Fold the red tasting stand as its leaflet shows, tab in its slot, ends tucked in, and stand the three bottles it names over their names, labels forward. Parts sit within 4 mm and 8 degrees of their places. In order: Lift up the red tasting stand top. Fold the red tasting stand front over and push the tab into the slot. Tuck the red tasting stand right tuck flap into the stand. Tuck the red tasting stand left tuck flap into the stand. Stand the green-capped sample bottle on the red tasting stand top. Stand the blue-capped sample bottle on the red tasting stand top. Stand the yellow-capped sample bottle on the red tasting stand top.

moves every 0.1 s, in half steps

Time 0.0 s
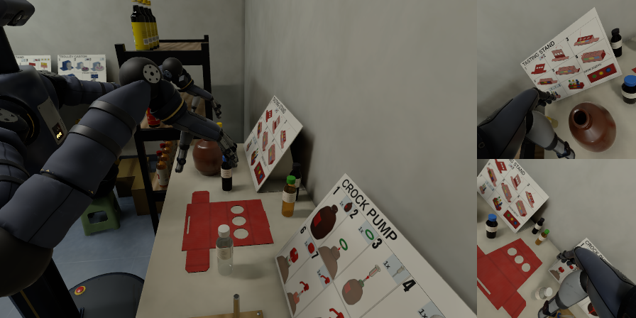C528 R481572375500600500593500536096t515488623i521606624m504606625r487607622l472604602e428564303 L465587497500600500407500464096t515512623i521394624m504394625r487393622l472396602e385574533

hold
B500500498
B500500492
B500500483
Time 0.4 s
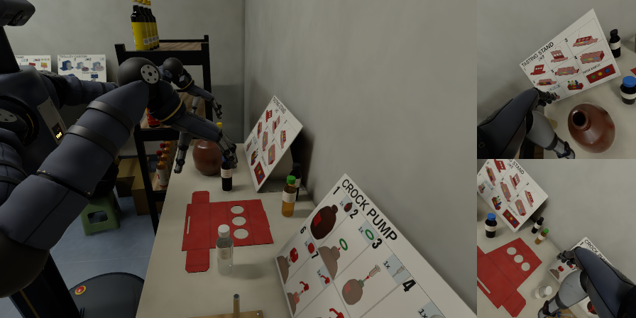C528 R480572373500600500594500535096t515488623i521606624m504606625r487607622l472604602e427564303 L467587496500600500406500466096t515512623i521394624m504394625r487393622l472396602e386574533

B500500475
R500500496 B500500467
L500500496 B500500459
R498500498 B500500452
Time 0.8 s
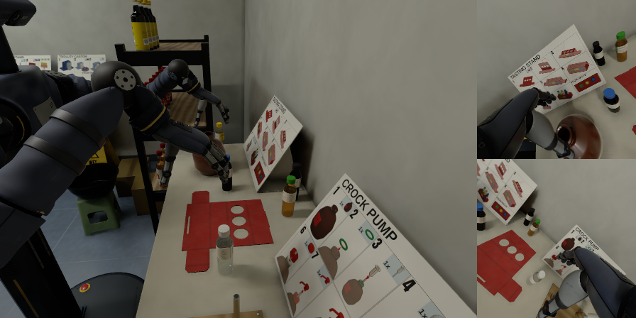C528 R476572358500600500597500524096t515488623i521606624m504606625r487607622l472604602e417564295 L475587481500600500403500476096t515512623i521394624m504394625r487393622l472396602e397574528

R498500498 B500500446
L500498498 B500500440
B500500434
R498500498 B500500429
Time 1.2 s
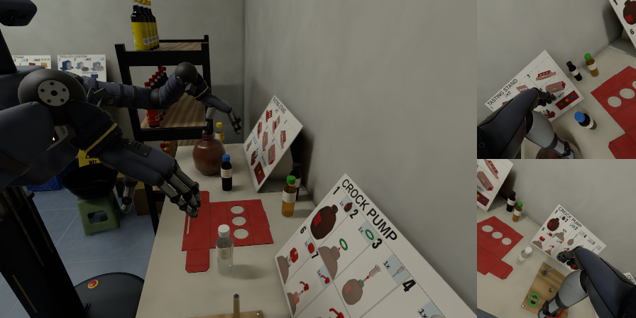C528 R463572334500600500600500506096t515488623i521606624m504606625r487607622l472604602e395564283 L485587455500600500400500494096t515512623i521394624m504394625r487393622l472396602e416574516

B500500424
B500500421
B500500419
B500500417
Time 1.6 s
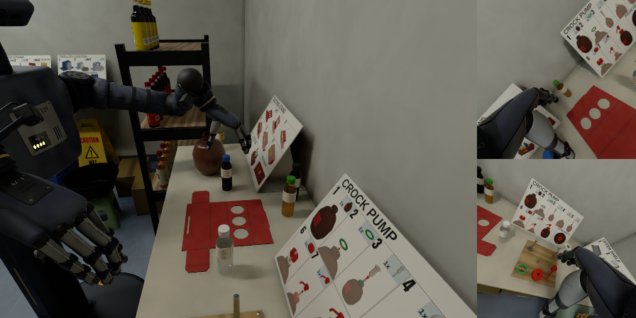C528 R445572310500600500599500486096t515488623i521606624m504606625r487607622l472604602e363564273 L491587424500600500401500514096t515512623i521394624m504394625r487393622l472396602e438573495

L500500500 B500500415
B500500415
B500500416
B500500417
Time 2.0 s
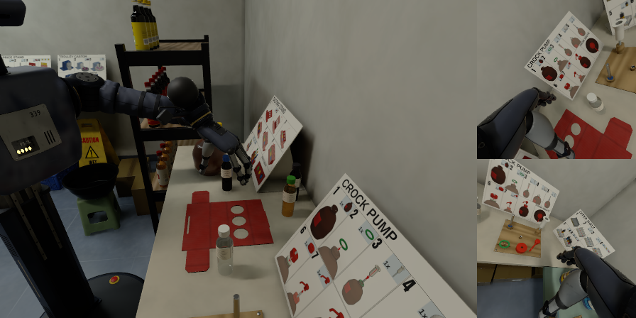C528 R412572285500600500591500459096t515488623i521606624m504606625r487607622l472604602e328564272 L489587381500600500409500541096t515512623i521394624m504394625r487393622l472396602e456574467

B500500419
B500500423
B500500427
B500500431
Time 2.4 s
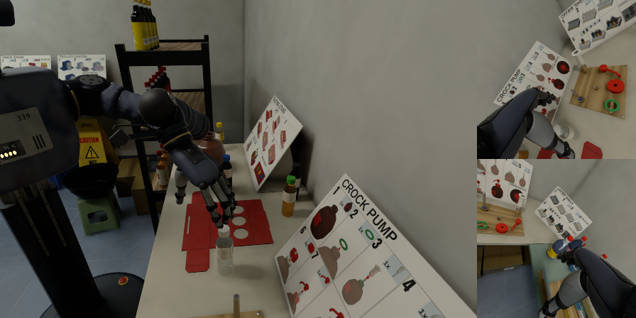C528 R382572272500600500579500439096t515488623i521606624m504606625r487607622l472604602e296564278 L478587348500600500421500561096t515512623i521394624m504394625r487393622l472396602e465574439

B500500436
B500500442
B500500449
B500500456
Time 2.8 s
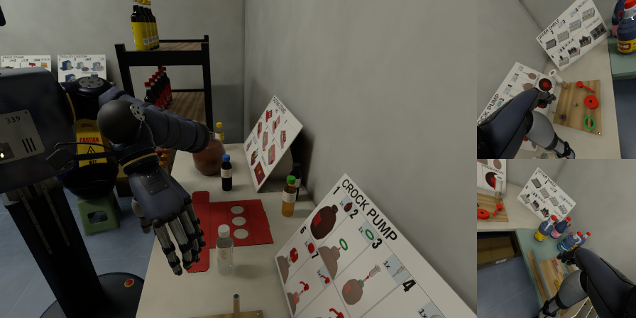C528 R358572267500600500568500427096t515488623i521606624m504606625r487607622l472604602e273564288 L465587326500600500432500573096t515512623i521394624m504394625r487393622l472396602e468573416

R502498500 L502500504 B500500463
B500500471
R504500502 B500500479
B500500487
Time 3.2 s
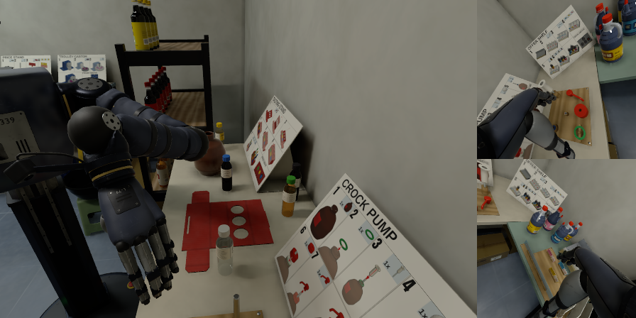C528 R346572266500600500562500422096t515488623i521606624m504606625r487607622l472604602e262564294 L458587317500600500438500578096t515512623i521394624m504394625r487393622l472396602e468574405

L504500502 B502500495
R502498500 B511500499
L502500500 B526500499
B540500498
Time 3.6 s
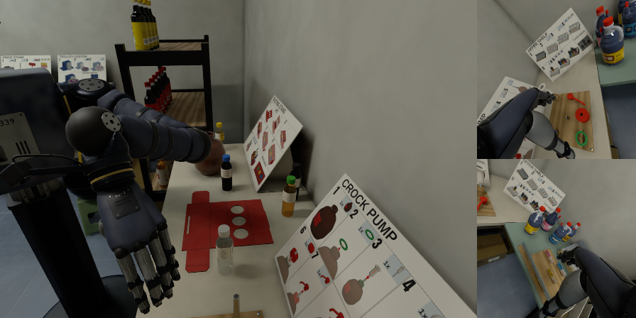C528 R348571263500600499562499421096t515488623i521606624m504606625r487607622l472604602e264564291 L460585314500600500438501579096t515512623i521394624m504394625r487393622l472396602e471574400

B548500497
B547500497
B539500497
B524500498
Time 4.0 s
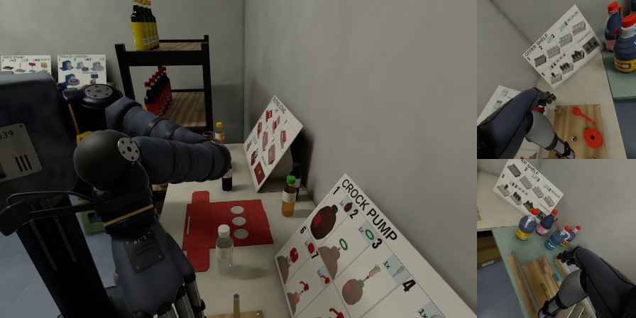C528 R361572244500600501561501421096t515488623i521606624m504606625r487607622l472604602e275564277 L473587294500600501439499579096t515512623i521394624m504394625r487393622l472396602e483574384

B508500501
B500500508
B499500518
B500500529
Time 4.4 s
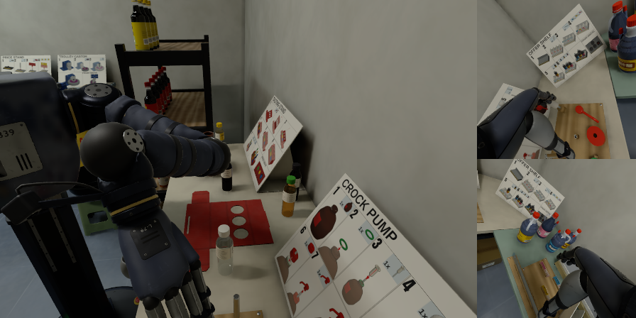C528 R363571246500600500563500422096t515488623i521606624m504606625r487607622l472604602e279564273 L474586298500600500438500578096t515512623i521394624m504394625r487393622l472396602e484574385

R509504495 L508506497 B500500538
B500500547
R502498502 B500500554
R499496506 L497496506 B500500561
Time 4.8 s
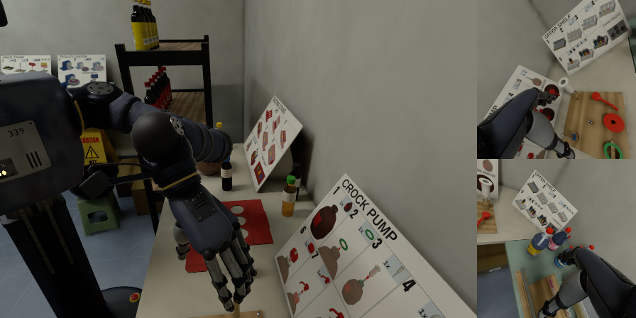C528 R386572248500600500574500433096t515488623i521606624m504606625r487607622l472604602e296564264 L488587317500600500426500567096t515512623i521394624m504394625r487393622l472396602e484574402

L500498504 B500500567
B500500573
B500500577
R502500502 L500500502 B500500580
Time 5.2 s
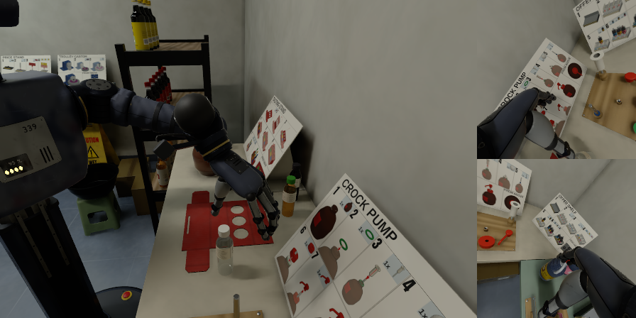C528 R417572258500600500587500450096t515488623i521606624m504606625r487607622l472604602e324564254 L502587348500600500413500550096t515512623i521394624m504394625r487393622l472396602e479574429

B500500582
B500500583
B500500582
L500500500 B500500580
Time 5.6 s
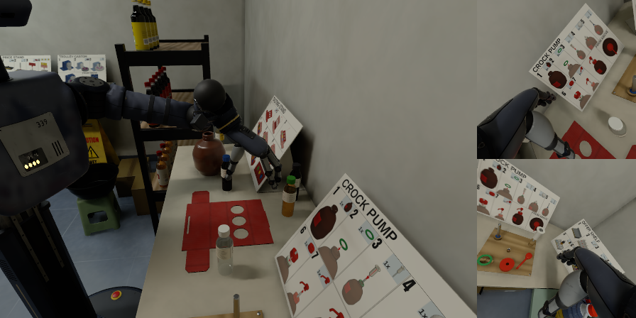C528 R448572278500600500596500473096t515488623i521606624m504606625r487607622l472604602e359564251 L508587385500600500404500527096t515512623i521394624m504394625r487393622l472396602e466574458

B500500576
B500500572
B500500566
B500500560
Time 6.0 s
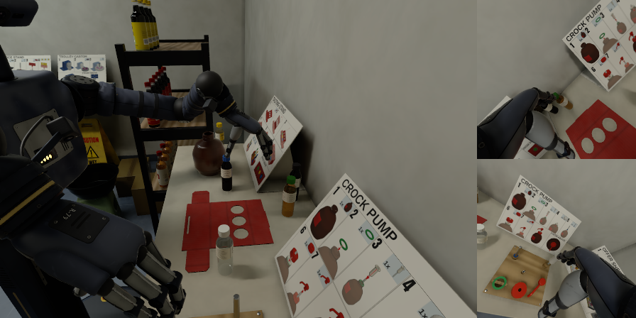C528 R467572297500600500600500491096t515488623i521606624m504606625r487607622l472604602e389564255 L506587413500600500400500509096t515512623i521394624m504394625r487393622l472396602e449574481

R498500498 B500500553
L500500498 B500500545
B500500536
B500500526
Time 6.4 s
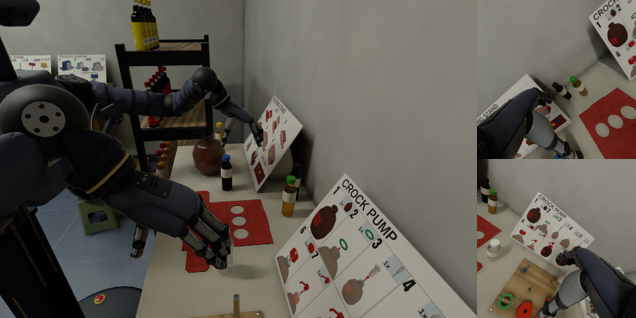C528 R479572313500600500600500505096t515488623i521606624m504606625r487607622l472604602e407564261 L502587434500600500400500495096t515512623i521394624m504394625r487393622l472396602e436574493

R498500498 L500498496 B500500516
R498500496 L501498494
hold
hold
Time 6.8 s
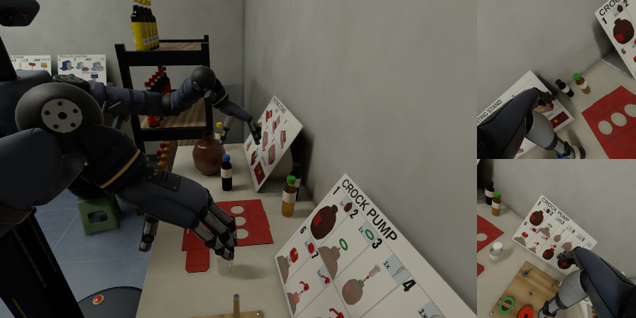C528 R481572316500600500600500508096t515488623i521606624m504606625r487607622l472604602e410564262 L501587437500600500400500492096t515512623i521394624m504394625r487393622l472396602e433574494

hold
hold
hold
R500492500e500492500 L500492500e500492500
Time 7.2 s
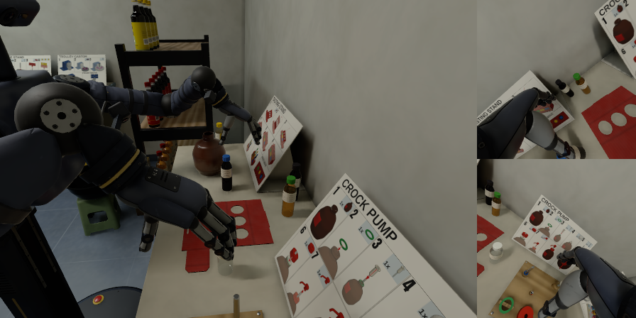C528 R481572316500600500600500508096t515488623i521606624m504606625r487607622l472604602e410564262 L501587437500600500400500492096t515512623i521394624m504394625r487393622l472396602e433574494

R500478500e500478500 L500476500e500478500
R500462500e502464500 L500460500e500462500
R498450500e504456502 L498450500e502454498
R498446502e504454502 L498448500e502452498
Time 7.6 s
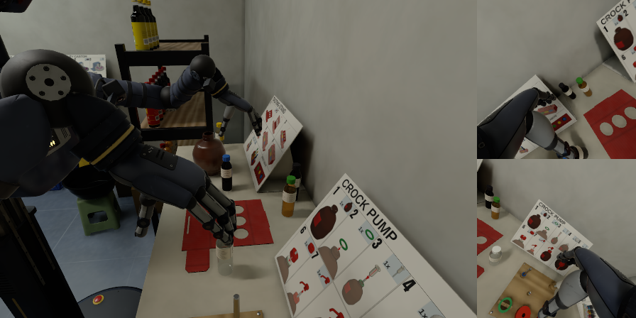C528 R481563316500600500600500508096t515488623i521606624m504606625r487607622l472604602e411558262 L501577437500600500400500492096t515512623i521394624m504394625r487393622l472396602e434566494

R500448502e504454502 L500448500e502452500
R500456500e502456500 L500456500e500456500
R500458500e500458500 L500460500e500458500
R500458500e498458500 L500460500e500460500
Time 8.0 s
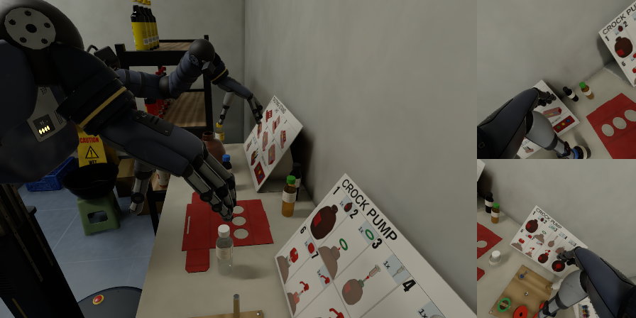C528 R481554316500600500600500508096t515488623i521606624m504606625r487607622l472604602e411548262 L501569437500600500400500492096t515512623i521394624m504394625r487393622l472396602e434557494

R500456500e500458500 L500458502e500458500
R500460500e498458500 L498460502e498460502
R500470500e492458497 L498470500e496462504
R498486500e492474497 L500486500
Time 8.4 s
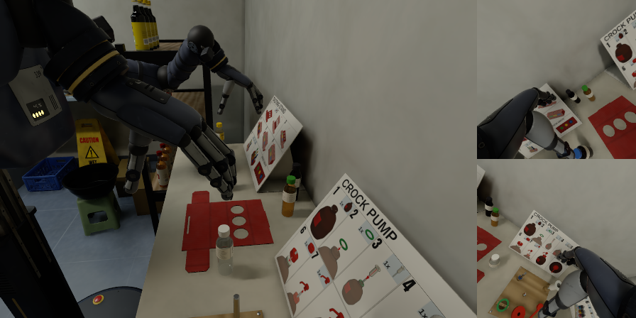C528 R481546316500600500600500508096t515488623i521606624m504606625r487607622l472604602e411539262 L501560437500600500400500492096t515512623i521394624m504394625r487393622l472396602e434548494

Re494492497
R500500500
hold
hold
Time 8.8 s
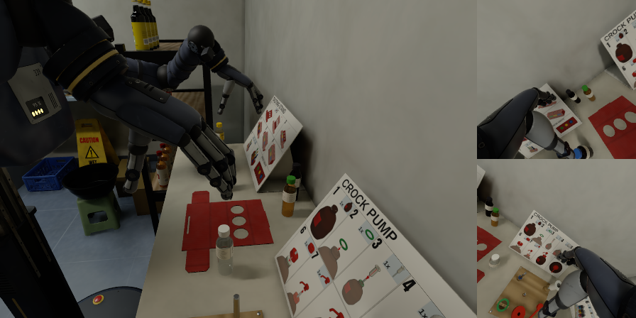C528 R481546316500600500600500508096t515488623i521606624m504606625r487607622l472604602e410538262 L501561437500600500400500492096t515512623i521394624m504394625r487393622l472396602e433547494

hold
Ri499500500m500496500
Ri497500500m500476497r500484501l500495502
Ri496500500m501449480r500456492l502471507
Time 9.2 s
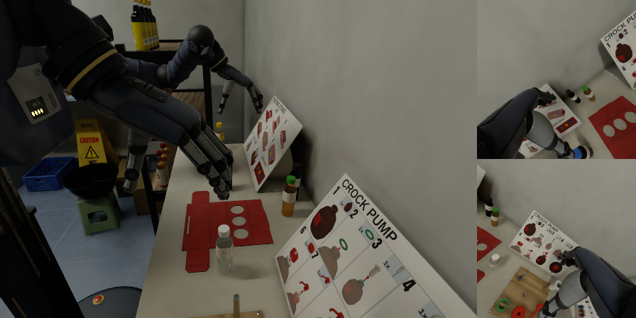C528 R481546316500600500600500508095t515488623i519606624m504590624r487597623l472600604e410538262 L501560437500600500400500492096t515512623i521394624m504394625r487393622l472396602e433547494

Ri495500500m502445456r502438465l506442491
Rm502466457r503452448l507442463
Rm501488473r502479458l505467455
Rl501493467
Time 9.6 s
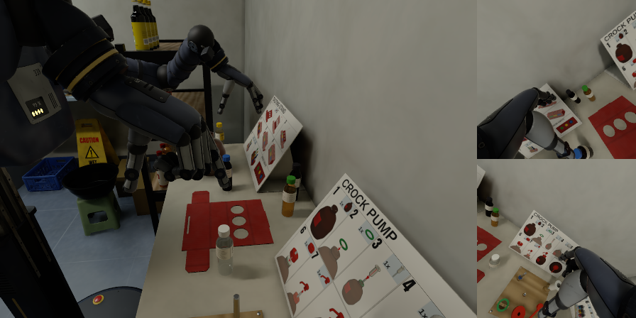C528 R481546316500600500600500508072t515488623i515605624m506544579r490540572l479538568e410538262 L501560437500600500400500492096t515512623i521394624m504394625r487393622l472396602e433547494

Rm500499495r500500495l500500489
Rr500500498l501500498
Rr500500498l501500498
R500500502r500500498
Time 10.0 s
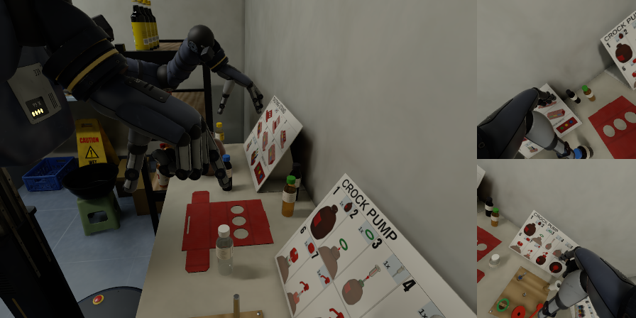C528 R481546316500600500600500508072t515488623i515605624m506544575r490540568l479539561e410538262 L501560437500600500400500492096t515512623i521394624m504394625r487393622l472396602e433547494

R501502508504500500500r500500498
R503506514510502501500r500500498l500500499
R502512522514504503500
R503514530518506504500e504504502
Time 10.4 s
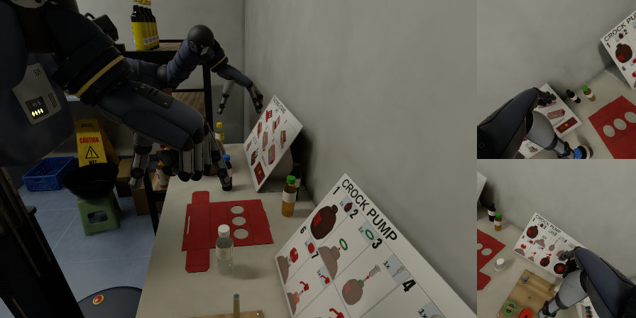C528 R481547320498600508600501506072t515488623i515605624m506544575r490540566l479539560e411539262 L501560437500600500400500492096t515512623i521394624m504394625r487393622l472396602e433547494

R504518539521506506500e502504500
R501520544527508509500e506508505
R501520550533510510500e504514504
R500522558537512512500e504514504
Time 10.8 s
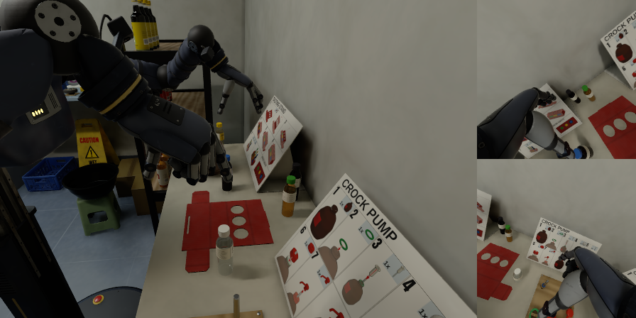C528 R481551329494597525600506501072t515488623i515605624m506544575r490540566l479539560e412541263 L501560437500600500400500492096t515512623i521394624m504394625r487393622l472396602e433547494

R499524564541514516500e507514507
R499524570544516521500e509518509
R496522576548518525500e509520509
R493518582553520530500e507522509
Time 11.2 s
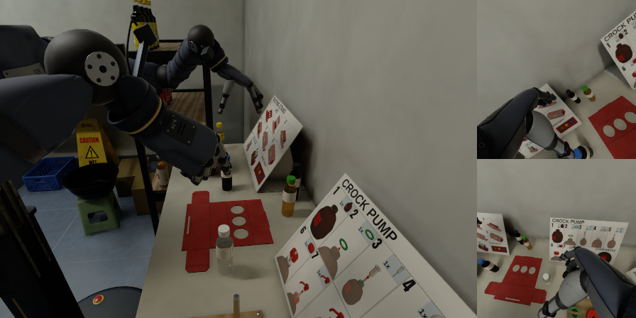C528 R480556348484579560597525493072t515488623i515605624m506544575r490540566l479539560e414544265 L501560437500600500400500492096t515512623i521394624m504394625r487393622l472396602e433547494

R489514585559522536500e507526511
R489506589562524541500e509526513
R488498595567524549500e512532517
R487486601574524558500e514534520
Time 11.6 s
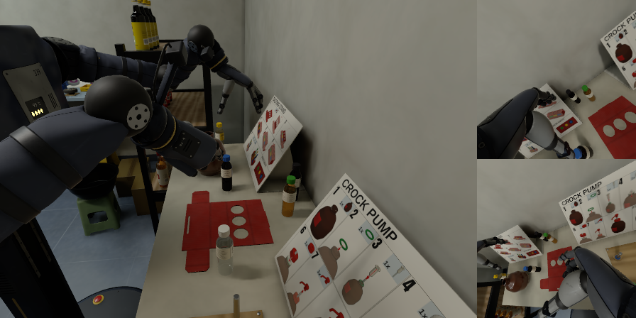C528 R478555369478535591581558497072t515488623i515605624m506544575r490540566l479539560e416550268 L501560437500600500400500492096t515512623i521394624m504394625r487393622l472396602e433547494

R491470602583526567500e514538524
R496454596589524576500e515544530 L500498500
R505446585590522582500e517546534
R517444568591522590500e516548538
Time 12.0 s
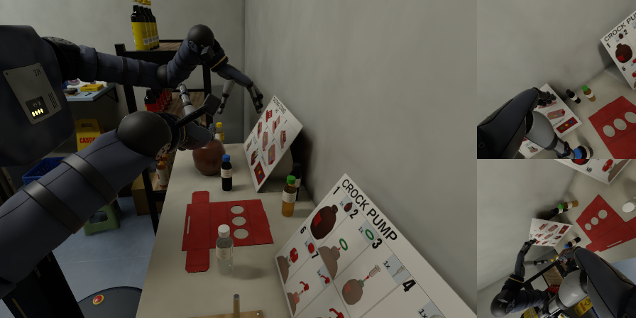C528 R478542388496464593540585535072t515488623i515605624m506544575r490540566l479539560e420559275 L501560437500600500400500492096t515512623i521394624m504394625r487393622l472396602e433547494

R529452551590520598500e514550540
R540468538590518604500e512550543
R551488527587518610500e509550547
R558510518585516611500e509548549
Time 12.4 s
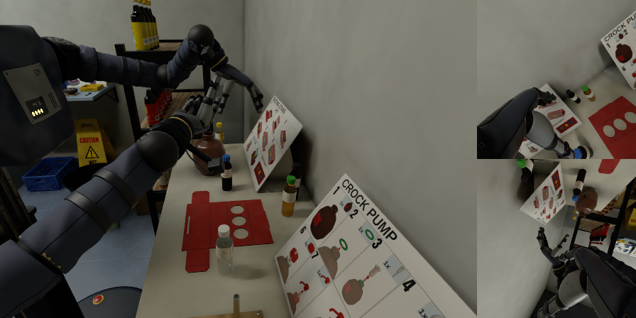C528 R490536395552433553488556582072t515488623i515605624m506544575r490540566l479539560e423569284 L501560437500600500400500492096t515512623i521394624m504394625r487393622l472396602e433547494

R563528513581516609500e509548553
R568542507576520604500e510546557
R568550505568526596500e514538560
R568560501555532588500e518528560
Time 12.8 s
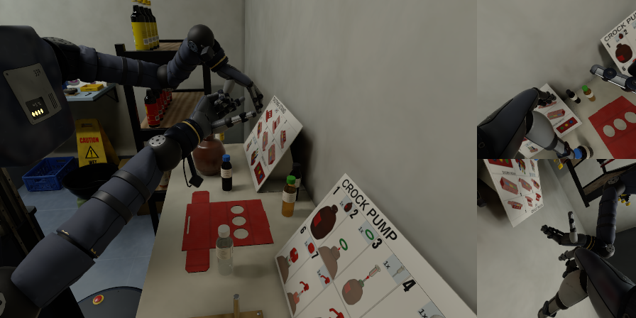C528 R506547395595473513485492599072t515488623i515605624m506544575r490540566l479539560e425579296 L501560437500600500400500492096t515512623i521394624m504394625r487393622l472396602e433547494

R566570501540532581500e524518559
R558580500524528575500e527508553
R546588501511524570500e529500545
R532590503501518566500e530494539
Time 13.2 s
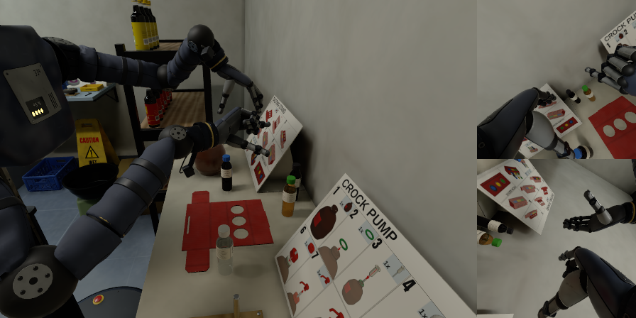C528 R518567394596526492514477596072t515488623i515605624m506544575r490540566l479539560e430581307 L501560437500600500400500492096t515512623i521394624m504394625r487393622l472396602e433547494

R517588510497512566500e530490537
R503584512495506566500e529486535
R488576515491500563500e527484531
R478566514492494559500e526482525
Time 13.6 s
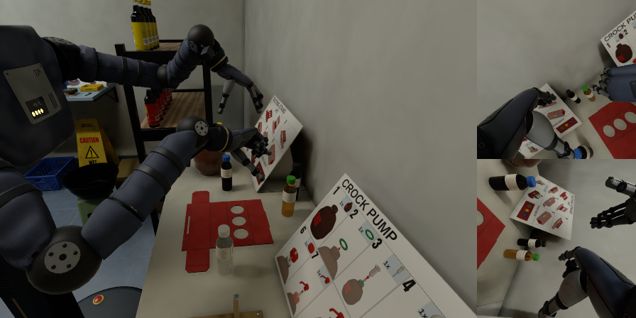C528 R517584396577562487525490596072t515488623i515605624m506544575r490540566l479539560e436579315 L501560437500600500400500492096t515512623i521394624m504394625r487393622l472396602e433547494

R473558511492492555500e524480521
R473546507493490550500e522480516
R473534505493488546500
R474526503495486544500
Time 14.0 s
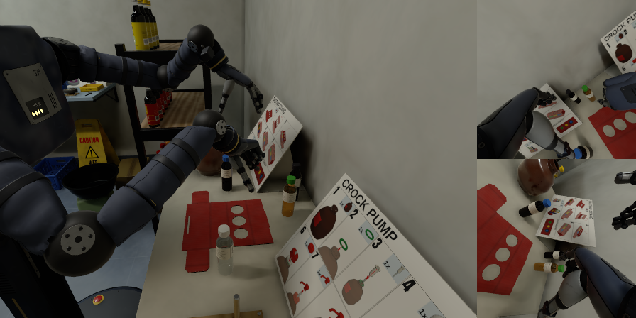C528 R510596398547587487518505598072t515488623i515605624m506544575r490540566l479539560e441575318 L501560437500600500400500492096t515512623i521394624m504394625r487393622l472396602e433547494

R474516501500486540500
R476508499502486536500e517478506
R476502499503486532500e518476504
R478496500503486528500e515478506
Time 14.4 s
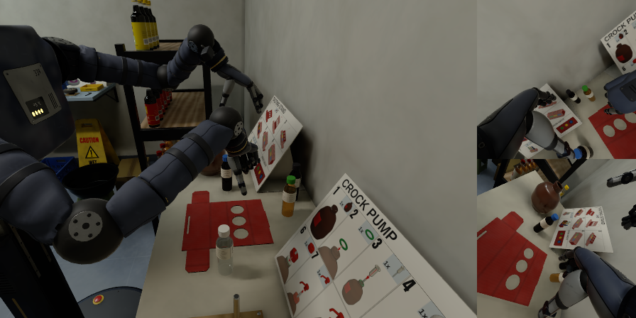C528 R503598398524597491505508600072t515488623i515605624m506544575r490540566l479539560e444570320 L501560437500600500400500492096t515512623i521394624m504394625r487393622l472396602e433547494

R480492502503486526500e513482507
R482490502506488523500e512484505
R484488502506490521500e510486503
R486488501504490517500e508488503
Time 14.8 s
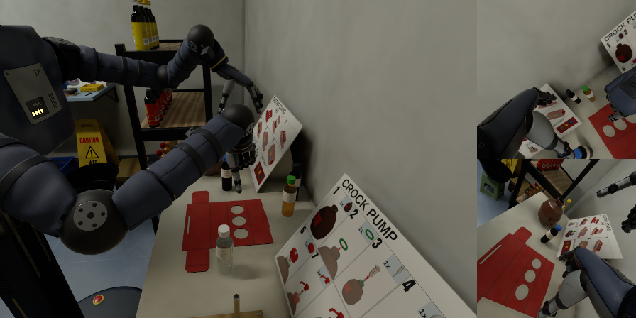C528 R499596399509600496495504600072t515488623i515605624m506544575r490540566l479539560e447566321 L501560437500600500400500492096t515512623i521394624m504394625r487393622l472396602e433547494

R486488503505492515500e508490505
R490490501505494513500e506492503
R492492501503494508500e504494502
R496494500501496506500e502496502
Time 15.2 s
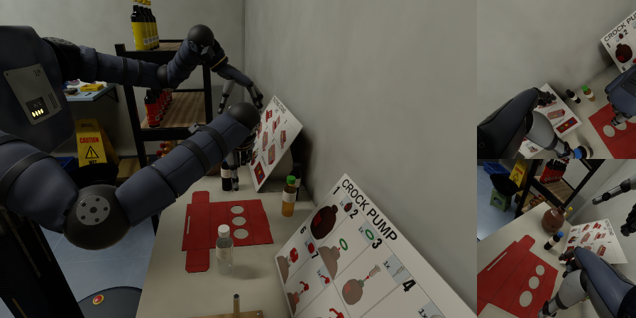C528 R497594399501600499491501600072t515488623i515605624m506544575r490540566l479539560e448565322 L501560437500600500400500492096t515512623i521394624m504394625r487393622l472396602e433547494

R498496500
hold
R498500500502500500500
hold
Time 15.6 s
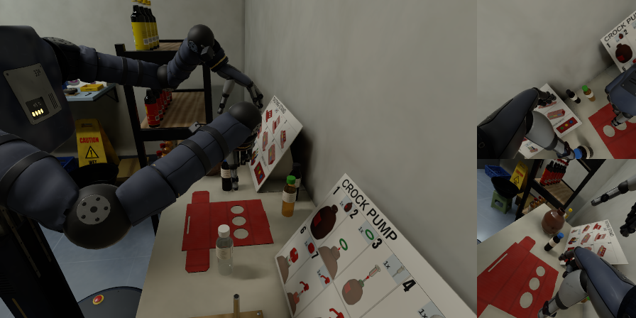C528 R496594399500600500490500599072t515488623i515605624m506544575r490540566l479539560e448565322 L501560437500600500400500492096t515512623i521394624m504394625r487393622l472396602e433547494

hold
hold
R502518500t500506502i500488502 L505520490500504504500t500494501i500506501m500507500r500507500l500505503
R504538500t500512501i500483498 L512542477497508508500t500489501i500512501m500512500r500512500l500509505
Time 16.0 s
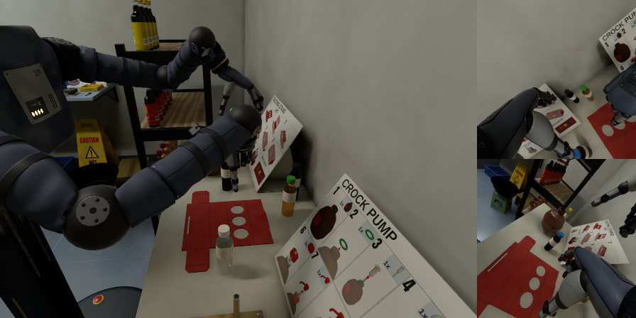C528 R497595399500600500490500599070t515489623i515603624m506544575r490540566l479539560e448565322 L501562437499600500400499493096t515511623i521396625m504395625r487395622l472397603e434548494

R508568501i500484496 L520566462497510514500t500488501i500513501m500512500r500512500l500509504
R512590501t500511499i500488487 L525584452496514516500t500487500i500512500m500512500r500512500l501510504
R514604501t500509495i501488485 L527592449496516518500t500488500i500511500m500512500r500512500l501508503
R514604501t500511488i501489488 L527590451498514516500t500488500i500511500m500512500r500512500l500511502
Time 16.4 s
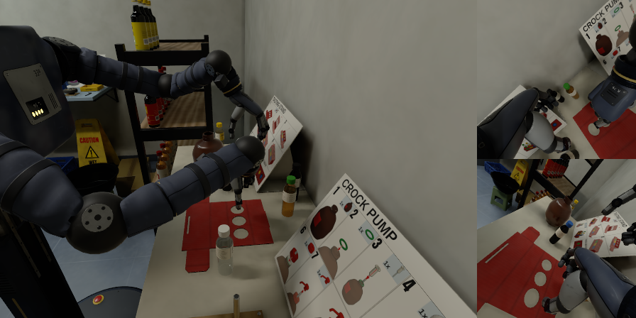C528 R499616400499600500490500599040t515506622i516578610m506544575r490540566l479539560e445571325 L506580426485599498401485504063t515493624i521415626m504414625r488413622l473410609e436554486

R512604501t500511484i501490495 L522572458499512512500t500490500i500504500m500503500r500506500l500506501
R510598501498500498500t500510487i501491499 L515552469499510510500t500498500i500502500m500502500l500502500
R508576501t501512493i501495500 L506526485t500494500i500504500m500503500r500502500l500501500
R506550503t502511498i501496500 L500508496t501483498i500511499m500507499
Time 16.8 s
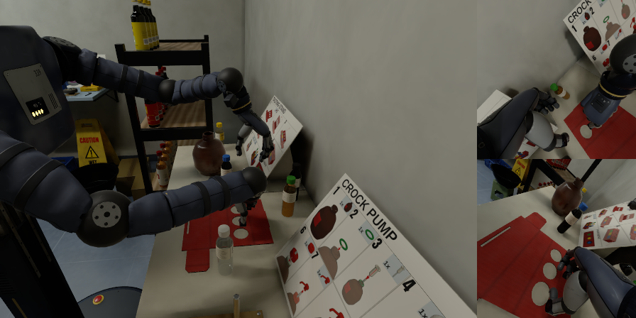C528 R501634400500600500490500599021t516520607i517569608m506544575r490540566l479539560e443575333 L509590420479598498403479510050t515485624i521420626m504419625r488418622l473416610e439557478

R502526500t501505499i500499500 Lt500497500i500502500m500501500
Rt500501499i501494498m500500498r500501499l500500499 Lt500505500i500497500m500499500
Rt500497500i500499500m500500499r500501500l500501500
Rt500502500m500500501
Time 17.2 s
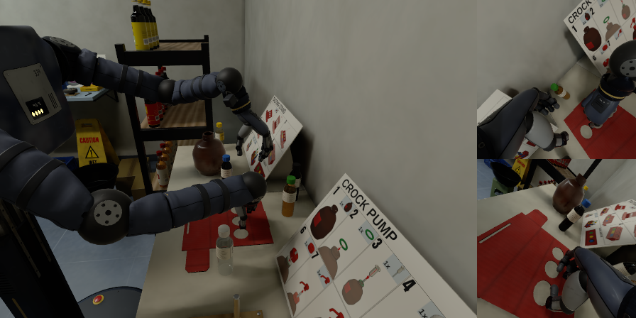C528 R501636400500600500490500599016t517523606i518565607m506544573r490540566l479539559e443575334 L509590421479598498403480510049t515484624i521420625m504419625r488419622l473417610e438557478

R500502500i499500501m500500501
R500520502t500508497i501492497m500500499r500500498l500500498 L500500500
R502536504t501502500i500501500m501500500r500499500l500499500
R502538504i500502500m500500501
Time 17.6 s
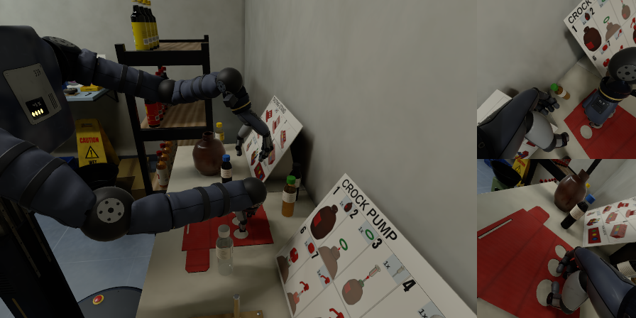C528 R502641400500600499490501599009t517529605i518562606m506544573r490540565l478539559e442576336 L509590421479598498403480510051t515486624i521420625m504419625r488419622l473417610e438557478

R502530504t500499501m500500501r500500501
R500522500
R500516500
R500510500
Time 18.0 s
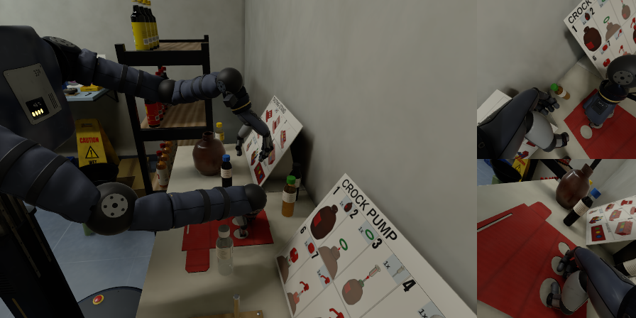C528 R502646401500600500490500599012t517528606i518566607m506544574r490540566l478539560e442576340 L509590421480598498403480510051t515486624i521420625m504419625r488419622l473417610e438557478

hold
Ri499501501
hold
Rt500504501i500497502
Ri500496501
Rt500504500
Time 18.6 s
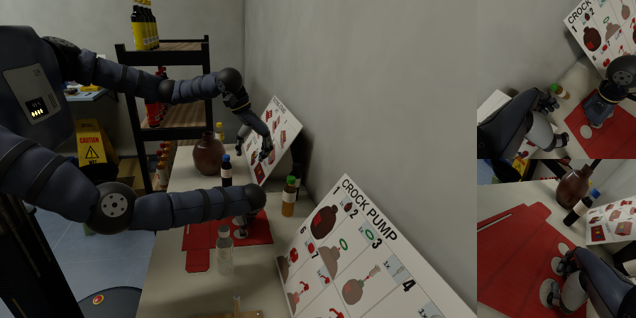C528 R502646401500600500490500599010t517529606i518565607m506543574r490540566l478539560e442576340 L509590420480598498403480510051t515486624i521420625m504419625r488419622l473417610e438557478

Rt500503500i500496501
Ri500496501
R498506496t500502500i500496501
Rt500502500i500496501
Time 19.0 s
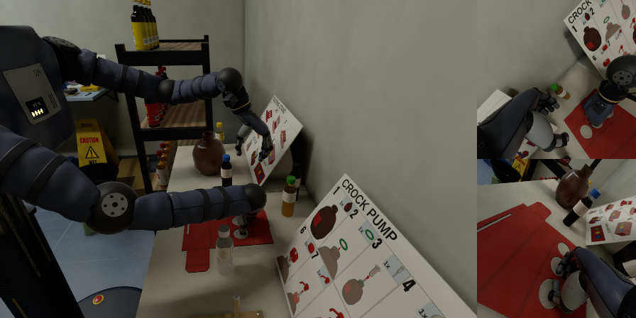C528 R502645401500600500490500599004t517533606i518560607m506543574r490540566l478539560e442576340 L509590421480598498403480510051t515486624i521420625m504419625r488419622l473417610e438557478

Rt500503500i500495500
hold
Rt500500499i500499499
Rt501502498i501497498m500500497r500500497l501501498
hold
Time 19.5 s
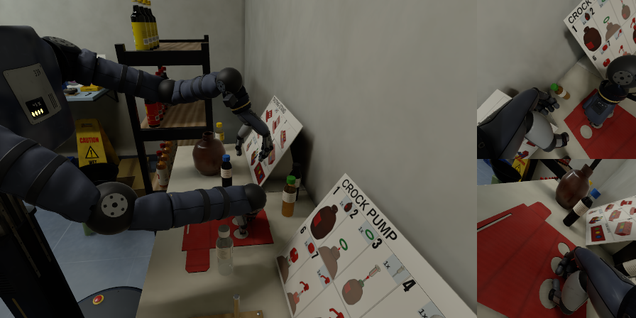C528 R502646401500600500490500599002t517534606i519558607m506544573r490540565l479539559e442576340 L509590421480598498403480510051t515486624i521420625m504419625r488419622l473417610e438557478

Rt501503498i501496499m500500497r500500497l501501497
Rm500500497r500500497
Rm500500497r500500497l500500498
Rm500500497r500500497l500500498
hold
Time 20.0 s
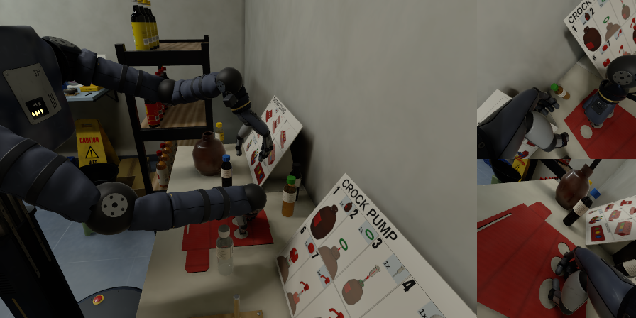C528 R502646401500600500490500599002t518534606i519558607m506544568r490540561l479540555e442576340 L509590421480598498403480510051t515486624i521420625m504419625r488419622l473417610e438557478

R498504496m500500497r500501497l500501498
R498498496 L502500502
R498492498 L502498504
R498484500i500497499m500501499r500501499l500500499
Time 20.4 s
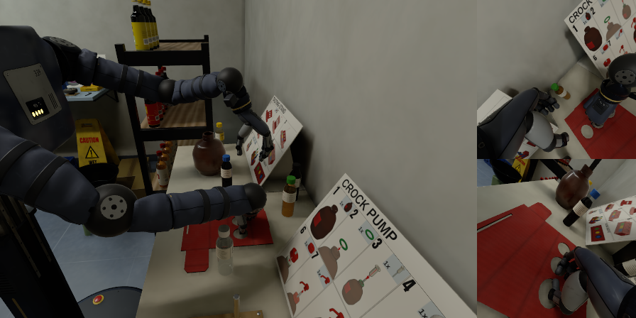C528 R502645401500600500490500599002t518534606i519557608m506544566r490541558l478541553e442576339 L509590421479598498403480510051t515486624i521420625m504419625r488419622l473417610e438557479

R498480500t500502499i500498499m500501500r500501500
R496476500m500500501r500501501l501500501
R494472499m500500502e502494478 L500500500
R492468499r500500502
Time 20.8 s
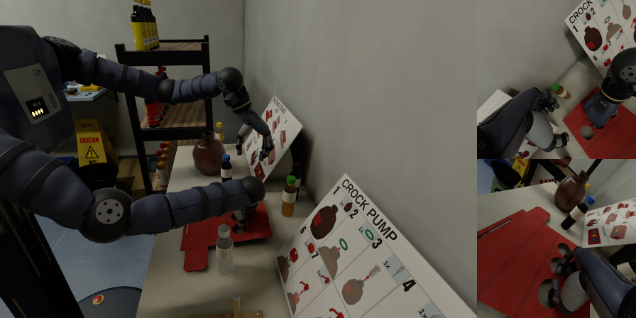C528 R501639400500600499490501599002t518534606i519557608m506544567r490542559l479541554e442576335 L509589421479598498403480510051t515486624i521420625m504419625r488419622l473417610e438557479

R492462499
R488458499
R484454498
R478454498500500496500
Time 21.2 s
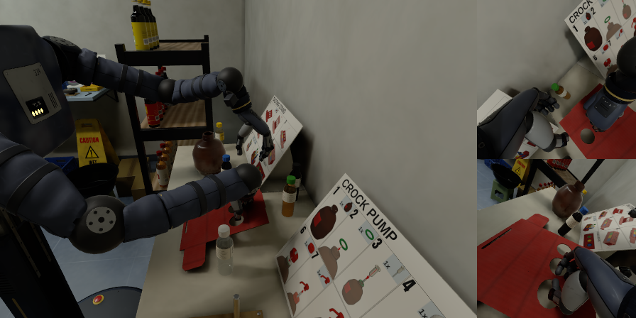C528 R498630400501600499490501599002t518534606i519557608m506544567r490542560l479541554e442575329 L509590421479598498403480510051t515486624i521420625m504419625r488419622l473417610e438557479

R474452497501500488500
R468452497502500478500
R464452496503500470500
R462452496504500466500
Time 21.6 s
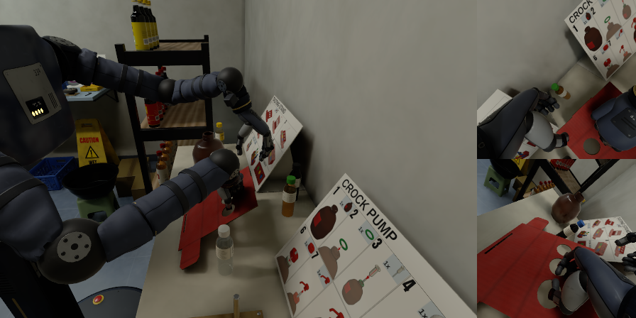C528 R492620399519598501490501600002t518534606i519557608m506544567r490542560l479541554e438578318 L509590421479598498403480510051t515486624i521420625m504419625r488419622l473417610e438557479

R464456496503498468500
R476472499504498480500
Rt499503499i500497499
R500500500500500500500t499502499
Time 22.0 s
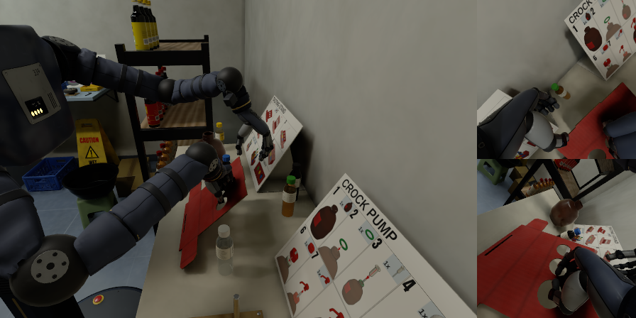C528 R488615399531595503490500599002t518534606i518557608m506544567r490542560l479541554e434579311 L509589421479598498403480510051t515486624i521420625m504419625r488419622l473417610e438557479

hold
Rt500502499m500500501 L498502500t500496500i500504500m500504500r500504500l500502500
Rl500499501 L490508497t500495500i500505500m500505500r500505500l500503500
L480518496t500495500i500505500m500505500r500505500l500503500
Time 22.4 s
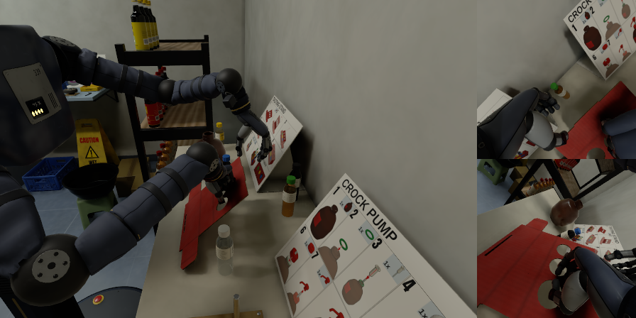C528 R489615399531595503490500599002t517534606i518557608m506544568r490542560l479541554e434579311 L508590421479598498403480510046t515483624i521423625m504422625r488422622l473419610e438557479

L470530495t500496500i500505500m500505500r500505500l500503500
L464538496t500496500i500505500m500505500r500505500l500503500
L462538496i500505500m500505500r500505500l500503500
L462536496t500496500i500505500m500505500r500505500l500503500
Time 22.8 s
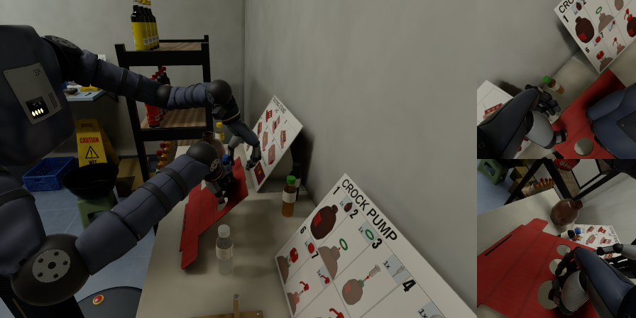C528 R489615399531595503490500599002t517534606i518557608m506544568r490542560l479540555e434579311 L501597420480598498403480510035t515479624i521429625m504428625r488429622l473422610e434562482

L462536496t500496500i500505500m500505500r500505500l500503500e480518518
L466534496t500496500i500505500m500505500r500505500l500503500
L478520498t499496500i500505500m500505500r500505500l500503500
L492508499t499496500i500503500m500505500r500505500l500504500
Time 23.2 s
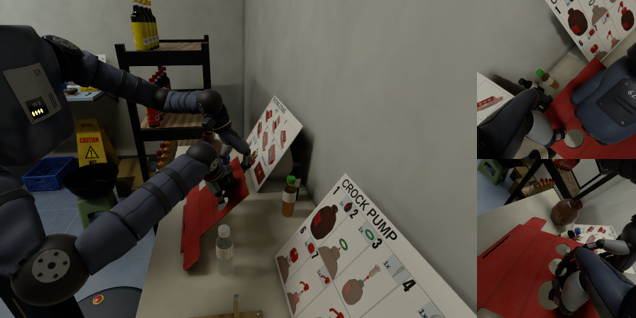C528 R488615399531595503490500599002t517534606i518557608m506544568r490542560l479540555e434579311 L495604419480598498403480510023t515474624i521435626m504435625r488436622l473427610e430566485

Lt500496500i500499500m500505500r500505500l500504500
Lt500496500i500498500m500505500r500505500l500504500
R500500500 Lt500496500m500505500r500505500l500505500
Lt500496500m500505500r500505500l500505500
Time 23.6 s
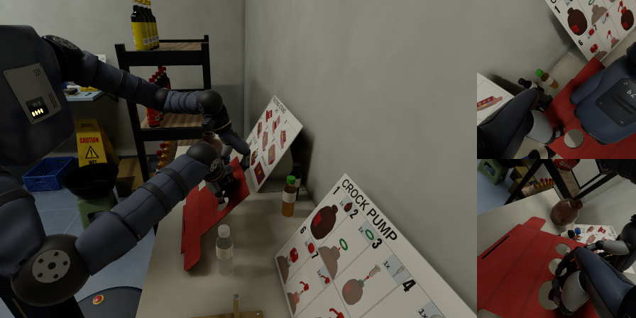C528 R489615399531595503490500599002t517534606i518557608m506544568r490542560l479540555e434579311 L495604419479598498403480510016t515469624i521434626m504442625r488442622l473432610e430566484

Lt500495500m500505500r500505500l500506500
Lt500495500m500505500r500505500l500506500
Lt500495500m500505500r500505500l500506500
Lt500494498i500504499m500501499r500500499l500507500
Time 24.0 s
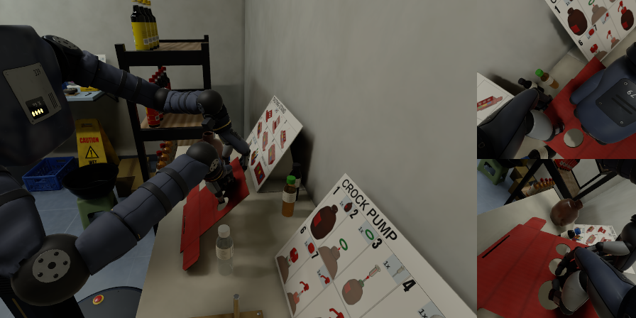C528 R489615399531595503490500599002t517534606i518557608m506544568r490542560l479540555e434579311 L495604419479598498403480510009t515465625i521434626m504447626r488448622l473440610e430566484

Lt502481492i500512496m500503497r500498500
Lt504469485i499519494m500507496
Lt504469483i499517494m501510495l500502499
Lt504472485i499511496m501512494r500501500l501504499
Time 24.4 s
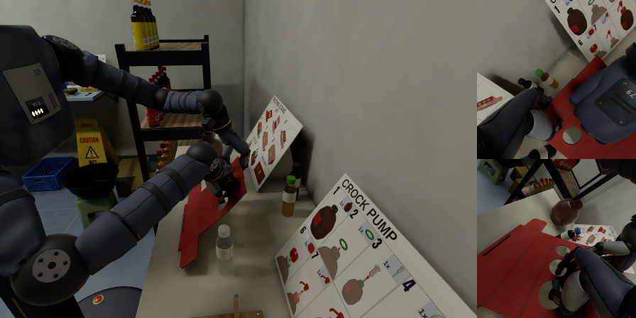C528 R489615399531595503490500599002t517534606i518557608m506544568r490542560l479540555e434579311 L495604419479598498403479510000t516458622i520443623m504447625r488445622l472443610e430566484

Lm501513493
Lt503473486i500511496l501503499
Rt500502500 Lt503472486i500512496m502513493r500502500l500501500
Ri500499500
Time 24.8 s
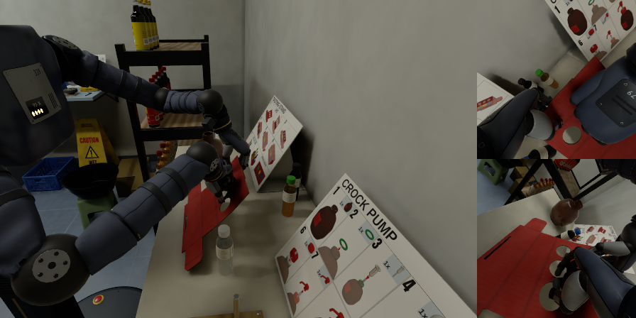C528 R488615399531595503490500599000t517536605i519555607m506544568r490542560l479540555e434579311 L495604419479598498403479510000t515457622i520443623m501448624r487447622l473446609e430566484

Rt500504501i500496501m500499507r500499506l500499505
Lt503472485i500513495m504514493l500501500
Rt500496500i499507500m500500502r500500502l500500502
Rt499486500i498517500m500501501r500500501l500500501
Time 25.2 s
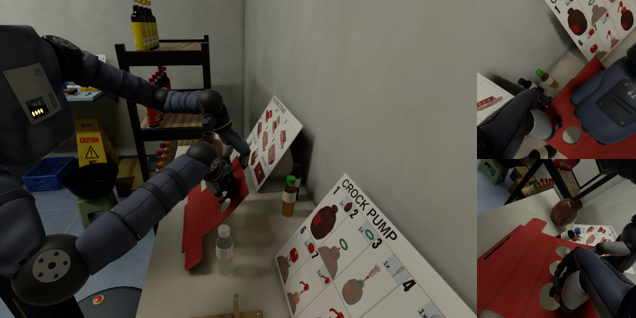C528 R488615399531595503490500599000t517537606i519556608m507543573r490541565l478539559e434579311 L495604419479598498403479510000t515457622i521443624m501448625r487448622l472446609e430566484

Rt500486501i498517500 Lm504514492l500502499
Rt500490502
R500500500t500496500
hold
R500498500
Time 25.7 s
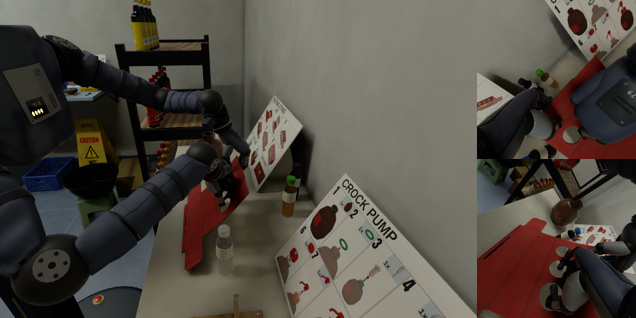C528 R489615399531595503490500599018t517524607i517570608m507544574r490541566l478539560e434579311 L495604419479598498403479510000t516457622i521443624m504448625r488448622l472447609e430566484

R496490500
R492478499
R485468492500502500500
R478466482502504504500
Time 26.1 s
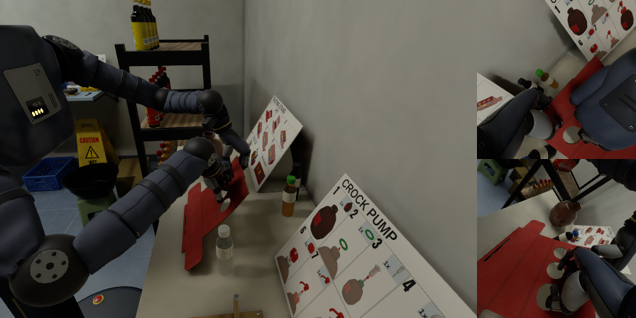C528 R487612399531595503490500599018t517524607i517570608m507544574r490541566l478539560e434578309 L495604419479598498403479510000t516457622i521443624m504448625r488448622l472447609e430566484

R471492455505508511500 Lt501472485m501515491l501501500
R467524430508512517500 L502504500500500498500
R465542416508514519500 L510520499501502486500
R463544414508514519500 L520538498501506472500
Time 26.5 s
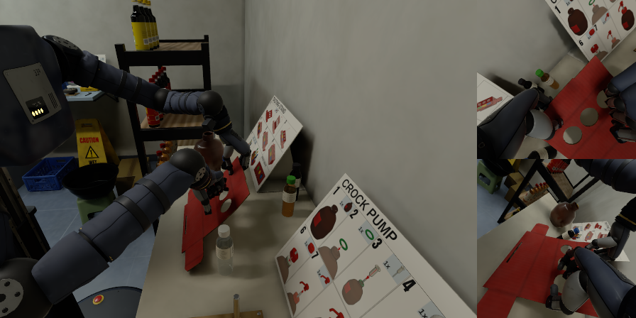C528 R480613386521598505498495600018t517524607i517570608m507544574r490541566l478539560e426579297 L496606419482598499402483511000t516458623i521443624m505448625r488448622l473447609e430567485

R461544415510516519500 L522548500502508466500
R463544416510516519500 L522550502502508464500
R464544418510514517500 L518552502502508464500
R466542422510514515500 L516552500500508464500i499512496
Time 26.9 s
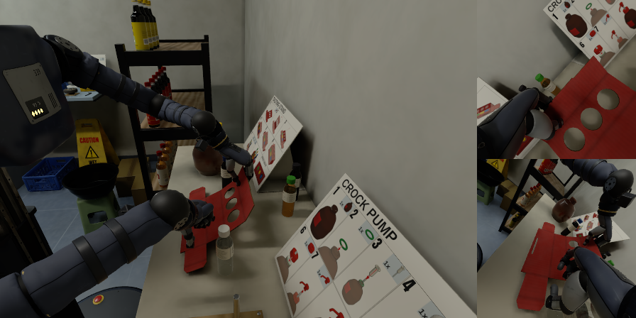C528 R472621370510599510509489599018t517524607i517570608m507544574r490541566l478539560e411578283 L501615419503600500401503515000t516458623i521443624m505448625r488448622l473448609e424573487

R474532439509510513500 L512554497500508464500
R484520462505506509500 L508554499500508464500
R494510483 L506554499500508464500
R498504496 L504554500498508464500e454544493
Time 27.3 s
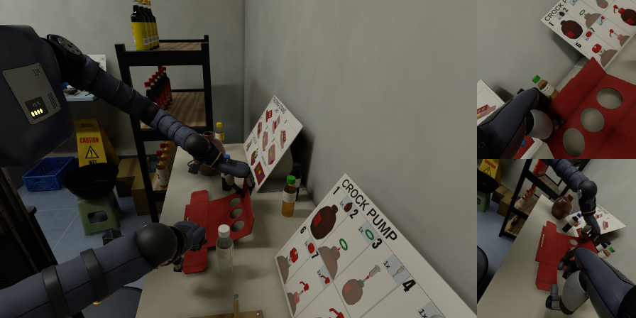C528 R467627359503599515517484597018t517524607i517570608m507544574r490541566l478539560e404576277 L504626419528596500406527521000t516457623i520442624m505448625r488448622l473448609e415581487

L502552498498508464500e449546489
L498548498498508464500e444550480
L496542498498506462500t500473486e435554469
L494540499498506466500
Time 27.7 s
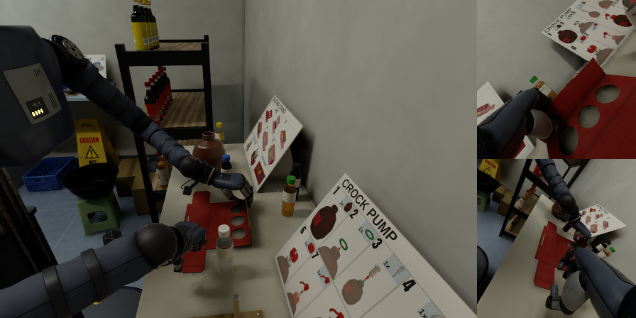C528 R467628359503599515517484597018t517524607i517570608m507544574r490541566l478539560e404576277 L506636418554584497419553526000t516457623i520442624m505448625r488448622l473448609e404591483

L492528499498504480500
L496512502499502492500
hold
L502504502
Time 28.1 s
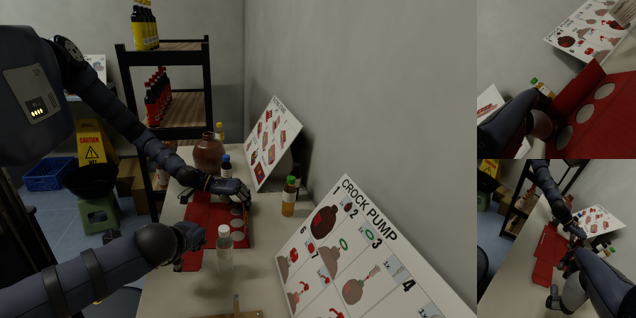C528 R467628359503599515517484597018t517524607i517570608m507544574r490541566l478539560e404576277 L505639418561579495425560528000t516457622i520442624m505448625r488448622l473448609e399595479

hold
Rt513507503i500507503m499500506r500499501
Rt536524500i500531509m498510532r500498515l500500504
Rt547543489i504556501m497553551r496523547l497508530
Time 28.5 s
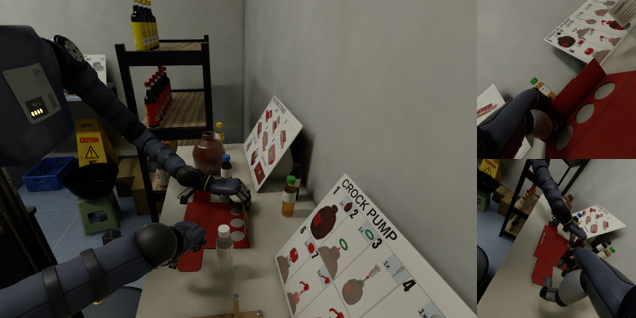C528 R467628359503599515517484597017t542537610i516590616m505547595r491538575l479538563e404576278 L505639418561579495425560528000t516457622i520442624m505448625r488448622l473448609e399595479

Rt536557475i507557490m498597529r493575548l486544544
Rt507558467i508540481m500597494r491604513l479573526 Lt499474486m500516490
Rt491541473i507518486r496581485l484570499
Rt489518488i504505496m501511492r500527487l494538487
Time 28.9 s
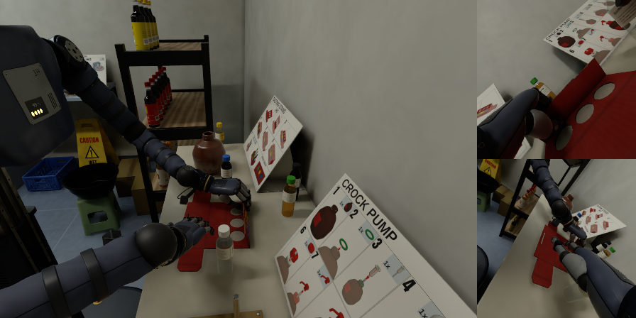C528 R467628359503599515517484597030t562601575i526641599m504650605r482640603l459612595e404576278 L505639418561579495425560528000t516457622i520442624m504448625r488448622l473448609e399595479

Rt493503501i502496504m500492507r501502498l500515489
Rt495492511i502486512m500448521r502471516l501498502
Rt488485516i503482514m501405496r505423507l507458513
Rt480480516i502479514m501407455r507403468l516423493
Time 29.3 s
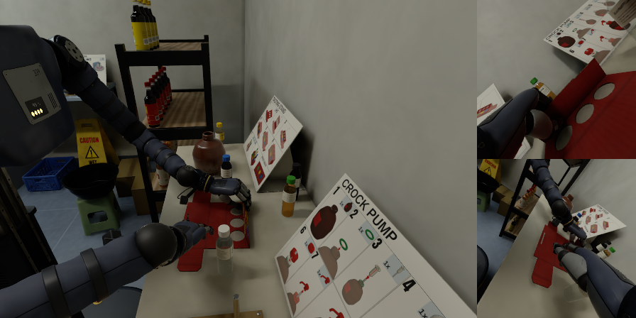C528 R467628359503599515517484597000t551591588i529626612m506571620r486582620l463591604e404576277 L505639418561579495425560528000t516457622i520442624m504448625r488448622l473448609e399595479

Rt480485509m500445442r505431443l516429461
Rt487491503r502477449l516466451
Rt493496501i500493504l506494473
Rt498497501m500500494r500501493l499501491
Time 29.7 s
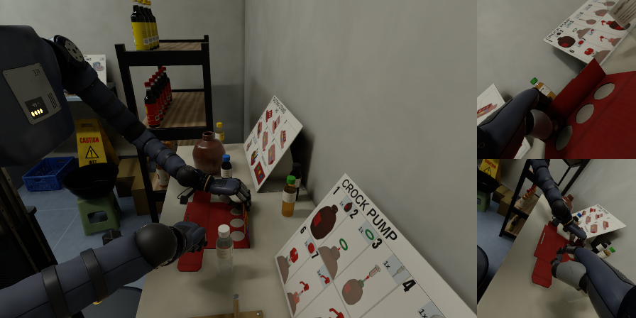C528 R467628359503599515517484597000t533579594i529613620m506539568r490537561l478537558e404576277 L505639418561579495425560528000t516457622i520442624m504448625r488448622l473448609e399595479

R502502502i500496502m500501495l500501497
R504510504t500499500r500500498
R505522511500498502500 Lt499474487
R510542519500496502500
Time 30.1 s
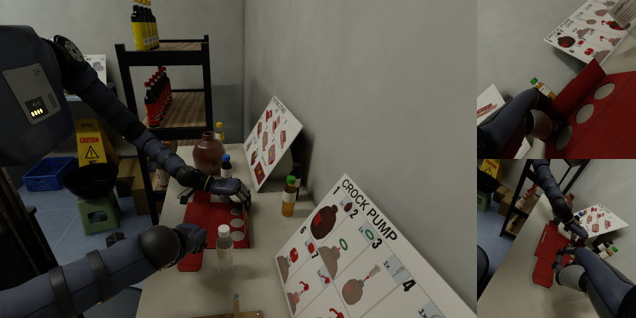C528 R468631360503599515516485598000t533578594i529610621m506540564r490537559l478538555e405577279 L505639418561579495425560528000t515457622i520442624m504448625r488448622l473448609e399595479

R515556528500494500500
R513558528500494500500
R510550523
R504538517
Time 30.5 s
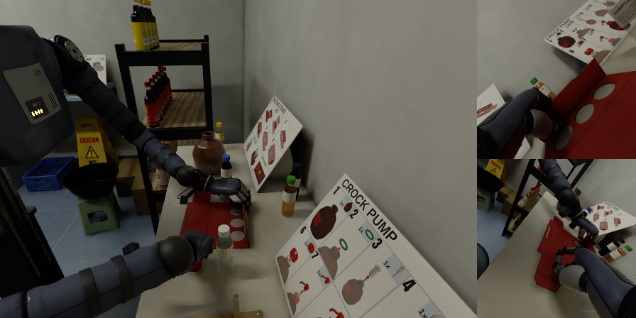C528 R470642366502599515513485598000t533578594i529610621m506540564r490537559l478538555e408583287 L505639418561579495425560528000t515457623i520442624m504448625r488448622l473448609e399595479

R501530508
R502524502
R500522500 L502502502
R500520502i499498501 L500492502
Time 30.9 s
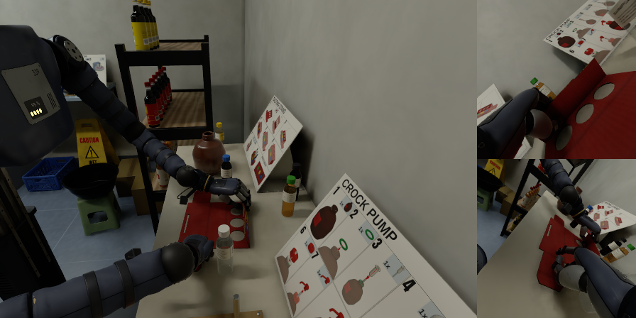C528 R470645366502598518513482598000t533578594i530613620m506540564r490537559l478538555e408585289 L505639418561579495425560528000t515457623i520442624m504448625r488448622l473448609e399595479

L498476504498498498500
Ri498495502 L490454503
L482436502498500496500t498475487i500512495m501517489
Ri497494502 L472428499499502494500
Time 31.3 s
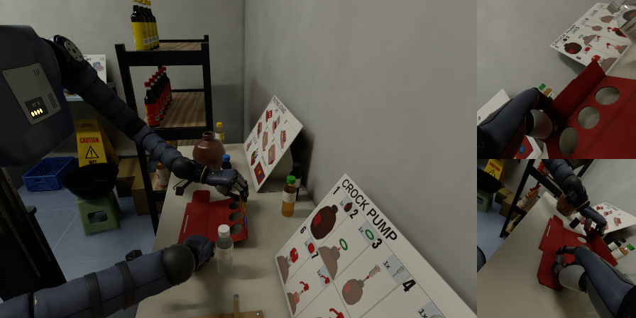C528 R471645366502598519512481597000t533578594i530612620m506540564r490537559l478538555e407585289 L503630419562578495426561527000t515457623i520443624m504448625r488448622l473448609e398593484

R498514502492500499500 L460428498501500494500e486486539
L450434495501500494500e480488536
R498516498 L442442494499500492500e471492529
Ri497495503 L434452495499500492500
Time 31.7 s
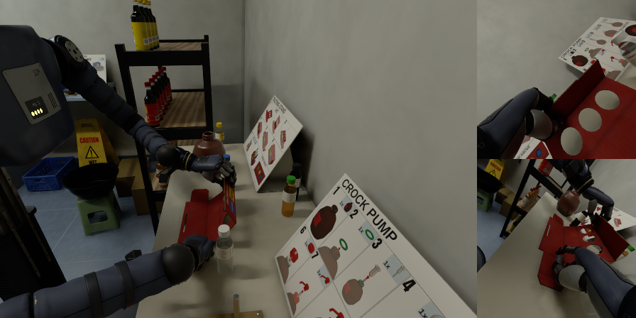C528 R470645367503598519512481598000t533578594i530613620m506540564r490537559l478538555e407585289 L493616418566575495429565527000t515458623i520443624m505449624r488448622l473448609e394591491

Ri496494503 L428460496499502490500
L422472496499502488500
Ri496491504 L420484496499500488500
L424496496499500488500e440506512
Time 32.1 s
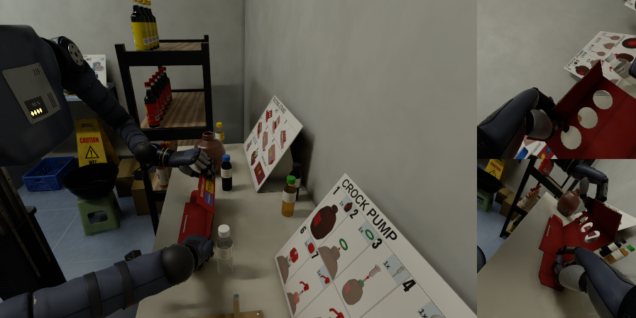C528 R470645367503598519512481597000t533578594i529613620m506540564r490537559l478538555e407585289 L475609418573568495436572527000t515458623i520444624m505449624r488448622l473448609e382592495

Ri496490504 L432506497499500488500t499473486i500510496e447504511
Ri497491503 L438514496499500490500e447502507
R500516498i497490503 L446518496499500492500
Ri497491503 L466516498
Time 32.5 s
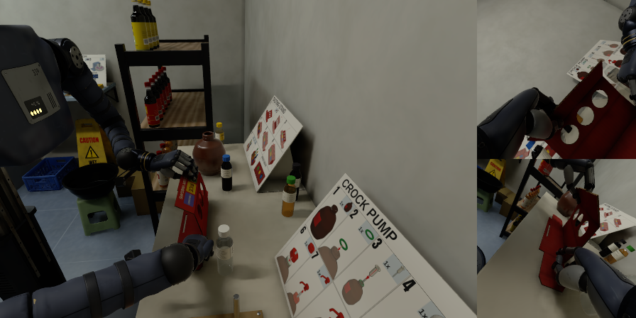C528 R470645367503598519512481597000t533578594i529612621m506540564r490537559l478538555e407585289 L463610418579562495442577527000t515458623i521444624m505449624r488448622l473448609e371592497

Ri497490503 L492512499
L516506500500500504500
Ri498489504 L536502500499500508500
L560500500501500512500
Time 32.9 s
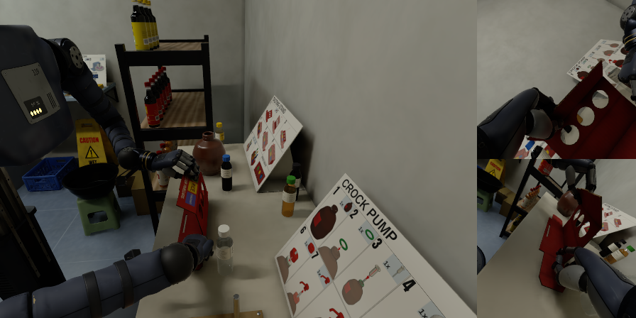C528 R470645367503598519512481597000t533578594i528611621m506540564r490537559l478538555e407585289 L464609418578562495441576527000t515458623i521444624m505449624r488448622l473448609e371592496

Ri498489504 L580500500501500514500
Ri498489504 L589506499500502516500e571498489
Ri498489504 L587512497499502514500e571494489
L567512497499500512500
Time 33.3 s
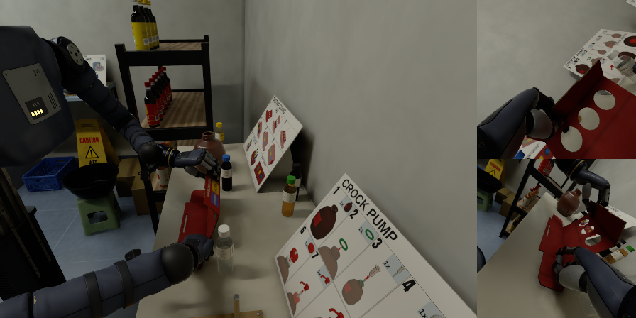C528 R470645367503598519512481597000t533578594i529611621m506540564r490537559l478538555e407586289 L481610418572569495434570527000t515458623i521444624m505449624r488448622l473448609e385592495

Ri497488504 L543510496499500508500
Ri497489503 L523504496
hold
Ri498488503
Li500509497
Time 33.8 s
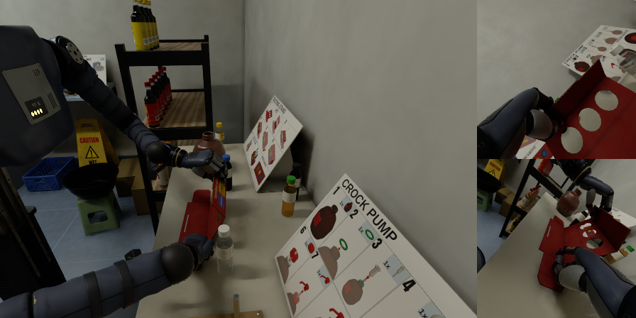C528 R470645367503598519512481597000t533578594i528611621m506540564r490537559l478538555e407586289 L486611418569572494432568527000t515458623i521444624m505449624r488448622l473448609e389591493

Ri498488504 Lt499479490i500507498m500512493
Lt499493497i500502499m500504498
L500498498t500501500i499499500m499500500r500499500l500499500
L500496498t499502500i500498500m499498500r500497500l500498500
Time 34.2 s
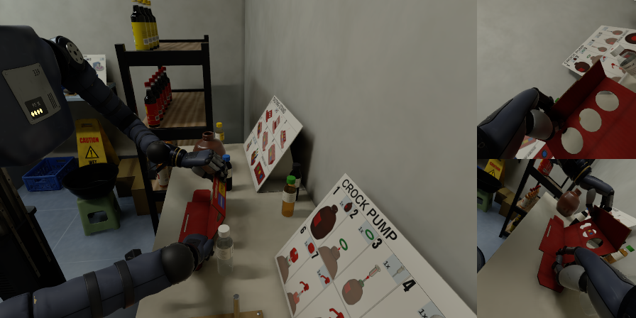C528 R470645367503598519512481597000t533578594i529611621m506540564r490537559l478538555e407585289 L486611418570572494432568527000t516460623i521443624m505448624r488448622l473448609e389591493

Ri498487504 L502494498500498502500t499503500i500497500m500497500r500496500l500496500
L511482495497490512500t500503500i500496500m500496500r500495500l500495500
L517470490492480521500t500514500i500487501m500487500r500488500l499484500
L522464486489476525500t500521500i500478501m500482500r500479500l499478501
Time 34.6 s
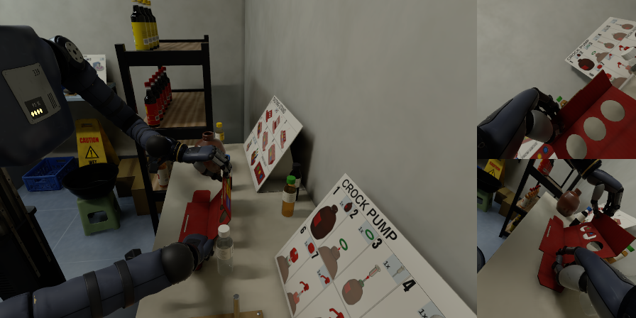C528 R470645367503598519512481597000t533578594i529611621m506540564r490537559l478538555e407585289 L488606417562578498423562517018t515469624i521433625m505439624r488438622l473436609e393592491

L522464484489474525500t500527501i500472501m500472501r500475500l499475501
L524464486491476525500t500528500i500471500m499472501r500473500l497473498
Ri498486504 L528466485493480527500t500525501i500475499m499470501r500476501l499477494e562494448
L540468482495486532500t500519499m499477499r500476499l501484494
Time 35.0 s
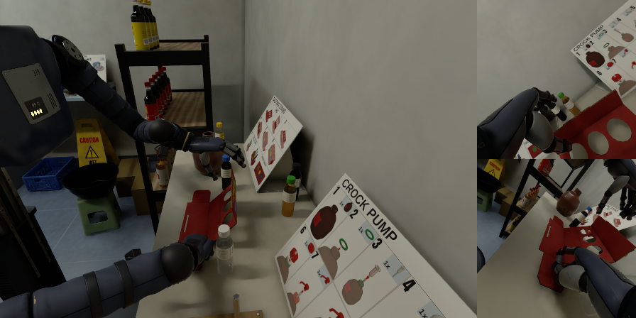C528 R470645367503598519512481597000t533578594i529611621m506540564r490537559l478538555e407585289 L491600414549587501413549502080t515499625i521400625m504407626r487408623l470406607e404592480

L550470479496492534500t500513498m500486499r500485499l502490495
L561478478498496536500
L569488477500498536500
L579506478500500536500
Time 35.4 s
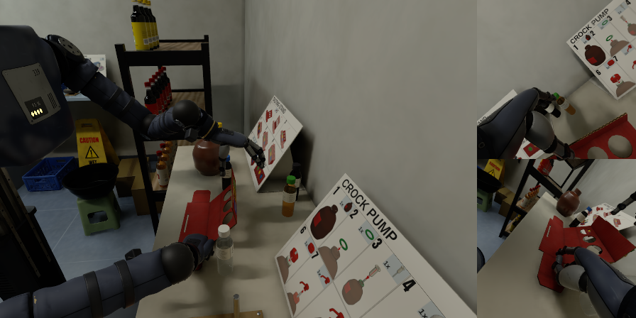C528 R470645367503598519512481597000t533578594i529610621m506540564r490537559l478538555e407585289 L502596409524597501403524497096t515512623i521395625m504394625r487393622l472396603e421586468

Ri498486505 L583528478498500534500
L562556482499500530500
L529570489500500522500
Ri498487504 L484548496501500512500
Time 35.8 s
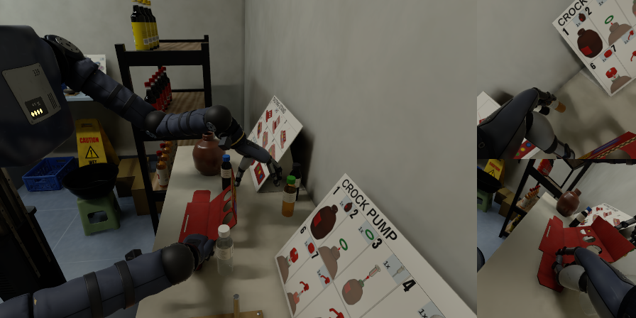C528 R471645367503598519512481597000t533578594i529610622m506540564r490537559l478538555e407585289 L513607405500600500400500497096t515512623i521395625m504394625r487393622l472396602e430579457

Ri497488504 L446516500499500506500e478520520
L430494501499500506500
L426490500499500508500
Ri498488503 L428498498499500510500
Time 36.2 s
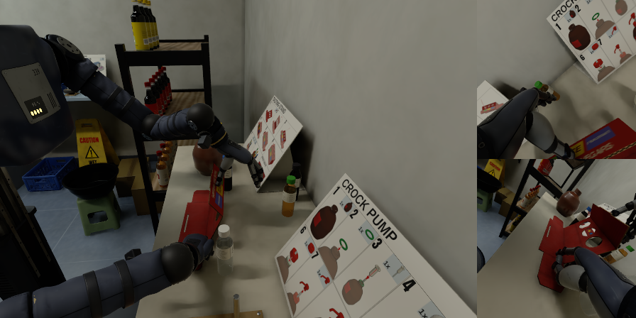C528 R470645367503598519512481597000t533578594i528610622m506540564r490537559l478538555e407585289 L500605405497600500400497498096t515511623i521396625m504394625r487393622l472396602e425583461

L430510499501500512500t500501500e482514522
L430516499501500514500e492500535
Ri498486504 L430518499501500514500e496492540
L434528499500500516500e489502527
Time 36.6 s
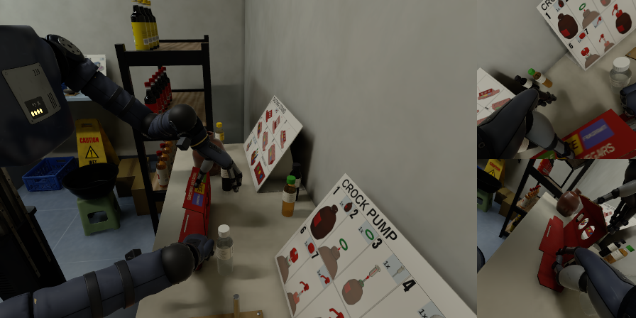C528 R470645367503598519512481597000t533578594i529610621m506540564r490537559l478538555e407585289 L482608405487599500401487497096t515512623i521396625m504394625r487393622l472396602e422584467

L440542500500500518500t500501499e479514512
L444552498500500520500t500501499
L450556499500500520500
L462564498500500522500
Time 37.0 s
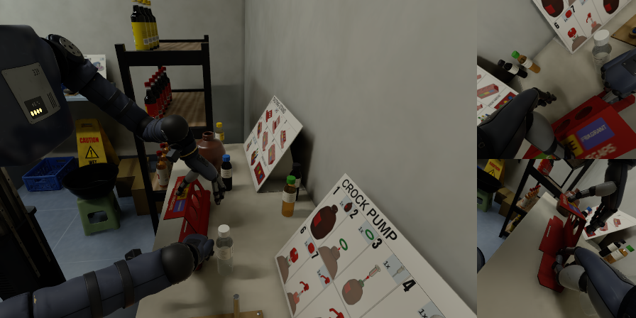C528 R470645367503598519512481597000t533578594i529610621m506540564r490537559l478538555e407585289 L469619404472596499404472498096t515514622i521396625m504394625r487393622l472396602e417588469

Ri498486504 L476568499500500518500t501498500
L490556501500500498500t501496501
L496540502500500478500t501494502
L500526500500500466500t501492502e458522520
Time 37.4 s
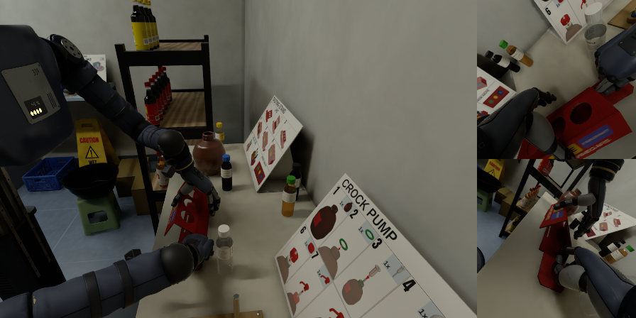C528 R470645367503598519512481597000t533578594i528610621m506540564r490537559l478538555e407585289 L466628404473596500404473498096t515516621i521396625m504394625r487393622l472396602e411592470

L504518500500500462500t501489503e458522518
L512512501500500460500t501488503e464516518
L518508500500500462500t502491502e472508517
Ri500486504 L516506500501500476500t502493502
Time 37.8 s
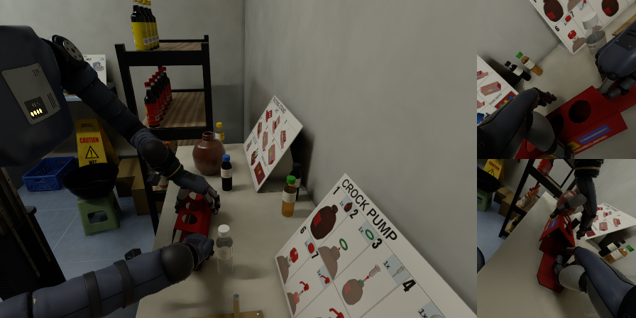C528 R470645367503598519512481597000t533578594i528610621m506540564r490537559l478538555e407586289 L467630404501600500400501498096t515511623i521396625m504394625r487393622l472396602e404595474

L510502499t502495501
Ri500486504 Lt501497501
hold
Ri500486504
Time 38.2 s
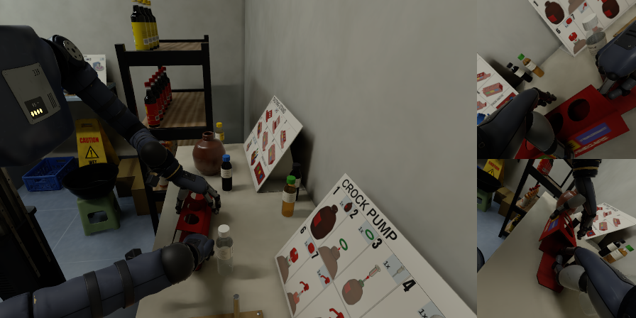C528 R471645367503598519513481597000t533578594i528610621m506540564r490537559l478538555e407585289 L468630404503600500400503498096t515511622i521396625m504394625r487393622l472396602e403595474

Lt502497501
Lt502496501
hold
Ri500486504
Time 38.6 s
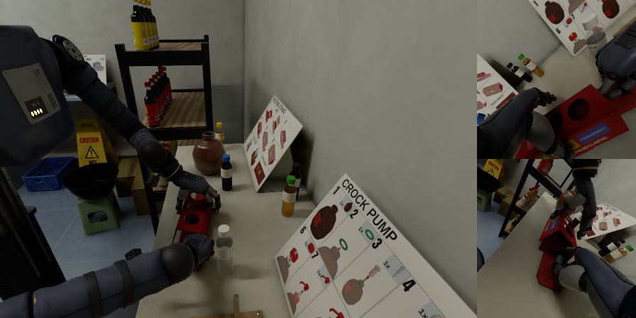C528 R471645367503598519513481597000t533578594i528610621m506540564r490537559l478538555e407585289 L468630404503600500400503498096t515511623i521396625m504394625r487393622l472396602e403595474

L510502499500502498500
L514502497500506498500
hold
L510500499t502497501
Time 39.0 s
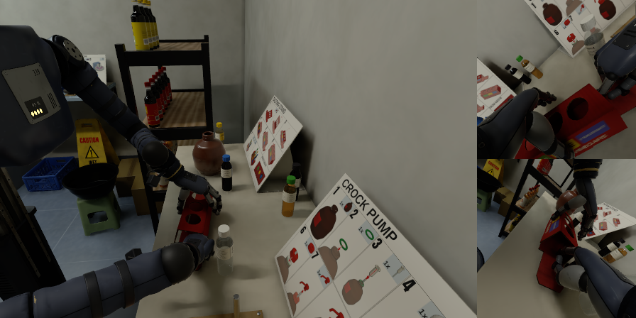C528 R471645367503598519513481597000t533578594i529610621m506540564r490537559l478538555e407585289 L469631404503600500400503501096t515511623i521396625m504394625r487393622l472396602e404595475

hold
hold
hold
Lt502496501i500497499m500510500r500506500l500507504
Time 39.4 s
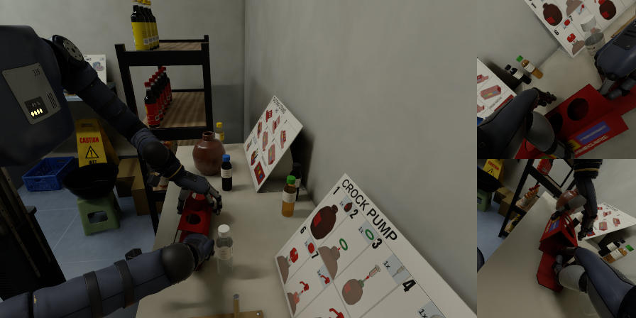C528 R471645367503598519513481597000t533578594i529610621m506540564r490537559l478538555e407585289 L469630404503600500400503501096t515512623i521395625m504394625r487394622l472396602e404595475

Li501506502m500516501r500516503l500509505
Li501509503m500516501r499516503
Lm500515500r500516501
Li500505501m500514499r500512500
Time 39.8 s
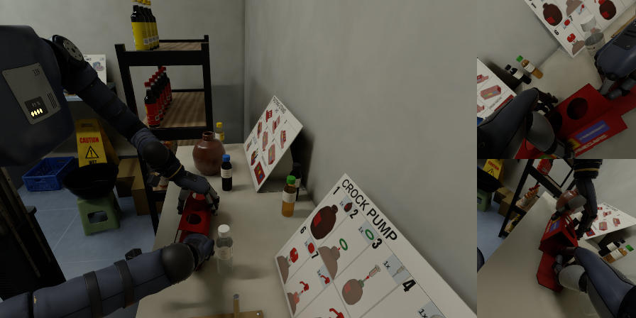C528 R471645367503598519513481597000t533578594i529610621m506540564r490537559l478538555e407585289 L469630404503600500400503501088t516510623i522403627m504412626r487411624l472405607e404595475

Li500503500m500512499r500509499
Li500503500m500507500r500507498
Li499505501m500509500
Li499507500m500512499r501505498
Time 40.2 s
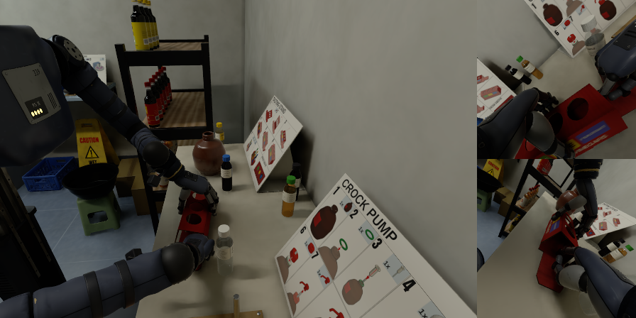C528 R471645367503598519513481597000t533578594i529610621m506540564r490537559l478538555e407585289 L469630404503600500400503501082t516511623i522407627m504420626r487420622l472405607e404595475

Lm500513498r501506498
Lm500513497r501508498
Li500505500m500513496r500507498
Li500506499m500511496
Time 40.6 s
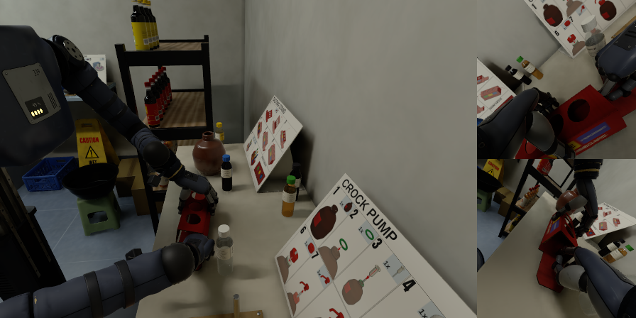C528 R471645367503598519513481597000t533578594i529610621m506540564r490537559l478538555e407585289 L470630404503600500400503501077t517512623i521416627m504425626r488425621l472405607e404595475

Ri499487505
hold
L500502500499498488500
Ri498486504 L500504500501498476500
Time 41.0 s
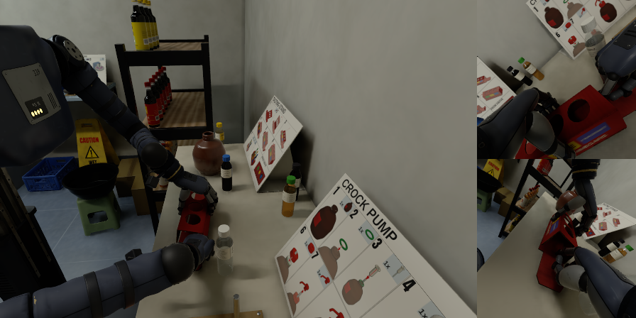C528 R471645367503598519513481597000t533578594i529610622m506540564r490537559l478538555e407585289 L470631404509600500400509501075t517512623i521420626m504425625r487425620l472405607e403595475

Ri498485504 L498506500501498470500
L500506500499498468500
L500508500499498474500
Ri499486503 L500512500500498482500
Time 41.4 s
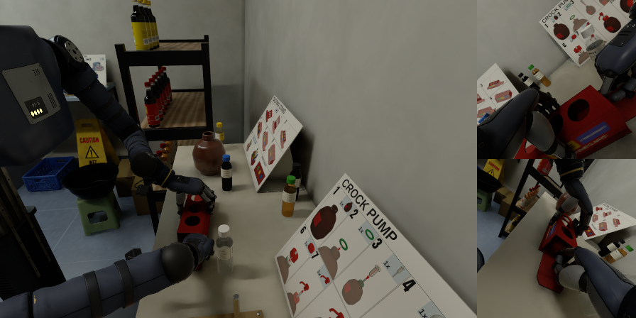C528 R471645367503598519512481597000t533578594i528609622m506540564r490537559l478538555e407585289 L470632404528596500404528500075t517513622i521420626m504426625r488425620l472405607e397597477

Ri499487503 L502518500501498486500
Ri499488503 L504520500501498486500
L504516500500498482500i500504499m501496500r500497502
Ri500488503 L504512500500500480500m501493501r500495502
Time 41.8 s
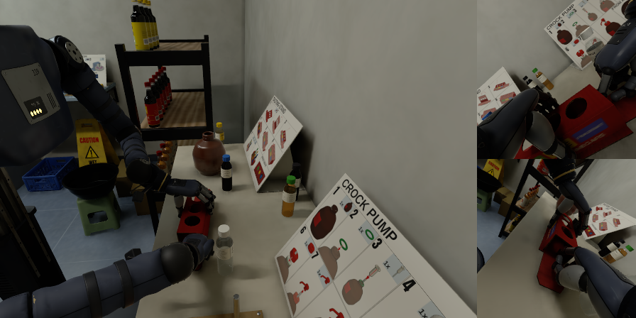C528 R470645367503598519513481597000t533578594i528609622m506540564r490537559l478538555e407585289 L470633404538592500408538500074t517512623i521422626m504424625r487424621l472405607e394598477

L506508501500500484500m502490501r500495502
Lm501493502r500496501
Li500502500m500501500r500500501
Li500503500m499505500r500502499
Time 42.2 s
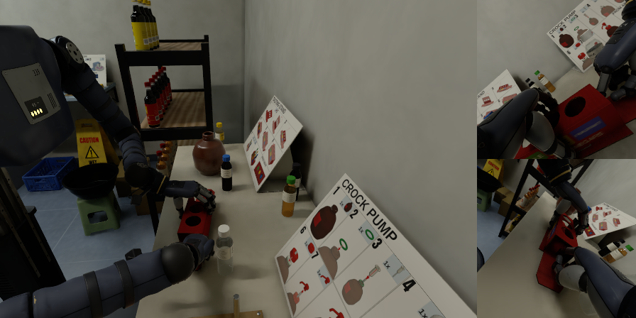C528 R471645367503598519513481597000t533578594i528610621m506540564r490537559l478538555e407585289 L470633404543590500410543500075t516511623i521423625m505419626r487420623l472405607e392599478

Li500504500m499506499r500504499
Ri500488504 L508506501500500502500i500504500
L508508501501500506500i499505500r500504499e514494501
L510508501501502510500m500502500r500505498e516494502
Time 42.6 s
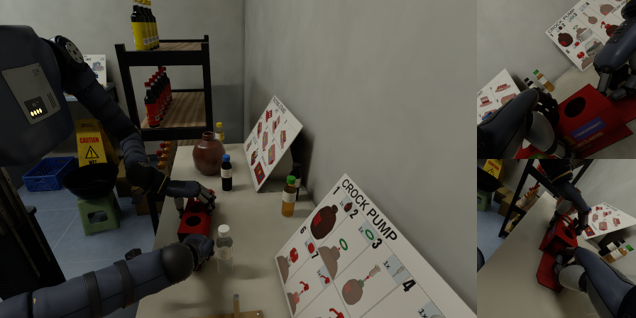C528 R471645367503598519513481597000t533578594i528610621m506540564r490537559l478538555e407585289 L470633404540592500408540501073t516511623i521424626m504423625r487422622l472405607e393598478

L510510501501502510500e514496501
L508508501e508498501
Ri501488504 L508506501500500502500e502498498
hold
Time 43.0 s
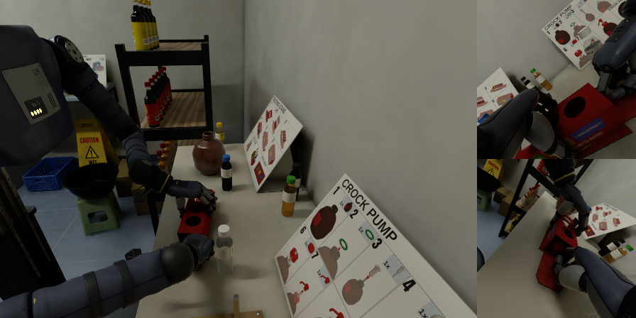C528 R471645367503598519513481597000t533578594i529610621m506540564r490537559l478538555e407585289 L471634404536593499407536502072t517512623i520426626m504424626r487424620l472405607e395597478

hold
Lt500499500i500495500m500496500r500495500
Li500490500r500490500
Li500488499r500488499
Lt500499501i500496500r500496500
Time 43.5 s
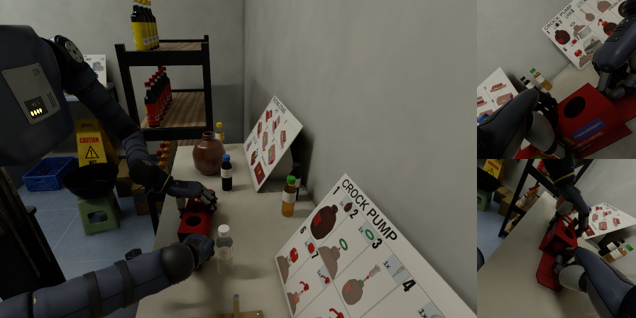C528 R471645367503598519513481597000t533578594i529610621m506540564r490537559l478538555e407585289 L471634404536593499407536502079t516512622i520417626m504420626r487415620l472405607e395597478

Ri500488503 Lt500499500i500503500r500503500
hold
Ri500487503 Lr500504500
hold
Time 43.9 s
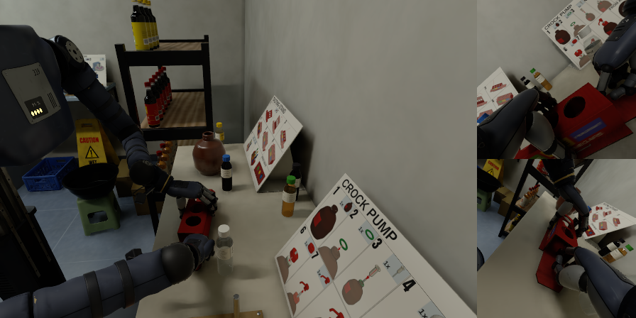C528 R471645367503598519513481597000t533578594i529610621m506540564r490537559l478538555e407585289 L471634404536593499407536502078t516513622i520419626m504420626r487419620l472405607e395597478

Li500501500
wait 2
Ri500487504 L506496501499500506500
L508488501501500510500
Ri500486504 L508482501501500510500
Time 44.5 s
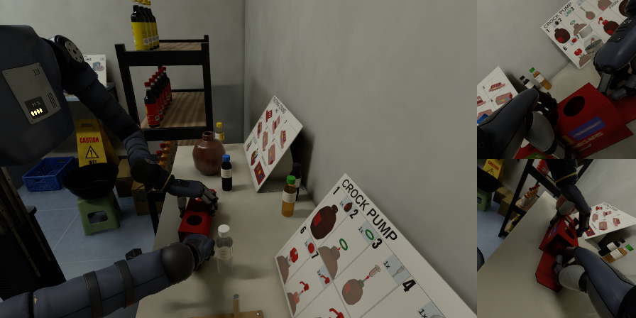C528 R471645367503598519513481597000t533578594i529610621m506540564r490537559l478538555e407585289 L471634404534594499406534502078t516513622i520420626m504420626r487419620l472405607e396597478

L506484501501502508500
L504490500m500500499
L504496500500500502500t500498501i500501500r500503500
Li500502500m499501499
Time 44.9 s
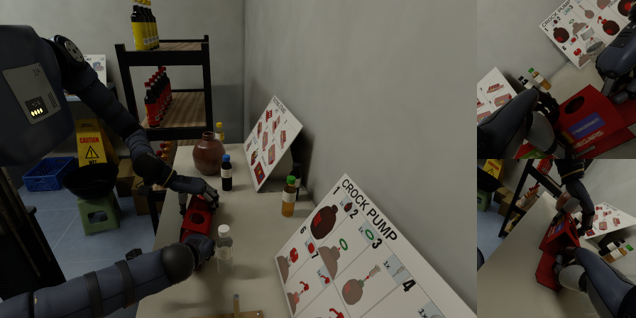C528 R471645367503598519513481597000t533578594i529610621m506540564r490537559l478538555e407585289 L472631404529596499404529503079t517514622i520420626m504419625r487419620l472405607e398596478

Ri499486505 Lr500504500
Li500503501m499502500
L500502500
hold
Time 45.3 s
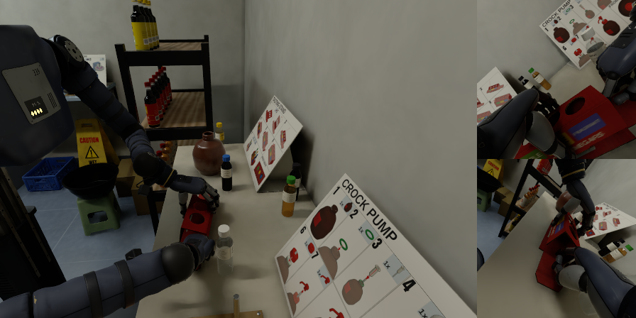C528 R471645367503598519513481597000t533578594i529610622m506540564r490537559l478538555e407585289 L472631404529596499404529503079t517514622i520421627m503420625r487420621l472405607e398596478

Ri499487504 L502504500
L502504500
L502504500
Ri500488503
hold
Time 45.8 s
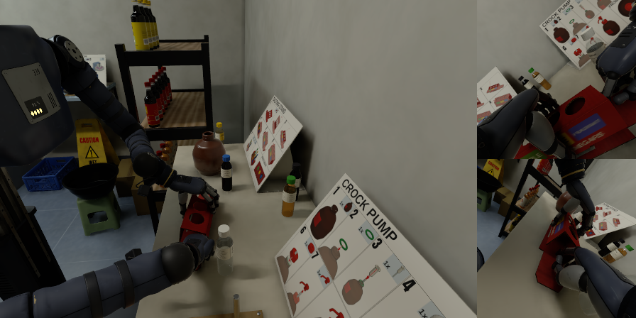C528 R471645367503598519513481597000t533578594i529610621m506540564r490537559l478538555e407585289 L472631404529596499404529503079t517514622i520421627m503420625r487420621l472405607e398596478

L500504502500500496500
Ri500487504 L498506502499502486500
L496508502500502482500
L498514502499502486500
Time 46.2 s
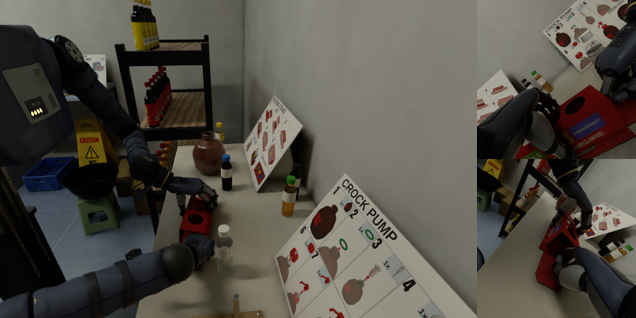C528 R471645367503598519513481597000t533578594i529610621m506540564r490537559l478538555e407585289 L471631404538593499407538504079t517514622i520421627m503420625r487421621l472405607e395597479

L500514500
hold
L502506500500500498500i500496498m501499500r500497500
Li500493498r500496500
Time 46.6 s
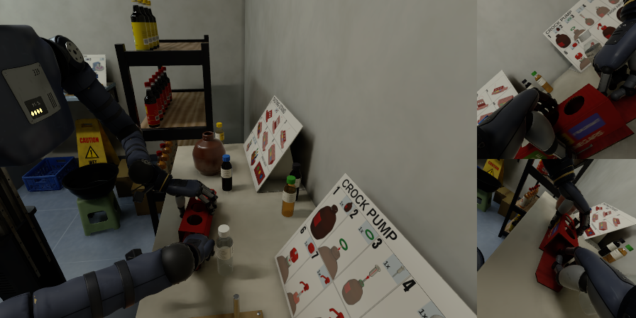C528 R471645367503598519513481597000t533578594i529610621m506540564r490537559l478538555e407585289 L471633404539592498408539504078t517514622i520422626m503421625r487420621l472405607e394597479

Li500495498r500495499
Li500501500r500498500
Lr500501500
Ri500486504 L504500500500500498500i500503501m500501501r500503500
L504500500499500492500
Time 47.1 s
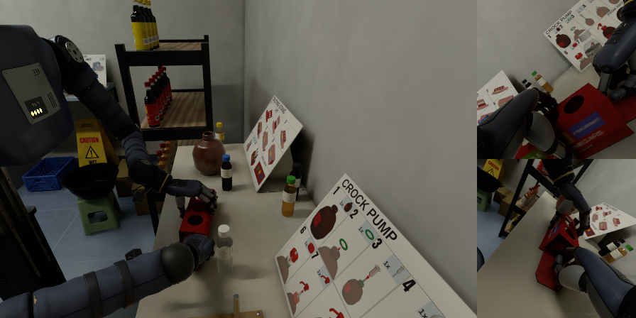C528 R471645367503598519513481597000t533578594i529610621m506540564r490537559l478538555e407585289 L471633404540592498408540504080t517514622i520419625m504419625r487417620l472405607e394597479

L504502500499500488500
L502504502499500490500i500502501r500503500
L502506500i500503501r500504500
L502508500m500500499r500505501
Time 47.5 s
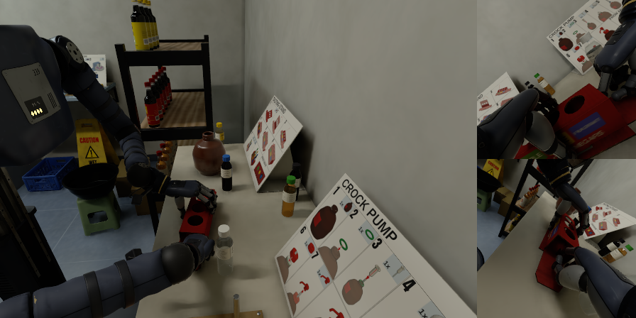C528 R471645367503598519513481597000t533578594i529610621m506540564r490537559l478538555e407585289 L471633404546589498411546504079t518514622i520420627m504420626r487419620l472405607e392598479

L502508500i500503499
Li499501499
Li499499499r501503499
Ri499486503
hold
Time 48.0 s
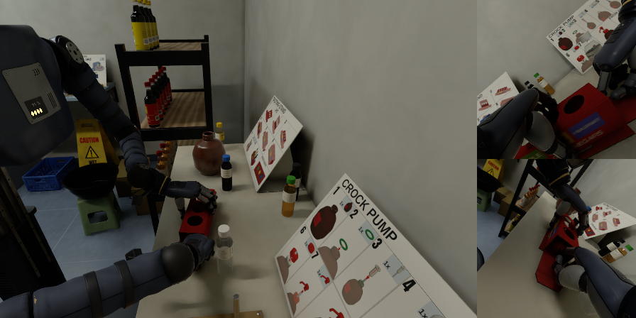C528 R471645367503598519513481597000t533578594i529610621m506540564r490537559l478538555e407585289 L471634404545589498411545504079t517514622i519420626m504420625r488420621l472405607e392598479

Li501500500r499498499
Ri499485504 L502504500502500504500
Ri499486504 L504506500501500508500r498497499e512498501
L504506498r499499500e510498501
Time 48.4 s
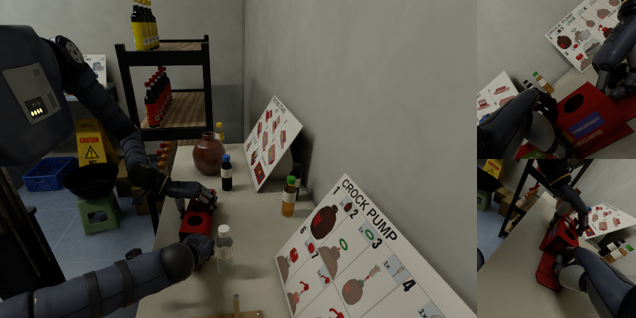C528 R471645367503598519513481597000t533578594i528610621m506540564r490537559l478538555e407586289 L471634404543590498410543504079t517514622i520420626m504420625r487418620l472405607e393598479

L504508500r500501500
Ri500485505
hold
Li500501501r501502501
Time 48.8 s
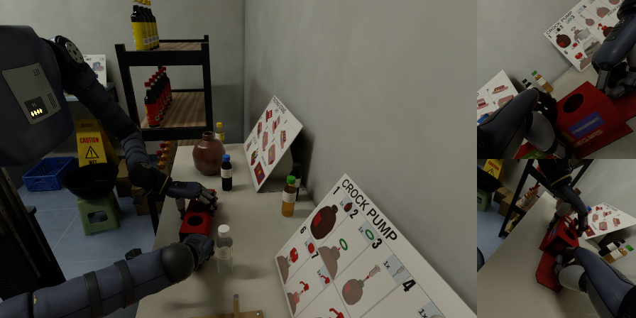C528 R471645367503598519513481597000t533578594i529610621m506540564r490537559l478538555e407585289 L471635404542591498409542504079t517514622i520420626m504420625r487418620l472405607e393597479

Li499501501r502503501
R496514496492500503500 Lr502504501
R494500495492504503500
R493482489492508501500 Li500502499r500503500
R495472467494508499500i500488503 Li501500499r499502499
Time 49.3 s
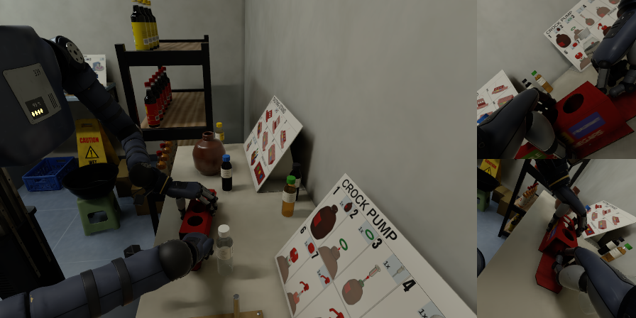C528 R470644367502598518515482597000t533578594i529604623m506540564r490537559l478538555e407584287 L471635404541591498409542504079t517514622i520420627m504420625r488420621l472405607e393598479

R497462451494506499500i499492502e490464457 Li502498498r498501498
R492450459492510501500i500509497 Lr497500498
R485438474489516505500i500514496 Li500499500r498499498
R475428493485522507500
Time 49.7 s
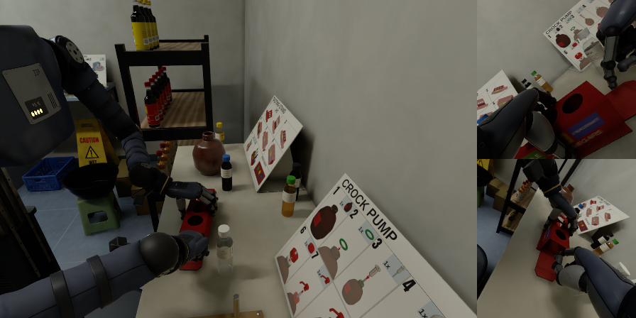C528 R468633358503599511524488596000t533578594i528603623m506540564r490537559l478538555e404577278 L472635404541591498409541504079t516514622i521419625m504420625r486420619l472405607e393597479

R471424509481524506500i500507498
R473440527485520505500 Li499501501r503501503
R476466542490514503500 Lr505505503
R483496543 Lr505506502
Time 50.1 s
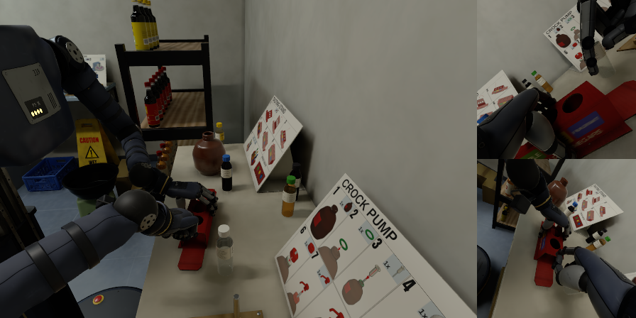C528 R462621361501600501537498593000t533578594i528610622m506540564r490537559l478538555e405574277 L471635404541591498409542504079t517513622i520419626m504420625r487418620l472405607e393597479

R490520535 Li500501500r503505501
R496534518 Lr500503500
R497536506 Lr496502499
R500534500 Lr494498498
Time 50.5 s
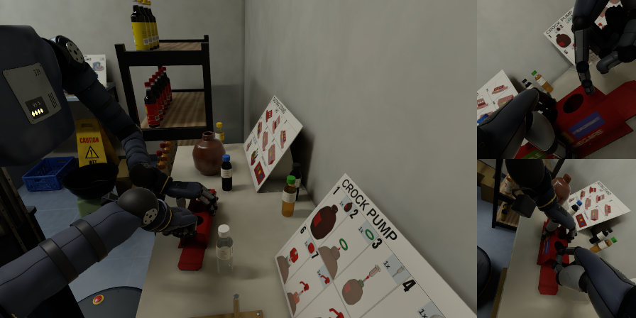C528 R460626367501600500539500592000t533578594i528610622m506540564r490537559l478538555e405578280 L472635404541591498409541504079t517514622i520420626m504420625r489421622l472405607e393597479

R500526500 L500504500
R500518500
Lr503500500
R500514500496500504500i500498500 Lr505501500
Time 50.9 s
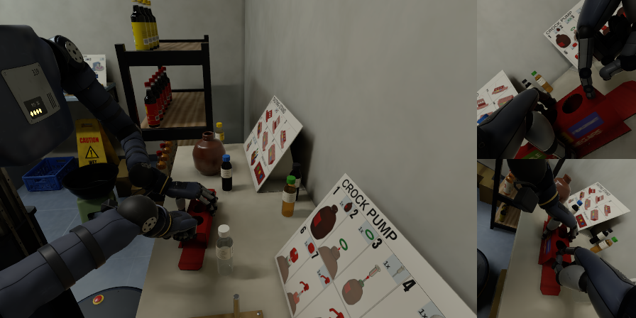C528 R461628367502600502539498592000t533578594i528611621m506540564r490537559l478538555e404579280 L471635404542591498409542504078t516513622i520420626m504420625r485418620l472405607e393597479

L502504502i501502499r506502500
Ri501498501 Lr504503500
L502504502500500500500t500499500r501502500
Ri501497501 L500506500501502508500i499500500r499500500
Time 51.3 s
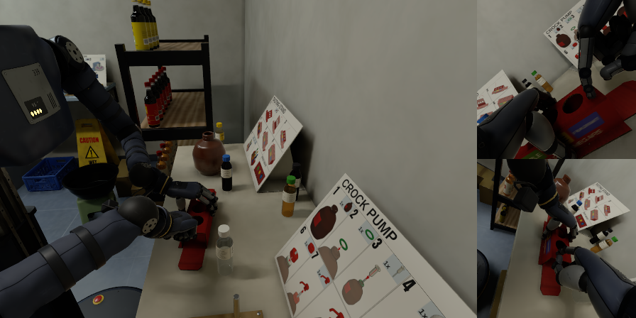C528 R461628367501600503539497592000t533578594i529611621m506540564r490537559l478538555e404579280 L471635404541591498409541504078t517513622i521420625m504420625r491419621l472405607e393597479

Ri500497501 L500508500502504518500t499501500i499498501m500499500r498498500l500499500
L500508500502506522500t499503500i499497501m500497500r498497500l500498499
Ri500497502 L498506502502508522500t500504499i500497500m500496500r499496500l500497499
Ri500497502 L498504500502508522500t500504499i500496500m500494500r500494500l500496498
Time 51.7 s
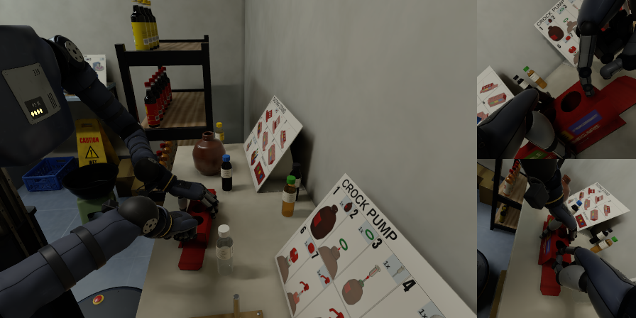C528 R461628367501600503539497592000t533578594i529610621m506540564r490537559l478538555e404579280 L471636404527596498404527508084t516515622i520416626m504417625r489416621l472404607e397596480

L500506500503506524500t500501500i501481499m500482500r500486500l500493497
L500506500503506524500t499498501i501482499
L500506502501506524500t499495502i501485498r499491500l500498499
L502506502502506522500t499494502i500498500r499494501
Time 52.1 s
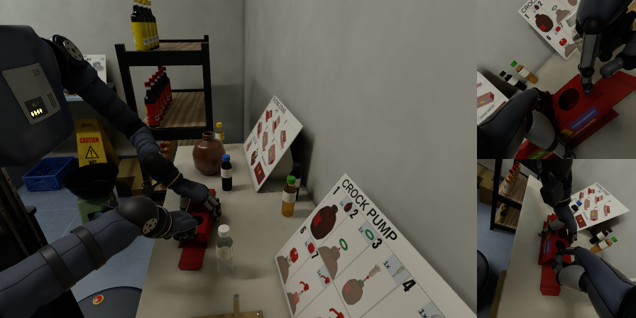C528 R461628367501600503539497592000t533578594i529610621m506540564r490537559l478538555e404579280 L469638404510600499401510513096t515515622i521396625m504400625r489402621l472399604e402594480

L502506502502506520500t500493502i500502501e528488499
L500504500501502514500i500505501
L500504500501500506500t500497501
Li501503500
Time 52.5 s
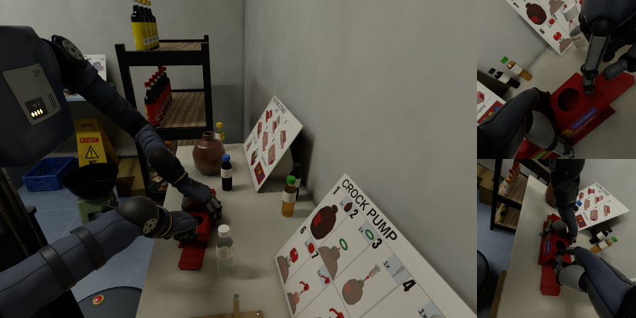C528 R461628367501600503539497592000t533578594i529610621m506540564r490537559l478538555e404579280 L469638404500600500401500516094t515508624i521399625m504399625r488398622l472399604e405592479

L500502502
R498510498 Lm500505500r500505500l500504502
R498500498i500497501 Lm500512500r500512500l500509504
R498486496i500497501 L504502502m500512500l500509504
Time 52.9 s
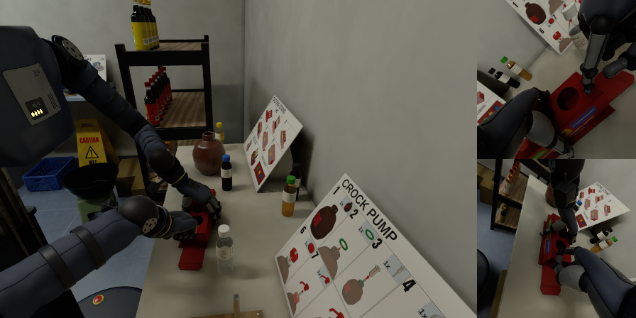C528 R460628367501600502539498592000t533578594i529611621m506540564r490537559l478538555e405579280 L469638404500600500401500516091t515508624i521400625m504404625r488404622l472403606e405592479

R497468488 Lm500512500r500511500l500508503
R493454471i500499500 Lt500499500i499502500m500499500r500502500
R484452446i500501499 L500500500500498500500t500489502i499507501m500499500l501500500
R480458423i500502499 Lt500479504i499511502m500502500
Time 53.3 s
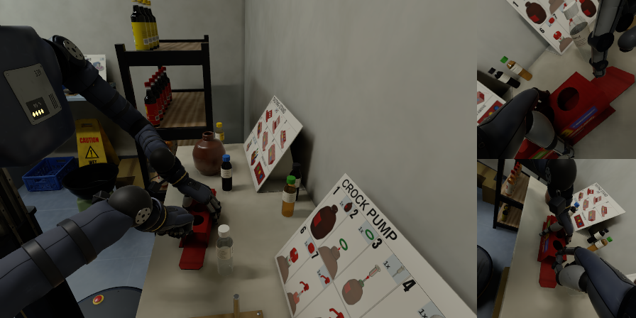C528 R459621362500600500539500592000t533578594i529608622m506540564r490537559l478538555e403573274 L469638405500600500401500516087t515508624i521401625m504411625r488412622l472410609e405592479

R477462415 Lt500476503i500512502m500505500l500499500
R477464415 Ll500503501
R478466419 Ll500503501
R479470427 L502500502496498500500t499485501i500510501m500506499
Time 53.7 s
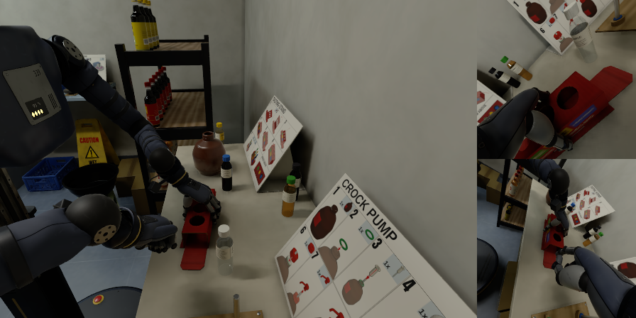C528 R454611342501600500539500592000t533578594i529610621m506540564r490537559l478538555e394553261 L469638404500600500401500515075t516498626i521406626m504411625r488411622l472407608e405592479

R485480448 L501486510484498500500l501504501
R491488469 L500472516470500501500t498486501
R497494488 L502466520462500502500
L502468522462500502500
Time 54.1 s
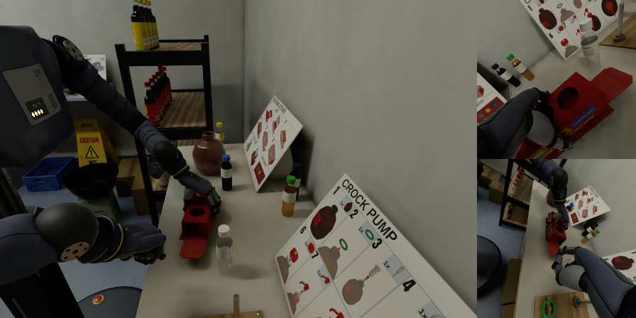C528 R452608334500600500538500592000t533578594i529610621m506540564r490537559l478538555e391541257 L469633406499598482401502514072t516497626i521408626m504411625r488411622l473409608e401591487

L502470522462500502500
L501472524462500500500
L499476526462500500500
L501478528462500502500e474468552
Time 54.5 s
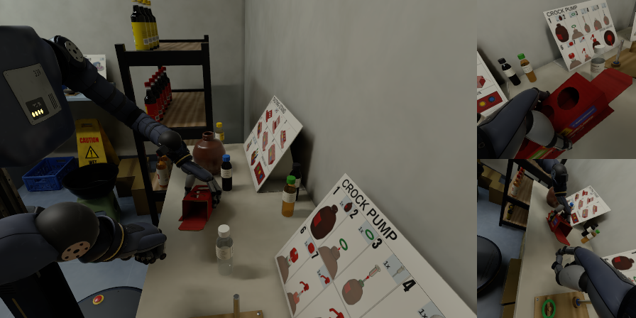C528 R452608334500600500538500592000t533578594i529610621m506540564r490537559l478538555e391542257 L469627410499590456401505513072t516497626i521408626m503411625r488411622l473409608e394586498

L501480530462500502500
L503482528466500502500t498487501i500507501m501506499l499502501
L502492518480500502500
L502502504496500502500
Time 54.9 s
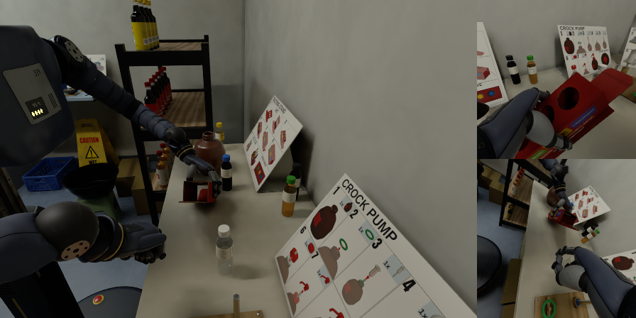C528 R452608335500600500539500592000t533578594i529610621m506540564r490537559l478538555e391542257 L470622415498578437401508512072t516497626i521408626m504411625r488411622l472408608e391580506

L499514486514500501500
L499522474528500501500
L499526470534500500500
L499526472536500500500
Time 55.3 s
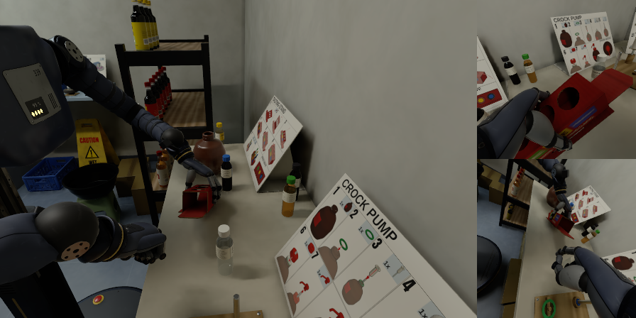C528 R452608334500600500539500592000t533578594i529610621m506540564r490537559l478538555e391542257 L470626411499588452401506513072t516497626i521408626m504411625r488411622l472407608e393585500

L499526474536500500500
L499526474534500500500
L498528478534500498500
L498530480536500498500
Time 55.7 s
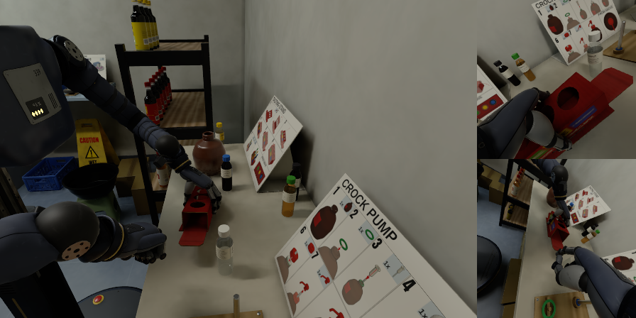C528 R452608335500600500538500592000t533578594i529610621m506540564r490537559l478538555e391542257 L469631408499596473401503514072t516497626i521408626m504411625r488411622l472408608e399590489

L498532480536500500500
L500526480536500500500t498487501m501506500l500504502
L500508482536500498500
L500488482536500498500e542498448
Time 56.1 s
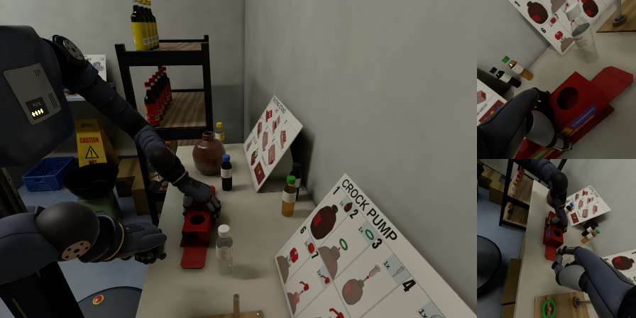C528 R452608334500600500538500592000t533578594i529610621m506540564r490537559l478538555e391542257 L469637404500600504401499514073t516498626i520409626m504412625r488411622l471408608e406593477

L500476480536500498500i500506501l501506502
L500472480536500500500
L500472480536500500500
L498474480536500500500t496486501i501506501m500504499l502503501
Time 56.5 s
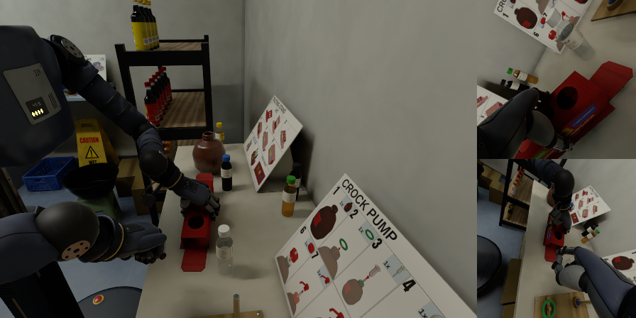C528 R452608334500600500538500592000t533578594i529610621m506540564r490537559l478538555e391542257 L469631401501596529401497513073t516498626i520409626m505412625r488411622l471409609e415591466

L499478476536500498500
L499482474538500498500
L499484472538500500500
L499486472538502500500e529476431
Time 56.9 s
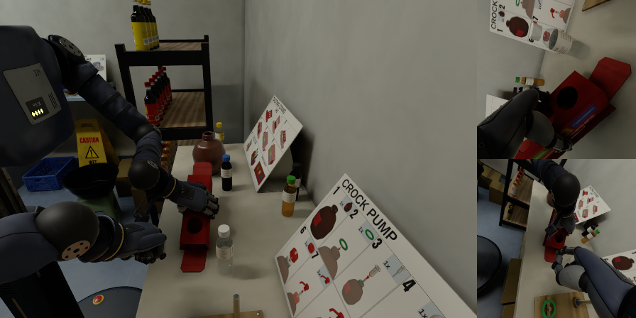C528 R452608335500600500538500592000t533578594i529610621m506540564r490537559l478538555e391542257 L469626397502584554401494512073t515498626i520409626m505412625r488411622l472409609e421588451

L497488472536502500500e533468433
L499490476534500500500e531466439
L499496486522500500500e518478462
L500502498506500501500
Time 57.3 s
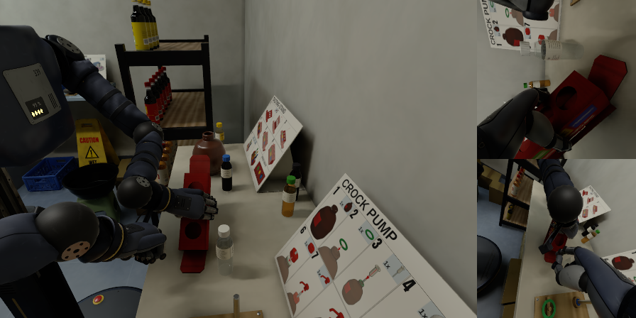C528 R452608334500600500538500592000t533578594i529610621m506540564r490537559l478538555e391542257 L469623392502571571401493511073t514498626i520409626m505412625r488411622l472409609e427582440

L499510512488500503500
L499516524474500503500
L501518528468500503500
L501518528468500503500
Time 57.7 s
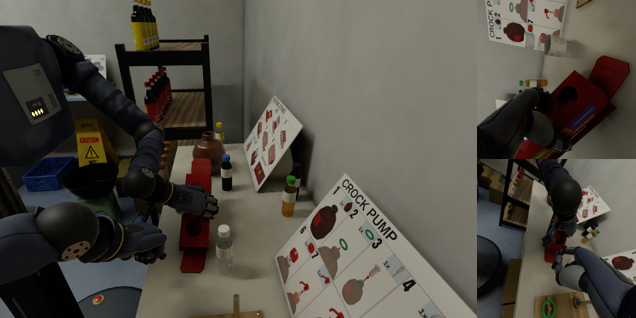C528 R452608335500600500538500592000t533578594i529610621m506540564r490537559l478538555e391542257 L469625395502581559401494512073t515498626i520409626m505412625r488411622l472409608e425585448

L499516528468500501500
L499514524468500501500
L496514516468500501500t499486501m499504500l501505502
L491518505468500501500
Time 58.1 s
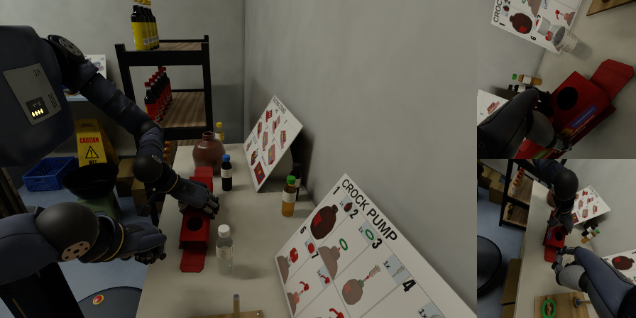C528 R452608334500600500539500592000t533578594i529610621m506540564r490537559l478538555e391542257 L469629399501593538401496513072t515498626i520409626m504412625r488411622l472409608e420588462

L486518497468498501500
L483518490468498501500i501506501l500503501
L481520488466498500500
L483522490468498501500
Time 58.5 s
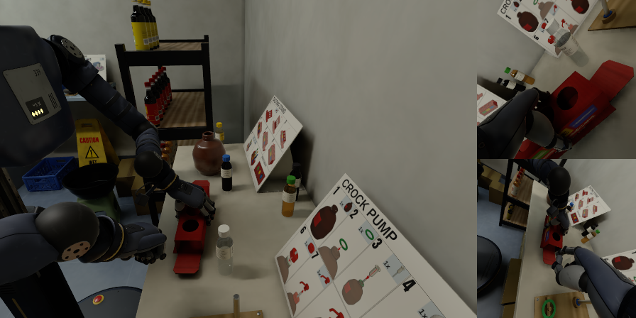C528 R452608334500600500539500592000t533578594i529610621m506540564r490537559l478538555e391542257 L466633397501598518401498513072t515497626i521409626m504412625r488411622l472409609e412592469

L487526493474498501500
L490526495482500500500
L494516495490500501500
hold
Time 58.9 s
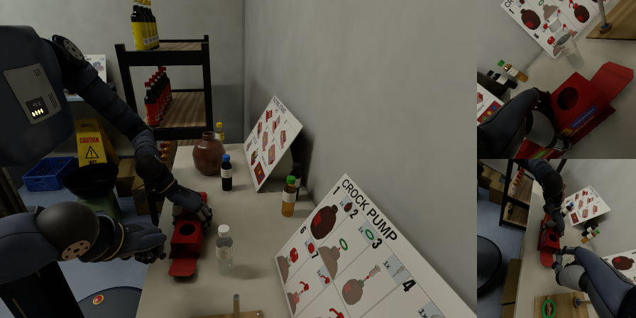C528 R452608335500600500538500592000t533578594i529610621m506540564r490537559l478538555e391542257 L463638395500600501401500512072t515497626i521409626m504412625r488411622l472408608e407594472

hold
Lt498488501
R500500500 Lt499494501i500502501m500502500l500502501
L498502500t500501500i500499500m500499500l500499500
L500500500t500501500i500499500m500498500r500498500l500499500
L500498500t500501500i500499500m500497500r500496500l500498499
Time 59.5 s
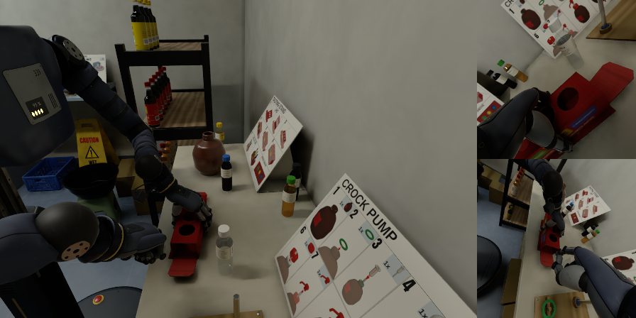C528 R452608334500600500538500592000t533578594i529610621m506540564r490537559l478538555e391542257 L463638395500600500401500512076t515500626i521406626m503411626r488411622l472407608e407594472

L500490500t500501500i500497500m500496500r500495500l500497499
L500478500t500506499i500491499m500487500r500486500l500490495
L500460500t499508498i500490498m500485500r500489500l500489495
L500444502t499509498i500492498r500492500l500491495
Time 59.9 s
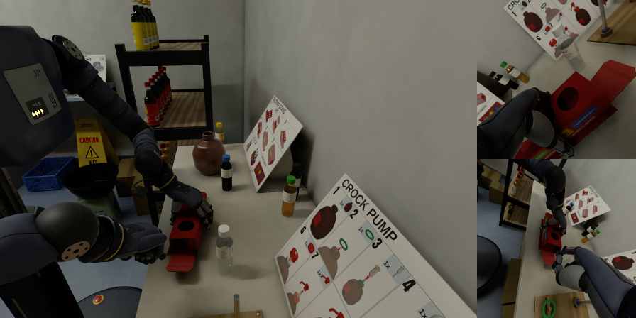C528 R452608334500600500538500592000t533578594i529610621m506540564r490537559l478538555e391541257 L463633395500600500401500512096t515508624i521395625m503399626r488397622l472399604e408594472

L500436500t499507497i500496498r500496500
L500438500t500505498l500499499
L498454500t501500500i500499500
L500472500t501497501i500499500m501499500l500501501
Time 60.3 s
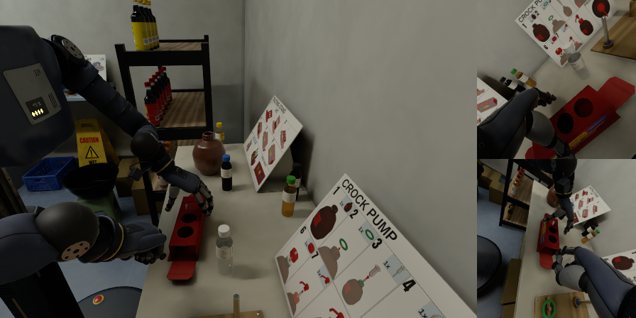C528 R452608334500600500538500592000t533578594i529610621m506540564r490537559l478538555e391541257 L463621395500600500401500512096t515515622i521395624m503394626r488393622l472395602e411592472

L502486500t500497501l500502501
L500496500l500501501
Ll499500500
hold
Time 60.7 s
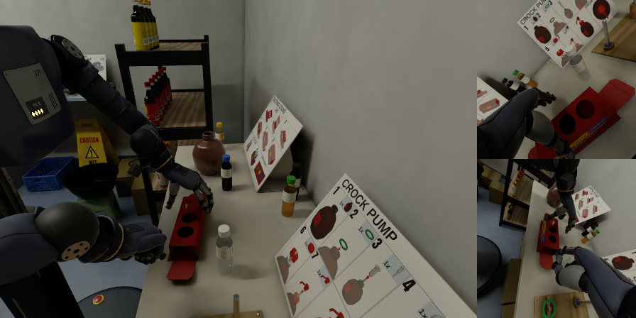C528 R452608334500600500538500592000t533578594i529610621m506540564r490537559l478538555e391541257 L463619395500600500401500512096t515512623i521395624m504394626r488393622l472396603e411592472

Lt500501500
Lt517491503i501493497m500497499r500499499l500498499
Lt549462497i503480490m500485497r499492497l499496498
Lt560431479i504470481m500473492r497480491l495491494
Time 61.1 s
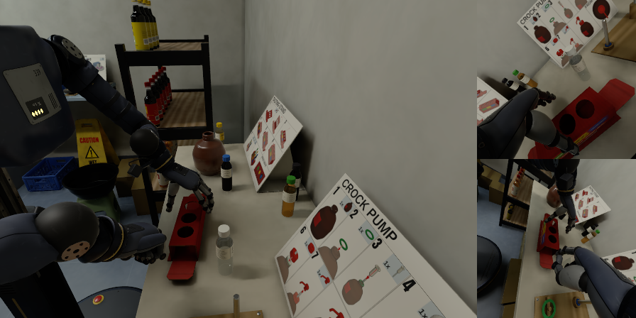C528 R452608334500600500538500592000t533578594i529610621m506540564r490537559l478538555e391541257 L463620395500600500401500512096t536502625i522389622m504389625r487391621l472396603e411592472

Lt537411459i505467474m500463482r496474487l491486489
Lt495418455i503480482r496473481l490485486
hold
Lt485481490i501497496m500493493r499494494
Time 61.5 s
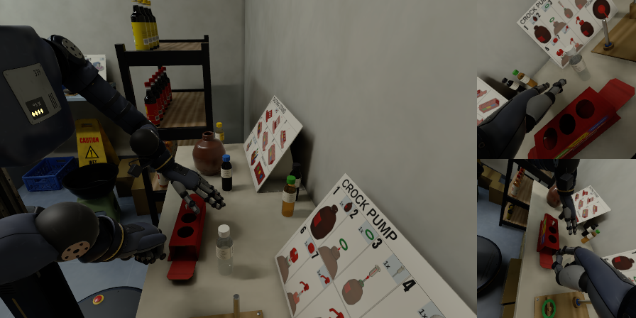C528 R452608334500600500538500592000t533578594i529610621m506540564r490537559l478538555e391541257 L463620395500600500401500512031t566403577i526360601m504352608r483360602l462382592e411592472

Lt494498502i501500500m500504504r500501501
Lt495507510i502509508m500545521r501527517l499505503
Lt487513515i503517514m501596504r505579513l505543515
Lt478518514i503520514m501599456r507599473l514577494
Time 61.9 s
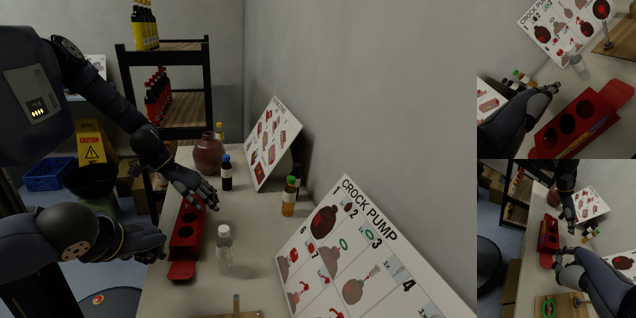C528 R452608334500600500538500592000t533578594i529610621m506540564r490537559l478538555e391541257 L463620395500600500401500512005t555406586i528371611m505400627r485392619l462392600e411592472

Lt479515508i501516509m501560441r506571440l516572461
Lt485510504m500516459l517535453
Lt494503500i500502500l507505471
Lt498503501i500500499m500500494r500499495l500500489
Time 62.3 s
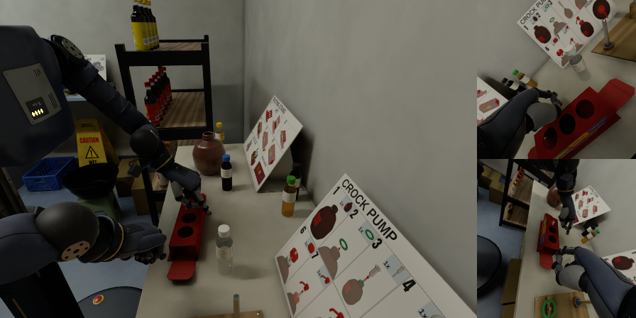C528 R452608334500600500538500592000t533578594i529610621m506540564r490537559l478538555e391541257 L463620395500600500401500512000t533420595i528390623m505461569r491463560l479463560e411592472

Rt495498503i492494503m500499506r500498505l501498504 Lt500502500i500501500m500499495r500500498l499500495
Rt491483517i493485504 Lt500502500l500499498
Rt490475522i495485504m500499506r501498505 Li501497498l500499499
Rt490476518i500484503m500498504r501498504l501498503
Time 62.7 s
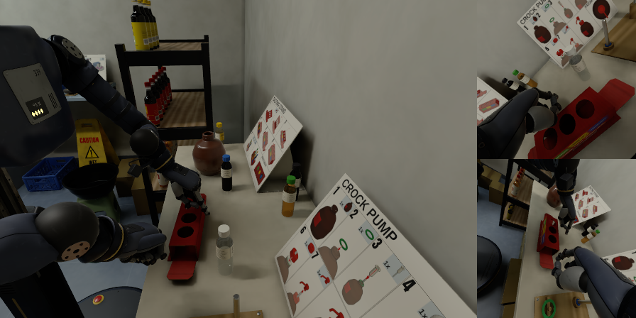C528 R452608334500600500538500592000t525565609i522597625m505539570r490535564l479536558e391541257 L463620395500600500401500512000t533422594i528395624m505460564r491463559l478462555e411592472

Rt492477512i500484501m500497504r501498504
Rt494479508i500484501m500497503
Rt496481505i499484499m500497504r500499501
Ri499487499
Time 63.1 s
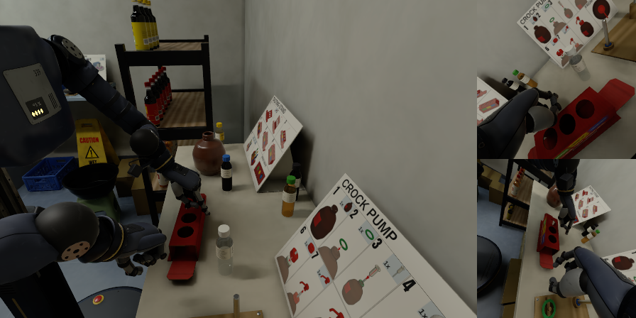C528 R452608334500600500538500592002t517541621i522580627m506536574r491533567l479534561e391541257 L463620395500600500401500512000t533422594i528394624m505460564r491463559l478462555e411592472

Rt499493501i499487499
Rt499495502
hold
hold
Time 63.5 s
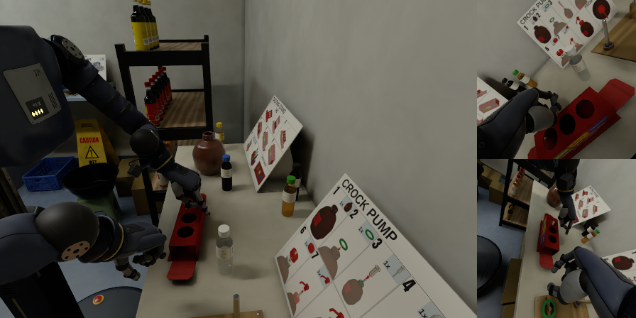C528 R452608334500600500538500592005t515530624i521565626m506534576r491533567l479534561e391541257 L463620395500600500401500512000t533422594i528394624m505460564r491463559l478462555e411592472

Lt492510512i493498499m500501506r500502506l501502503
Lt490525522i493507502
Lt490524520i496515504m500502506r500502505l501502503
Lt491523514i499516504m500502504r500502504l501502503
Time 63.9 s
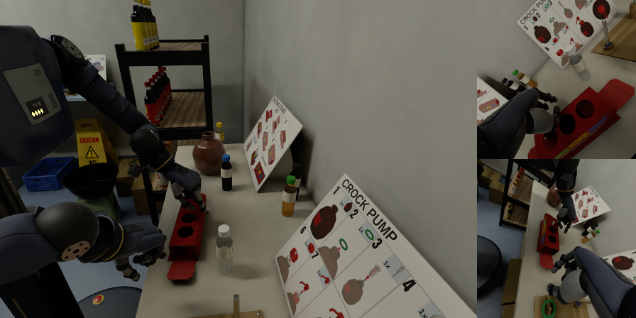C528 R452608334500600500538500592005t515529624i521565626m506534576r491533567l479534561e391541257 L463620395500600500401500512000t525437610i522400626m505461569r491465564l479464558e411592472

Lt493522509i500513502m500503504r500502503
Lt494520506i500509501m500503504
Lt497515504i500508500m500502504
Lt498508502i500506500
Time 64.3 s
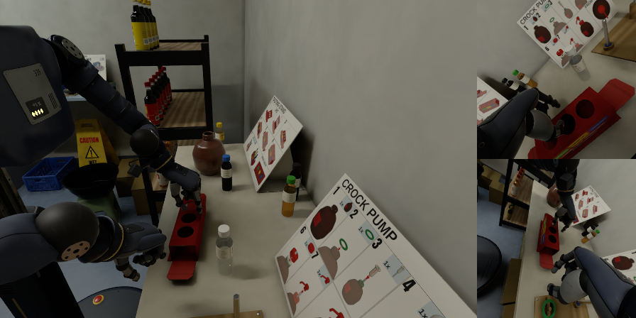C528 R452608334500600500538500592005t515529624i521565626m506534576r491533567l479534561e391541257 L463620395500600500401500512008t516465622i522418629m505465575r491467567l479466560e411592472

Lt499506502i500505500
Li499506499
hold
Li500504499
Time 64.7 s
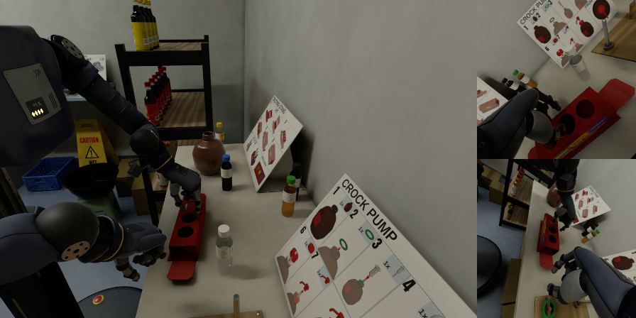C528 R452608334500600500538500592005t515529624i521565626m506534576r491533567l479534561e391541257 L463620395500600500401500512009t515471624i521427628m505465576r491467567l480466560e411592472

Li500505499
Li500505499
L500498500i500505498
Li500504498
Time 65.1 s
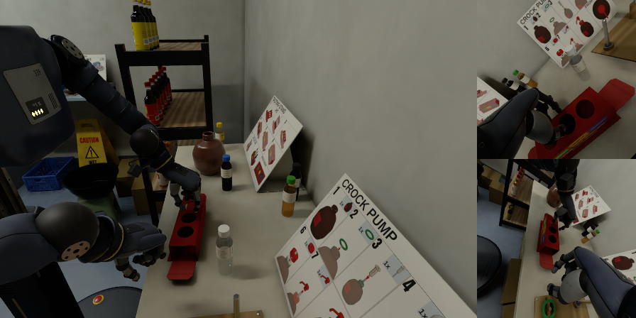C528 R452608334500600500538500592005t515529624i521565626m506534576r491533567l479534561e391541257 L463619395500600500401500512007t515471624i521432627m505465576r491467567l480466560e411592472

L500498500i500503499
hold
Li500501500
hold
R503510506504506496500 L500498522498506496500
R512530515513518493500 L500496560497516488500e475480584
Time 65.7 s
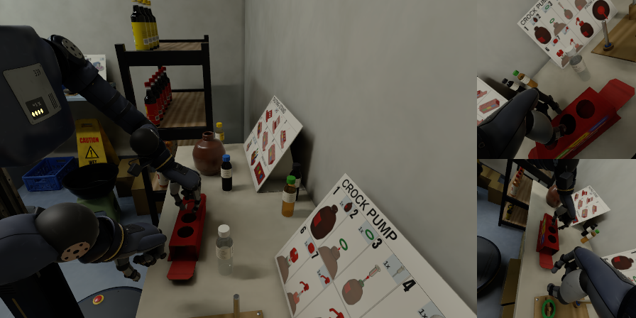C528 R452609335501600501540499592005t515529624i521565626m506534576r491533567l479534561e391542257 L463619396501600500401501514005t515471624i521435626m505465576r491467567l480466560e411591474

R518544522517528490500 L498498592496524481500e457464622
R521546526517530488500 L499500604494528479500e442452635
R521546526517530488500 L499502606492528479500e430440631
R520548524518530486500 L497504604492528481500
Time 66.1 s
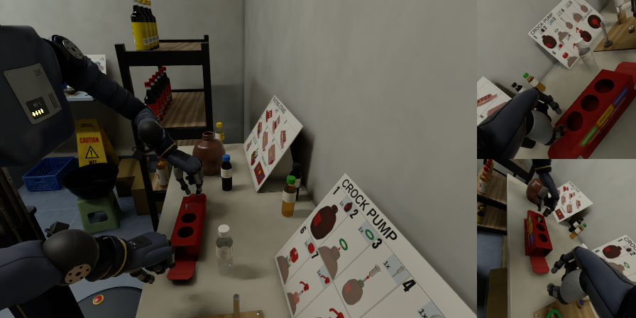C528 R457619341510599513557484580005t515529624i521565626m506534576r491533567l479534561e388550259 L464619417515599495406516532005t515471624i521435626m505465576r491467567l480466560e399582500

R520548522518530486500 L498512598492528481500
R520548524516530484500 L499528588490528481500
R519548526516530484500 L500546580488528481500
R519550526514530483500 L500560572488526483500
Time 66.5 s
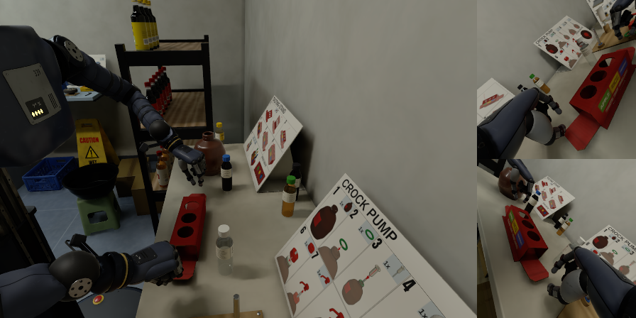C528 R462629346524595522571467563005t515529624i521565626m506534576r491533567l479534561e378570267 L464625436526595484418531548006t515471624i521435626m505465576r491467567l480466560e384567518

R516540518509524487500 L498558556492522485500
R507520507505514492500 L498542534493516489500
L500522516
L501508506498504498500
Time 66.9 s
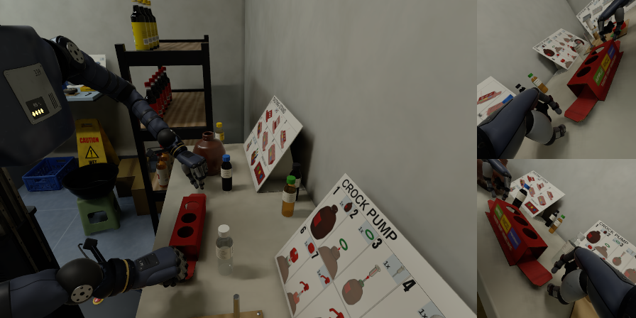C528 R464634349532592523575460553005t515529624i521565626m506534576r491533567l479534561e369581277 L464634444532592476427540556006t515471624i521435626m505465576r491467567l480466560e379566520

hold
L500500500500500500500
R500500502
hold
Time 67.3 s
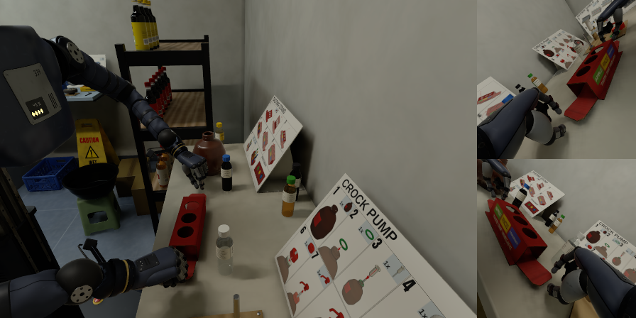C528 R464634349533592523575460553005t515529624i521565626m506534576r491533567l479534561e369581277 L464634444532592476428540556006t515471624i521435626m505465576r491467567l480466560e379566520

R500502500500500498500 L500500496498500498500
R498508498507500489500 L499508492491498489500
R496518496516500478500 L497518490484496480500
R493522493521502470500 L493524489480496476500
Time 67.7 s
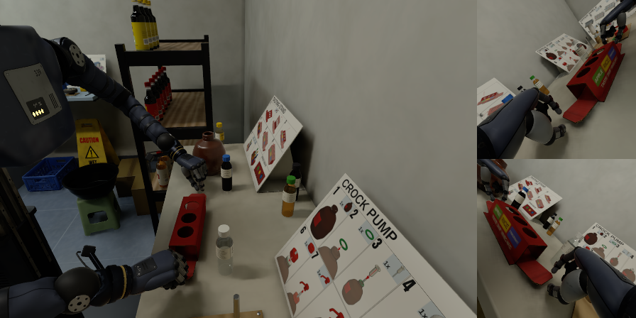C528 R464636348540587528571451550005t515529624i521565626m506534576r491533567l479534561e367582277 L464635443539587471430549553006t515471624i521435626m505465576r491467567l480466560e372573516

R492520495519504470500 L491522489482494476500
R493514507512506481500 L493516485490490483500
R498506522505508492500 L496508477495488491500
R499500526502512498500 L499502474498488498500
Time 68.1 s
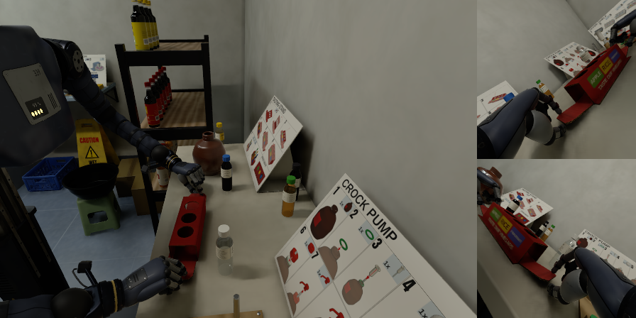C528 R463638350553578534565437542005t515529624i521565626m506534576r491533567l479534561e361586283 L463638439551579466434561544005t515471624i521435626m505465576r491467567l480466560e360586504

R499500524500512500500 L499500476502488502500
R500500516493508511500 L500500484507492513500t499501500
R501500508486502523500 L503500488514496524500t499502501
R504500504483500528500t500499500 L507500495517498528500t500502501
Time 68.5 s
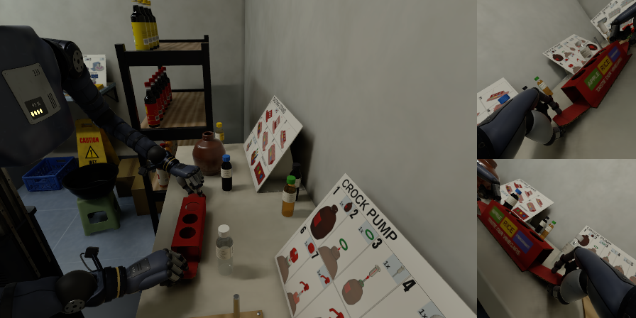C528 R463638353549583527572444541005t515529624i521565626m506534576r491533567l479534561e357591291 L463638436546585473427553543006t514471624i521435626m505465576r491467567l480466560e362587503

R506502505485500531500e514516518 L504502496517498530500
R506502505485500531500 L502502496517500530500t501502500e581458537
R501502506483500530500 L502502496519500530500t502502500
R503502506483498530500t500500501 L502504496519502530500t502502499i499500499
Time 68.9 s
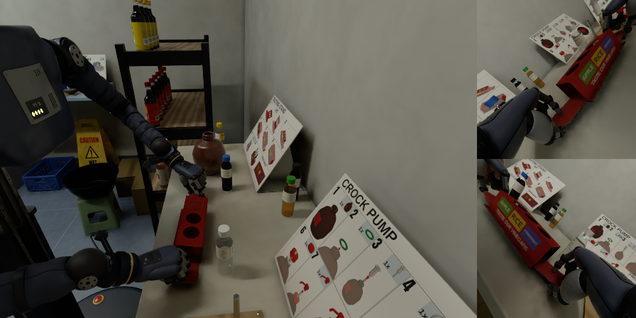C528 R464639354532593518581463546007t515528624i521566626m506534576r491533567l479534561e361594295 L463639435529594483418534547007t514472625i521435626m505465576r491467567l480466560e378579511

R504504504483496530500t501501501i500498499 L505506494517504530500t503500499i499501499
R504508504483496530500t502505500i501496498 L505506494517504530500t503498499
R503510506483496530500t502510498i501493498 L507504495519504530500t504494499
R503510508483494528500t500516496i501491498 L505506492517504530500t504490499i501501501
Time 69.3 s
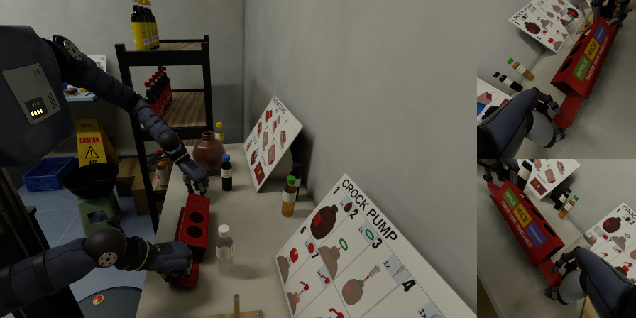C528 R464639354510599505585488551014t517521626i521567625m506534576r491533567l479534561e372597296 L463639435506600497415507552009t515475624i520435625m505465576r491467567l480466560e391575511

R503510510485494527500t497522493i501490499 L505508490515504526500
R503512514488494523500 L503508486512504519500
R500514520490496519500t496513497i501497501l502501500 L502506482508502515500
R502508520493500511500t497509498 L502502482t497503501i500498500l501500500
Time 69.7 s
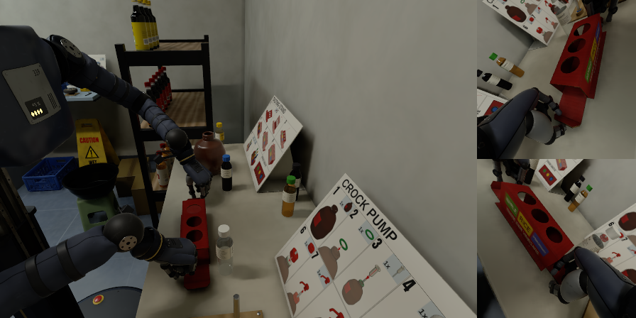C528 R464640356496600497585505553000t515537622i521559624m506534576r491533567l480534561e381598299 L463640433491599506416489554002t517469624i521439625m505465576r491467567l480466560e400574507

R500498518498502504500t500494502i500509502 L500500482500496502500t495504501i500494501
R497498514t501495502i499512502 L499500486t496504500i500490501
Rt501495502i499511501 L499498494t502499499i501489502
R496494496505498488500t501497501i500510500 L499494506491500489500t509494499
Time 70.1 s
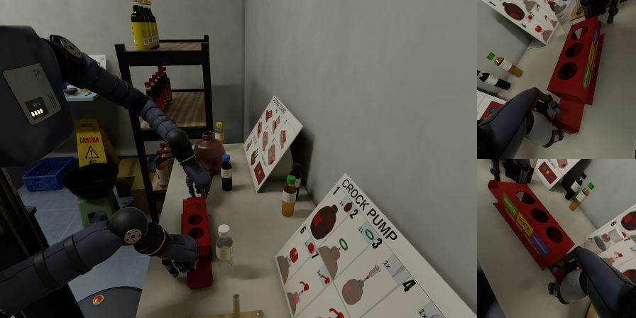C528 R464639358494600497585507552005t515531624i520568626m506534576r491533567l481535561e382599301 L463639431490599506416488552012t509476625i521433625m505465576r491467567l480466560e401575506

R495488485512498477500i502505499 L498488516484502476500t515488498i501495502
R494484481515500471500t500499500i503498499 L496484520483498470500
R492482485515504471500i503494499 L492482515483494470500t499498500i500502500
R493484487513510473500 L493482511485488472500t491504501
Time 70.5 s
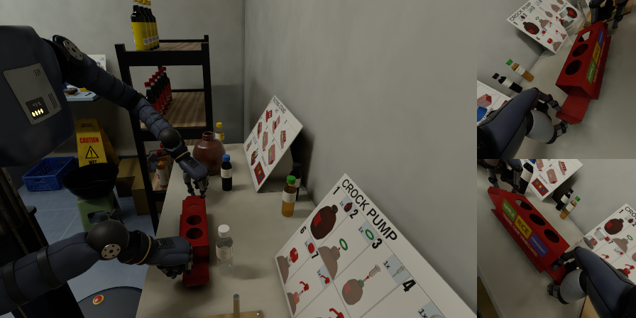C528 R464637355510599506585489551008t515529624i522571625m506534576r491533567l481535561e371596295 L463637434506600497415507552005t522466623i522427627m505465576r491467567l480466560e390574511

R495486489513514475500 L495484510487486474500t493505501
R495488491512516477500 L495486510486484476500
R495488491510520479500 L495490510488480479500t501501500
R495492491506524485500 L495494510493476485500t501500500e450528483
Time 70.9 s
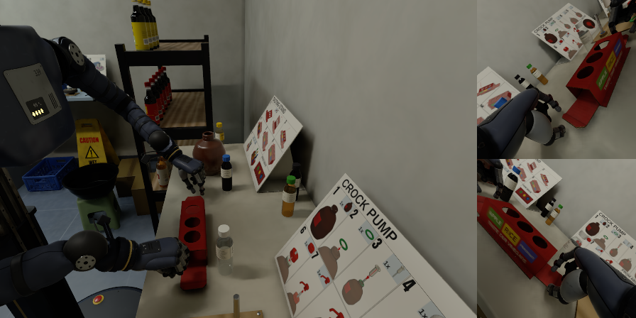C528 R463633353530595513586467538006t515529624i523567625m506534576r491533567l481535561e357596300 L463633436527596488413529539009t514471624i522429627m505465576r491467567l480466560e377578511

R495496489503528492500 L495496510497472492500e462530478
R497500490500530498500 L499498510498468498500e469532471
R499502490500532500500e467514583 L499502512500466502500e473536465
R497502490500532502500e476510574 L499502512502466502500e478534463
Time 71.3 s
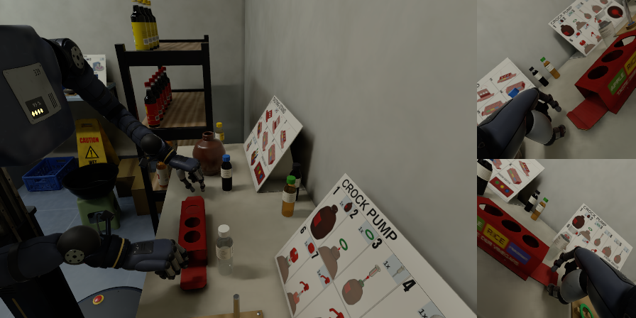C528 R462633351535593507591464518006t515529624i523567625m506534576r491533567l481535561e348599316 L462633438531595493407532518009t515471624i522429627m505465576r491467567l480466560e370585506

R497502488500532502500e481508568 L497502510502466502500
R497504490500534502500e485506569 L497504508502466502500
R499510494498534502500e489504571 L497512506502466502500
R498528500498534502500e492500580 L498528500502466500500
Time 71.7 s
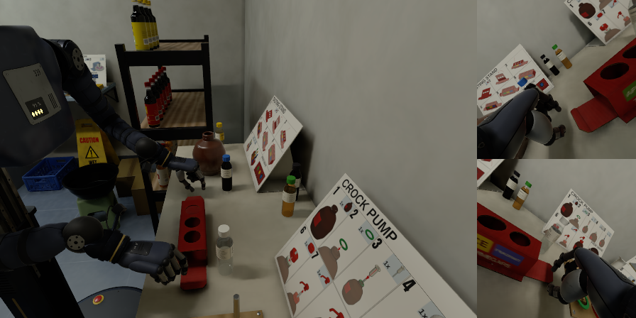C528 R462634348535594499594465496006t515529624i523567625m506534576r491533567l481535561e344601331 L461634441530595501405531494009t515471624i522429627m505465576r491467567l480466560e366592497

R499540506500530500500e494498580 L499540494500468500500
R499528508500518500500e497498552 L499528494500480500500
hold
L500500498
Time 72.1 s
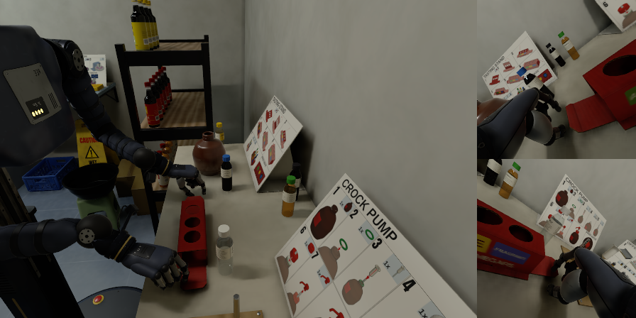C528 R462639349534594494592466482006t515529624i523567625m506534576r491533567l481535561e344600342 L461639440530595506407530480009t515471624i522429627m505465576r491467567l480466560e364597488

hold
R500500500
hold
R500490500e501502490 L500490500t501501501
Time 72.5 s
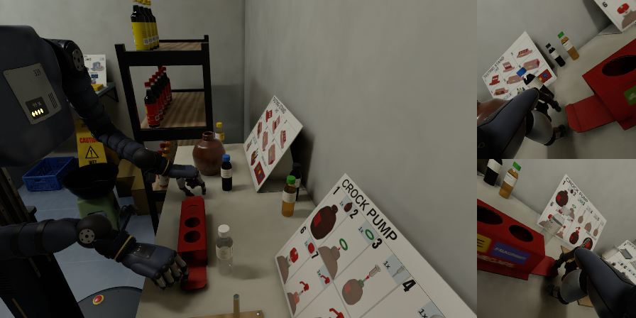C528 R462639349534594494592466482006t515529624i523567625m506534576r491533567l481535561e344600342 L461639440530595506407530480009t515471624i522429627m505465576r491467567l480466560e364598488

R500472500e505504468 L500470500
R500462498500492500500e510504439 L501448494500502502500
R500470498500484500500e518502407 L502432482499504508500t500499500
R500482496500476502500e523498392 L506434462498508516500
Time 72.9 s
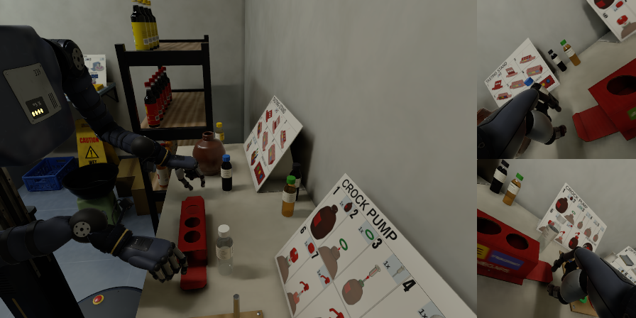C528 R462632349534594496593466490006t515529624i523567625m506534576r491533567l481535561e346601329 L461628438527596505405527482010t516472625i522429627m505465576r491467567l480466560e367597489

R503488494500470502500 L508450441498514524500
R505490494502466500500 L507464428497516530500
R503492494502466500500 L508470426497516530500
R503492494500466502500 L506476438497514526500
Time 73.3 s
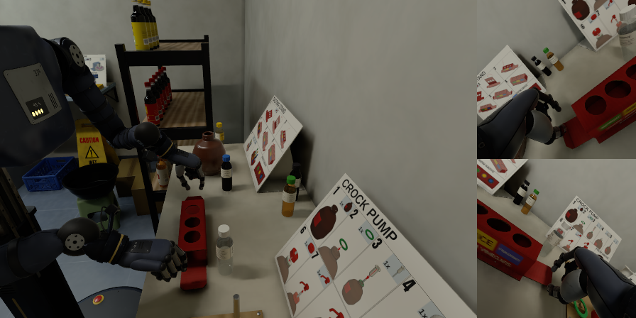C528 R462630348533594504593466512006t515529624i523567625m506534576r491533567l481535561e352598307 L462620423507600501401507493009t516471625i522429627m505465576r491467567l480466560e382600480

R502490496500466502500 L504482458498512518500
R502490496500466500500 L502490478499506510500
R502490496500466500500 L501496492500502504500
R502490496502466500500
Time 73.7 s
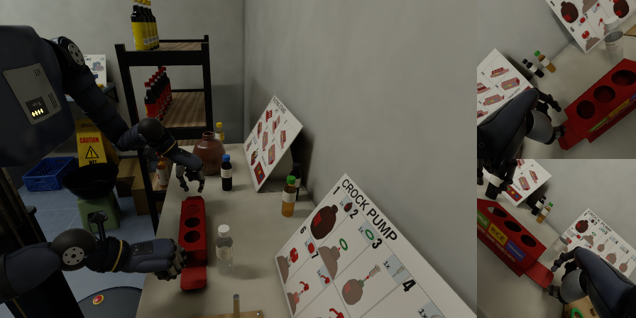C528 R463628348531594512587467536006t515529624i523567625m506534576r491533567l481535561e361589287 L462618418500600500400500497009t516471625i522429627m505465576r491467567l480466560e389601474

R503492494502466502500
R503494494500476502500 L500500500
R500496496500488500500
hold
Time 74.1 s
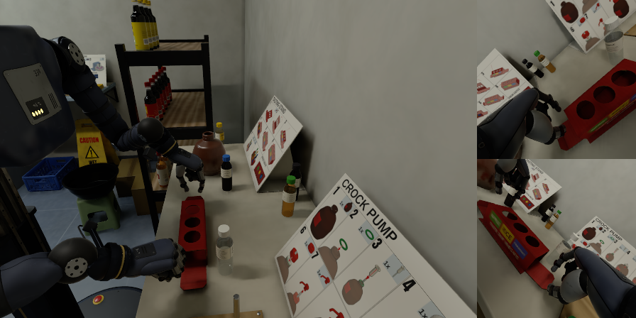C528 R463627347528594516581467548006t515529624i523567625m506534576r491533567l481535561e370579275 L462618418500600500400500497009t516471625i522429627m505465576r491467567l480466560e389601474

hold
hold
Lt499501500i500498501
Lt499510501i500490501m500497512r500501505l501500501
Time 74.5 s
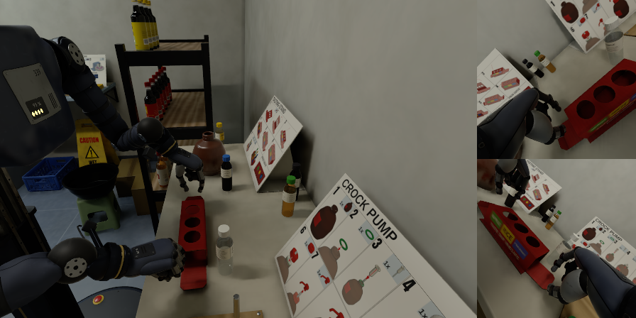C528 R463627347528594516581467548006t515529624i523567625m506534576r491533567l481535561e370579275 L462618418500600500400500497010t515472625i522427628m505465576r491467567l480466560e389601474

Lt499524501i500479500m500480535r499495527l502502513
Lt500534499i499474498m499454546r497471549l498485540
Lt501531497i499476496m499436534r497439548l492449546
Lm499450515r498433526l489432527
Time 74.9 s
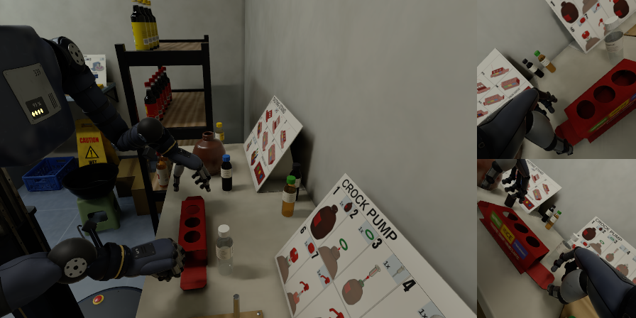C528 R463627347528594516581467548006t515529624i523567625m506534576r491533567l481535561e370579275 L462618418500600500400500497087t515507624i521398625m504412626r488426623l476436609e389601474

Lt500509498m499473501l493446502
Lm500489499r500480498l500480495
Lr500493498l501492496
Lr500497499
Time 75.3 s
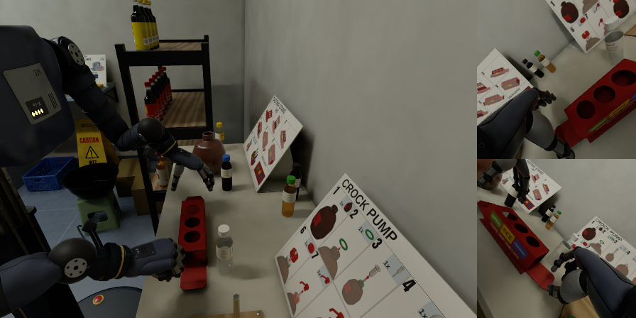C528 R463627347528594516581467548006t515529624i523567625m506534576r491533567l481535561e370579275 L462618418500600500400500497096t515512623i521395624m504394625r488394622l473401605e389601474

L500500498t500496501i500504501m500505500r500503500l499498499
L502506482t500495501i500507502m500502500r500505500
L506512464t500483504i500511503m500506501l500502501
L509522455t500495501i500502501m500501500
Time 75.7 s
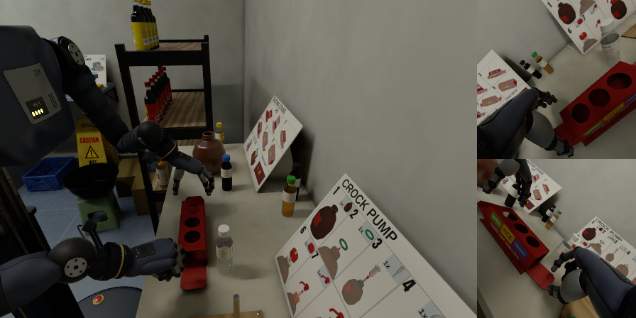C528 R463627347528594516581467548006t515529624i523567625m506534576r491533567l481535561e370579275 L463620413500600500400500497087t515502626i521403627m504398626r488398622l472399604e390601471

L507530456t500502500i500497500m500502500
L503536472e501502488
L501538490e494500503
L500540502e487502507
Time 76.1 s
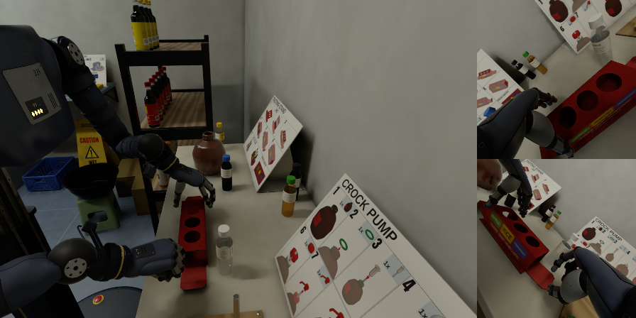C528 R463627347528594516581467548006t515529624i523567625m506534576r491533567l481535561e370579275 L464628409500600500400500497093t515507624i521400626m504399625r488398622l472399604e390602468

L498540502
L500540500
L500536500
L500524502
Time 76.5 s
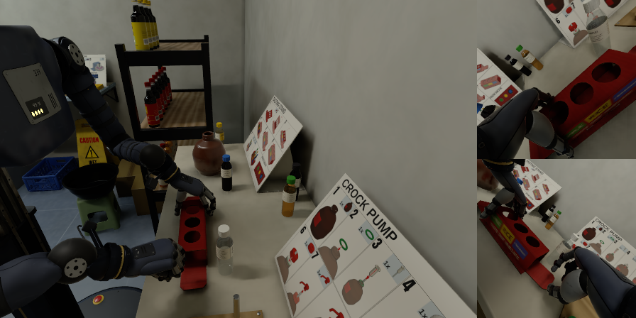C528 R463627347528594516581467548006t515529624i523567625m506534576r491533567l481535561e370579275 L464635409500600500400500497093t515508624i521400626m504399625r488398622l472399604e387603468

hold
Lt500497501i500498499r500504500l500502501
Lt500492502i500499500m500502500l500503502
Lt500487502i500502500m500503500
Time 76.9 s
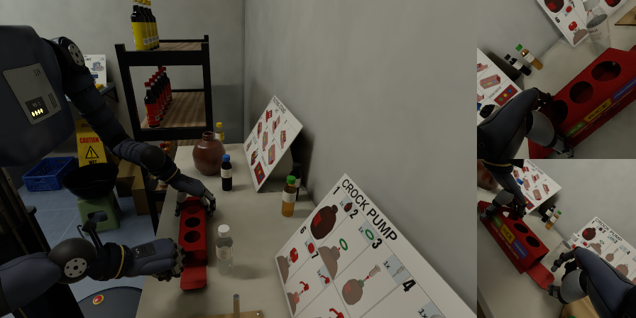C528 R463627347528594516581467548006t515529624i523567625m506534576r491533567l481535561e370579275 L464636409500600500400500497091t515506625i521399626m504400625r488402622l472401605e387603468

L500502500t500486502i500504501m500504500
Li500507501
Lt500494500i500508502m500503500r500503500l500502501
Lt500495500i500509502m500503500
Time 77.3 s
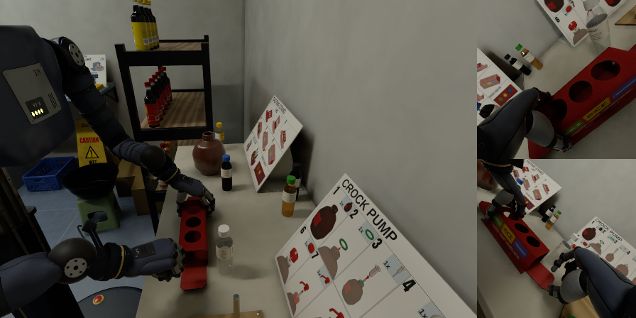C528 R463627347528594516581467548006t515529624i523567625m506534576r491533567l481535561e370579275 L464636409500600500400500497078t515496626i521403627m504404625r488404622l472404606e387603468

L500500500t500495500i500507501m500503500r500503500l500502501
Lt500493500r500502500
Lt500492500m500502500r500502500l500501501
Lt501492500i500504500m500502500r500502500l500502501
Lt501492500i500505500m500503500r500502500
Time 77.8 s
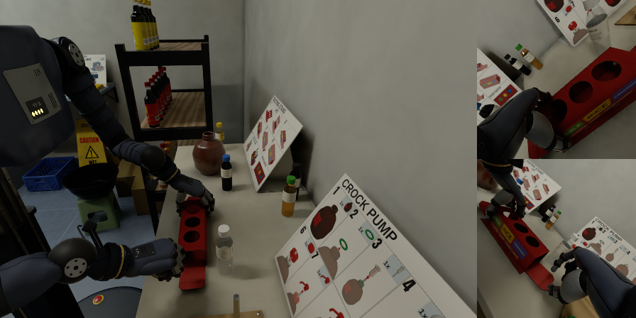C528 R463627347528594516581467548006t515529624i523567625m506534576r491533567l481535561e370579275 L464636409500600500400500497073t515495625i521407627m504407625r488407621l472406607e387603468

L500500502500502500500t501492500i500506500r500503500l500502501
L499500510500508500500t501492500i499506500m500503500r500503500l500502501
L496498520500514500500t500491500i499506500r500503500l500502501
L496498524500518500500i500507500m500503500
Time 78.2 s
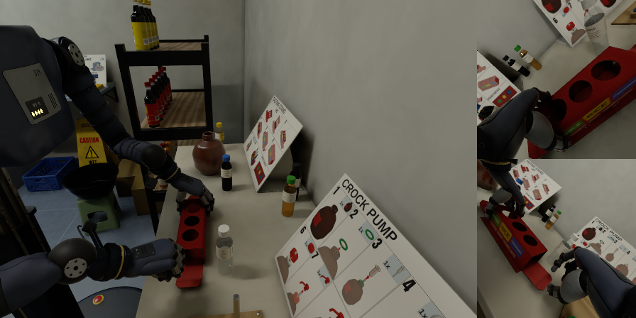C528 R463627347528594517581467548006t515529624i523567625m506534576r491533567l481535561e370579275 L464636411500600500400500502070t515494625i521409626m504409625r488410621l472408608e387602472

L496500522500518500500t500490499r500502500l501502501
L499500514i500507500
Lt501489499i500508500m500504499r500502500
Lt501488500i500509500m500505500l500502500
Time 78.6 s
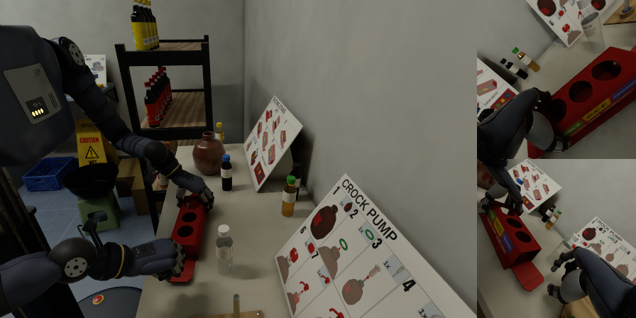C528 R463627347528594516581467548006t515529624i523567625m506534576r491533567l481535561e370579275 L463636414500600500400500510069t515494625i521410626m504410625r488411621l473410609e386601477

Lt501487500m500505500r500502500l500502500
hold
R498508502500502500500 L498496502
R496520502 L500492502
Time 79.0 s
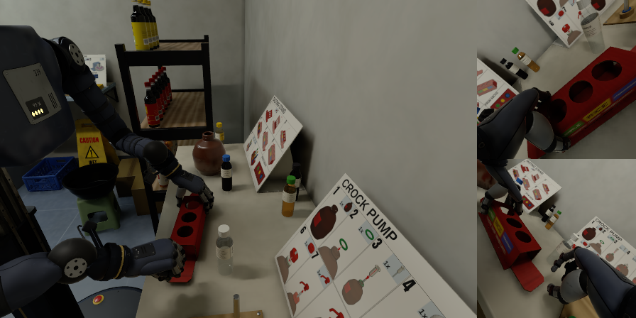C528 R463628347529594516582467548006t515529624i523567625m506534576r491533567l481535561e369580275 L463636414500600500400500510068t515494625i521410626m504411625r488412621l473413609e386601477

R494532499502504498500 L500488500
R494538499503506492500 L500488500
R496532502508506485500
R496524504512504479500
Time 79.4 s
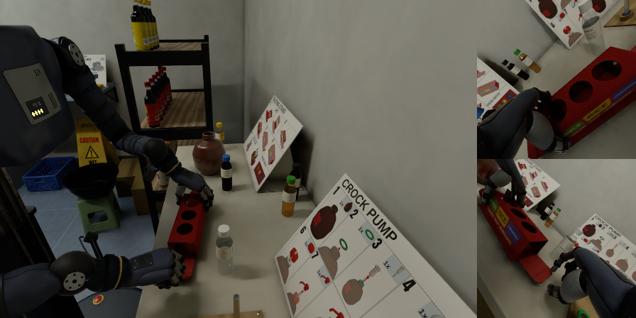C528 R462635347534592518581461544006t515529624i523567625m506534576r491533567l481535561e363584281 L463634414500600500400500510068t515494625i521410626m504411625r488412621l473412609e386600477

R496520504513504475500
R497520506511506475500
R499512514508506483500
R498504524505508492500
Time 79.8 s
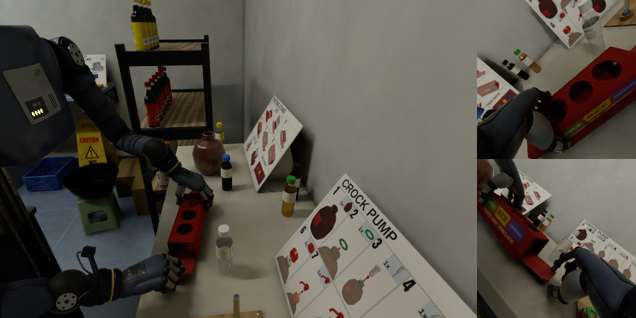C528 R462638349548584524576446538006t515529624i523567625m506534576r491533567l481535561e354589291 L463634414500600500400500510068t515494625i521410626m504411625r488412621l473412609e386600477

R499500526500510498500
R499500524500510500500
R499500514500506500500
hold
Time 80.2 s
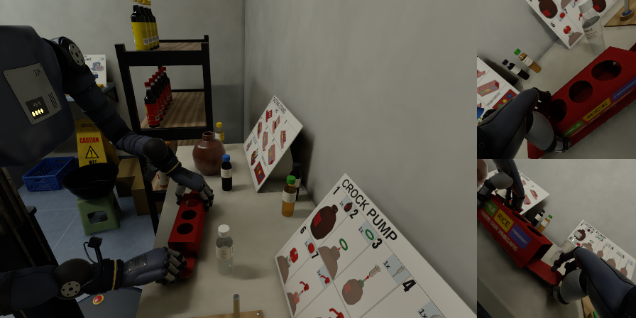C528 R462638354551583521577445532007t515529625i523567625m506534576r491533567l481535561e349594300 L463634414500600500400500510068t515494625i521410626m504411625r488412621l473412609e386600477

Rt501500500
hold
hold
Rt501500499 L500508500
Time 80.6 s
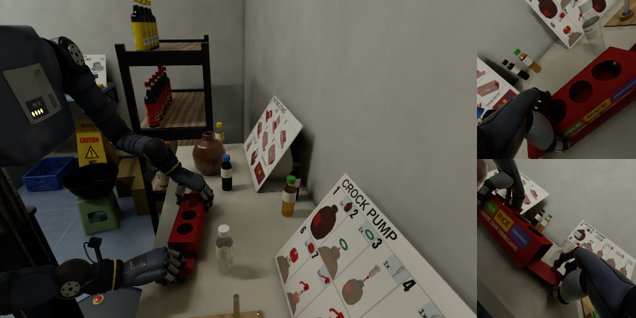C528 R462638353551583521577445532007t515529624i523567625m506534576r491533567l481535561e349594300 L463634414500600501400500510068t515494625i521410626m504411625r488412621l473412609e386600477

R502500502500500502500 L500516500
R504500502495500512500
R504500502490500523500 L500504500
R504500504489500527500t499500501
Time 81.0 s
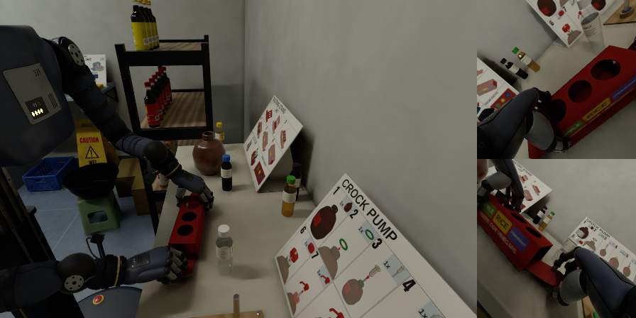C528 R462639354544588518581452534007t516528624i523567625m506534576r491533567l481535561e352594299 L463636414500600500400500510068t515494625i521410626m504411625r488412621l473412609e386601477

R504502504489500529500t499501502i500499500 L500500500
R504502504489498529500t498502502
R504504504487498529500t499504501 L500498498498502500500
R504506504487498529500t501507499 L500500498
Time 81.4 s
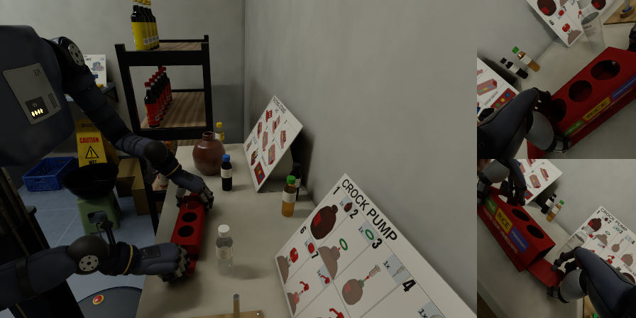C528 R462639354526596511588472538011t513526626i524569625m506534576r491533567l481535561e362595295 L463636414500600500400500510068t515494625i521410626m504411625r488412621l473412609e386601477

R506508505487498531500t503510497
R506508505489496531500t505508497
R506506505489494529500
R505504507489496527500
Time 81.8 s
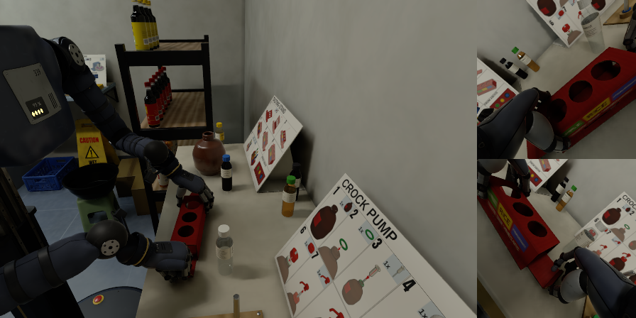C528 R462640355505600502591494542005t514531624i523568625m506534576r491533567l481535561e374596294 L463636414500600500401500510068t515494625i521410626m504411625r488412621l473412609e386600477

R503502508490496523500
R503500514492496517500
R502498518495498514500
R500498520497502508500
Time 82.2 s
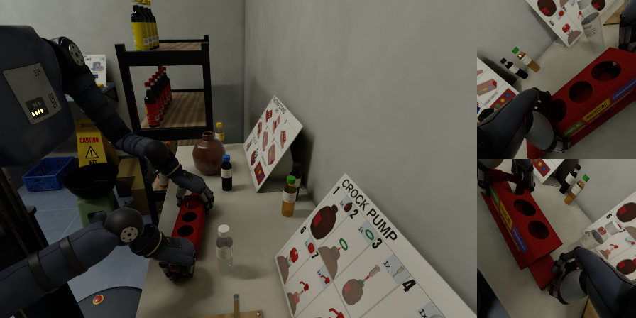C528 R463640356493600496590508543005t514530624i523565624m506534576r491533567l481535561e383597297 L463636414500600500401500510068t514494625i521410626m504411625r488412621l473412609e386600477

R500498520t501499500
R501500514500502500500t503498501
R501500506502502498500t506499501
R497492492507500487500t509501500
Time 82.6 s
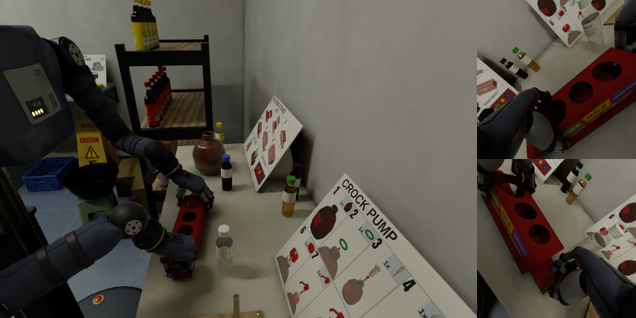C528 R463639358491600495590510542009t512526625i523565624m506534576r491533567l481535561e384598299 L463636414500600500401500510068t514494625i521410626m504411625r488412621l473412609e386600477

R494484481513500473500t512505499 L498500496500500500500
R492480479516506465500t511509498
R492478485516512465500t506510498
R493480491513516469500t500509498
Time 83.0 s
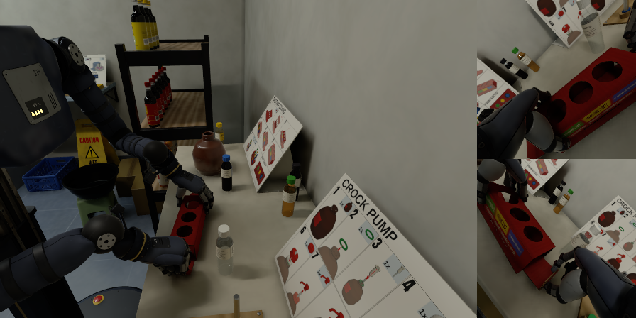C528 R462635355512599505591487539005t522531624i524567625m506534576r491533567l481535561e371595294 L463636414500600500401500510068t514494625i521410626m504411625r488412621l473412609e386601477

R495482493511520473500t493506499i500499500
R495488489506526481500t488502499i500497499
R495494487503532488500t486496500i501497499
R495498485501536494500t492492501
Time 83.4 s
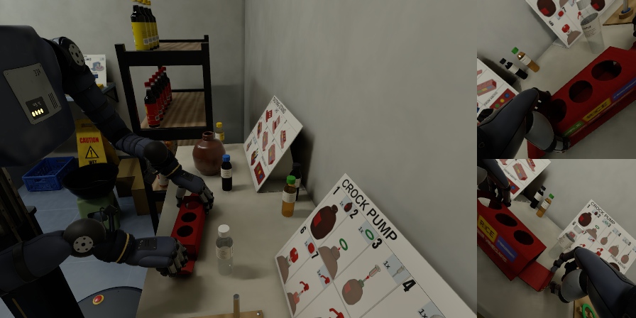C528 R461633353527596507594472521000t510534623i524565624m506534576r491533567l481535561e356597303 L463636414500600500401500510068t515494625i521410626m504411625r488412621l473412609e386601477

R495500485500536500500t502494501
R497504486500538502500t507497501e474516580 Lt501486499i499509500r500502500l500501500
R497510488498538502500t507500500e483514571
R498526496498536502500e489510565
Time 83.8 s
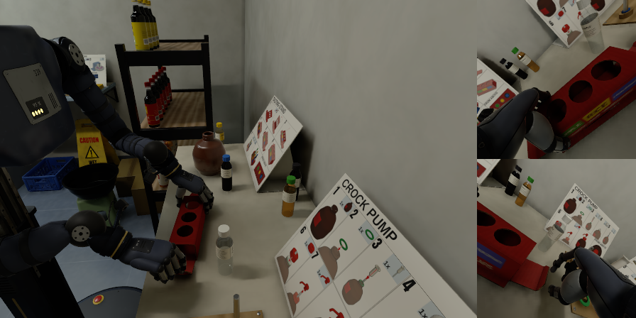C528 R461633349528596500596472498006t512528624i525564624m506534576r491533567l481535561e350601319 L463636414500600500401500510068t515494625i521411626m504411625r488412621l473413609e386601477

R499540506500532502500e496508560
R499530508500520500500e498504538
R500512504e499502514
Re500500502
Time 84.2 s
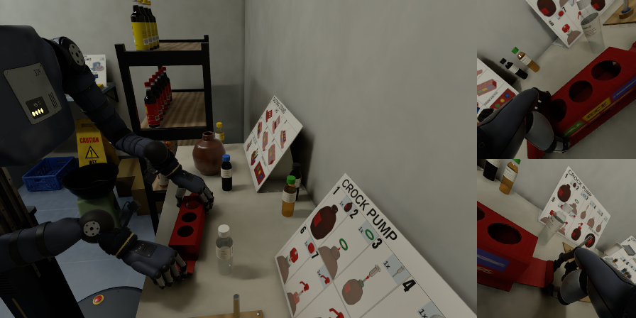C528 R460639350527596494594473480005t514529624i525564624m506534576r491533567l481535561e349602328 L463636414500600500401500510068t515494624i520411626m504411625r488413621l473414609e386601477

hold
R500500500500502500500
R501500506498512498500e502504516
R501500510498522496500e507506527
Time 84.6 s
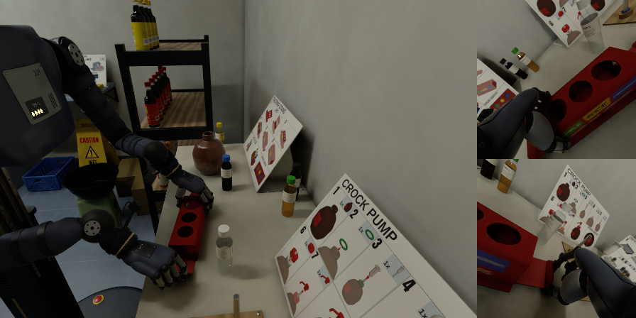C528 R460639350527596493593472476005t514529624i525564624m506534576r491533567l481535561e349602329 L463636414500600500401500510068t515494624i520411626m504411625r488413621l473414609e386601477

R503500514498526496500e511506531
R503498514498524496500e513506526 L500498500
R503490512497512492500t502499501e510504501
R501480510497496490500t505499501e505500474
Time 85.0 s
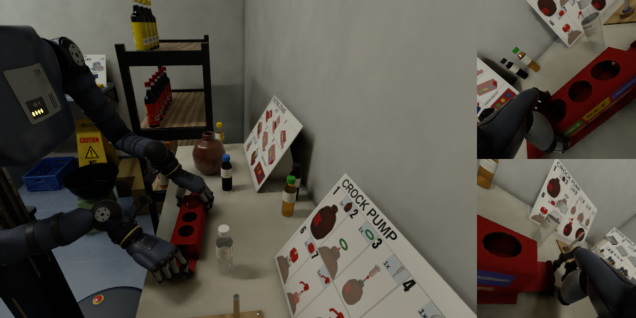C528 R461639352529595488588469463005t512530624i525564624m506534576r491533567l481535561e351603333 L463636414500600500400500510068t515494624i520411626m504411625r488413621l473414609e386601477

R499472512495486487500t508498502e503496452
R498470516495482487500t510499501e508494441
R500472520497476488500t509499501e508494441
R500476520497470490500t507499500e506492442
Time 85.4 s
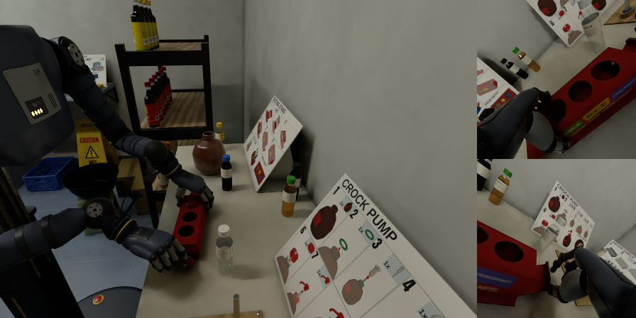C528 R461632355540591489588459476006t518528625i525564624m506534576r491533567l481535561e353602322 L463636414500600500400500510068t515494624i520410626m504411625r488413621l473414609e386600477

R500486518498468498500t503500499
R503494512500468504500t498500498 Lt499486499i501509500
R505498509501466506500t493500497
R505498509501466508500t490501497
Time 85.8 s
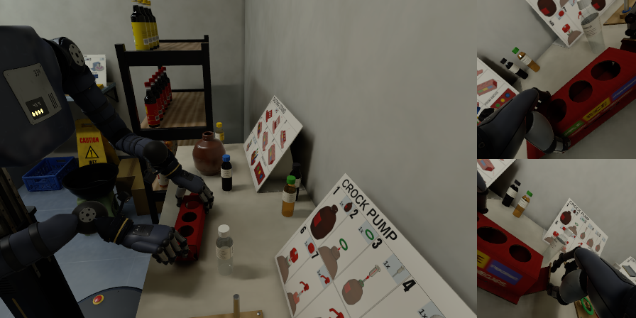C528 R462630359541591498591459498005t517529623i524564624m506534576r491533567l481535561e357600309 L463636414500600500400500510068t515494624i520411626m504411625r488413621l473414609e386601477

R507498515501468512500t494500499
R506500521501470514500t500500501
R504502521499478514500t503499502
R500504518499488512500t503500502
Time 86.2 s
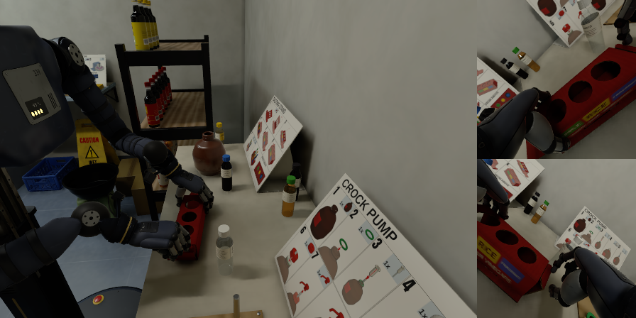C528 R463629362534594505593466515005t512529623i524563623m506534576r491533567l481535561e367597298 L463636414500600500400500510068t514494624i520411626m504411625r488413621l473414609e386601477

Rt502500501
R497508508
Lt502486500
hold
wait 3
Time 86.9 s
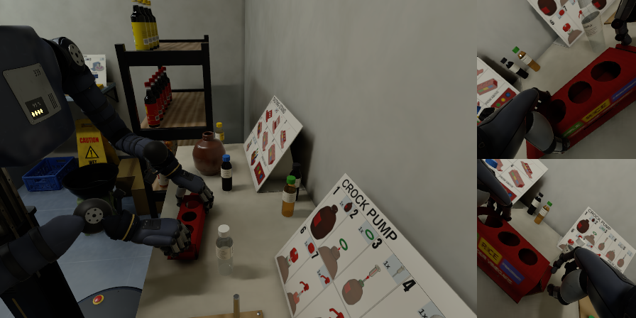C528 R463628363531595506593469518004t515529624i523562623m506534576r491533567l481535561e369597298 L463636415500600501400500509068t513494624i520411626m504411625r488413621l473414609e386601477

hold
Lt503485500r500501500
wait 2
R498508504503498490500
R496508502504496476500
R492506499507494471500
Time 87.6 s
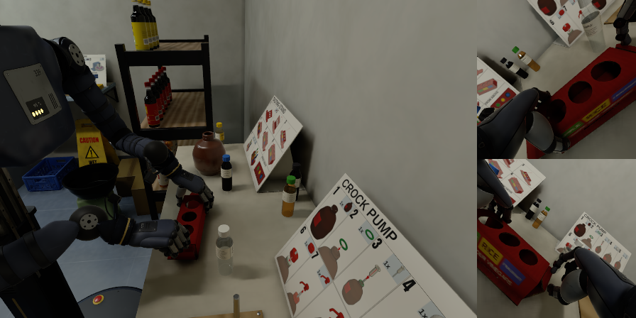C528 R463628363541591509589458519005t515529624i524562623m506534576r491533567l481535561e364597298 L463636414500600500400500510068t514494624i520411626m504411625r487413621l473414609e386601477

R492504497507496471500e440494516
R494504495505504474500e435502543
R497504494502514478500
R497506494502524484500t501501500e432512597
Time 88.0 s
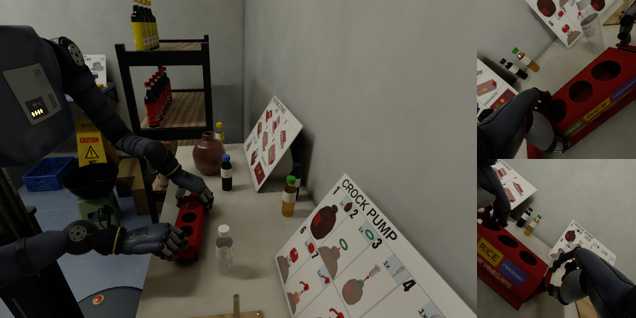C528 R462629362557582509581442513005t514529624i525564624m506534576r491533567l481535561e351597306 L463636414500600500401500510068t515494624i521411626m504411625r488413621l473414609e386601477

R495508491501530490500t502501501e446510595
R497506494498522496500e469506561
Rt503500501
R500500498500502500500t502500500
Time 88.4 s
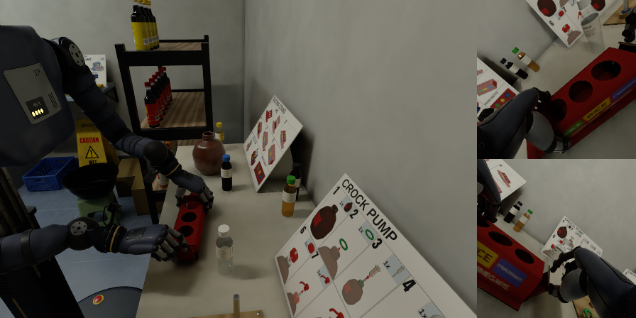C528 R462629361560580502580440503005t516529625i525564624m506534576r491533567l481535561e344598319 L463636414500600500401500510068t515494624i521411626m504411625r488413621l473414609e386601477

Rt501499499
Rt499499498
R500500502t498498498
R502500502500498498500t497498498
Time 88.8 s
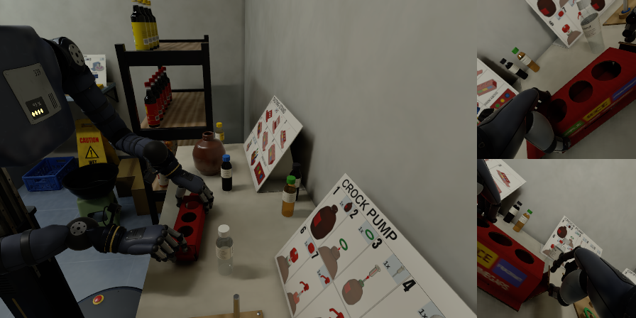C528 R462629361560580502580440503006t515528623i525564624m506534576r491533567l481535561e343598319 L463636414500600500401500510068t515494624i521411626m504411625r488413621l473414609e386601477

R504500500500494496500t499500500
R504500500500490498500t500501501
R504500500499486508500
R504500500498484516500t501501501
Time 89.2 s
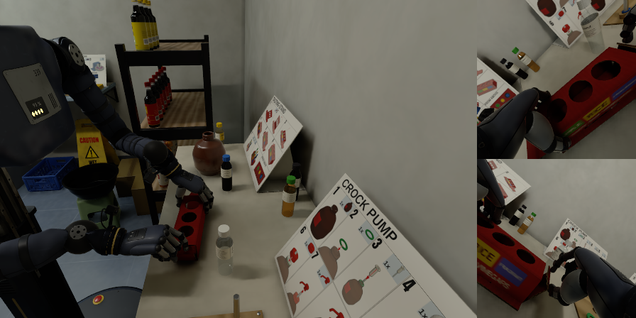C528 R462629361558581507581442510005t514529624i525564624m506534576r491533567l481535561e346598313 L463636414500600500401500510068t515494624i521411626m504411625r488413621l473414609e386601477

R506500499498482518500 Lt500486499
R504502500496484522500
R504502502496486524500
R504504502493488527500
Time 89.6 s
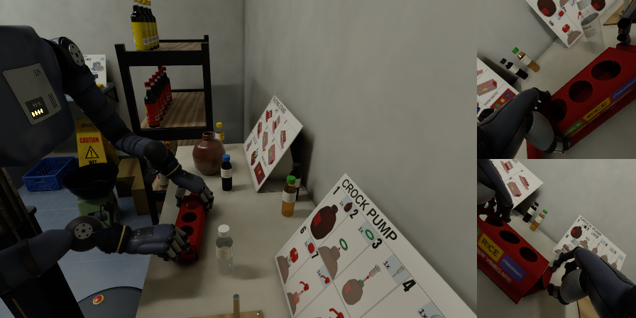C528 R463630361544589510587455520005t515529624i525565624m506534576r491533567l481535561e360595297 L463636414500600500401500510068t515494624i521411626m504411625r488413621l473414609e386601477

R504504502493488527500
R504504502496490522500
hold
R500500502500498504500
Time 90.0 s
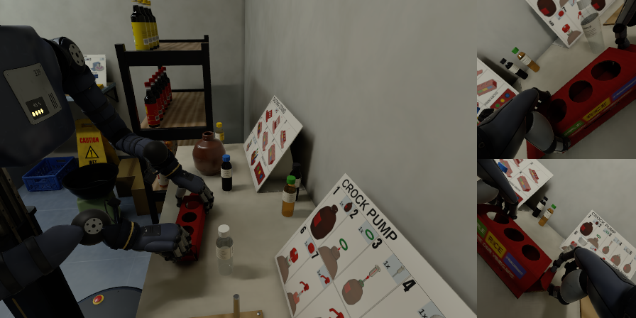C528 R463630361532594509591467526005t515529624i525565624m506534576r491533567l481535561e371593290 L463636414500600500401500510068t515494624i521411626m504411625r488413621l473414609e386601477

R498500502
hold
Rt501499501
hold
R501498508500502504500
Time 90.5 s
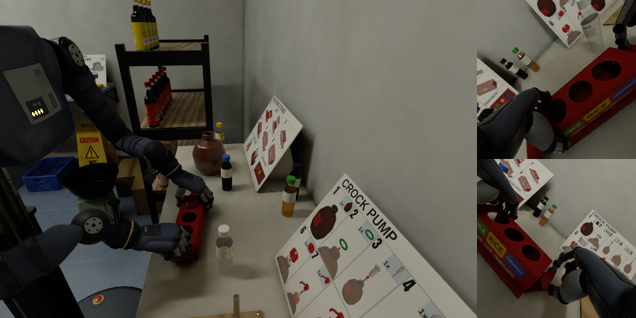C528 R463630362531595509591467527006t515528625i525565624m506534576r491533567l481535561e371593290 L463636414500600500401500510068t515494624i521411626m504411625r488413621l473414609e386601477

R501496514497504508500t502501500
R499494514498510504500t502502499 Lt499486500
R497498510500518498500t502503498e482520536
R495498506501524494500t502503497
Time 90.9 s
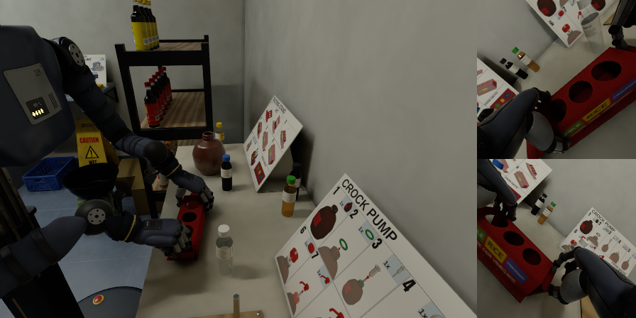C528 R463629364530595506593469520006t515528624i525564624m506534576r491533567l481535561e371596296 L463636414500600500401500510068t514494624i521411626m504411625r488412621l473414609e386601477

R495498506501524492500t503504498
R496498504502522484500
R496498504500520478500t503503501
R496496504501520474500
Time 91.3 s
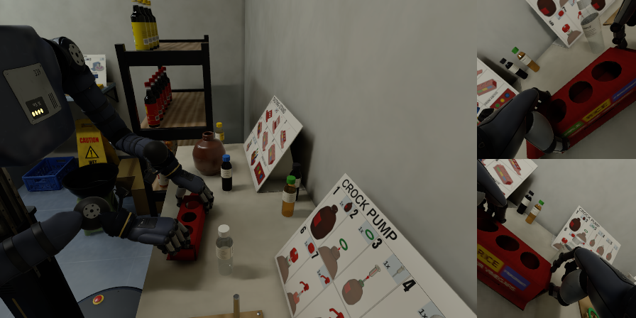C528 R462629364540592502591460505003t516531623i525564624m506534576r491533567l481535561e362600306 L463636414500600500401500510068t514494624i521411626m504411625r488412621l473414609e386601477

R497496508501518474500t498497502
R497498514500512478500t497494502 Lt501486499
R498498518500506482500t496493502
R501500512499502488500
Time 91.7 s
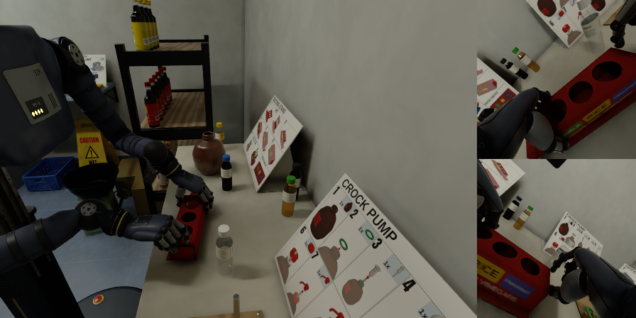C528 R462627367555584498584445496008t512526625i525564624m506534576r491533567l481535561e353601316 L463636414500600500401500510068t514494624i521411626m504411625r488412621l473414609e386601477

Rt501499500
Rt505503498
Rt509507496 Lt502486500m500504499
Rt510509495
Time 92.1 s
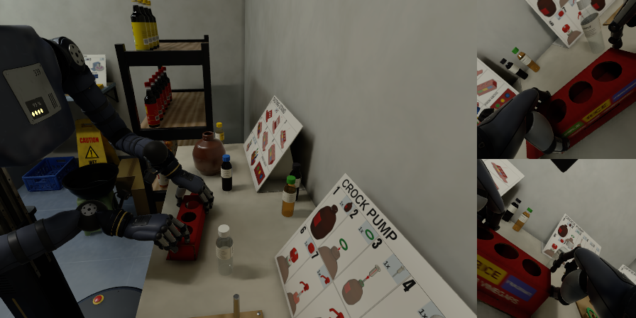C528 R462627367556583497583444496006t514528624i525564624m506534576r491533567l481535561e353601316 L463636414500600500401500510068t514494624i521411626m504411625r488412621l473414609e386601477

Rt510508495
Rt508505498
Rt505500503
R498500504500504500500t501498505
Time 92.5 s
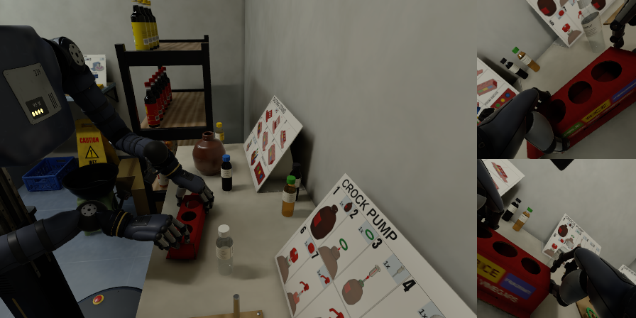C528 R462628367556583497583444496000t520534621i525564624m506534576r491533567l481535561e353601316 L463636414500600500401500510068t513494624i521411625m504411625r487412621l473414609e386600477

R495500508500508500500t498499504 Lt504486500
R495500508t493496503
Rt490489502
R499498490500498502500t491485501
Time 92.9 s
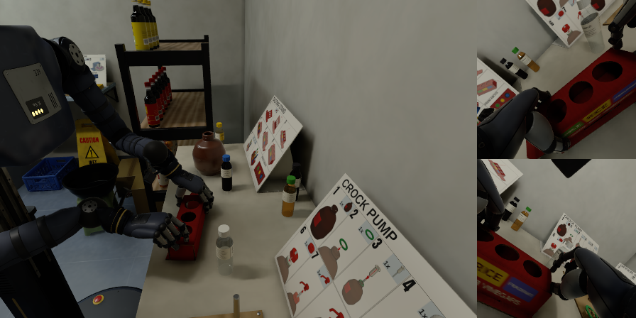C528 R461627368556583496582444494001t514533625i525564624m506534576r491533567l481535561e352601319 L463636414500600500401500510068t514494624i521411626m504412625r488412621l473414609e386600477

R499494474501496506500t495483499
R503488470501494512500t503489497e519494454
R504484480500492520500t506504498
R505480492499492528500t506510499
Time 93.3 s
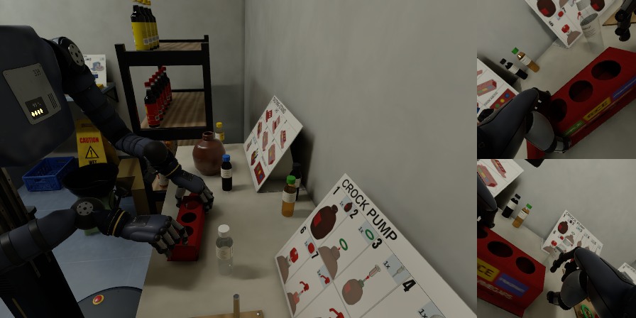C528 R461625363549587498587451497016t511518624i525564624m506534576r491533567l481535561e356601311 L463636414500600500401500510068t516494624i521411626m504412625r488413621l473414609e386601477

R506480501499492530500t504510500
R506480505499492532500t502506500
R506482503501494532500 Lt500486500
R506482503501494532500
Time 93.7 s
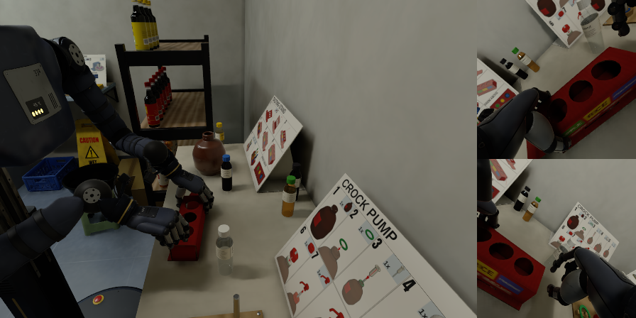C528 R462622364528596500596472502006t515528624i525564624m506534576r491533567l481535561e367602309 L463636414500600500401500510068t516494624i521411626m504412625r488413621l473414609e386601477

R506482503499494532500
R506480505499494532500
R508482505501494532500
R506486503500494522500
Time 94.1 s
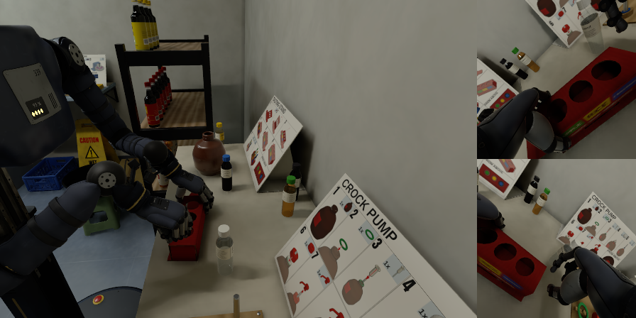C528 R462618364507600500600493506006t515528624i525564624m506534576r491533567l481535561e381604313 L463636414500600500401500510068t516494624i521411626m504412625r488413621l473414609e386601477

Lt499486499r500502500
R498498500500500502500
hold
R500500500
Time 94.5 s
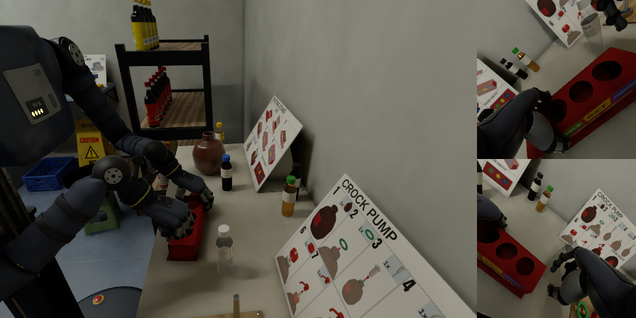C528 R462617365500600500600500508006t515528624i525564624m506534576r491533567l481535561e384604314 L463636414500600500401500510068t515494624i521411626m504412625r488413621l473414609e386601477

Rt500498501i500503501m500501501
Rt500488502i500515503m500505516r499500507l500500502
Rt500474502i499527503m499523537r498510534l501499517
Rt500467499i497535499m499551544r495543553l496518542
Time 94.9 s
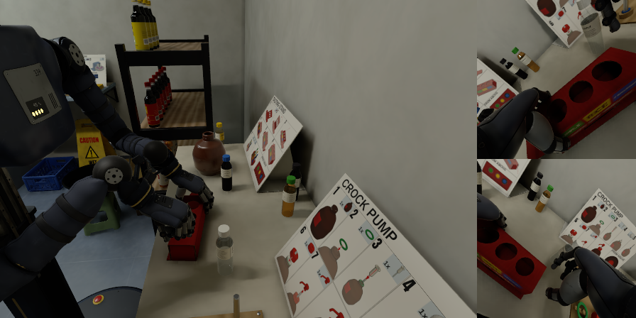C528 R462617365500600500600500508018t515522626i525574626m506536586r491532572l481534562e384604314 L463636414500600500401500510068t515494624i521411626m504412625r488413621l473414609e386601477

Rt500471497i496524498m499557532r498566544l492555543
Ri497513498m499550512r499557520l490563525
Ri499505498r500531502l494547502
Rr500515498l500520494
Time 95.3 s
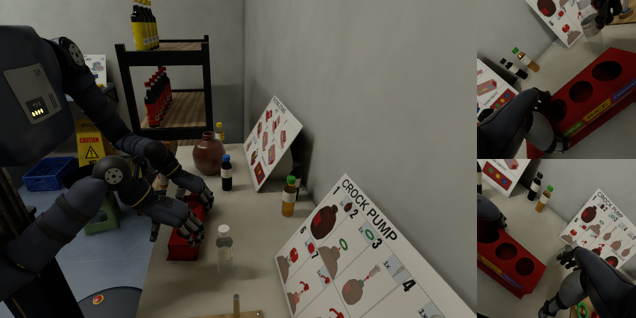C528 R462617365500600500600500508096t515489623i521603625m504599626r488596623l472590609e384604314 L463636414500600500401500510068t515494624i521411626m504412625r488413621l473414609e386601477

Ri500503499l501510495
Rt500504501i500499500m500498499r500500499l501503498 Lt500489500i500507500m500503500r500501500
Rt500508502i500501500m501500500 Lt500496500i500502500m500501500
Rt500513503i500497501m500498500 Lt500501500i500499500m500499500r500499500l500499500
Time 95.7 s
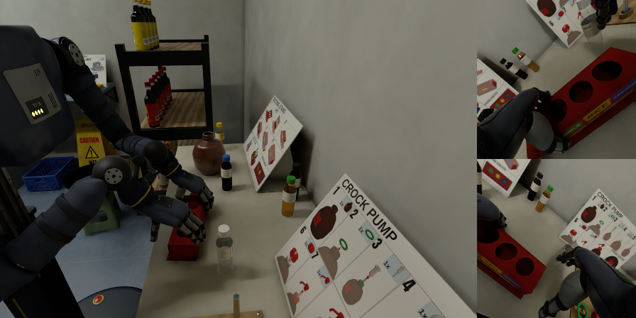C528 R462617365500600500600500508096t515490624i521601626m504604625r488603622l472602604e384604314 L463636414500600500401500510068t515494624i521411625m504412625r488413621l473414609e386601477

Rt500503501i500503499 Lt500502500i500498500m500498500r500498500
Rt500504501i500501500m500497500 Lt500503500i500497500m500497500r500496500
Rt500507501i500497500m500496500 Lt500504500i500496500m500496500r500495500l500496499
Rt500510501i500496501 Lt500511500i500489500m500489500r500489500l500488496
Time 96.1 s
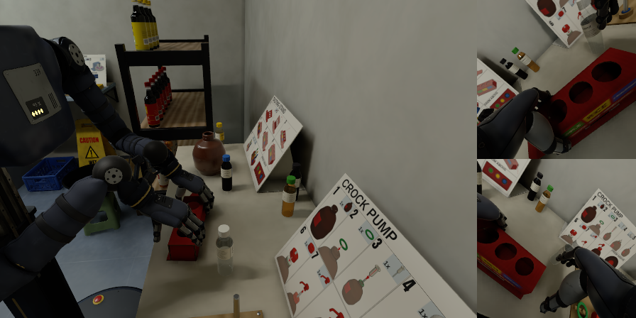C528 R462617365500600500600500508087t515499626i521600626m504602625r488601622l472601604e384604314 L463636414500600500401500510075t515498624i521407625m504408625r488409621l473412609e386601477

Rt500493499i500501500m500499500l500498501 Lt500515499i500490500m500485501r500487500l500485494
Rm500501500 Li500493499m500488500l499488494
Ri500503499 Li500496499r500493500
Lr500496500
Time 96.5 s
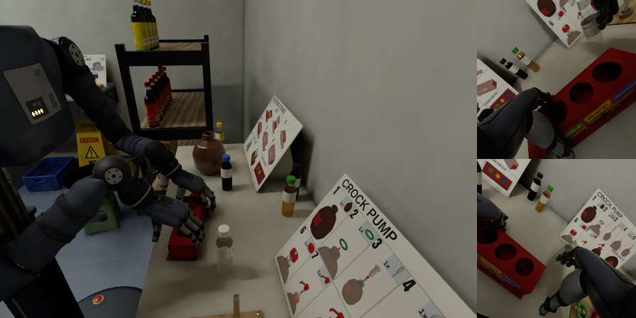C528 R462617365500600500600500508092t515493625i521601626m504601625r488601622l472599605e384604314 L463636414500600500401500510096t515512623i521397625m504394625r487396622l472398604e386601477

hold
hold
Lt501499500
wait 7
L500498500
hold
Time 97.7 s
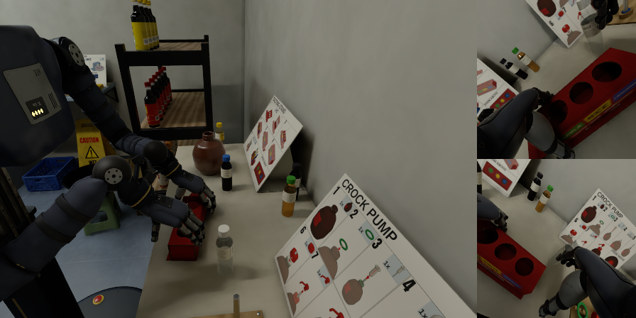C528 R462617365500600500600500508094t515492624i521601625m504601625r488601622l472599605e384604314 L463636414500600500401500510096t515512623i521394624m504393625r487393621l472399604e386601477

L500498500
L500498500
L500492504
L501484510
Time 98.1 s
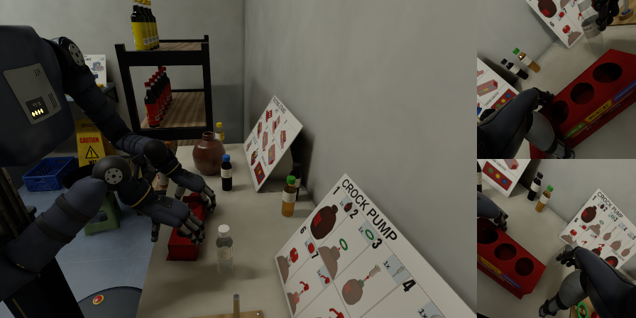C528 R462617365500600500600500508094t515492624i521601625m504601625r488601622l472599605e384604314 L463635414500600500401500510096t515512623i521394624m504393625r487393622l472399604e386600477

L500472520
R500500504 L501462528500502500500
R502508522 L500460534498506496500
R503516547500498500500 L500466540497510492500
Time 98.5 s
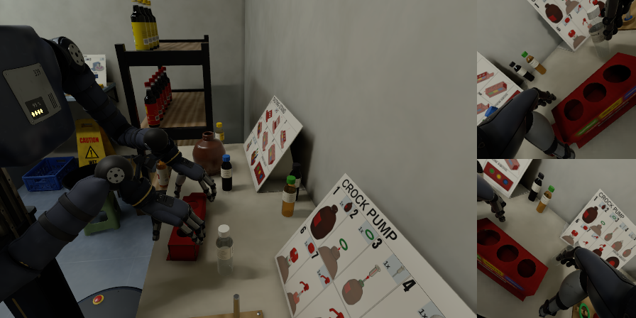C528 R462618366500600500600500508094t515492624i521601625m504601625r488601622l472599605e384604315 L463628419502600500401502512096t515512623i521394624m504393625r487393622l472398604e386598482

R505524553500496500500e513506528 L501476546495516485500
R505528547 L501484550494522481500e470460579
R503532528 L501488550492524479500e465452583
R501536514 L499488548492524479500e464446577
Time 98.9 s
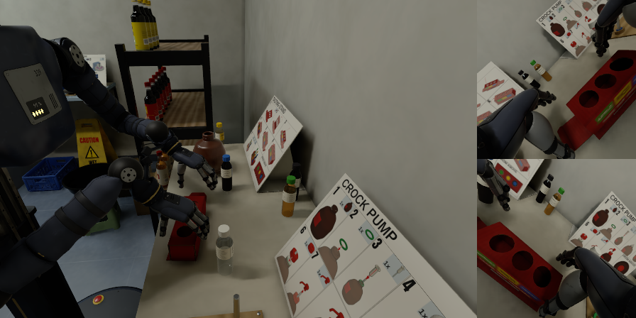C528 R463625376500600500600500510094t515492624i521601625m504601625r488601622l472599605e385606320 L464624431515599493406517528096t515512623i521394624m504393625r487393622l472398604e380591498

R500540504 L499488546492524479500
R498542502 L501488548492524479500
R498542500 L503490551494524479500
R500540500 L501490548494524481500
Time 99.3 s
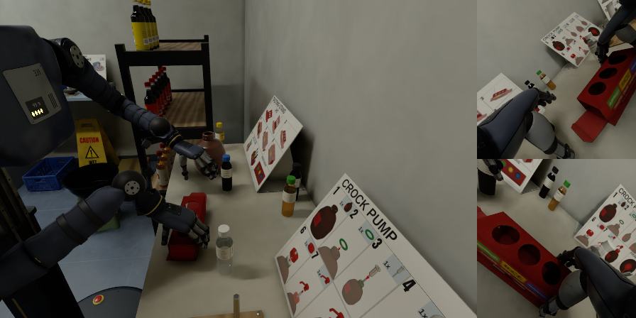C528 R463634376500600500600500510094t515492624i521601625m504601625r488601622l472599605e382606320 L464621441529595485416532543096t515512623i521394624m504393625r487393622l472398604e373577512

R500526498 L501492530495516487500
R500510498
hold
L500500498
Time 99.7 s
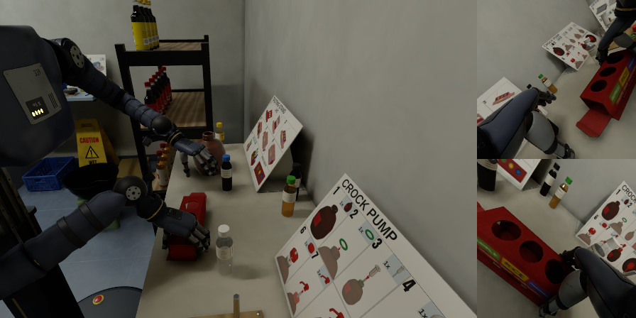C528 R463636376500600500600500510094t515492624i521601625m504601625r488601622l472599605e381606319 L465620443531593482419536547096t515512623i521394624m504393625r487393622l472398603e372572517

hold
hold
hold
hold
R500500500
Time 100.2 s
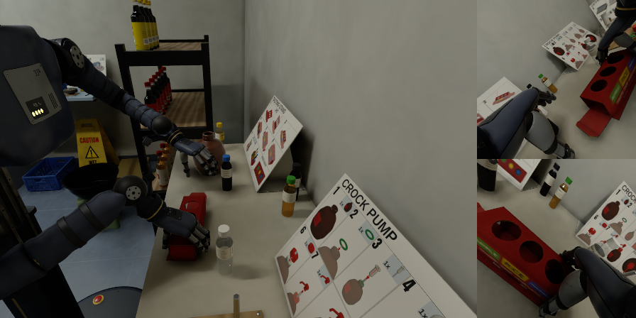C528 R463636376500600500600500510094t515492624i521601625m504601625r488601622l472599605e381606319 L465620443531593482419536547096t515512623i521394624m504393625r487393622l472398603e372572517

Rt500508500i500492500m500493500r500493500l500483504 Ll500498499
Rt500512500i500488500m500488500r500489500
Rt500512500i500489500m500488500r500489500l500486503
Rt500511500i500490500m500488500r500489500l500492501
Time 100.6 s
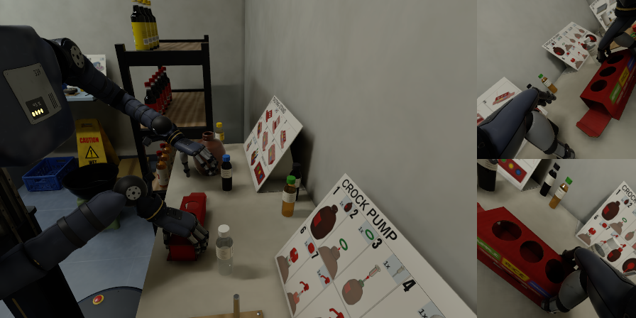C528 R463636376500600500600500510072t515503624i521590626m504591625r488591622l472583609e381606319 L465620443531593482419536547096t515512623i521394624m504393625r487393622l472396602e372572517

Ri500495500m500488500r500489500
Rt500502500i500501500m500501500r500496500l500504500
Rt500509500i500499500m500501499l500508500
Rt500516500i500496500m500500499
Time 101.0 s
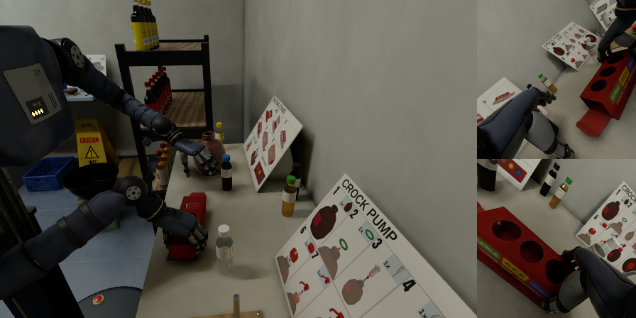C528 R463636376500600500600500510070t515504624i521589626m504588625r488585622l472584609e381606320 L465620443531593482419536547096t515512623i521394624m504393625r487393622l472396602e372572517

Rt500517499i500493500m500497499
Rt500515500m500496500
R498500500t500515499i500491500m500494500l500498500
hold
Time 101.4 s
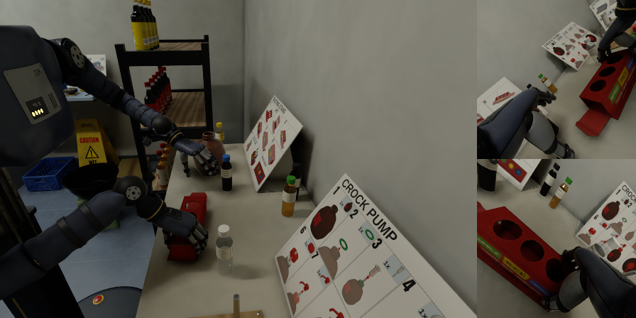C528 R463636376500600500600500510068t515506624i521589625m504588625r488587622l472585609e381606319 L465620443531593482419536547096t515512623i521394624m504393625r487393622l472396602e372572517

hold
R498500500
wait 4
Lt500499501
Lt509495502i500495498m500498500
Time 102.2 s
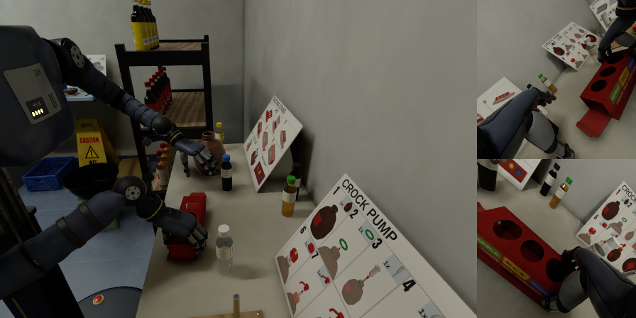C528 R463636376500600500600500510068t515506624i521589625m504588625r488587622l472585609e381606319 L465620443531593482419536547096t516512623i521394624m504393625r487393622l472396602e372572517

Rt499516499 Lt542467499i502483492m500490498r499495498l499499499
Lt559437483i504471482m500477494r498485495l496494496
Lt546414463i505471478m500460481r497472485l492487490
Lt501414453i503482484m500470484r496471480l490485487
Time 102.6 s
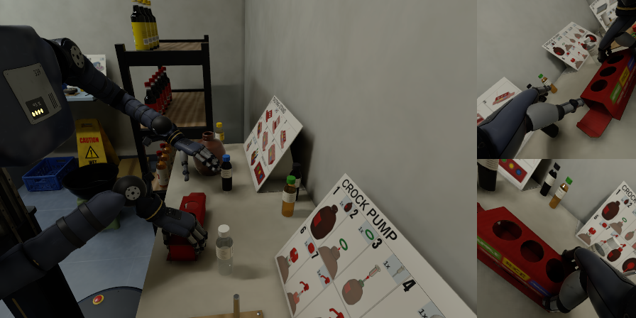C528 R463636376500600500600500510068t515506624i521589625m504588625r488587622l472585609e381606319 L465620443531593482419536547061t580438599i525365606m504360614r485372612l467388597e372572517

Li502492492m500479484r497480484l492487488
Lt485478487i501495495m500493493r498493494
Lt493496499i501497496m500501501
Lt496506508i502507506m500542522r501517513l499501501
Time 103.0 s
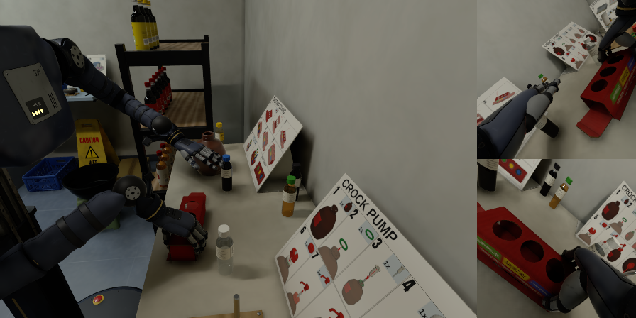C528 R463636376500600500600500510068t515506624i521589625m504588625r488587622l472585609e381606319 L465620443531593482419536547030t561401578i527360601m504351607r483360602l461379588e372572517

Lt488512514i502521516m501594508r504571516l504535517
Lt480517515i502526518m501602462r507600481l514575503
Lt478514509m501566442r506581448l517578468
Lt483508503i500511505r504534446l507546450
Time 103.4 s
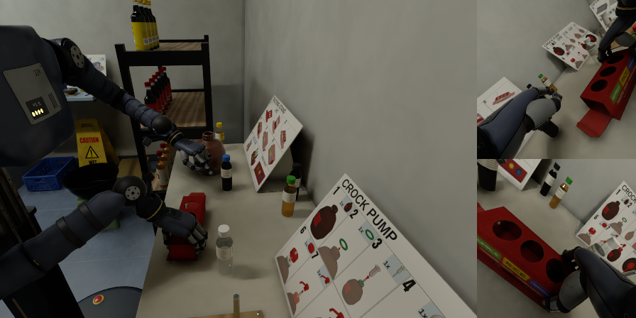C528 R463636376500600500600500510068t515506624i521589625m504588625r488587622l472585609e381606319 L465620443531593482419536547000t537417594i529386620m505460575r490463578l473462579e372572517

Lt492502497i500505502l505511464
Lt498503500m500500493r500500492l503499490
Lt503504502i494505503m500502503r500503501l502502502
Lt509521518i493515504r500503503
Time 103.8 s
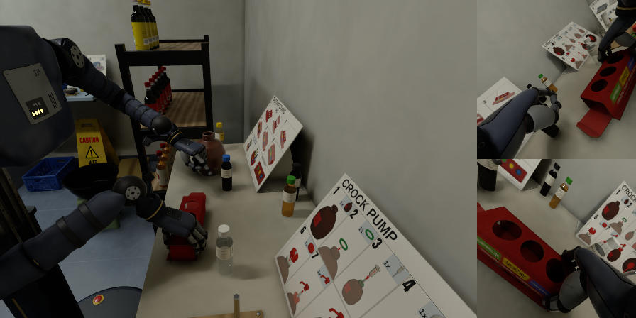C528 R463636376500600500600500510068t515506624i521589625m504588625r488587622l472585609e381606319 L465620443531593482419536547000t534420593i527390622m505461567r490465563l478464558e372572517

Lt498527524i495515504r500502504
Lt492524520i499516503m500502505r500501502l501501501
Lt488522513i500516502
Lt487519507i499516501m500502504
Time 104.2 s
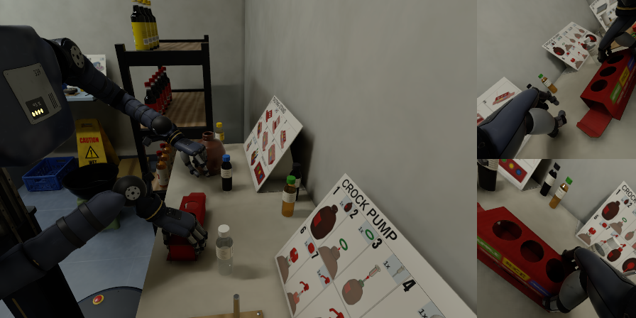C528 R463636376500600500600500510068t515506624i521589625m504588625r488587622l472585609e381606319 L465620443531593482419536547000t528452619i522414627m505465575r490467567l480466561e372572517

Lt487517505i499516500
Lt490513503i499515499
Lt494508501i499514499
Lt497507502
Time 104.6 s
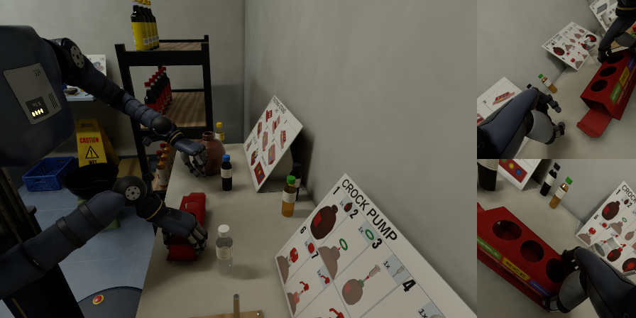C528 R463636376500600500600500510068t515506624i521589625m504588625r488587622l472585609e381606319 L465620443531593482419536547003t516467623i521433626m505466576r491467567l479466561e372572517

hold
hold
L498520498493508491500
L496542496486518482500
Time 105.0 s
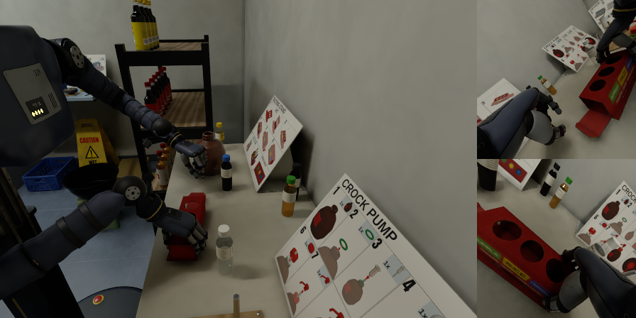C528 R463636376500600500600500510068t515506624i521589625m504588625r488587622l472585609e381606319 L465623443534591478423541549005t515471625i521435626m505466576r491467567l479466561e371572517

L494552495484522478500
L494550495484520478500
L496548496484520480500
L496546496484518480500
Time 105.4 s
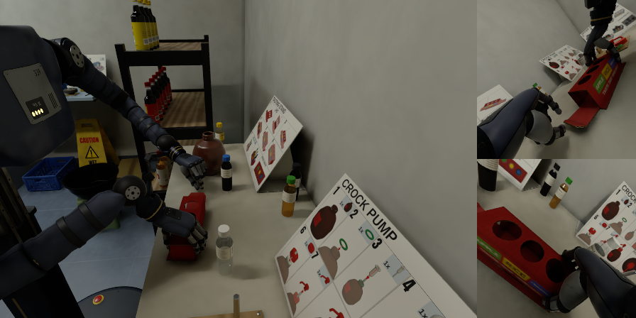C528 R463636376500600500600500510068t515506624i521589625m504588625r488587622l472585609e381606319 L464633441543582462438558554005t515471625i521435626m505466576r491467567l479466561e372572516

L500540496482516478500
L498534496480512480500
L497518492487498487500
L496506483495484493500
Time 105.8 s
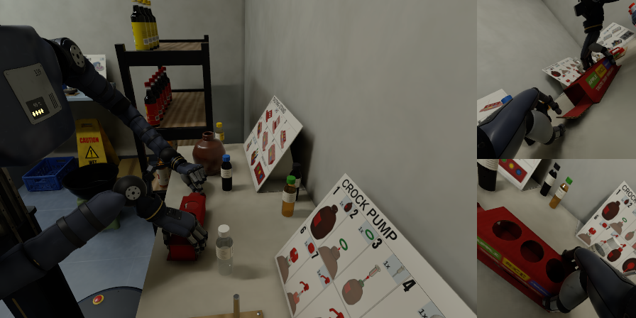C528 R463636376500600500600500510068t515506624i521589625m504588625r488587622l472585609e381606319 L464638439552571452448570548004t515469624i521435626m505466576r491467567l479466561e374578512

L492502479498476498500t500503500
L494502483500476500500t501505500
L497500490500484500500t501507501
Lt502508501
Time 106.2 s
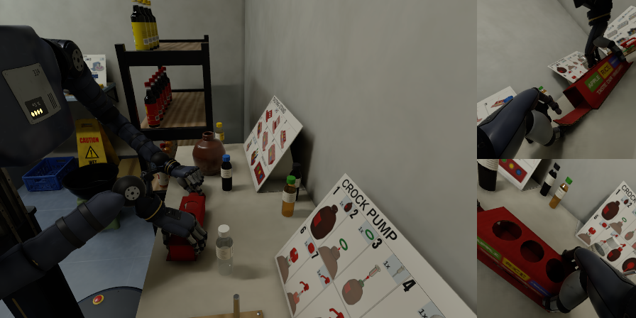C528 R462636376500600500600500510068t515506624i521589625m504588625r488587622l472585609e381606319 L463638437558571459442571541005t515471624i521435626m505466576r491467567l479466561e364585505

L500502500t502508502
hold
L500504500502498502500t501507503
L500504498507496513500
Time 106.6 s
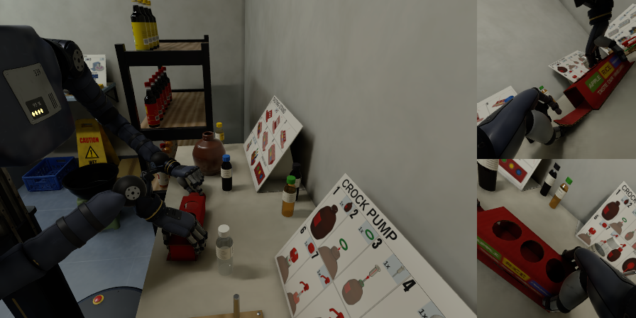C528 R462636376500600500600500510068t515506624i521589625m504588625r488587622l472585609e381606319 L464638437558572461441570541005t516471625i521435626m505466576r491467567l479466561e363586504

L501504494514496522500t499507502
L501504494517494526500t499508501
L501504494517494528500t499510500
L499504494517494528500t499511499
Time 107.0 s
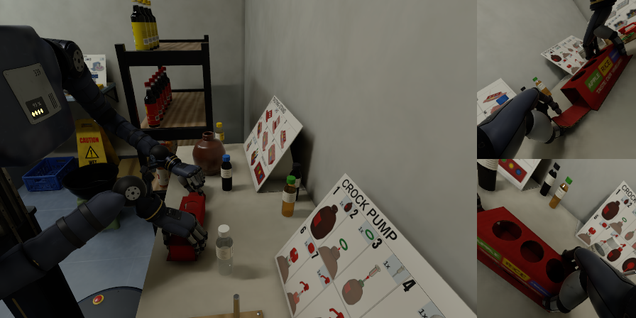C528 R463636376500600500600500510068t514506624i521589625m504588625r488587622l472585609e381606319 L463638436546584470429555545004t514470625i521435626m505466576r491467567l479466561e361587503

L499504494517492526500t500512498
Rt501516500 L500504496515492526500
L502504496515494528500t501508500
L504504496517498528500t502504502
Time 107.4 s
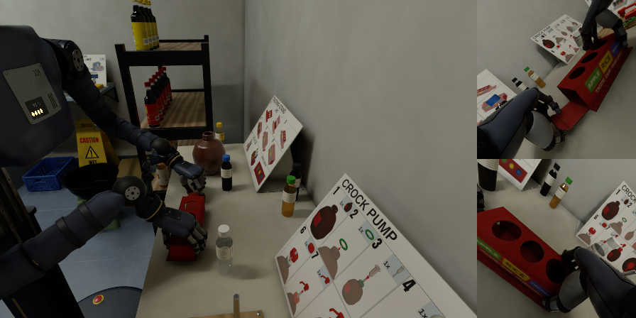C528 R462636376500600500600500510068t514506624i521589625m504588625r488587622l472585609e381606319 L463639436528595484417532546011t514477623i521435626m505466576r491467567l479466561e363590499

L505504494517502528500
L505506494517504528500i501500499
L505506494517504528500i501501499
L503504494515504528500t501501501i501501498
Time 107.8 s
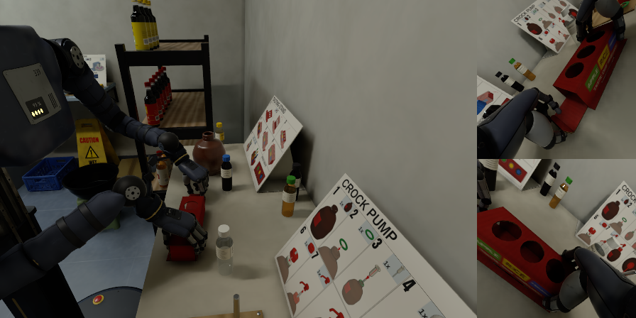C528 R463636376500600500600500510068t514506624i521589625m504588625r488587622l472585609e381606319 L463640435508600496415509551014t515479624i521435625m505466576r491467567l479466561e374591498

L503502492514504524500t500500501
Rt503516499i499492500m501495499 L503500486510504517500t499500500i500501500
L502498482507502513500t499500500i499503501
L502496482505498507500t499501500i499505501
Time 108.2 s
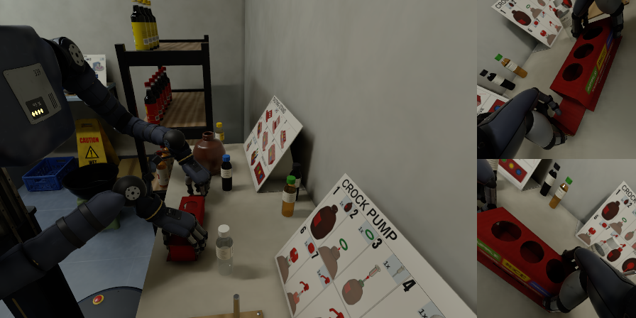C528 R463636376500600500600500510068t514506624i520589625m504588625r488587622l472585609e381606319 L463640433496600502415496553015t512483625i521439624m505466576r491467567l479466561e382591496

L500498482502496502500
Lt501501501i500498502
L500498496498500498500
L499492508491500487500
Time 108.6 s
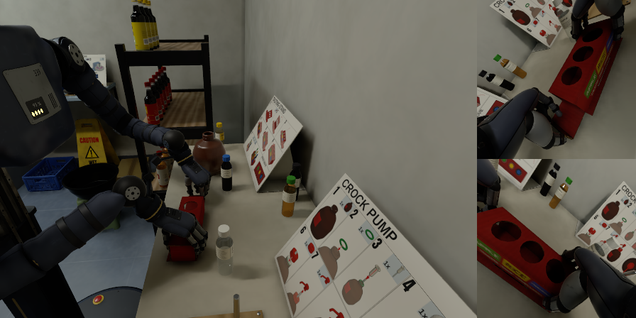C528 R463636376500600500599500510068t514506624i520589625m504588625r488587622l472585609e381606319 L463639431496600503415495552017t510485626i520441625m505466576r491467567l479466561e383592494

L496486520485500474500
L494482521483496470500t503500500i501496500l502499500
L494480517483492470500t504502501
R500500500500500500500 L495482514483486470500t505503501
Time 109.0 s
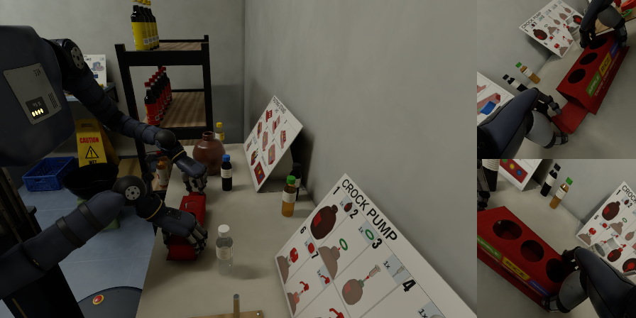C528 R462636377500600500599500510068t516506624i520589625m504588625r488586622l472585609e381606319 L463635435518598490414521547021t514486626i521436626m505466576r491467567l480466560e372590499

R500500498 L493482509485484470500t503502501
L493486507488480477500t500501500
L495490510494474483500
L495496512497470492500
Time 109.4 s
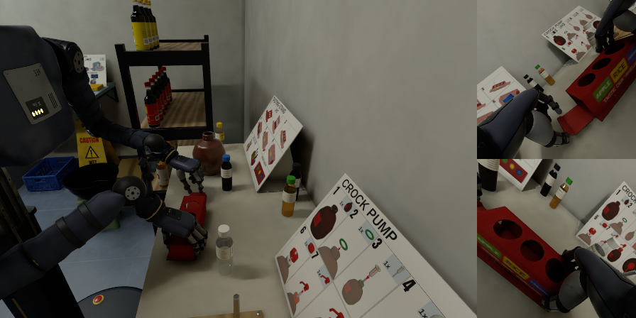C528 R462636376500600500599500510068t516506624i520589625m504588625r488586622l472585609e381606319 L462633437535593488412537531022t515488627i521435626m505466576r491467567l480466560e357594493

L497498512498466498500
L497500512500464500500
L497502510502464502500
Rt499516500 L497504510502464502500
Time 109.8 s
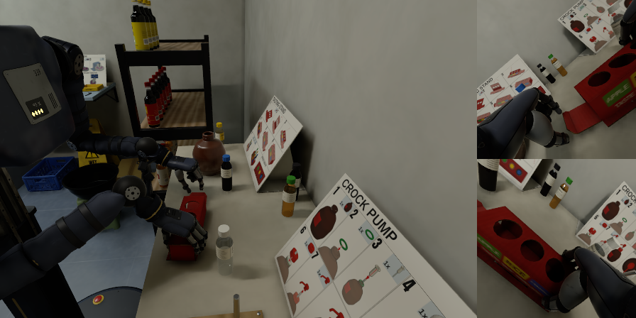C528 R462636376500600500599500510068t516506624i520589625m504588625r488586622l472585609e381606319 L462633440536593496407536507022t515488627i521435626m505466576r491467567l480466560e347601475

L497510510502464502500e476518401
L498528502502462502500e484512406
L499540494502466500500e491508413
L501530492500478500500e496504443
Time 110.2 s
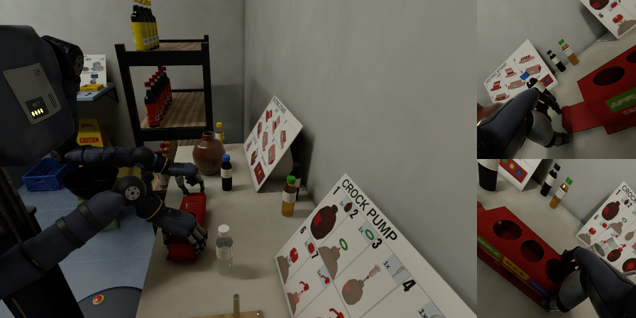C528 R462636376500600500599500510068t516506625i520589625m504588625r488586622l472585609e381605319 L461637441536593505408536486022t514487627i521435626m505466576r491467567l480466560e344603455

L498516496t499500500i499500499
Li499501499
Li499501499
Lt502503500
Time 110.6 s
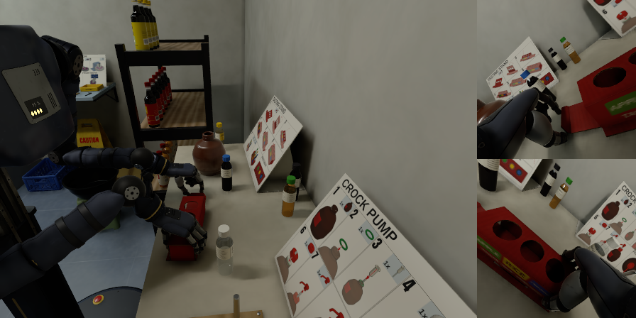C528 R462636376500600500599500510068t515506625i520589625m504588625r488586622l472585609e381605319 L461638440535594506408535482019t512484626i520436625m505466576r491467567l480466560e344604452

L502508500t503503500i501500500
L502504500e502500516
L504498500t504504501i502500501e505500525
L502494500e506500523
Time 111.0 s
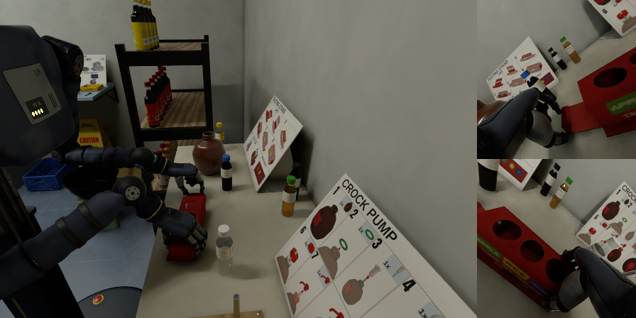C528 R462636376500600500599500510068t515506625i520589625m504588625r488586622l472585609e381606319 L461637441534594507408535482020t513486626i521435625m505466576r491467567l480466560e344604455

L500494498i501500501
Lt500501500i500500501
L500498498i499499500
Li497500499
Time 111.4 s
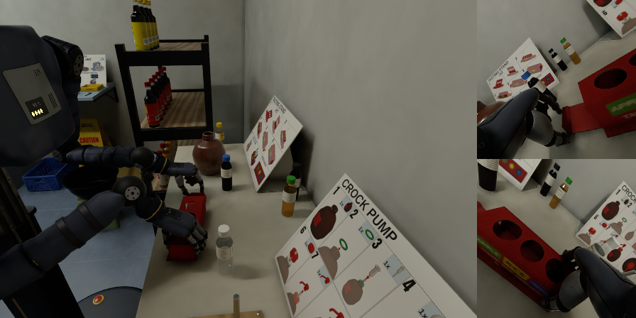C528 R462636376500600500599500510068t515506625i520589625m504588625r488586622l472585609e381606319 L461637440535594506408535482023t515488627i522435626m505466576r491467567l480466560e345604456

Lt499500500i497499499
Rt499516499i501492500m500495500 L500496504i499500499e503500514
L499492506i501500500e505498525
L499490508e507498529
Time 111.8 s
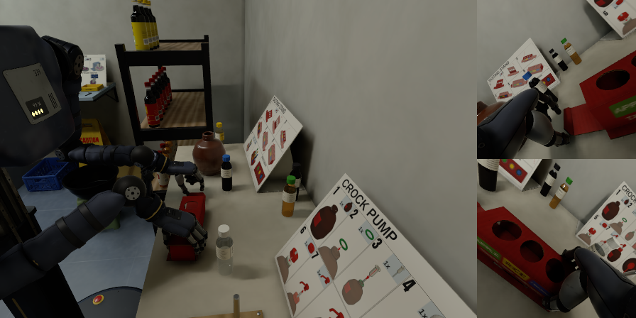C528 R462636376500600500599500510068t515506624i521589625m504588625r488587622l472585609e381606319 L461636441535594506408535482023t514488627i520435625m505466576r491467567l480466560e345604459

L501490508e505498525
R500500500 L501494506e504498517
hold
hold
hold
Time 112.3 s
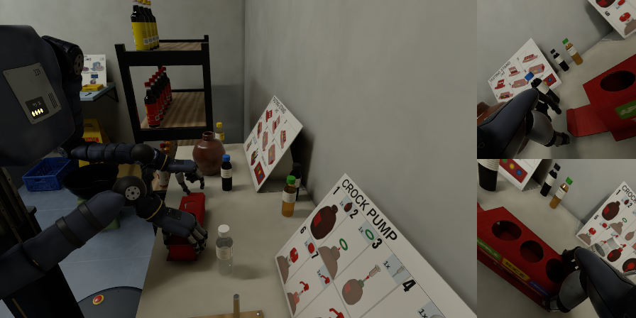C528 R462636376500600500599500510068t515506624i521589625m504588625r488587622l472585609e381605319 L461634442535594506408535482023t514488627i521435625m505466576r491467567l480466560e346603462

Lt501501497
Lt501486498
Lt501470497
Lt500475498
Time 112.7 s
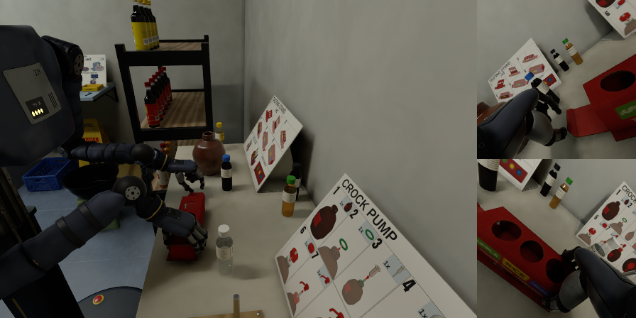C528 R462636376500600500599500510068t515506624i521589625m504588625r488587622l472585609e381605319 L461634442535594506408535482004t515469625i521435625m505466576r491467567l480466560e346603462

Lt502477496
hold
hold
hold
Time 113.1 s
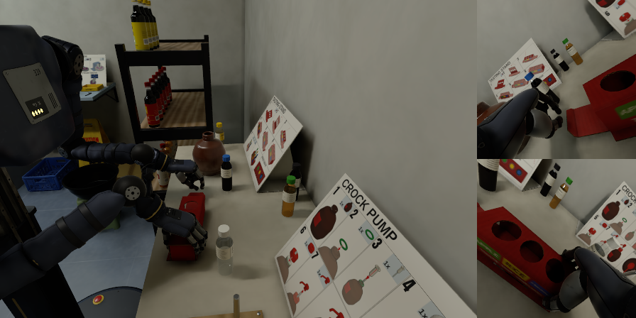C528 R462636376500600500599500510068t515506624i521589625m504588625r488587622l472585609e381605319 L461634442535594506408535482000t517454621i521435625m505465576r491467567l480466560e346603462

Lt500499500
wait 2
Lt498518503
hold
Rt501516500r500498499
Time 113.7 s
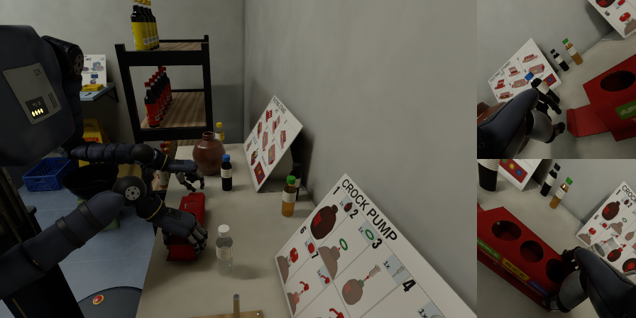C528 R462636376500600500599500510068t515506624i521589625m504588625r488587622l472585609e381605319 L461634442535594506408535482003t515468624i521435625m505465576r491467567l480466560e346603462

hold
Lt500501500
hold
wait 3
L498500500500514496500
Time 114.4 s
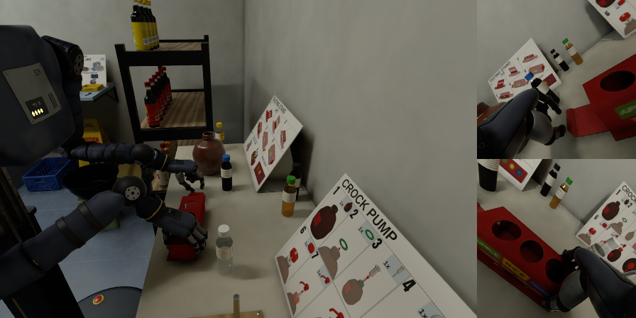C528 R462636376500600500599500510068t515506625i521589625m504588625r488587621l472585609e381605319 L461634442535593506408536483006t515471625i521435625m505465576r491467567l480466560e346603462

L498498500501528492500
L500498500499536490500
L500498500499536492500
L500498500499534492500
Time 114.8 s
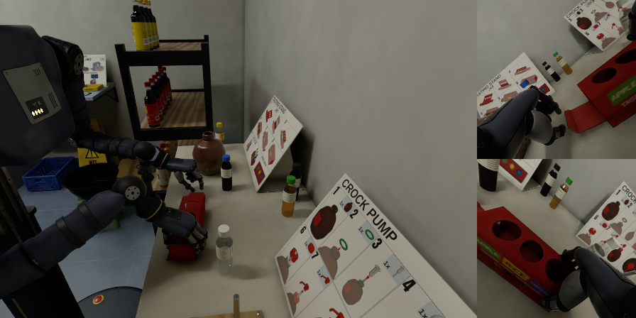C528 R462636376500600500599500510068t515506625i521589625m504588625r488587621l472585609e381605319 L461634442541591498409541504006t515471625i521435625m505465576r491467567l480466560e347599478

L500498498499534492500
L500500496499536492500
L502500498499536494500
L502502498498536496500
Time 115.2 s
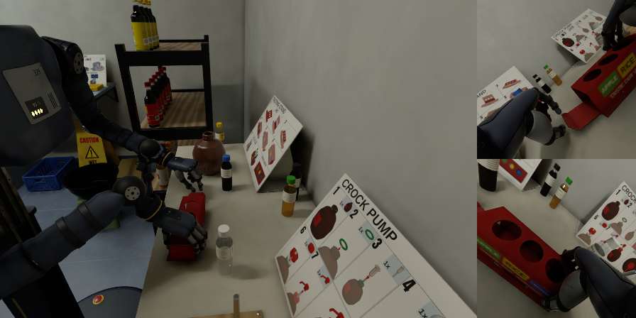C528 R462636376500600500599500510068t515506625i521589625m504588625r488587621l472585609e381605319 L462634440544589485416546529006t515471625i521435625m505465576r491467567l480466560e352591496

L502502496498536496500
L505504494498536498500
L505506494498534500500
L505512492501526506500
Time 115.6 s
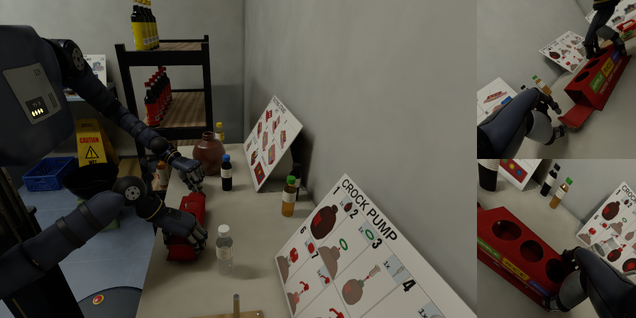C528 R462636376500600500599500510068t515506625i521589625m504588625r488587621l472585609e381605319 L462635439540588474427548549006t515471625i521435625m505465576r491467567l480466560e365580510

L503518488507516511500
L503518488512506517500
L503514488518498524500
L503508488519494528500
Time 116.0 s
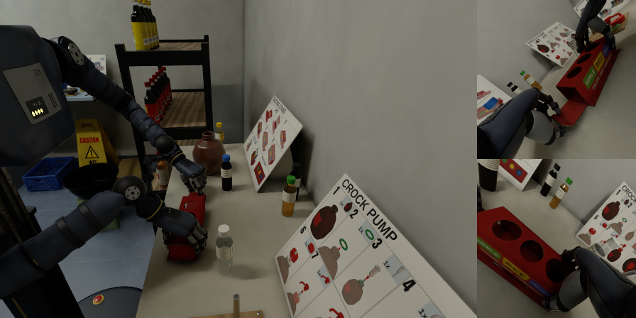C528 R462636376500600500599500510068t515506625i521589625m504588625r488587621l472585609e381605319 L463639437526595482423532555006t515471625i521435625m505465576r491467567l480466560e378575514

L503506488519494530500
L503504490521496530500
L503504490521498528500i501501500
L503502490517500526500
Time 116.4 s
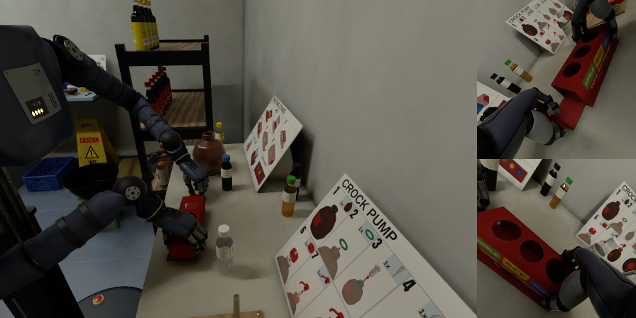C528 R462636376500600500599500510068t515506625i521589625m504588625r488587621l472585609e381605319 L463640435506600497417507555006t514472625i521436625m505465576r491467567l480466560e390574512

L503502490516504524500t502499499
L503500486512504517500t502498499i501500500
L502500482509502511500t503496498i501499501e534500483
L500498482503498506500t503494498i500496501e524504486
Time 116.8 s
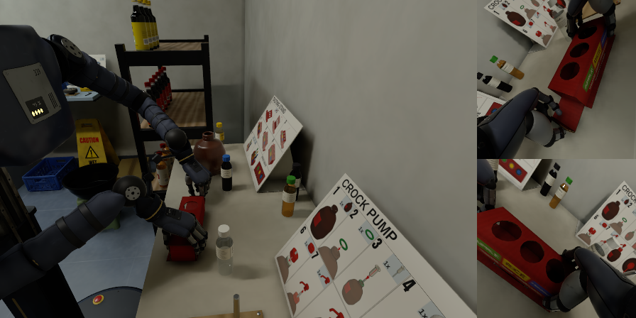C528 R463636376500600500599500510068t514506625i521589625m504588625r488587621l472585609e381605319 L463640434495600504418494557007t514474624i522438625m505465576r491467567l480466560e398573509

L500496482
Rt503515500i499492501m500495500r501497500 L499498486500498500500
L501500492500498500500
Lt502498501i500498500
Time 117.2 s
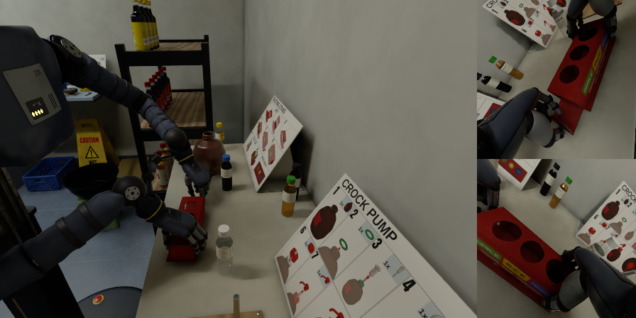C528 R462636376500600500599500510068t514506625i520589626m504588625r488587621l472585609e381606319 L463639432493600505417492556007t514472624i521436625m505465576r491467567l480466560e400574508

Lt503497502i500498501
Lt505495502i499497501
Lt507493501
Lt509491499i500499500
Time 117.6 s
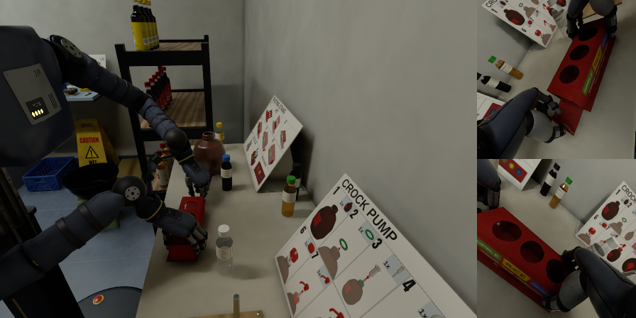C528 R463636376500600500599500510068t514505625i520589626m504588625r488587621l472585609e381606319 L463639432493600505417491556008t514473626i520434626m505465576r491467567l480466560e400574507

Lt509490496
Lt508492495i501502499
Lt505497495i501503499
Lt503497494i500501500
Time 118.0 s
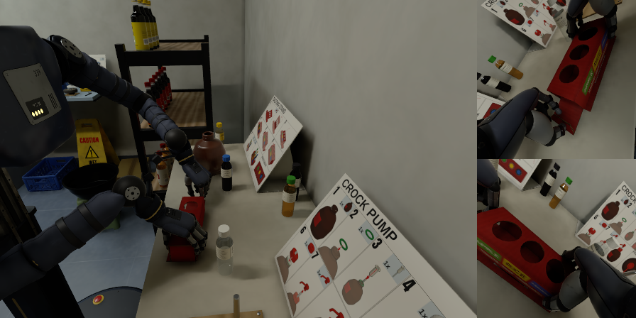C528 R463636376500600500599500510068t514505625i520589626m504588625r488587621l472585609e381606319 L463639432493600505417491556003t518469623i521436625m505465576r491467567l480466560e400574507

Lt501499496
L500496504493500491500t498500500
L496488516484500478500t496501503
L494484521481498472500t496500503
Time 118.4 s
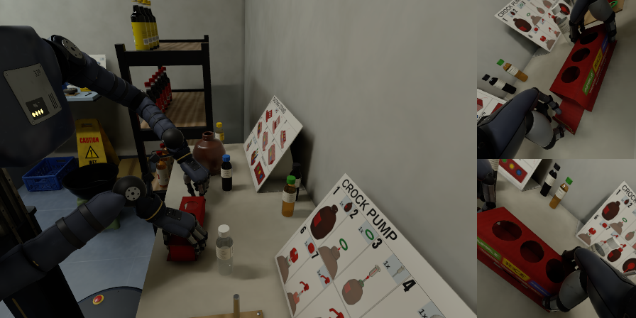C528 R463636376500600500599500510068t515505625i520589626m504588625r488586621l472585609e381606319 L463638433503600499417503556005t515470622i521435626m505465576r491467567l480466560e396573510

L492482519481496470500t496500502
L495482514481494470500t498500501
L495484510481490470500t501501501
L493486507483488474500t504501501
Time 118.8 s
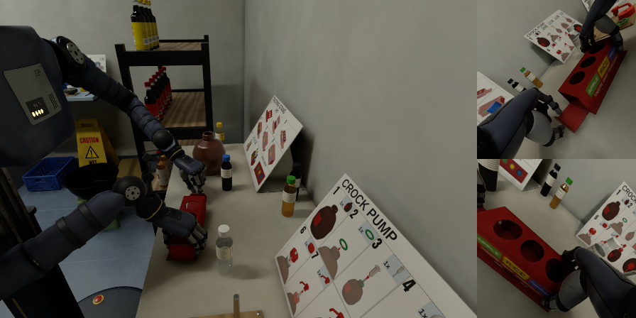C528 R463636376500600500599500510068t516506625i520589626m504588625r488586621l472585609e381606319 L462634436524596486417528549006t513471624i521435626m505465576r491467567l480466560e382574514

L493488509486484478500
L495490510492478485500t503500500
L495496510497472492500t502500500
L497500508500468498500
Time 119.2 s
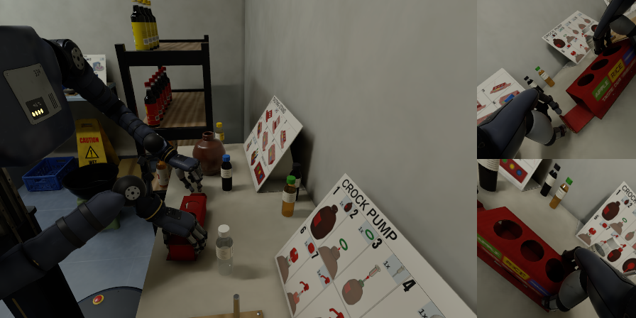C528 R462636376500600500599500510068t516506625i520589626m504588625r488586621l472585609e381606319 L461632438535593486413538533006t517471624i521435626m505465576r491467567l480466560e369581510

Rt500515499i500491500r499498501 L497502508502466502500
L497502510502464504500
L497500510502464504500
L497502508502466502500
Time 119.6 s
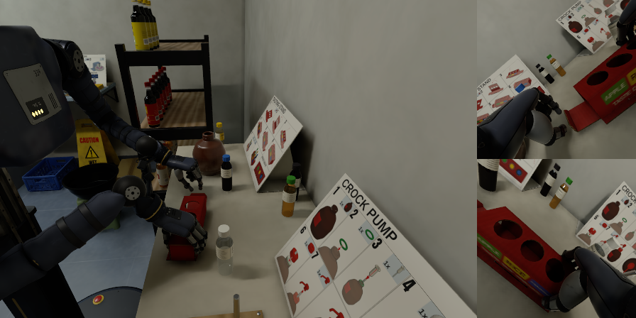C528 R462636376500600500599500510068t516506624i520589626m504588625r487586622l472585609e381606319 L461632440535594496407535509006t517471624i521435626m505465576r491467567l480466560e362589501

Rt499516499 L497508508502466502500e481534448
L498522502502464502500e484538438
L499538494500464502500
L499536490500476500500
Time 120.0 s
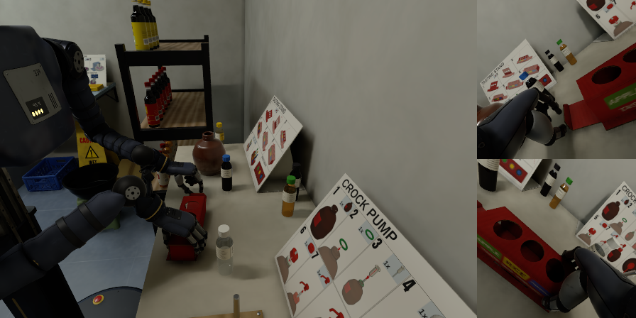C528 R462636376500600500599500510068t516506624i520589626m504588626r487586622l472585609e381606319 L460637441534594504407534488006t517472624i521435626m505465576r491467567l480466560e358597487

L499516494502490500500
L500502500
L502500502500500500500
Rt499516499i501492500r501498500
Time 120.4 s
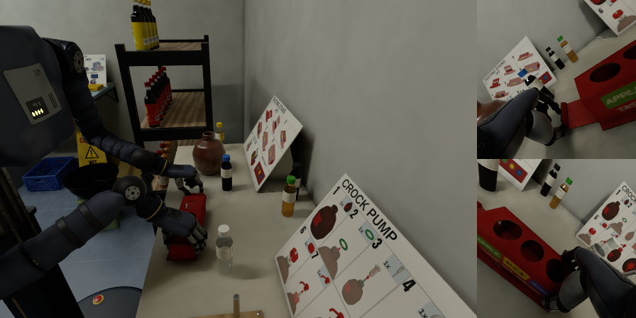C528 R462636376500600500599500510068t515506624i520589626m504588626r487586622l472585609e381606319 L460639440534594506407534484006t517471624i521435626m505465576r491467567l480466560e357599484

R500496500 L503500490500494500500
R500494500 L506502481500484500500t498500501
L506494479500490498500t497500501
R500500500 L503484486501506494500t498501501
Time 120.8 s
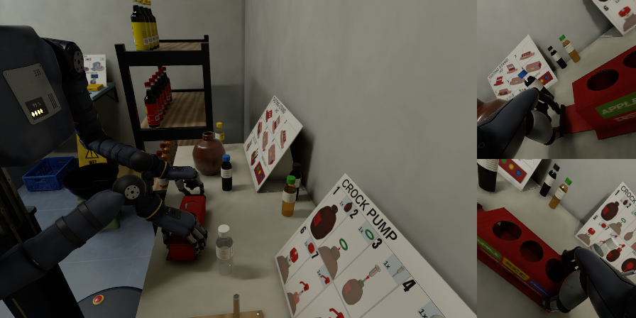C528 R463635376500600500600500510068t515506624i521589626m504588626r488586622l472585609e381606319 L461638437534594508409535479006t513472625i521435626m505465576r491467567l480466560e358602478

R500502502 L501474490501516488500
R500504504 L497470490501520486500t502500500
L498470484501524486500t504500500
L500474480501530488500t505500500
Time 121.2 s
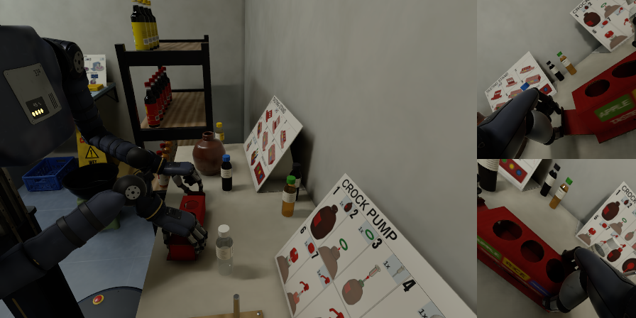C528 R463636377500600500600500510068t515506624i521589626m504588626r488586622l472585609e381606319 L461633435543590504410543492007t513472625i521435626m505465576r491467567l480466560e357599484

L500482480501528488500t506500500
L499490488499522488500
L499496492497516488500
R498500500 L499498494497514486500
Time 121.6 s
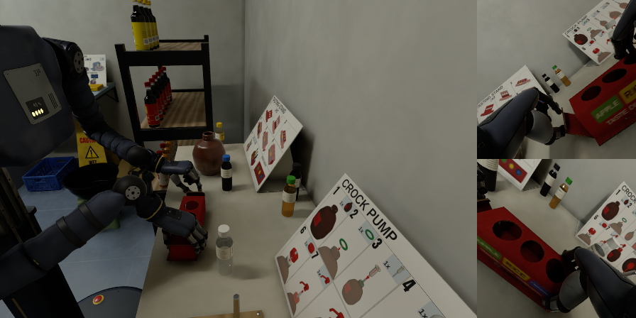C528 R463636376500600500600500510068t515506624i521589626m504588626r488586622l472585609e381606319 L462630432552586495415552508007t517473625i521435626m505465576r491467567l480466560e356596490

L501498492498516484500t501500500
L501500492498516484500t499500500e487494507
L501500492496516483500t498499500
L501502492496516483500t496499500
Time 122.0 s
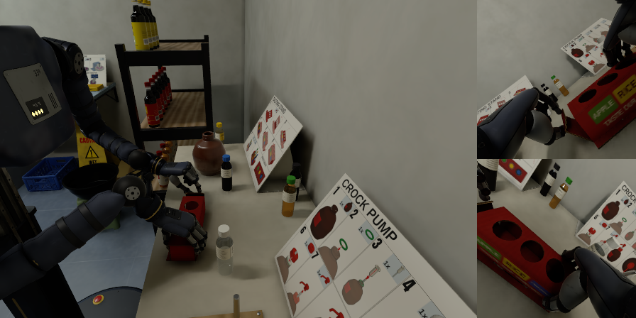C528 R462636376500600500600500510068t515506624i521589626m504588626r488586622l472585609e381606319 L462629430561579487423562516007t515472625i521435626m505465576r491467567l480466560e353595491

L499502494497512490500t499499500
L498500496498506496500t502500500
Li500499499
L502500500t503500500
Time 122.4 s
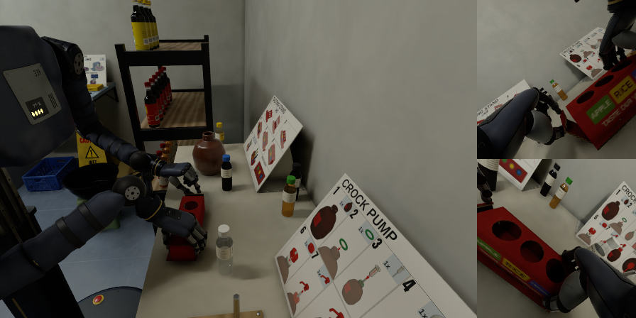C528 R462636376500600500599500510068t514506624i521589626m504588626r488587622l472585609e381606319 L462629429563576483426565519007t515472625i521435625m505465576r491467567l480466560e351595489

hold
hold
Lt501500500i500501501
Rt501516499i500492500r499499500 Lt500499500
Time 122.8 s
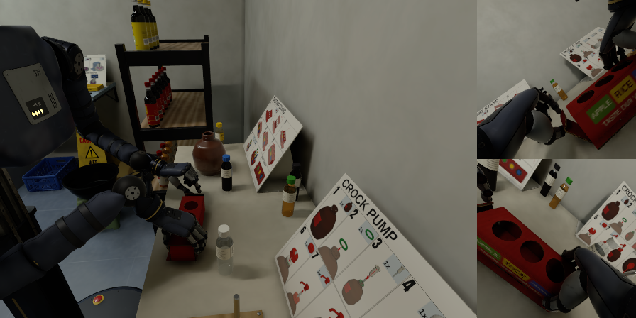C528 R462636376500600500599500510068t514506624i521589626m504588626r488587622l472585609e381606319 L462629429563576483426565519007t516472625i521435625m505465576r491467567l480466560e351595489

Lt499500500
L500500498502504504500t498499500
L500500498505510513500t498499500i500501500
L502500500506514519500t500499500i501502500
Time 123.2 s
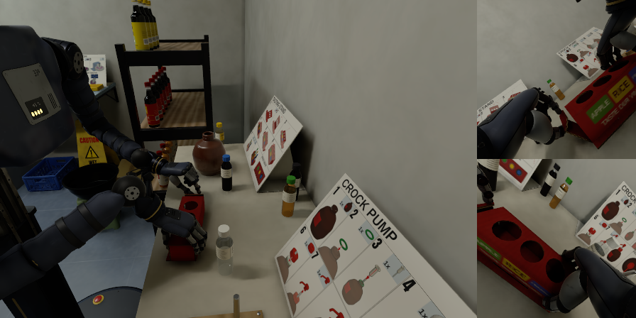C528 R462636376500600500599500510068t514506624i521589626m504588626r487587622l472585609e381606319 L462629428557580482424560524006t514472625i521435626m505465576r491467567l480466560e355593494

L502500500508516521500t502500500
L500500498508514521500t503501500
L500502498510512523500i500501499
L502502496510510523500i499500498
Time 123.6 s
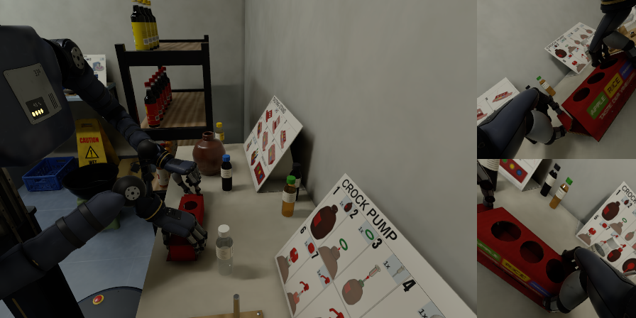C528 R462636376500600500599500510068t514506624i521589626m504588626r487587622l472585609e381606319 L462630428542589483418546535007t516473625i522436625m505465576r491467567l480466560e370585506

L504502496510510523500i499499499
Rt503516500i499492500 L502502498506508519500t499499500i498499499
Lt498499500i499499501
hold
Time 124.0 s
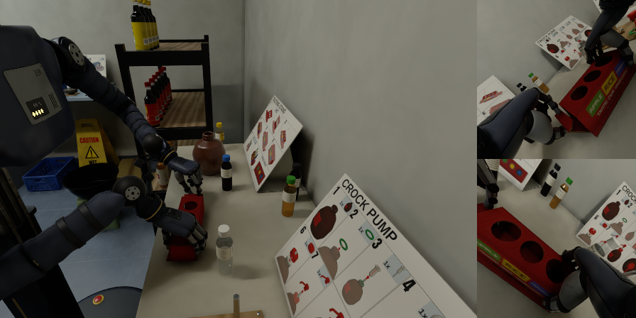C528 R462636376500600500599500510068t514505624i521589626m504588626r487587622l472585609e381606319 L462630428532593485415536540007t515473625i520435624m505465576r491467567l480466560e379580510

Lt498499500i501502501
Li502503501
Lt500499500i503504501
Lt502500500i503504500
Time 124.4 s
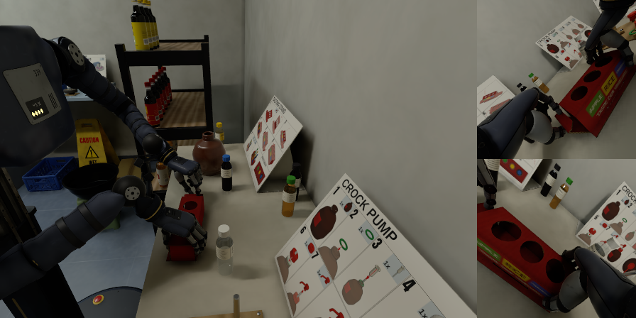C528 R462636376500600500599500510068t514505624i521589625m504588626r487587622l472585609e381606319 L462630428532593484415536540006t513472625i522436626m505465576r491467567l480466560e379580510

Lt503500500
L500500500502500500500t504500500i500499499
L498500496502498502500i497494499
L497498492502498504500t504499500i497493499
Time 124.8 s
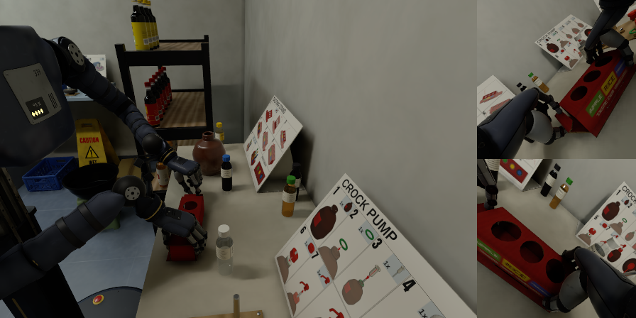C528 R462636376500600500599500511068t514505624i521589625m504588626r487587622l472585609e381606319 L462630428531594485415535539008t515473625i522434625m505465576r491467567l480466560e380580510

L495498489502496504500i496493499
L495496489504496504500t502500500i496497499
L495496491502490502500i497502500
L497496494500482498500
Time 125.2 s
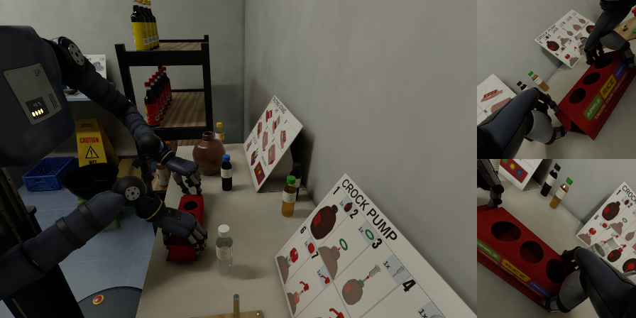C528 R462636376500600500599500511068t514505624i521589625m504588626r487587622l472585609e381606319 L461629426530595488412533535010t516473625i518430625m505465576r491467567l480466560e380582508

L497498494498476496500
L497498494497474494500e477532467
L496498496497476490500
L494498495498480482500
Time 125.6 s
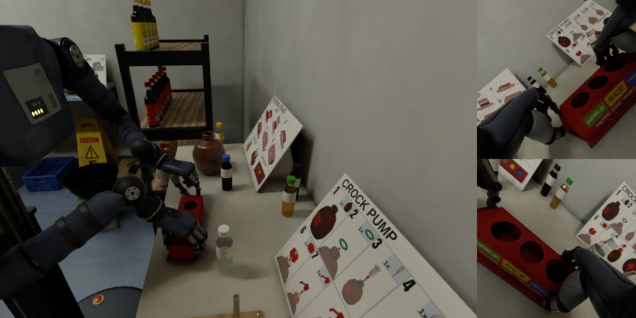C528 R462636376500600500599500511068t514505624i521589625m504588626r487587622l472585609e381605319 L461629425538592492410539519009t516473625i517432625m505465576r491467567l480466560e375588501

L494498495497482476500t499499500i504503500
Rt504516499m500495499r501498500 L494498495495482473500t498499500
L497498492497488476500
L497498486498498478500t499500500
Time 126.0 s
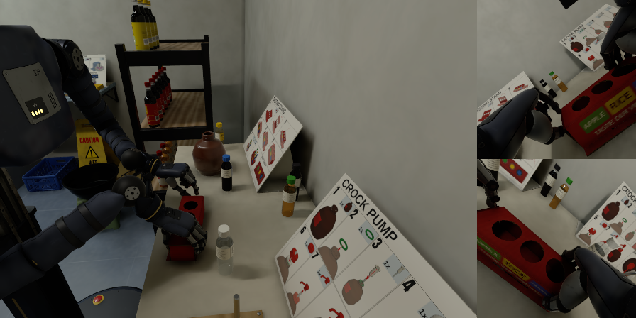C528 R462636376500600500599500511068t515506624i520589625m504588625r488587622l472585609e381605319 L460628424555584495417555509006t513472625i521435625m505465576r491467567l480466560e365594494

L499500486497502486500t501500500
L499500492499502494500t502501500
L500500498t504501500
Lt505501500
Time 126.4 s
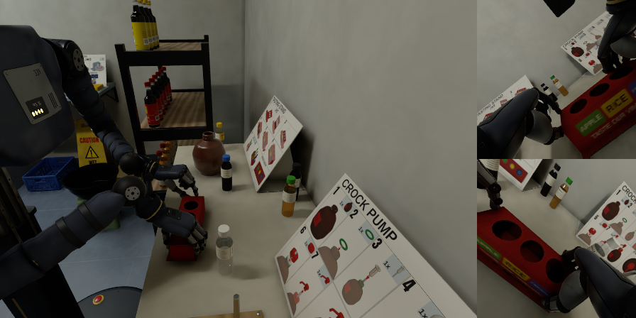C528 R462636376500600500599500510068t515506624i520589625m504588625r488587622l472585609e381605319 L460628422558581493420559509007t513472625i521435625m505465576r491467567l480466560e363595492

Lt506501500
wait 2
Lt502500500
L500500498t501500500
L502500496t499499500
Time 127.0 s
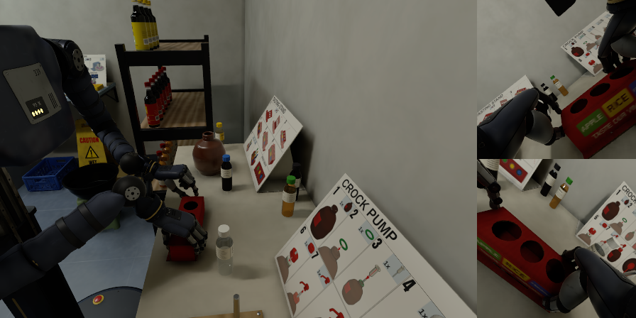C528 R462636376500600500599500510068t515506624i520589625m504588625r488587622l472585609e381605319 L461628423558581493420559509008t516473625i521435625m505465576r491467567l480466560e363595492

L503500494500498500500t498499500
L502500496
hold
Lt503500500
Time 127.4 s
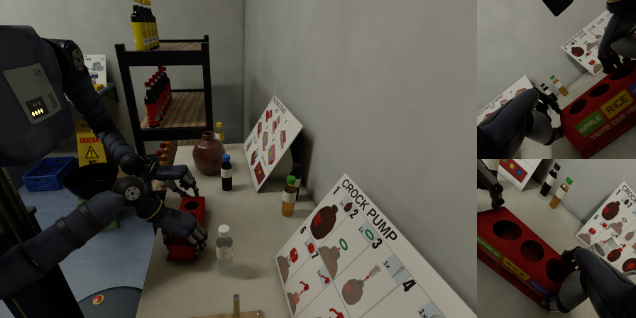C528 R462636376500600500599500510068t515506624i520589625m504588625r488587622l472585609e381605319 L461628422558581494420559509007t513473625i521435625m505465576r491467567l480466560e364595491

Lt504500500
Lt506500501
Lt506500501
L500498504t507500500
L500494516500504504500t506500500
L501490530501510506500
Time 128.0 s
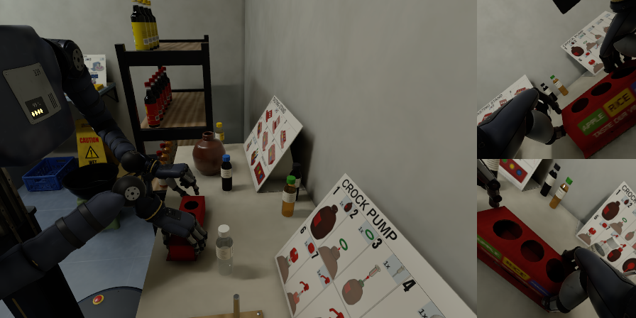C528 R462636376500600500599500510068t516506624i520589625m504588625r488587622l472585609e381605319 L461627423557582493419558510007t518473625i521435625m505465576r491467567l480466560e364594493

Rt501516500i500492500r499498500 L504484539501518508500t501500500e523452567
L504480541503524508500t497500500e532438578
L504478537503530508500t496499500
Rt498515499 L505476533503532510500
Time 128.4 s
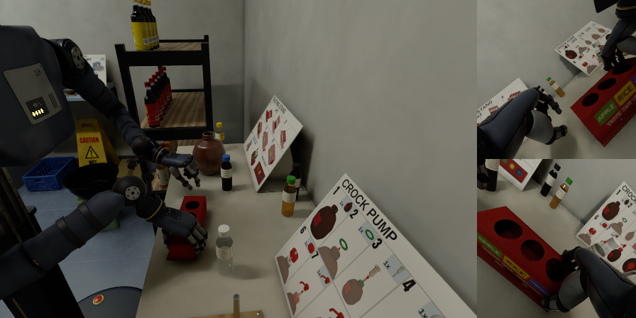C528 R462636376500600500599500510068t517506624i520589625m504588625r487586622l472585609e381606319 L461623432549585484419552528007t517473625i521435625m505465576r491467567l480466560e369582508

L505476533503532510500
L503478528501528508500t499500500
L500488516500518504500
L501496506
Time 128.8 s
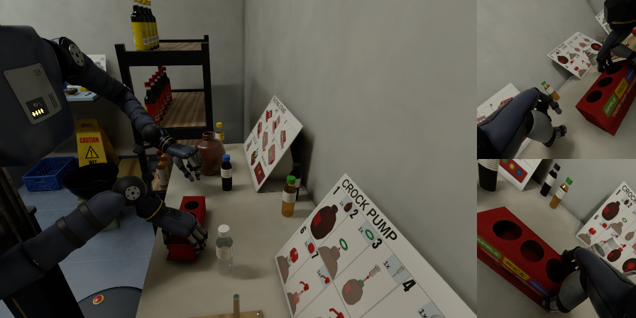C528 R463636376500600500599500510068t515506624i520589625m504588625r487586622l472585609e381606319 L462620436542588477423548541007t516472625i521435625m505465576r491467567l480466560e375568519

L500500500
hold
Rt500510500i500495500m500497500
Rt500502500i500499500m500499500r500499500
Rt500499500i500501500m500501500r500501500l500501500
Rt500498500i500502500m500503500r500503500l500502500
Rt500497500i500504500m500504500r500504500l500504500
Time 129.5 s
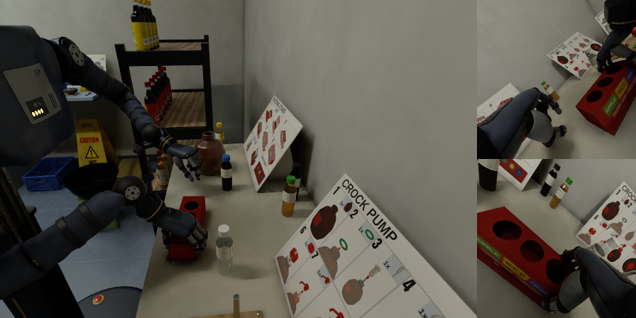C528 R462636376500600500599500510071t515503624i520591625m504589625r487587622l472586609e381606319 L462619436542588477423548541007t516472625i521435625m505465576r491467567l480466560e375568519

Rt500494500i500506500m500505500r500507500l500507499
Rt500487500i500511500m500512500r500512500l500515494
Rt500486499i500510500m500514500r500513500l500515493
Ri500506499
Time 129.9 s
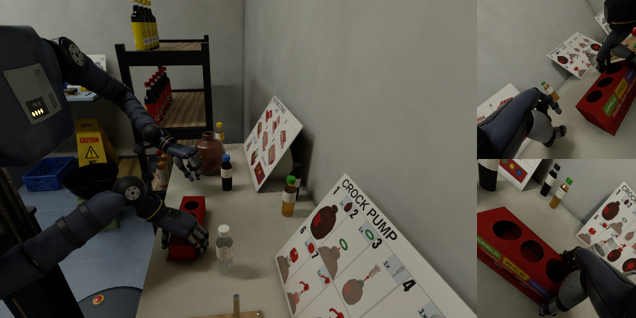C528 R462636376500600500599500510091t515494624i520601625m504598625r487598622l472597606e381606319 L462619436542588477423548541007t516472625i521435625m505465576r491467567l480466560e375568519

Rt500497499i501503499r500507499
hold
hold
Ri500503499
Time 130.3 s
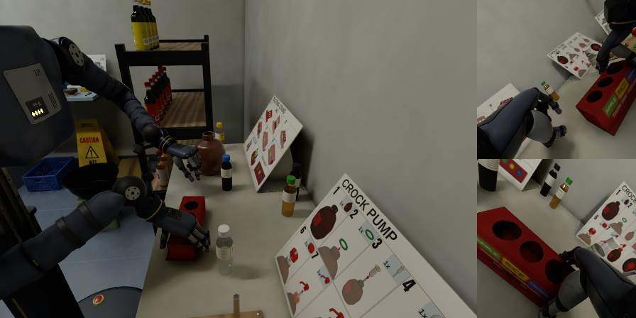C528 R462636376500600500599500510096t515488623i521604625m503606625r487607621l472603603e381606319 L462619436542588477423548541007t516472625i521435625m505465576r491467567l480466560e375568519

hold
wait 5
R500498500
hold
R500498500
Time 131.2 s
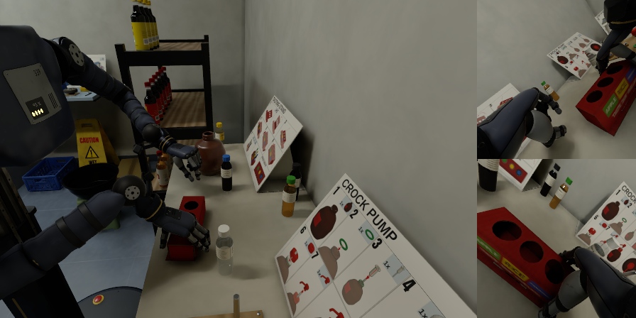C528 R462636376500600500599500510096t515488623i521606624m503606625r487607621l472603603e381606319 L462619436542588477423548541007t516472625i521435625m505465576r491467567l480466560e375568519

R500496500
R500488500
R500478500
R500462500
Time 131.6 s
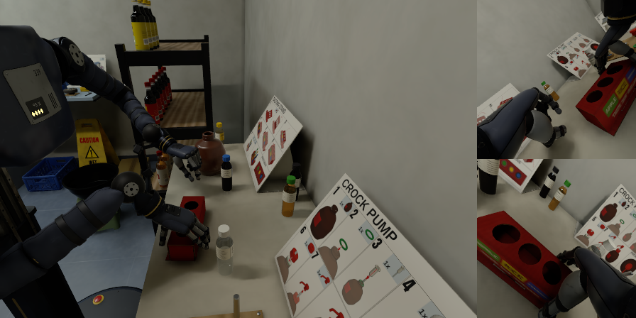C528 R462632376500600500599500510096t515488623i521606624m504606625r487607621l472603603e381606320 L462619436542588477423548541007t516472625i521435625m505465576r491467567l480466560e375568519

R500450500
R500444500
R500450500
R500464500
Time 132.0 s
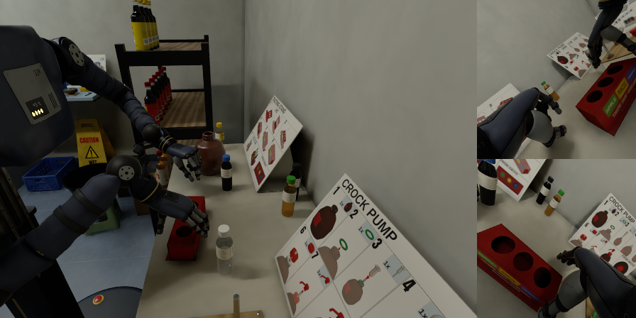C528 R462621376501600500599499510096t515488623i521606624m504606625r487607621l472603603e385606321 L462619436542588477423548541007t516472625i521435625m505465576r491467567l480466560e375568519

R500478500
R500490500
hold
hold
R500500500
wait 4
Ri501500500m501501500r501492502l500499500
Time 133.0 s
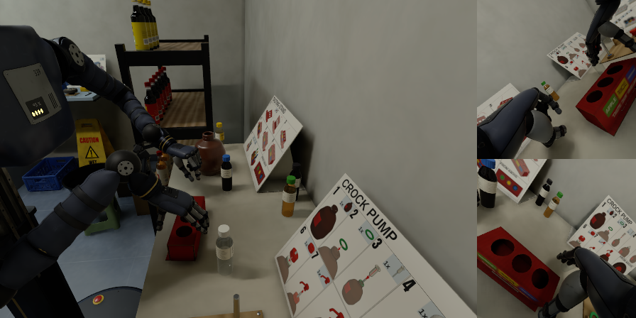C528 R462620376500600500599500510096t515488623i521606624m504606625r487607621l472603603e386606322 L462619436542588477423548541007t516472625i521435625m505465576r491467567l480466560e375568519

Ri502500500m502501500r500467497l502480506
Ri502500500r502440474l505450498
Ri502501500m502500500r503445449l507439470
Rr504470450l505460452
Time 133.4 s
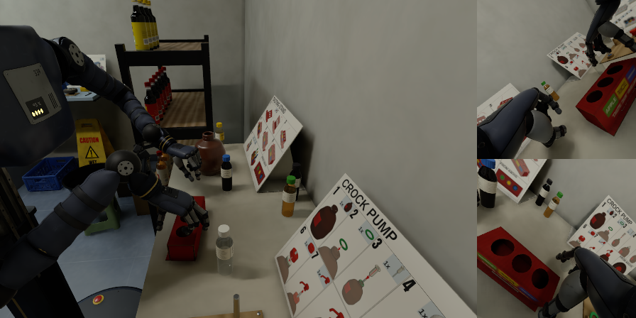C528 R462620376500600500599500510096t515488623i523604625m506607625r489547596l476552600e386606322 L462619436542588477423548541007t516472625i521435625m505465576r491467567l480466560e375568519

hold
Rl500500483
hold
Rr500500499l500500498
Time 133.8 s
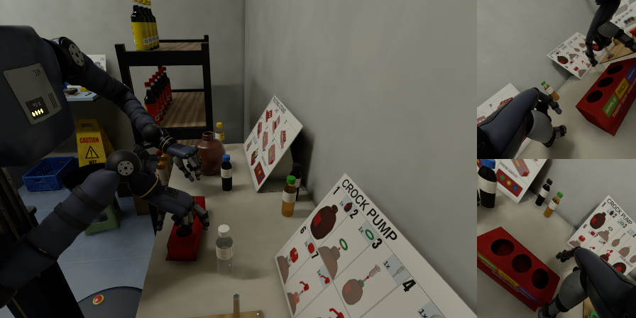C528 R462620376500600500599500510096t515488623i524606624m506607625r490540567l478538561e386606322 L462619436542588477423548541007t516472625i521435625m505465576r491467567l480466560e375568519

hold
R506498503t500513501i500490501m500492500 L498498500503496506500
R515494508502502500500t500517501i500485501m500488500e524496501 L492496503508490517500
R535490516506508501500t500516501i500487500m500488500e550492499 L487496507513488526500
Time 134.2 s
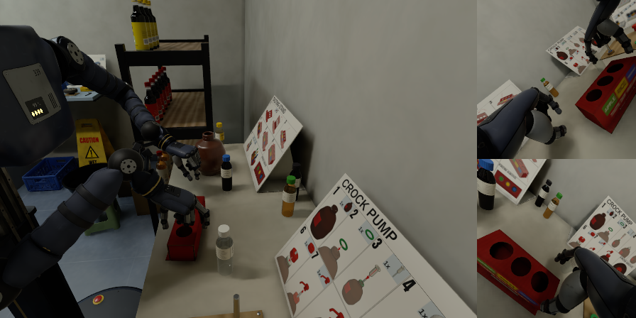C528 R465619378500600501600500509079t515502624i524593625m506597625r490540566l478539560e388606323 L460619437536592482417540539007t516472625i521435625m505465576r491467567l480466560e377567519

R558484526508512501500t500512500i500489500m500488500e574486508 L485496507515486532500
R577480536510514501500i500495500m500488500e595476510 L485496507515486532500
R584476541510516499500i500494500m500495500e608466507 L485498507513486532500
R588474541510518499500i500496500m500495500e601462513 L485498508511486531500
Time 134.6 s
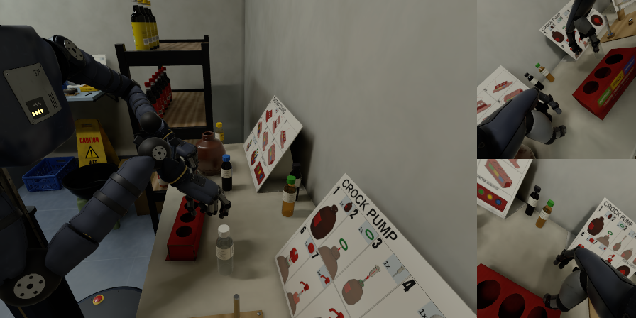C528 R481615386501600507600500498060t515510624i524585625m506586625r490540566l478539560e407601324 L456619439515599494407516533007t516472625i521435625m505465576r491467567l480466560e385564520

R588472541512518499500t500504500i500498500m500499500l501500499e592458520 L485496507511486533500
R586472541512518497500t500501500i500499500m500498500e588450519 L487496505509488527500
R586474539512518497500m500498500e575454530
R588474541512516497500t500498500e557462550 L498498500
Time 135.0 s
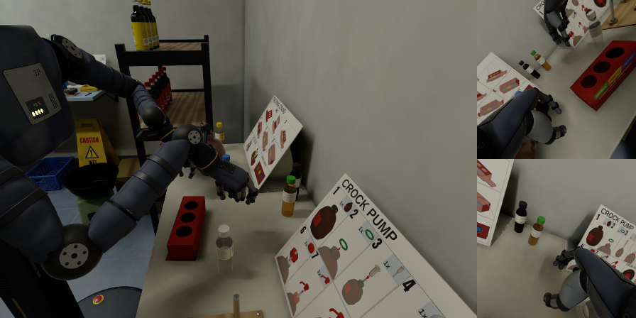C528 R500609395503599516599500484057t515512624i524583625m506584625r490540566l479539559e426591329 L454619440500600500404500527007t516472625i521435625m505465576r491467567l480466560e390564518

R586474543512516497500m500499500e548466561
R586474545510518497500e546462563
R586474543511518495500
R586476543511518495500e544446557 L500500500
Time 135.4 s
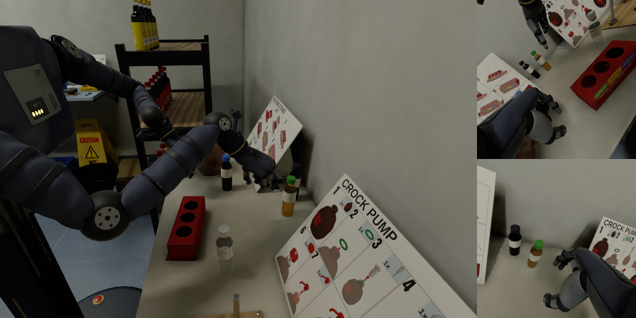C528 R519603405507597523596500472058t515511624i524583625m506583625r490540566l479539559e436582343 L454618440501600500404501527007t516472625i521435625m505465576r491467567l480466560e391564518

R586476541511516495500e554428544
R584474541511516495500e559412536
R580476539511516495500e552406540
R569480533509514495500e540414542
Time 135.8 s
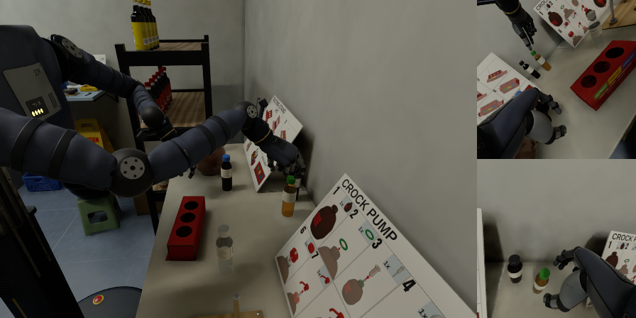C528 R536598414512595529592500461058t515511624i524583625m506583625r490540566l479539559e448564352 L454618440501600500404501527007t516472625i521435625m505465576r491467567l480466560e390564518

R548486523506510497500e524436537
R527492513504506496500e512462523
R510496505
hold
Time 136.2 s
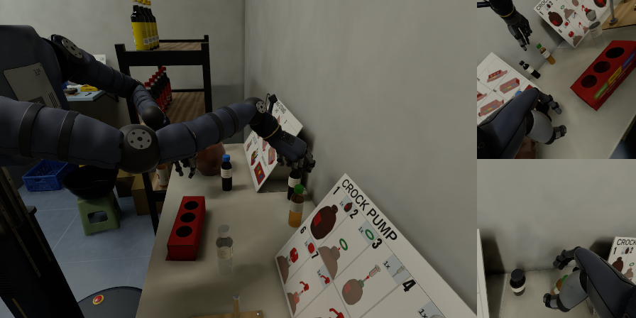C528 R542597416515594531590500457058t515511624i524583625m506583625r490540566l479539559e451555358 L453618440501600500404501527007t516472625i521435625m505465576r491467567l480466560e390564518

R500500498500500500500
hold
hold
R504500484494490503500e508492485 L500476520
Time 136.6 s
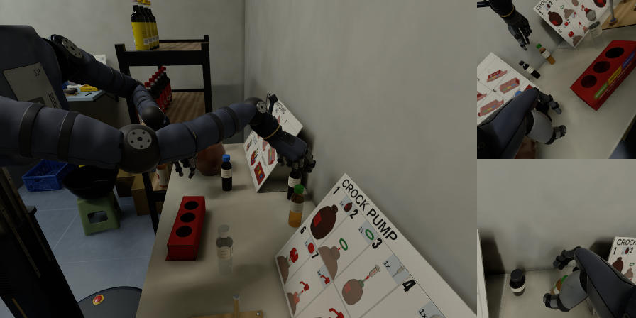C528 R542597416514594530591500458058t515511624i524583625m506583625r490540566l479539559e451555358 L453618440500600500404500527007t516472625i521435625m505465576r491467567l480466560e390564518

R509500469487480505500e513484473 L500452538
R512498461485478505500e513478467 L501440546
R510498461485476505500e515478471 L500444542
R510498461485476505500e515478473 L499464526
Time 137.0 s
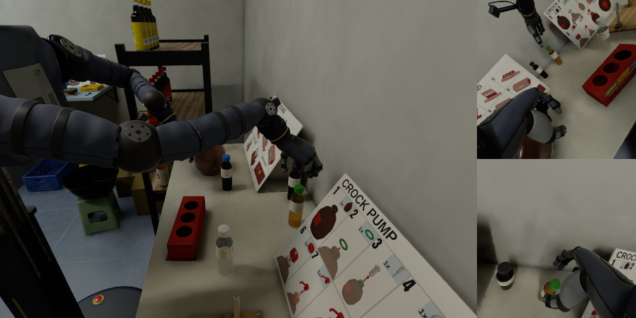C528 R544597409507597523596499472058t515511624i524583625m506583625r490540566l479539559e454551352 L454607449501600500404501527007t516472625i521435625m505465576r491467567l480466560e386553524

R510498465487478505500e512478477 L501488510500500502500
R506500479492486503500
R503500492
hold
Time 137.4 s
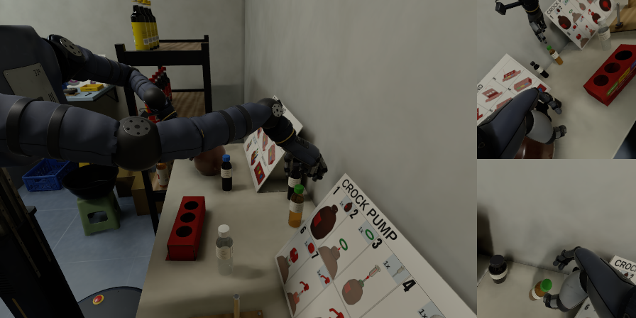C528 R545597404503599517598500482058t515511624i524583625m506583625r490540566l479539559e456548349 L454606450500600500404500527007t516472625i521435625m505465576r491467567l480466560e386552525

hold
hold
hold
R500516500t500506500i500495500m500495500
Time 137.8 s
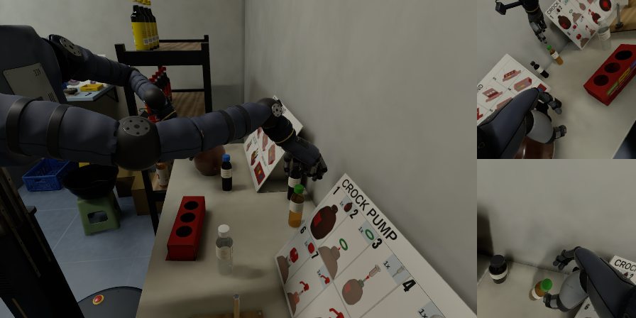C528 R545597404503598517598500482057t515511624i524583625m506583625r490540566l479539559e456548349 L454606450500600500404500527007t516472625i521435625m505465576r491467567l480466560e386552525

R502532502
R500540502i500495500m500495500e499502510
R500536502t500504500i500495500m500495500e501496508
R500530498t500504500i500495500m500495500e501496506
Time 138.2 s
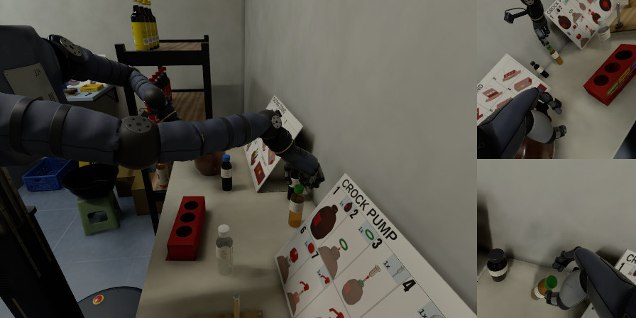C528 R545604404503599517598500482046t515516624i524577625m506577625r490540566l479539559e455548351 L454606450500600500404500527007t516472625i521435625m505465576r491467567l480466560e386552525

R500528500i500495500m500495500e499498510
R500518500t500503500i500495500m500495500
Rt500503500i500495500m500495500
Rt500504500i500495500m500495500
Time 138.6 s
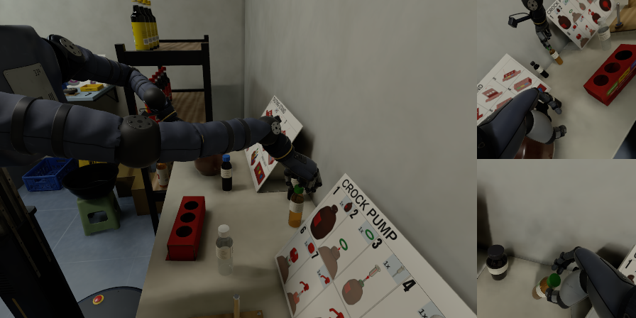C528 R545608404503598517598500482034t515521624i524570625m506570625r490540566l479539559e455548352 L454606450500600500404500527007t516472625i521435625m505465576r491467567l480466560e386552525

Rt500504500i500495500m500495500
Rt500504500i500495500m500495500
Rt499504500i500495500m500495500
Rt499504500i500495500m500495500
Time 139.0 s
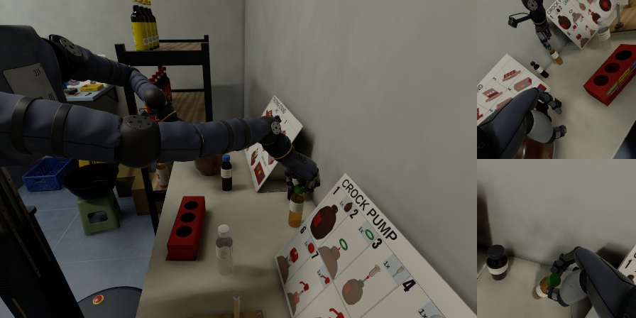C528 R545608404503598517598500482025t515525624i524565625m506564626r490540566l479539559e455548352 L454606450500600500404500527007t516472625i521435625m505465576r491467567l480466560e386552525

Rt500501500i500495500m500495500
Rt500499500i500495500m500500499
R500500498i500495500
Rt500504499i500499499m500497499
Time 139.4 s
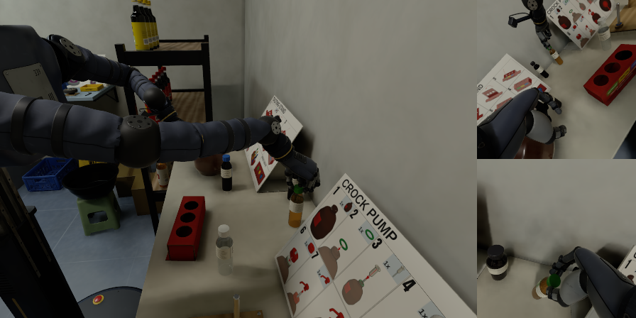C528 R545608404503598517598500482023t515523625i524559626m506563625r490540566l479539559e455548352 L454606450500600500404500527007t516472625i521435625m505465576r491467567l480466560e386552525

R500498500t501511498i499498499m500494499r500500498l500500499
R500486500t501512498i499497499r500500497l500500497
R500470500i499496499m500495498r500500497l501500497
R500462500t500512497i499494498m500493497r500500497
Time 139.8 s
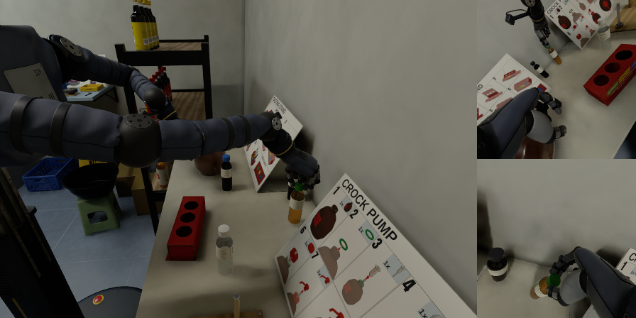C528 R545604404503599517598500482020t515526624i524560626m506562626r490540563l479539557e455547351 L454606450500600500404500527007t516472625i521435625m505465576r491467567l480466560e386552525

R500462500r500500497l501501497e507478487
R498476500t501513497i499494498m499492497r500500497
Rt501515497i499493498r500500497l500500498
Rt501515496r500501497l500500498
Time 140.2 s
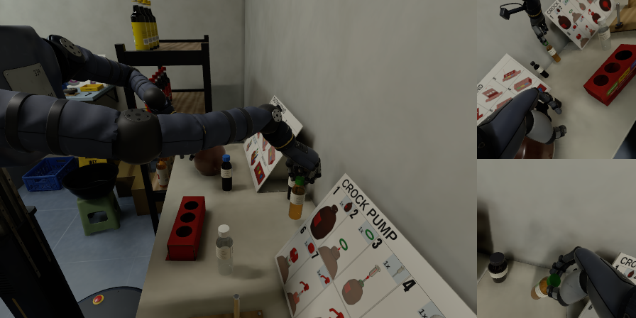C528 R545600404503598517598500482020t515526625i524560626m506561626r490540560l479540554e456545349 L454606450500600500404500527007t516472625i521435625m505465576r491467567l480466560e386552525

Rl500500498
R498496500500498500500m500492496r500501498l500501498
R486488501500486500500
R474478501500472500500r500501499l500501499
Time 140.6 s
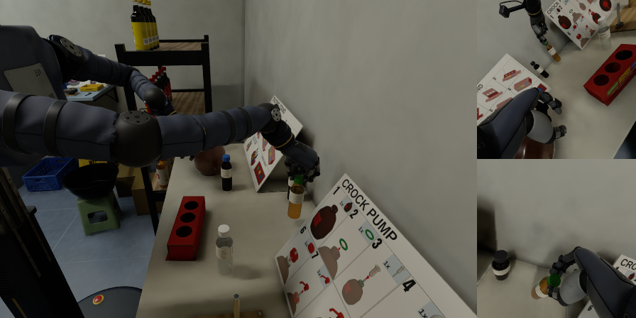C528 R543599404502599517599500489019t515526624i524560626m506561625r490541557l479540552e457545347 L454606450500600500404500527007t516472625i521435625m505465576r491467567l480466560e386552525

R468474501500464500500
R466472500500462500500
R466474500502462500500r499501499l500501499
R468474503502462502500
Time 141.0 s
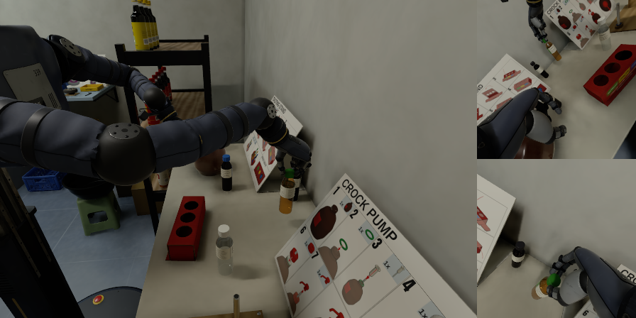C528 R536594404498599517599499517019t515526624i524560626m506561625r490542556l478541551e457545334 L454606450500600500404500527007t516472625i521435625m505465576r491467567l480466560e386552525

R468474503500464502500
R468472503500464500500
R468476503502462500500
R466478502502462500500e501490474
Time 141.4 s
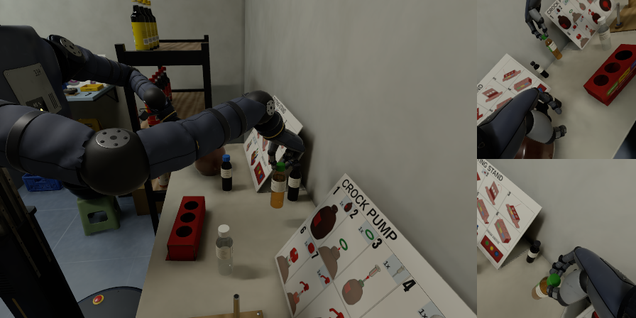C528 R529589405493598516590500543019t515526624i524560626m506561625r490542556l478542551e457545327 L454606450500600500404500527007t516472625i521435625m505465576r491467567l480466560e386552525

R466482502500464500500
R464482502500464502500
R461486504500464502500
R461490504502464500500
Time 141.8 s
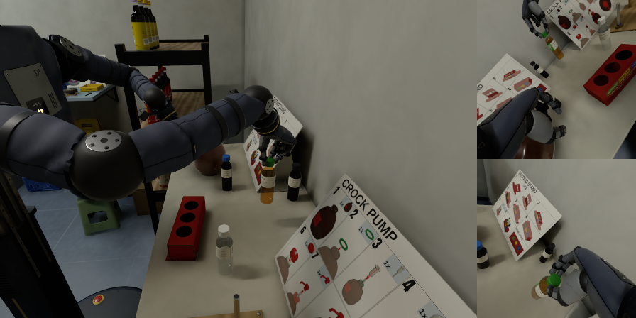C528 R522586406489599514578500563019t515526624i524560626m506561625r490542556l478542551e456544323 L454606450500600500404500527007t516472625i521435625m505465576r491467567l480466560e386552525

R462494502500464502500
R462494502500462502500
R459496504500462500500
R459498504500464500500
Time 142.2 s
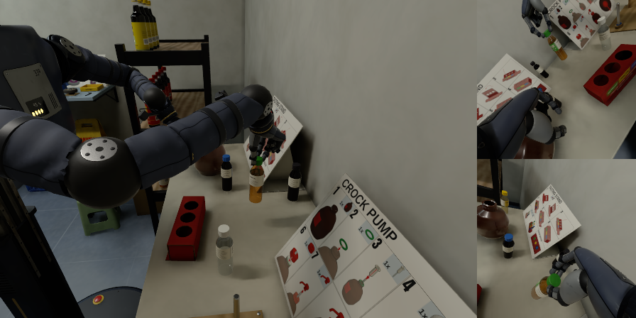C528 R513585406486599510555500584019t515526624i524560626m506561625r490542556l478542551e456545321 L454606450500600500404500527007t516472625i521435625m505465576r491467567l480466560e386552525

R459498504500464502500
R459498504502464502500
R459498504502464502500
R457500504500462500500
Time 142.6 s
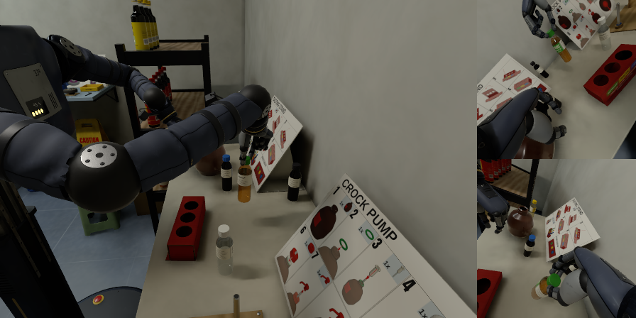C528 R505585407483598507534500594019t515526624i524560626m506561625r490542556l478542551e455547321 L454606450500600500404500527007t516472625i521435625m505465576r491467567l480466560e386552525

R457500504500462500500
R457498504500464502500
R459498504500464502500e503494508
R459498504500464500500
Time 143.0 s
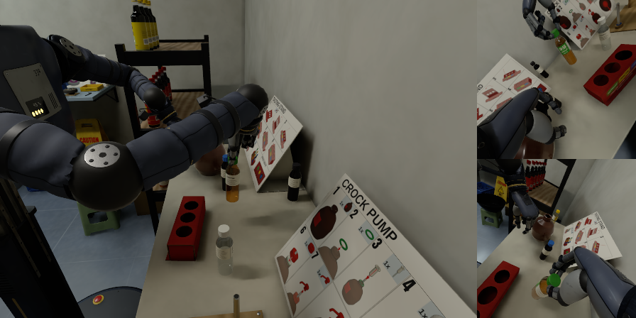C528 R495585407482598501504500600019t515526624i524560626m506561625r490542556l478542551e455548323 L454606450500600500404500527007t516472625i521435625m505465576r491467567l480466560e386552525

R459498504500464500500
R457500504500464502500
R457500504500464502500
R457500504500462500500
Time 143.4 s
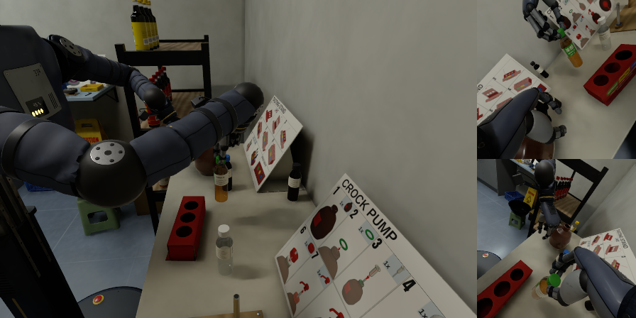C528 R486585408482598496477499597019t515526624i524560626m506561625r490542556l478542551e456548325 L454606450500600500404500527007t516472625i521435625m505465576r491467567l480466560e386552525

R457498504500462500500
R459498504500464502500
R459498506500464502500
R457498504498464500500
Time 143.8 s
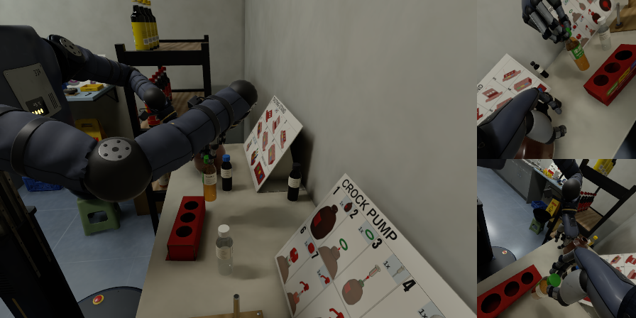C528 R478585409483598492454499589019t515526624i524560626m506561625r490542556l478542551e456549329 L454606450500600500404500527007t516472625i521435625m505465576r491467567l480466560e386552525

R457498504498464500500
R457498504500464500500
R457498504500464502500
R457500504500464502500e502496520
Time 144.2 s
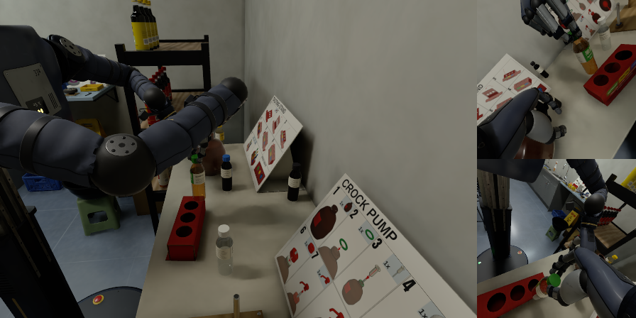C528 R468585409486598487430500571019t515526624i524560626m506561625r490542556l478542551e456549333 L454606450500600500404500527007t516472625i521435625m505465576r491467567l480466560e386552525

R461502504500466500500e502494518
R466506502500470500500
R476518501500480500500
R488530501500490500500
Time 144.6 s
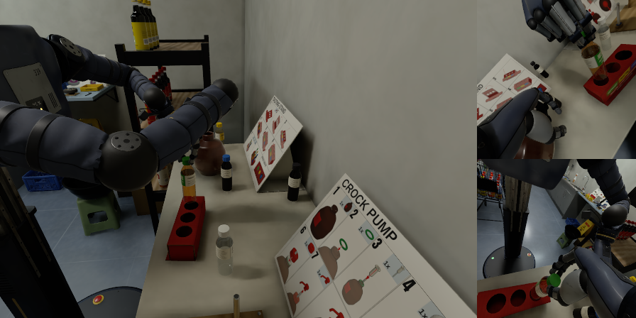C528 R462588410489598485418500557019t515526624i524560626m506561625r490542556l478542551e456550336 L454606450500600500404500527007t516472625i521435625m505465576r491467567l480466560e386552525

R496522500
hold
hold
hold
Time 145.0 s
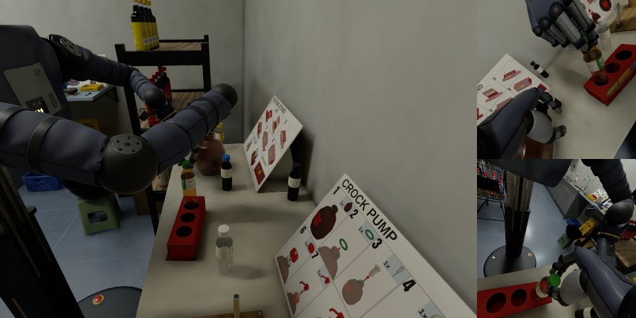C528 R462590410489598485417500556019t515526624i524560626m506561625r490542556l478542551e456551337 L454606450500600500404500527007t516472625i521435625m505465576r491467567l480466560e386552525

hold
R500500500500514500500
R502500500500530500500
R502498498500536500500
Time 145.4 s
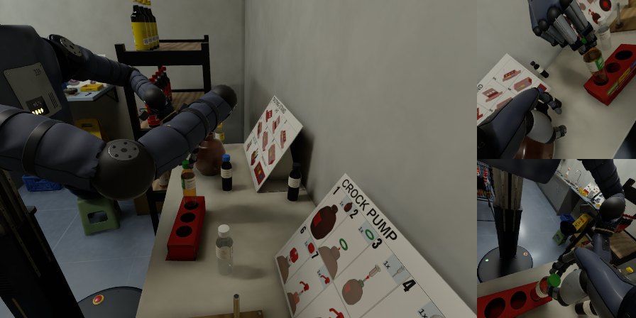C528 R462590410487598486426500567019t515526624i524560626m506561625r490542556l478542551e455552334 L454606450500600500404500527007t516472625i521435625m505465576r491467567l480466560e386552525

R500498498502536498500
R500498500502536498500t500514496m500491496r500501500
R500498500500534498500
R500498500500520498500
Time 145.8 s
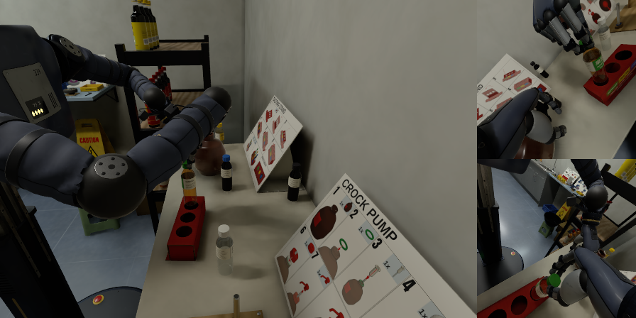C528 R462590410486598490445500583020t515526624i524559626m506561625r490543556l478542551e454554326 L454606450500600500404500527007t516472625i521435625m505465576r491467567l480466560e386552525

hold
hold
R500504500500506500500
R500510500500510500500
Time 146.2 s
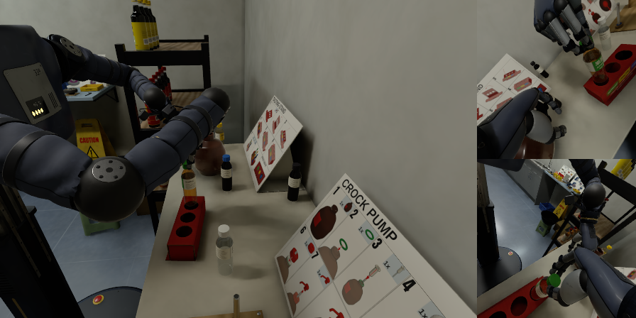C528 R462591410486599491448500585020t515526624i524559625m506561625r490543556l478542551e453555325 L454606450500600500404500527007t516472625i521435625m505465576r491467567l480466560e386552525

R500512500e497502490
R500514500e499502494
R500514500e498504498
R500514500
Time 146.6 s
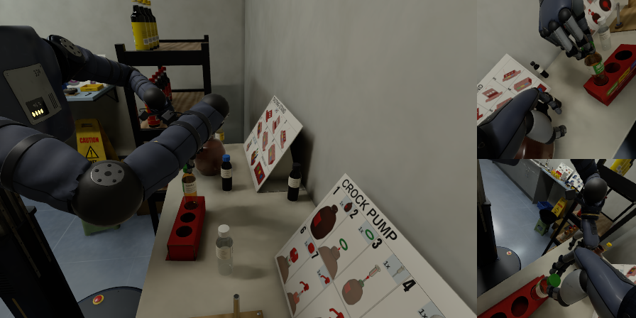C528 R462594410485599491449500586020t515526624i524559625m506561625r490543556l478542551e453556324 L454606450500600500404500527007t516472625i521435625m505465576r491467567l480466560e386552525

R500508500
hold
hold
R498508500
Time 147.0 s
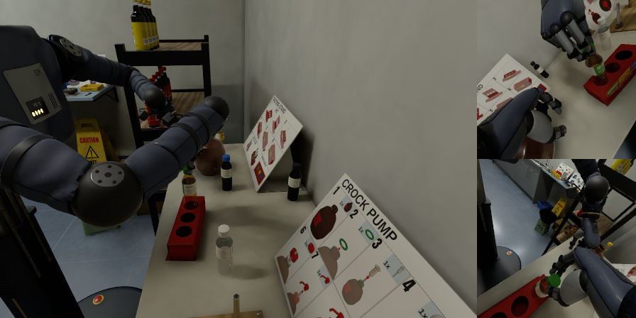C528 R462595410485599491449500586020t515526624i524559625m506561625r490543556l478542551e453556324 L454606450500600500404500527007t516472625i521435625m505465576r491467567l480466560e386552525

R498520500
R500538500
R500550500
R500548500
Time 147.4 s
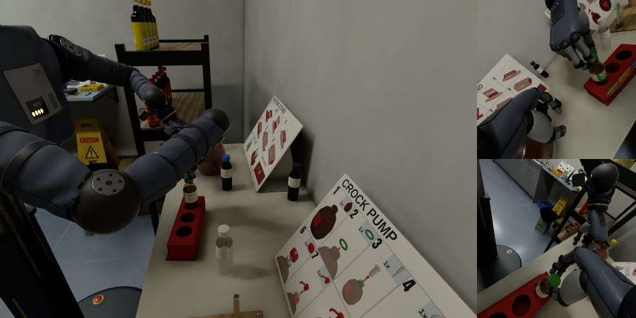C528 R462604410485598491449500586020t515526624i524559625m506561625r490543556l478542551e451560324 L454606450500600500404500527007t516472625i521435625m505465576r491467567l480466560e386552525

R500534500
R500518500
hold
hold
hold
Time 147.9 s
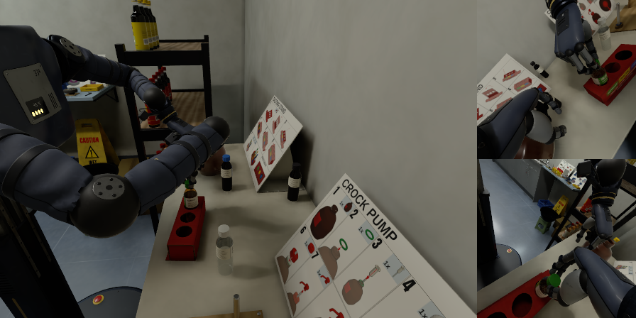C528 R462607410485599491449500586020t515526624i524559625m506561625r490543556l478542551e450562325 L454606450500600500404500527007t516472625i521435625m505465576r491467567l480466560e386552525

Lt500501500i500498501m500500501
Lt499510501i500488503m500497512
Rt501515497 Lt499523501i501477503m500481534r500498500l500499500
Lt500533498i502467499m500453545l500498499
Lt500530496i502474497m501435534r500496500l499497500
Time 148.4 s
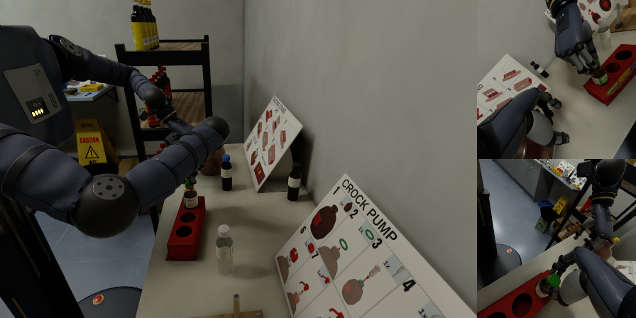C528 R462607410485599491449500586020t515526625i524559625m506561625r490543556l478542551e450562325 L454606450500600500404500527048t515493626i522412628m505447611r491466567l480465560e386552525

Li501482496m501454515l500498501
Lt500509498m501472501l500499500
Lm501489499r500498500l500499500
hold
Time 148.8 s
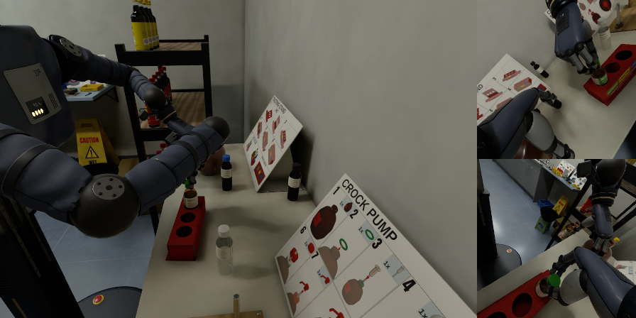C528 R462607410485599491449500586020t515526625i524559626m506561625r490543556l478542551e450562325 L454606450500600500404500527096t515512623i523394624m506396625r491463567l479462560e386552525

Lm500497500r499498500
Ll500499500
Rt501510497i499496498m500493497 L502498500500504500500t500489502i500508501m500506500r499498499l500499499
Rt500503499i500499499m500498499 L510496501500516500500t500482502i500515501m500512500r500499499
R500496500t500499500i500501500m500501500 L520496502500528500500t500484501i500514501m500512500
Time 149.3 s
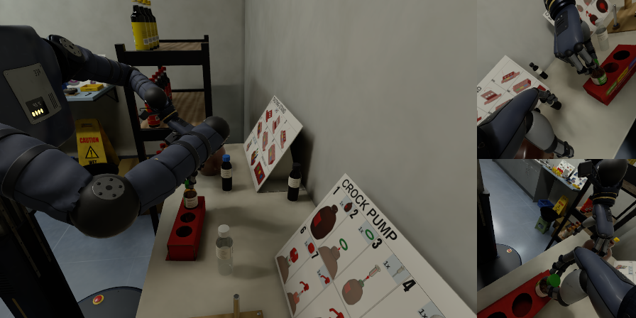C528 R462607410485599491449500586021t515525624i524560625m507561625r490543556l478542551e450562325 L455606450500600500405500532087t515503624i523403625m506400625r490460566l479461560e386551525

Rt500498500i500502500m500503500 L524494502500534500500t500489500i500512500m500512500
R500492500t500497500i500504500m500503500 L526492503500536500500t500496500i500505500m500512500
R498484500t500496500i500505500m500505500 L526492503500536500500t500495500i500504500m500506500
R498474498t500490500i500515500m500513500r500498504l500499501 L524494502500536500500i500504500m500505500
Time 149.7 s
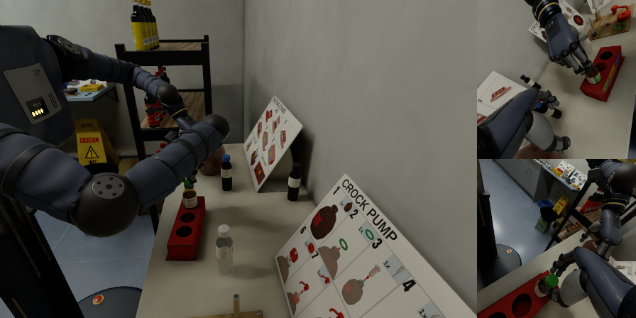C528 R462605410485599491449500586028t515522625i524564625m507565625r490543556l478542551e450561325 L460604451500600500417500555064t515492625i523413625m506414625r490460566l479461559e388549525

R500458496500502500500t500486500i500519500m500518500r500499504l501498505 L524494502500536500500t500496500i500502500m500501500
R499452490500508498500t500491500r500498507l500498504 L526492503500536500500t501486499i500506500m500506499r500499498l500500498
R495468469500520498500l501499506e495486449 L526492503500536498500t500496500i500502500m500502500r500499500l500501500
R491490449500530498500r500499505e480494420 L524494502500536498500t501489499i500507500m500507500r500500498l500500499
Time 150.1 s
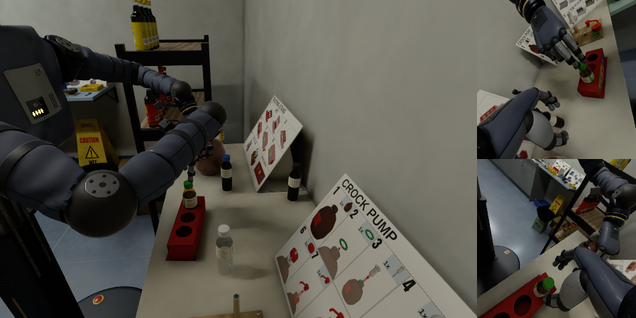C528 R462597407486599492455501589057t515510625i524582625m507583625r490540563l478539555e451558319 L465603452500600500434500575049t515482624i523419626m506418625r490459565l479461558e393548524

R488498438500536496500r500500502l501500504 L524494501500536500500t500507500i500499500m500499501r500500501l500500501
R489500436500536496500r500500502l500500502 L524492499500536500500
R488500438500536496500 L524492502500536500500
R490500441500536496500 L526492505500536500500
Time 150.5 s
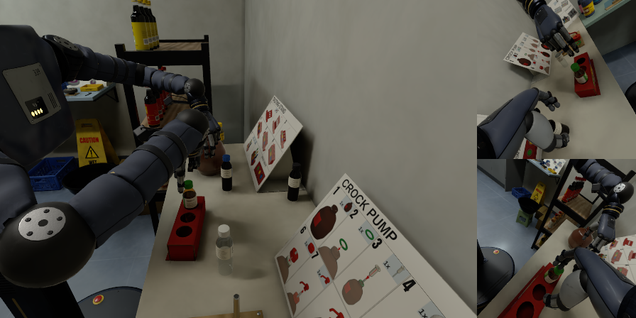C528 R459597394488599496480501598058t515510625i524582625m507583625r490540566l479539559e444558301 L471601452500600500456500590055t515488624i523418626m506418626r490460566l479461559e399549521

R488500442500536496500 L526494505500536500500
R488500440500536496500 L526494503500536500500
R488500440500536496500 L524494501502536500500
R490502441500536496500 L524492501502536500500e543498476
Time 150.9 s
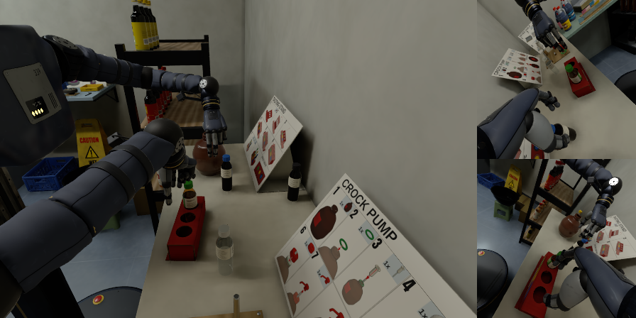C528 R457597382490600500508501600058t515510625i524582625m507583625r490540566l478539559e433556285 L476600452500600500482500598056t515489624i523418626m506417626r490459566l479461559e407551517

R490504441500536496500 L524492502500536500500
R490508445498536496500 L526494505500536500500
R489512449498536498500 L526494503500536500500
R491518451498536498500 L524494502500536500500
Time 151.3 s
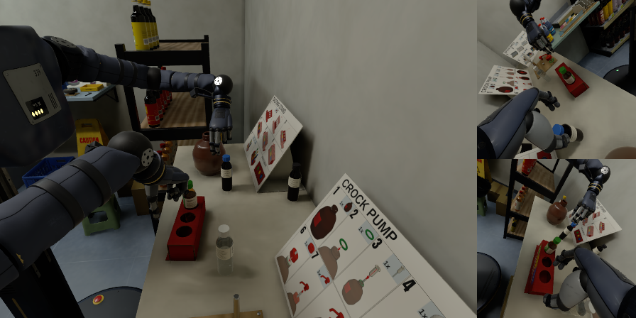C528 R455599370493600502534501594058t515510625i524582625m507583625r490540566l478539559e421553273 L481599453500600500509500600056t515489624i523418626m506417626r490459566l479461559e417551510

R491524453498536496500 L524494502502536500500
R490530457498536496500 L524494502502536500500
R492536459498536496500 L526492503500536500500
R492542463496536498500 L524492502500532500500
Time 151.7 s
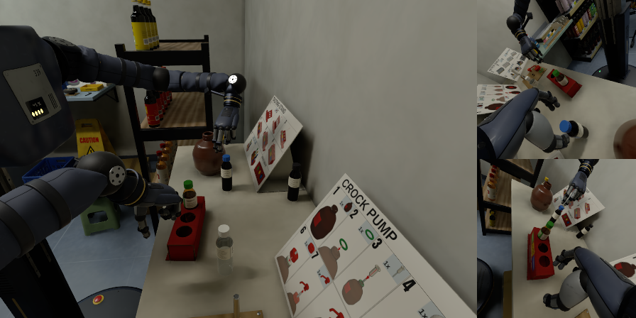C528 R454605360497600502558500581058t515510625i524582625m507583625r490540566l478539559e411551266 L487597454500600500535500594056t515489624i523418626m506417626r490459566l479461559e426550502

R494546465496536498500 L514496501500518500500
R493546467496536496500
R491548467496536496500
R493544471498532496500 L498500500502500498500
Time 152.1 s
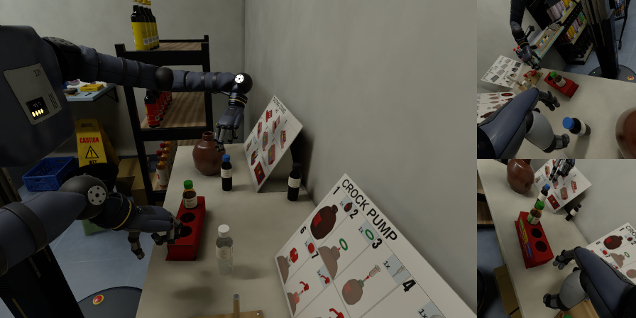C528 R453613354499600501575500566058t515510625i524582625m507583625r490540566l478539559e404553263 L489597454500600499543501590056t515489624i523418626m506417626r490459566l479461559e429549499

R496526481498520498500
L500500500500500500500
hold
hold
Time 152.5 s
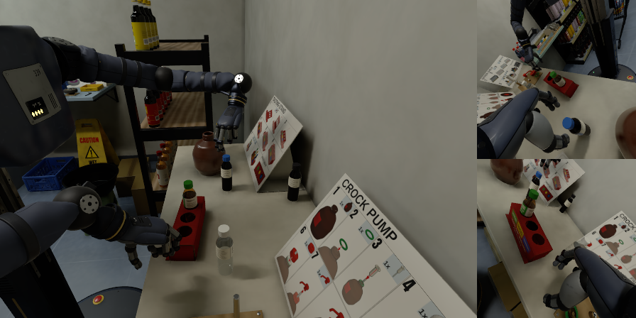C528 R452618350500600500583500556058t515510625i524582625m507583625r490540566l478539559e402554263 L488597454500600500543500590056t515489624i523418626m506417626r490459566l479461559e429549499

hold
hold
hold
L498500500
L498500500
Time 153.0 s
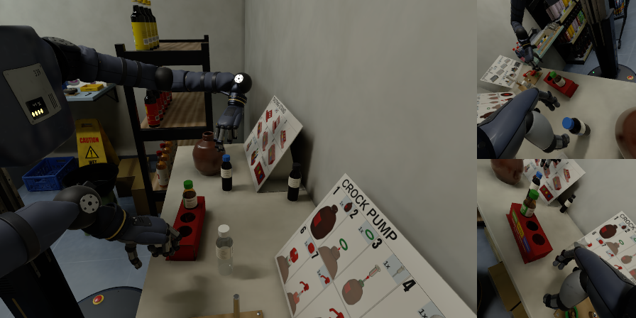C528 R452618350500600500583500556058t515510625i524582625m507583625r490540566l478539559e402554263 L488597454500600500543500590056t515489624i523418626m506417626r490459566l479461559e429549499

R500500500
hold
Lt500498500m500501500
L500510498t500494500i500505500m500505500
L500526496
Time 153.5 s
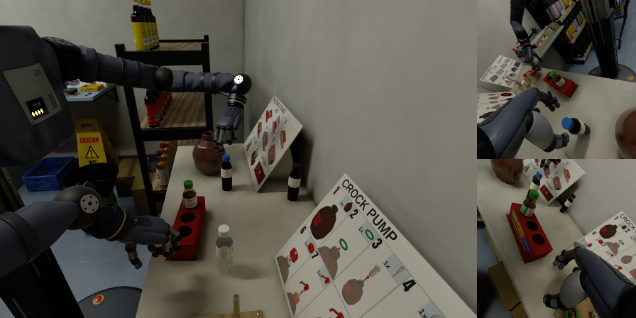C528 R452618350500600500583500556058t515510625i524582625m507583625r490540566l478539559e402554263 L488598454500600500543500590050t515486624i523420626m506420626r490459566l479461559e429550499

L501536494t500495500i500505500m500506500
L500536496t500496500i500505500m500506500
L500534498t500496500i500505500m500506500
L500532500i500506500m500506500
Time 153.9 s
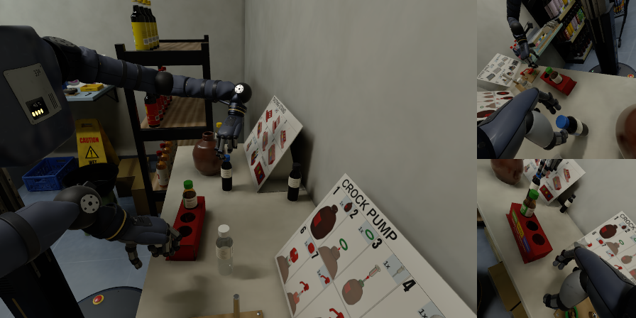C528 R452618350500600500583500556058t515510625i524582625m507583625r490540566l478539559e402554263 L488606453500600500543500590038t516480624i523426626m506427626r490459566l479461559e429553498

L500522500t499497500i500506500m500506500e500502498
Lt499496500i500506500m500506500
Li500506500m500506500
Lt500496500i500506500m500506500
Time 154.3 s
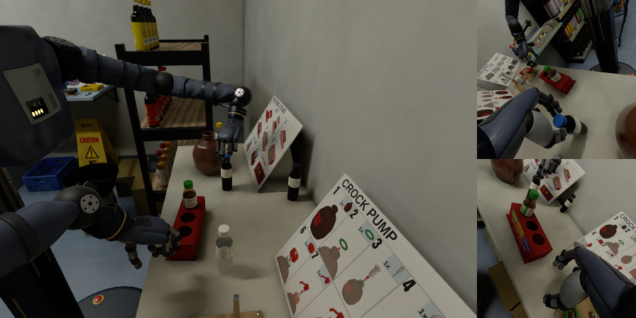C528 R452618350500600500583500556058t515510625i524582625m507583625r490540566l478539559e402554263 L488608453500600500543500590027t515477624i523434626m506435626r490459566l479461559e429553497

Lt500496500i500506500m500506500
L500500500t500496500i500506500m500506500
Lt501500500i500506500m500501499
Lt500497500i500502500m500502499
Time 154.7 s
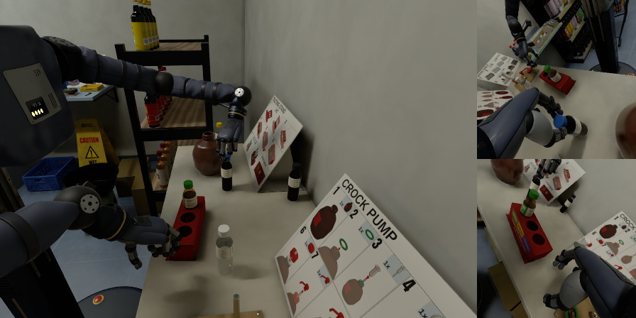C528 R452618350500600500583500556058t515510625i524582625m507583625r490540566l478539559e402554263 L488608453500600500543500590022t515476625i524439626m506439626r490459566l479461559e429553497

Lt501491498i500503498m500504498r500500499l500500499
Lt501485497i499504498m500506498r500500497l501500497
Lt501488497
Li499506499m499507498r500500497l501499497
L498490500t501489497i499506498r500500497l501499498
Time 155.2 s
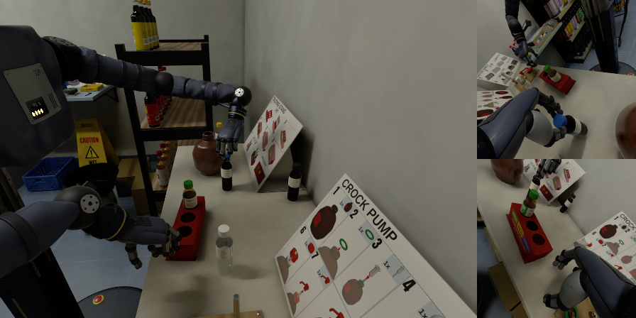C528 R452618350500600500583500556058t515510625i524582625m507583625r490540566l478539559e402554263 L488608453500600500543500590020t515474624i524439626m507439626r490460563l479461556e429553497

L498476500l500500498
L500466500t501487497i499506498r500500497l500500498
L500464500l500500498
L500472500t500486497i499507498m500507497r500499497l500499498
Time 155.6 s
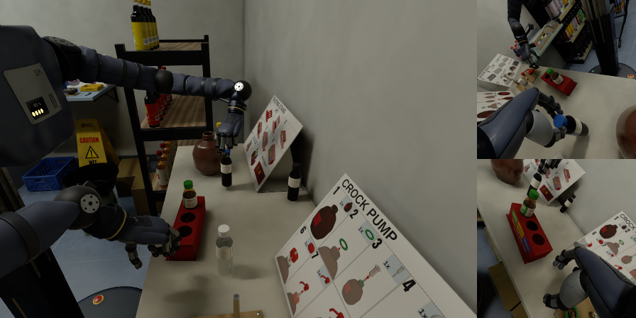C528 R452618351500600500583500556058t515510625i524582625m507583625r490540566l478539559e402554263 L488602453500600500543500590020t515474624i524439626m506439626r490460559l479460554e429551498

L500484500t500484496l500499498
Lm500508496r500499498
Lr499499498l500499499
Ll500499499
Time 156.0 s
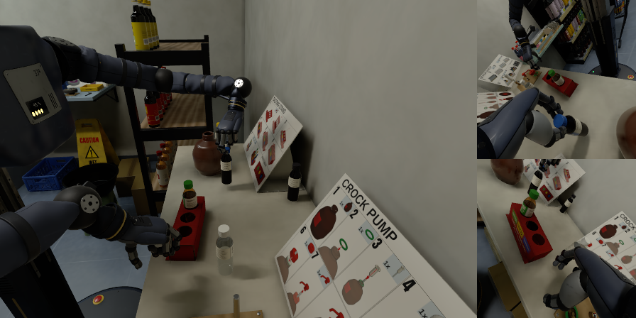C528 R452618350500600500583500556058t515510625i524582625m507583625r490540566l478539559e402554263 L488600453500600500543500590019t515474624i524439626m506439626r490458557l478459552e429551499

L501494490500490500500
L504484476500476500500
L507476469500468500500
L508474467500464500500
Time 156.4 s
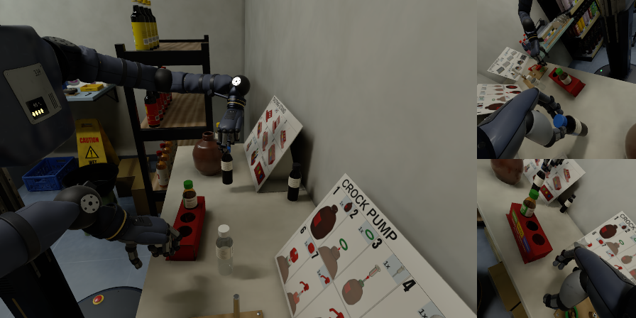C528 R452618350500600500583500556058t515510625i524582625m507583625r490540566l478539559e402554263 L489598450500600500532500595019t515474624i524439626m506439626r490458556l478458551e428551500

L506476466500464500500
L506476466500464500500e491492513
L508476467500464500500e491490513
L507476469500464498500
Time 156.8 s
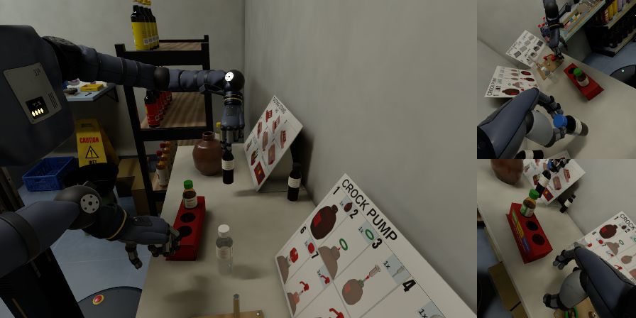C528 R452618350500600500583500556058t515510625i524582625m507583625r490540566l478539559e402554263 L491593442500600501503499600019t515474624i524439626m506439626r490458556l478458551e426549502

L506476466500464498500
L506476466500464500500
L504480466500464500500
L500482464500464500500
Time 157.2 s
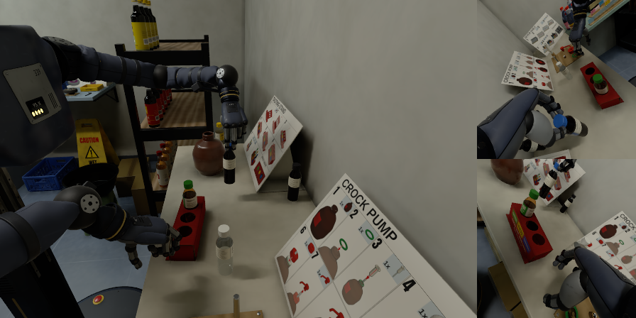C528 R452618350500600500583500556058t515510625i524582625m507583625r490540566l478539559e402554263 L492588435500600501476499597019t515474624i524439626m506439626r490458556l478458551e426548503

L498484464500464500500
L496488465500464500500
L494490465500464498500
L492492463500464498500e504492498
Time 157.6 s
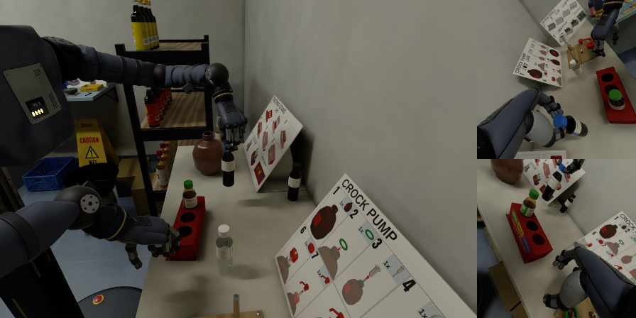C528 R452618350500600500583500556058t515510625i524582625m507583625r490540566l478539559e402554263 L491586427500600501451498587019t515474624i524439626m506439626r490458556l478458551e426548503

L490494461500464500500e509492495
L486496460500464500500
L484498460500464500500
L484498460500464500500
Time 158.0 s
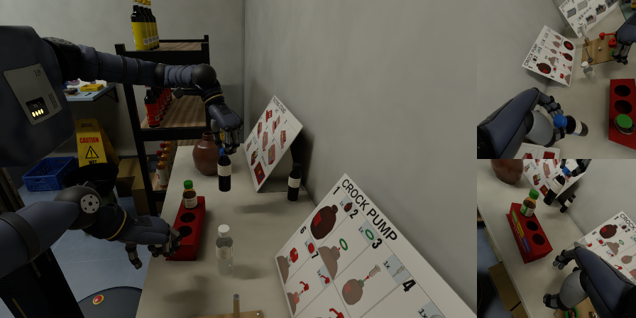C528 R452618350500600500583500556058t515510625i524582625m507583625r490540566l478539559e402554263 L489585420500600502433498574019t515474624i524439626m506439626r490458556l478458551e428547501

L486498462500464500500
L486498462500464500500
L484500462500464500500
L484500460500464500500t502484496i498508497m500507497r500499500
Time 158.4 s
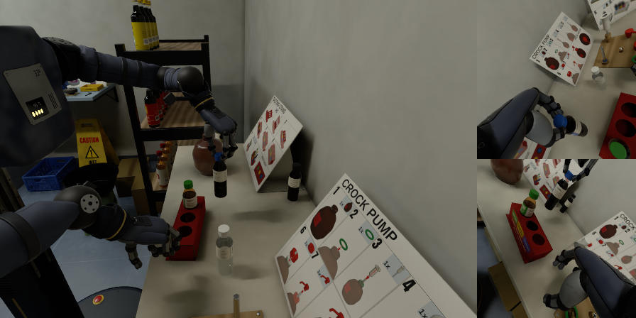C528 R452618350500600500583500556058t515510625i524582625m507583625r490540566l478539559e402554263 L486585412499600501415499553019t515474624i524439626m506439626r490458556l478458551e432549495

L484498460500464500500
L484498460500464500500
L484498462500464500500
L482500464500464500500e526502448
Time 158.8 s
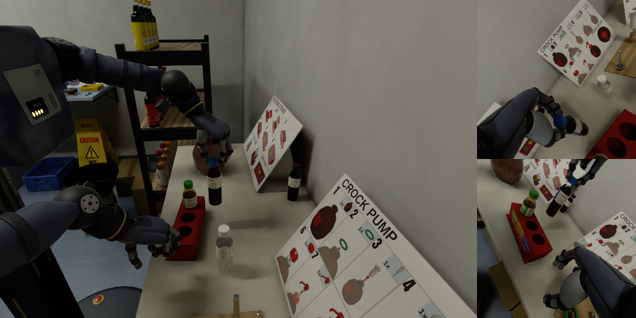C528 R452618350500600500583500556058t515510625i524582625m507583625r490540566l478539559e402554263 L483585402499600501403499526020t515474624i523439625m507439626r490457556l478458551e437551485

L479500466500464500500
L479498468500464500500
L477498467500464502500
L473498469500466502500
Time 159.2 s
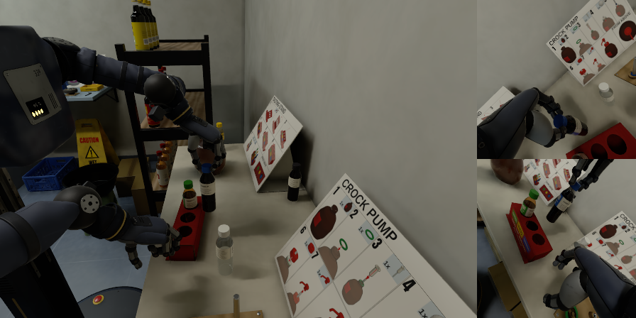C528 R452618350500600500583500556058t515510625i524582625m507583625r490540566l478539559e402554263 L478585395498600500400498499020t515474624i523439625m507439626r490457556l478458551e442553474

L471500471502466500500e516500443
L469500473502464500500e518486446
L468498475500464500500e518478446
L468498475500464502500e516478447
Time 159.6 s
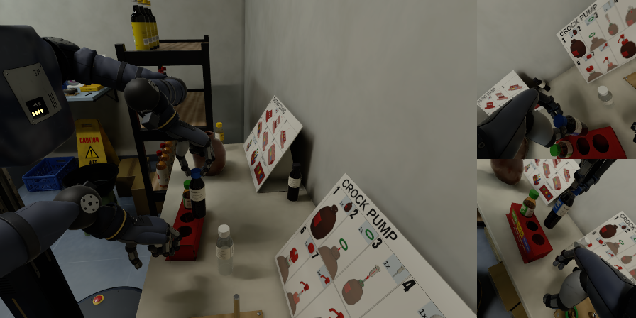C528 R452618350500600500583500556058t515510625i524582625m507583625r490540566l478539559e402554263 L472585389498600500404498473020t515474624i523439625m507439626r490457556l478458551e445551462

L466498474500464502500e520458448
L466498474500464502500e523430452
L468500479500466500500e519426454
L470502481500468500500t500484496e511442453
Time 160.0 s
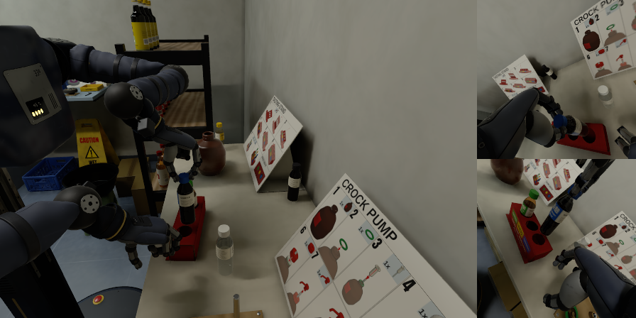C528 R452618350500600500583500556058t515510625i524582625m507583625r490540566l478539559e402554263 L465586384498600499414498449020t515474624i523439625m507439626r490457556l478458551e450539451

L477514486500476502500e506462464
L489526491500486502500e502484480
L496526498
hold
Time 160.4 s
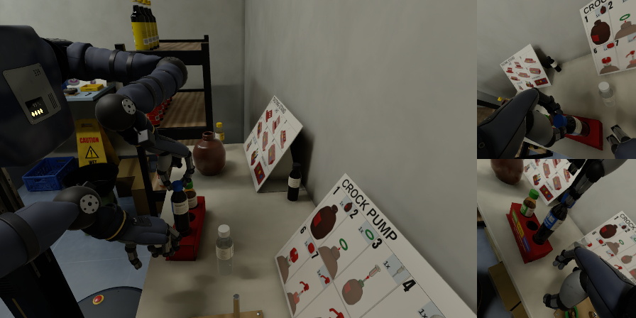C528 R452618350500600500583500556058t515510625i524582625m507583625r490540566l478539559e402554263 L462590381498600499421498439020t515474624i523440625m507439626r490457556l478458551e450535446

hold
hold
hold
L500504500500502500500
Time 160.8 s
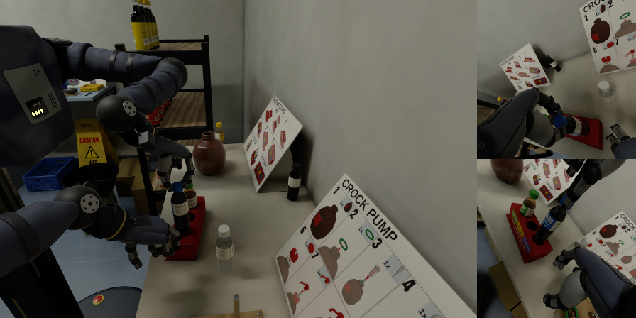C528 R452618350500600500583500556058t515510625i524582625m507583625r490540566l478539559e402554263 L462590382498600499421497439020t515474624i523440625m507439626r490457556l478458551e450536446

L500510502502506500500
L500514502
L500514502
L500514500
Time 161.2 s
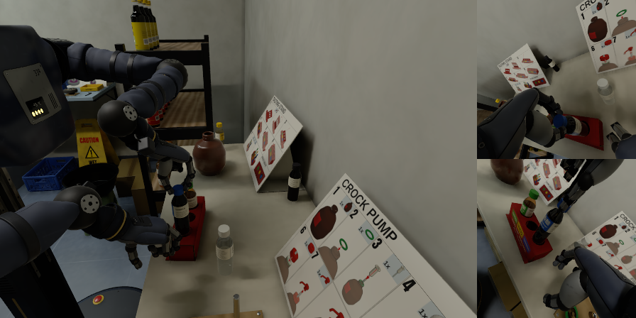C528 R452618350500600500583500556058t515510625i524582625m507583625r490540566l478539559e402554263 L462593382497600500419498441020t515474624i523440625m507439626r490457556l478458551e450537446

L500514500
hold
hold
hold
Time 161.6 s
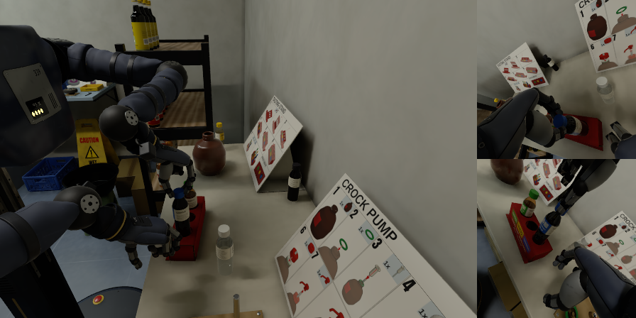C528 R452618350500600500583500556058t515510625i524582625m507583625r490540566l478539559e402554263 L462595382497600500419498441020t515474624i523440625m507439626r490457556l478458551e450538446

L498508500
L500520500
L500538500e492540499
L500550500e490550503
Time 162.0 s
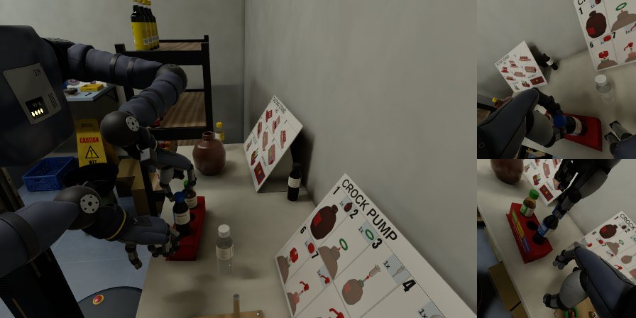C528 R452618350500600500583500556058t515510625i524582625m507583625r490540566l478539559e402554263 L462600382497600500419498441020t515474624i523440625m507439626r490457556l478458551e449542446

L500548502e488552503
L500534502e487544505
L498518500e492528503
hold
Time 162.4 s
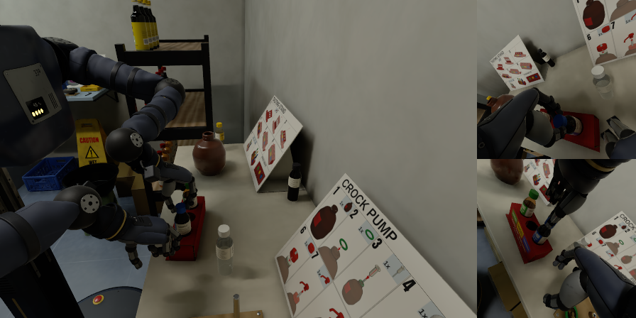C528 R452618350500600500583500556058t515510625i524582625m507583625r490540566l478539559e402554263 L462607382497600500419498441020t515474624i523440625m507439626r490457556l478458551e447551447

hold
Lt501484496i499507498m499507498
L500502502t501488497i500505498m500505498
L500500502t500496499i500502499m500502499
Lt500501500i500499500m500499500
L500498500t500502500i499498500m500498500
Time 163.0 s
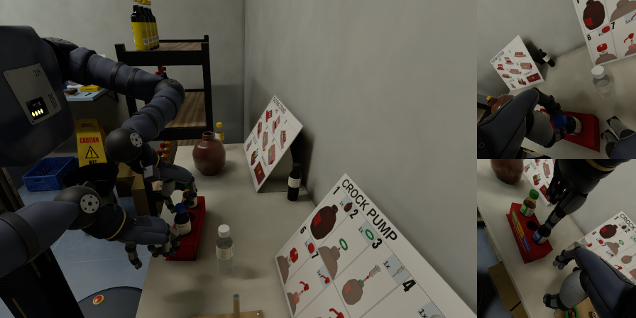C528 R452618350500600500583500556058t515510625i524582625m507583625r490540566l478539559e402554263 L462607382498600500419498441021t515475624i524439625m507439626r490457556l478458551e447551447

L500494500t500503500i499497500m500497500
L500486500t500504500i500496500m500496500
L500476502t500510500i500486500m500486500r500501502l500502504
L501460508t500515500i500481500m500481500r500502506l500501503e507474507
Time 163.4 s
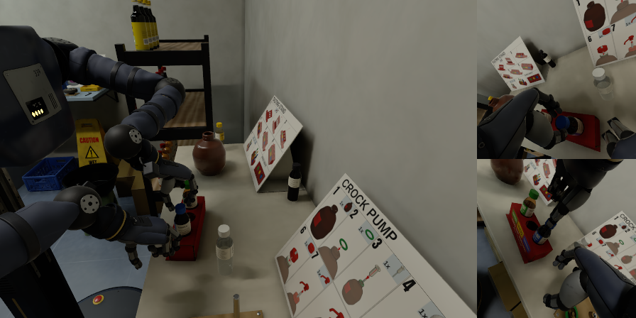C528 R452618350500600500583500556058t515510625i524582625m507583625r490540566l478539559e402554263 L462604382497600500419498441033t515480624i523433625m506432626r490458557l478459552e447550447

L502448518500502498500t500510500i500485500r500501504l501502506e514446518
L505452547t500504500l501501504e518418542
L506462577500504500500r500500502l500500503e513402570
L508466595500506502500l500500502e503398589
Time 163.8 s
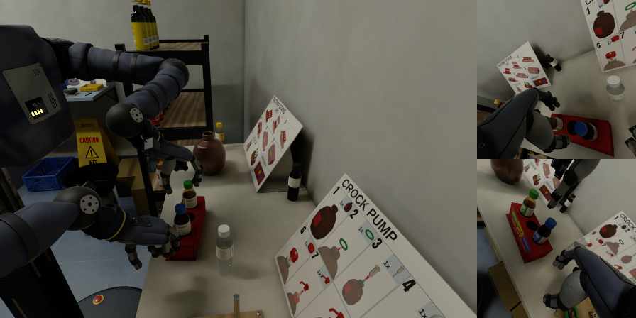C528 R452618350500600500583500556058t515510625i524582625m507583625r490540566l478539559e402554263 L463595391499600500418499443057t515490625i523418625m507417626r490459561l478461557e450534456

L509468604500506502500r500500502e492424600
L509472604500504500500r500500502e477454602
L509476602500504500500r500500502l501500501e467470605
Re504496498 L509480602500506500500r500500502e459474606
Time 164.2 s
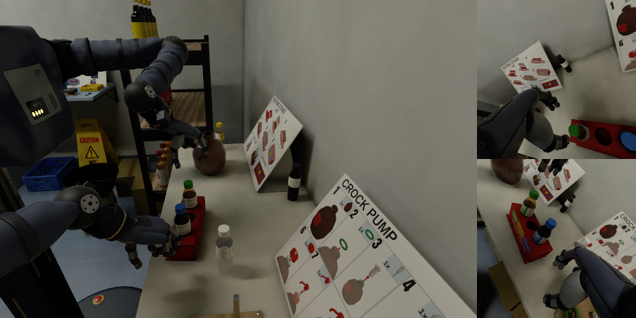C528 R452618351500600500583500556058t515510625i524582625m507583625r490540566l478539559e402555263 L465589413499600499416499446057t515490625i523418625m507417626r490459564l478461559e446522478

L511482602500506500500e449478605
L511486604500506500500r500501501e439482604
L509492606502506500500r500501501e431490599
L509494606e424504597
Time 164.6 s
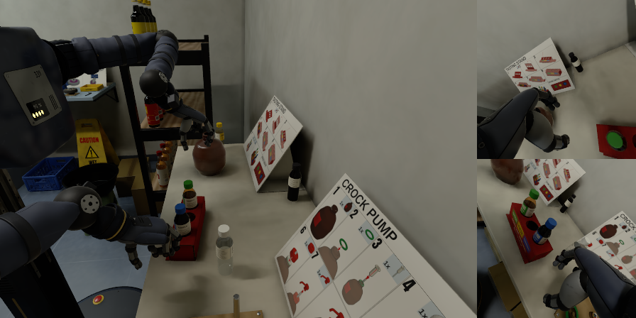C528 R452618351500600500583500556058t515510625i524582625m507583625r490540566l478539559e402554263 L467586435498600500414498450057t515490625i523418625m507417626r490460566l479461559e433518500

L511496604500504498500e416508590
L509502604500506500500e411508579
L509500606500506500500e406504571
L509500606500504500500e405506562
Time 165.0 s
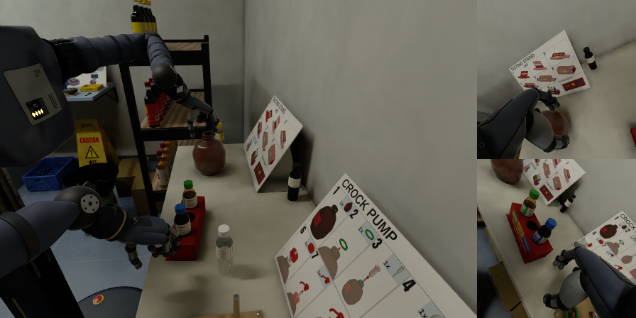C528 R452618351500600500583500556058t515510625i524582625m507583625r490540566l478539559e402554263 L469586455498600500412498453057t515490625i523418625m507417626r490460566l479461559e413520518

L511498606500504498500e406504553
L511500606502506498500
L509500604500506498500
L509502604500504498500
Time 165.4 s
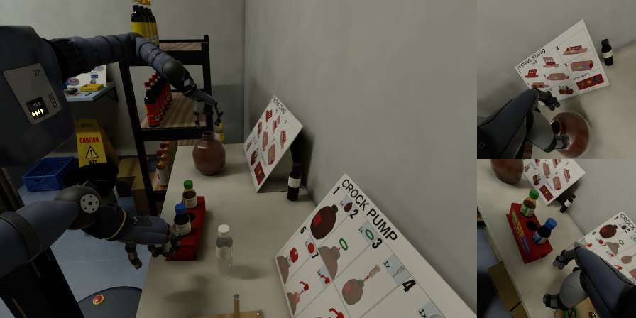C528 R452618350500600500583500556058t515510625i524582625m507583625r490540566l478539559e402554263 L471586480499600500410499457057t515490625i523418625m507417626r490460566l479461559e394521527

L509504606500504500500
L509508604500506500500
L509512604500506498500
L509516604500504498500
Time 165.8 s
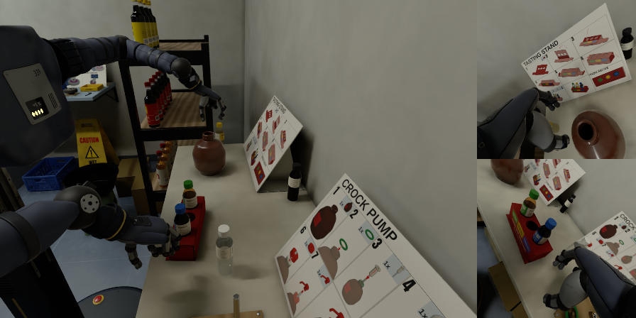C528 R452618350500600500583500556058t515510625i524582625m507583625r490540566l478539559e402554263 L473588502499600500408499460057t515490625i523418625m507417626r490460566l479461559e380524531

L509520602500504500500
L509524602502506500500
L511526602502506498500
L510524598500504498500
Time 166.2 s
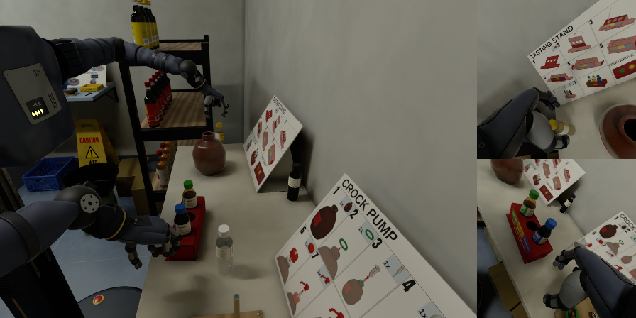C528 R452618350500600500583500556058t515510625i524582625m507583625r490540566l478539559e402554263 L475593524499600500407499464057t515490625i523418625m507417626r490460566l479461559e375525531

L507524589500504498500
L505518567e508498501
L504510541e508496501
L504502519e506498501
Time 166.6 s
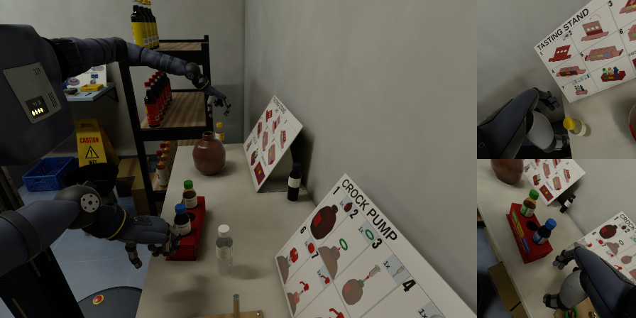C528 R452618351500600500583500556058t515510625i524582625m507583625r490540566l478539559e402553263 L476596539500600500406500466057t515490625i523418625m507417626r490460566l479461559e376525531

Le502500502
L500500498500502500500
hold
hold
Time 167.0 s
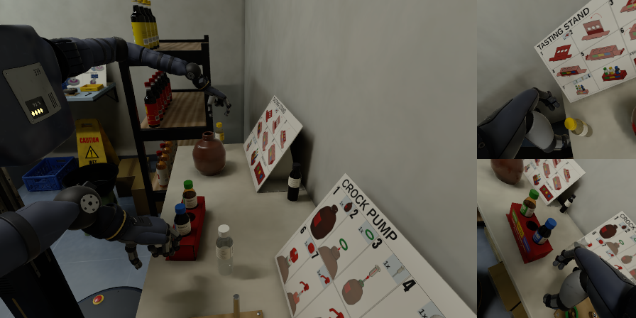C528 R452618350500600500583500556058t515510625i524582625m507583625r490540566l478539559e402553263 L476597540500600500406500467057t515490625i523418625m507417626r490460566l479461559e376525531

L500516498t500496500i500504500m500505500
L500532496t500495500i500505500
L500538496i500505500m500506500
L500536498t500496500i500505500m500506500
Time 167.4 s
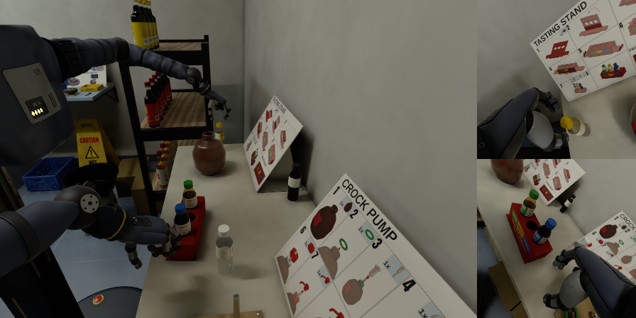C528 R452618350500600500583500556058t515510625i524582625m507583625r490540566l478539559e402553263 L477602539500600500406500467049t515486625i523422625m507422626r490460566l479461559e378526531

L498534500t500496500i500505500m500506500
L498528500t500496500i500505500m500506500
L500516500t500496500i500505500m500506500
Lt500495500i500505500m500506500
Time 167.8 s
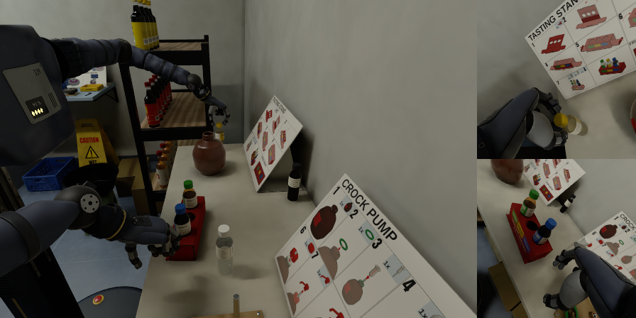C528 R452618351500600500583500556058t515510625i524582625m507583625r490540566l478539559e402553263 L477608539500600500406500467037t515481625i523428625m506429626r490460566l479461559e380527531

L500500500t500495500i500505500m500506500
Lt500495500i500505500m500506500
Lt500495500i500505500m500506500
Lt500495500i500505500m500506500
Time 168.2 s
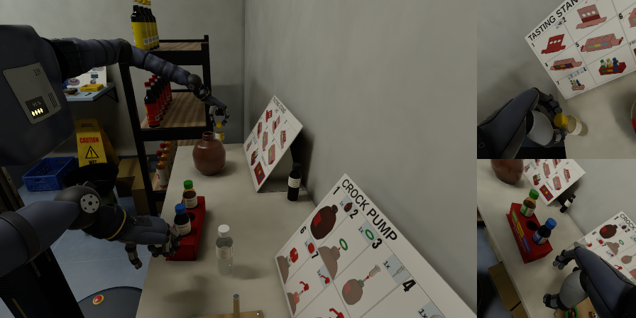C528 R452618350500600500583500556058t515510625i524582625m507583625r490540566l478539559e402553263 L477608539500600500406500467025t515475625i523435625m506437626r490460566l479461559e380527530

Lt500495500i500505500m500506499
Lt500499500i500503500m500501499
Lt500493498i500502499m500504498
Lt501487496i499504498m499506497r500500497l500500498
Lt501483495i499506498m499508497
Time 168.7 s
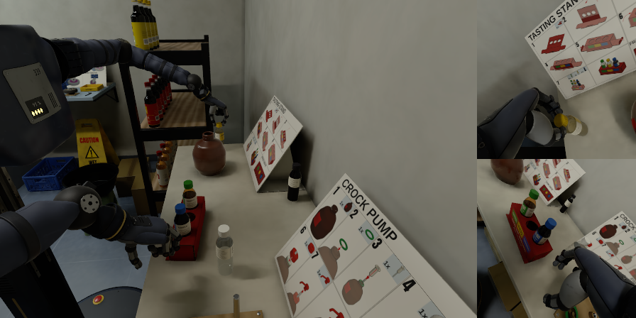C528 R452618350500600500583500556058t515510625i524582625m507583625r490540566l478539559e402553263 L477608539500600500406500467021t515474624i524437625m507439626r490460565l479461559e380527531

L500498500r500500497l501500497
L500486500i499507498m500508497r500500497
L500470500i499508498l501499498
L500462498r500500497l500500498
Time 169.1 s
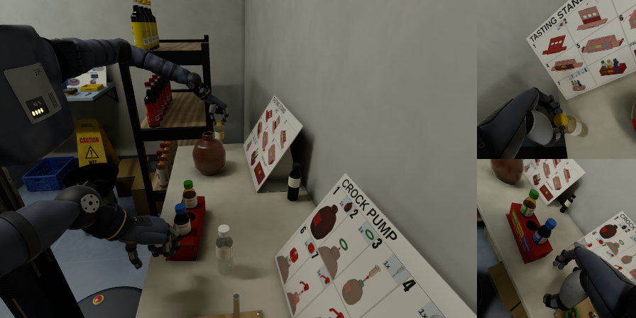C528 R452618351500600500583500556058t515510625i524582625m507583625r490540566l478539559e402553263 L476605539500600500406500467019t515472624i524437625m506439626r490460561l479460556e379527531

L500462498
L500476500r500499497l500500498
hold
Lr500499498l500499498
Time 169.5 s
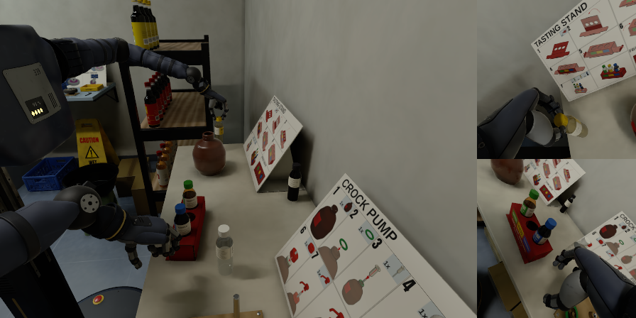C528 R452618350500600500583500556058t515510625i524582625m507583625r490540566l478539559e402553263 L476600539500600500406500467019t515473624i524437626m506439626r490459558l479460553e377526531

hold
L500498498r500499498l500499498
L503490490500504500500
L510480479500510500500
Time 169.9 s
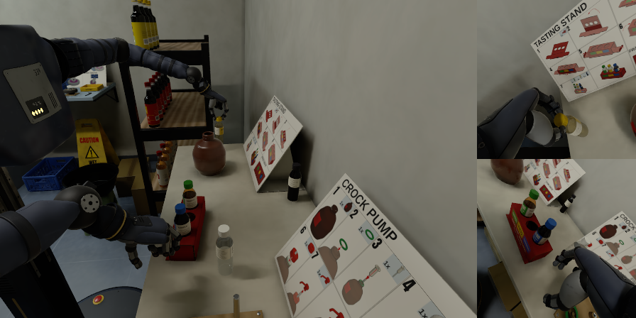C528 R452618351500600500583500556058t515510625i524582625m507583625r490540566l478539559e402553263 L477600539500600500406500467019t515473624i524437626m506439626r490459557l478459552e377526531

L520466462500520500500r499498499l500499500
L527454449500528500500
Re500502500 L531446439500534500500e521484496
L533440435500536500500
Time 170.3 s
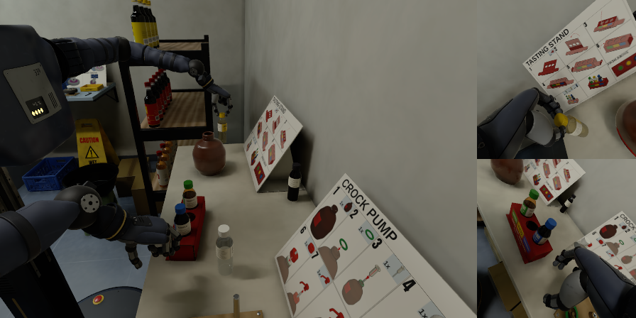C528 R452618351500600500583500556058t515510625i524582625m507583625r490540566l478539559e402553263 L482591529500600500401500486019t515473624i524437626m506439626r490457556l478458551e380524531

L535438435500536500500
L535442435500536500500
L533444435500536500500
L529446433500536500500
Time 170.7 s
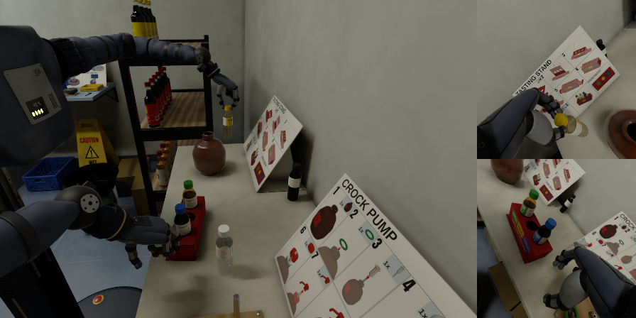C528 R452618350500600500583500556058t515510625i524582625m507583625r490540566l478539559e402554263 L489580517500600500400500510019t515473624i524437626m506439626r490457556l478458551e387521529

L525452430498536500500
L522458428498536500500
L518464425500536500500e538482486
L512468423500536500500
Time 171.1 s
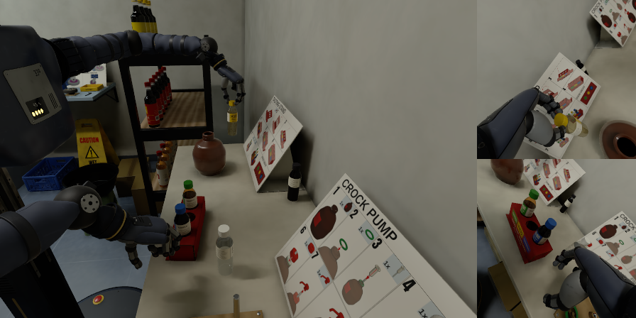C528 R452618351500600500583500556058t515510625i524582625m507583625r490540566l478539559e402554263 L495570500500600500408500539019t515473624i524437626m506439626r490457556l478458551e395518526

L507474418500536500500
L503482416500536502500
L499488413500536502500
L493494411498536500500
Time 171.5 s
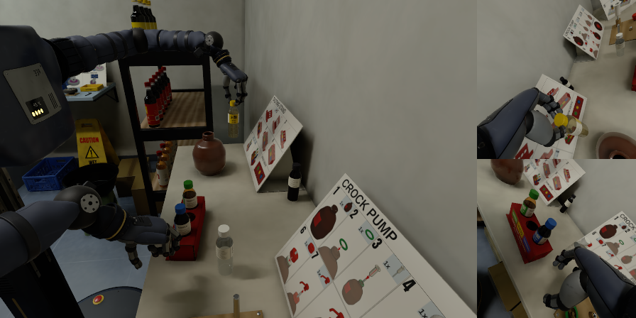C528 R452618350500600500583500556058t515510625i524582625m507583625r490540566l478539559e402554263 L496566484499600500420499560019t515473624i524437626m506439626r490457556l478458551e403517523

L489498408498534500500e534492481
L489498408500534500500
L490498406500536500500
L488500406500536502500
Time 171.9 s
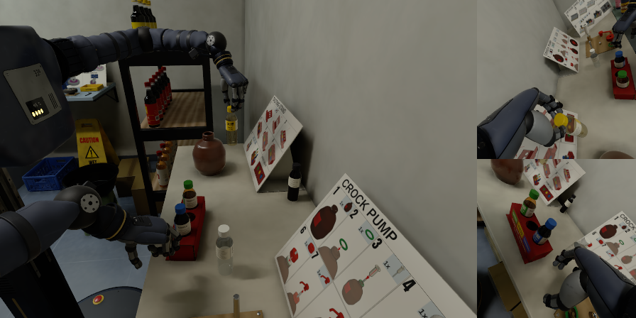C528 R452618351500600500583500556058t515510625i524582625m507583625r490540566l478539559e402554263 L494566465500600500438500578019t515473624i524437626m506439626r490457556l478458551e411516519

L490498406500536502500
L489500408500536500500e546494465
L489500408498536500500
L489498408498536500500
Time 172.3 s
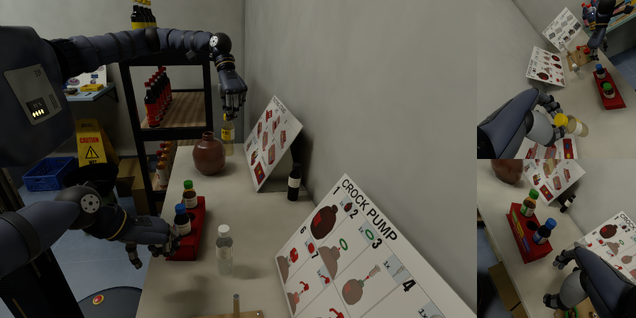C528 R452618351500600500583500556058t515510625i524582625m507583625r490540566l478539559e402554263 L492566442499600500464499593019t515473624i524437626m506439626r490457556l478458551e422515511

L489498408500536500500
L489498408500536500500e552500445
L490498406500534500500e550498441
L490498406500534500500e549502437
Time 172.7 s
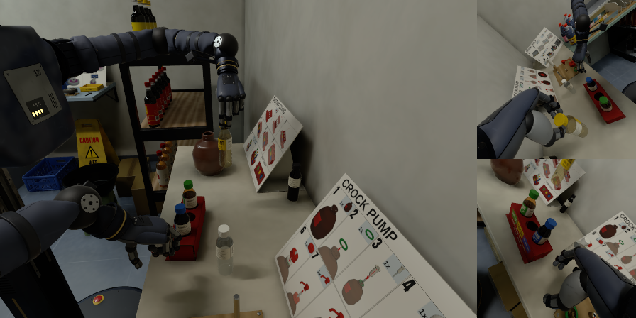C528 R452618350500600500583500556058t515510625i524582625m507583625r490540566l478539559e402554263 L490566425499600501487499599019t515473624i524437626m506439626r490457556l478458551e433516500

L485502412500536500500e545510436
L482506418498536502500e539510438
L475512429498536502500
L466518440500536500500
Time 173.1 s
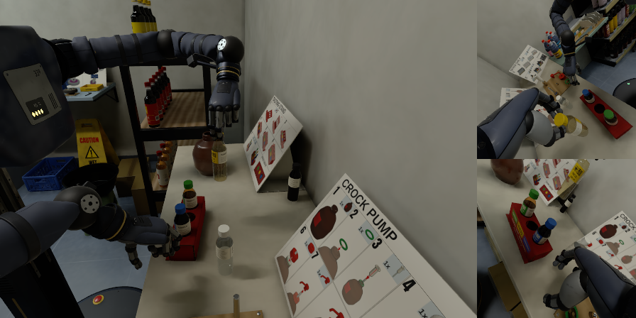C528 R452618350500600500583500556058t515510625i524582625m507583625r490540566l478539559e402554263 L486567405498600500517500599019t515473624i524437626m506439626r490457556l478458551e441518486

L453530453500536498500
L443536466500536500500
L436544479500536500500e505522490
L431550489500534500500t501486497i499509497e502518496
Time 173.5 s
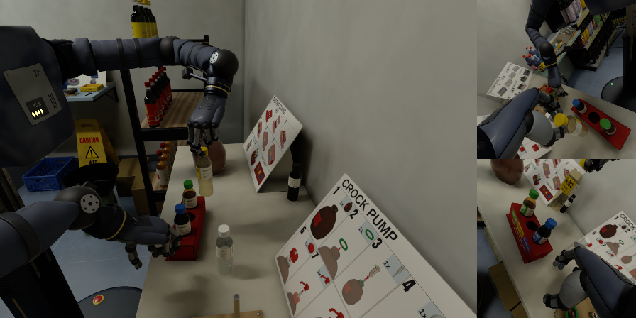C528 R452618350500600500583500556058t515510625i524582625m507583625r490540566l478539559e402554263 L475575397499600501543499590019t515473624i524437626m506439626r490457556l478458551e444523481

L431554491500532502500
L438552494500530502500
L458548496500520500500
L480544498500510500500
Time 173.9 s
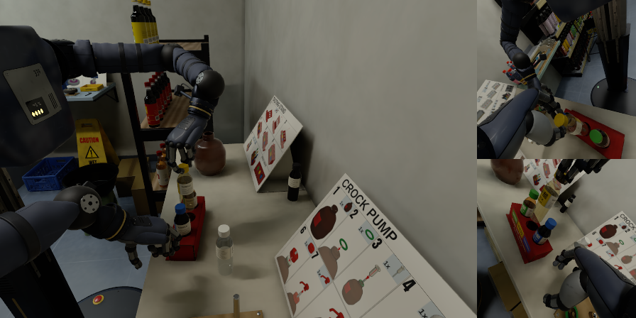C528 R452618350500600500583500556058t515510625i524582625m507583625r490540566l478539559e402554263 L462586395499600501560500580019t515473625i524438625m506440626r490457556l478458551e444529481

L494526499
hold
L500498500
hold
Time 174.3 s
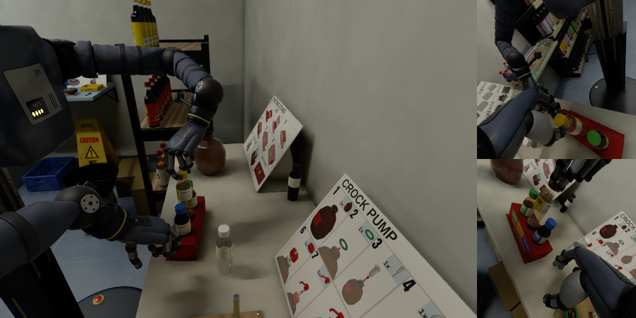C528 R452618350500600500583500556058t515510625i524582625m507583625r490540566l478539559e402554263 L462590395499600501562500579019t515473625i524438625m506440626r490457556l478458551e444531480

hold
L500504500502500498500
L500510498502500496500
L500514498
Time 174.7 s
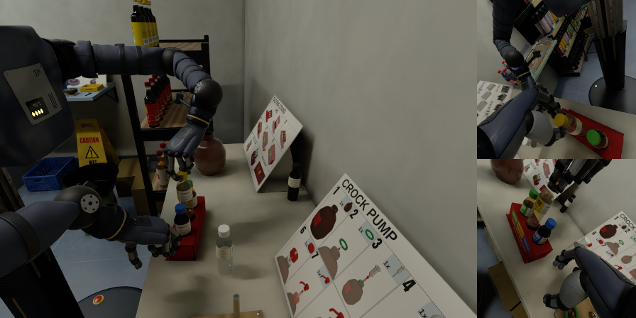C528 R452618350500600500583500556058t515510625i524582625m507583625r490540566l478539559e402554263 L462591395500600502562499579019t515473625i524438625m506440626r490457556l478458551e444531480

L500514500
L500514502
L500514500
L500510500
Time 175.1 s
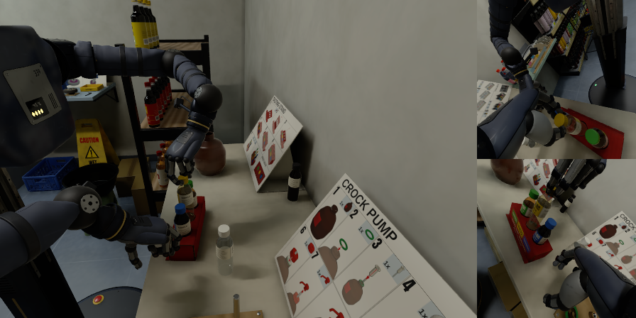C528 R452618350500600500583500556058t515510625i524582625m507583625r490540566l478539559e402554263 L462594395500600502562498579020t515473625i524438625m506440626r490457556l478458551e444533480

hold
hold
hold
L498508502e500498500
L498520502e500504498
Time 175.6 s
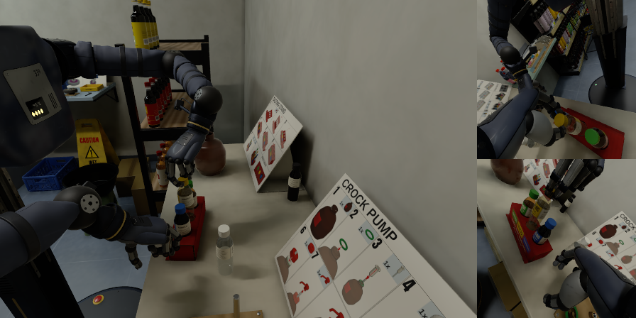C528 R452618350500600500583500556058t515510625i524582625m507583625r490540566l478539559e402554263 L462595395500600502562498579019t515473625i524438625m506440626r490457556l478458551e444533480

L500538500e501516494
L500550500e501526490
L500546500
L500534500
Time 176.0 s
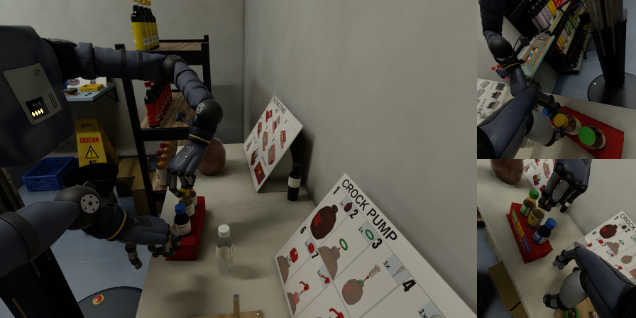C528 R452618350500600500583500556058t515510625i524582625m507583625r490540566l478539559e402554263 L462605395500600502562498579019t515473625i524438625m506440626r490457556l478458551e444538478

L500518500
hold
L498500500t502484496m500506498
hold
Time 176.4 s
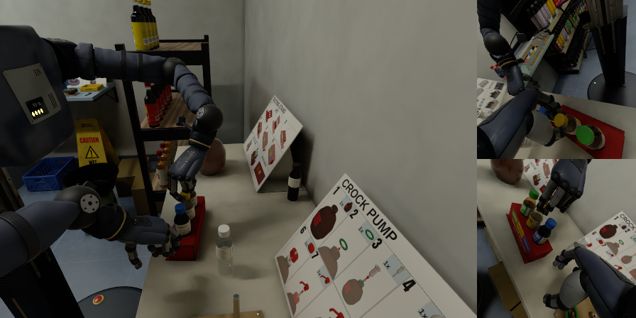C528 R452618350500600500583500556058t515510625i524582625m507583625r490540566l478539559e402554263 L462607395500600502562498579019t515473625i524438625m507440626r490457556l478458551e444539478

Lt502488497i498506498m500505498
Lt500496499i499502499m500502499
L500498502t500501500i500499500m500499500
L500496500t500502500i501498500m500498500
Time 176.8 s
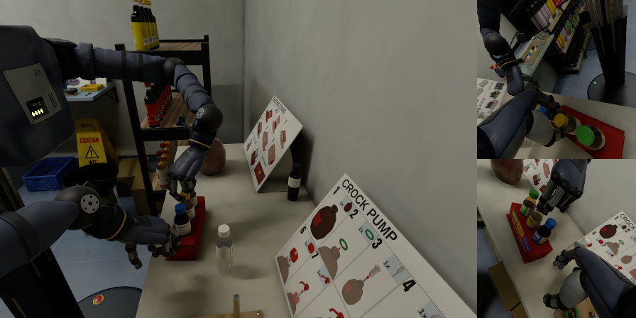C528 R452618350500600500583500556058t515510625i524582625m507583625r490540566l478539559e402554263 L462607395500600502562498579021t515474625i523437625m507439626r490457556l478458551e444539478

L500494500t500503500i501497500m500497500
L500486500t500504500i500496500m500496500
L500478500t500509499i500490500m500487499r500502504l501502503
L498464502500496500500t500505499l500501503
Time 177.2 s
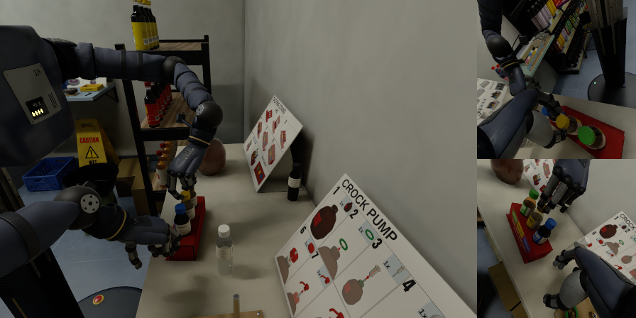C528 R452618350500600500583500556058t515510625i524582625m507583625r490540566l478539559e402554263 L462604395500600502562498579032t515480625i524431625m507433626r490457557l478459552e444538479

L497458508500492500500t500502500r500502507l501502505
L496466520500484500500r500500504l500501503e491472531
L495482530500476500500i499499500r500500504l500500502
L492494537500470500500l500500502
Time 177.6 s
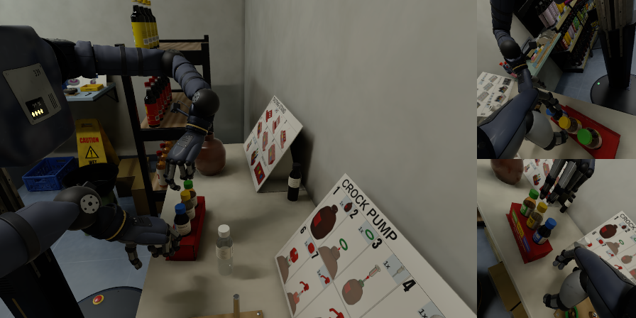C528 R452618350500600500583500556058t515510625i524582625m507583625r490540566l478539559e402554263 L461598397500600502554498584042t515482624i524426625m507425625r490459563l478460556e442533485

L492500539500466500500r500500502
L492500541498464500500r500500502
L492500539498466500500l501500501
L492500539500466500500r500501501l501500501
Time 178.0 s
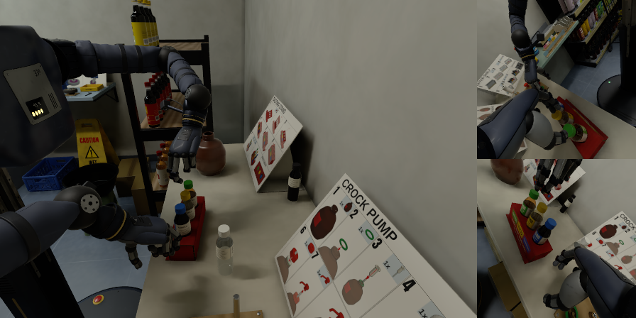C528 R452618350500600500583500556058t515510625i524582625m507583625r490540566l478539559e402554263 L459597406500600502532498595042t515482625i523425625m507424625r490459565l478460558e435531497

L492502539500466500500e465484547
L492502541500466500500e463478546
L492502541500466500500l500500501
L492500539498464500500
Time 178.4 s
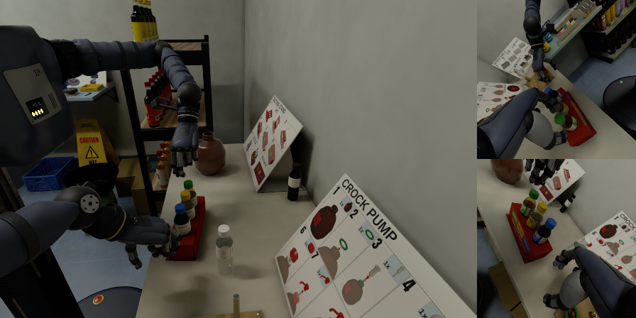C528 R452618350500600500583500556058t515510625i524582625m507583625r490540566l478539559e402554263 L458598414500600502507498600042t515482625i523425625m507424625r490460566l479460559e427527507

L492500539498464500500
L492500539500466500500
L492500539500466500500
L492500539500466500500
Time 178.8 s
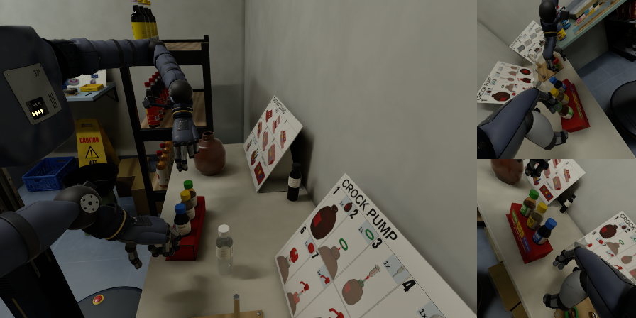C528 R452618350500600500583500556058t515510625i524582625m507583625r490540566l478539559e402554263 L456598424499600501477499597042t515482625i523425625m507424625r490460566l479460560e418526515

L492502541500466500500
L492500539500466500500
L490500539500466500500
L490502539500464500500e453500527
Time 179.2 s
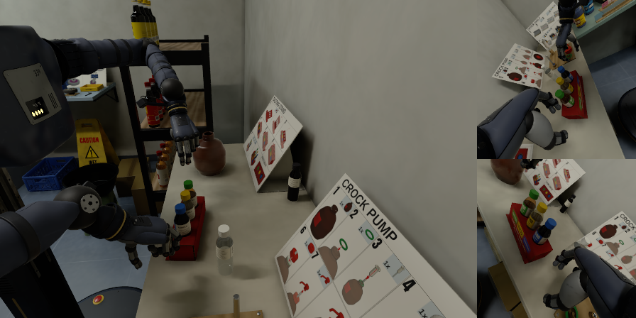C528 R452618350500600500583500556058t515510625i524582625m507583625r490540566l478539559e402554263 L454598431500600500456500590042t515482625i523425625m507424625r490460566l479460560e408526521

L492502539500464498500e453502523
L494500540500466498500e454506521
L492500537500468500500e456506520
L496500524500480500500
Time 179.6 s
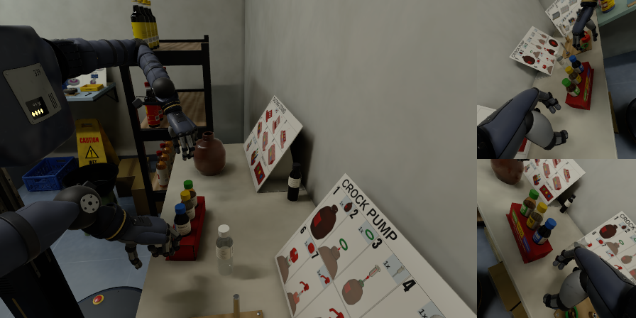C528 R452618350500600500583500556058t515510625i524582625m507583625r490540566l478539559e402553263 L452598441500600500432500574042t515482625i523425625m507424625r490460566l479460560e398527526

hold
hold
hold
L500500500500500500500
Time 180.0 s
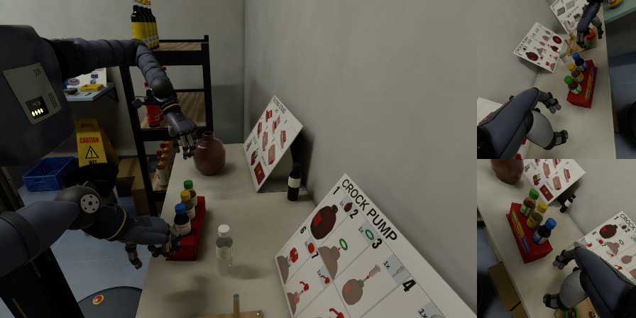C528 R452618350500600500583500556058t515510625i524582625m507583625r490540566l478539559e402553263 L452598442500600500430500572042t515482625i523425625m507424625r490460566l479460560e397527526

hold
hold
hold
hold
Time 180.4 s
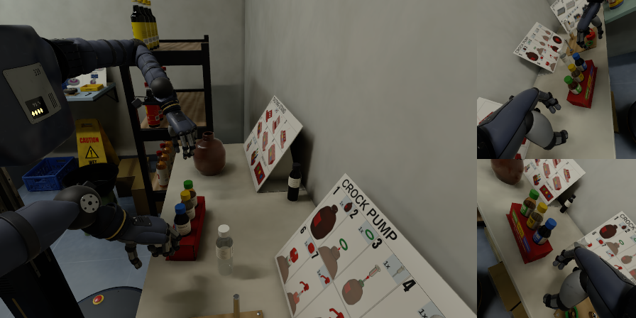C528 R452618351500600500583500556058t515510625i524582625m507583625r490540566l478539559e402553263 L452598442500600500430500572042t515482625i523425625m507424625r490460566l479460560e397527526

hold
hold
hold
hold
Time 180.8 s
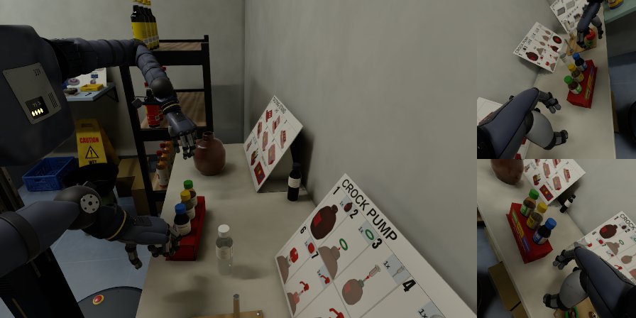C528 R452618350500600500583500556058t515510625i524582625m507583625r490540566l478539559e402553263 L452598442500600500430500572042t515482625i523425625m507424625r490460566l479460560e397527526

hold
hold
hold
hold
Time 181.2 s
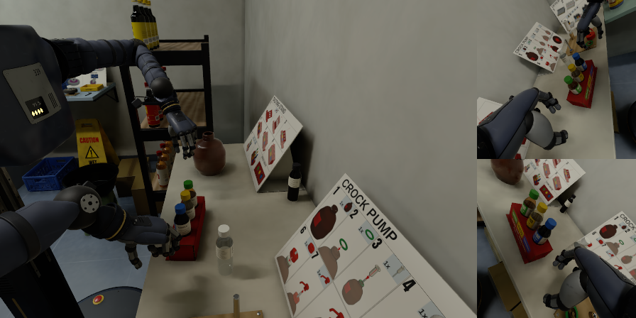C528 R452618350500600500583500556058t515510625i524582625m507583625r490540566l478539559e402553263 L452598442500600500430500572042t515482625i523425625m507424625r490460566l479460560e397527526

done
